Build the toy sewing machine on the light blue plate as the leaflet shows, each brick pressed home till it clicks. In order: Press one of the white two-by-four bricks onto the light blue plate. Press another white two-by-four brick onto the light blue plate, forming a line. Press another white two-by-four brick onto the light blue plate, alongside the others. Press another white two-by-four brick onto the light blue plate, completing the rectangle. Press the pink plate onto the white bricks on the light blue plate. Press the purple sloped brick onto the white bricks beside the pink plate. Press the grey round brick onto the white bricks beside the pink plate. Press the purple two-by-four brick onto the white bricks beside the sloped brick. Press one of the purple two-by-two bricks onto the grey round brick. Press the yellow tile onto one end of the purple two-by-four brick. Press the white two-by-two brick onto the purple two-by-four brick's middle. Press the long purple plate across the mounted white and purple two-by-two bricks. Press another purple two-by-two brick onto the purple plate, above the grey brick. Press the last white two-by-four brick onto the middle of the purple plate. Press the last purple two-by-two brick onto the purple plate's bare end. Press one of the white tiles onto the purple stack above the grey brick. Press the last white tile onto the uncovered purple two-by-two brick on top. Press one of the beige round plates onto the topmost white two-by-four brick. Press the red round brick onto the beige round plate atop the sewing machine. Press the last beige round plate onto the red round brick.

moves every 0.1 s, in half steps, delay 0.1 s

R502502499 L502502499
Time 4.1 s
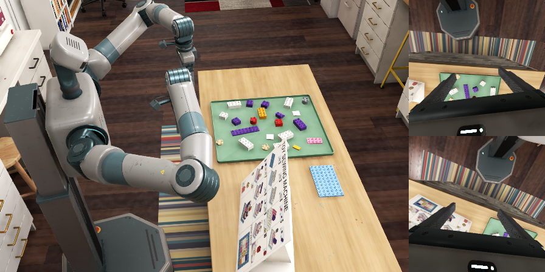C542 R474736505500600500475500597128e486694423 L474745605500600500474500597128e433694675

R502498499 L502498499
R502490499e504478514 L502488499e489490509
R502476499e505464512 L502474499e489476509
R505460497e505450512 L503460497e489460509
R503446497e506440514 L503446497e489450509
R503438497e506434514 L503438497e489444507
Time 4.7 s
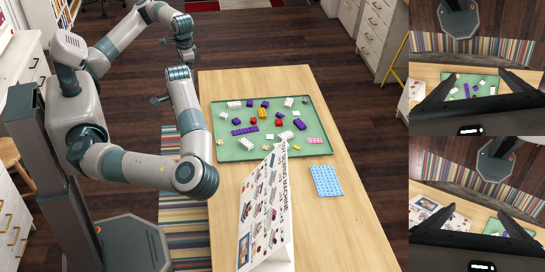C542 R474731505500600500475500597128e486688423 L474740605500600500474500597128e433689675

R502440499e506432514 L502438499e489444509
R504442499e506432514 L502442499e489444509
R504446499e506434514 L502446499e488446511
R504446499e504434514 L504446499e488446511
R503448497e504436514 L504446499e488448511
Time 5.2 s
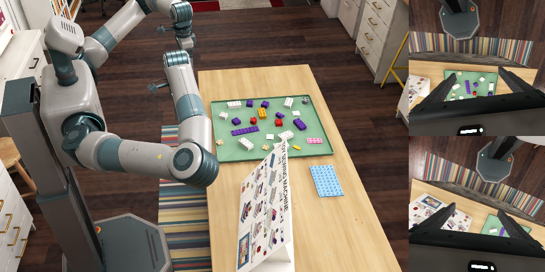C542 R474718505500600500475500597128e486676423 L474727605500600500474500597128e433676674

R503448497e504436514 L504448499e488448511
R503446497e504436514 L503446497e488446511
R502448499e506436514 L503448497e488448511
R504450499e506436514 L503448497e488448511
R504448499e506434514 L502446499e488448511
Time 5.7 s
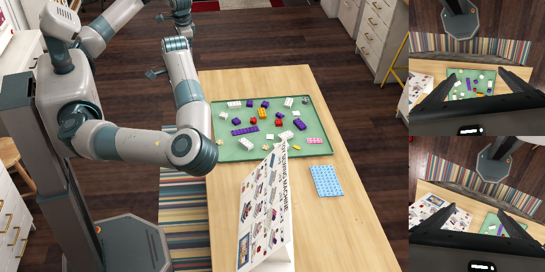C542 R473707505500600500475500597128e486664423 L474715605500600500474500597128e433665674

R505446497e506434514 L502446499e488446511
R503450497e507436512 L502450499e488448513
R503462497e507444512 L502462499e488456513
R502478499e507460512 L504476499
L504490499
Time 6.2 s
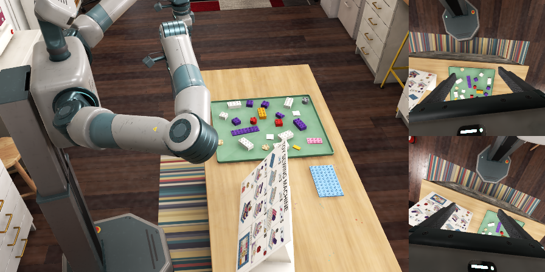C542 R473697505500600500475500597128e486654423 L474705605500600500474500597128e433654675

hold
hold
L503500497
hold
hold
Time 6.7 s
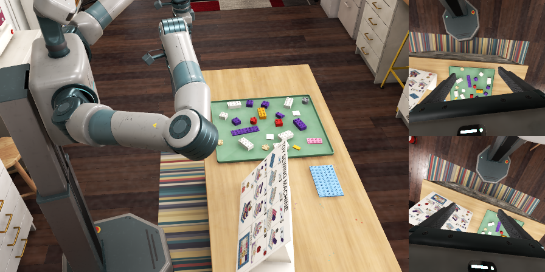C542 R473696505500600500475500597128e486654423 L474704605500600500474500597128e433654675

hold
B500501495
B501502487
B502504478
B503506470
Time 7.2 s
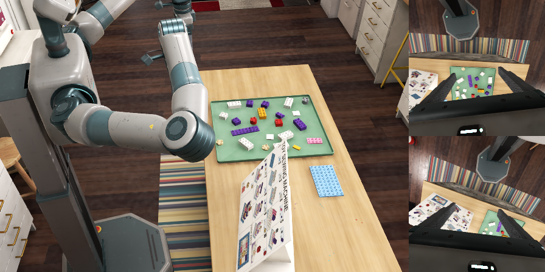C542 R472696502500600500478500598128e483653420 L476704603500600500478500597128e438654673

B504508462
B505509453
B506510446
B506511439
B508512432
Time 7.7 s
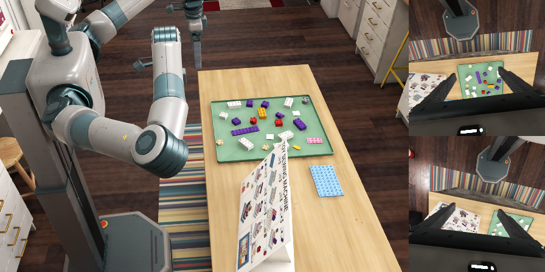C542 R466696489500600500495500600128e463653407 L487704587500600500495500600128e462654665

B510513426
B511514423
B510515421
B509516418
B508516415
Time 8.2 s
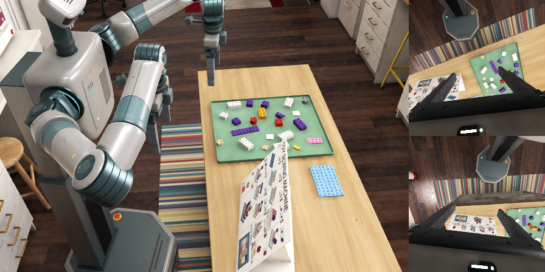C542 R457696470500600500523500597128e432652396 L505705559499600500522500597128e498655644

B507515413
B507514413
B507514414
B508515416
B508515419
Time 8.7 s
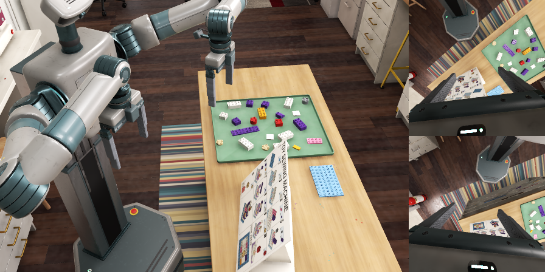C542 R435696455500600500552500586128e390652391 L507704525500600500551500586128e528655607

B508515423
B508514427
B507512432
B506511438
B505510445
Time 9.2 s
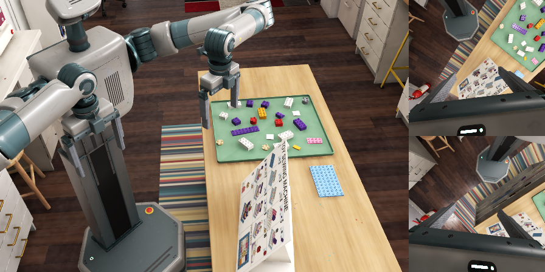C542 R416696448500600500572500570128e356652397 L503704497500600500571500570128e545655571

R504502499 B505509452
B504507460
B503506468
B502505477
B501503486
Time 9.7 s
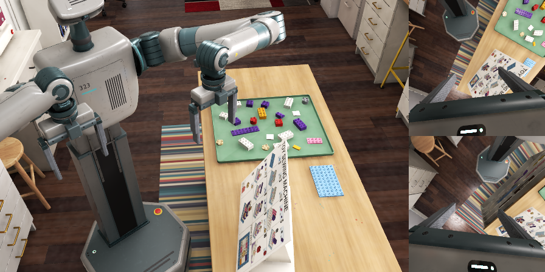C542 R405696446500600500580500560128e340652403 L499704483500600500580500560128e549655553

hold
hold
L506504502
L515514519500504500500
L528524539500508500500
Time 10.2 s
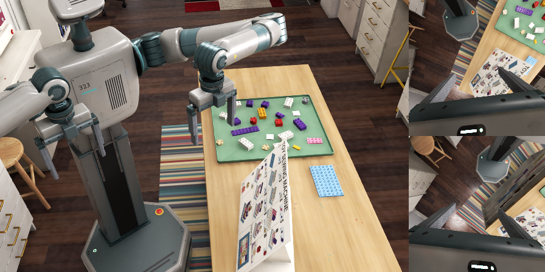C542 R404696446500600500581500558128e337652405 L498704482500600500581500559128e550655549

L538532555500510500500
L542536563500512500460
L546540571500512500460
L551546581502516501460
L560552592502518501460
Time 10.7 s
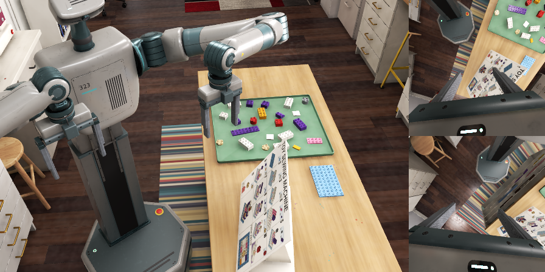C542 R404696446500600500581500558128e337652405 L505710494500600499585500552086e554661562

L568558601502520501460
L570560608500520500500
L571562611500520500500
L569562613501520498500
L569562613501520498500
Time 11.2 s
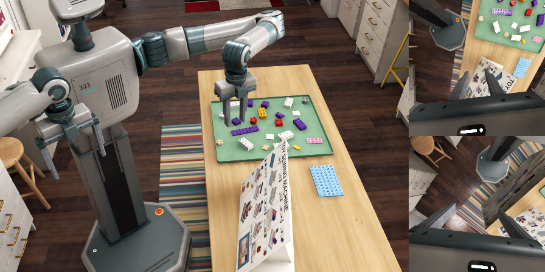C542 R404696446500600500581500558128e337652405 L520723518500600499592501538046e555674595

L571562611503520500500
L571562611502522501500
L571562611502522501500
L571562611500520500500
L572562612501520498500
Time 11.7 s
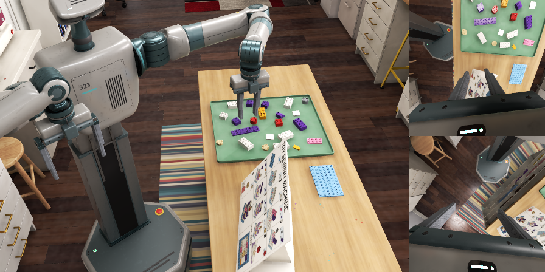C542 R404696446500600500581500558128e337652405 L534736542499600500597501524046e546681625

L571562611501520498500
Re482504501 L571562611501522498500e427512606
L571562611501522498500
L571562611498522499500
L572562612501520498500
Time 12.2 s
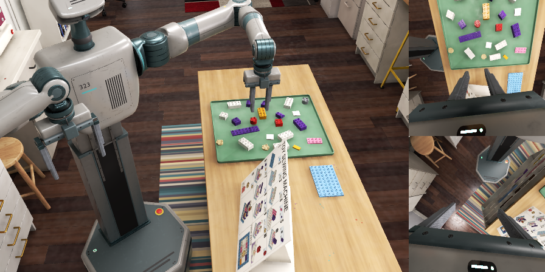C542 R404696446500600500581500558128e337652405 L548748565499600500600501508046e531684647

L571562614501520498500
L571562611501520498500e438504560
Re486506502 L571562611501520498500e440506554
L571562611500522500500e446504547
L572562612500522500500e453498537
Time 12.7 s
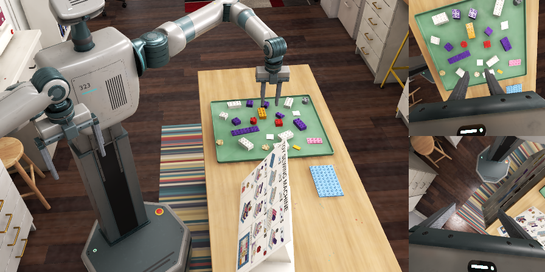C542 R404696446500600500581500558128e337653405 L561759586500600500600500495046e521684657

L572564612501522498500e460498532
Re483502502 L572564612501520498500e466502527
L571562611501520498500e475502519
L572562612500520497500e479504514
L572562612500520497500e488504509
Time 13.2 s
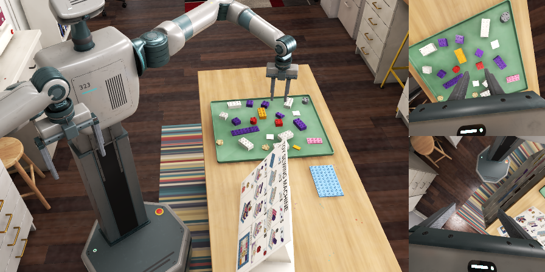C542 R404696446500600500581500558128e337653405 L576773612499600500598501479046e515685662

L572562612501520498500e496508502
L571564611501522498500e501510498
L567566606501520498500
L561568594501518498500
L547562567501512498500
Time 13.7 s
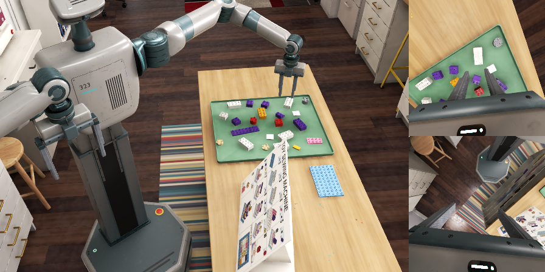C542 R404696446500600500581500558128e337653405 L590786634499600500594500465046e518687659

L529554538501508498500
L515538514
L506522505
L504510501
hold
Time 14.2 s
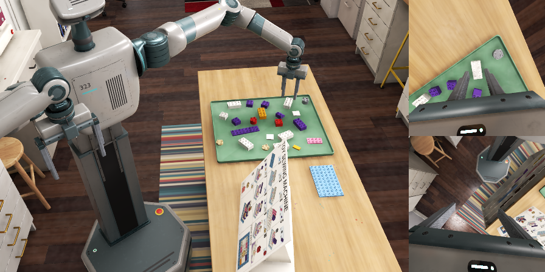C542 R404696446500600500581500558128e337653405 L593792639500600500592500461046e521688657

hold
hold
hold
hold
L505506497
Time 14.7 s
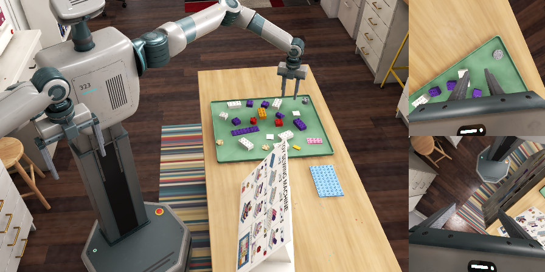C542 R404696446500600500581500558128e337653405 L593792639500600500592500461046e521688657

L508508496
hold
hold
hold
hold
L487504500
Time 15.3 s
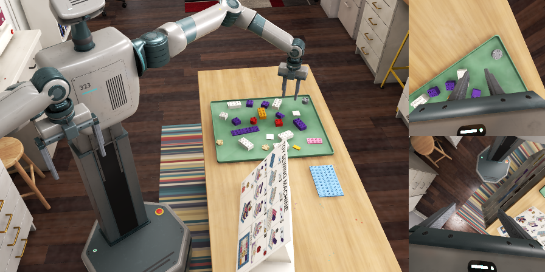C542 R404696446500600500581500558128e337653405 L593793639500600500592500461046e522688656

L471504498500502500500
L446504498500504500500
L431504497500504500496e434494552
L433504498499504502500
L448502498499504502500
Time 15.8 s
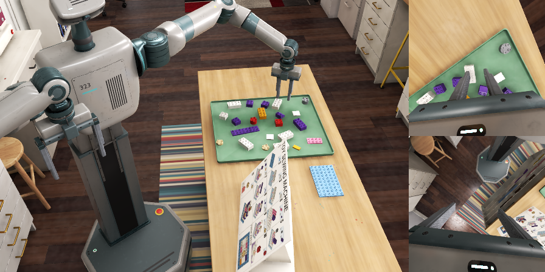C542 R404696446500600500581500558128e337653405 L584793639501600501592500460042e516687661

L471504498
hold
hold
hold
hold
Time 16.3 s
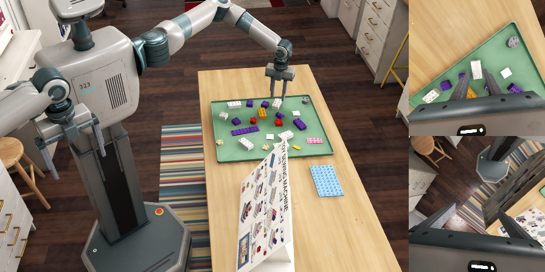C542 R404696446500600500581500558128e337653404 L579793638500600500591500458042e511687665

hold
hold
L502514501
L503524502
L503536502
L504542501
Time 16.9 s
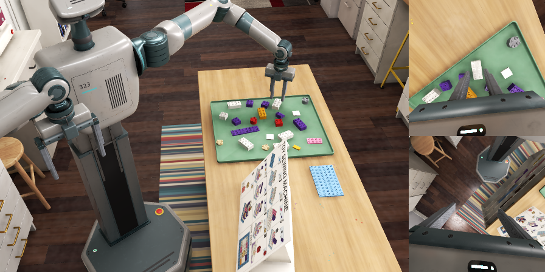C542 R404696446500600500581500558128e337653404 L579794638500600500591500458042e511687664

L504540501
L503536500
L503524500
hold
hold
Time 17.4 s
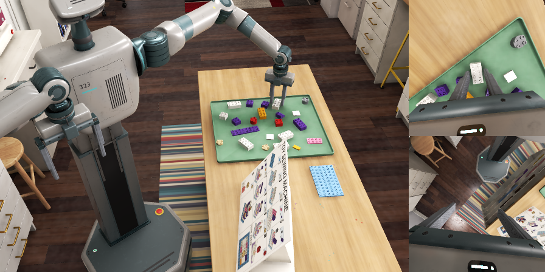C542 R404696446500600500581500558128e337653404 L579801639500600500591500458042e514688662

L503504500500500500493
hold
L503506500
hold
L503506500500500500495
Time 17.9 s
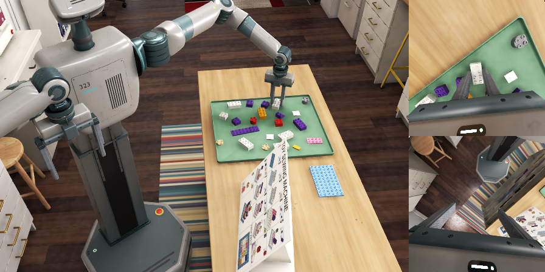C542 R404696446500600500581500558128e337653404 L579801639500600500591500458035e514688662

hold
L503506500
L503508502
L504508501500500500490
L504508501500500500490
L504508501500500500490
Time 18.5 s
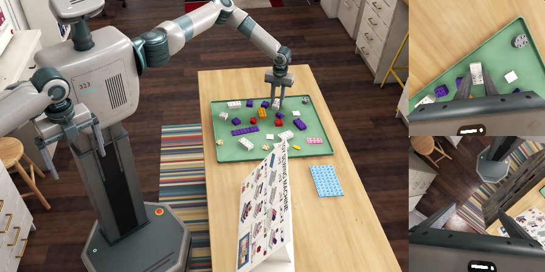C542 R404696446500600500581500558128e337652405 L579801638500600500591500458030e514688662

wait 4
L503492502
L504470498
L507440485500498500500e469488524
L511422466500496503500
L524436430500492503500
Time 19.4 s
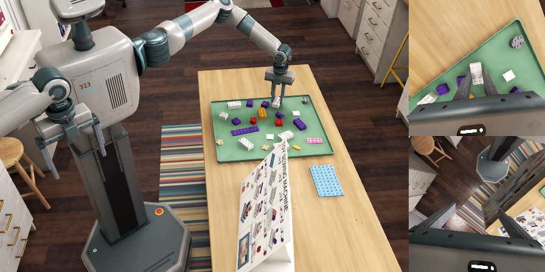C542 R404696446500600500581500558128e337653405 L579795637501600500591499459030e512687664

L533462399500488503500
L542492375500486500500
L545506365500486500500
L545510365500484500500
L543510366500484500500
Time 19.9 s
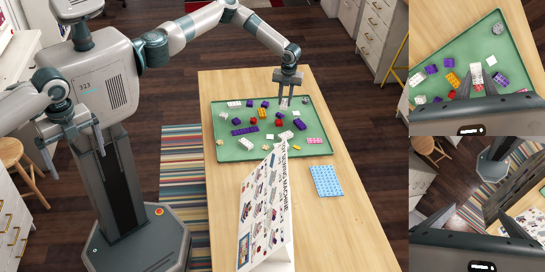C542 R404696446500600500581500558128e337653405 L585789618500600500594500466030e521686657

L542510368500484500500
L543510366498484499500
L543510366498484499500
L543510366500484500500
L543510366500484500500e561504406
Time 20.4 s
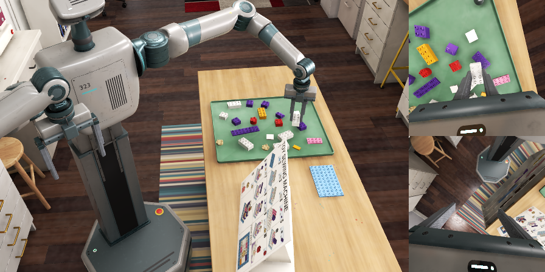C542 R404696446500600500581500558128e337653405 L594790588500600500598500478030e540687635

L545510365500486500500e559500399
L543510366500484500500e554498392
L543510366500484500500e548500390
L545510368500484500500e541502385
L546510366498484499500
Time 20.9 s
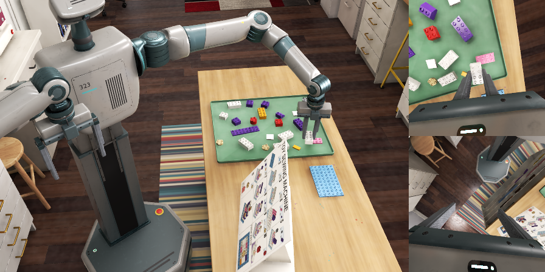C542 R404696446500600500581500558128e337652405 L603791560500600500599500489030e552688611

L545510365498484499500
L543514366498484499500
L543518374501486498500
L539526386501488498500e512522375
L528536418501492498500
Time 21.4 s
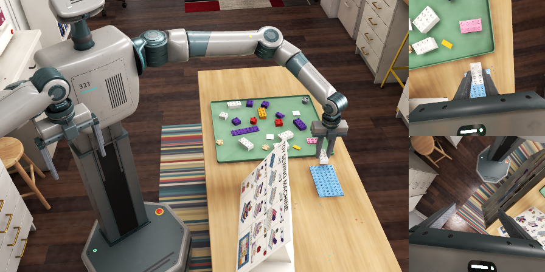C542 R404696446500600500581500558128e337652404 L611793533500600500600500501030e557693583

L518540451498494499500
L510530480
L507520495
hold
hold
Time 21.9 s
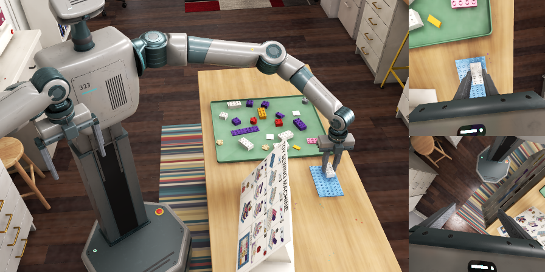C542 R404696446500600500581500558128e337652405 L613798525500600500600500504030e556697575

hold
L504506495
L503510492
L505510494502500501500
L504510495
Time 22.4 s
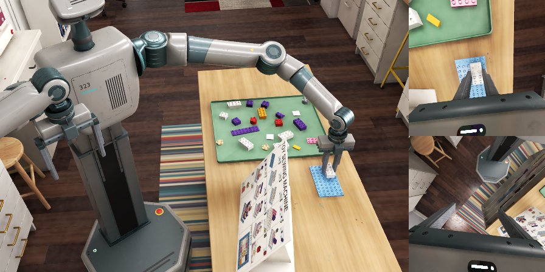C542 R404696446500600500581500558128e337652405 L613799524500600499600500504030e556698574

L504510498
L504514498
L506518499
L506524499
L506530499
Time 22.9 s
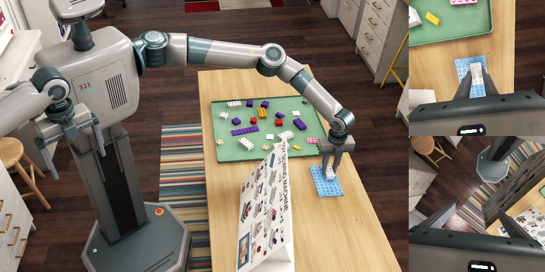C542 R404696446500600500581500558128e337652405 L613800524500600500600500504030e556699572

L504536501
L504538501
hold
hold
L504526501
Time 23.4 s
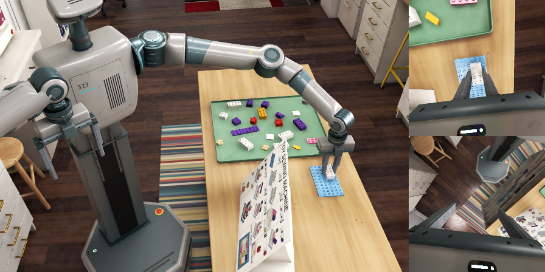C542 R403696446500600500581500558128e338652404 L613800524500600500600500504030e556699571

L504514501
L504506501
L504498501
L504496501
L503496500
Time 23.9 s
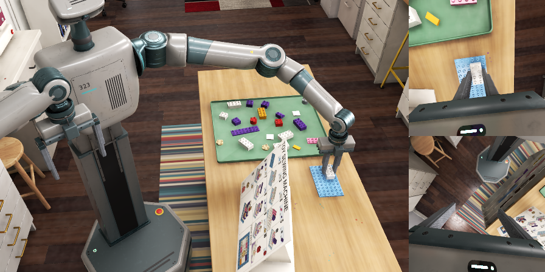C542 R405696446500600500581500558128e338652405 L614800524500600500600500504030e556699572

hold
hold
hold
hold
L506508499
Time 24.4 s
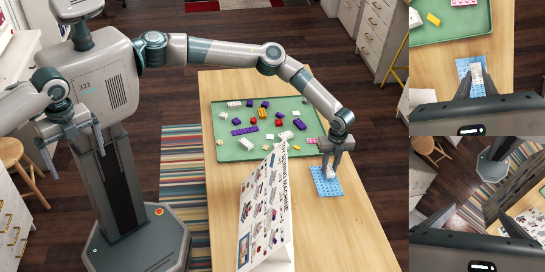C542 R404696446500600500581500558128e337652405 L613799524500600500600500504030e556698573

L506510499500502500500
L506512499
L506516499
L506520499
L506524499
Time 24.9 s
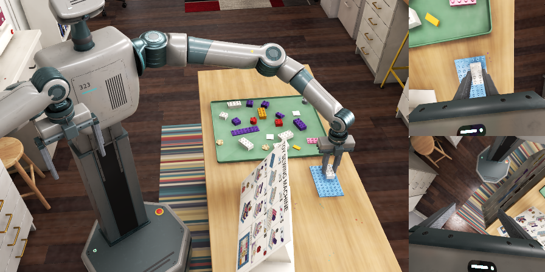C542 R404696446500600500581500558128e337652405 L614800524500600500600500503030e556699573

L506530499
L506536499
L506536499
hold
hold
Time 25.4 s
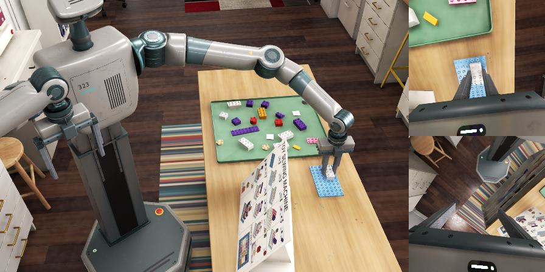C542 R404696446500600500581500558128e338652404 L614801524500600500600500503030e556700571

L506520499
L506510499e504480511
L506508499e504478511
L506506499502500501510e503482510
L504506501502500501509
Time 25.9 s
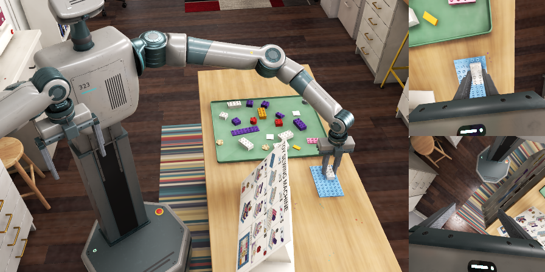C542 R404696446500600500581500558128e338652404 L614801524500600500600500503030e556699572

hold
L503504500
hold
hold
hold
L506486499
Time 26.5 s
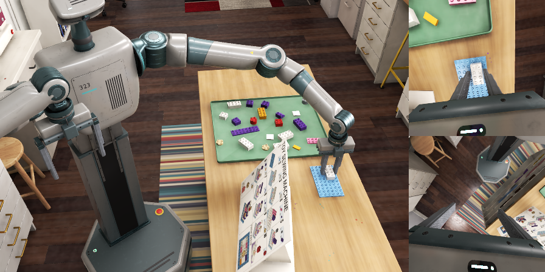C542 R404696446500600500581500558128e337652405 L614801524500600500600500503039e556699572

L503466502500502500500
L491444521500512500500
L477438543500524500500
L464454566499536502500
L457476578499544502507
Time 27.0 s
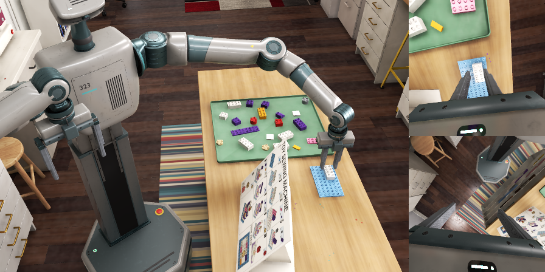C542 R404696446500600500581500558128e337652405 L612794527500600501600500498039e557693579

L455496584499548502500e484472617
L453504585499550502500e481476612
L452504584500550503500
L451506586502550501500
L451504586502550501500
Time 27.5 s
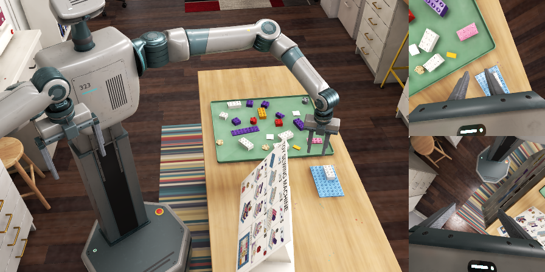C542 R404696446500600500581500558128e337653405 L601790545501600500592499461046e553688606

L451504589502550501500
L451504589500550503500
L451504586500550503500
L451506586500550503500
L452506584500550500500
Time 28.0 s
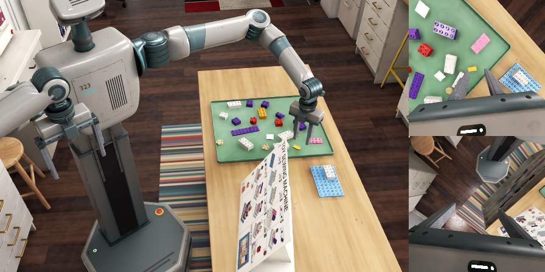C542 R404696446500600500581500558128e337653405 L590790564501600500572500431046e545688626

L452510584500548500500
L457514578499544502500
L469526559500534503500
L482536536500522503500
L492532517
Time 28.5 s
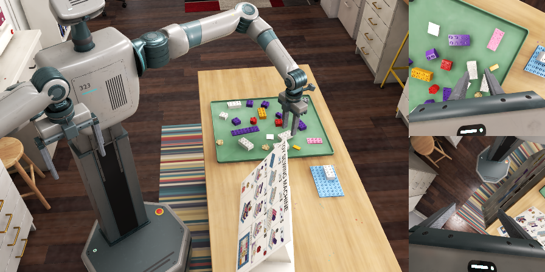C542 R404696446500600500581500558128e337653405 L581792579500600500548500412046e537688639

hold
hold
hold
hold
hold
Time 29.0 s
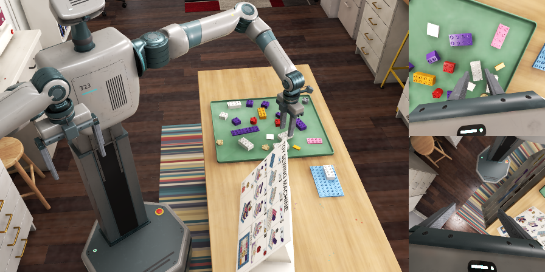C542 R404696446500600500581500558128e337653405 L580795581500600500545500411046e537688639

L503518500
L503530500
L503538500500498500500
L503538500
L503528500
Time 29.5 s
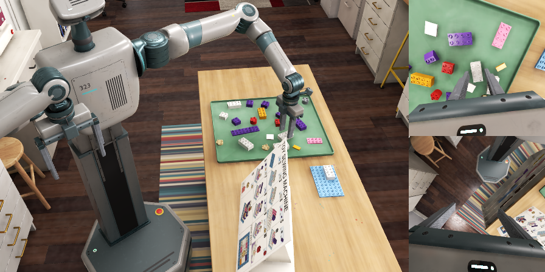C542 R404696446500600500581500558128e337653405 L580798581500600500545500411046e538688638

L503518500500500500500
L503508500
L503504500500500500489
hold
hold
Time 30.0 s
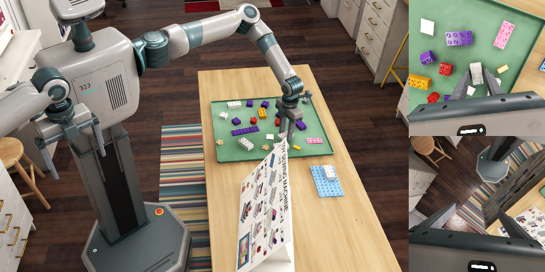C542 R404696446500600500581500558128e337653405 L580801581500600500546500411035e539688636

hold
L503504500500500500495
L503506500
L503508500
L503508500
L503510500500500500490
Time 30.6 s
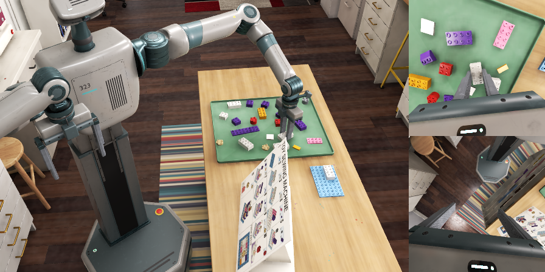C542 R404696446500600500581500558128e337653405 L580801581501600500546500411031e539688636

L503510500500500500490
L503510500500500500490
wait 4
L503492500
L504472498
L511440486500496500500
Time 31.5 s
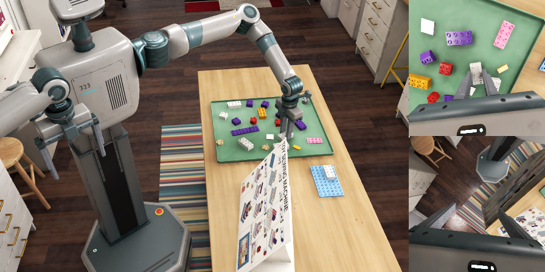C542 R404696446500600500581500558128e337653405 L580801581501600500546500411030e539688637

L518420471502488501500
L530432442500474503500
L542460416500464503500
L550486400502456501500e552496421
L554500392502454501500e554492408
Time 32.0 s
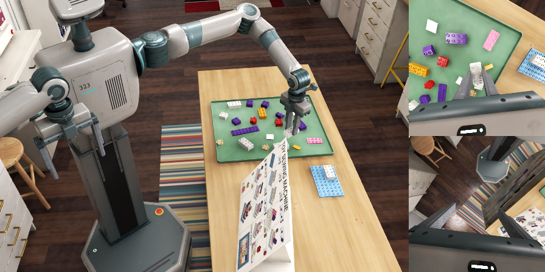C542 R404696446500600500581500558128e337653405 L584788571500600500559500419030e540687635

L553504389501452498500e550492400
L554504392498452499500e546496399
L553504394498452499500e540498400
L554504392498452499500
L555506391501454498500
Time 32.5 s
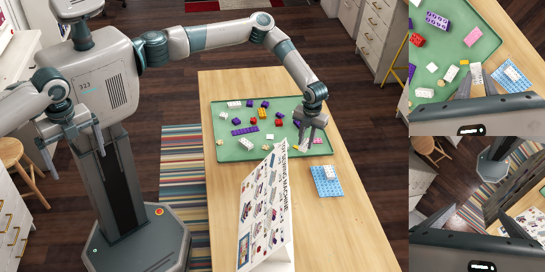C542 R404696446500600500581500558128e337652405 L595788549500600500583500444030e551687613

L555506391501454498500
L553506389500454500500
L552506391500452500500e514508384
L552504391498452499500e511506379
L554506392500454497500
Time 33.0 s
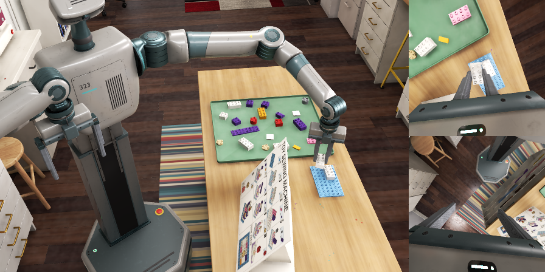C542 R404696446500600500581500558128e337652405 L606788524499600500598501478030e557690582

L552516398500456497500
L546530409501460498500
L534544437501472498500
L521552466
L511552489
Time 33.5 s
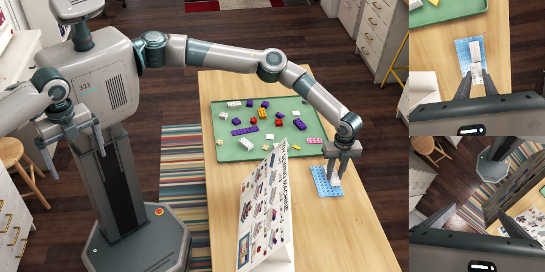C542 R404696446500600500581500558128e337652405 L613792508499600500600501502030e555696560

L507544498
L506530499
L506518499
hold
hold
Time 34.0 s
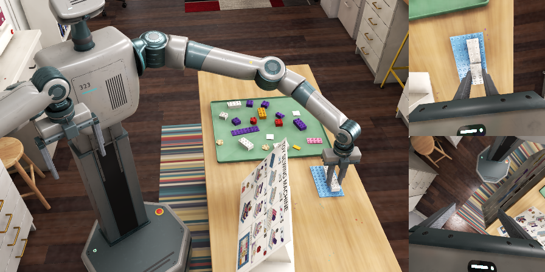C542 R404696446500600500581500558128e337652405 L614799507500600500600500503030e554702556

hold
hold
L506506502
L508508503499500502500
L508510503
hold
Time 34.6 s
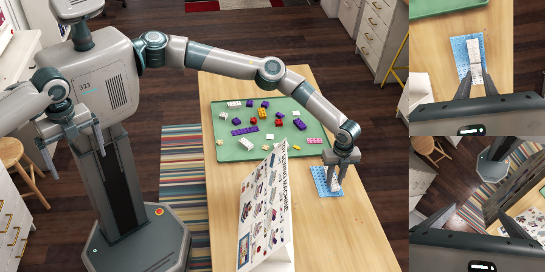C542 R404696446500600500581500558128e337652405 L614799508500600500600500503030e554702556

L506510499
L506514499
L506520499
L506524499
L506530499
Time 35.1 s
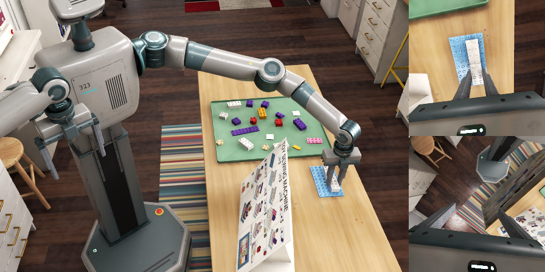C542 R404696446500600500581500558128e337652405 L614800508500600500600500503030e553703555

L506536499
L506536499
hold
hold
hold
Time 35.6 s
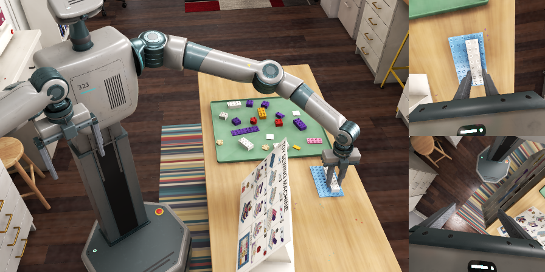C542 R404696446500600500581500558128e338652405 L614801508500600500600500503030e553705554

L506520499
L506510499
L506506499
L506506499502500501510
L506506499500500500509
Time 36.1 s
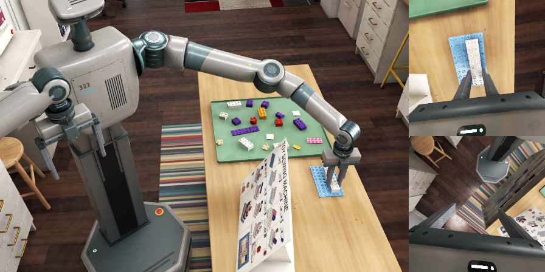C542 R404696446500600500581500558128e338652405 L614801508500600500600500503035e553704555

hold
hold
hold
hold
L506506499
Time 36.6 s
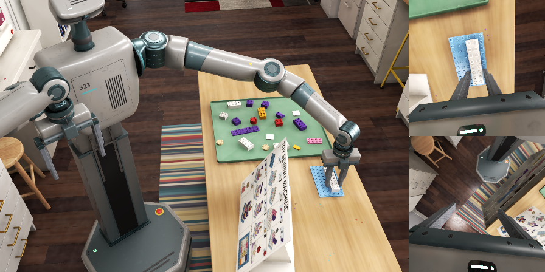C542 R404696446500600500581500558128e337652405 L614801508500600500600500503039e553704556

hold
hold
hold
hold
L507488498
L504472501e512460520
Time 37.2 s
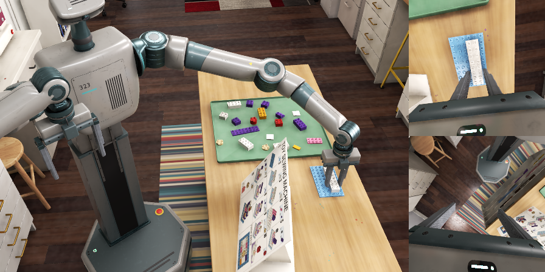C542 R404696446500600500581500558128e337652405 L614801508500600500600500503039e553704556

L493448515
L476440537502498501500
L455452567500494503500
L439474587500492503500
L428494601499492502500
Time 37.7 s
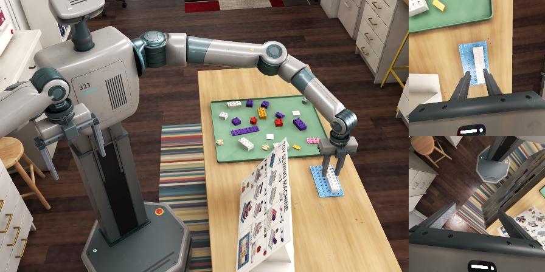C542 R404696446500600500581500558128e337652405 L608790517501600500600499506039e557692574

L424502603499492502539e493464649
L422504604500492503500e484472640
L422504604500492503500e478478632
L420506605500490503500
L423504605500490503500
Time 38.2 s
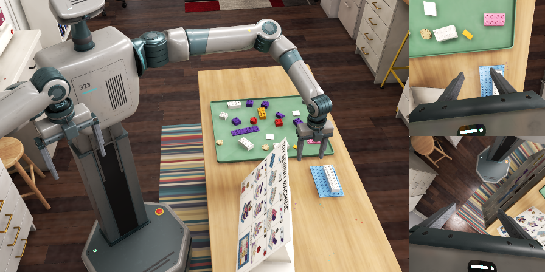C542 R404696446500600500581500558128e337652405 L594790536501600500599499511078e555687598

L423506608500490503500
L426506605500492503500
L430510600500492503500
L435518589500494503500
L455528564500494503500
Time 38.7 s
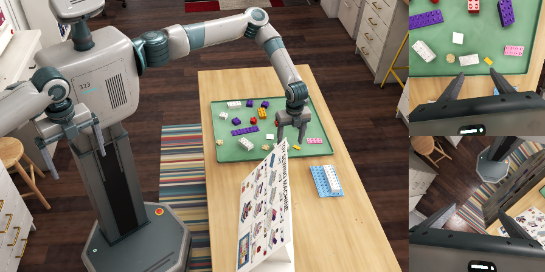C542 R404696446500600500581500558128e337652405 L577791558501600500598499517078e546687624

L474534536
L492528514
hold
L503508500
hold
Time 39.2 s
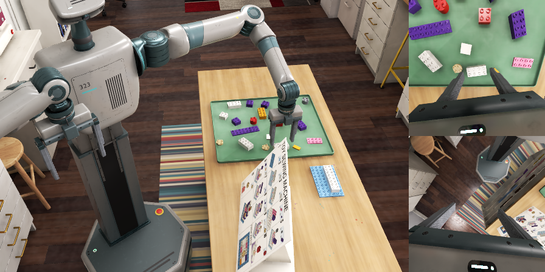C542 R404696446500600500581500558128e337652404 L572795564500600500598500519078e542687631

hold
hold
L503516500
L501526498
L501534498
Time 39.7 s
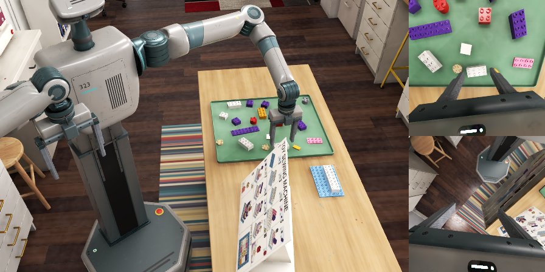C542 R404696446500600500581500558128e337652405 L572796564500600500598500519078e543687630

L503532500
L504524501
hold
hold
L503504500500500500489
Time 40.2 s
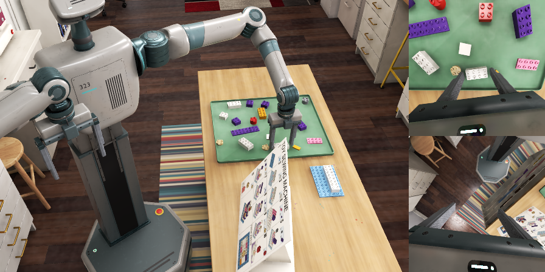C542 R404696446500600500581500558128e337652405 L572800564500600500598500519078e544688628

hold
hold
hold
L503506500500500500495
hold
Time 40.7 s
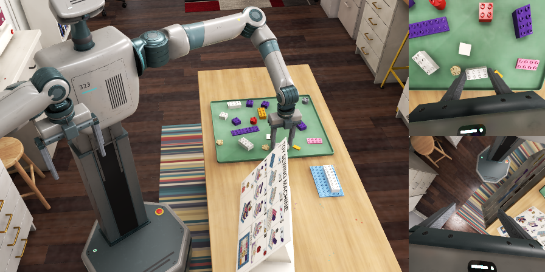C542 R404696446500600500581500558128e337652405 L572800564500600500598500519063e544688628

L503508500
hold
L503510500500500500490
L503510500500500500490
L503510500500500500490
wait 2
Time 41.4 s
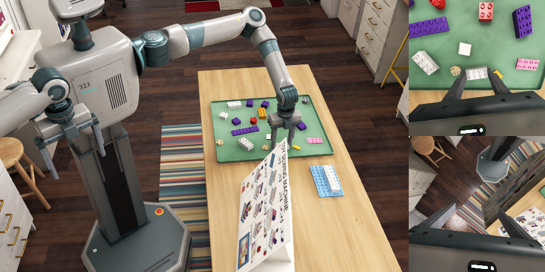C542 R404696446500600500581500558128e337652404 L572800564500600500598500519062e544688628

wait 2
L503490500
L504470498
L511440489500490500500
L520422478500480500500
L530434465502466501500
L537460456502458501500
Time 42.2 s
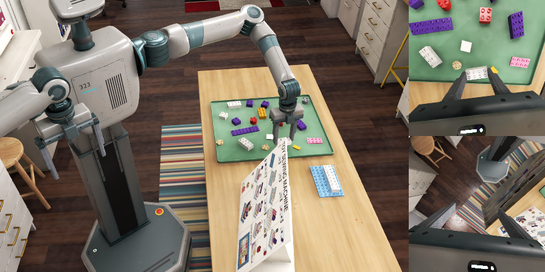C542 R404696446500600500581500558128e337652405 L574789561501600500596500528062e543687630

L544486450502452501500
L545498449500450500500e527494453
L545504449500450500500e527492450
L542504449498450499500e524490450
L542504449500450500500
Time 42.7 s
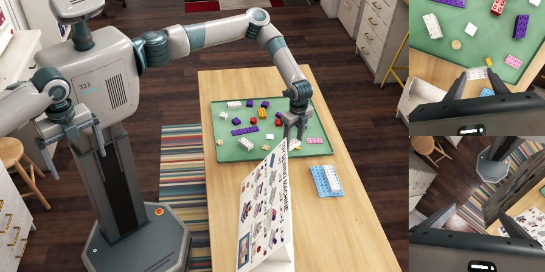C542 R404696446500600500581500558128e337652404 L582787552500600500582500557062e547686621

L542504449500450500500
L545504449500450500500
L545506449500450500500
L545504449498450499500
L543504448500450500500
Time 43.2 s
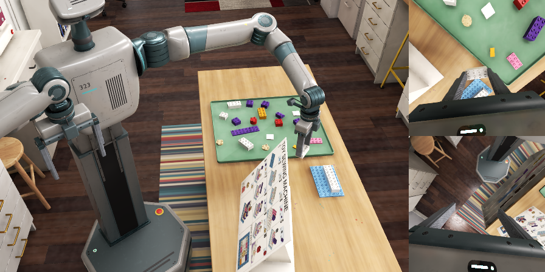C542 R404696446500600500581500558128e337652405 L591787541500600500553500585062e553686606

L543504448500450500500
L543504448500450500500
L545506449501450498500
L544508450501450498500
L544514450498452499500e510502439
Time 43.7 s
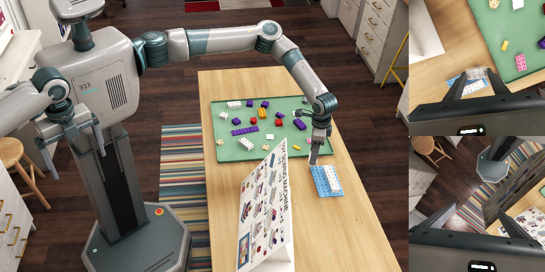C542 R404696446500600500581500558128e337652405 L600787530500600500520500598062e556687593

L540524452498456499500
L531540466498468499500
L520552480501480498500
L512554491
L505548497
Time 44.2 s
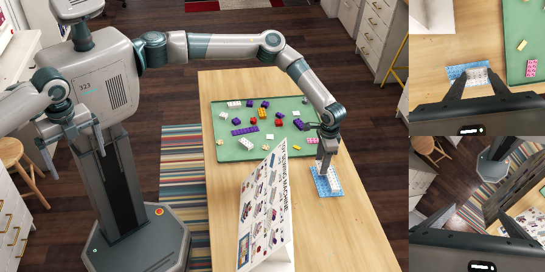C542 R404696446500600500581500558128e337652405 L605794523500600500498500600062e557691581

L504532498
hold
hold
hold
L508506499499500502500
L513508500
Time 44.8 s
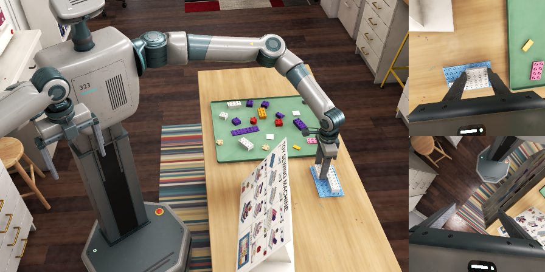C542 R404696446500600500581500558128e337652405 L605798523501600500497500600062e557693580

L513508500
L510508500
L506510499
L504514498
L504518498
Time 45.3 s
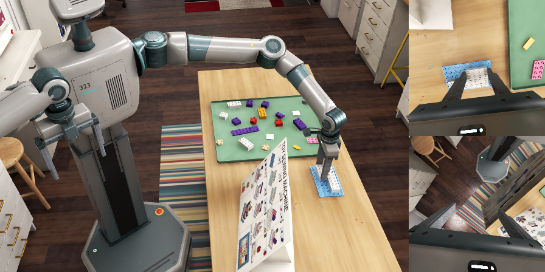C542 R404696446500600500581500558128e337652405 L606799524500600500497500600062e557694579

L504524498
L506530499
L506534499
L506536499
hold
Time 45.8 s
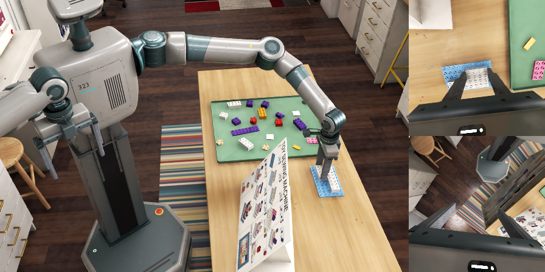C542 R403696446500600500581500558128e338652405 L606800523500600500497500600062e557696578

hold
hold
L506518499
L506508499
L506506499
L504506501502498501510
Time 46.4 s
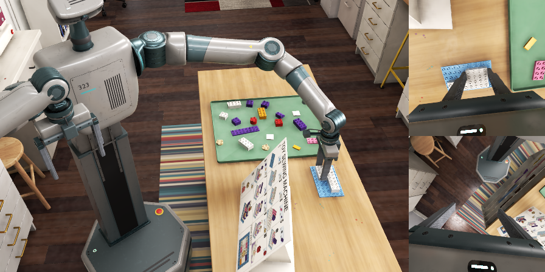C542 R404696446500600500581500558128e338652405 L606800523500600500497500600062e557696578

L502506501502498501509
hold
L503502500500500500500
hold
hold
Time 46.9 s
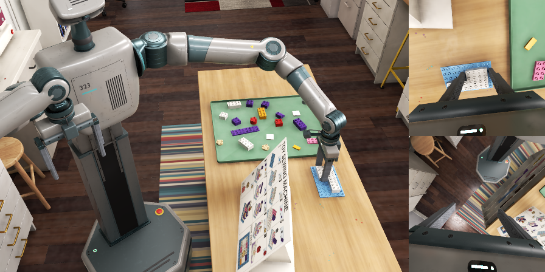C542 R404696446500600500581500558128e337652405 L606800523500600500497500600071e557696578

hold
hold
hold
L503488500e501478511
L499470502500502500500e502468524
L480450515499510502500e502452550
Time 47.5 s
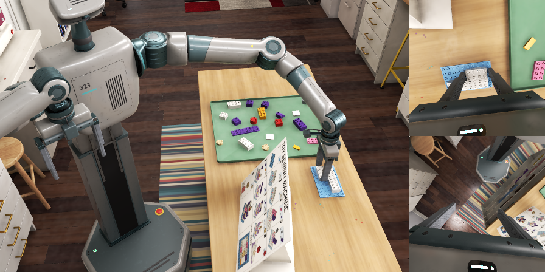C542 R404696446500600500581500558128e337652405 L606798523500600500497500600071e557694580

L455446531499518502500e498452580
L427458552502528501500
L407480564500536500468
L395496570502540501500
L391502572500542503500
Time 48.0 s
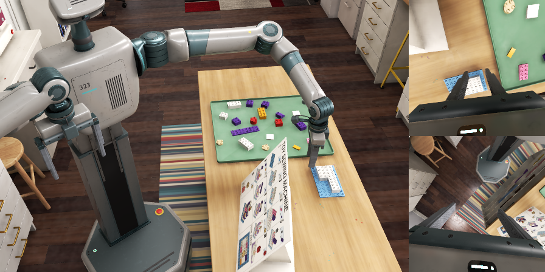C542 R404696446500600500581500558128e337652405 L593790532501600500513500599039e556687594

L389504573500542503500
L389504573500544503500
L388504575500544503500
L388504575500544503500
L388506575500542503500
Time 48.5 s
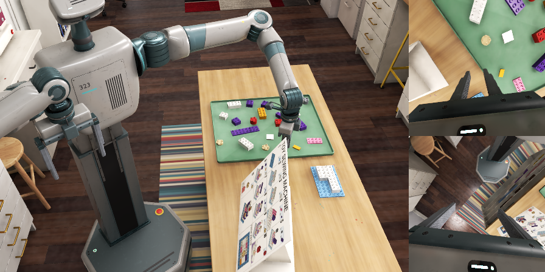C542 R404696446500600500581500558128e337652405 L568790549501600500546500589039e547687622

L389506573500542503500
L389504573500542503500
L392504573500542503500
L396508571502540501500e442504581
L405516563502536501500e449506569
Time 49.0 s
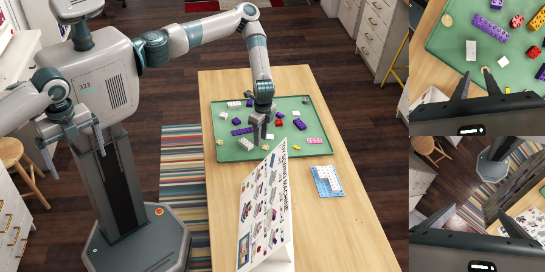C542 R404696446500600500581500558128e337652405 L544790564500600500570500571039e537687640

L431528545502526501500e467508543
L460534525500516503500e488502516
L486530512e500494503
Le501496498
hold
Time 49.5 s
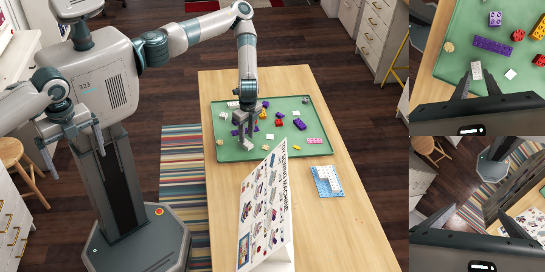C542 R404696446500600500581500558128e337652405 L535795570500600500579500562039e533687644

hold
L503502500
hold
hold
L503510500
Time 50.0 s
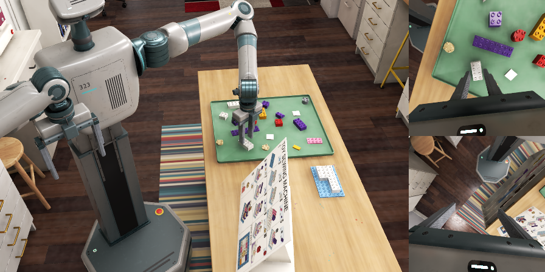C542 R404696446500600500581500558128e337652405 L535795570500600500578500562039e533688644

L503518500
L503522500500502500500
L503522500
L503516500
hold
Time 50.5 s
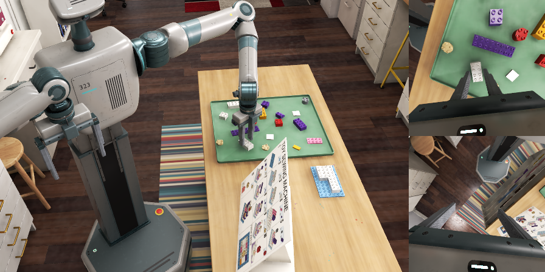C542 R404696446500600500581500558128e337652405 L535798570500600500579500561039e535688642

hold
L503504500500500500490
hold
hold
hold
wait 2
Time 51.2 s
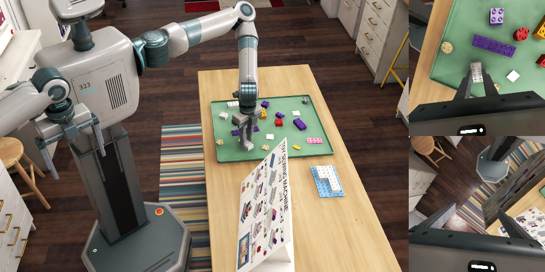C542 R404696446500600500581500558128e337652405 L535799570500600500579500561029e535688642

L503504500500500500495
hold
L503506500500500500497
L503508500
L503508500499500502495
hold
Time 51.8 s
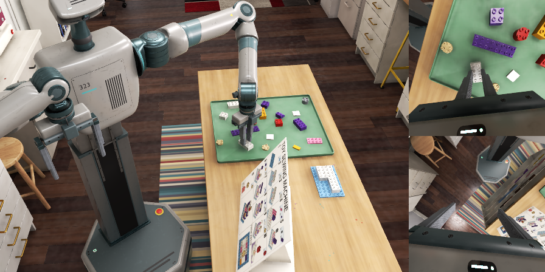C542 R404696446500600500581500558128e337652405 L535799570500600500579499561025e535688642

L503510500
hold
L503510500500500500490
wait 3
L503492500
L506470499
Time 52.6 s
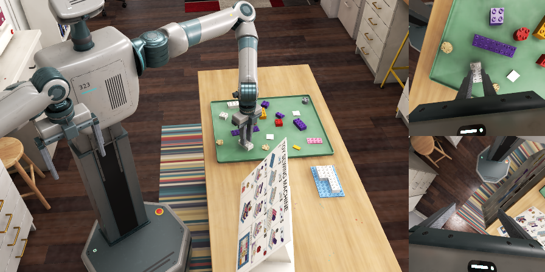C542 R404696446500600500581500558128e337652405 L535799570500600500579500561024e535688642

L517438491500504500500
L533418480500506500500
L562432460500514500500
L589460438502520501500
L609486423502524501500
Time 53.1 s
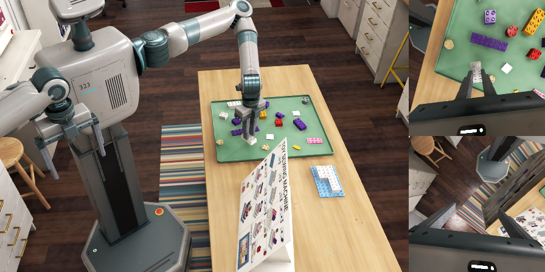C542 R404696446500600500581500558128e337652405 L540786566500600500582500558024e535687642

L618500414502526501500
L618504414500526500500
L615504415498526499500
L612502412498526499500
L610502408500528497500
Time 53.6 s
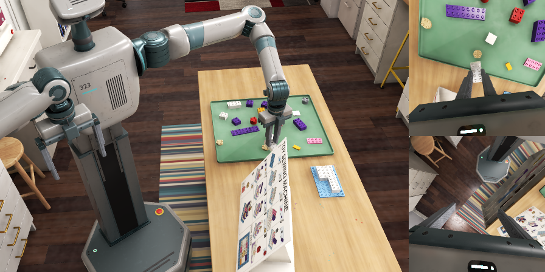C542 R404696446500600500581500558128e337652405 L564785549499600500591501542024e547687623

L610504405500528497500e543500394
L606506403500526497500e538498390
L604506399498526499500e534498382
L601504396498526499500
L598504394500526497500
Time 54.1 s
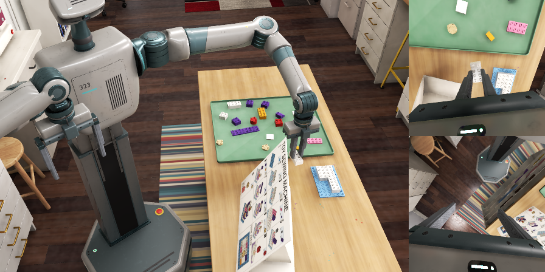C542 R404696446500600500581500558128e337652405 L583785531499600500597501525024e554688603

L595506394500526497500
L589516399500526497500
L580528410501522498500
L556542438500516497500e498526402
L534552466500508497500
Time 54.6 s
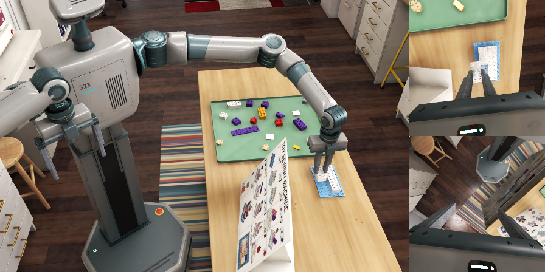C542 R404696446500600500581500558128e337652405 L603787509499600500600501505024e557694570

L516554490
L507546501
L504532501
hold
hold
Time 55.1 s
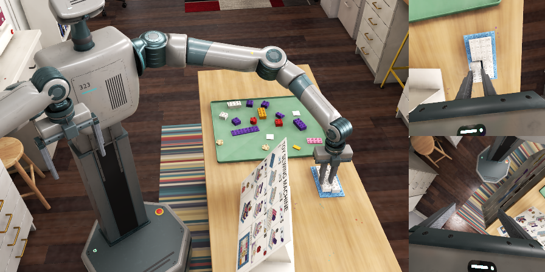C542 R404696446500600500581500558128e337652405 L605795506500600500600500503024e556698566

hold
hold
hold
L512508504
L515510507
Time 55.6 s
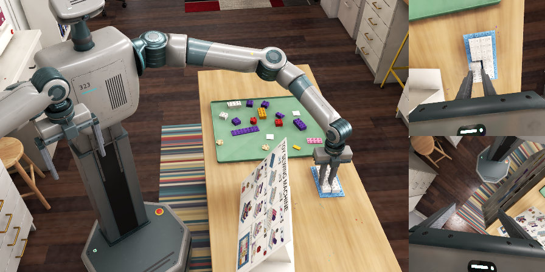C542 R404696446500600500581500558128e337652405 L605796506500600500600500503024e556698566

hold
L510508503500502500500
L507508501
L506512499
hold
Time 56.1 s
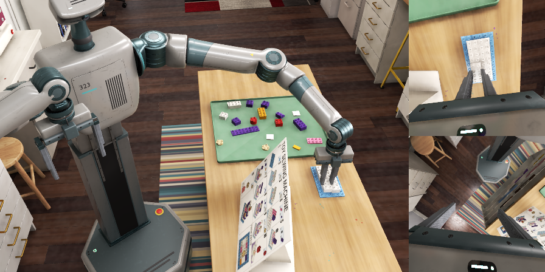C542 R404696446500600500581500558128e337652405 L607797507500600500600500502024e556699565

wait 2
L506506499
L506504499
hold
L506504499500500500510
L506504499500500500507
hold
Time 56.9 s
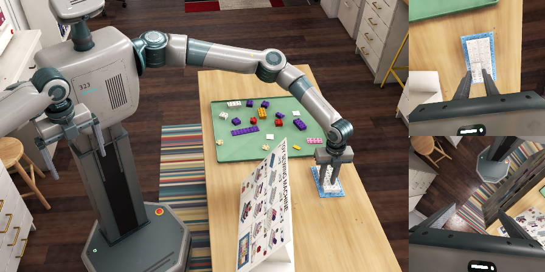C542 R404696446500600500581500558128e337652405 L607797507500600500600500502031e555699565

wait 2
L504498498
L504494498
L504494498
L503498500
L503502500
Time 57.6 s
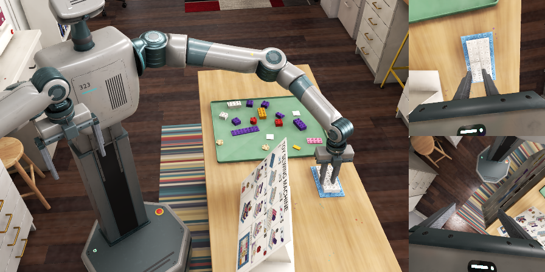C542 R404696446500600500581500558128e337652405 L607796507500600500600500502031e556699565

hold
hold
L504504498502500501482
hold
hold
hold
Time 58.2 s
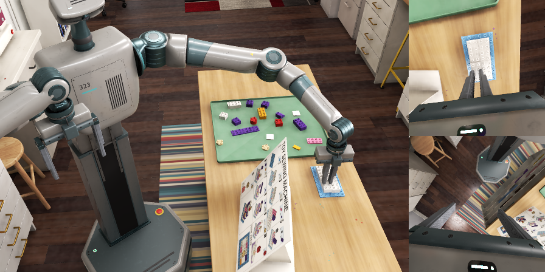C542 R404696446500600500581500558128e337652405 L607796507500600500600500502013e556699565

L504508501
L504512501
L504518501
L504522498
L504524498
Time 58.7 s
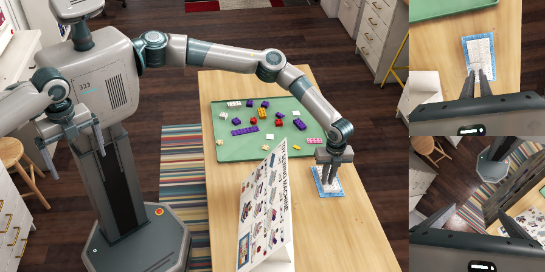C542 R404696446500600500581500558128e337652405 L607797507500600500600500502013e555699565

L504532498
L504536498
hold
hold
hold
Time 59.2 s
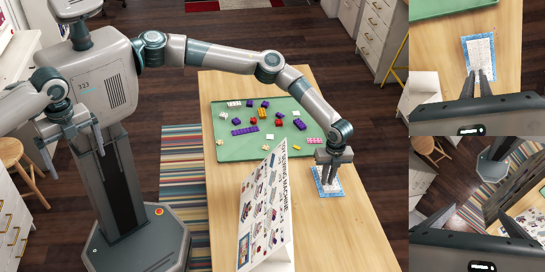C542 R404696446500600500581500558128e338652404 L607797507500600500600500502013e555701564

L504512498
L505494504
L505470529e511458554
L506450561e512448588
L506452599500502500500e510448614
L506474622499504502540e501466625
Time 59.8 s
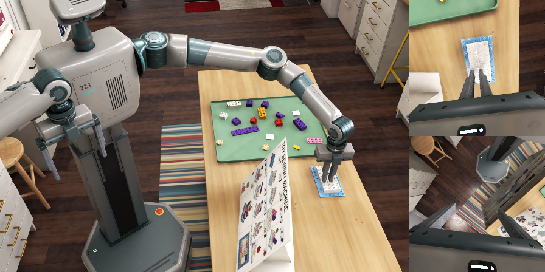C542 R405696446500600500581500558128e337652405 L608794511500600501600500502013e556697569

L511494635499504502540e496474622
L514504638499504502540
L513506637500504503526
L511506638502504501500
L510504637500504500500
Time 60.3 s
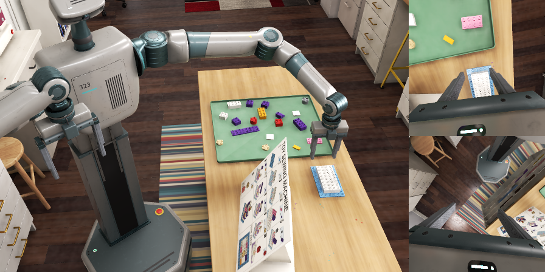C542 R404696446500600500581500558128e337652405 L609790541500600500600500499078e555691598

L511504638500504500500
L509510634
L511518623500504503500
L508528590
L508534552
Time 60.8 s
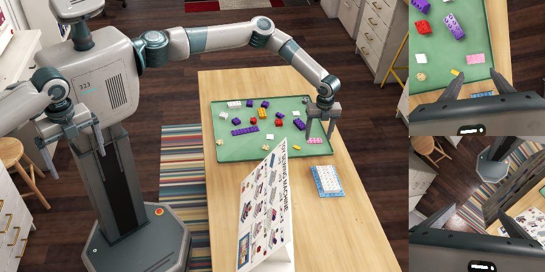C542 R404696446500600500581500558128e337652405 L610791568500600500600500496078e550691615

L506530522
hold
hold
hold
hold
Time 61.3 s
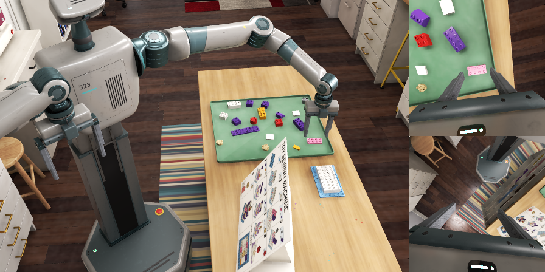C542 R404696446500600500581500558128e337652405 L611795573499600500600501496078e550692615

hold
L503520500
L504536498
L503548500
L503548500
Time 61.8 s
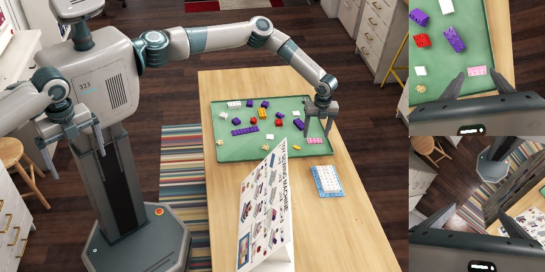C542 R404696446500600500581500558128e337652405 L610797573500600500600500496078e550692614

L503534500
L503520500
hold
L504506501501500498489
hold
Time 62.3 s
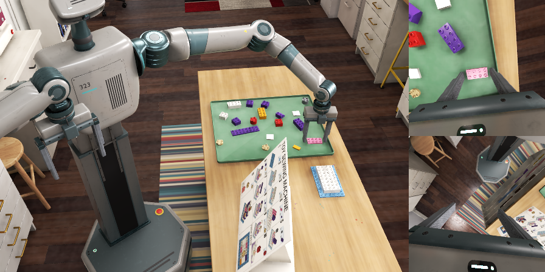C542 R404696446500600500581500558128e337652405 L610803573499600500600501496078e551695612

hold
hold
L504504498499500502495
L504506498
L504508498
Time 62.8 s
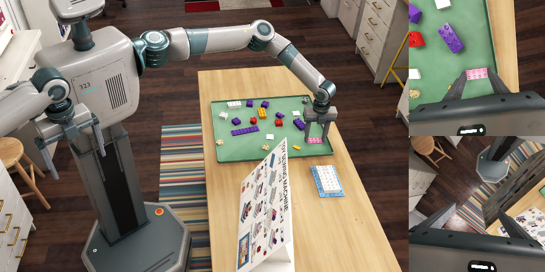C542 R404696446500600500581500558128e337652405 L610803573500600501600500496063e551695612

L504510501500500500500
hold
L504510501
hold
L504510501500500500495
hold
L504510501
hold
L504510501500500500490
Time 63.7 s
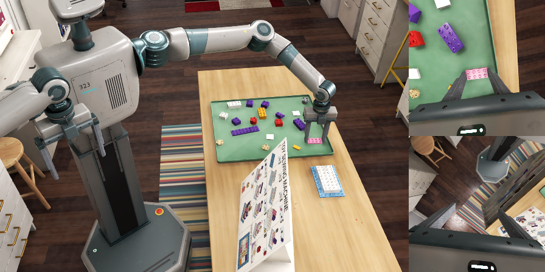C542 R404696446500600500581500558128e337652405 L610803573500600500600500496063e551695612

hold
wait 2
L504490501e498482516
L504468498
L503436480
L502420456
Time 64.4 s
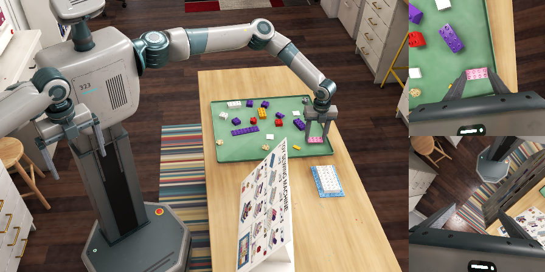C542 R405696446500600500581500558128e337652405 L611798572500600500600500496063e550692614

L501434417502498501500
L503464386502496501500
L504492361502494501500
L506504352e526504401
L506506352500494500500e523504396
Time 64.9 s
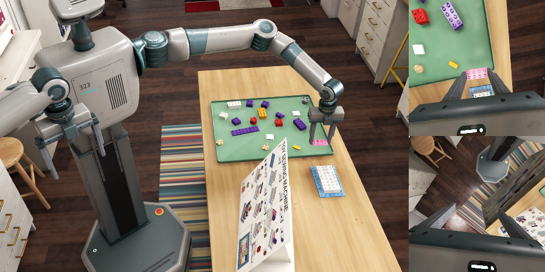C542 R404696446500600500581500558128e337653405 L610789553500600500600500498063e553691606

L503506353e519502388
L503512360498494499500
L503520370
L504534407
L505542445500498500500
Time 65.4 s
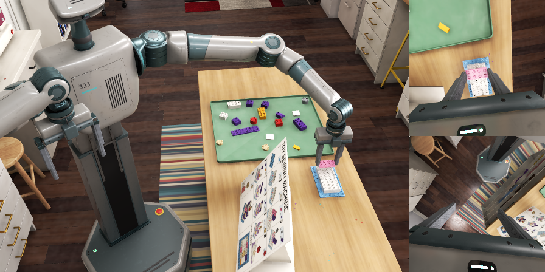C542 R404696446500600500581500558128e337652404 L610792522500600500600500502063e557695578

L506534477
hold
L504510498
hold
hold
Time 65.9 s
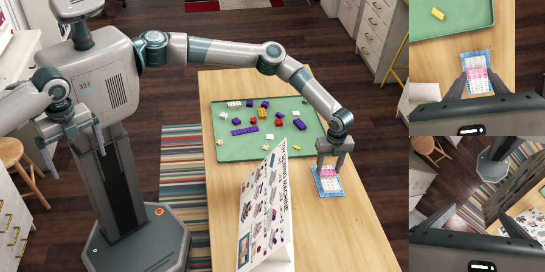C542 R404696446500600500581500558128e337652405 L610796519500600500600500502063e556698574

hold
L506506499
L506508502
L506512502
L504516501
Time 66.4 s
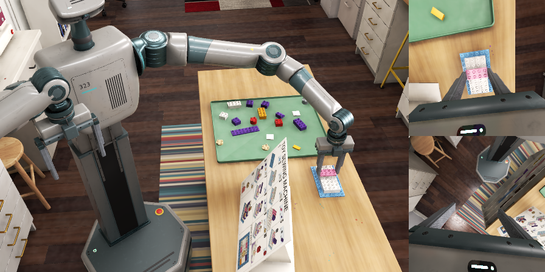C542 R404696446500600500581500558128e337652405 L611796519500600500600500502063e556698574

L504520498
L504524498
L504528498
L504534498
L504536498
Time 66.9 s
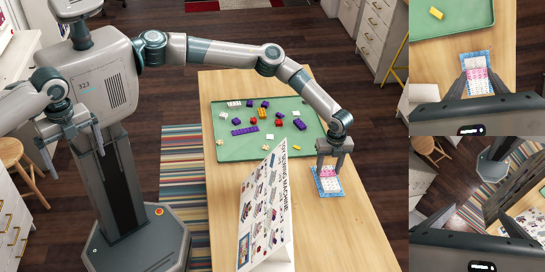C542 R404696446500600500581500558128e337652404 L611797519500600500600500502063e556699573

hold
hold
hold
L504518501
L504508501
L503506500
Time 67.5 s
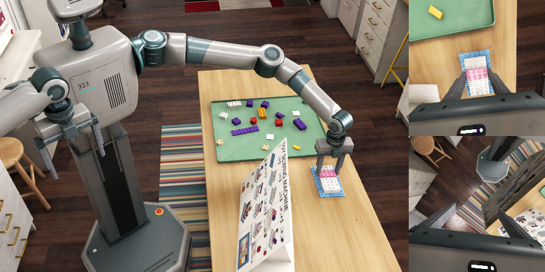C542 R404696446500600500581500558128e338652404 L611798519500600500600500502063e556700572

L503506500502500501510
L503506500502500501507
hold
hold
hold
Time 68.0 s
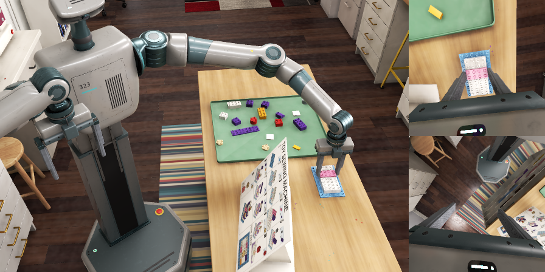C542 R404696446500600500581500558128e337652405 L611798519500600500600500503070e556699573

hold
L504502498
L504496498
L504490498
L506486499
L506484499e504476511
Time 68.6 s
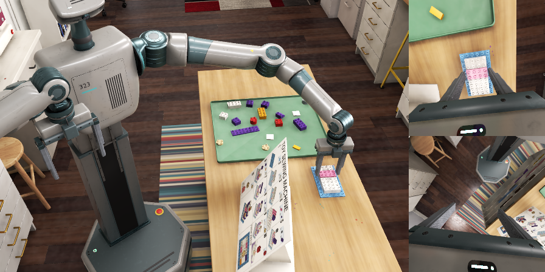C542 R404696446500600500581500558128e337652405 L611797519500600501600500502070e556699573

hold
L503496500
L503502500
hold
hold
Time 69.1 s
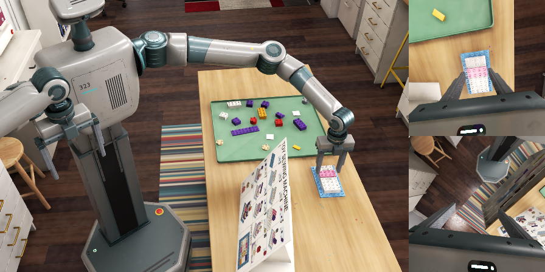C542 R404696446500600500581500558128e337652405 L611794519500600501600500502070e556696574

L504504498499500502460
L504504498499500502460
L504504498500500500460
L504506501500500500476
hold
hold
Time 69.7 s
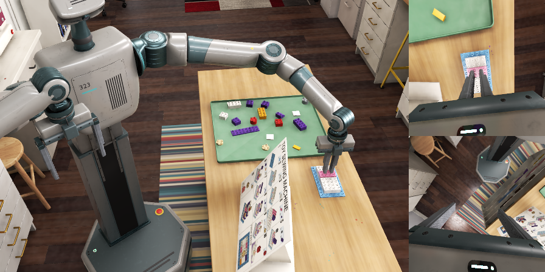C542 R404696446500600500581500558128e337652405 L611794519500600500600500502013e556697574

hold
L504508498
L504514498
L504522498
L506526499
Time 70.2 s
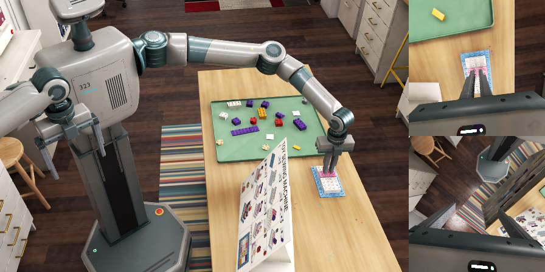C542 R404696446500600500581500558128e337652405 L611796519500600500600500502013e556697574

L506528499
L504528501
L504530501
hold
hold
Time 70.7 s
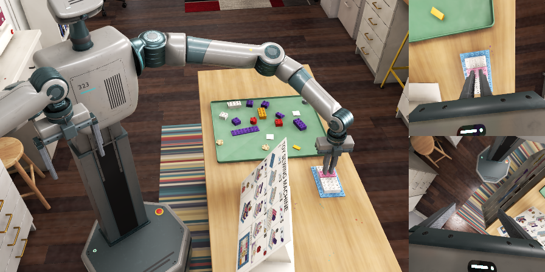C542 R404696446500600500581500558128e338652404 L611796519500600500600500503013e556698573

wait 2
L504512501
L502492507500502500500
L494470531500508500500
L485450562500516500500
L472454597500524500500
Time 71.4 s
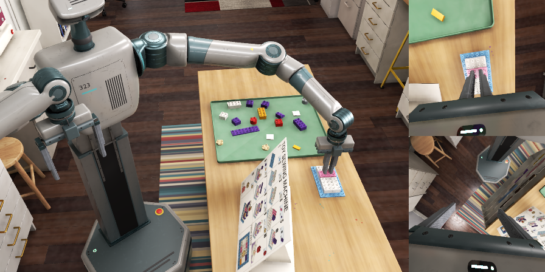C542 R405696446500600500581500558128e338652405 L610794522500600500600500500013e557695580

L463474618499530502533e486460641
L461498632500534503500e477470640
L462506633500534503500
L461508634500534503500
L461508634499534502500
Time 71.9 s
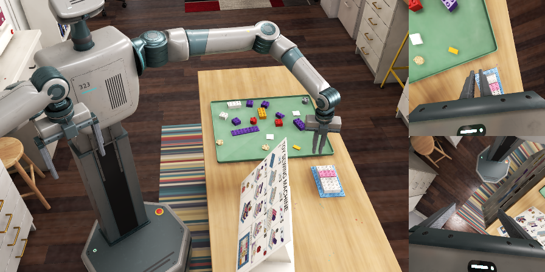C542 R404696446500600500581500558128e337652405 L603789544501600500598499481013e554690603

L460506636499534502500
L460506636502534501500
L460506636502534501500
L460508636502534501500e431486614
L460506636499534502500e425488612
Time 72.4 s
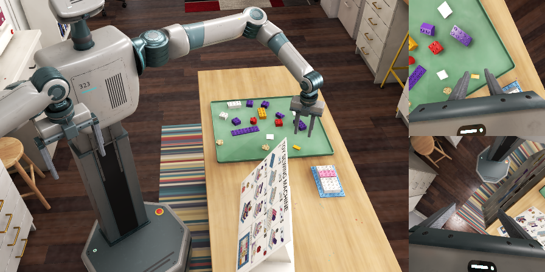C542 R404696446500600500581500558128e337652404 L593789575501600500589500455046e541686633

L460506636499532502500e419494607
L461504634499532502500
L461508634502534501500
L462512630502532501500
L465518620502530501500
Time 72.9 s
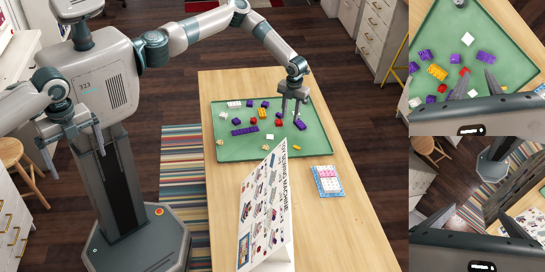C542 R404696446500600500581500558128e337652405 L584790603500600500576500435046e526684652

L475528587502522501500
L487536553
L497532523
L501520508500502500500
hold
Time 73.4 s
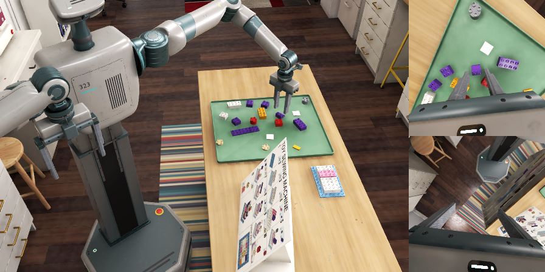C542 R404696446500600500581500558128e337653405 L580794618500600500567500426046e522683656

L503504500
hold
hold
L503518500
L503530500e502506501
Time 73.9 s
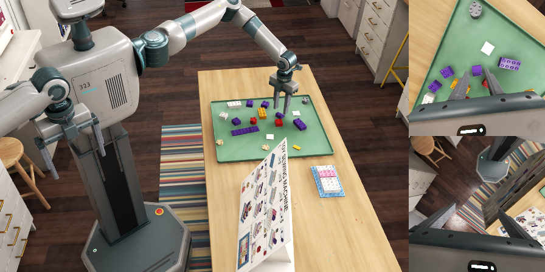C542 R404696446500600500581500558128e337652405 L580795618500600500567500426046e522683656

Re486504502 L503540500e502508497
L504540501
L504530501
hold
hold
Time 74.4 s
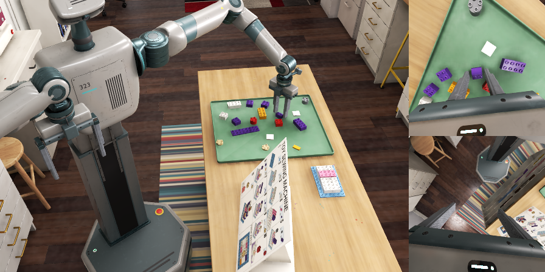C542 R404696446500600500581500558128e337653404 L580801618500600500567500426046e524685654

L503504500500500500490
hold
hold
L503506500
L503506500499500502495
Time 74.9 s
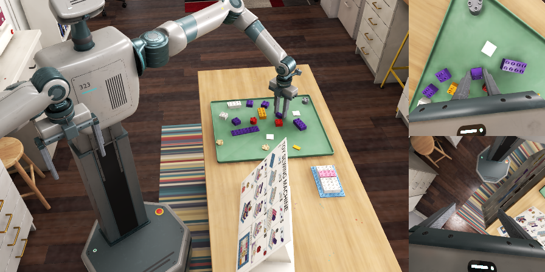C542 R404696446500600500581500558128e337653404 L580802618501600500567500426036e524685654

hold
L503506500500500500497
L503508500
L503510500500500500490
L503510500499500502490
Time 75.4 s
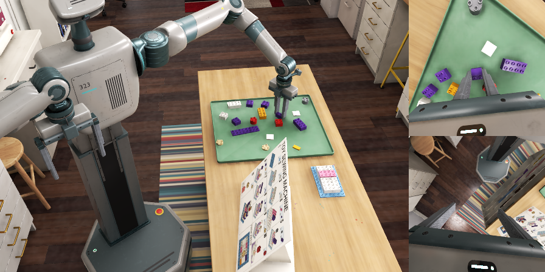C542 R404696446500600500581500558128e337653404 L580802618501600500567500426031e524685654

L503510500499500502490
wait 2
L503490500
L505468497
L509436482500496500500
L515418458502492501500
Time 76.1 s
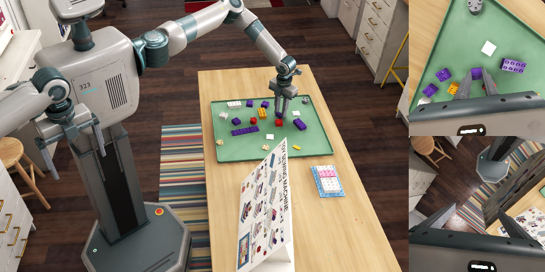C542 R405696446500600500581500558128e337653404 L580799618500600500567500426030e523684655

L525432423502482501500e510496490
L535460390502476501500e538506461
L542488368502470501500e561510438
L547500359500468500500e566512425
L544502359500468500500
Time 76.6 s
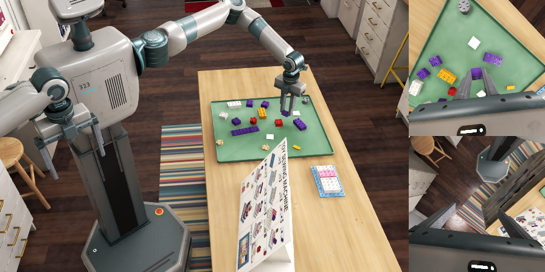C542 R404696446500600500581500558128e337653404 L585788599500600500577500436030e532685646

L544502359498468499500
L542500358500468500500
L542502358500466500500
L544504356500468500500
L545504358500468500500
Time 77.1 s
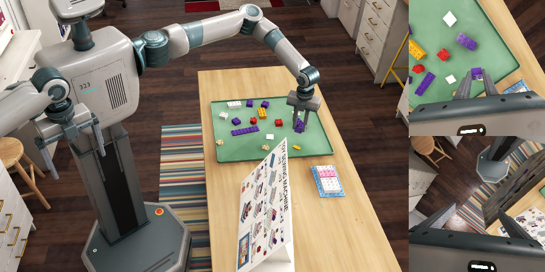C542 R404696446500600500581500558128e337653404 L593787573500600500589500454030e543687629

L545504358500468500500e548506383
L544502359500468500500e541506382
Re481498505 L544500359500468497500e535504375
L544502359500468497500e531506369
L544502359498468499500
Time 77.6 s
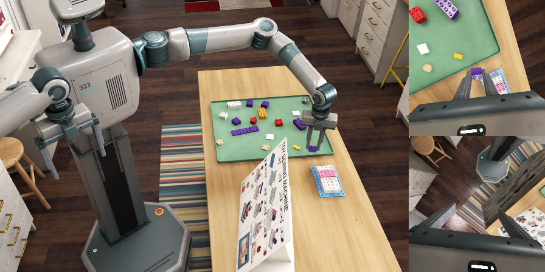C542 R404696446500600500581500558128e337653405 L602787543499600500597501476030e554690603

L544506359500468500500
L541518372500470500500
L535532390501474498500
L525544428
L516546464500492497500
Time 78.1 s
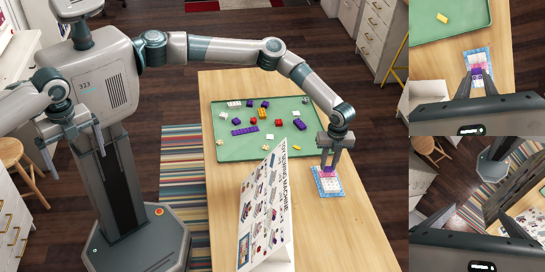C542 R404696446500600500581500558128e337651405 L610789514499600500600501500030e556696569

L509534489
L506520499
hold
hold
hold
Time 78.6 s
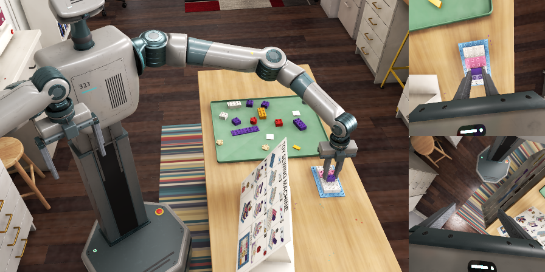C542 R404696446500600500581500558128e337651405 L611794511500600500600500502030e556699567

L505508497
L507510498
hold
L506510499
L504510501500498500500
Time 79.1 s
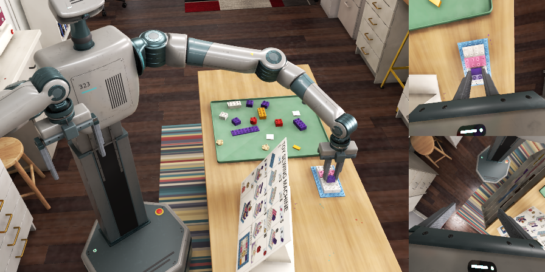C542 R404696446500600500581500558128e337651405 L611795511500600500600500502030e555699566

L504512501
L506516499
L506520499
L506528499
L506532499
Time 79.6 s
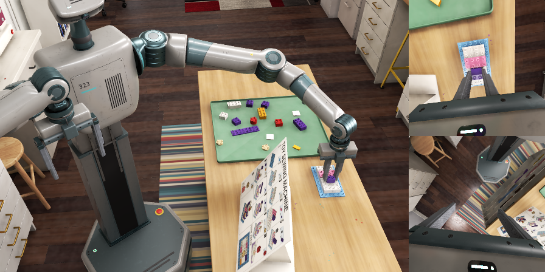C542 R404696446500600500581500558128e337651405 L611795511500600500600500503030e555700565

hold
hold
hold
L504522501
L504512501
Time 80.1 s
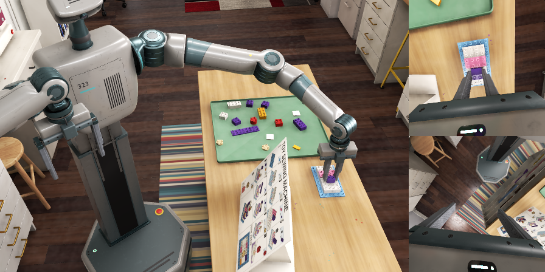C542 R404696446500600500581500558128e338651405 L611795511500600500600500503030e555701564

L504504501e507480521
L506498499e507478513
L506496499
hold
hold
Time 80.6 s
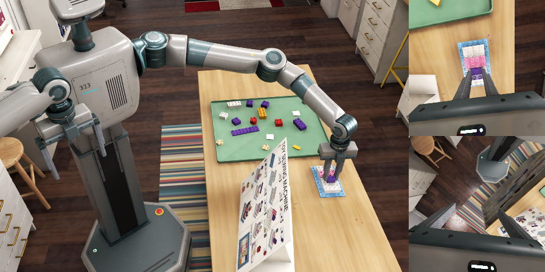C542 R405696446500600500581500558128e337652405 L611795511500600500600500503030e556699566

hold
hold
hold
L504508498
hold
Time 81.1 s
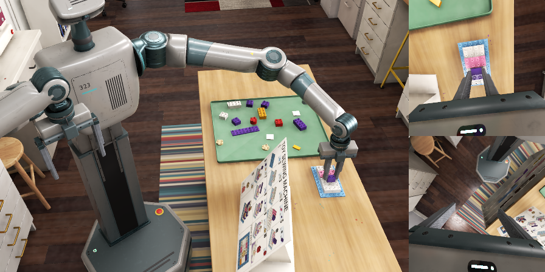C542 R404696446500600500581500558128e337652405 L611794511500600500600500503030e556698566

L504510501
L504510501
L504512501
L506512499
L506516499
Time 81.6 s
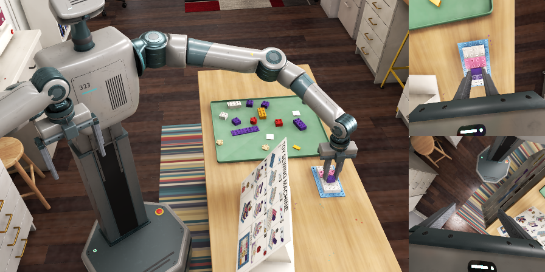C542 R404696446500600500581500558128e337652405 L611796511500600500600500503030e556699566

L504520498
L506526499
L506530499
L506528499
hold
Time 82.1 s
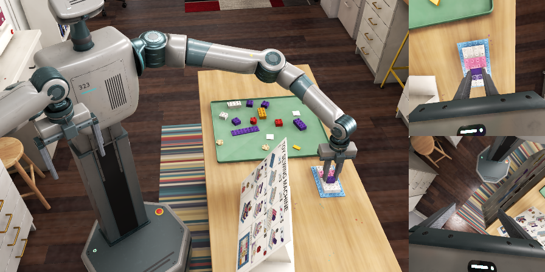C542 R404696446500600500581500558128e337652405 L611797511500600500600500503030e555700565

hold
L506516499
L506508499
hold
L506506499502500501510
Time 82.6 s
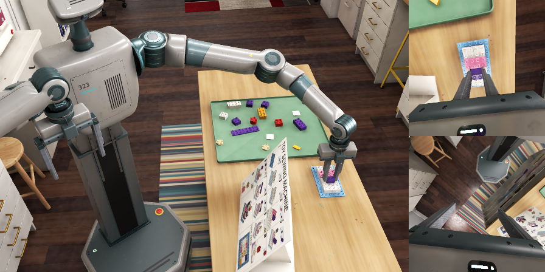C542 R404696446500600500581500558128e337652405 L611797511500600500600500503030e555700565

L503506500502500501509
hold
hold
L504504501
hold
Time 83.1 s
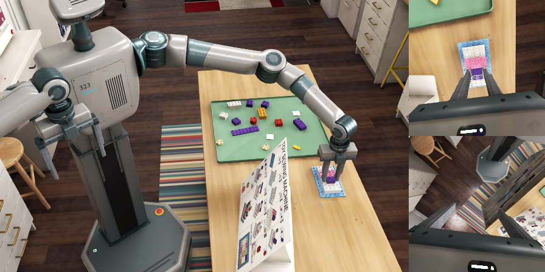C542 R404696446500600500581500558128e337652405 L611797511500600500600500502039e555700565

hold
hold
hold
L504488498
L503468502
L504446524
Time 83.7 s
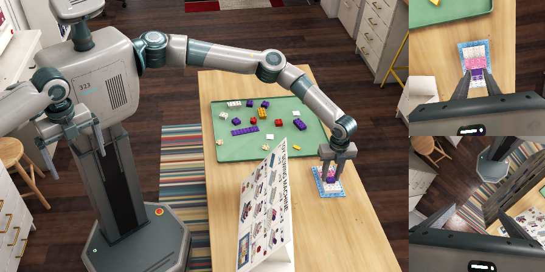C542 R404696446500600500581500558128e337652405 L611796511500600500600500503039e555700565

L506438551
L508454587e506456603
L507478612499502502500e500464617
L506500629e496476619
L506508635499502502507e490484619
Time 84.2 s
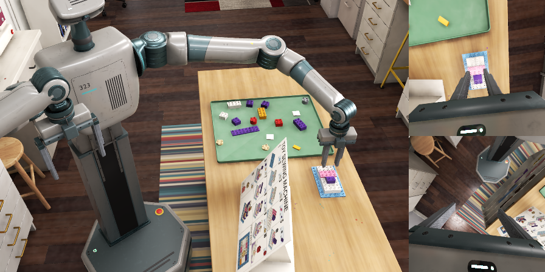C542 R404696446500600500581500558128e337652405 L612786526501600500600499502039e557692585

L505510636e486488616
L505510636e481488612
L507508635e476484606
L508508636e475488600
L507510637
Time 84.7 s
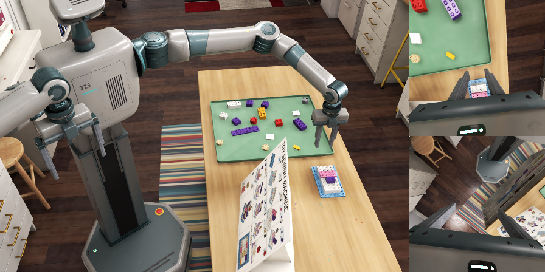C542 R404696446500600500581500558128e337652405 L612787551500600500600500501046e554690603

L507512637502502501500
L505510636
L505510636
L505510636
L508508636
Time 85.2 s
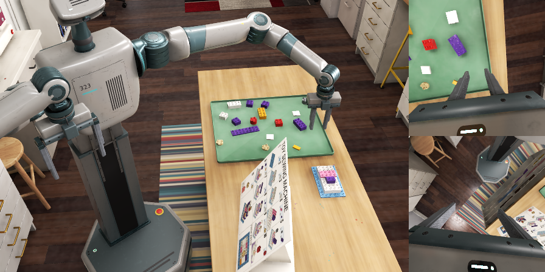C542 R404696446500600500581500558128e337652405 L613788580500600500600500501046e548689620

L508508636
L508508636
L507510637
L507510637500502500500
L507510637
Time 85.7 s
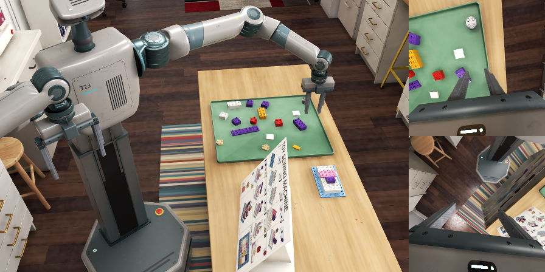C542 R404696446500600500581500558128e337652405 L613789611500600500600500500046e541688633

L507510637
L507516630
L506522619
L508532585
L506538551
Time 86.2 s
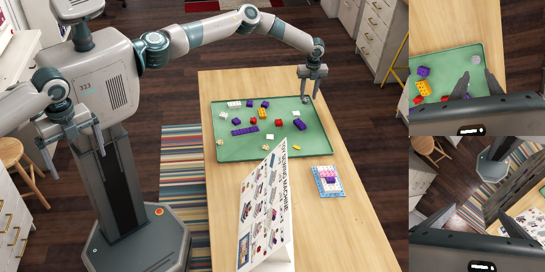C542 R404696446500600500581500558128e337652405 L614791638500600499600500500046e540689635

L506532522
hold
hold
hold
hold
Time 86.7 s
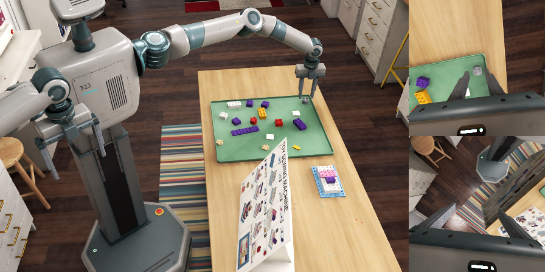C542 R404696446500600500581500558128e337652405 L614795642500600500600500500046e541691633

L506506502
L507512501
L509522502
L508532503
L508536503
L506532502
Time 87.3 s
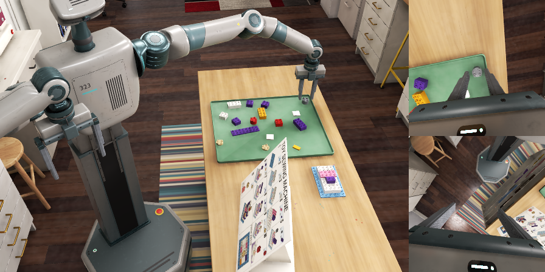C542 R404696446500600500581500558128e337652405 L614798642500600500600500500046e542692632

L506522502
hold
hold
L506506502500500500489
hold
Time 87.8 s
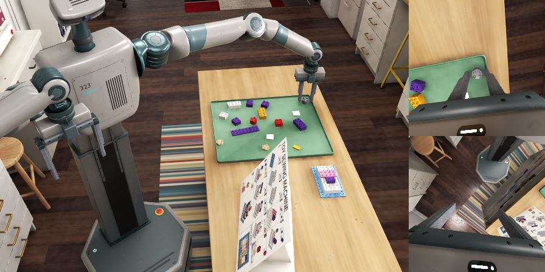C542 R404696446500600500581500558128e337652405 L614800642500600500600500500046e543694629

hold
hold
L504508501500498503495
hold
L506510499
L507512501500500500500
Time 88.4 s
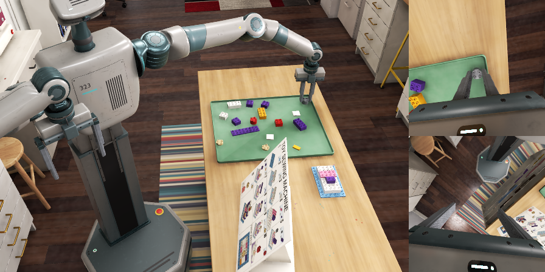C542 R404696446500600500581500558128e337652405 L614800642500600500600500500031e543694629

hold
hold
hold
L506510502
L506510502500500500495
hold
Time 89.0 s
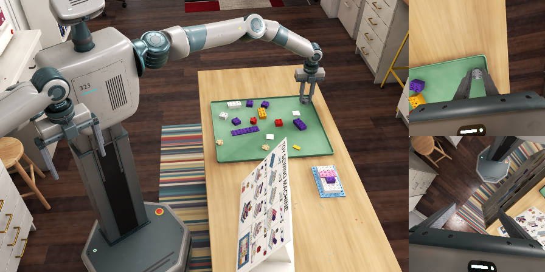C542 R404696446500600500581500558128e337652405 L614801642500600500600500500031e543694629

hold
hold
L506510502500500500490
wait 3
L506492502
L506472499
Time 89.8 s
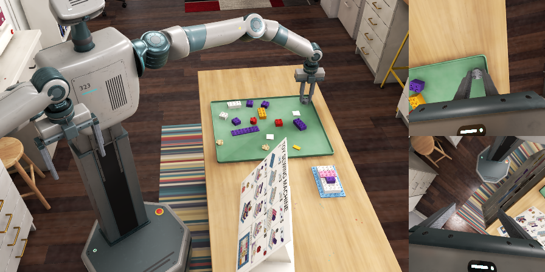C542 R404696446500600500581500558128e337652405 L614801642500600500600500500030e543694629

L505442487
L505422468499500502500
L503430434
L504454401
L503480376
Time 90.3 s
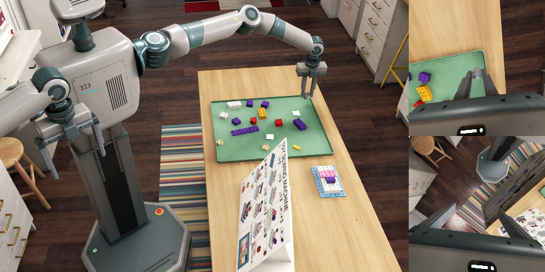C542 R404696446500600500581500558128e337652405 L614789637500600500600500500030e539688636

L502494364
L500500363
L499500362500498500500
L499500365
L499498362e523498464
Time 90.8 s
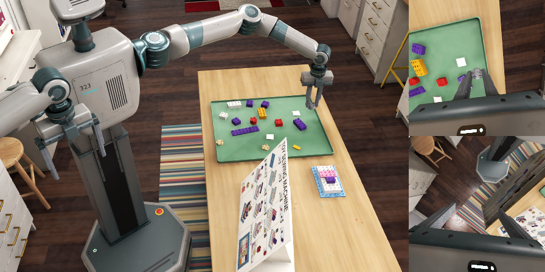C542 R404696446500600500581500558128e337652405 L614786611500600500600500500030e541688633

L500500363499500502500e524496460
L499500362e525498451
L499502365e526500447
L499498365
L499498365
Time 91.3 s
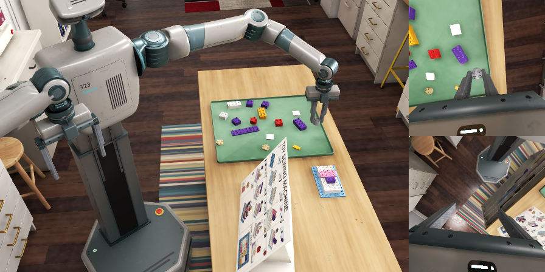C542 R404696446500600500581500558128e337652405 L613785582500600500600500501030e547689622

L500500363500498500500
L500500363
L499500362
L499500362e522502416
L499502365e520498409
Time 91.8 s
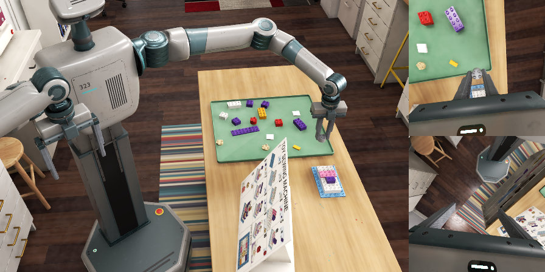C542 R404696446500600500581500558128e337652405 L612784551500600500600500502030e554691602

L502512374
L499524390
L499542426
L502550461
L505548487
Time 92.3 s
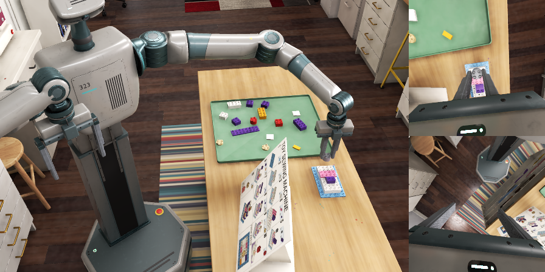C542 R404696446500600500581500558128e337652405 L611787528500600500600500502030e556694584

L504544498
L506530499
hold
hold
hold
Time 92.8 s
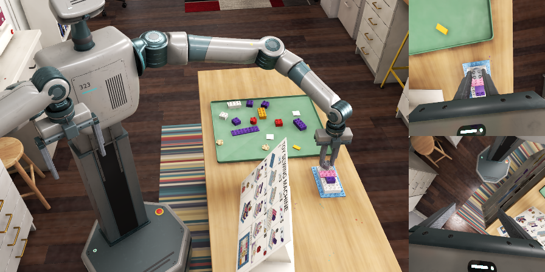C542 R404696446500600500581500558128e337652405 L611794528500600500600500502030e556697582

L503504500
hold
hold
L504506498
L504508495
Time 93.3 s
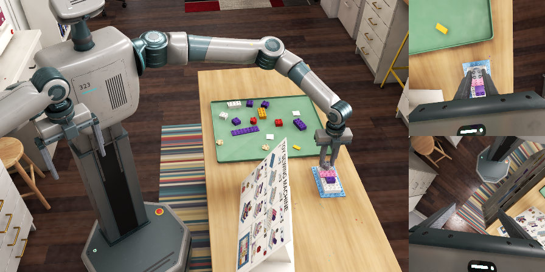C542 R404696446500600500581500558128e337652405 L611794528500600500600500502030e556697583

hold
hold
L504506498
L503508500
L503510500
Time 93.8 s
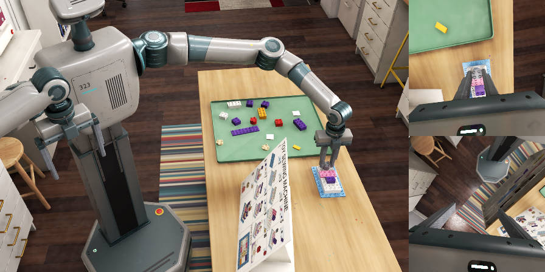C542 R404696446500600500581500558128e337652405 L611794527500600500600500502030e556697582

L506514499
L506518499
L506522499
L504528501
L504528501
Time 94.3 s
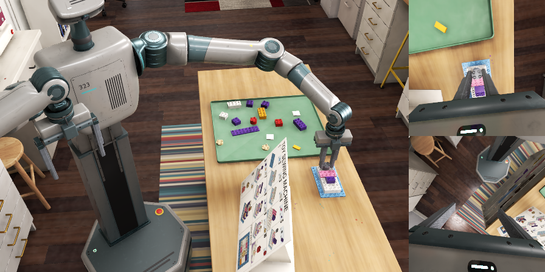C542 R404696446500600500581500558128e337652405 L611795527500600500600500502030e556698581

L504524501
hold
hold
L504516501
L504508501
L504506501
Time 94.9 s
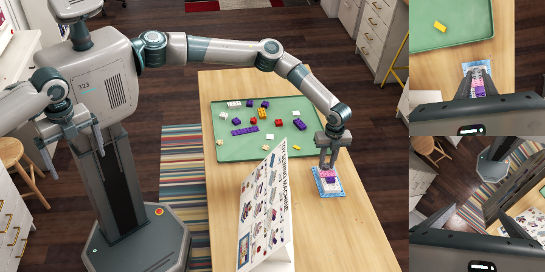C542 R404696446500600500581500558128e337652405 L611796527500600500600500502030e556699581

L504506501502500501510
L504506501502498501509
hold
L502502497500500500500
hold
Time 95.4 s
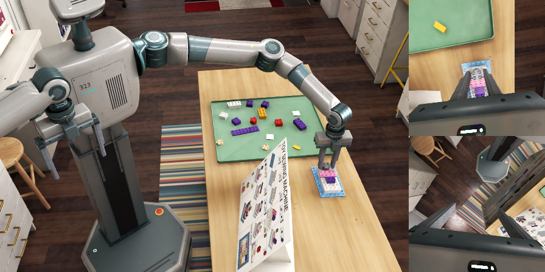C542 R404696446500600500581500558128e337652405 L611796527500600500600500503039e556698581

L504504498
hold
hold
L504488501
L502468504500502500500
L500448523500510500500e503456545
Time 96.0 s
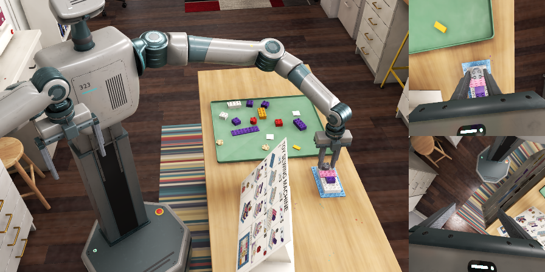C542 R404696446500600500581500558128e337652405 L611794527500600500600500502039e556697582

L496444548500522500500e500452568
L492460572499534502500e493462591
L489484588499542502539e488478597
L488504597500546503500
L488510597502548501500
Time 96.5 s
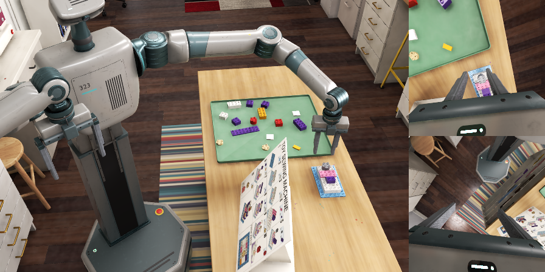C542 R404696446500600500581500558128e337652405 L609786539500600500598500483072e555691595

L486512599502548501500
L486510599500548500500
L486510599500546500500
L486510599500546500500
L488510600499546502500
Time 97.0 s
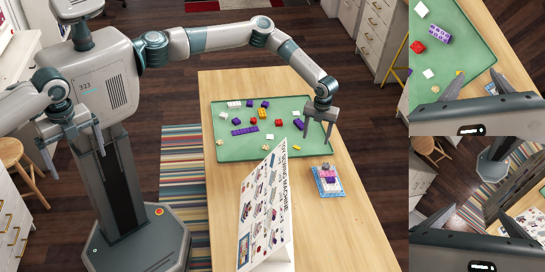C542 R404696446500600500581500558128e337652405 L605787562501600500585500447078e550690616

L488510600500548503500
L486512599500548503500
L488512597502548501500
L486512599500546500500
L486512599500546500500
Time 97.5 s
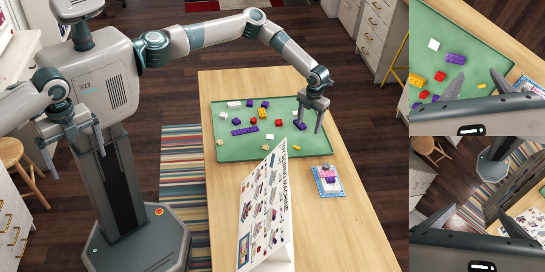C542 R404696446500600500581500558128e337652405 L602789582500600500562500422078e543688629

L488516597500546500500
L491522587500542500500
L494532563500530500500
L498536539500518500500
L501530518
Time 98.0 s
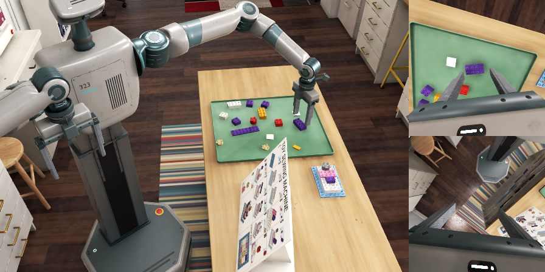C542 R404696446500600500581500558128e337652405 L599792598501600500540500408078e538686637

L502520507
hold
hold
hold
L504516501502502501500
L506528499
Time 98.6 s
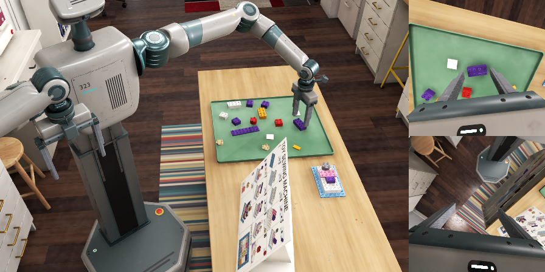C542 R404696446500600500581500558128e337652405 L599795599500600500538500408078e538686637

L504538498
L504540498
hold
L503516502
hold
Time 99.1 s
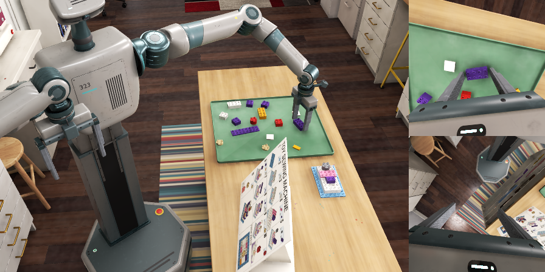C542 R404696446500600500581500558128e337652405 L599801599500600501538501407078e540688634

L503506500500500500490
hold
hold
hold
L503506500499500502495
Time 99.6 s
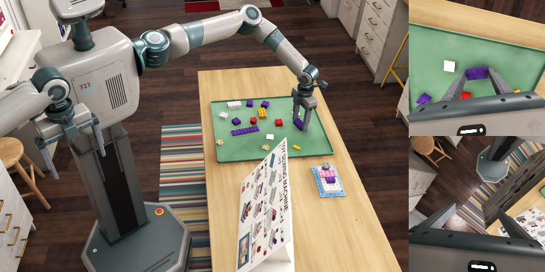C542 R404696446500600500581500558128e337652405 L599801599500600501538501407068e540688634

hold
L504508501500500500497
L504508501
L504510501500500500490
L504510501500500500490
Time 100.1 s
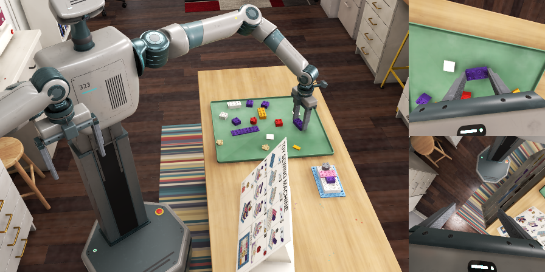C542 R404696446500600500581500558128e337652405 L599801599500600500538500407062e540688634

L504510501499500502490
hold
hold
hold
L504492501500502500500
L504470498500500500500
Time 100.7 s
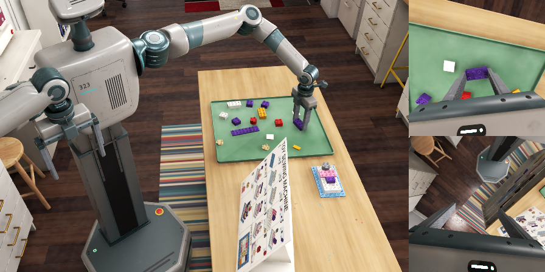C542 R404696446500600500581500558128e337652405 L599801599500600500537500407062e540688634

L506436482500494500500
L506416459500486500500
L512426423500472500500
L517456391502462501500
L522482368502454501500
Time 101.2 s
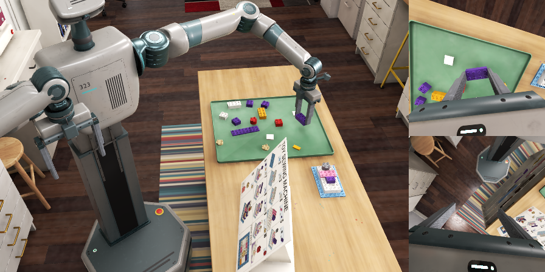C542 R404696446500600500581500558128e337652405 L600787589500600500549500413062e540686634

L524496359502450501500e543512425
L522498358500450500500e545506416
L520498361500450500500
L520496361498450499500
L520496361498450499500
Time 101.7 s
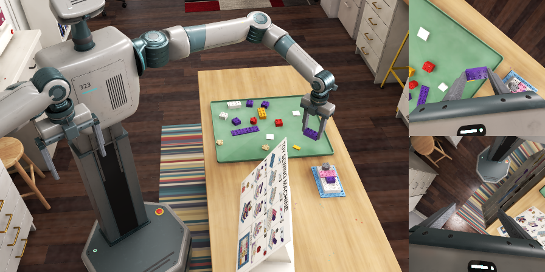C542 R404696446500600500581500558128e337652405 L604786560500600500577501436062e550689615

L521498359498450499500
L521498356500452500500
L522500358500450500500e524506384
L521500356500450500500e519506378
L521498359500450500500e514504371
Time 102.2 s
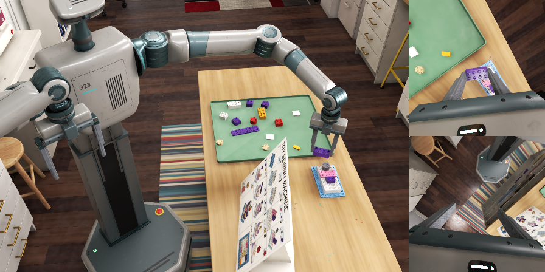C542 R404696446500600500581500558128e337652405 L608785534500600500593500464062e555692596

L521498359500452500500e505508370
L521508366500452500500e499512365
L519520375501456498500
L516536411501468498500
L509550449
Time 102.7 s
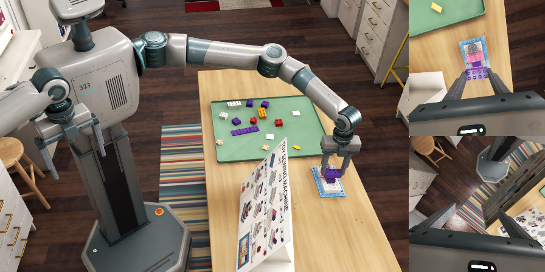C542 R404696446500600500581500558128e337652405 L611785506499600500600501497062e556695566

L506554482
L507548495
L506532499498500499500
hold
hold
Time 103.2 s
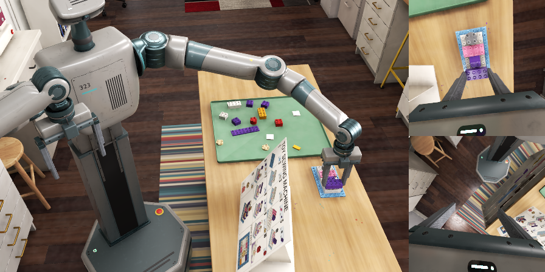C542 R404696446500600500581500558128e337652405 L611794502500600500600500502062e554701557

L504506498
hold
hold
L506508505
L507508508502498501500
L507508508
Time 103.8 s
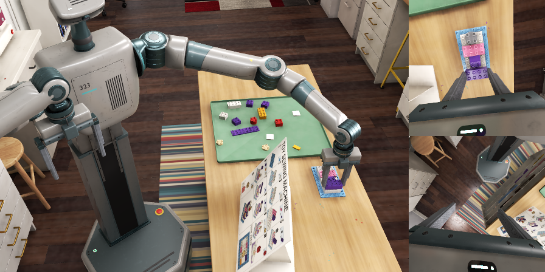C542 R404696446500600500581500558128e337652405 L611794502500600500600500502062e554702557

L505508504
L504510501
L504514501
L506518499
L506524499
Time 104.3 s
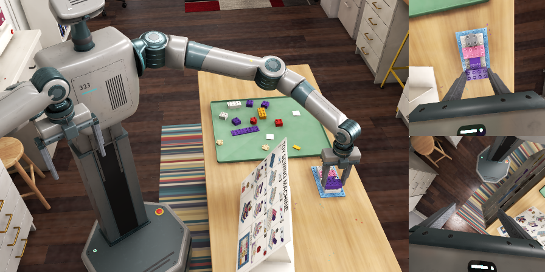C542 R404696446500600500581500558128e337652405 L611795503500600500600500503062e554702557

L506530499
L506536499
L506536499
hold
hold
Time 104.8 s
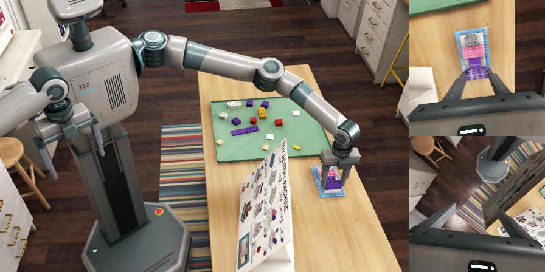C542 R404696446500600500581500558128e337652405 L611796503500600500600500503062e553704556

hold
L506518499
L506510499
L506506499
L506506499499500502510
L503506500499500502509
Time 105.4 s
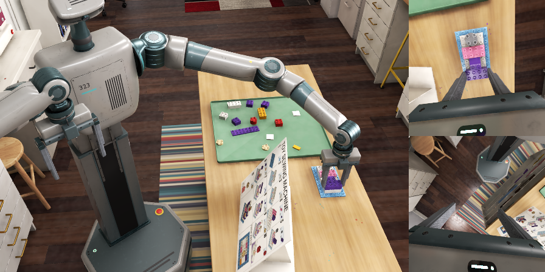C542 R404696446500600500581500558128e337652405 L612796503500600500600500503062e554703557

L503506500
hold
hold
hold
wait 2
L506486499
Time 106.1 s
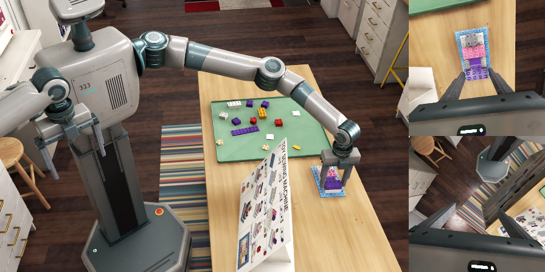C542 R404696446500600500581500558128e337652405 L611796503500600499600500503071e554703557

L502466504e512462527
L492446527500502500500
L478442557502504501500
L461460592502506501500
L450482613502506501475
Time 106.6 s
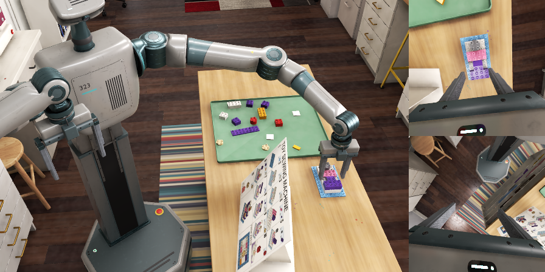C542 R404696446500600500581500558128e337652405 L608787511500600500600500501071e557695571

L443500628499506502500e496470664
L441506631499506502500e486470657
L441508631500506503500
L437510629500508503500
L439510630500508503500
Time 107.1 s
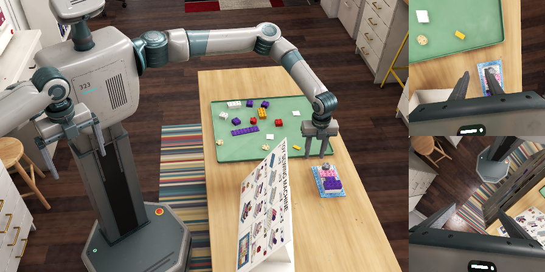C542 R404696446500600500581500558128e337652405 L597786535501600500600499497046e555690597

L439510630500508503500
L441508631500506503500
L441508631500506503500
L441508631500506503500
L441508631500508503500
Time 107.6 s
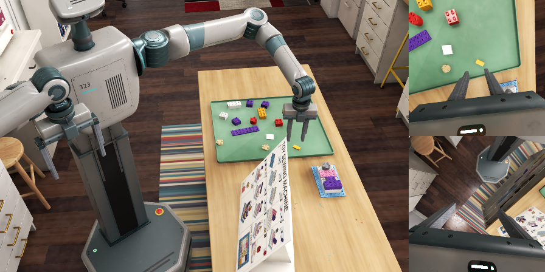C542 R404696446500600500581500558128e337652405 L584787562500600500600500492046e546688625

L439508630502508501500e417482616
L439508630500508500500e413482612
L440510628500506500500e409482609
L442508630499506502500e406482601
L442508630500506503500e402478593
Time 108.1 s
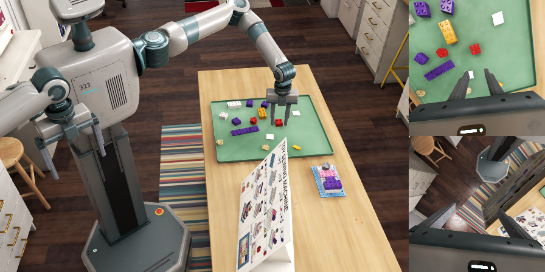C542 R404696446500600500581500558128e337652405 L571788589501600500599499487046e530684648

L442508630500508503500e398476588
L439510630e392476583
L439508630502506501500e388474578
L441508631500506500500e386472571
L442506630500508500500e387468564
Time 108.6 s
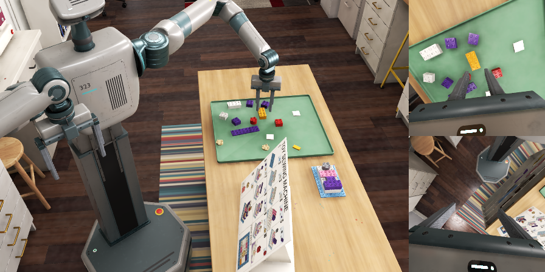C542 R404696446500600500581500558128e337652405 L557789619500600500598500481046e506679668

L443512625500508500500e395470553
L449520615e410478541
L463530583502504501500e434488529
L481536551e466504514
L494530521
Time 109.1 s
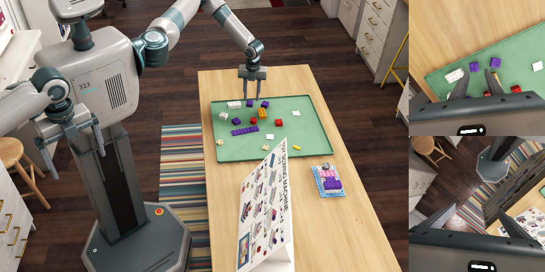C542 R404696446500600500581500558128e337652405 L547793640500600500597500477046e491676675

L501520508
hold
hold
hold
hold
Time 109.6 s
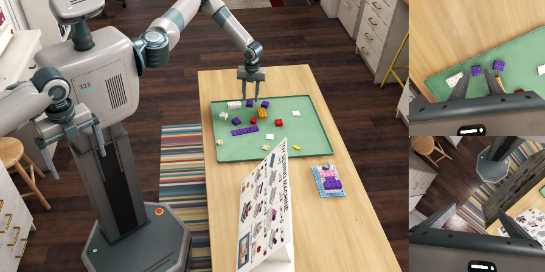C542 R404696446500600500581500558128e337652405 L546795641500600500597500477046e491677675

hold
L502502501
hold
L502502501
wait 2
L504516501499502502500
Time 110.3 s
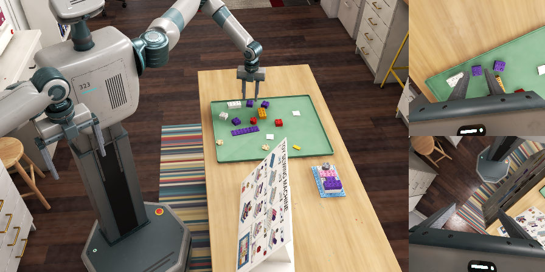C542 R404696446500600500581500558128e337652405 L546795641500600500597500477046e491677675

L503528502
L503538502
L504538501500502500500
L503528500
hold
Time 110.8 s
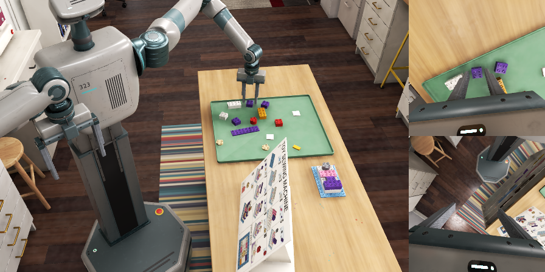C542 R404696446500600500581500558128e337652405 L546800642499600500597501476046e494679674

hold
L503504500500500500489
hold
hold
hold
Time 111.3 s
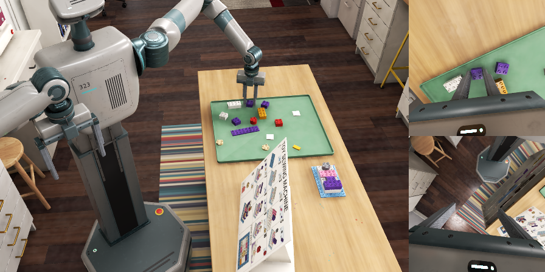C542 R404696446500600500581500558128e337652405 L546801642500600500597500476035e494679674

L503504500500500500495
L503506500
hold
L503508500
L503510500500500500490
L503510500500500500490
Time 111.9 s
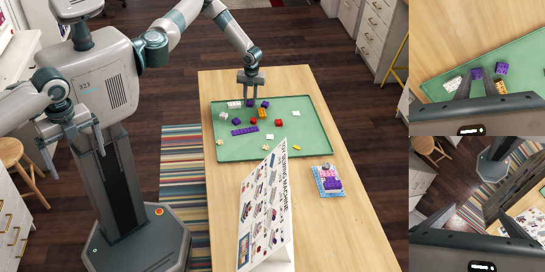C542 R404696446500600500581500558128e337652405 L546801642500600500597500476031e494679674

L503510500500500500490
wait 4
L503492500
L504472498e470482512
L510438487e469472511
L518418471500498500500e473466509
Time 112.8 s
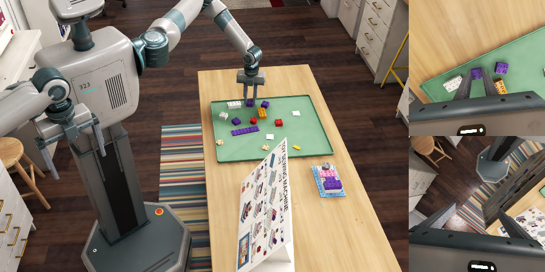C542 R405696446500600500581500558128e337652405 L546799641500600500597500476030e492678675

L535428439500496503500e509476495
L553454409500494503500e547496479
L567480388500492503500e577510464
L575494378500492500500e586520455
L575498378500492500500
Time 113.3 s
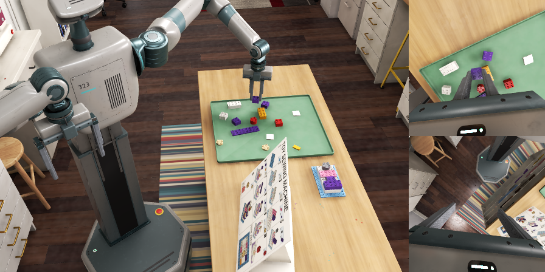C542 R404696446500600500581500558128e337652405 L555787626499600500598501480030e503677669

L573498377498492499500
L570498377498492499500
L570498377500492500500
L570500377500492500500
L573500377500492500500
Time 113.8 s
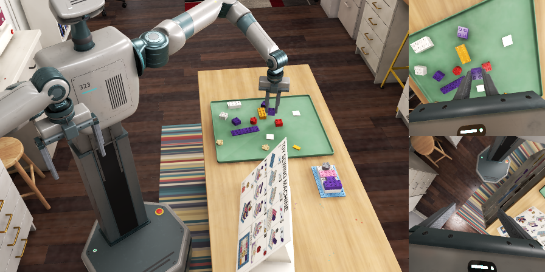C542 R404696446500600500581500558128e337652405 L568786603500600500599500485030e519680658

L573500377500492500500
L572500379501492498500
L572498379500492497500
L572500379500492497500
L573500377498492499500
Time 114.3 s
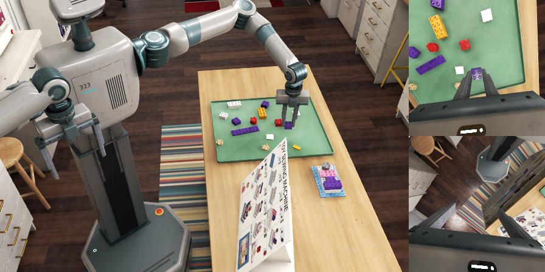C542 R404696446500600500581500558128e337652405 L584785575500600500600500491030e540686635

L573500377500492500500e561514390
L573500377500492500500e557508385
L573498377501492498500
L573498377501492498500
L572498379501492498500
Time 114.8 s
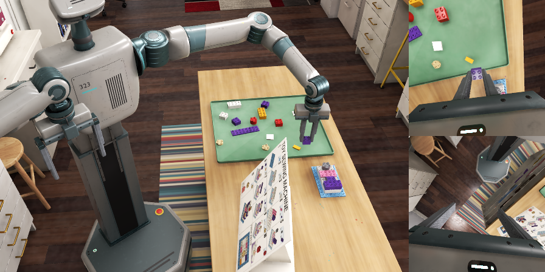C542 R404696446500600500581500558128e337652405 L598784550499600500600501497030e552689609

L570506382498492499500
L563518394498494499500
L546530425500496497500
L529538457
L515534484
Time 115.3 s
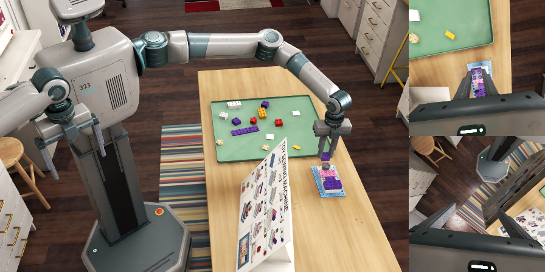C542 R404696446500600500581500558128e337652405 L610785529499600500600501501030e556693588

hold
hold
hold
hold
hold
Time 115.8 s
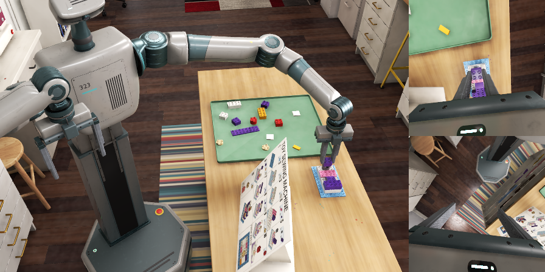C542 R404696446500600500581500558128e337652405 L611789528500600500600500502030e556696584

hold
hold
L504504498
hold
L504504498500498503500
hold
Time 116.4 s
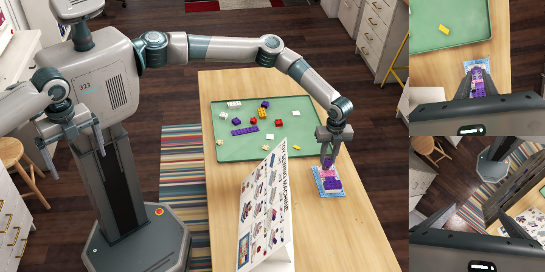C542 R404696446500600500581500558128e337652405 L611789527500600500600500502030e556696584

hold
L506506499500500500500
hold
hold
L504508501
L504512501
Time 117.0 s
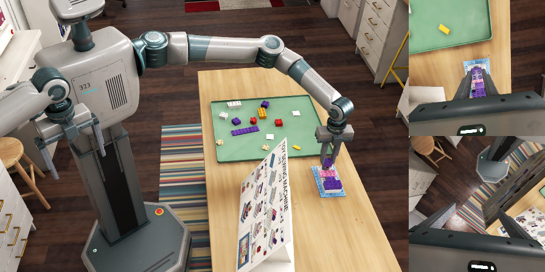C542 R404696446500600500581500558128e337652405 L611789527500600500600500502030e556696584

L504516501
L506518499
L504520498
L506526499
L506530499
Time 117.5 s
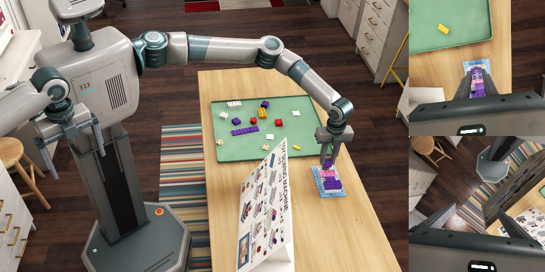C542 R404696446500600500581500558128e337652405 L611791527500600500600500503030e556697583

hold
hold
L506526499
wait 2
L506516499
L506508499e501484511
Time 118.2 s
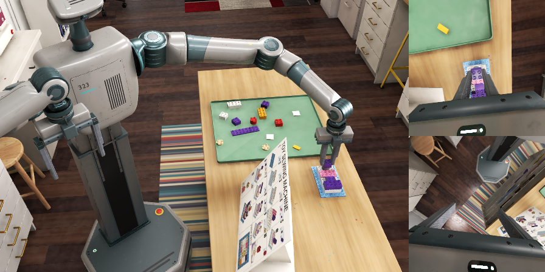C542 R404696446500600500581500558128e337652405 L611791527500600500600500503030e556698582

L506506499
L503506500500500500510
L502506501500500500509
hold
hold
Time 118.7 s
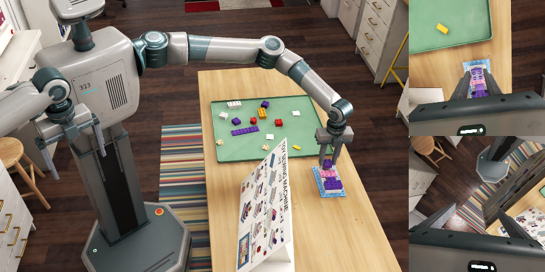C542 R404696446500600500581500558128e337652405 L611792527500600500600500502039e556696583

hold
hold
L504490498
L502472501500502500500
L493454515500510500500
L484448533502520501500
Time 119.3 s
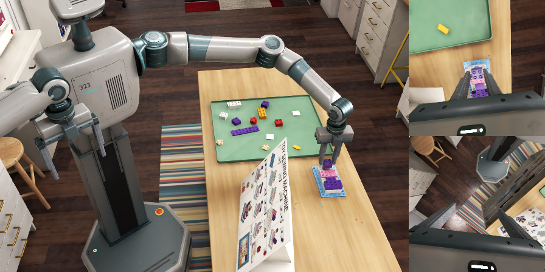C542 R404696446500600500581500558128e337652405 L611790527500600500600500502039e556695584

L472466552502530501500
L462492564502538501500
L456514572499542502500
L455522574499544502507
L454524575499544502500
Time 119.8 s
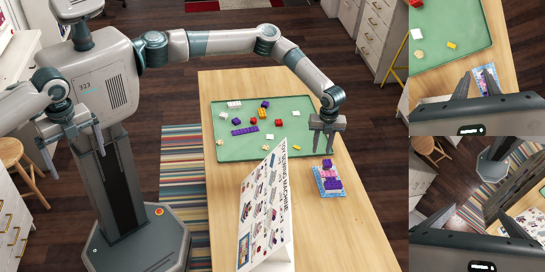C542 R404696446500600500581500558128e337652405 L604784539500600500598500478039e554691603

L454524575502544501500
L455524574502544501500
L455526574500544503500
L457532571499542502500
L462538564499538502500
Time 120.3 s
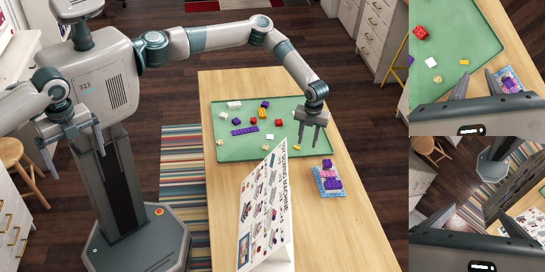C542 R404696446500600500581500558128e337652405 L594788555500600500586500449046e548690619

L473542547500528500500
L486542527502516501500
L497530510
hold
hold
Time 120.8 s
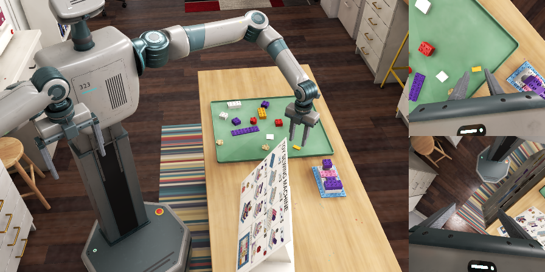C542 R404696446500600500581500558128e337652405 L589795562500600500577500436046e546690623

hold
L503504500
hold
L503512500
L501526498
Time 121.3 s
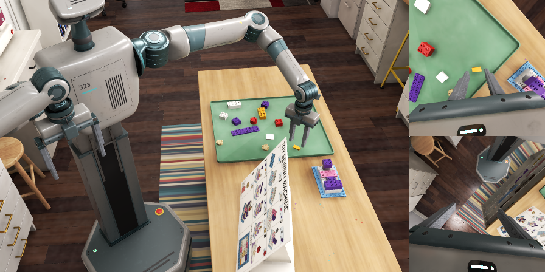C542 R404696446500600500581500558128e337652405 L589795563500600500577500436046e546690623

L500540500
L500548500
L503542500
hold
hold
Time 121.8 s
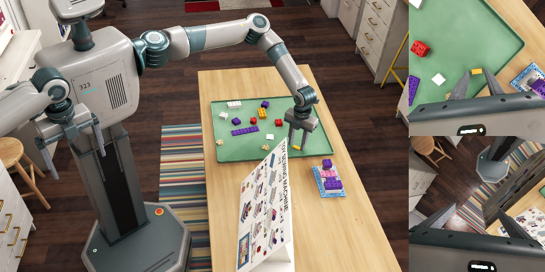C542 R404696446500600500581500558128e337652405 L589802562500600501577500436046e548692620

L503506500
L503504500500502500489
hold
hold
hold
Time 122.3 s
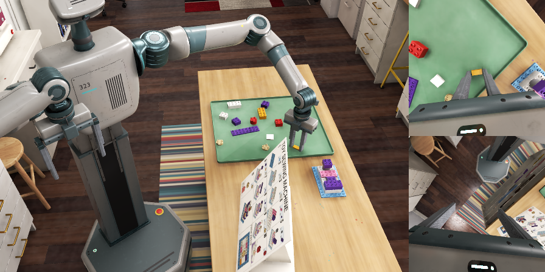C542 R404696446500600500581500558128e337652405 L589803563500600500576500435035e548692620

L503506500499500502495
L503508500
hold
L503508500e500490503
hold
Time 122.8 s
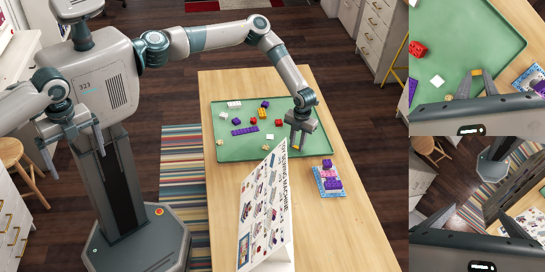C542 R404696446500600500581500558128e337652405 L589803562500600500576500435031e548693620

L503508500500500500495
hold
hold
hold
L503508500500500500490
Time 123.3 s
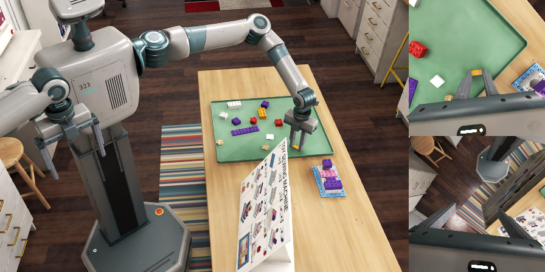C542 R404696446500600500581500558128e337652405 L588803563500600500576500435031e548692620

hold
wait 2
L503492500
L504470498
L508438486500504500500
L512418471500512500500
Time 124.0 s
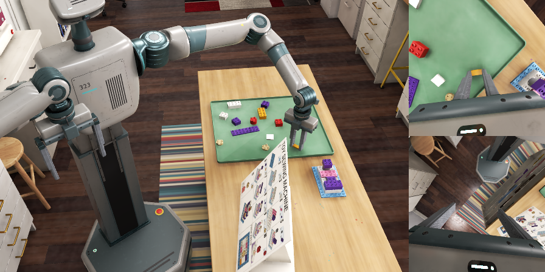C542 R404696446500600500581500558128e337652405 L589799562500600500576500435031e547690621

L520424439500524500500
L526446411502536501500
L532468391502544501500
L537482384502546501500
L535486383500548500500e531500402
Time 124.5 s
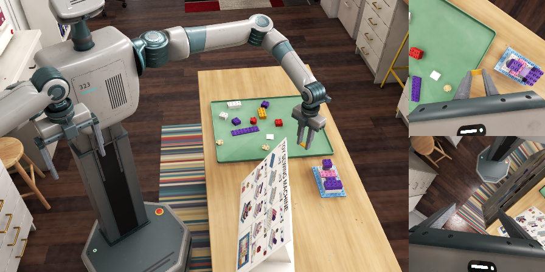C542 R404696446500600500581500558128e337652405 L593787545500600500558501419031e552690610

L534486385498548499500
L534486385498548499500
L534486385498546499500
L536488383500546500500
L536490386500546500500
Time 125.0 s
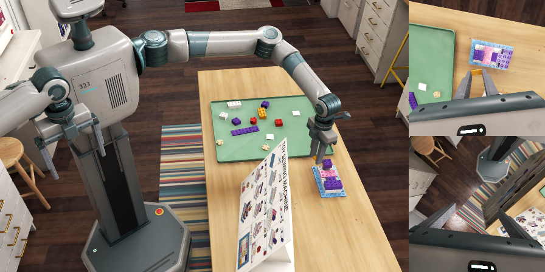C542 R404696446500600500581500558128e337651405 L599783524499600500531500405031e556691592

L532500391501544498500e505504387
L528514403500540497500
L520532432500528497500
L516544464
L510548487
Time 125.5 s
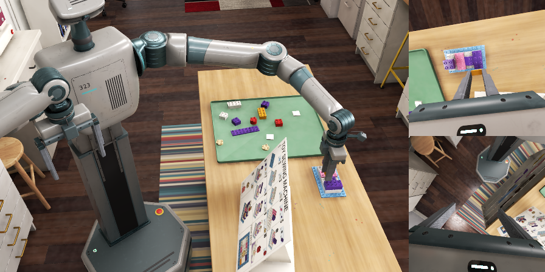C542 R404696446500600500581500558128e337652405 L604786503500600501503501400031e556695567

L507544498
L504530498
hold
hold
hold
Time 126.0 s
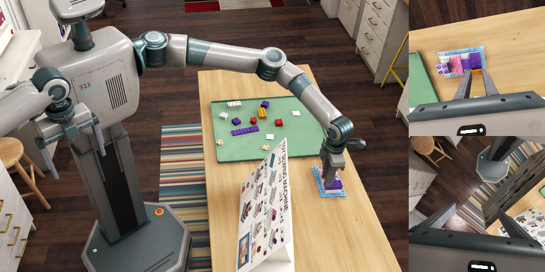C542 R404696446500600500581500558128e337652405 L605791503500600500502500400031e556698566

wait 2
L507506501
L508508499
L508508499
L507508498
L506510499
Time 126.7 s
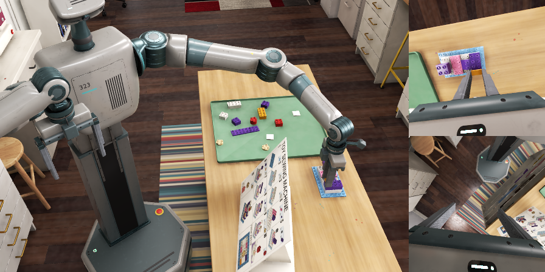C542 R404696446500600500581500558128e337652405 L605791503500600500502500400031e556699565

L506512499
L504516501
L504518498
L503524500
L506524499
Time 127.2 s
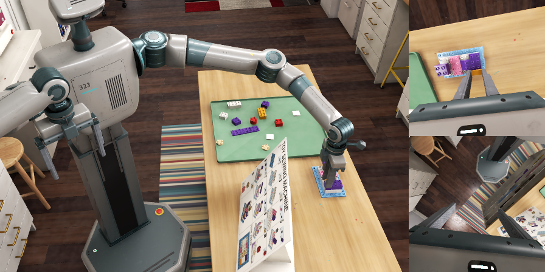C542 R404696446500600500581500558128e337652405 L605793503500600500503500400031e555700564

L504520501
hold
hold
L504514501
L504508501
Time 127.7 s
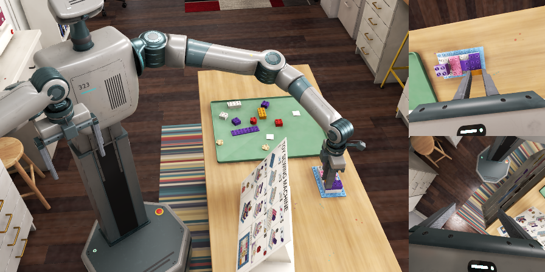C542 R404696446500600500581500558128e337652405 L605793503500600500503500400031e555700564

L504506501
L504506501500502503510
L504506501499502502507
hold
L502502497500500500500
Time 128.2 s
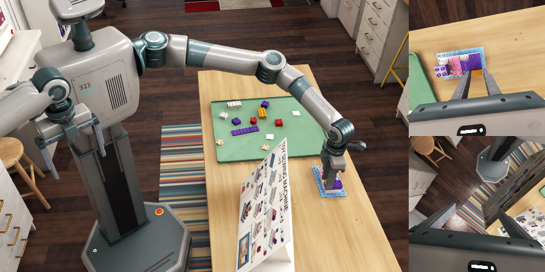C542 R404696446500600500581500558128e337652405 L605793503500600500502500400038e555700565

hold
L504498498
L504494498
L506490499
L504490498
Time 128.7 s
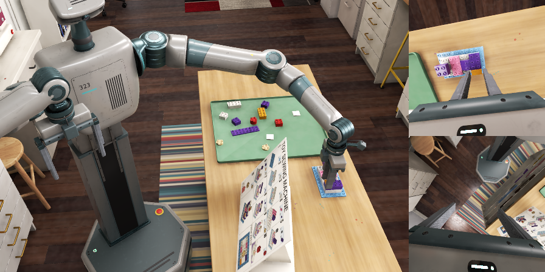C542 R404696446500600500581500558128e337652405 L605792503500600500502500400038e555700565

L504494501
hold
hold
hold
L504504498500500500475
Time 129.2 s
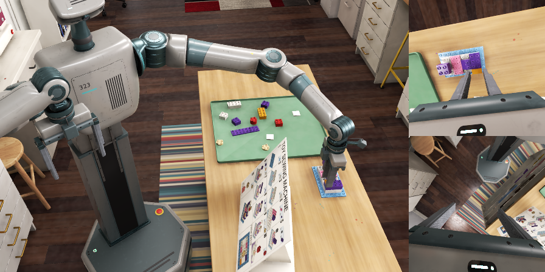C542 R404696446500600500581500558128e337652405 L605791503500600500502500400038e556699565

hold
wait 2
L504506498
L504510498
L504514498
L504518498
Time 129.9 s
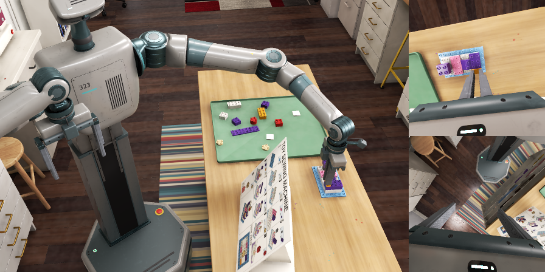C542 R404696446500600500581500558128e337652405 L605791503500600500502500400013e556699565

L504520501
L504520501e500496503
L504520501e500494503
hold
hold
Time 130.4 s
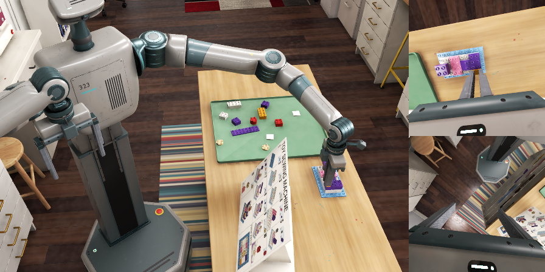C542 R404696446500600500581500558128e337652405 L605792503500600500502500400013e555699564

hold
L504502501
L502480504
L490450515502496501500
L476426534500490500500
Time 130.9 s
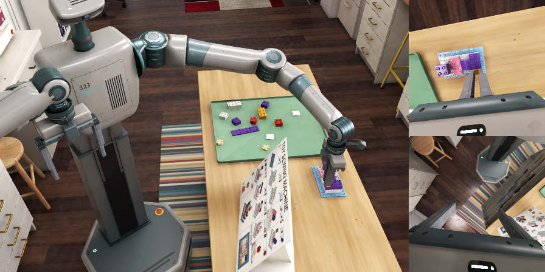C542 R405696446500600500581500558128e337652405 L605791503500600500502500400013e556699565

L450440565500482500500
L431470591499476502500e501462638
L419498607500472503500e492472643
L415510612500472503533e484476640
L411514611500470503500
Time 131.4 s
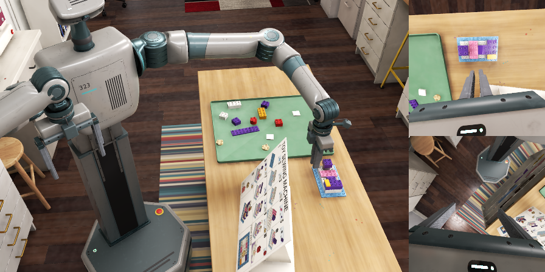C542 R404696446500600500581500558128e337652405 L592782521501600500518500402024e556690593

L410514612500470503500
L409514614500470503500
L410514615500470503500
L411514613500470503500
L413514612500470503500
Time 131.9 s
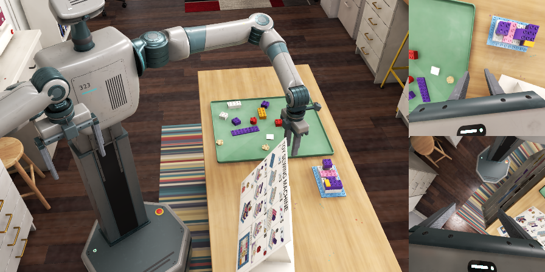C542 R404696446500600500581500558128e337652405 L574783542501600500537499407046e550689615

L413514612500470503500
L413514612500470503500
L413514612500470503500
L413514612500470503500e422480606
Re484506500 L413512612500472503500e414480603
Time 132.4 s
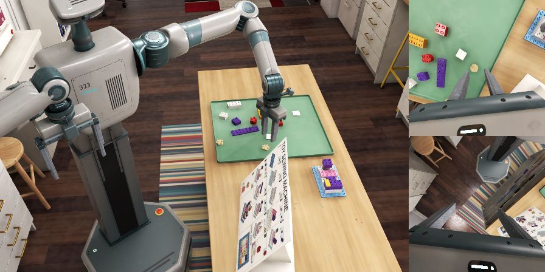C542 R404696446500600500581500558128e337652405 L556786565501600500556499417046e538686638

L413512612500472503500e408480601
L413512612500472503500e402476596
L413514612500470503500e397474590
L411514611500470503500e389472586
L414512610500470500500e381464584
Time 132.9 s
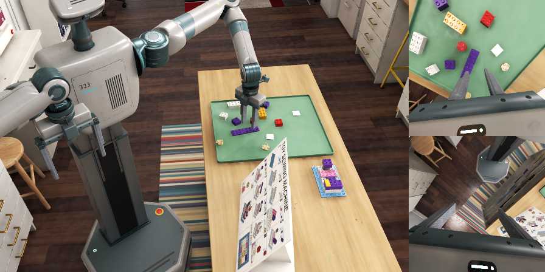C542 R404696446500600500581500558128e337652405 L537788589500600500572500431046e520681658

L414512610500470500500e373466578
L414512610500470500500e368460572
L416516607500472503500e367468563
L424522598500474503500e375474552
L445532571502482501500e412490535
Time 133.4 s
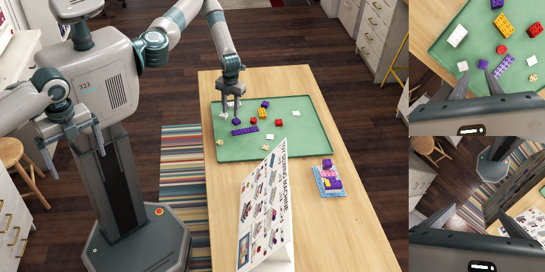C542 R404696446500600500581500558128e337652405 L519790612500600499585499447046e495675673

L468538541
L488530519502496501500
hold
L503508502
hold
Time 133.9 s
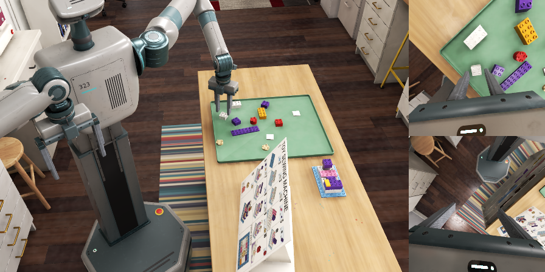C542 R405696446500600500581500558128e337652404 L513795619500600500588500453046e486675677

hold
hold
hold
hold
L504502501
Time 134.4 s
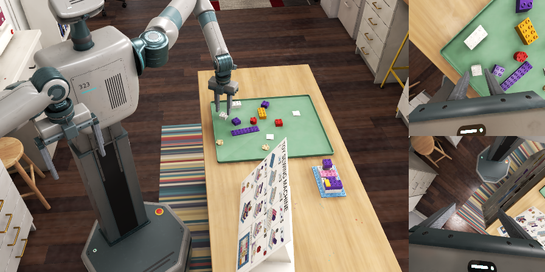C542 R404696446500600500581500558128e337652405 L513795619500600500588500453046e486675677

hold
hold
hold
L502514501
L502526504
L503536502
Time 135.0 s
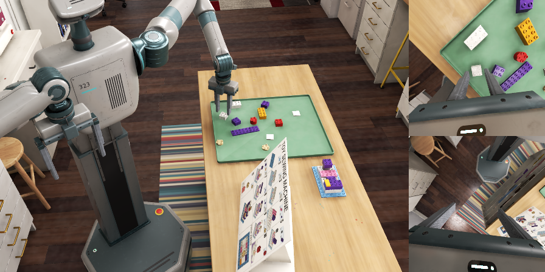C542 R404696446500600500581500558128e337652405 L513797620500600500588500453046e487675677

L503536502e495522503
L504526501e492516504
L503516500
hold
L502504501500500500490
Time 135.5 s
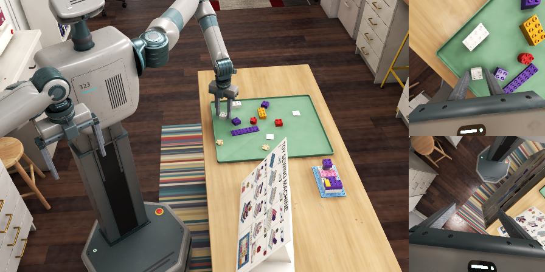C542 R404696446500600500581500558128e337652405 L513801620500600500588500453046e488678677

hold
hold
L503504500
L503504500500500500495
hold
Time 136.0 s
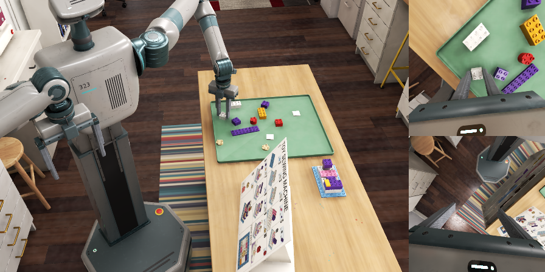C542 R404696446500600500581500558128e337652405 L513801620500600500588500453031e488678677

L503506500500500500497
L503506500
L503508500499500502490
L503508500499500502490
L503508500500500500490
L503508500500500500500
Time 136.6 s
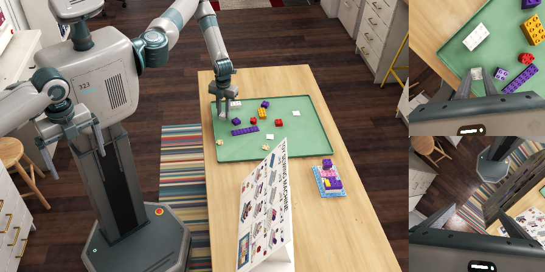C542 R404696446500600500581500558128e337652405 L513801620500600500588500453030e488678677

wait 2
L503490500
L504470498e473474509
L513436487500498500500e471458508
L525416474500496500500e482456501
L547426446500494500500e519480489
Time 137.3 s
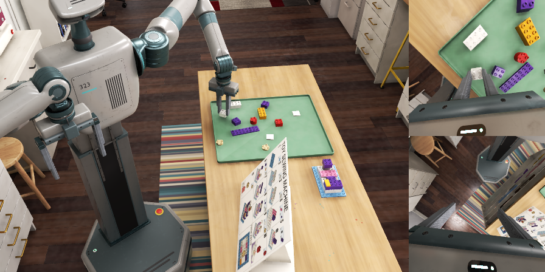C542 R404696446500600500581500558128e337652405 L514793618500600500589500454030e486674677

L570452420500490500500e563504475
L588478401499488502500e595532460
L595490394500488503500e609536451
L597494393500488500500e607538444
L594494393500488500500e605532437
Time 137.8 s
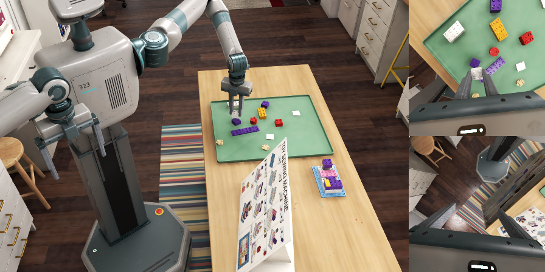C542 R405696446500600500581500558128e337652404 L530786600499600500592501461030e505678668

L593494395501486498500e602532428
L594494393500486500500e599526425
L595494391500486500500e594524419
L595494391498486499500
L594496393498486499500
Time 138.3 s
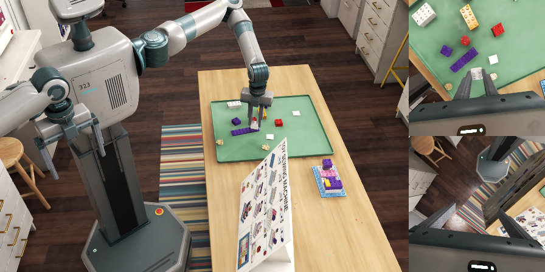C542 R404696446500600500581500558128e337652405 L547784580499600500595501469030e523683655

L594496393500486497500
L594494393500488500500
L594494393500488500500
L594494393500488500500
L594496393500486497500
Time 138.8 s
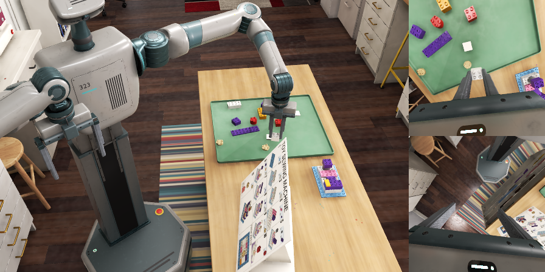C542 R404696446500600500581500558128e337652405 L568782556499600500598501479030e543687630

L595496391500486497500e554502392
L594496393500486497500
L595494394500486497500
L595494394500488500500
L594494393500488500500
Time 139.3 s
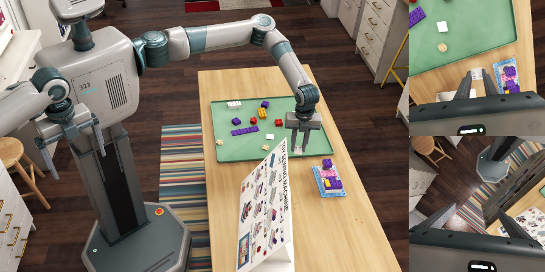C542 R404696446500600500581500558128e337652405 L585781536500600500599500488030e552688611

L595496391500488500500e525504370
L595496391500486497500e519502365
L595498394500486497500
L590508401500486497500
L580522410500488497500
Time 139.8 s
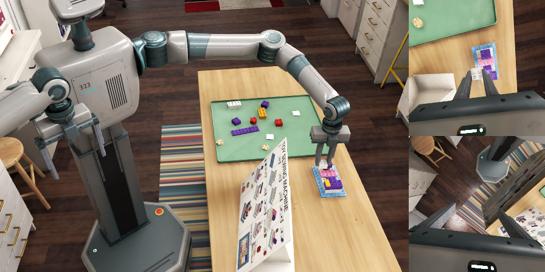C542 R404696446500600500581500558128e337652405 L606779511499600499600501499030e557691575

L558538439
L534548466
L517552491
L508546499
L506532502
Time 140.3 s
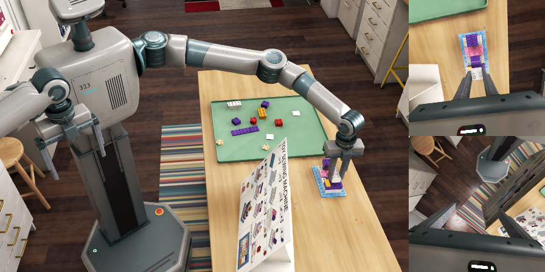C542 R404696446500600500581500558128e337652405 L612787504500600499600500502030e555698560

hold
L504510498
hold
hold
hold
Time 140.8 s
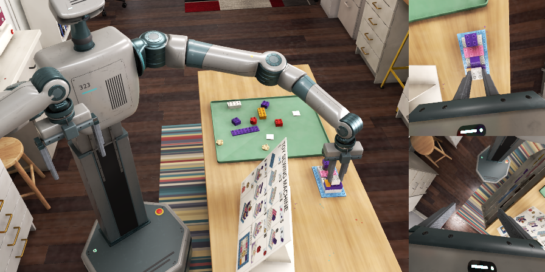C542 R404696446500600500581500558128e337652405 L612789503500600499600500502030e555699560

L506508499
L504512498502500501500
hold
L502512497
L504510498
L506512499
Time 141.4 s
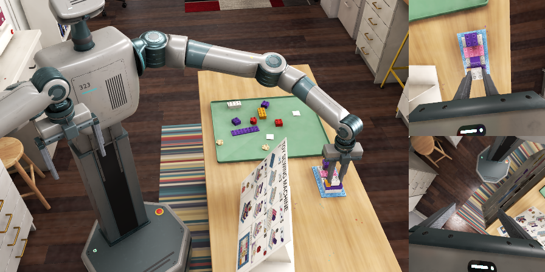C542 R404696446500600500581500558128e337652405 L612790503500600500600500502030e555700559

L506516499
L506520499
L506526499
L506530499
hold
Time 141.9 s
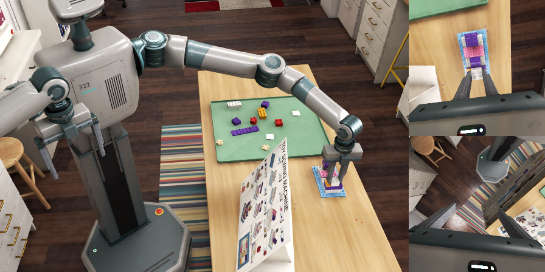C542 R404696446500600500581500558128e337652405 L612791503500600500600500502030e554701558

L506526499
hold
hold
L506516499
L504508501
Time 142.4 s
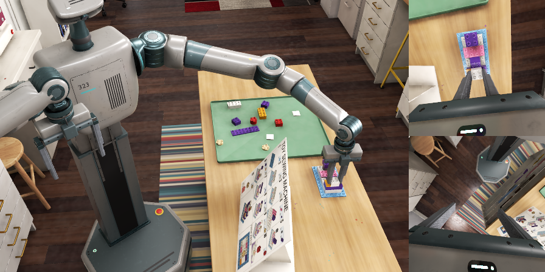C542 R404696446500600500581500558128e338652405 L612791503500600500600500502030e554701557

L504506501
L506506499500500500510
L504506501500500500509
hold
hold
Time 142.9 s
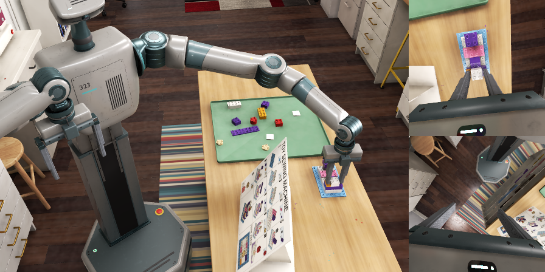C542 R404696446500600500581500558128e337652405 L612792503500600500600500502039e554701559

L504504498
hold
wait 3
L505506497
hold
hold
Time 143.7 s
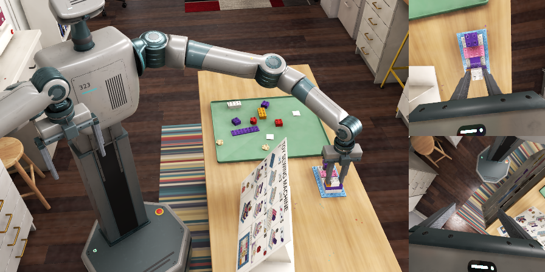C542 R404696446500600500581500558128e337652405 L612792503500600500600500502039e554701559

hold
hold
L503486500e507472513
L500466503500502500500e512460524
L483448525500510500500e516446574
L461446550502522501500e515448614
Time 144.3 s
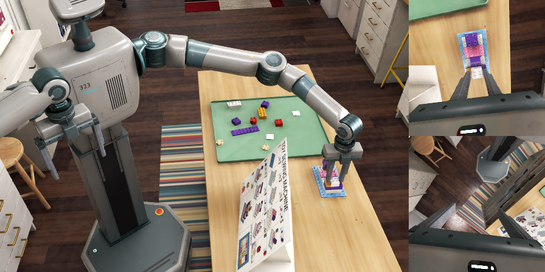C542 R404696446500600500581500558128e337652405 L612788503501600500600499502039e555698559

L437464580500534503500e511452648
L421486598500542503507e502464656
L411506611500548503500e492476659
L408514611500550503500e483482652
L405516611500550503500e475488646
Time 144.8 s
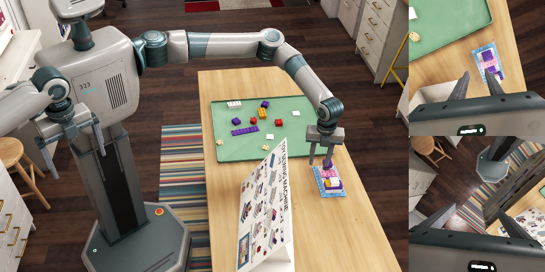C542 R404696446500600500581500558128e337652405 L598782521501600500597499476046e557690586

L405516611500550503500e468488638
L405518611500550503500
L407516613500550503500
L407516613500548503500
L407516613500548503500
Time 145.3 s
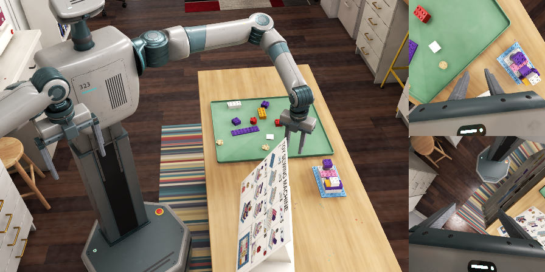C542 R404696446500600500581500558128e337652405 L576785546501600500581499441046e548688619

L408516611500548503500
L408516611500550503500
L408516611500550503500e424486610
L407516613500550503500e418484608
L408516611499548502500e413482607
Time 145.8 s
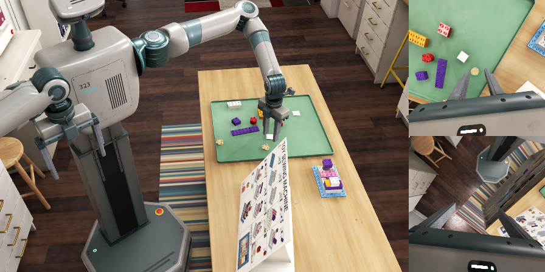C542 R404696446500600500581500558128e337652405 L558788567500600500558500418046e538685638

L408516611500548500500e410478599
L412520606502546501500e410476592
L419524597502542501500
L440534570500530503500
L464540543500518503500
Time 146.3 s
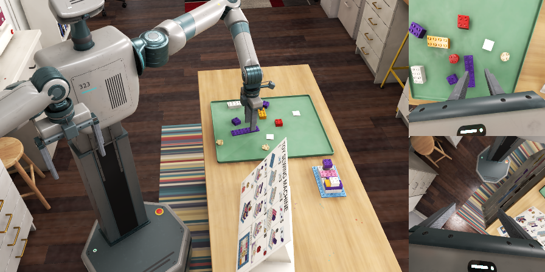C542 R404696446500600500581500558128e337652405 L539791589501600500528500404046e521682657

L488532519
hold
L504508501500502500500
hold
hold
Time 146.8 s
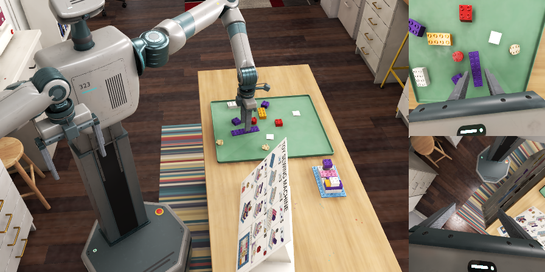C542 R404696446500600500581500558128e337652404 L536795593500600500522500402046e518680659

hold
hold
hold
L503502500
hold
hold
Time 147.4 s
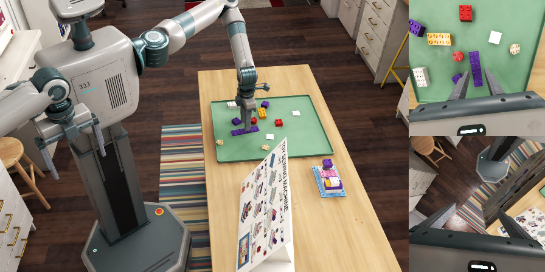C542 R404696446500600500581500558128e337652405 L536795593500600500522500402046e518680659

L503516502
L505530504
L505544504
L504544501
L503532502
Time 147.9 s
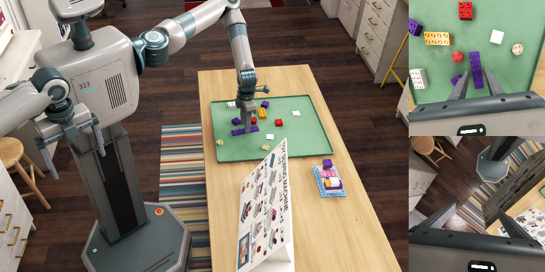C542 R404696446500600500581500558128e337652405 L536801594500600500522500402046e521681657

hold
hold
L503504500500500500489
hold
hold
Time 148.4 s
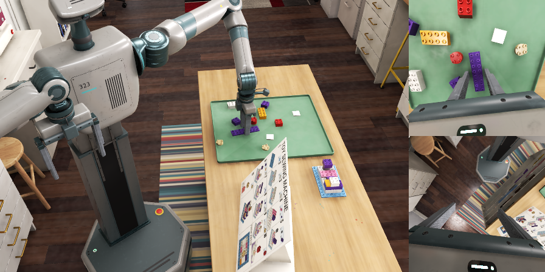C542 R404696446500600500581500558128e337652405 L536802594500600500522500402035e522681656

hold
L503504500500500500495e490504510
hold
L503506500
L503506500
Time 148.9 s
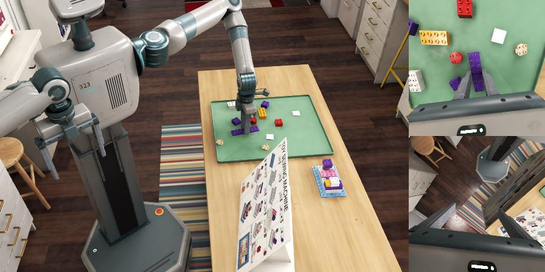C542 R404696446500600500581500558128e337652405 L536803594500600500522500402031e522682656

L503508500
L503508500499500502495
hold
L503510500499500502490
L503510500500500500490
L503510500500500500490
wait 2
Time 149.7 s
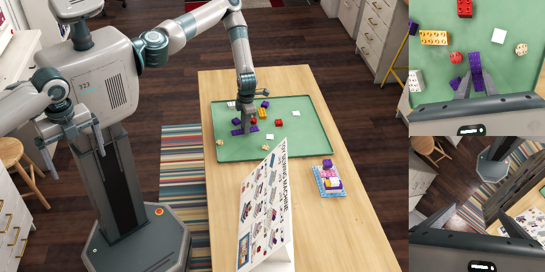C542 R404696446500600500581500558128e337652405 L536803594500600500522500402031e522682656

L503490500
L504468498
L515434487500494500500
L529414472502486501500e476490522
L555424446502472501500e508506493
L579450422502462501500e544520463
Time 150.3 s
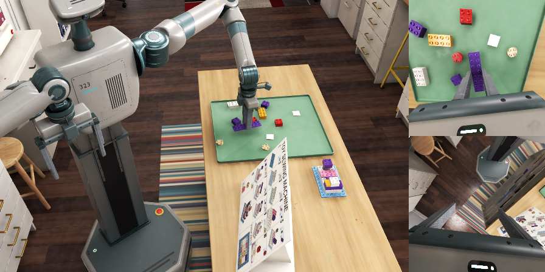C542 R404696446500600500581500558128e337652405 L540790590501600500529500404031e519681659

L594476406500454503500
L602488399500450500500
L603492398500450500500
L600490398501450498500
L597490398500450500500
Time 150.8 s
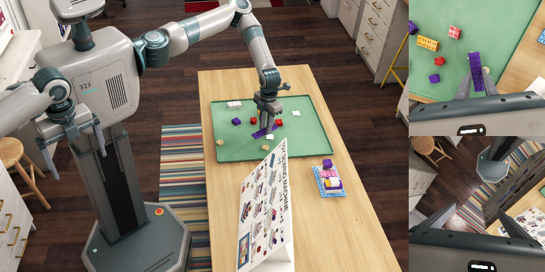C542 R405696446500600500581500558128e337652405 L559786570499600500560501420031e535685642

L597490398498450499500
L600492398498450499500
L600492398500450497500
L602492399501450498500e553506394
L599492400501450498500e547500392
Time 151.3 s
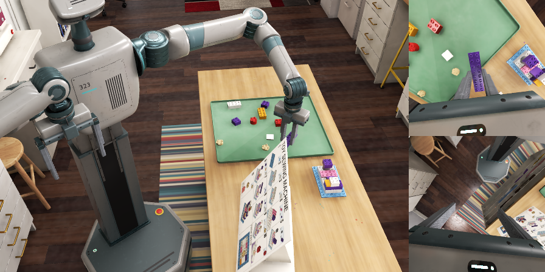C542 R404696446500600500581500558128e337652405 L577784551499600500582500443031e545688625

L600492398500450500500
L600492398500450497500
L602492399500450497500
L600494401501450498500
L596500403501450498500
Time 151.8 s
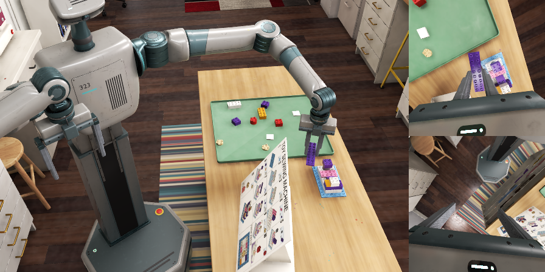C542 R404696446500600500581500558128e337652405 L597781530499600500597501476030e555689600

L590510411501454498500e511512366
L567524433500468497500
L544536460500482497500
L521534486500492497500
hold
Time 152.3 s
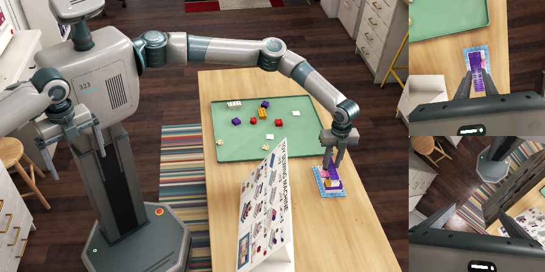C542 R404696446500600500581500558128e337652405 L611785515500600500600500502030e557694573

hold
hold
hold
hold
hold
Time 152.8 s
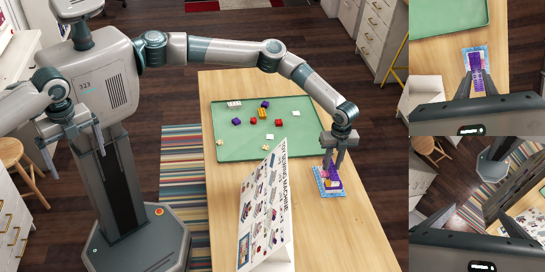C542 R404696446500600500581500558128e337652405 L612785515500600500600500502030e557694573

L505508497
L505512497
L507514495
L505516497
L505520497
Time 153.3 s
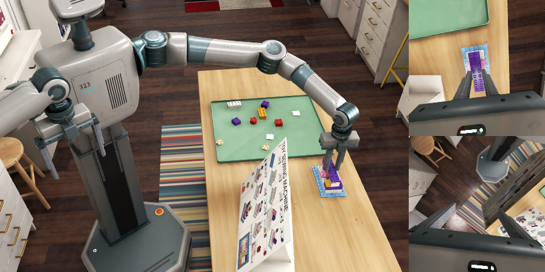C542 R404696446500600500581500558128e337652405 L612787515500600500600500502030e556695572

L504524498
L504528501
L504534501
L504536501
hold
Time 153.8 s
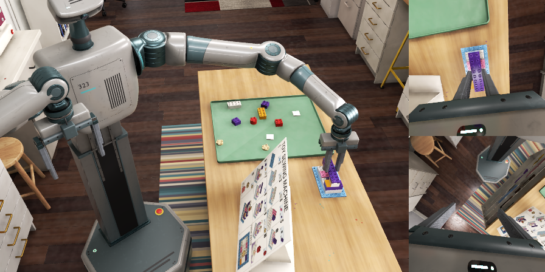C542 R404696446500600500581500558128e337652405 L612788515501600499600499502030e556696571

hold
L504518501
L504508501
L504506501
L504506501500500503510
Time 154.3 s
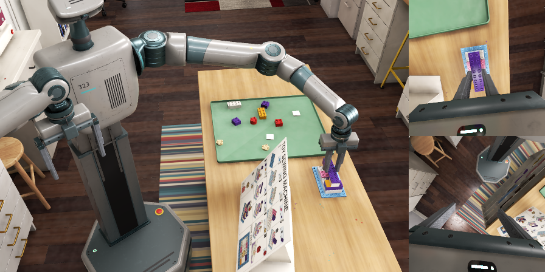C542 R404696446500600500581500558128e338652404 L612788515501600500600499502030e556696572

L503506500500500503509
L502506501
hold
hold
hold
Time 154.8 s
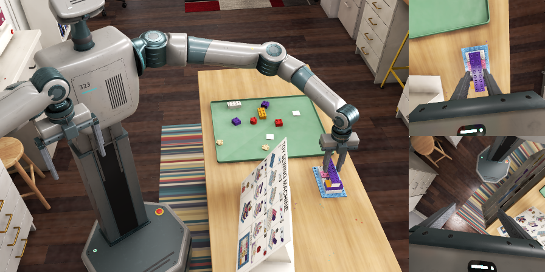C542 R404696446500600500581500558128e337652405 L612788515500600500600500502039e556696572

hold
L504486501
L501468508500502500500
L489456537500506500500
L475458572500510500500e501456610
L463478608500512500500e493462642
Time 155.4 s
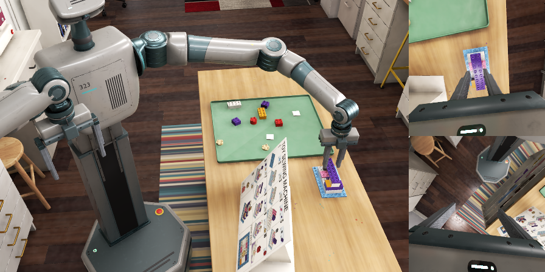C542 R404696446500600500581500558128e337652405 L610782520500600500600500500039e557692580

L455496625500514500506e483474652
L451512634500516503500e473482651
L450516636500518503500e464484647
L450518636500518503500
L448516635500518503500
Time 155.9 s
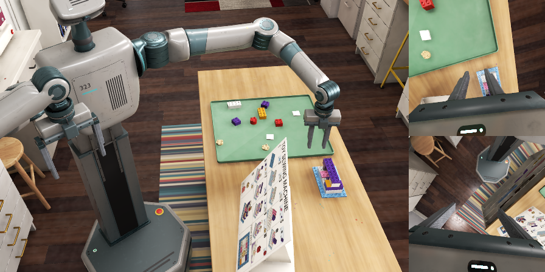C542 R404696446500600500581500558128e337652405 L601781544501600500599499489045e553689604

L450516636500518503500
L450516636500516503500
L451516637502516501500
L450516636500516500500
L450516636500518500500
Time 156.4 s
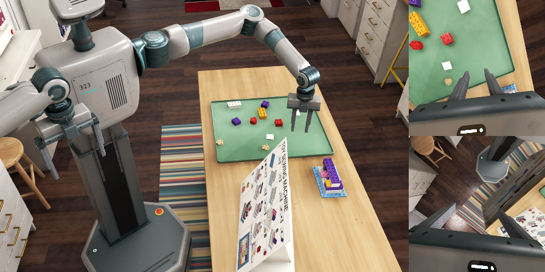C542 R404696446500600500581500558128e337652405 L590784573500600500597500477045e543687630

L450516636500518503500
L451516634500518503500e418482598
L451516634500516503500e412484596
L451516637500516500500e409488591
L450516636500516500500
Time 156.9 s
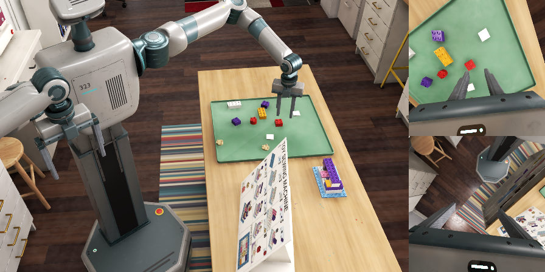C542 R404696446500600500581500558128e337652405 L578787604500600500593500464045e524683654

L450518636502518501500
L451518634502518501500
L452520630500516503500e412484561
L456524621499514502500e418490553
L469534588500510500500e440502537
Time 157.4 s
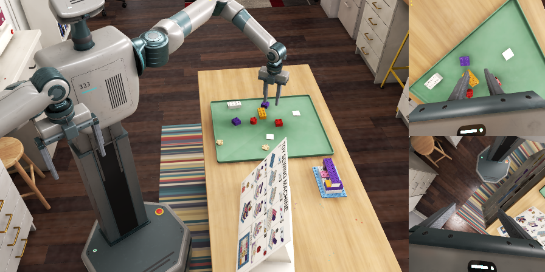C542 R404696446500600500581500558128e337652405 L568790629500600500589500454045e510680665

L484540553500506500500e467502520
L494534523
hold
hold
L503504500
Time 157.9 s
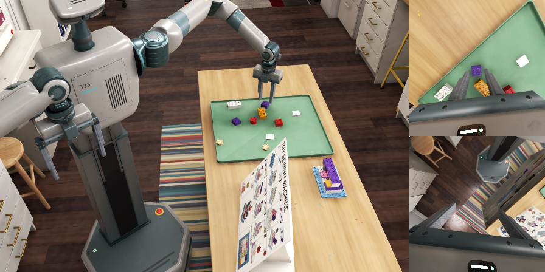C542 R404696446500600500581500558128e337653405 L565795638500600500587500451045e504681669

hold
hold
L503516500500502500500
L503528500
L502538501
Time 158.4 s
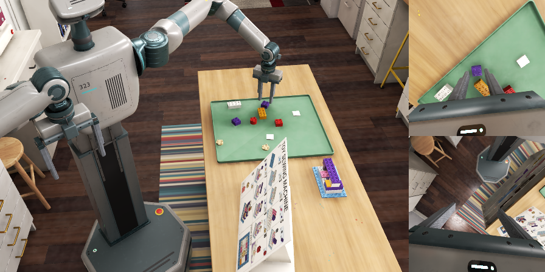C542 R404696446500600500581500558128e337652405 L564796638500600500587500450045e504681669

L504538501
L503528502
hold
hold
L503504500500500500490
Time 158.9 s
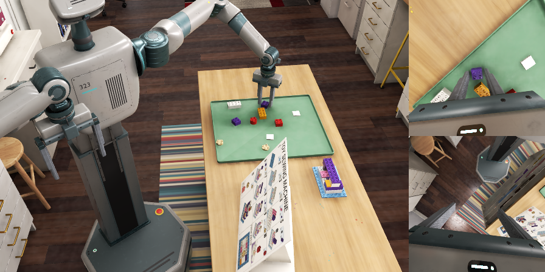C542 R404696446500600500581500558128e337652405 L565801639500600500587500450045e507682667

hold
hold
hold
L503504500500500500495
L503506500
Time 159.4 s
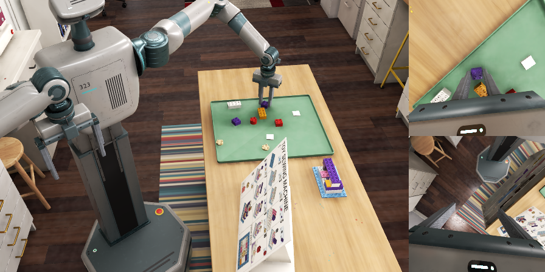C542 R404696446500600500581500558128e337652405 L565801638500600500587500450031e507683667

hold
L503508500
L503508500500500500490
L503510500500500500490
L503510500500500500490
hold
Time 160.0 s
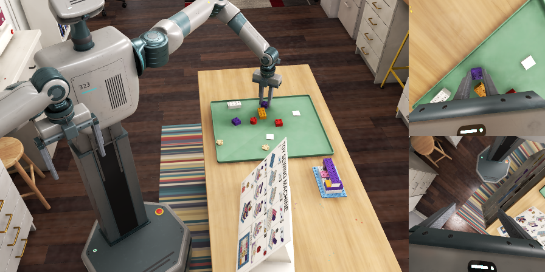C542 R404696446500600500581500558128e337652405 L565801638500600500587500450030e507683667

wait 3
L503490500
L504470498e472486516
L510436485500498500500e468478518
L516416467502496501500e473474515
L529424434502492501500e505484497
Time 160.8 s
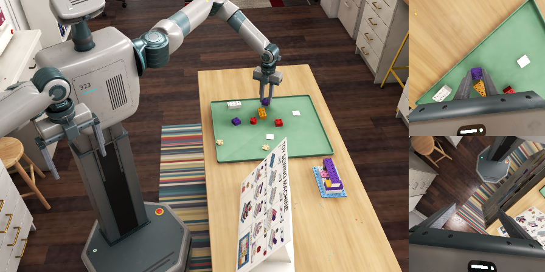C542 R404696446500600500581500558128e337653405 L565795637501600500587499451030e505681668

L545450403500488503500e534494479
L555474381499484502500e562504460
L560488372499482502500e572510450
L558492370500482500500e576514442
L559490369500482500500e574514438
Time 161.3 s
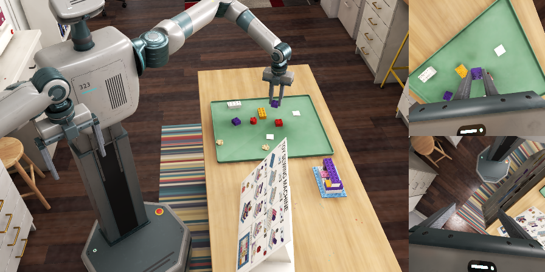C542 R405696446500600500581500558128e337652405 L575785614500600500592500461030e517681660

L557490369500482500500e573514433
L558490370500482500500e572516427
L558492370500482500500
L559492369500482500500
L559492369500482500500
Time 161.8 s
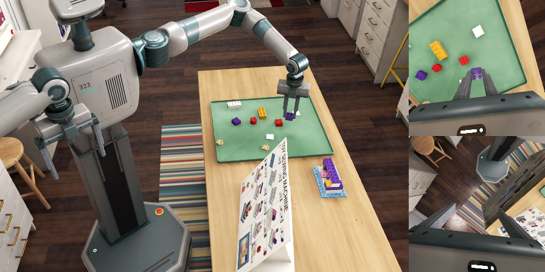C542 R404696446500600500581500558128e337652405 L586783589500600500596500472030e531684647

L558492368498482499500
L558492370500482497500
L558492370500482497500
L558492370501482498500e555504391
L559492369500482500500e550506381
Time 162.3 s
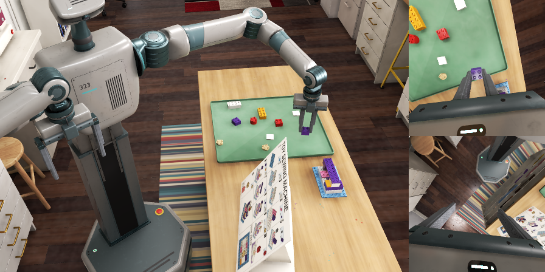C542 R404696446500600500581500558128e337652405 L598780560500600500599500486030e548688621

L559490369500482500500e546502376
L558492370500482500500
L556502376501482498500
L551510385500484497500
L538524418500488497500
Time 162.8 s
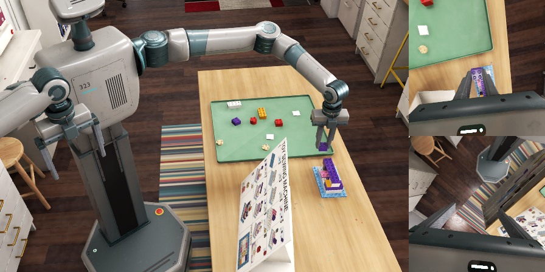C542 R404696446500600500581500558128e337652405 L609779533499600500600501499030e556690593

L524534453
L514532483
hold
hold
hold
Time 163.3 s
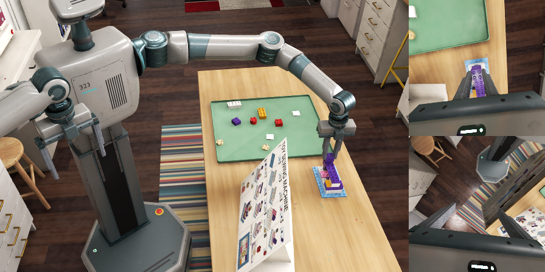C542 R404696446500600500581500558128e337652405 L612783527501600500600499502030e556693585

hold
hold
hold
L504506498500500503500
L505506497
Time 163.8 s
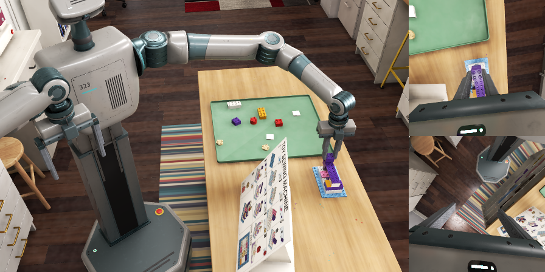C542 R404696446500600500581500558128e337652405 L612783527501600500600499502030e556693585

L504508495
hold
L504510498
L506512499
L506518499
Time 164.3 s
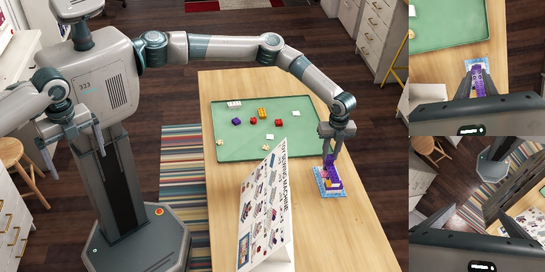C542 R404696446500600500581500558128e337652405 L612784527500600500600500502030e556694584

L506520499
L503524500
L503528500
L503528500
hold
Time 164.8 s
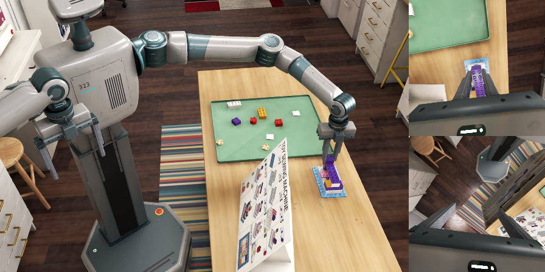C542 R404696446500600500581500558128e337652405 L612785527500600500600500502030e556695583

hold
L503514500
L503508500
L503506500
L503506500500500500510
L503506500500500500509
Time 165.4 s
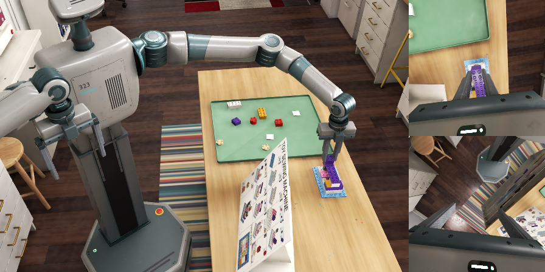C542 R404696446500600500581500558128e337652405 L612785527500600500600500502030e556695584

hold
hold
hold
L506504499
hold
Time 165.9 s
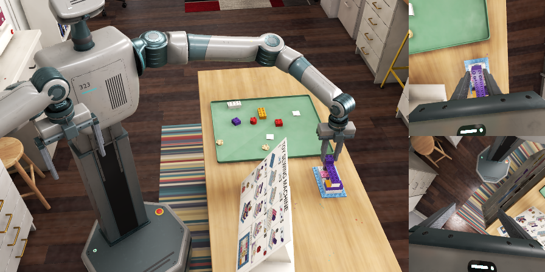C542 R404696446500600500581500558128e337652405 L612785527500600500600500502039e556695584

hold
hold
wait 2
L503484500e504478508
L500466503
L485448526500510500500
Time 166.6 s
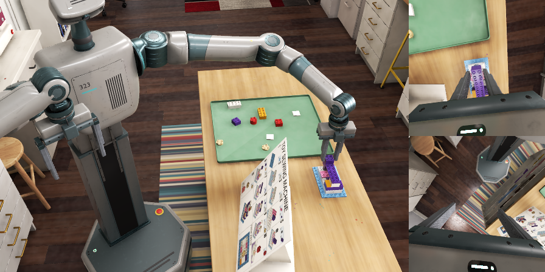C542 R404696446500600500581500558128e337652405 L612784527500600500600500502039e556694584

L464448553502520501500
L442466584502532501500
L427490603500538503507
L417510613499542502500
L416520614499544502500
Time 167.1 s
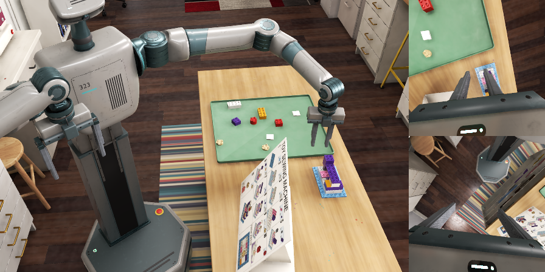C542 R404696446500600500581500558128e337652405 L602776541501600500599500484046e554688602

L414522613500544503500
L414522613500544503500
L414520616500544503500
L414520616500544503500
Re485502503 L416520617500544503500e420488618
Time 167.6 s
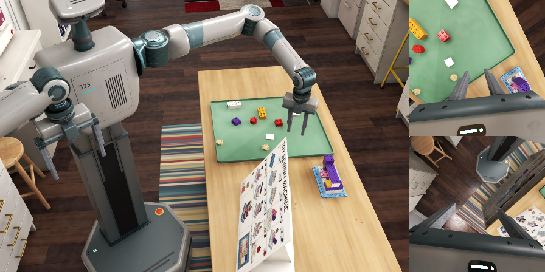C542 R404696446500600500581500558128e337652405 L582780567501600500587499451046e540685634

L414520616500544503500
L416520614499544502500
L414520613500544503500
L414520616502544501500e399478596
L416520614502544501500e396478591
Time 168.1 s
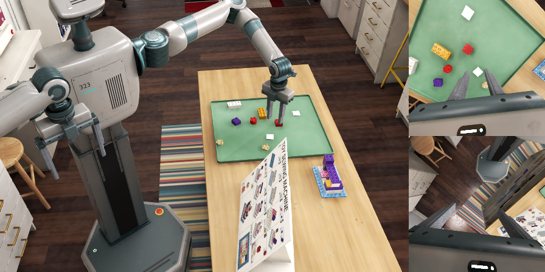C542 R404696446500600500581500558128e337652405 L565783589500600500570500428046e527683651

L416520614500542500500e389474586
L416520614499542502500e383472581
L414522616499544502500e383464571
L414520616500544503500e380462566
L414518616502544501500e383456556
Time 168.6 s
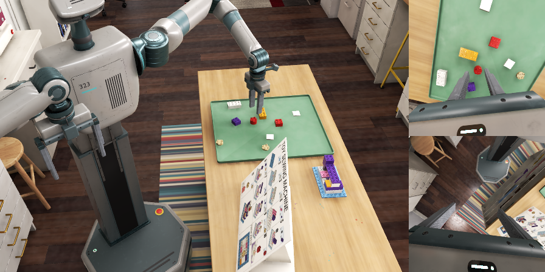C542 R404696446500600500581500558128e337652405 L545787615500600500541500409046e501677671

L416520614502542501500e383456548
L418524611502542501500e391458539
L426528602500538500500e400466531
L446536575500528500500e431482520
L470540545499516502500e460500512
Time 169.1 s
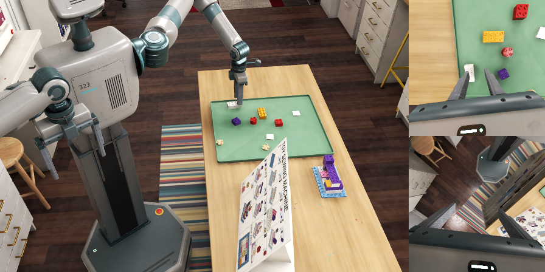C542 R404696446500600500581500558128e337652405 L530791636501600500516500401046e484671677

L490532520e483506505
hold
L503508500502502501500
hold
hold
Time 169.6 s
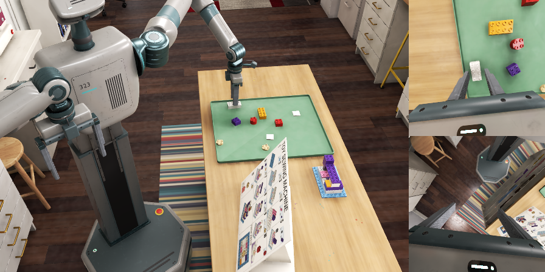C542 R404696446500600500581500558128e337652405 L527795639500600500511500401046e481671678

hold
hold
L503516505
L504528508
L502536507
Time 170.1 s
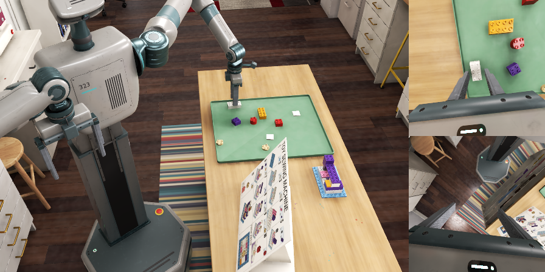C542 R404696446500600500581500558128e337652405 L527797640500600500510500401046e482672678

L502536504
L502528501e492516504
Le489508504
hold
L503504500500500500489
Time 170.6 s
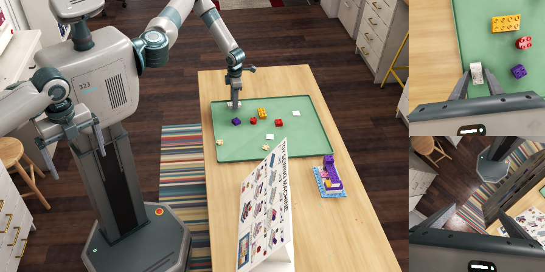C542 R404696446500600500581500558128e337652405 L527801640500600500510500401046e484675678

hold
L503504500500500500495
hold
L504506501
hold
L503508500500500500490
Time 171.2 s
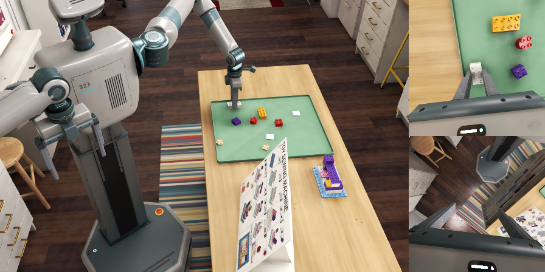C542 R404696446500600500581500558128e337652405 L527801640500600500510500401031e484675678

L503508500500500500490
L503508500500500500490
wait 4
L504490501
L504470498
L511436489500496500500e464460507
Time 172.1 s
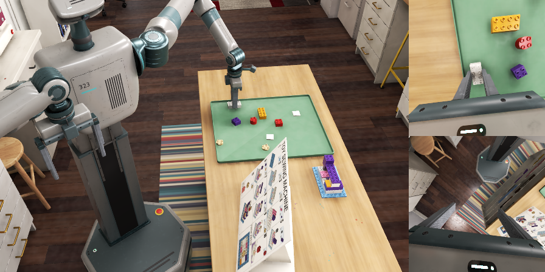C542 R404696446500600500581500558128e337652405 L527800640500600500510500401030e483674678

L521416470500490500500e472456503
L540424442500480500500e500476497
L559448414500472500500e541496486
L575472394499466502500e577520474
L581486386499462502500e590530466
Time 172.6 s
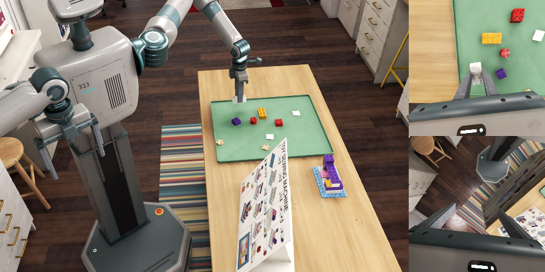C542 R404696446500600500581500558128e337652405 L535786628501600500524500403030e488671676

L583490384499460502500e595532460
L581490383500460500500e593536456
L580486385500460500500e593534449
L578488384501462498500e593534443
L580488385501462498500
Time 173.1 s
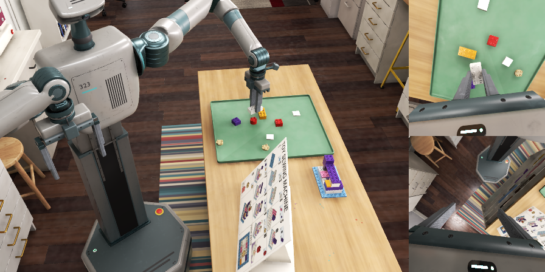C542 R404696446500600500581500558128e337652405 L550783607500600500548500413030e506677668

L581490383500462500500
L583490384500462500500
L581490383498462499500
L581490383498462499500
L581490383498460499500
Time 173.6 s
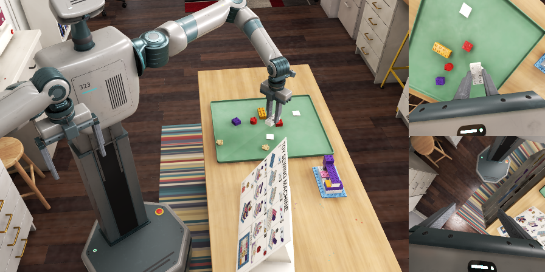C542 R404696446500600500581500558128e337652405 L566781583500600500571500429030e527682651

L581488383500460500500
L581490383500460500500
L581490383501462498500
L581490383501462498500
L580490385501462498500e555506391
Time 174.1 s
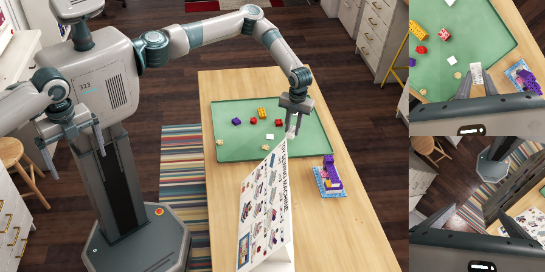C542 R404696446500600500581500558128e337652405 L584777556500600500589501454030e545687626

L581490383498462499500
L583488384498462499500
L583488384500460497500
L581490383501460498500
L581492383501462498500e527502359
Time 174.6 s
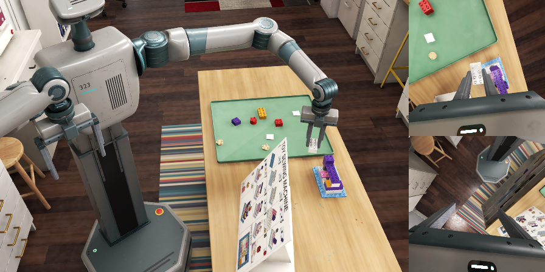C542 R404696446500600500581500558128e337652405 L600774532500600500598500481030e555689599

L576502389501464498500
L569514402500468497500
L550534433500478497500
L530548465500488497500
L516552490
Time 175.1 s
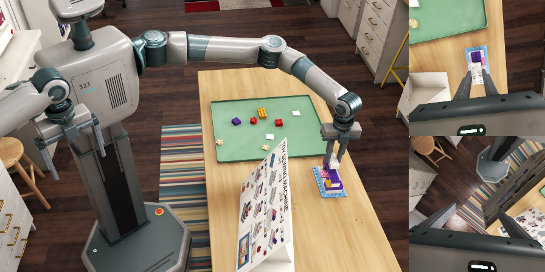C542 R404696446500600500581500558128e337651405 L612776514499600500600501501030e557691576

L508546499
L504532501
L504518498
hold
hold
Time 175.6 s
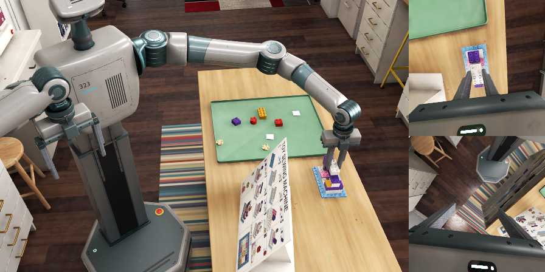C542 R404696446500600500581500558128e337651405 L612783514501600500600499502030e556696572

hold
hold
L505506504499498502500
L503508505
L503508505
L503508502
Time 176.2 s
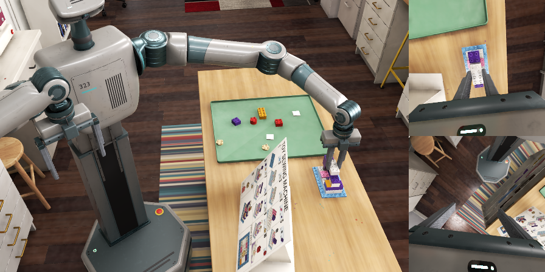C542 R404696446500600500581500558128e337651405 L612783514500600500600500502030e556696573

L504510501
L504512501
L504518501502500501500
L504522501
L504528501
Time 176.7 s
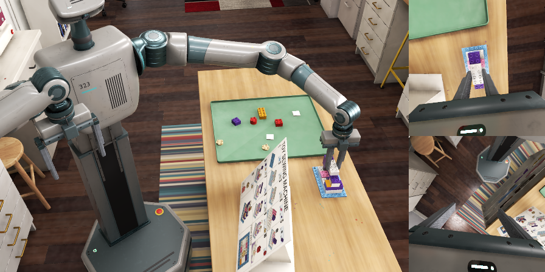C542 R404696446500600500581500558128e337651405 L612784515500600499600500502030e556696573

L504534501
L504536501
hold
hold
L504518501
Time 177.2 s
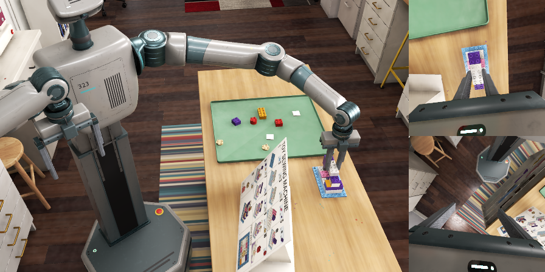C542 R404696446500600500581500558128e337651404 L612785515500600500600500503030e556697571

L504508501
L504506501
L504506501502500501510
L504506501500500500509
hold
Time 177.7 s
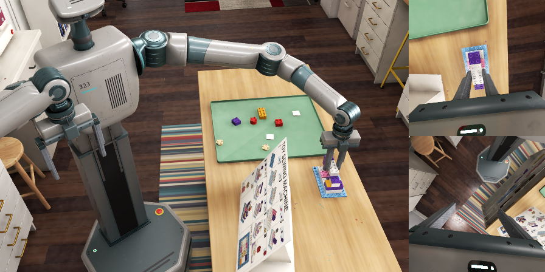C542 R404696446500600500581500558128e337652405 L612785515500600500600500502040e556697572

L503502500500500500500
hold
L504504498
hold
hold
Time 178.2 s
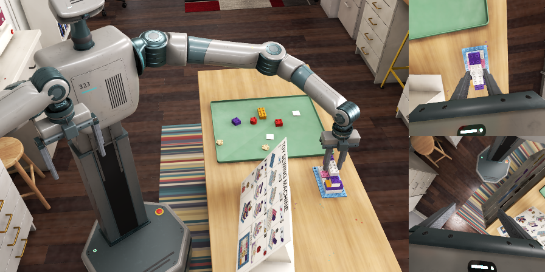C542 R404696446500600500581500558128e337651405 L612785515500600500600500502039e556697573

hold
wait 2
L503486500
L500466503e506466522
L483448522500496500500
L461446546500492500500
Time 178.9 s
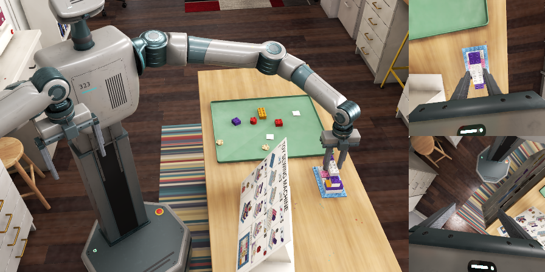C542 R404696446500600500581500558128e337652405 L612782515500600500600500503039e557694575

L438466576502488501500
L422490594499486502507
L411512603500484503500
L407520605500482503500
L405522606500482503500
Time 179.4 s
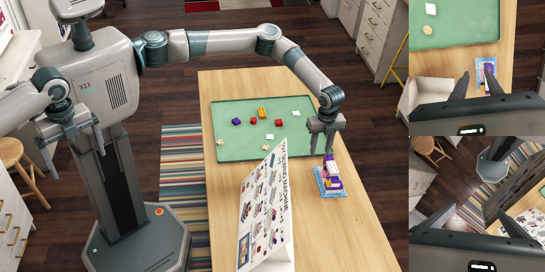C542 R404696446500600500581500558128e337652405 L598777532501600500599499512046e554689603

L403524604500482503500
L405522606500482503500
L405522606500484503500
L406522607500484503500
L406522607499484502500
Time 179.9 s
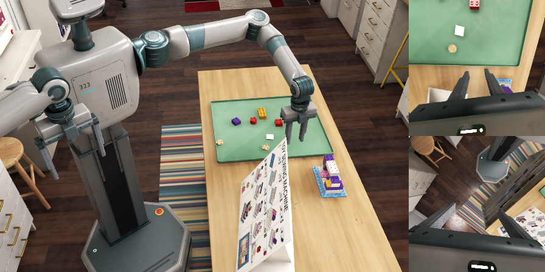C542 R404696446500600500581500558128e337652405 L579780551501600500597499523046e546688624

L405522606499482502500e431480608
Re483504502 L405522606500482503500e423482605
L405522606500482503500e418482601
L406522604500482503500e414480600
L406522604500484503500
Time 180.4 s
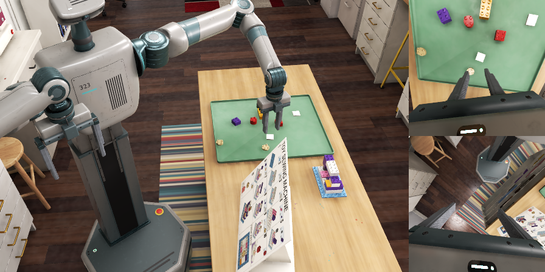C542 R404696446500600500581500558128e337652405 L559784573501600500594499535046e532684645

L406522604500484503500
L406522604500484503500
L407522605499482502500e393470579
L411524601499482502500e392472573
L417530593500484500500e401476562
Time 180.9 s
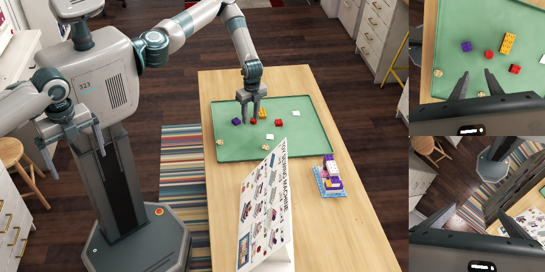C542 R404696446500600500581500558128e337652405 L539788595500600500589500546046e514678662

L441536566e435486538
L466540540502494501500
L488532516
hold
hold
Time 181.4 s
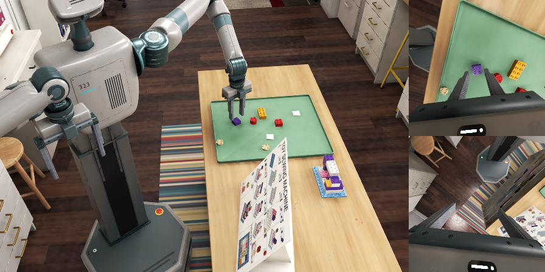C542 R404696446500600500581500558128e337652405 L527795609500600500585500553046e503676669

hold
hold
hold
L504516501
L506528502
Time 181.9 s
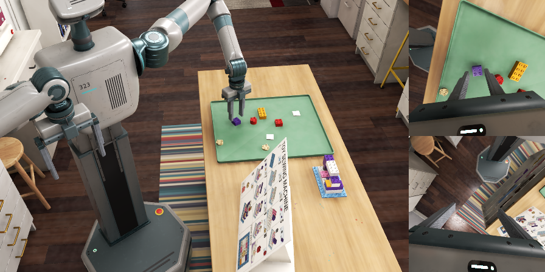C542 R404696446500600500581500558128e337652405 L527795609500600500585500553046e503676669

L506538502
L504538501
L503526500
hold
L502506501
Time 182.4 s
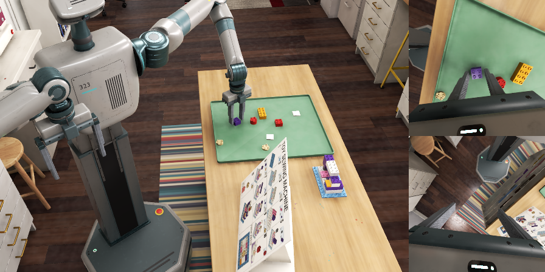C542 R404696446500600500581500558128e337652405 L527801609500600500585500553046e507678667

L502504501499500502489
L503504500
hold
L503504500500500500500
L503504500500500500495
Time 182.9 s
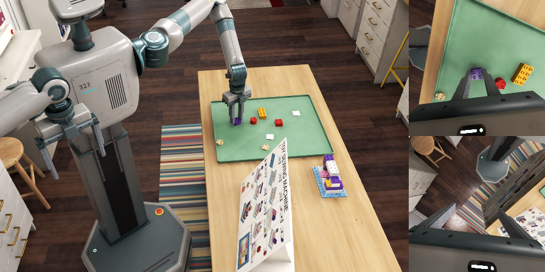C542 R404696446500600500581500558128e337652405 L527801609499600500585501553035e507678667

hold
L503506500
hold
L503508500500500500490
L503508500500500500490
L503508500500500500490
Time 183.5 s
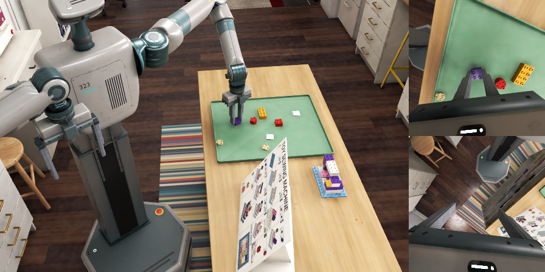C542 R404696446500600500581500558128e337652405 L527802609500600500585500553030e507678667

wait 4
L503488500e477496513
L504466498e465490519
L515432487500502500500e462480519
L529414469500504500500e476478512
L551424438500508500500e520488488
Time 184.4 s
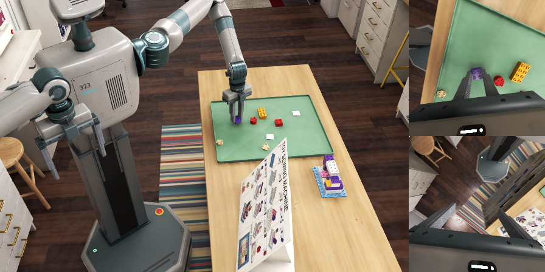C542 R404696446500600500581500558128e337652405 L528797608500600500585500553030e504677669

L573450413502512501500e562510462
L588472394502516501500e590522443
L596484387502516501500e597528431
L595486384500516500500e592526427
L593486385498516499500e588528419
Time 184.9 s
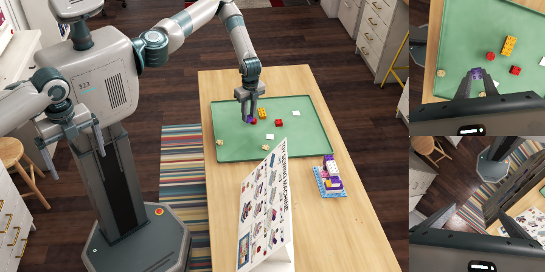C542 R404696446500600500581500558128e337652405 L541785592499600500589500545030e516679661

L593486385498516499500e584526416
L593486385500516500500e580524410
L594488386500516500500
L596486384500518500500
L594488386501518498500
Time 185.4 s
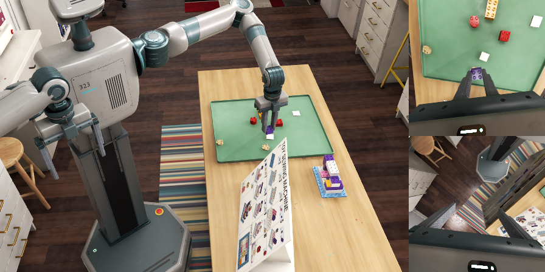C542 R404696446500600500581500558128e337652405 L560782568499600500594501535030e535685641

L596486384500516497500
L594486386500516497500
L594486386498516499500
L594488386498516499500e547508382
L593488385498516499500e541504380
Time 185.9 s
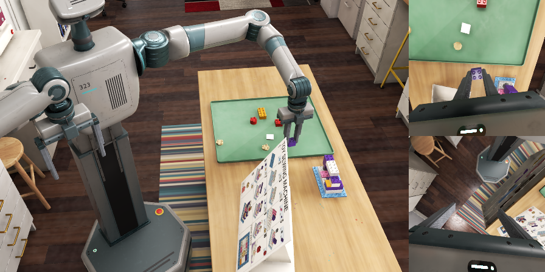C542 R404696446500600500581500558128e337652405 L581778542499600500598501522030e551689613

L594488386500516497500e536504373
L594488386501516498500e529502365
L594486386501516498500
L594488386500516497500
L592498389500516497500
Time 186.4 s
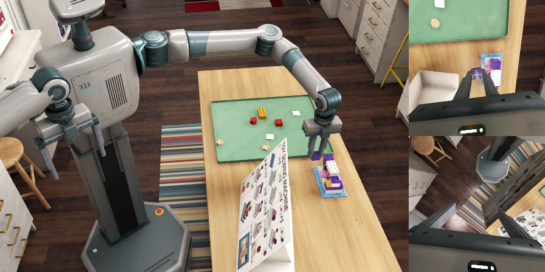C542 R404696446500600500581500558128e337652405 L598775520498600500599502511030e556690590

L586510400500514497500
L563530430500510497500
L539546460
L518554486
L510550497
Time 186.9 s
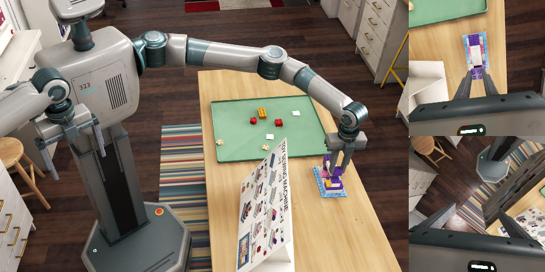C542 R404696446500600500581500558128e337652405 L612778502499600500600501502030e555696560

L507534501
L506520499
hold
hold
hold
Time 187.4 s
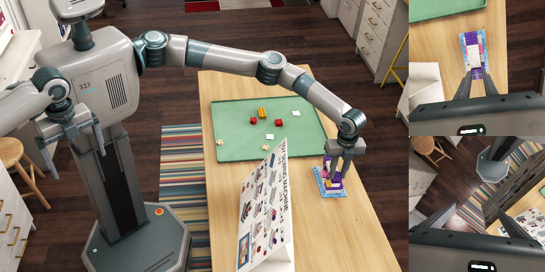C542 R404696446500600500581500558128e337652405 L613783502500600500600500502030e555698559

hold
L505506504
L505508507
L505508507
L505508504
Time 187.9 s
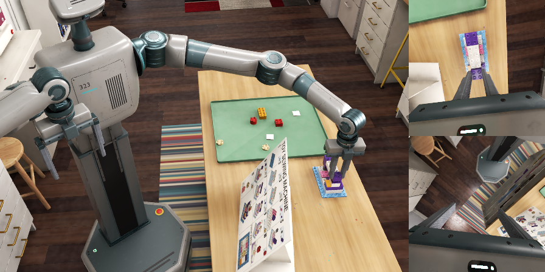C542 R404696446500600500581500558128e337652405 L613783503500600500600500502030e555698560

L504510501
L504512501
L506518499
L506520499
L506524499e502498497
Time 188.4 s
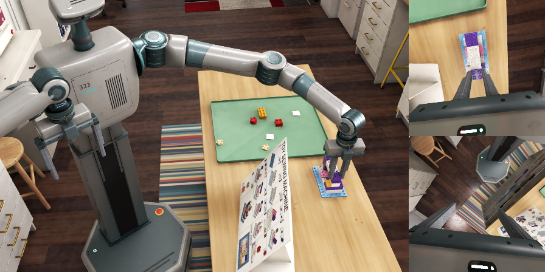C542 R404696446500600500581500558128e337652405 L613784503500600499600500502030e555699560

L506528499
L506528499
hold
hold
L506514499
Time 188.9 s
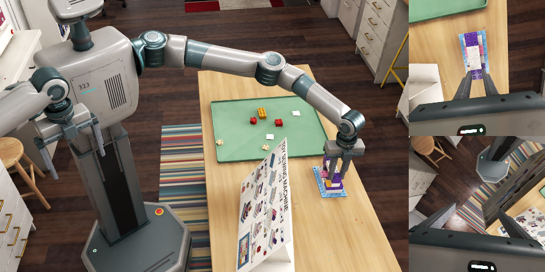C542 R404696446500600500581500558128e337652405 L613785503500600499600500503030e555699559

L506506499
L506504499
L506504499500502500510
L503504500500502500509
L503504500
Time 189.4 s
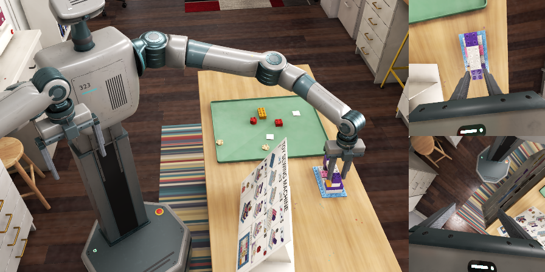C542 R404696446500600500581500558128e337652405 L613785503500600500600500502040e555699560

hold
hold
hold
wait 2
L505506497
hold
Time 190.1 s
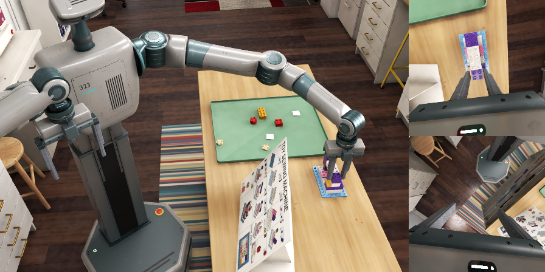C542 R404696446500600500581500558128e337652405 L613785503500600500600500502039e555699560

hold
hold
L504488498
L503470502
L502448524
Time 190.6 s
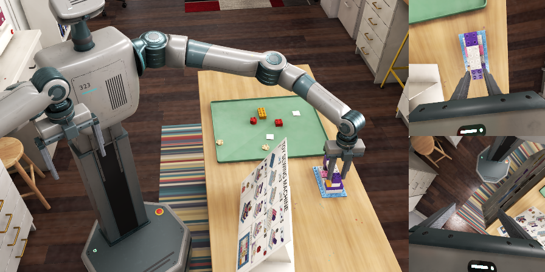C542 R404696446500600500581500558128e337652405 L613783503500600500600500502039e555698560

L498444554502498501500
L495462590
L491490615
L489512628e496482642
L488522633500498500507e491484638
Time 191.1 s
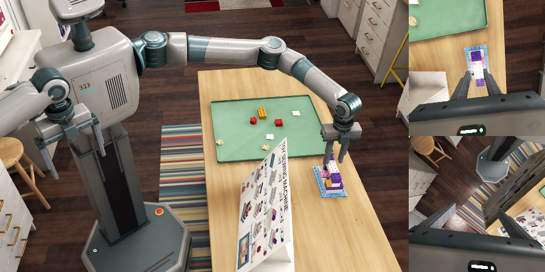C542 R404696446500600500581500558128e337652405 L611776520500600500600500502039e557692581

L488524633e484486635
L487524634e479488628
L487522634500498503500e474490621
L487522634e469486615
L488522635
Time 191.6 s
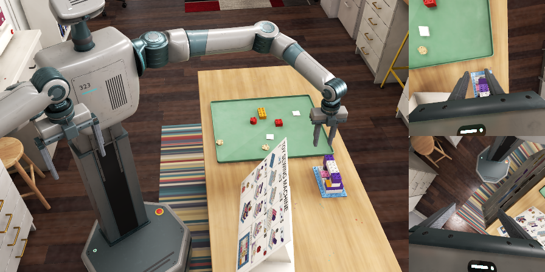C542 R404696446500600500581500558128e337652405 L608780545500600500600499504046e554691602

L489522634
L488522635
L488522633500498500500
L487522634
L488522633
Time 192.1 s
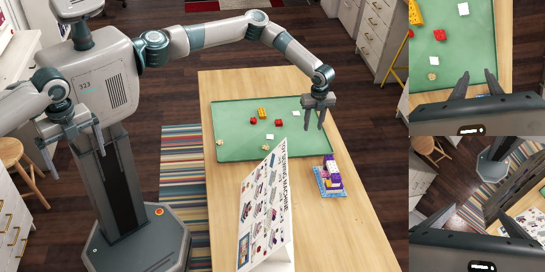C542 R404696446500600500581500558128e337652405 L604784576500600500600500504046e545688626

L488522635499498502500
L488522635
L489522634e452482571
L488524633502498501500e453486567
Re486508502 L490526627e454488558
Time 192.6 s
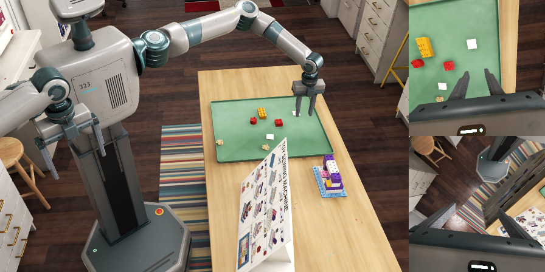C542 R404696446500600500581500558128e337652405 L601787601500600499600500505046e538685638

L491532615
L494538582
L499542547
L501532518
L503520505
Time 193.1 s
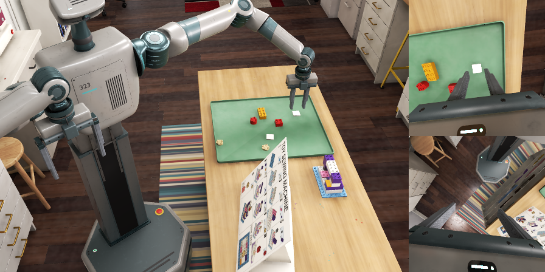C542 R404696446500600500581500558128e337653405 L599794620500600500600500506046e533684644

hold
hold
hold
hold
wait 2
L504504501
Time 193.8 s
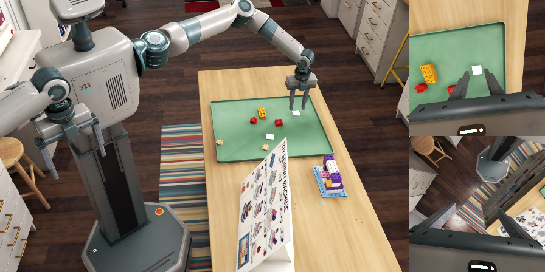C542 R404696446500600500581500558128e337653405 L599795621500600500600500506046e534684644

hold
L503504502
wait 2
L503518500
L503534500500502500500
L503546500
L504546501
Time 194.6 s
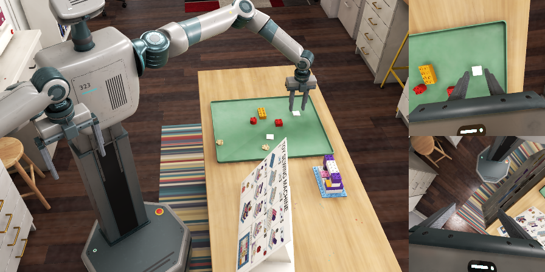C542 R404696446500600500581500558128e337653405 L599798621500600500600500506046e534685643

L504534501
hold
hold
L503506500500500500489
hold
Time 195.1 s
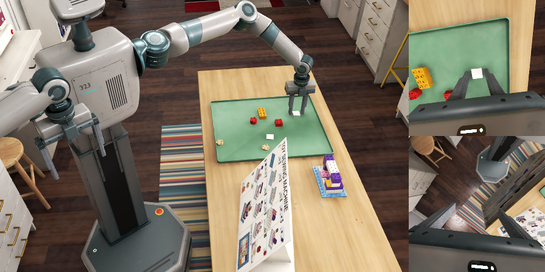C542 R404696446500600500581500558128e337653405 L599802621500600500600500505035e536686640

L503506500500500500495
hold
L504508501
L504508501
L504510501500500500495
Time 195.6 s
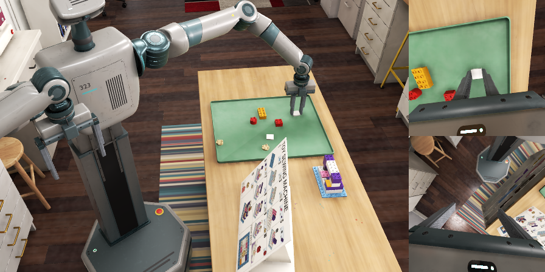C542 R404696446500600500581500558128e337653405 L599803621500600500600500505031e536686640

hold
hold
hold
L503510500500500500490
hold
hold
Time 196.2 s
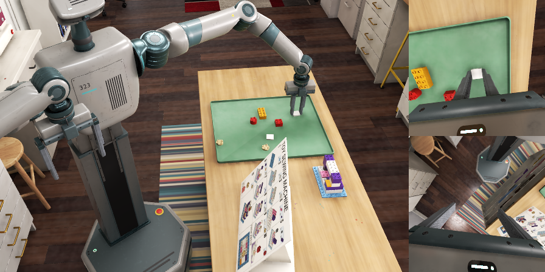C542 R404696446500600500581500558128e337653405 L599803621500600500600500505031e536686640

hold
L504492501
L504470498
L505436487
L507414468
L512420433499502502500
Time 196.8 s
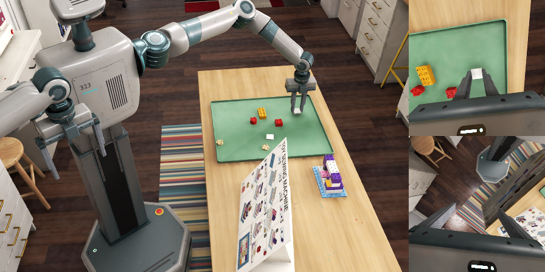C542 R404696446500600500581500558128e337653405 L599797620501600500600499505031e534685643

L518442400
L522466375
L523478363
L523482363
L522482365500502500500
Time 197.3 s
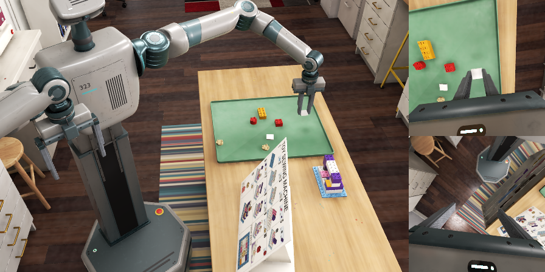C542 R404696446500600500581500558128e337653405 L602785598500600500600500504031e537685639

L520482364
L522480362e543510429
L523482363e543502422
L524482362e539504414
L523482363e538502413
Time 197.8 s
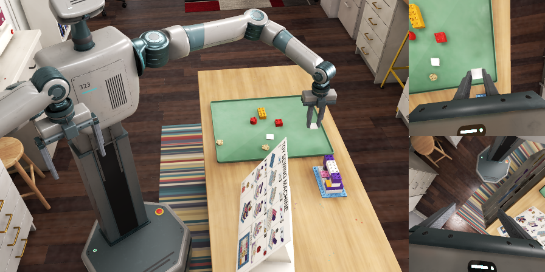C542 R404696446500600500581500558128e337652405 L606781570500600500600500504031e546688624

L522482362500502500500e534506407
L522482362
L523482363
L521490369
L521500379
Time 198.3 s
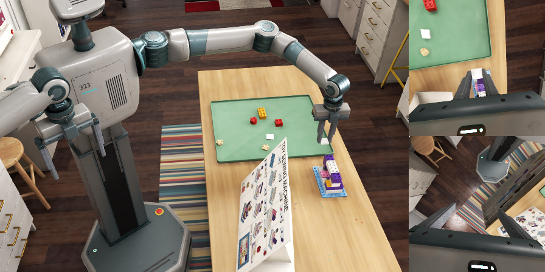C542 R404696446500600500581500558128e337652405 L611776538499600500600501503031e555691597

L515518413
L511532450
L508530481
hold
hold
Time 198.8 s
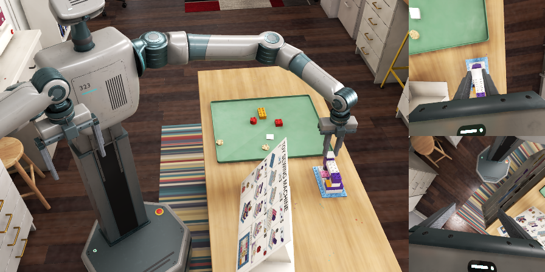C542 R404696446500600500581500558128e337652405 L612779527500600500600500503031e556694586

hold
hold
hold
hold
L504508501
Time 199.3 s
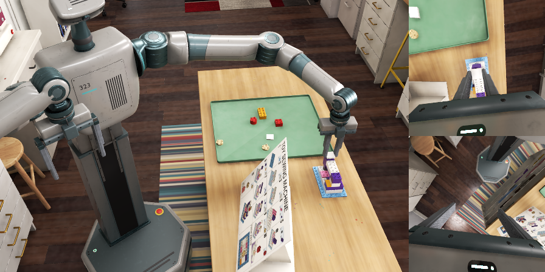C542 R404696446500600500581500558128e337652405 L612779527500600500600500503031e556694586

L504510501500502500500
L504514501
L504516498
L504518498
L504522498
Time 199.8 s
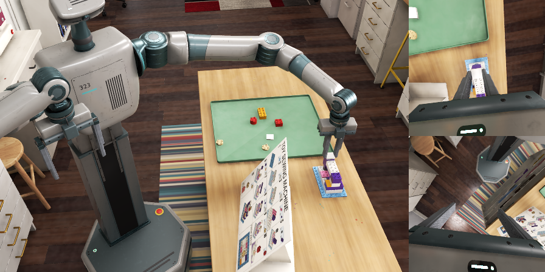C542 R404696446500600500581500558128e337652405 L612781527500600500600500502031e556694586

L504524498
L504528498
hold
hold
hold
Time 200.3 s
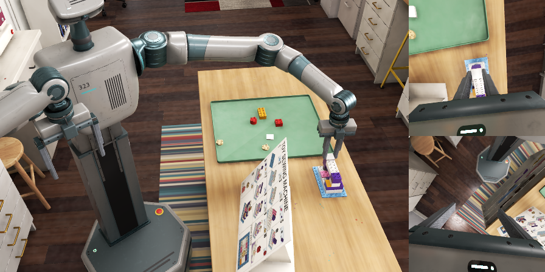C542 R404696446500600500581500558128e337652405 L612782527500600500600500502031e556695585

L504514501
L504508501
L504506501
L503506500500500500510
L503506500500500500507
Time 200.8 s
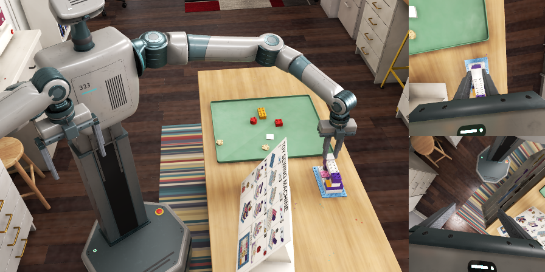C542 R404696446500600500581500558128e337652405 L612782527500600500600500502041e556695585

hold
hold
L506502499
L506498499
L504492498
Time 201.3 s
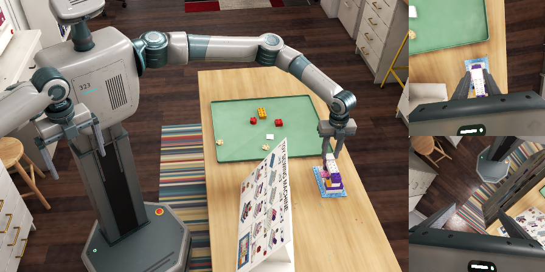C542 R404696446500600500581500558128e337652405 L612782527500600500600500502038e556695585

L504490498
L504488498
hold
hold
hold
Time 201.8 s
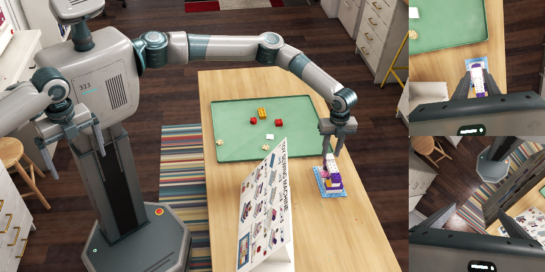C542 R404696446500600500581500558128e337652405 L612779527500600500600500502038e556694586

L504504501502500501475
Le500488503
hold
L504504498500500500500
L504506498
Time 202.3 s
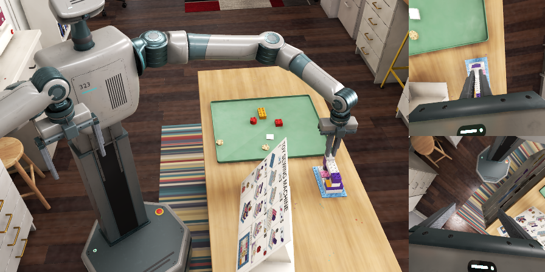C542 R404696446500600500581500558128e337652405 L612779527500600500600500502013e556693585

L504508498
L503512500
L503516500
L503520500
L504522498
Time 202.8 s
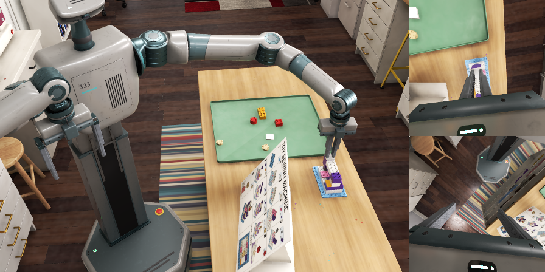C542 R404696446500600500581500558128e337652404 L612781527500600500600500502013e556694585

L504522498
L506524499
hold
hold
hold
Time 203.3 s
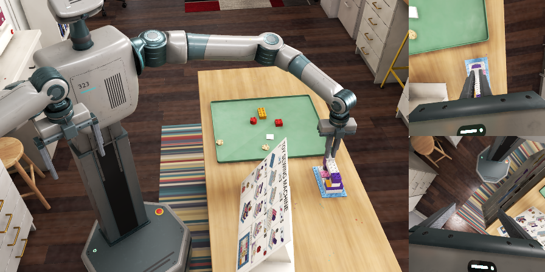C542 R404696446500600500581500558128e337652404 L612781527500600500600500502013e556694585

L504506501
L499490504
L482474524500502500500
L460464548500504500500
L438478573500506500500
L423502589499508502533
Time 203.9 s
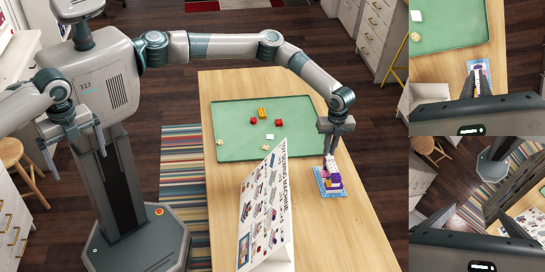C542 R405696446500600500581500558128e337652404 L608777531501600500600499501013e555691596

L418524596499508502500
L414534598500508503500
L414536598500508503500
L411536598500508503500
L411534598500508503500
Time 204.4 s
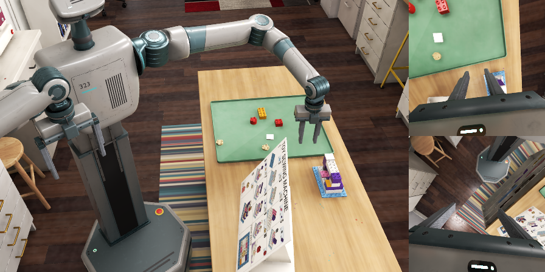C542 R404696446500600500581500558128e337652404 L592780549501600500600499496046e549689617

L412534599500508503500
L414534598500508503500e442478597
Re483506502 L416534597500508503500e438480596
L419538591500508503500
L427542580499508502500
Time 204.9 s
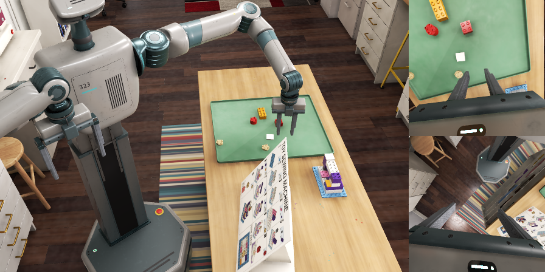C542 R404696446500600500581500558128e337652405 L574787570501600501599499490046e539685637

L447546558
L471544533
L490532513
hold
hold
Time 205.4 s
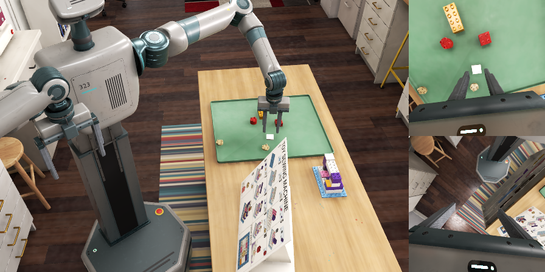C542 R404696446500600500581500558128e337652405 L563794581500600500599500486046e533683645

hold
L502504501
hold
hold
L504518501500502500500
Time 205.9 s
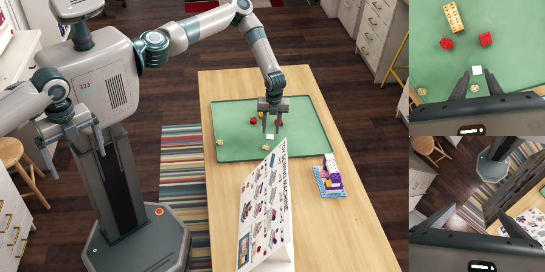C542 R404696446500600500581500558128e337652405 L563795581500600500599500486046e533683645

L504534501
L504546501500504500500
L503546500
L504534498
hold
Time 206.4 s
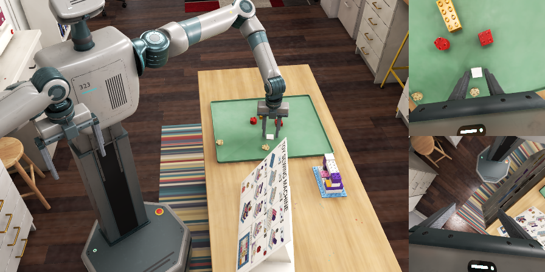C542 R404696446500600500581500558128e337652405 L563802582500600500599500485046e535685642

hold
L503504500500500500490
hold
hold
hold
L503504500502500501495
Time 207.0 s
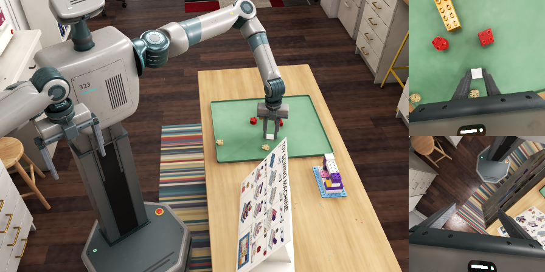C542 R404696446500600500581500558128e337652405 L563803581500600500599500485036e535685642

hold
L503506500
L503508500
L504508501499500502495
L504508501
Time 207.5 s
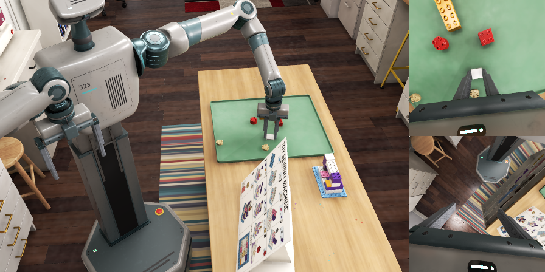C542 R404696446500600500581500558128e337652405 L563803581500600501599500485031e536685641

hold
hold
L504508501500500500490
hold
hold
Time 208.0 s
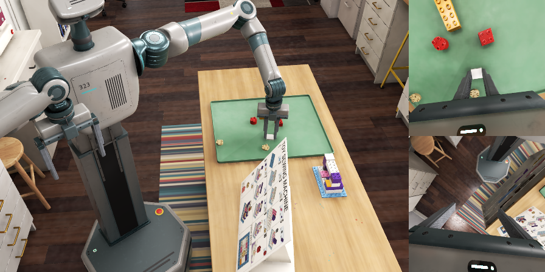C542 R404696446500600500581500558128e337652405 L563803581500600500599500484031e536685641

hold
L503490500
L503468500
L507432495
L514408483500498500500
L532410456500496500500
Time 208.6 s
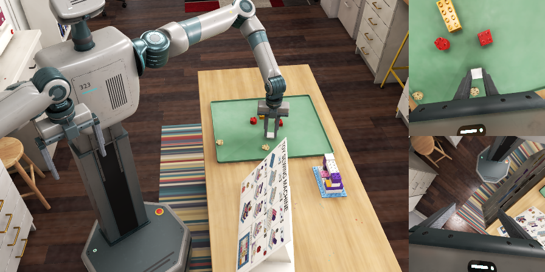C542 R404696446500600500581500558128e337652405 L563796581500600500599500484031e533683645

L549430424502494501500
L567456398502494501500
L575474384502494501500
L581482380500494500500
L579482379500492500500
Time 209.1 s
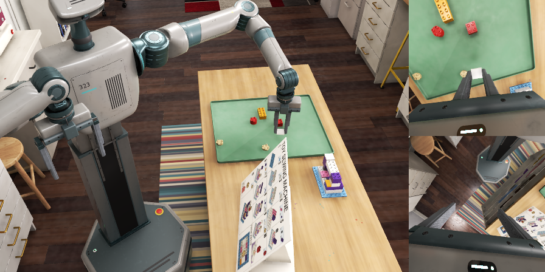C542 R404696446500600500581500558128e337652405 L574783564499600500599501488031e542687631

L578482381498492499500e555514393
L577484382500492500500
L578484381500492497500
L578484381501492498500
L579486379500492497500
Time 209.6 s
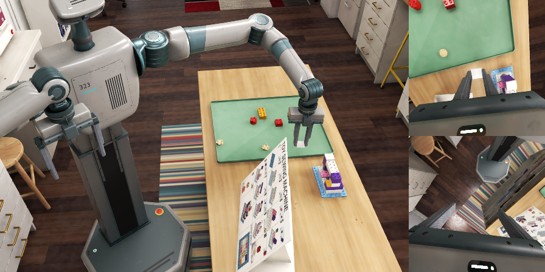C542 R404696446500600500581500558128e337652405 L588780542499600500600501494031e551689612

L579484379
L578484381500494497500e522502365
L578486381500492497500e514500359
L577494385501492498500e504504348
L571506396501494498500e496510349
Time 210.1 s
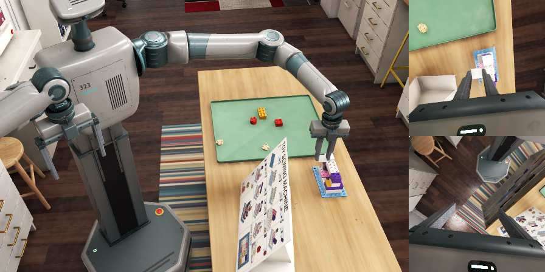C542 R404696446500600500581500558128e337652405 L604776517499600500600501499031e557692583

L552524427501496498500
L532538459
L515534487
hold
hold
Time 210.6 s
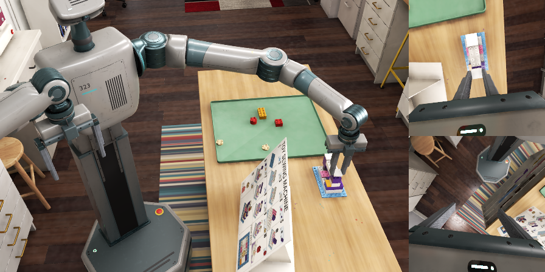C542 R404696446500600500581500558128e337652405 L613779503499600501600501502031e555696560

hold
hold
hold
hold
L506506499
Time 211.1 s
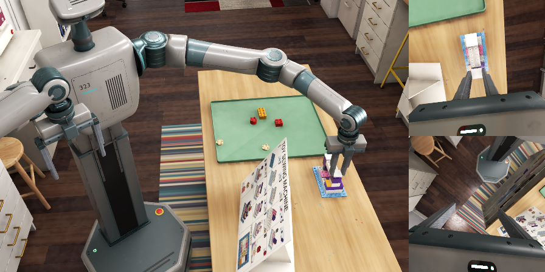C542 R404696446500600500581500558128e337652405 L613780503500600500600500502031e555696561

L506508499
L506512499
L504516498500498500500
L504520498
L504522498
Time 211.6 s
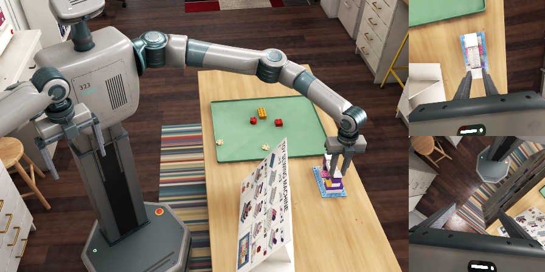C542 R404696446500600500581500558128e337652405 L613781503500600500600500502031e555697560

L504524498
L504528498
L506528499
hold
hold
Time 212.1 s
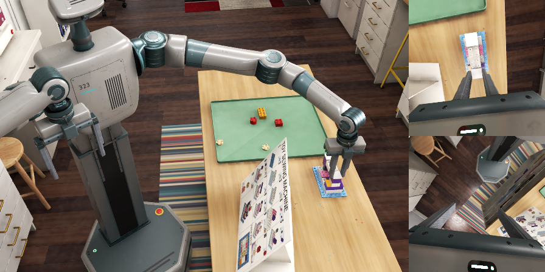C542 R404696446500600500581500558128e337652405 L613782503501600500600499503031e555698560

hold
L506516499
L504508498
L504506498
L504506498499500502510
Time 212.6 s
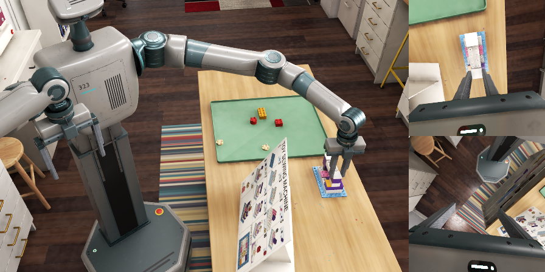C542 R404696446500600500581500558128e338652405 L613782503500600500600500503031e555698560

L503506500500502500507
hold
hold
L504502501
L506498499
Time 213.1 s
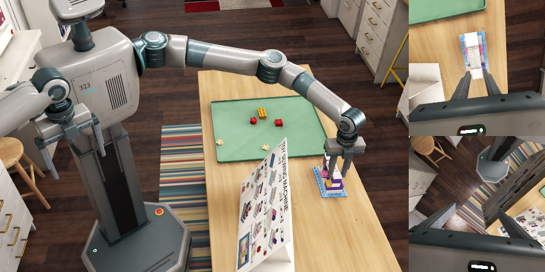C542 R404696446500600500581500558128e337652405 L613782503500600500600500502038e555698561

L506494499
L506490499
L506490499
L504494498
L504498498
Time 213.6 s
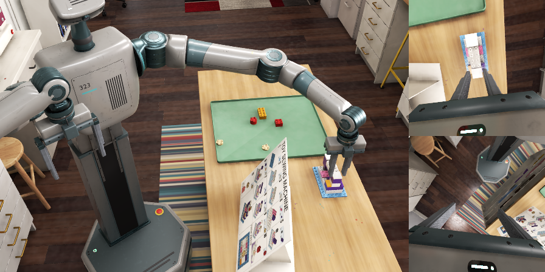C542 R404696446500600500581500558128e337652405 L613780503500600500600500502038e555697561

hold
hold
L506504499499498502475
hold
hold
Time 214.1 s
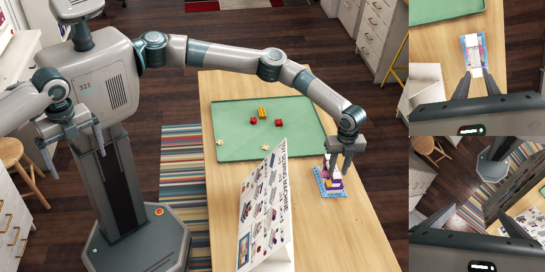C542 R404696446500600500581500558128e337652405 L613779503500600500600500502036e555696561

hold
L504506498
L504508498
L504512498
L504516498
L504520498
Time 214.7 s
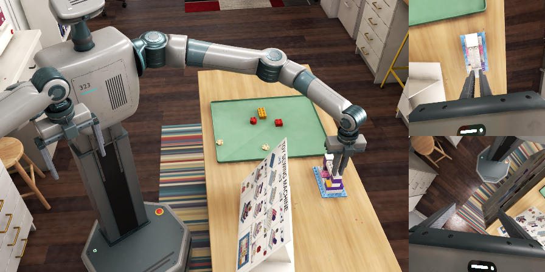C542 R404696446500600500581500558128e337652405 L613780503500600500600500503013e555697561

L504522498
L504522498
L504524498
hold
L506524499502502501500
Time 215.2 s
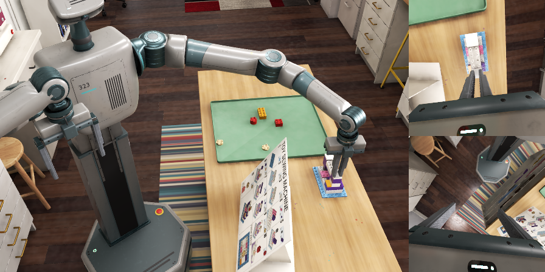C542 R404696446500600500581500558128e337652405 L613781503500600499600500503013e555698561

hold
hold
hold
L504506501
L500490503500500500500
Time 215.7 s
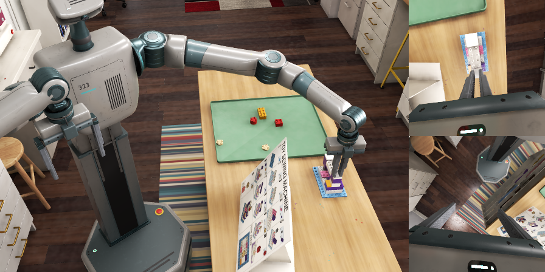C542 R404696446500600500581500558128e338652405 L613781503500600500600500503013e555698560

L483472522500496500500
L460460548500490500500e515454608
L435472576500484500500
L419496591499482502527
L411518601500480503500
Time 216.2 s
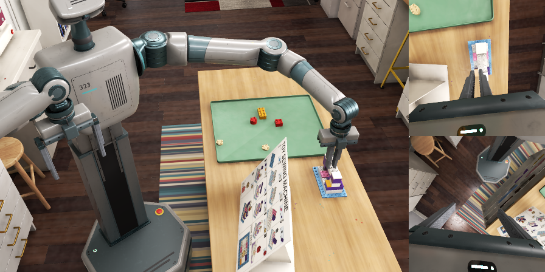C542 R404696446500600500581500558128e337652405 L604776513501600500600499510021e557692580

L412526599500480503500
L410528599500480503500
L410526599500478503500
L407526600500478503500
L408526601500478503500
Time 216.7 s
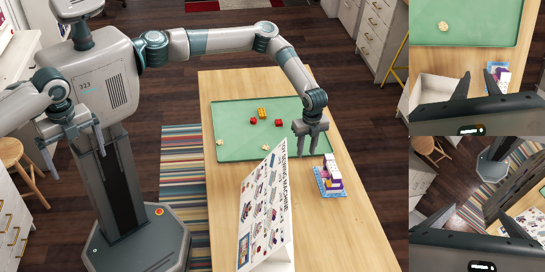C542 R404696446500600500581500558128e337652404 L585780534501600500597499524040e552691608

L408526601499480504500
L411526601499480504500
L411526601500480503500
L412528599500480503500
L419540591500480503500
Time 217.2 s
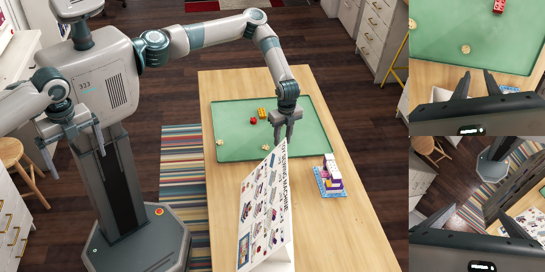C542 R404696446500600500581500558128e337652404 L567784553501600500593499537040e545688625

L430552577500484503500e461488563
L455558551e479496534
L477552526499494502500e493504512
L494536508e500502500
Le500500500
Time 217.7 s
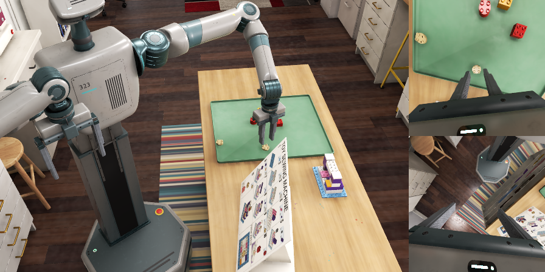C542 R404696446500600500581500558128e337652405 L556794565500600500589500546040e539686636

hold
L503504500
hold
hold
L503506500502504501500
L503506500502508501500
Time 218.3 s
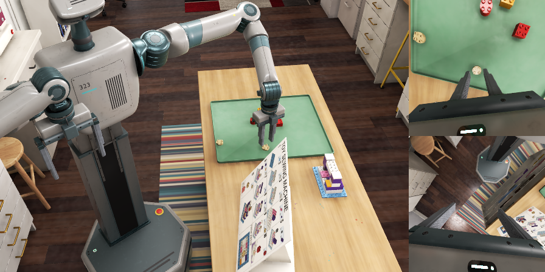C542 R404696446500600500581500558128e337652405 L556795565500600499589500546040e539686636

L504506498500512500500
L504506498500514500500
L503508500500514500500
L503510500500516500500
L503518500500514500500
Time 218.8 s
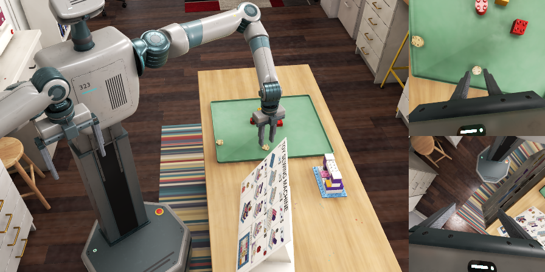C542 R404696446500600500581500558128e337652405 L556796565500600500592500539040e539687635

L503526500500512500500
L503532500
L503534500500504500500
L503526500
L503516500
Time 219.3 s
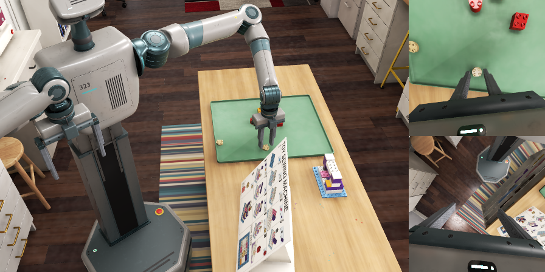C542 R404696446500600500581500558128e337652405 L556801565500600500595500531040e541688633

hold
L503504500500500500489
hold
L503504500
hold
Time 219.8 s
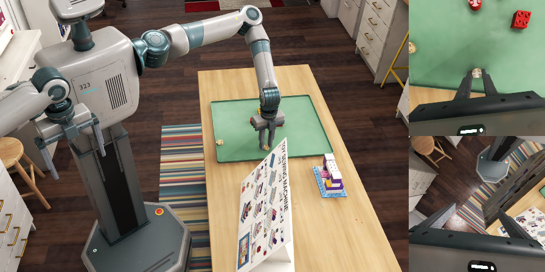C542 R404696446500600500581500558128e337652405 L556802565500600500595500531029e541688633

L504504498500500500495
hold
L503506500
L503508500
L503508500500500500495
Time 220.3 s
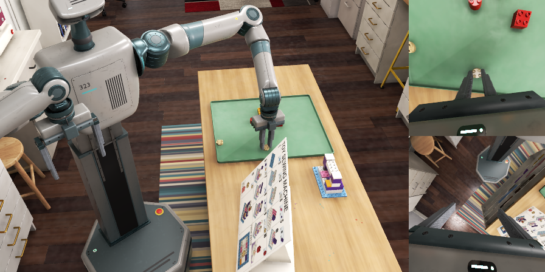C542 R404696446500600500581500558128e337652405 L556802565500600500595500531025e541689633

L503508500
L503508500502500501490
L504508501502500501490
L504508501500500500490
hold
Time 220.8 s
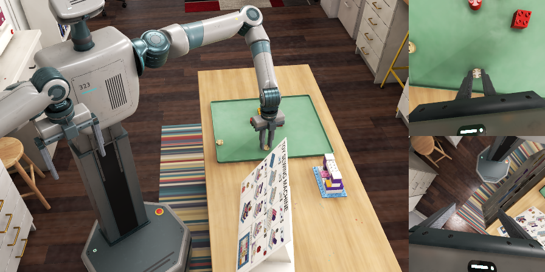C542 R404696446500600500581500558128e337652405 L556802565500600500595500531024e541689633

L504508501500500500500
hold
hold
hold
L503492500
L506472499
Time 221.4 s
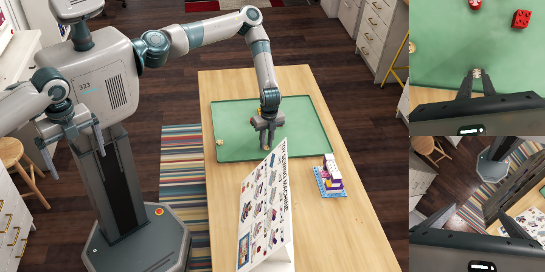C542 R404696446500600500581500558128e337652405 L556802565500600500595500531024e541689633

L512440491
L522416482500502500500
L545420459500506500500
L570436436500510500500
L590460418502514501500
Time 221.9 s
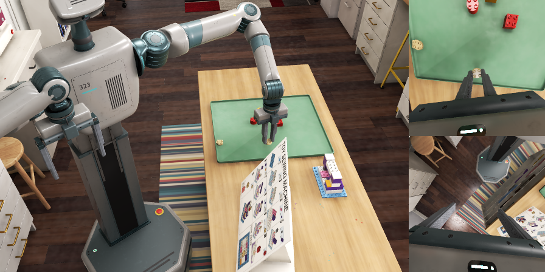C542 R404696446500600500581500558128e337652405 L559790562501600500595500530024e540686635

L599470410502514501500
L600476408500514500500
L600476408498514499500e540518410
L599476410500514497500e538510406
L599476410500514497500
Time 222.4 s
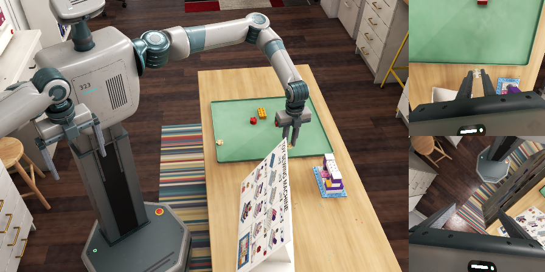C542 R404696446500600500581500558128e337652405 L579782543499600500598501520024e550692615

L600476408501514498500
L600476408500514500500
L601478406501516498500
L599480410500516497500
L593490413500514497500
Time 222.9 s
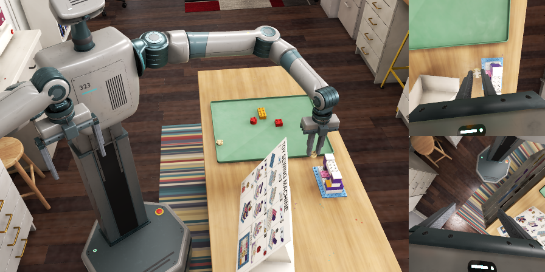C542 R404696446500600500581500558128e337652405 L599776524499600500600501509024e556695590

L586502422500512497500
L562522444
L537534468
L519530489
L508520499
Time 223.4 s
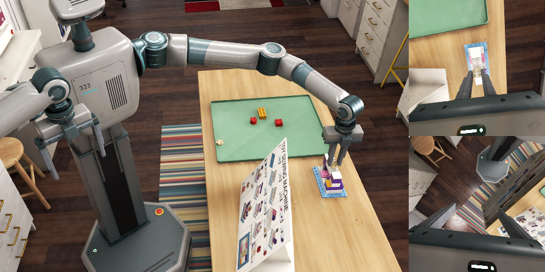C542 R404696446500600500581500558128e337652405 L612777511499600500600501503024e556698571

hold
L504506501
hold
hold
L505506497
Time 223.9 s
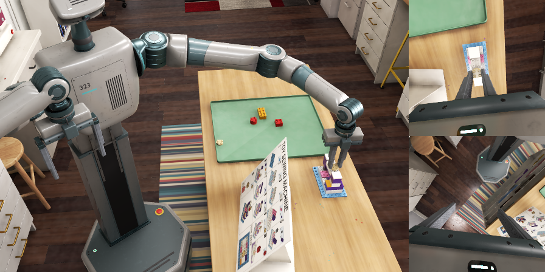C542 R404696446500600500581500558128e337652405 L612779511500600500600500503024e556698571

L505508497
hold
L506508499
L504508498
L504508498
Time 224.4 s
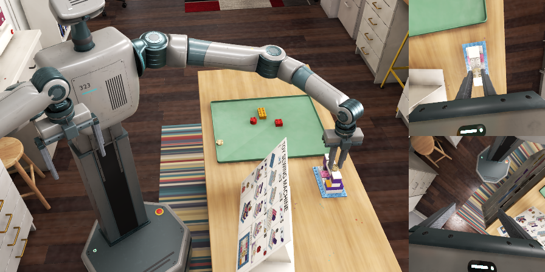C542 R404696446500600500581500558128e337652405 L612779511500600500600500503024e556699571

L504510498
L504510498
L504516498
L504520498
L504524498e500498503
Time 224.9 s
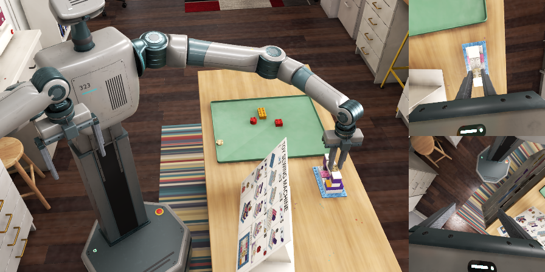C542 R404696446500600500581500558128e337652405 L613780511500600500600500503024e556699570

L504528498
L504526498
hold
hold
L504514498
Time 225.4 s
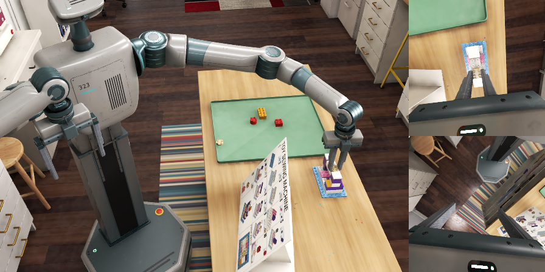C542 R404696446500600500581500558128e338652405 L613781511500600500600500503024e556699569

L504506498
L504504498
L504504498500502500510
L503504500500502500509
hold
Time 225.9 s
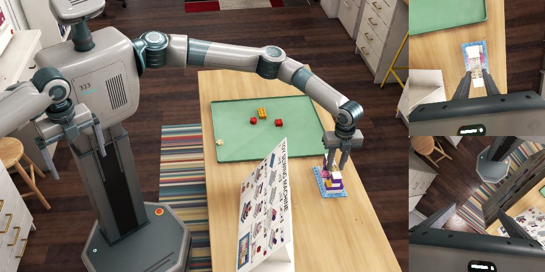C542 R404696446500600500581500558128e337652405 L613781511500600500600500502033e556699570

hold
hold
hold
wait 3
L503486502
L498470509500498500500
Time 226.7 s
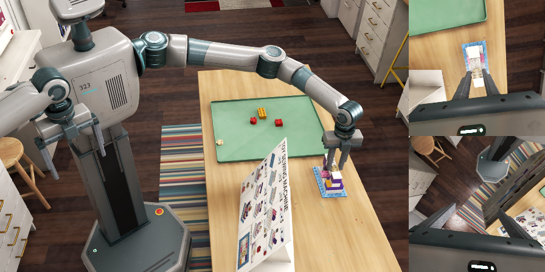C542 R404696446500600500581500558128e337652405 L612781511500600500600500502033e556699571

L480462535500496500500
L458470566502494501500
L439490597500494503500
L430508613499492502512e486478651
L425520619499492502500e475476656
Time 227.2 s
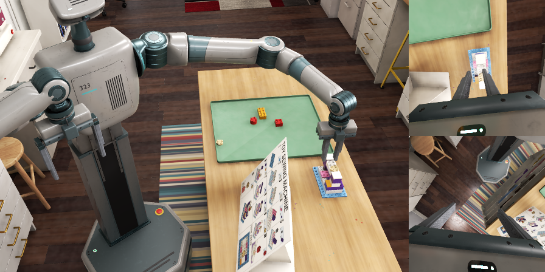C542 R404696446500600500581500558128e337652405 L605775522501600500600499505033e556695592

L422524619500492503500
L420528618500492503500
L420528618500492503500
L420526618500492503500
L421526621500492503500
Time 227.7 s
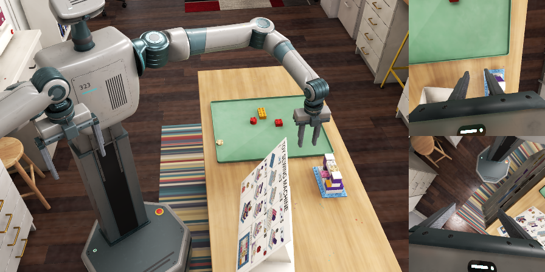C542 R404696446500600500581500558128e337652405 L589779546501600500599499511045e548690619

L422526619500492503500
L422526619500490503500
L423526618500490503500
L423524618500490503500e428456601
L423524618500492503500e425458593
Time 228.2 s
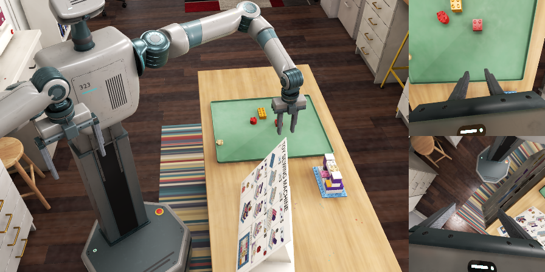C542 R404696446500600500581500558128e337652405 L572783571501600500598499518045e536683641

L423524618499492502500e419456591
L422526616499492502500e418456583
L422526616499492502500e414454578
L425528612500492503500
L433532602500492503500
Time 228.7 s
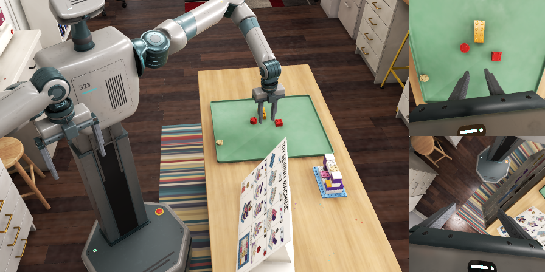C542 R404696446500600500581500558128e337653405 L556788596501600500597499523045e520674657

L452538574
L473542545
L490534520
hold
hold
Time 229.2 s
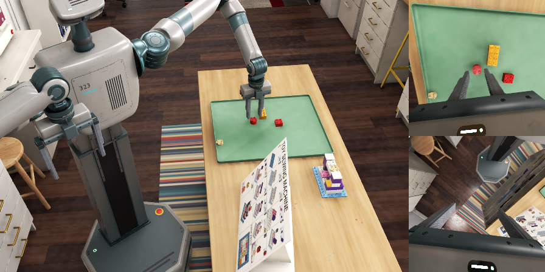C542 R404696446500600500581500558128e337653405 L547795608500600500597500526045e516671660

hold
hold
hold
hold
hold
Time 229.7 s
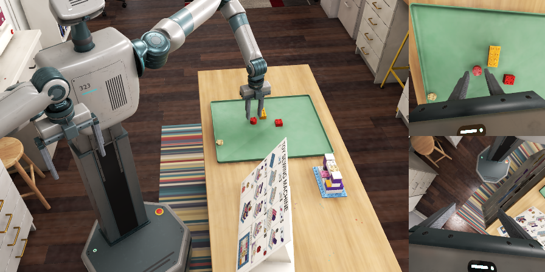C542 R404696446500600500581500558128e337653405 L547795608500600500597500526045e516671660

L503502500
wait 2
L504514501
L504528501500498500500
L504538501
L503538502
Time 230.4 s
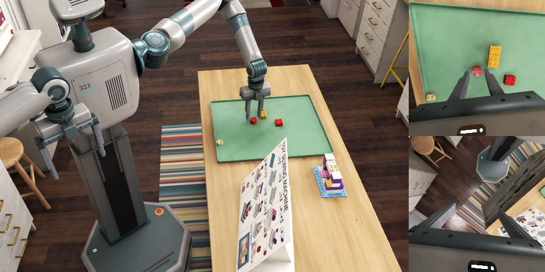C542 R404696446500600500581500558128e337653405 L547797608500600500596500527045e516672660

L503526502
L502516501
Le490502510
L503504500500500500490
hold
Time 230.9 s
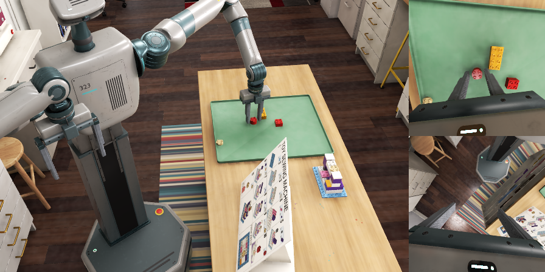C542 R404696446500600500581500558128e337653405 L547801609500600500596500527045e519674658

hold
hold
L504504501500500500495
hold
L503506500
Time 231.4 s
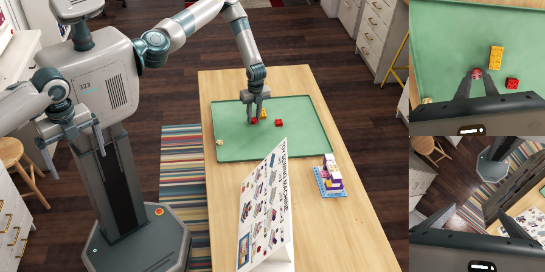C542 R404696446500600500581500558128e337653405 L547801609500600500596500527031e518674659

L503508500
L503508500500500500496
hold
L503508500500500500490
L503508500500500500490
L503508500499500502490
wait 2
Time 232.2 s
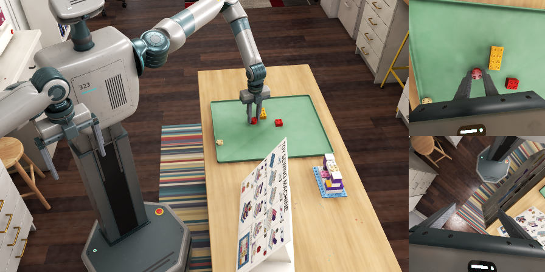C542 R404696446500600500581500558128e337653405 L547801609500600500596500527030e519674658

hold
L503492500
L504470498
L511436489500502500500
L520414475
L539420444502504501500e496494502
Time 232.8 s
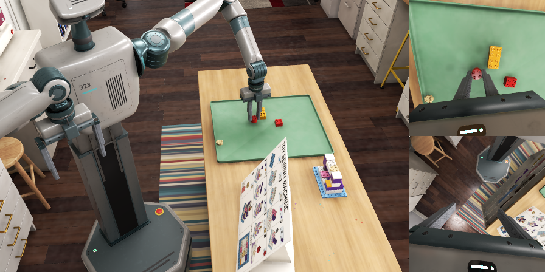C542 R405696446500600500581500558128e337653405 L548797608500600500596500527030e516672660

L557442418502506501500e529516479
L573466394502508501500e559536454
L581478386500508500500
L581484383500508500500
L580482385500508500500
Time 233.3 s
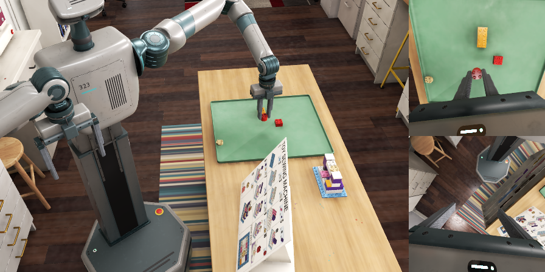C542 R404696446500600500581500558128e337653405 L560784590500600500597500522030e526677651

L577482385500508500500
L580482385500508500500
L580484385498508499500
L581486383500508497500
L580486385500510497500
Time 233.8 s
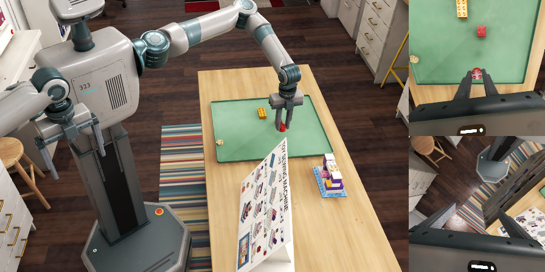C542 R404696446500600500581500558128e337653405 L576780566499600500599501517030e541686633

L580484385501510498500e554526398
L580482385500508500500
L580482385500508500500
L581484383501508498500
L581484383500508497500
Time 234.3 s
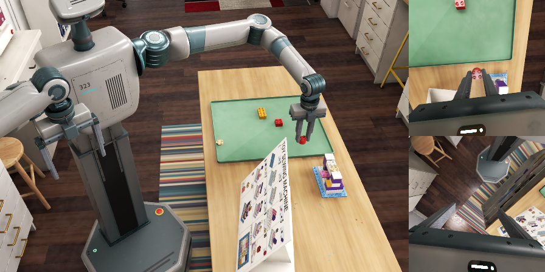C542 R404696446500600500581500558128e337652405 L592776542499600500599501510030e552692609

L581484383500508497500
L580486388500508497500e524506369
L578492391500508497500e519502362
L573502400500508497500
L552520427
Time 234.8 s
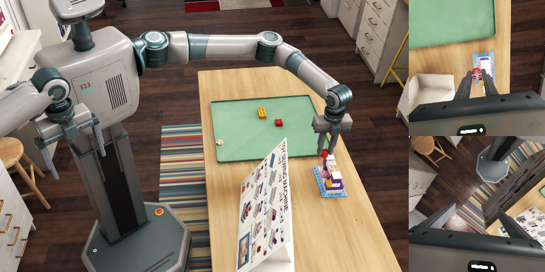C542 R404696446500600500581500558128e337652405 L607772519499600500600501504030e557695580

L533534457
L518530484
L510520497
hold
hold
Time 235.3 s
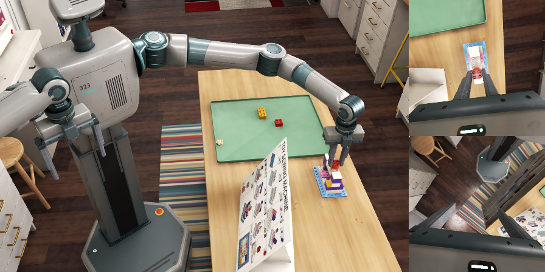C542 R404696446500600500581500558128e337652405 L612776511500600500600500503030e556697572

hold
hold
hold
hold
L506504499
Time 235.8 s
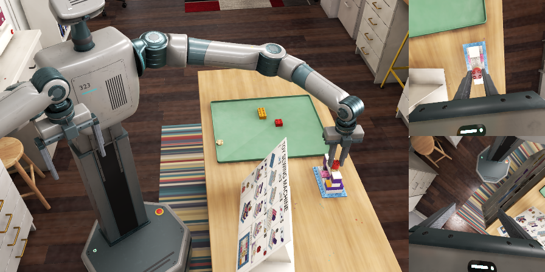C542 R404696446500600500581500558128e337652405 L612776511500600500600500503030e556697572

hold
L505506497
hold
hold
hold
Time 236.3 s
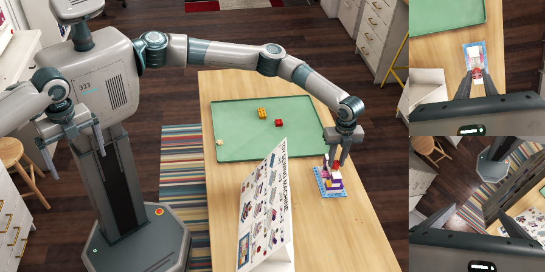C542 R404696446500600500581500558128e337652405 L613776511500600500600500503030e556698571

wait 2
L504508498
L504512498
L504516498
L504518498
L504520498
L503524500
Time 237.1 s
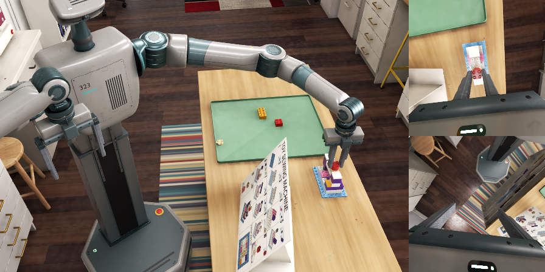C542 R404696446500600500581500558128e337652405 L613778511500600500600500503030e556698571

L504528501
hold
hold
hold
L504514501
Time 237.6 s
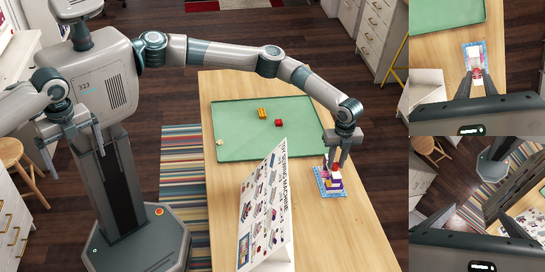C542 R404696446500600500581500558128e337652405 L613779511500600499600500503030e556699571

L503506500502500501500
hold
L503504500502500501510
L503504500502500501509
hold
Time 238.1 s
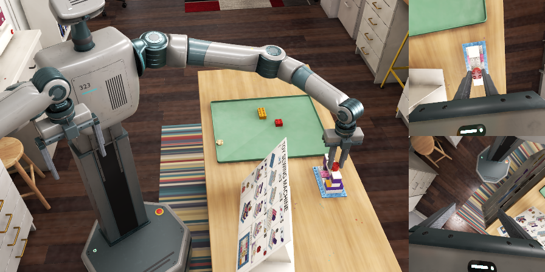C542 R404696446500600500581500558128e337652405 L613779511500600500600500503040e556699571

hold
L506504499
hold
hold
hold
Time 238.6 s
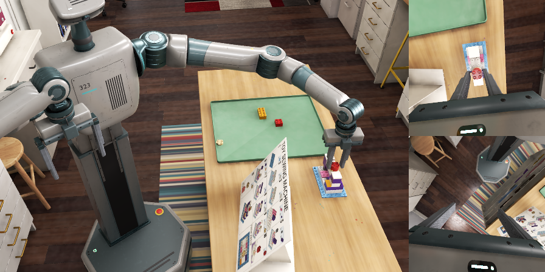C542 R404696446500600500581500558128e337652405 L613779511500600500600500503039e556699570

hold
R503492500e483494502 L504494498e503482510
R503476500e483478502 L504478498e503466510
R504456501e483462502 L504458498e501450511
R504444501e485452503 L503446500e501444511
R504444501e483452502 L504446501e501444511
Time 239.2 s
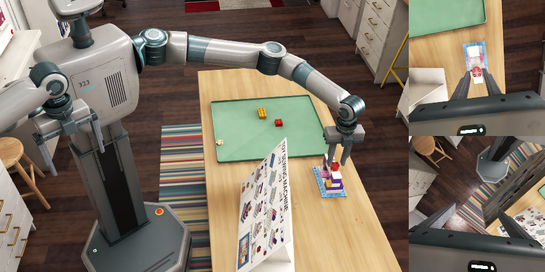C542 R404690446500600500581500558128e337646405 L612772511500600500600500503039e556693571

R504450498e483456502 L506452499e501446508
R504456498e483460499 L506460499e501450508
R504462498e483462499 L504466498e499452507
R504476498e481472498 L504478498e499462507
hold
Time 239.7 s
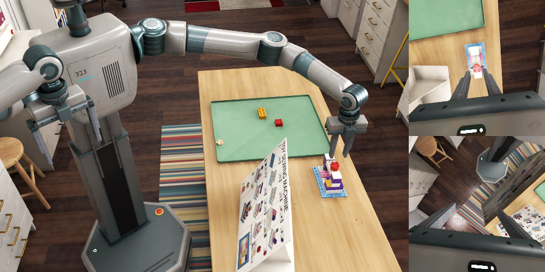C542 R404681446500600500581500558128e337639405 L612763511500600500600500503039e556685571

hold
hold
hold
L491508508500496500500
L474512523500488500500
L448520543500478500500
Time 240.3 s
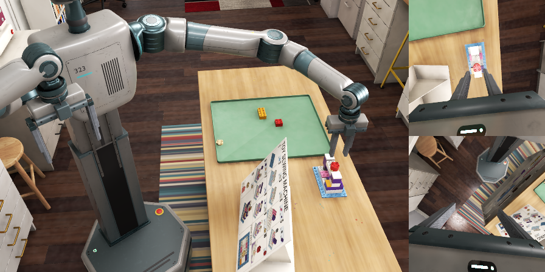C542 R404680446500600500581500558128e337636405 L612763511500600500600500504039e556683573

L429524559500470500494
L412530571499464502500
L401530575499460502500
L394532580500458503500e481482622
L393532579500458503500e477478614
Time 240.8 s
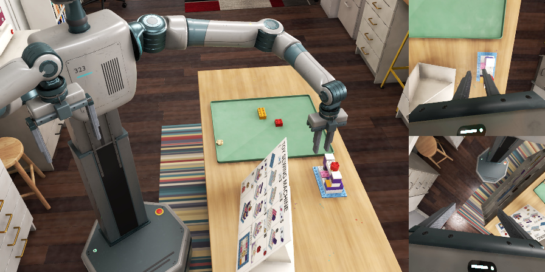C542 R404680446500600500581500558128e337636405 L597767523501600500597499524033e555682593

L393534579499458504500
L391534577499456504500
L391534577500456503500
L391534575500456503500
L391534572500458503500
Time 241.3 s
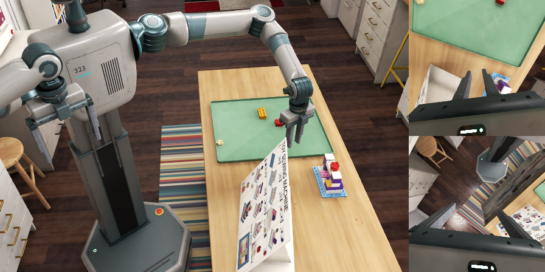C542 R404680446500600500581500558128e337636405 L575773539501600500585499552033e550679614

L387534569499458502500
L386532568500458503500
L385532565500458503500
L385532563500458503500
L384532561499458502500
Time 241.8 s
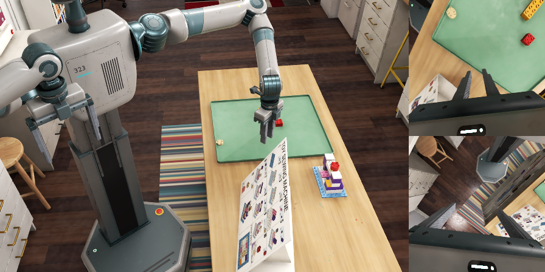C542 R404680446500600500581500558128e337636405 L551779553501600500566499575033e544675628

L385532560499458502500
L383530558499458502500
L382532557500456503500
L383532556500458503500
L390536553499460502500
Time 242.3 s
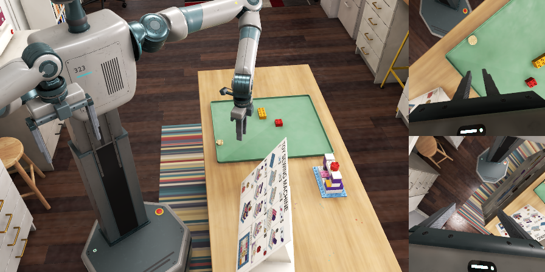C542 R404680446500600500581500558128e337636404 L524786567501600500537499593033e539672636

L402540548499464502500
L430542534499474502500
L460542519500484503500
L487532507
hold
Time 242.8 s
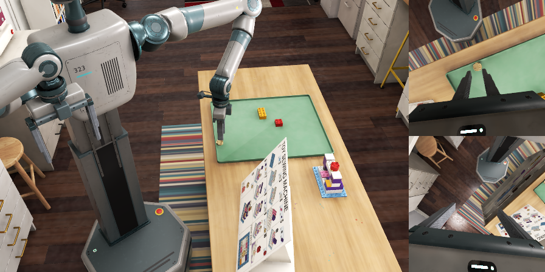C542 R404680446500600500581500558128e337636404 L507793575501600500518500598033e540675635

hold
hold
hold
hold
L503502500
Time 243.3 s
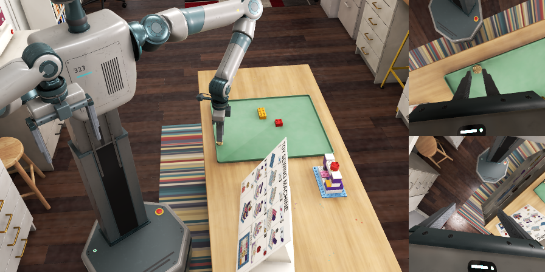C542 R404680446500600500581500558128e337636404 L507795575500600500517500599033e540676634

hold
L502500501
hold
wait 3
L504516501500498500500
L504530501500496500500
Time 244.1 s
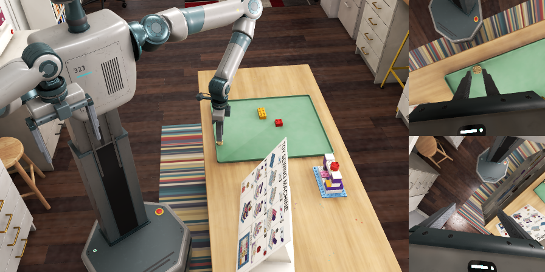C542 R404680446500600500581500558128e337636404 L507795575500600500517500599033e540676634

L504540501
L504540501
L506530499
hold
hold
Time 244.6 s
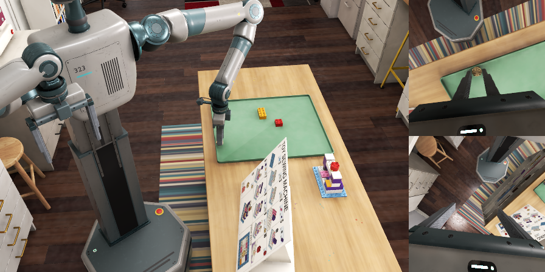C542 R404680446500600500581500558128e337636404 L507801575500600500515500599033e541680632

L502502501500500500496
hold
L503504500500500500495
hold
L504506498500500500497
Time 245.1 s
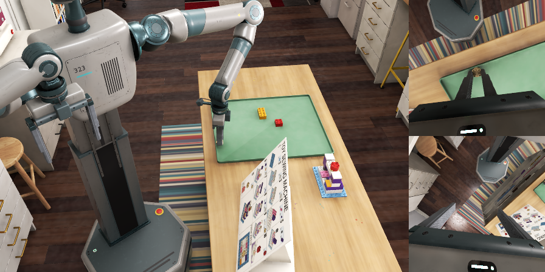C542 R404680446500600500581500558128e337636404 L507801576500600500515500599025e541680632

L504506501
L504508501500500500495
hold
L504510501500500500490
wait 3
L503490500
L507468498
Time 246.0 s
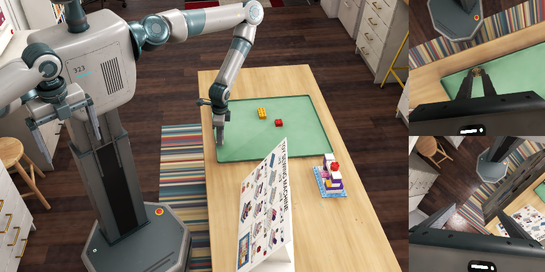C542 R404680446500600500581500558128e338636404 L507802576500600500515500599024e541681632

L519432492500504500500
R503500500 L538410484502512501500
L571418467502524501500
L601442452502536501500
L622464441499542502500
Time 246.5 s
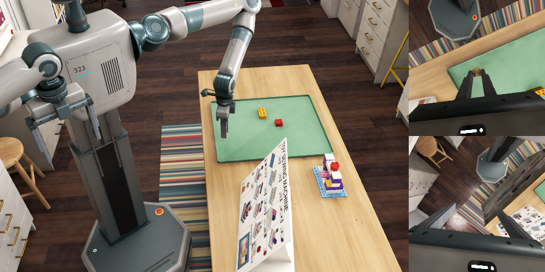C542 R404680446500600500581500558128e337636404 L514788572500600500523500597024e539672636

L632474435499546502500
L635476435500546500500
L633476434498548499500
L631476433498548499500
L631478430498548499500e527518453
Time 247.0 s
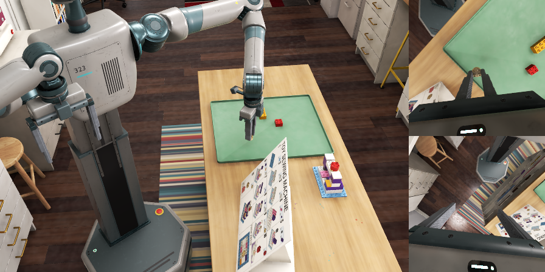C542 R404680446500600500581500558128e337636404 L540781559499600500553500585024e541672633

L631478427501546498500e532518443
L629478426501546498500
L629478423500546497500
L626478423500548497500
L623478421500548497500
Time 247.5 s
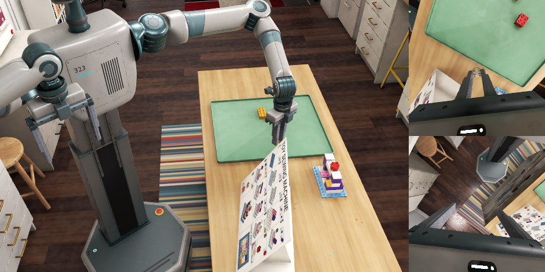C542 R404680446500600500581500558128e337636405 L569776543499600500580501560024e548678618

L622478418501548498500
L622478415501546498500e529512401
L622478412501546498500
L620478411500546497500
L619480413500546497500
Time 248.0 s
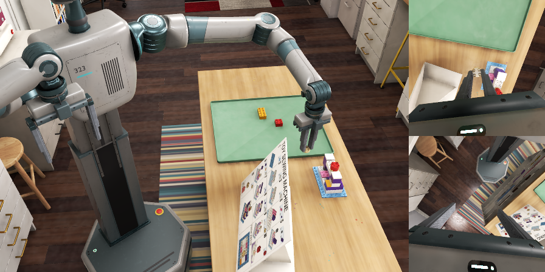C542 R404680446500600500581500558128e337636405 L591771527499600500595501533024e554682601

L615486415500546497500
L607498421500542497500
L581516442500530497500
L550532465501518496500
L525532484
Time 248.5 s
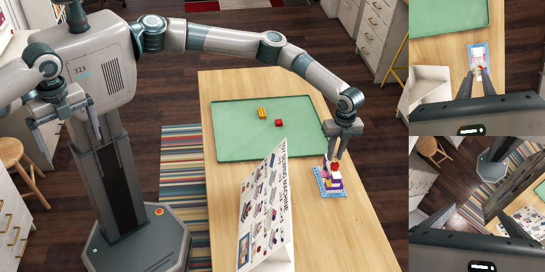C542 R404680446500600500581500558128e337636405 L611769511499600500600501504024e556685573

hold
hold
hold
L506506499
hold
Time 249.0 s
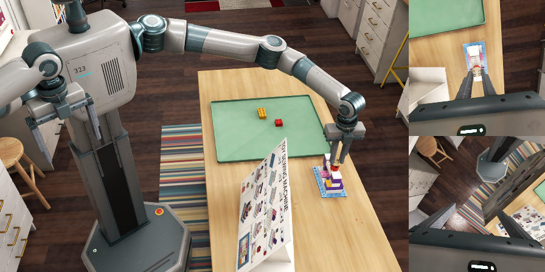C542 R404680446500600500581500558128e337636405 L613772510501600500600499502024e555687568

L504506498
L504508498
L504512498
L506516499
L504518498
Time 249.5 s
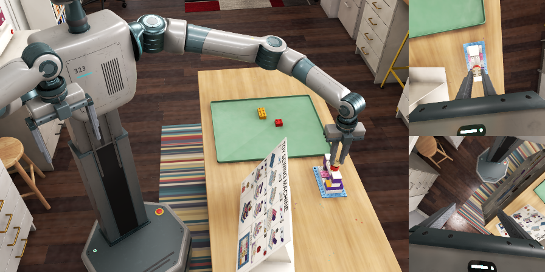C542 R404680446500600500581500558128e337636405 L613772510501600500600499502024e555688568

L504522498
L504524498
L504530498
L504530498500502503500
hold
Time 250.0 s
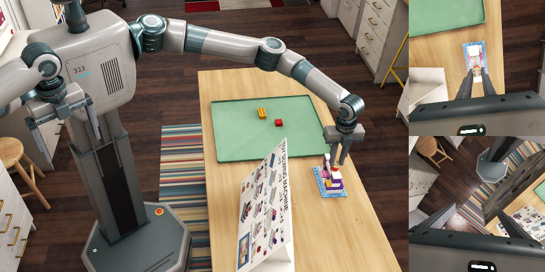C542 R404680446500600500581500558128e338636405 L613774510501600500600499502024e555689567

hold
hold
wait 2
L506516499
L506508499
L506506499
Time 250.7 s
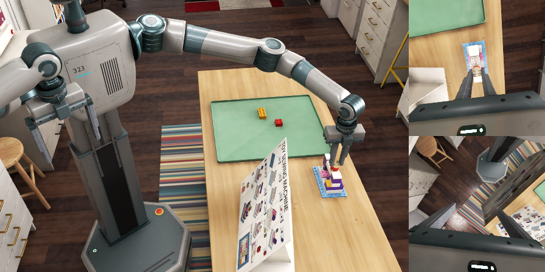C542 R404680446500600500581500558128e338636405 L613774510500600500600500502024e555689566

L504504498500500500510
L503504500500500500509
Le504490511
L503504500
hold
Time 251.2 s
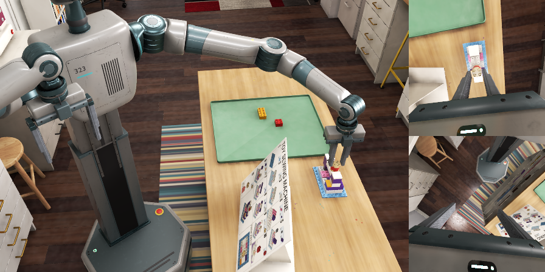C542 R404680446500600500581500558128e337636405 L613774510500600500600500502033e555688567

hold
hold
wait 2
L505506497
hold
hold
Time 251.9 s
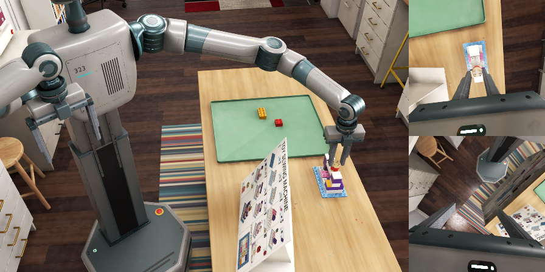C542 R404680446500600500581500558128e337636405 L613774510500600500600500502033e555688567

hold
hold
L506492499
L504476501
L506448499
L506428499
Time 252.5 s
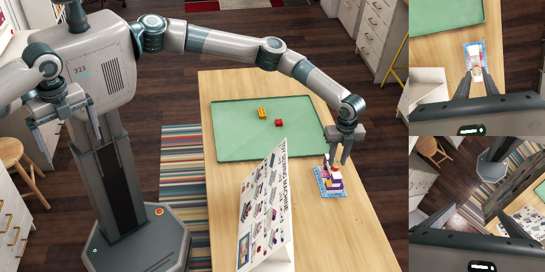C542 R404680446500600500581500558128e337636405 L613772510500600500600500502033e555687568

L506416499
L504416501502500501540e507448523
L504432498502500501540
L504452498502500501532
L504474498
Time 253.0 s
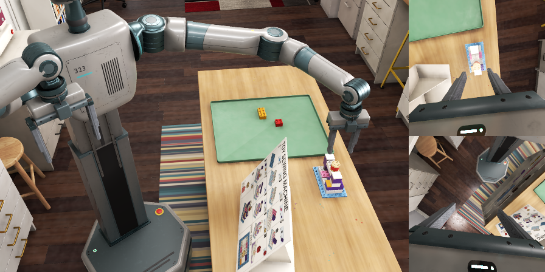C542 R404680446500600500581500558128e337636405 L613756510501600500600499502074e556680571

hold
hold
hold
hold
hold
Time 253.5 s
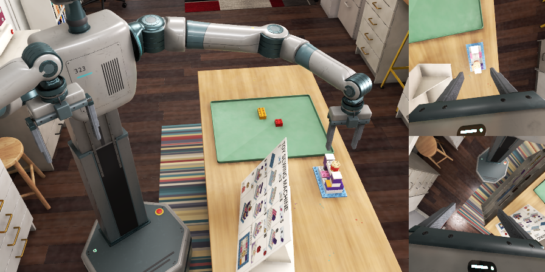C542 R404680446500600500581500558128e337636405 L613753510500600500600500502080e557678571

hold
hold
hold
hold
hold
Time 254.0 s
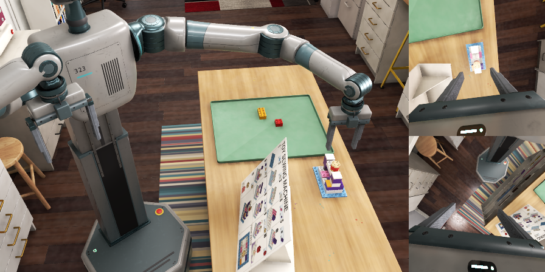C542 R404680446500600500581500558128e337636405 L613752510500600500600500502080e557678571

done
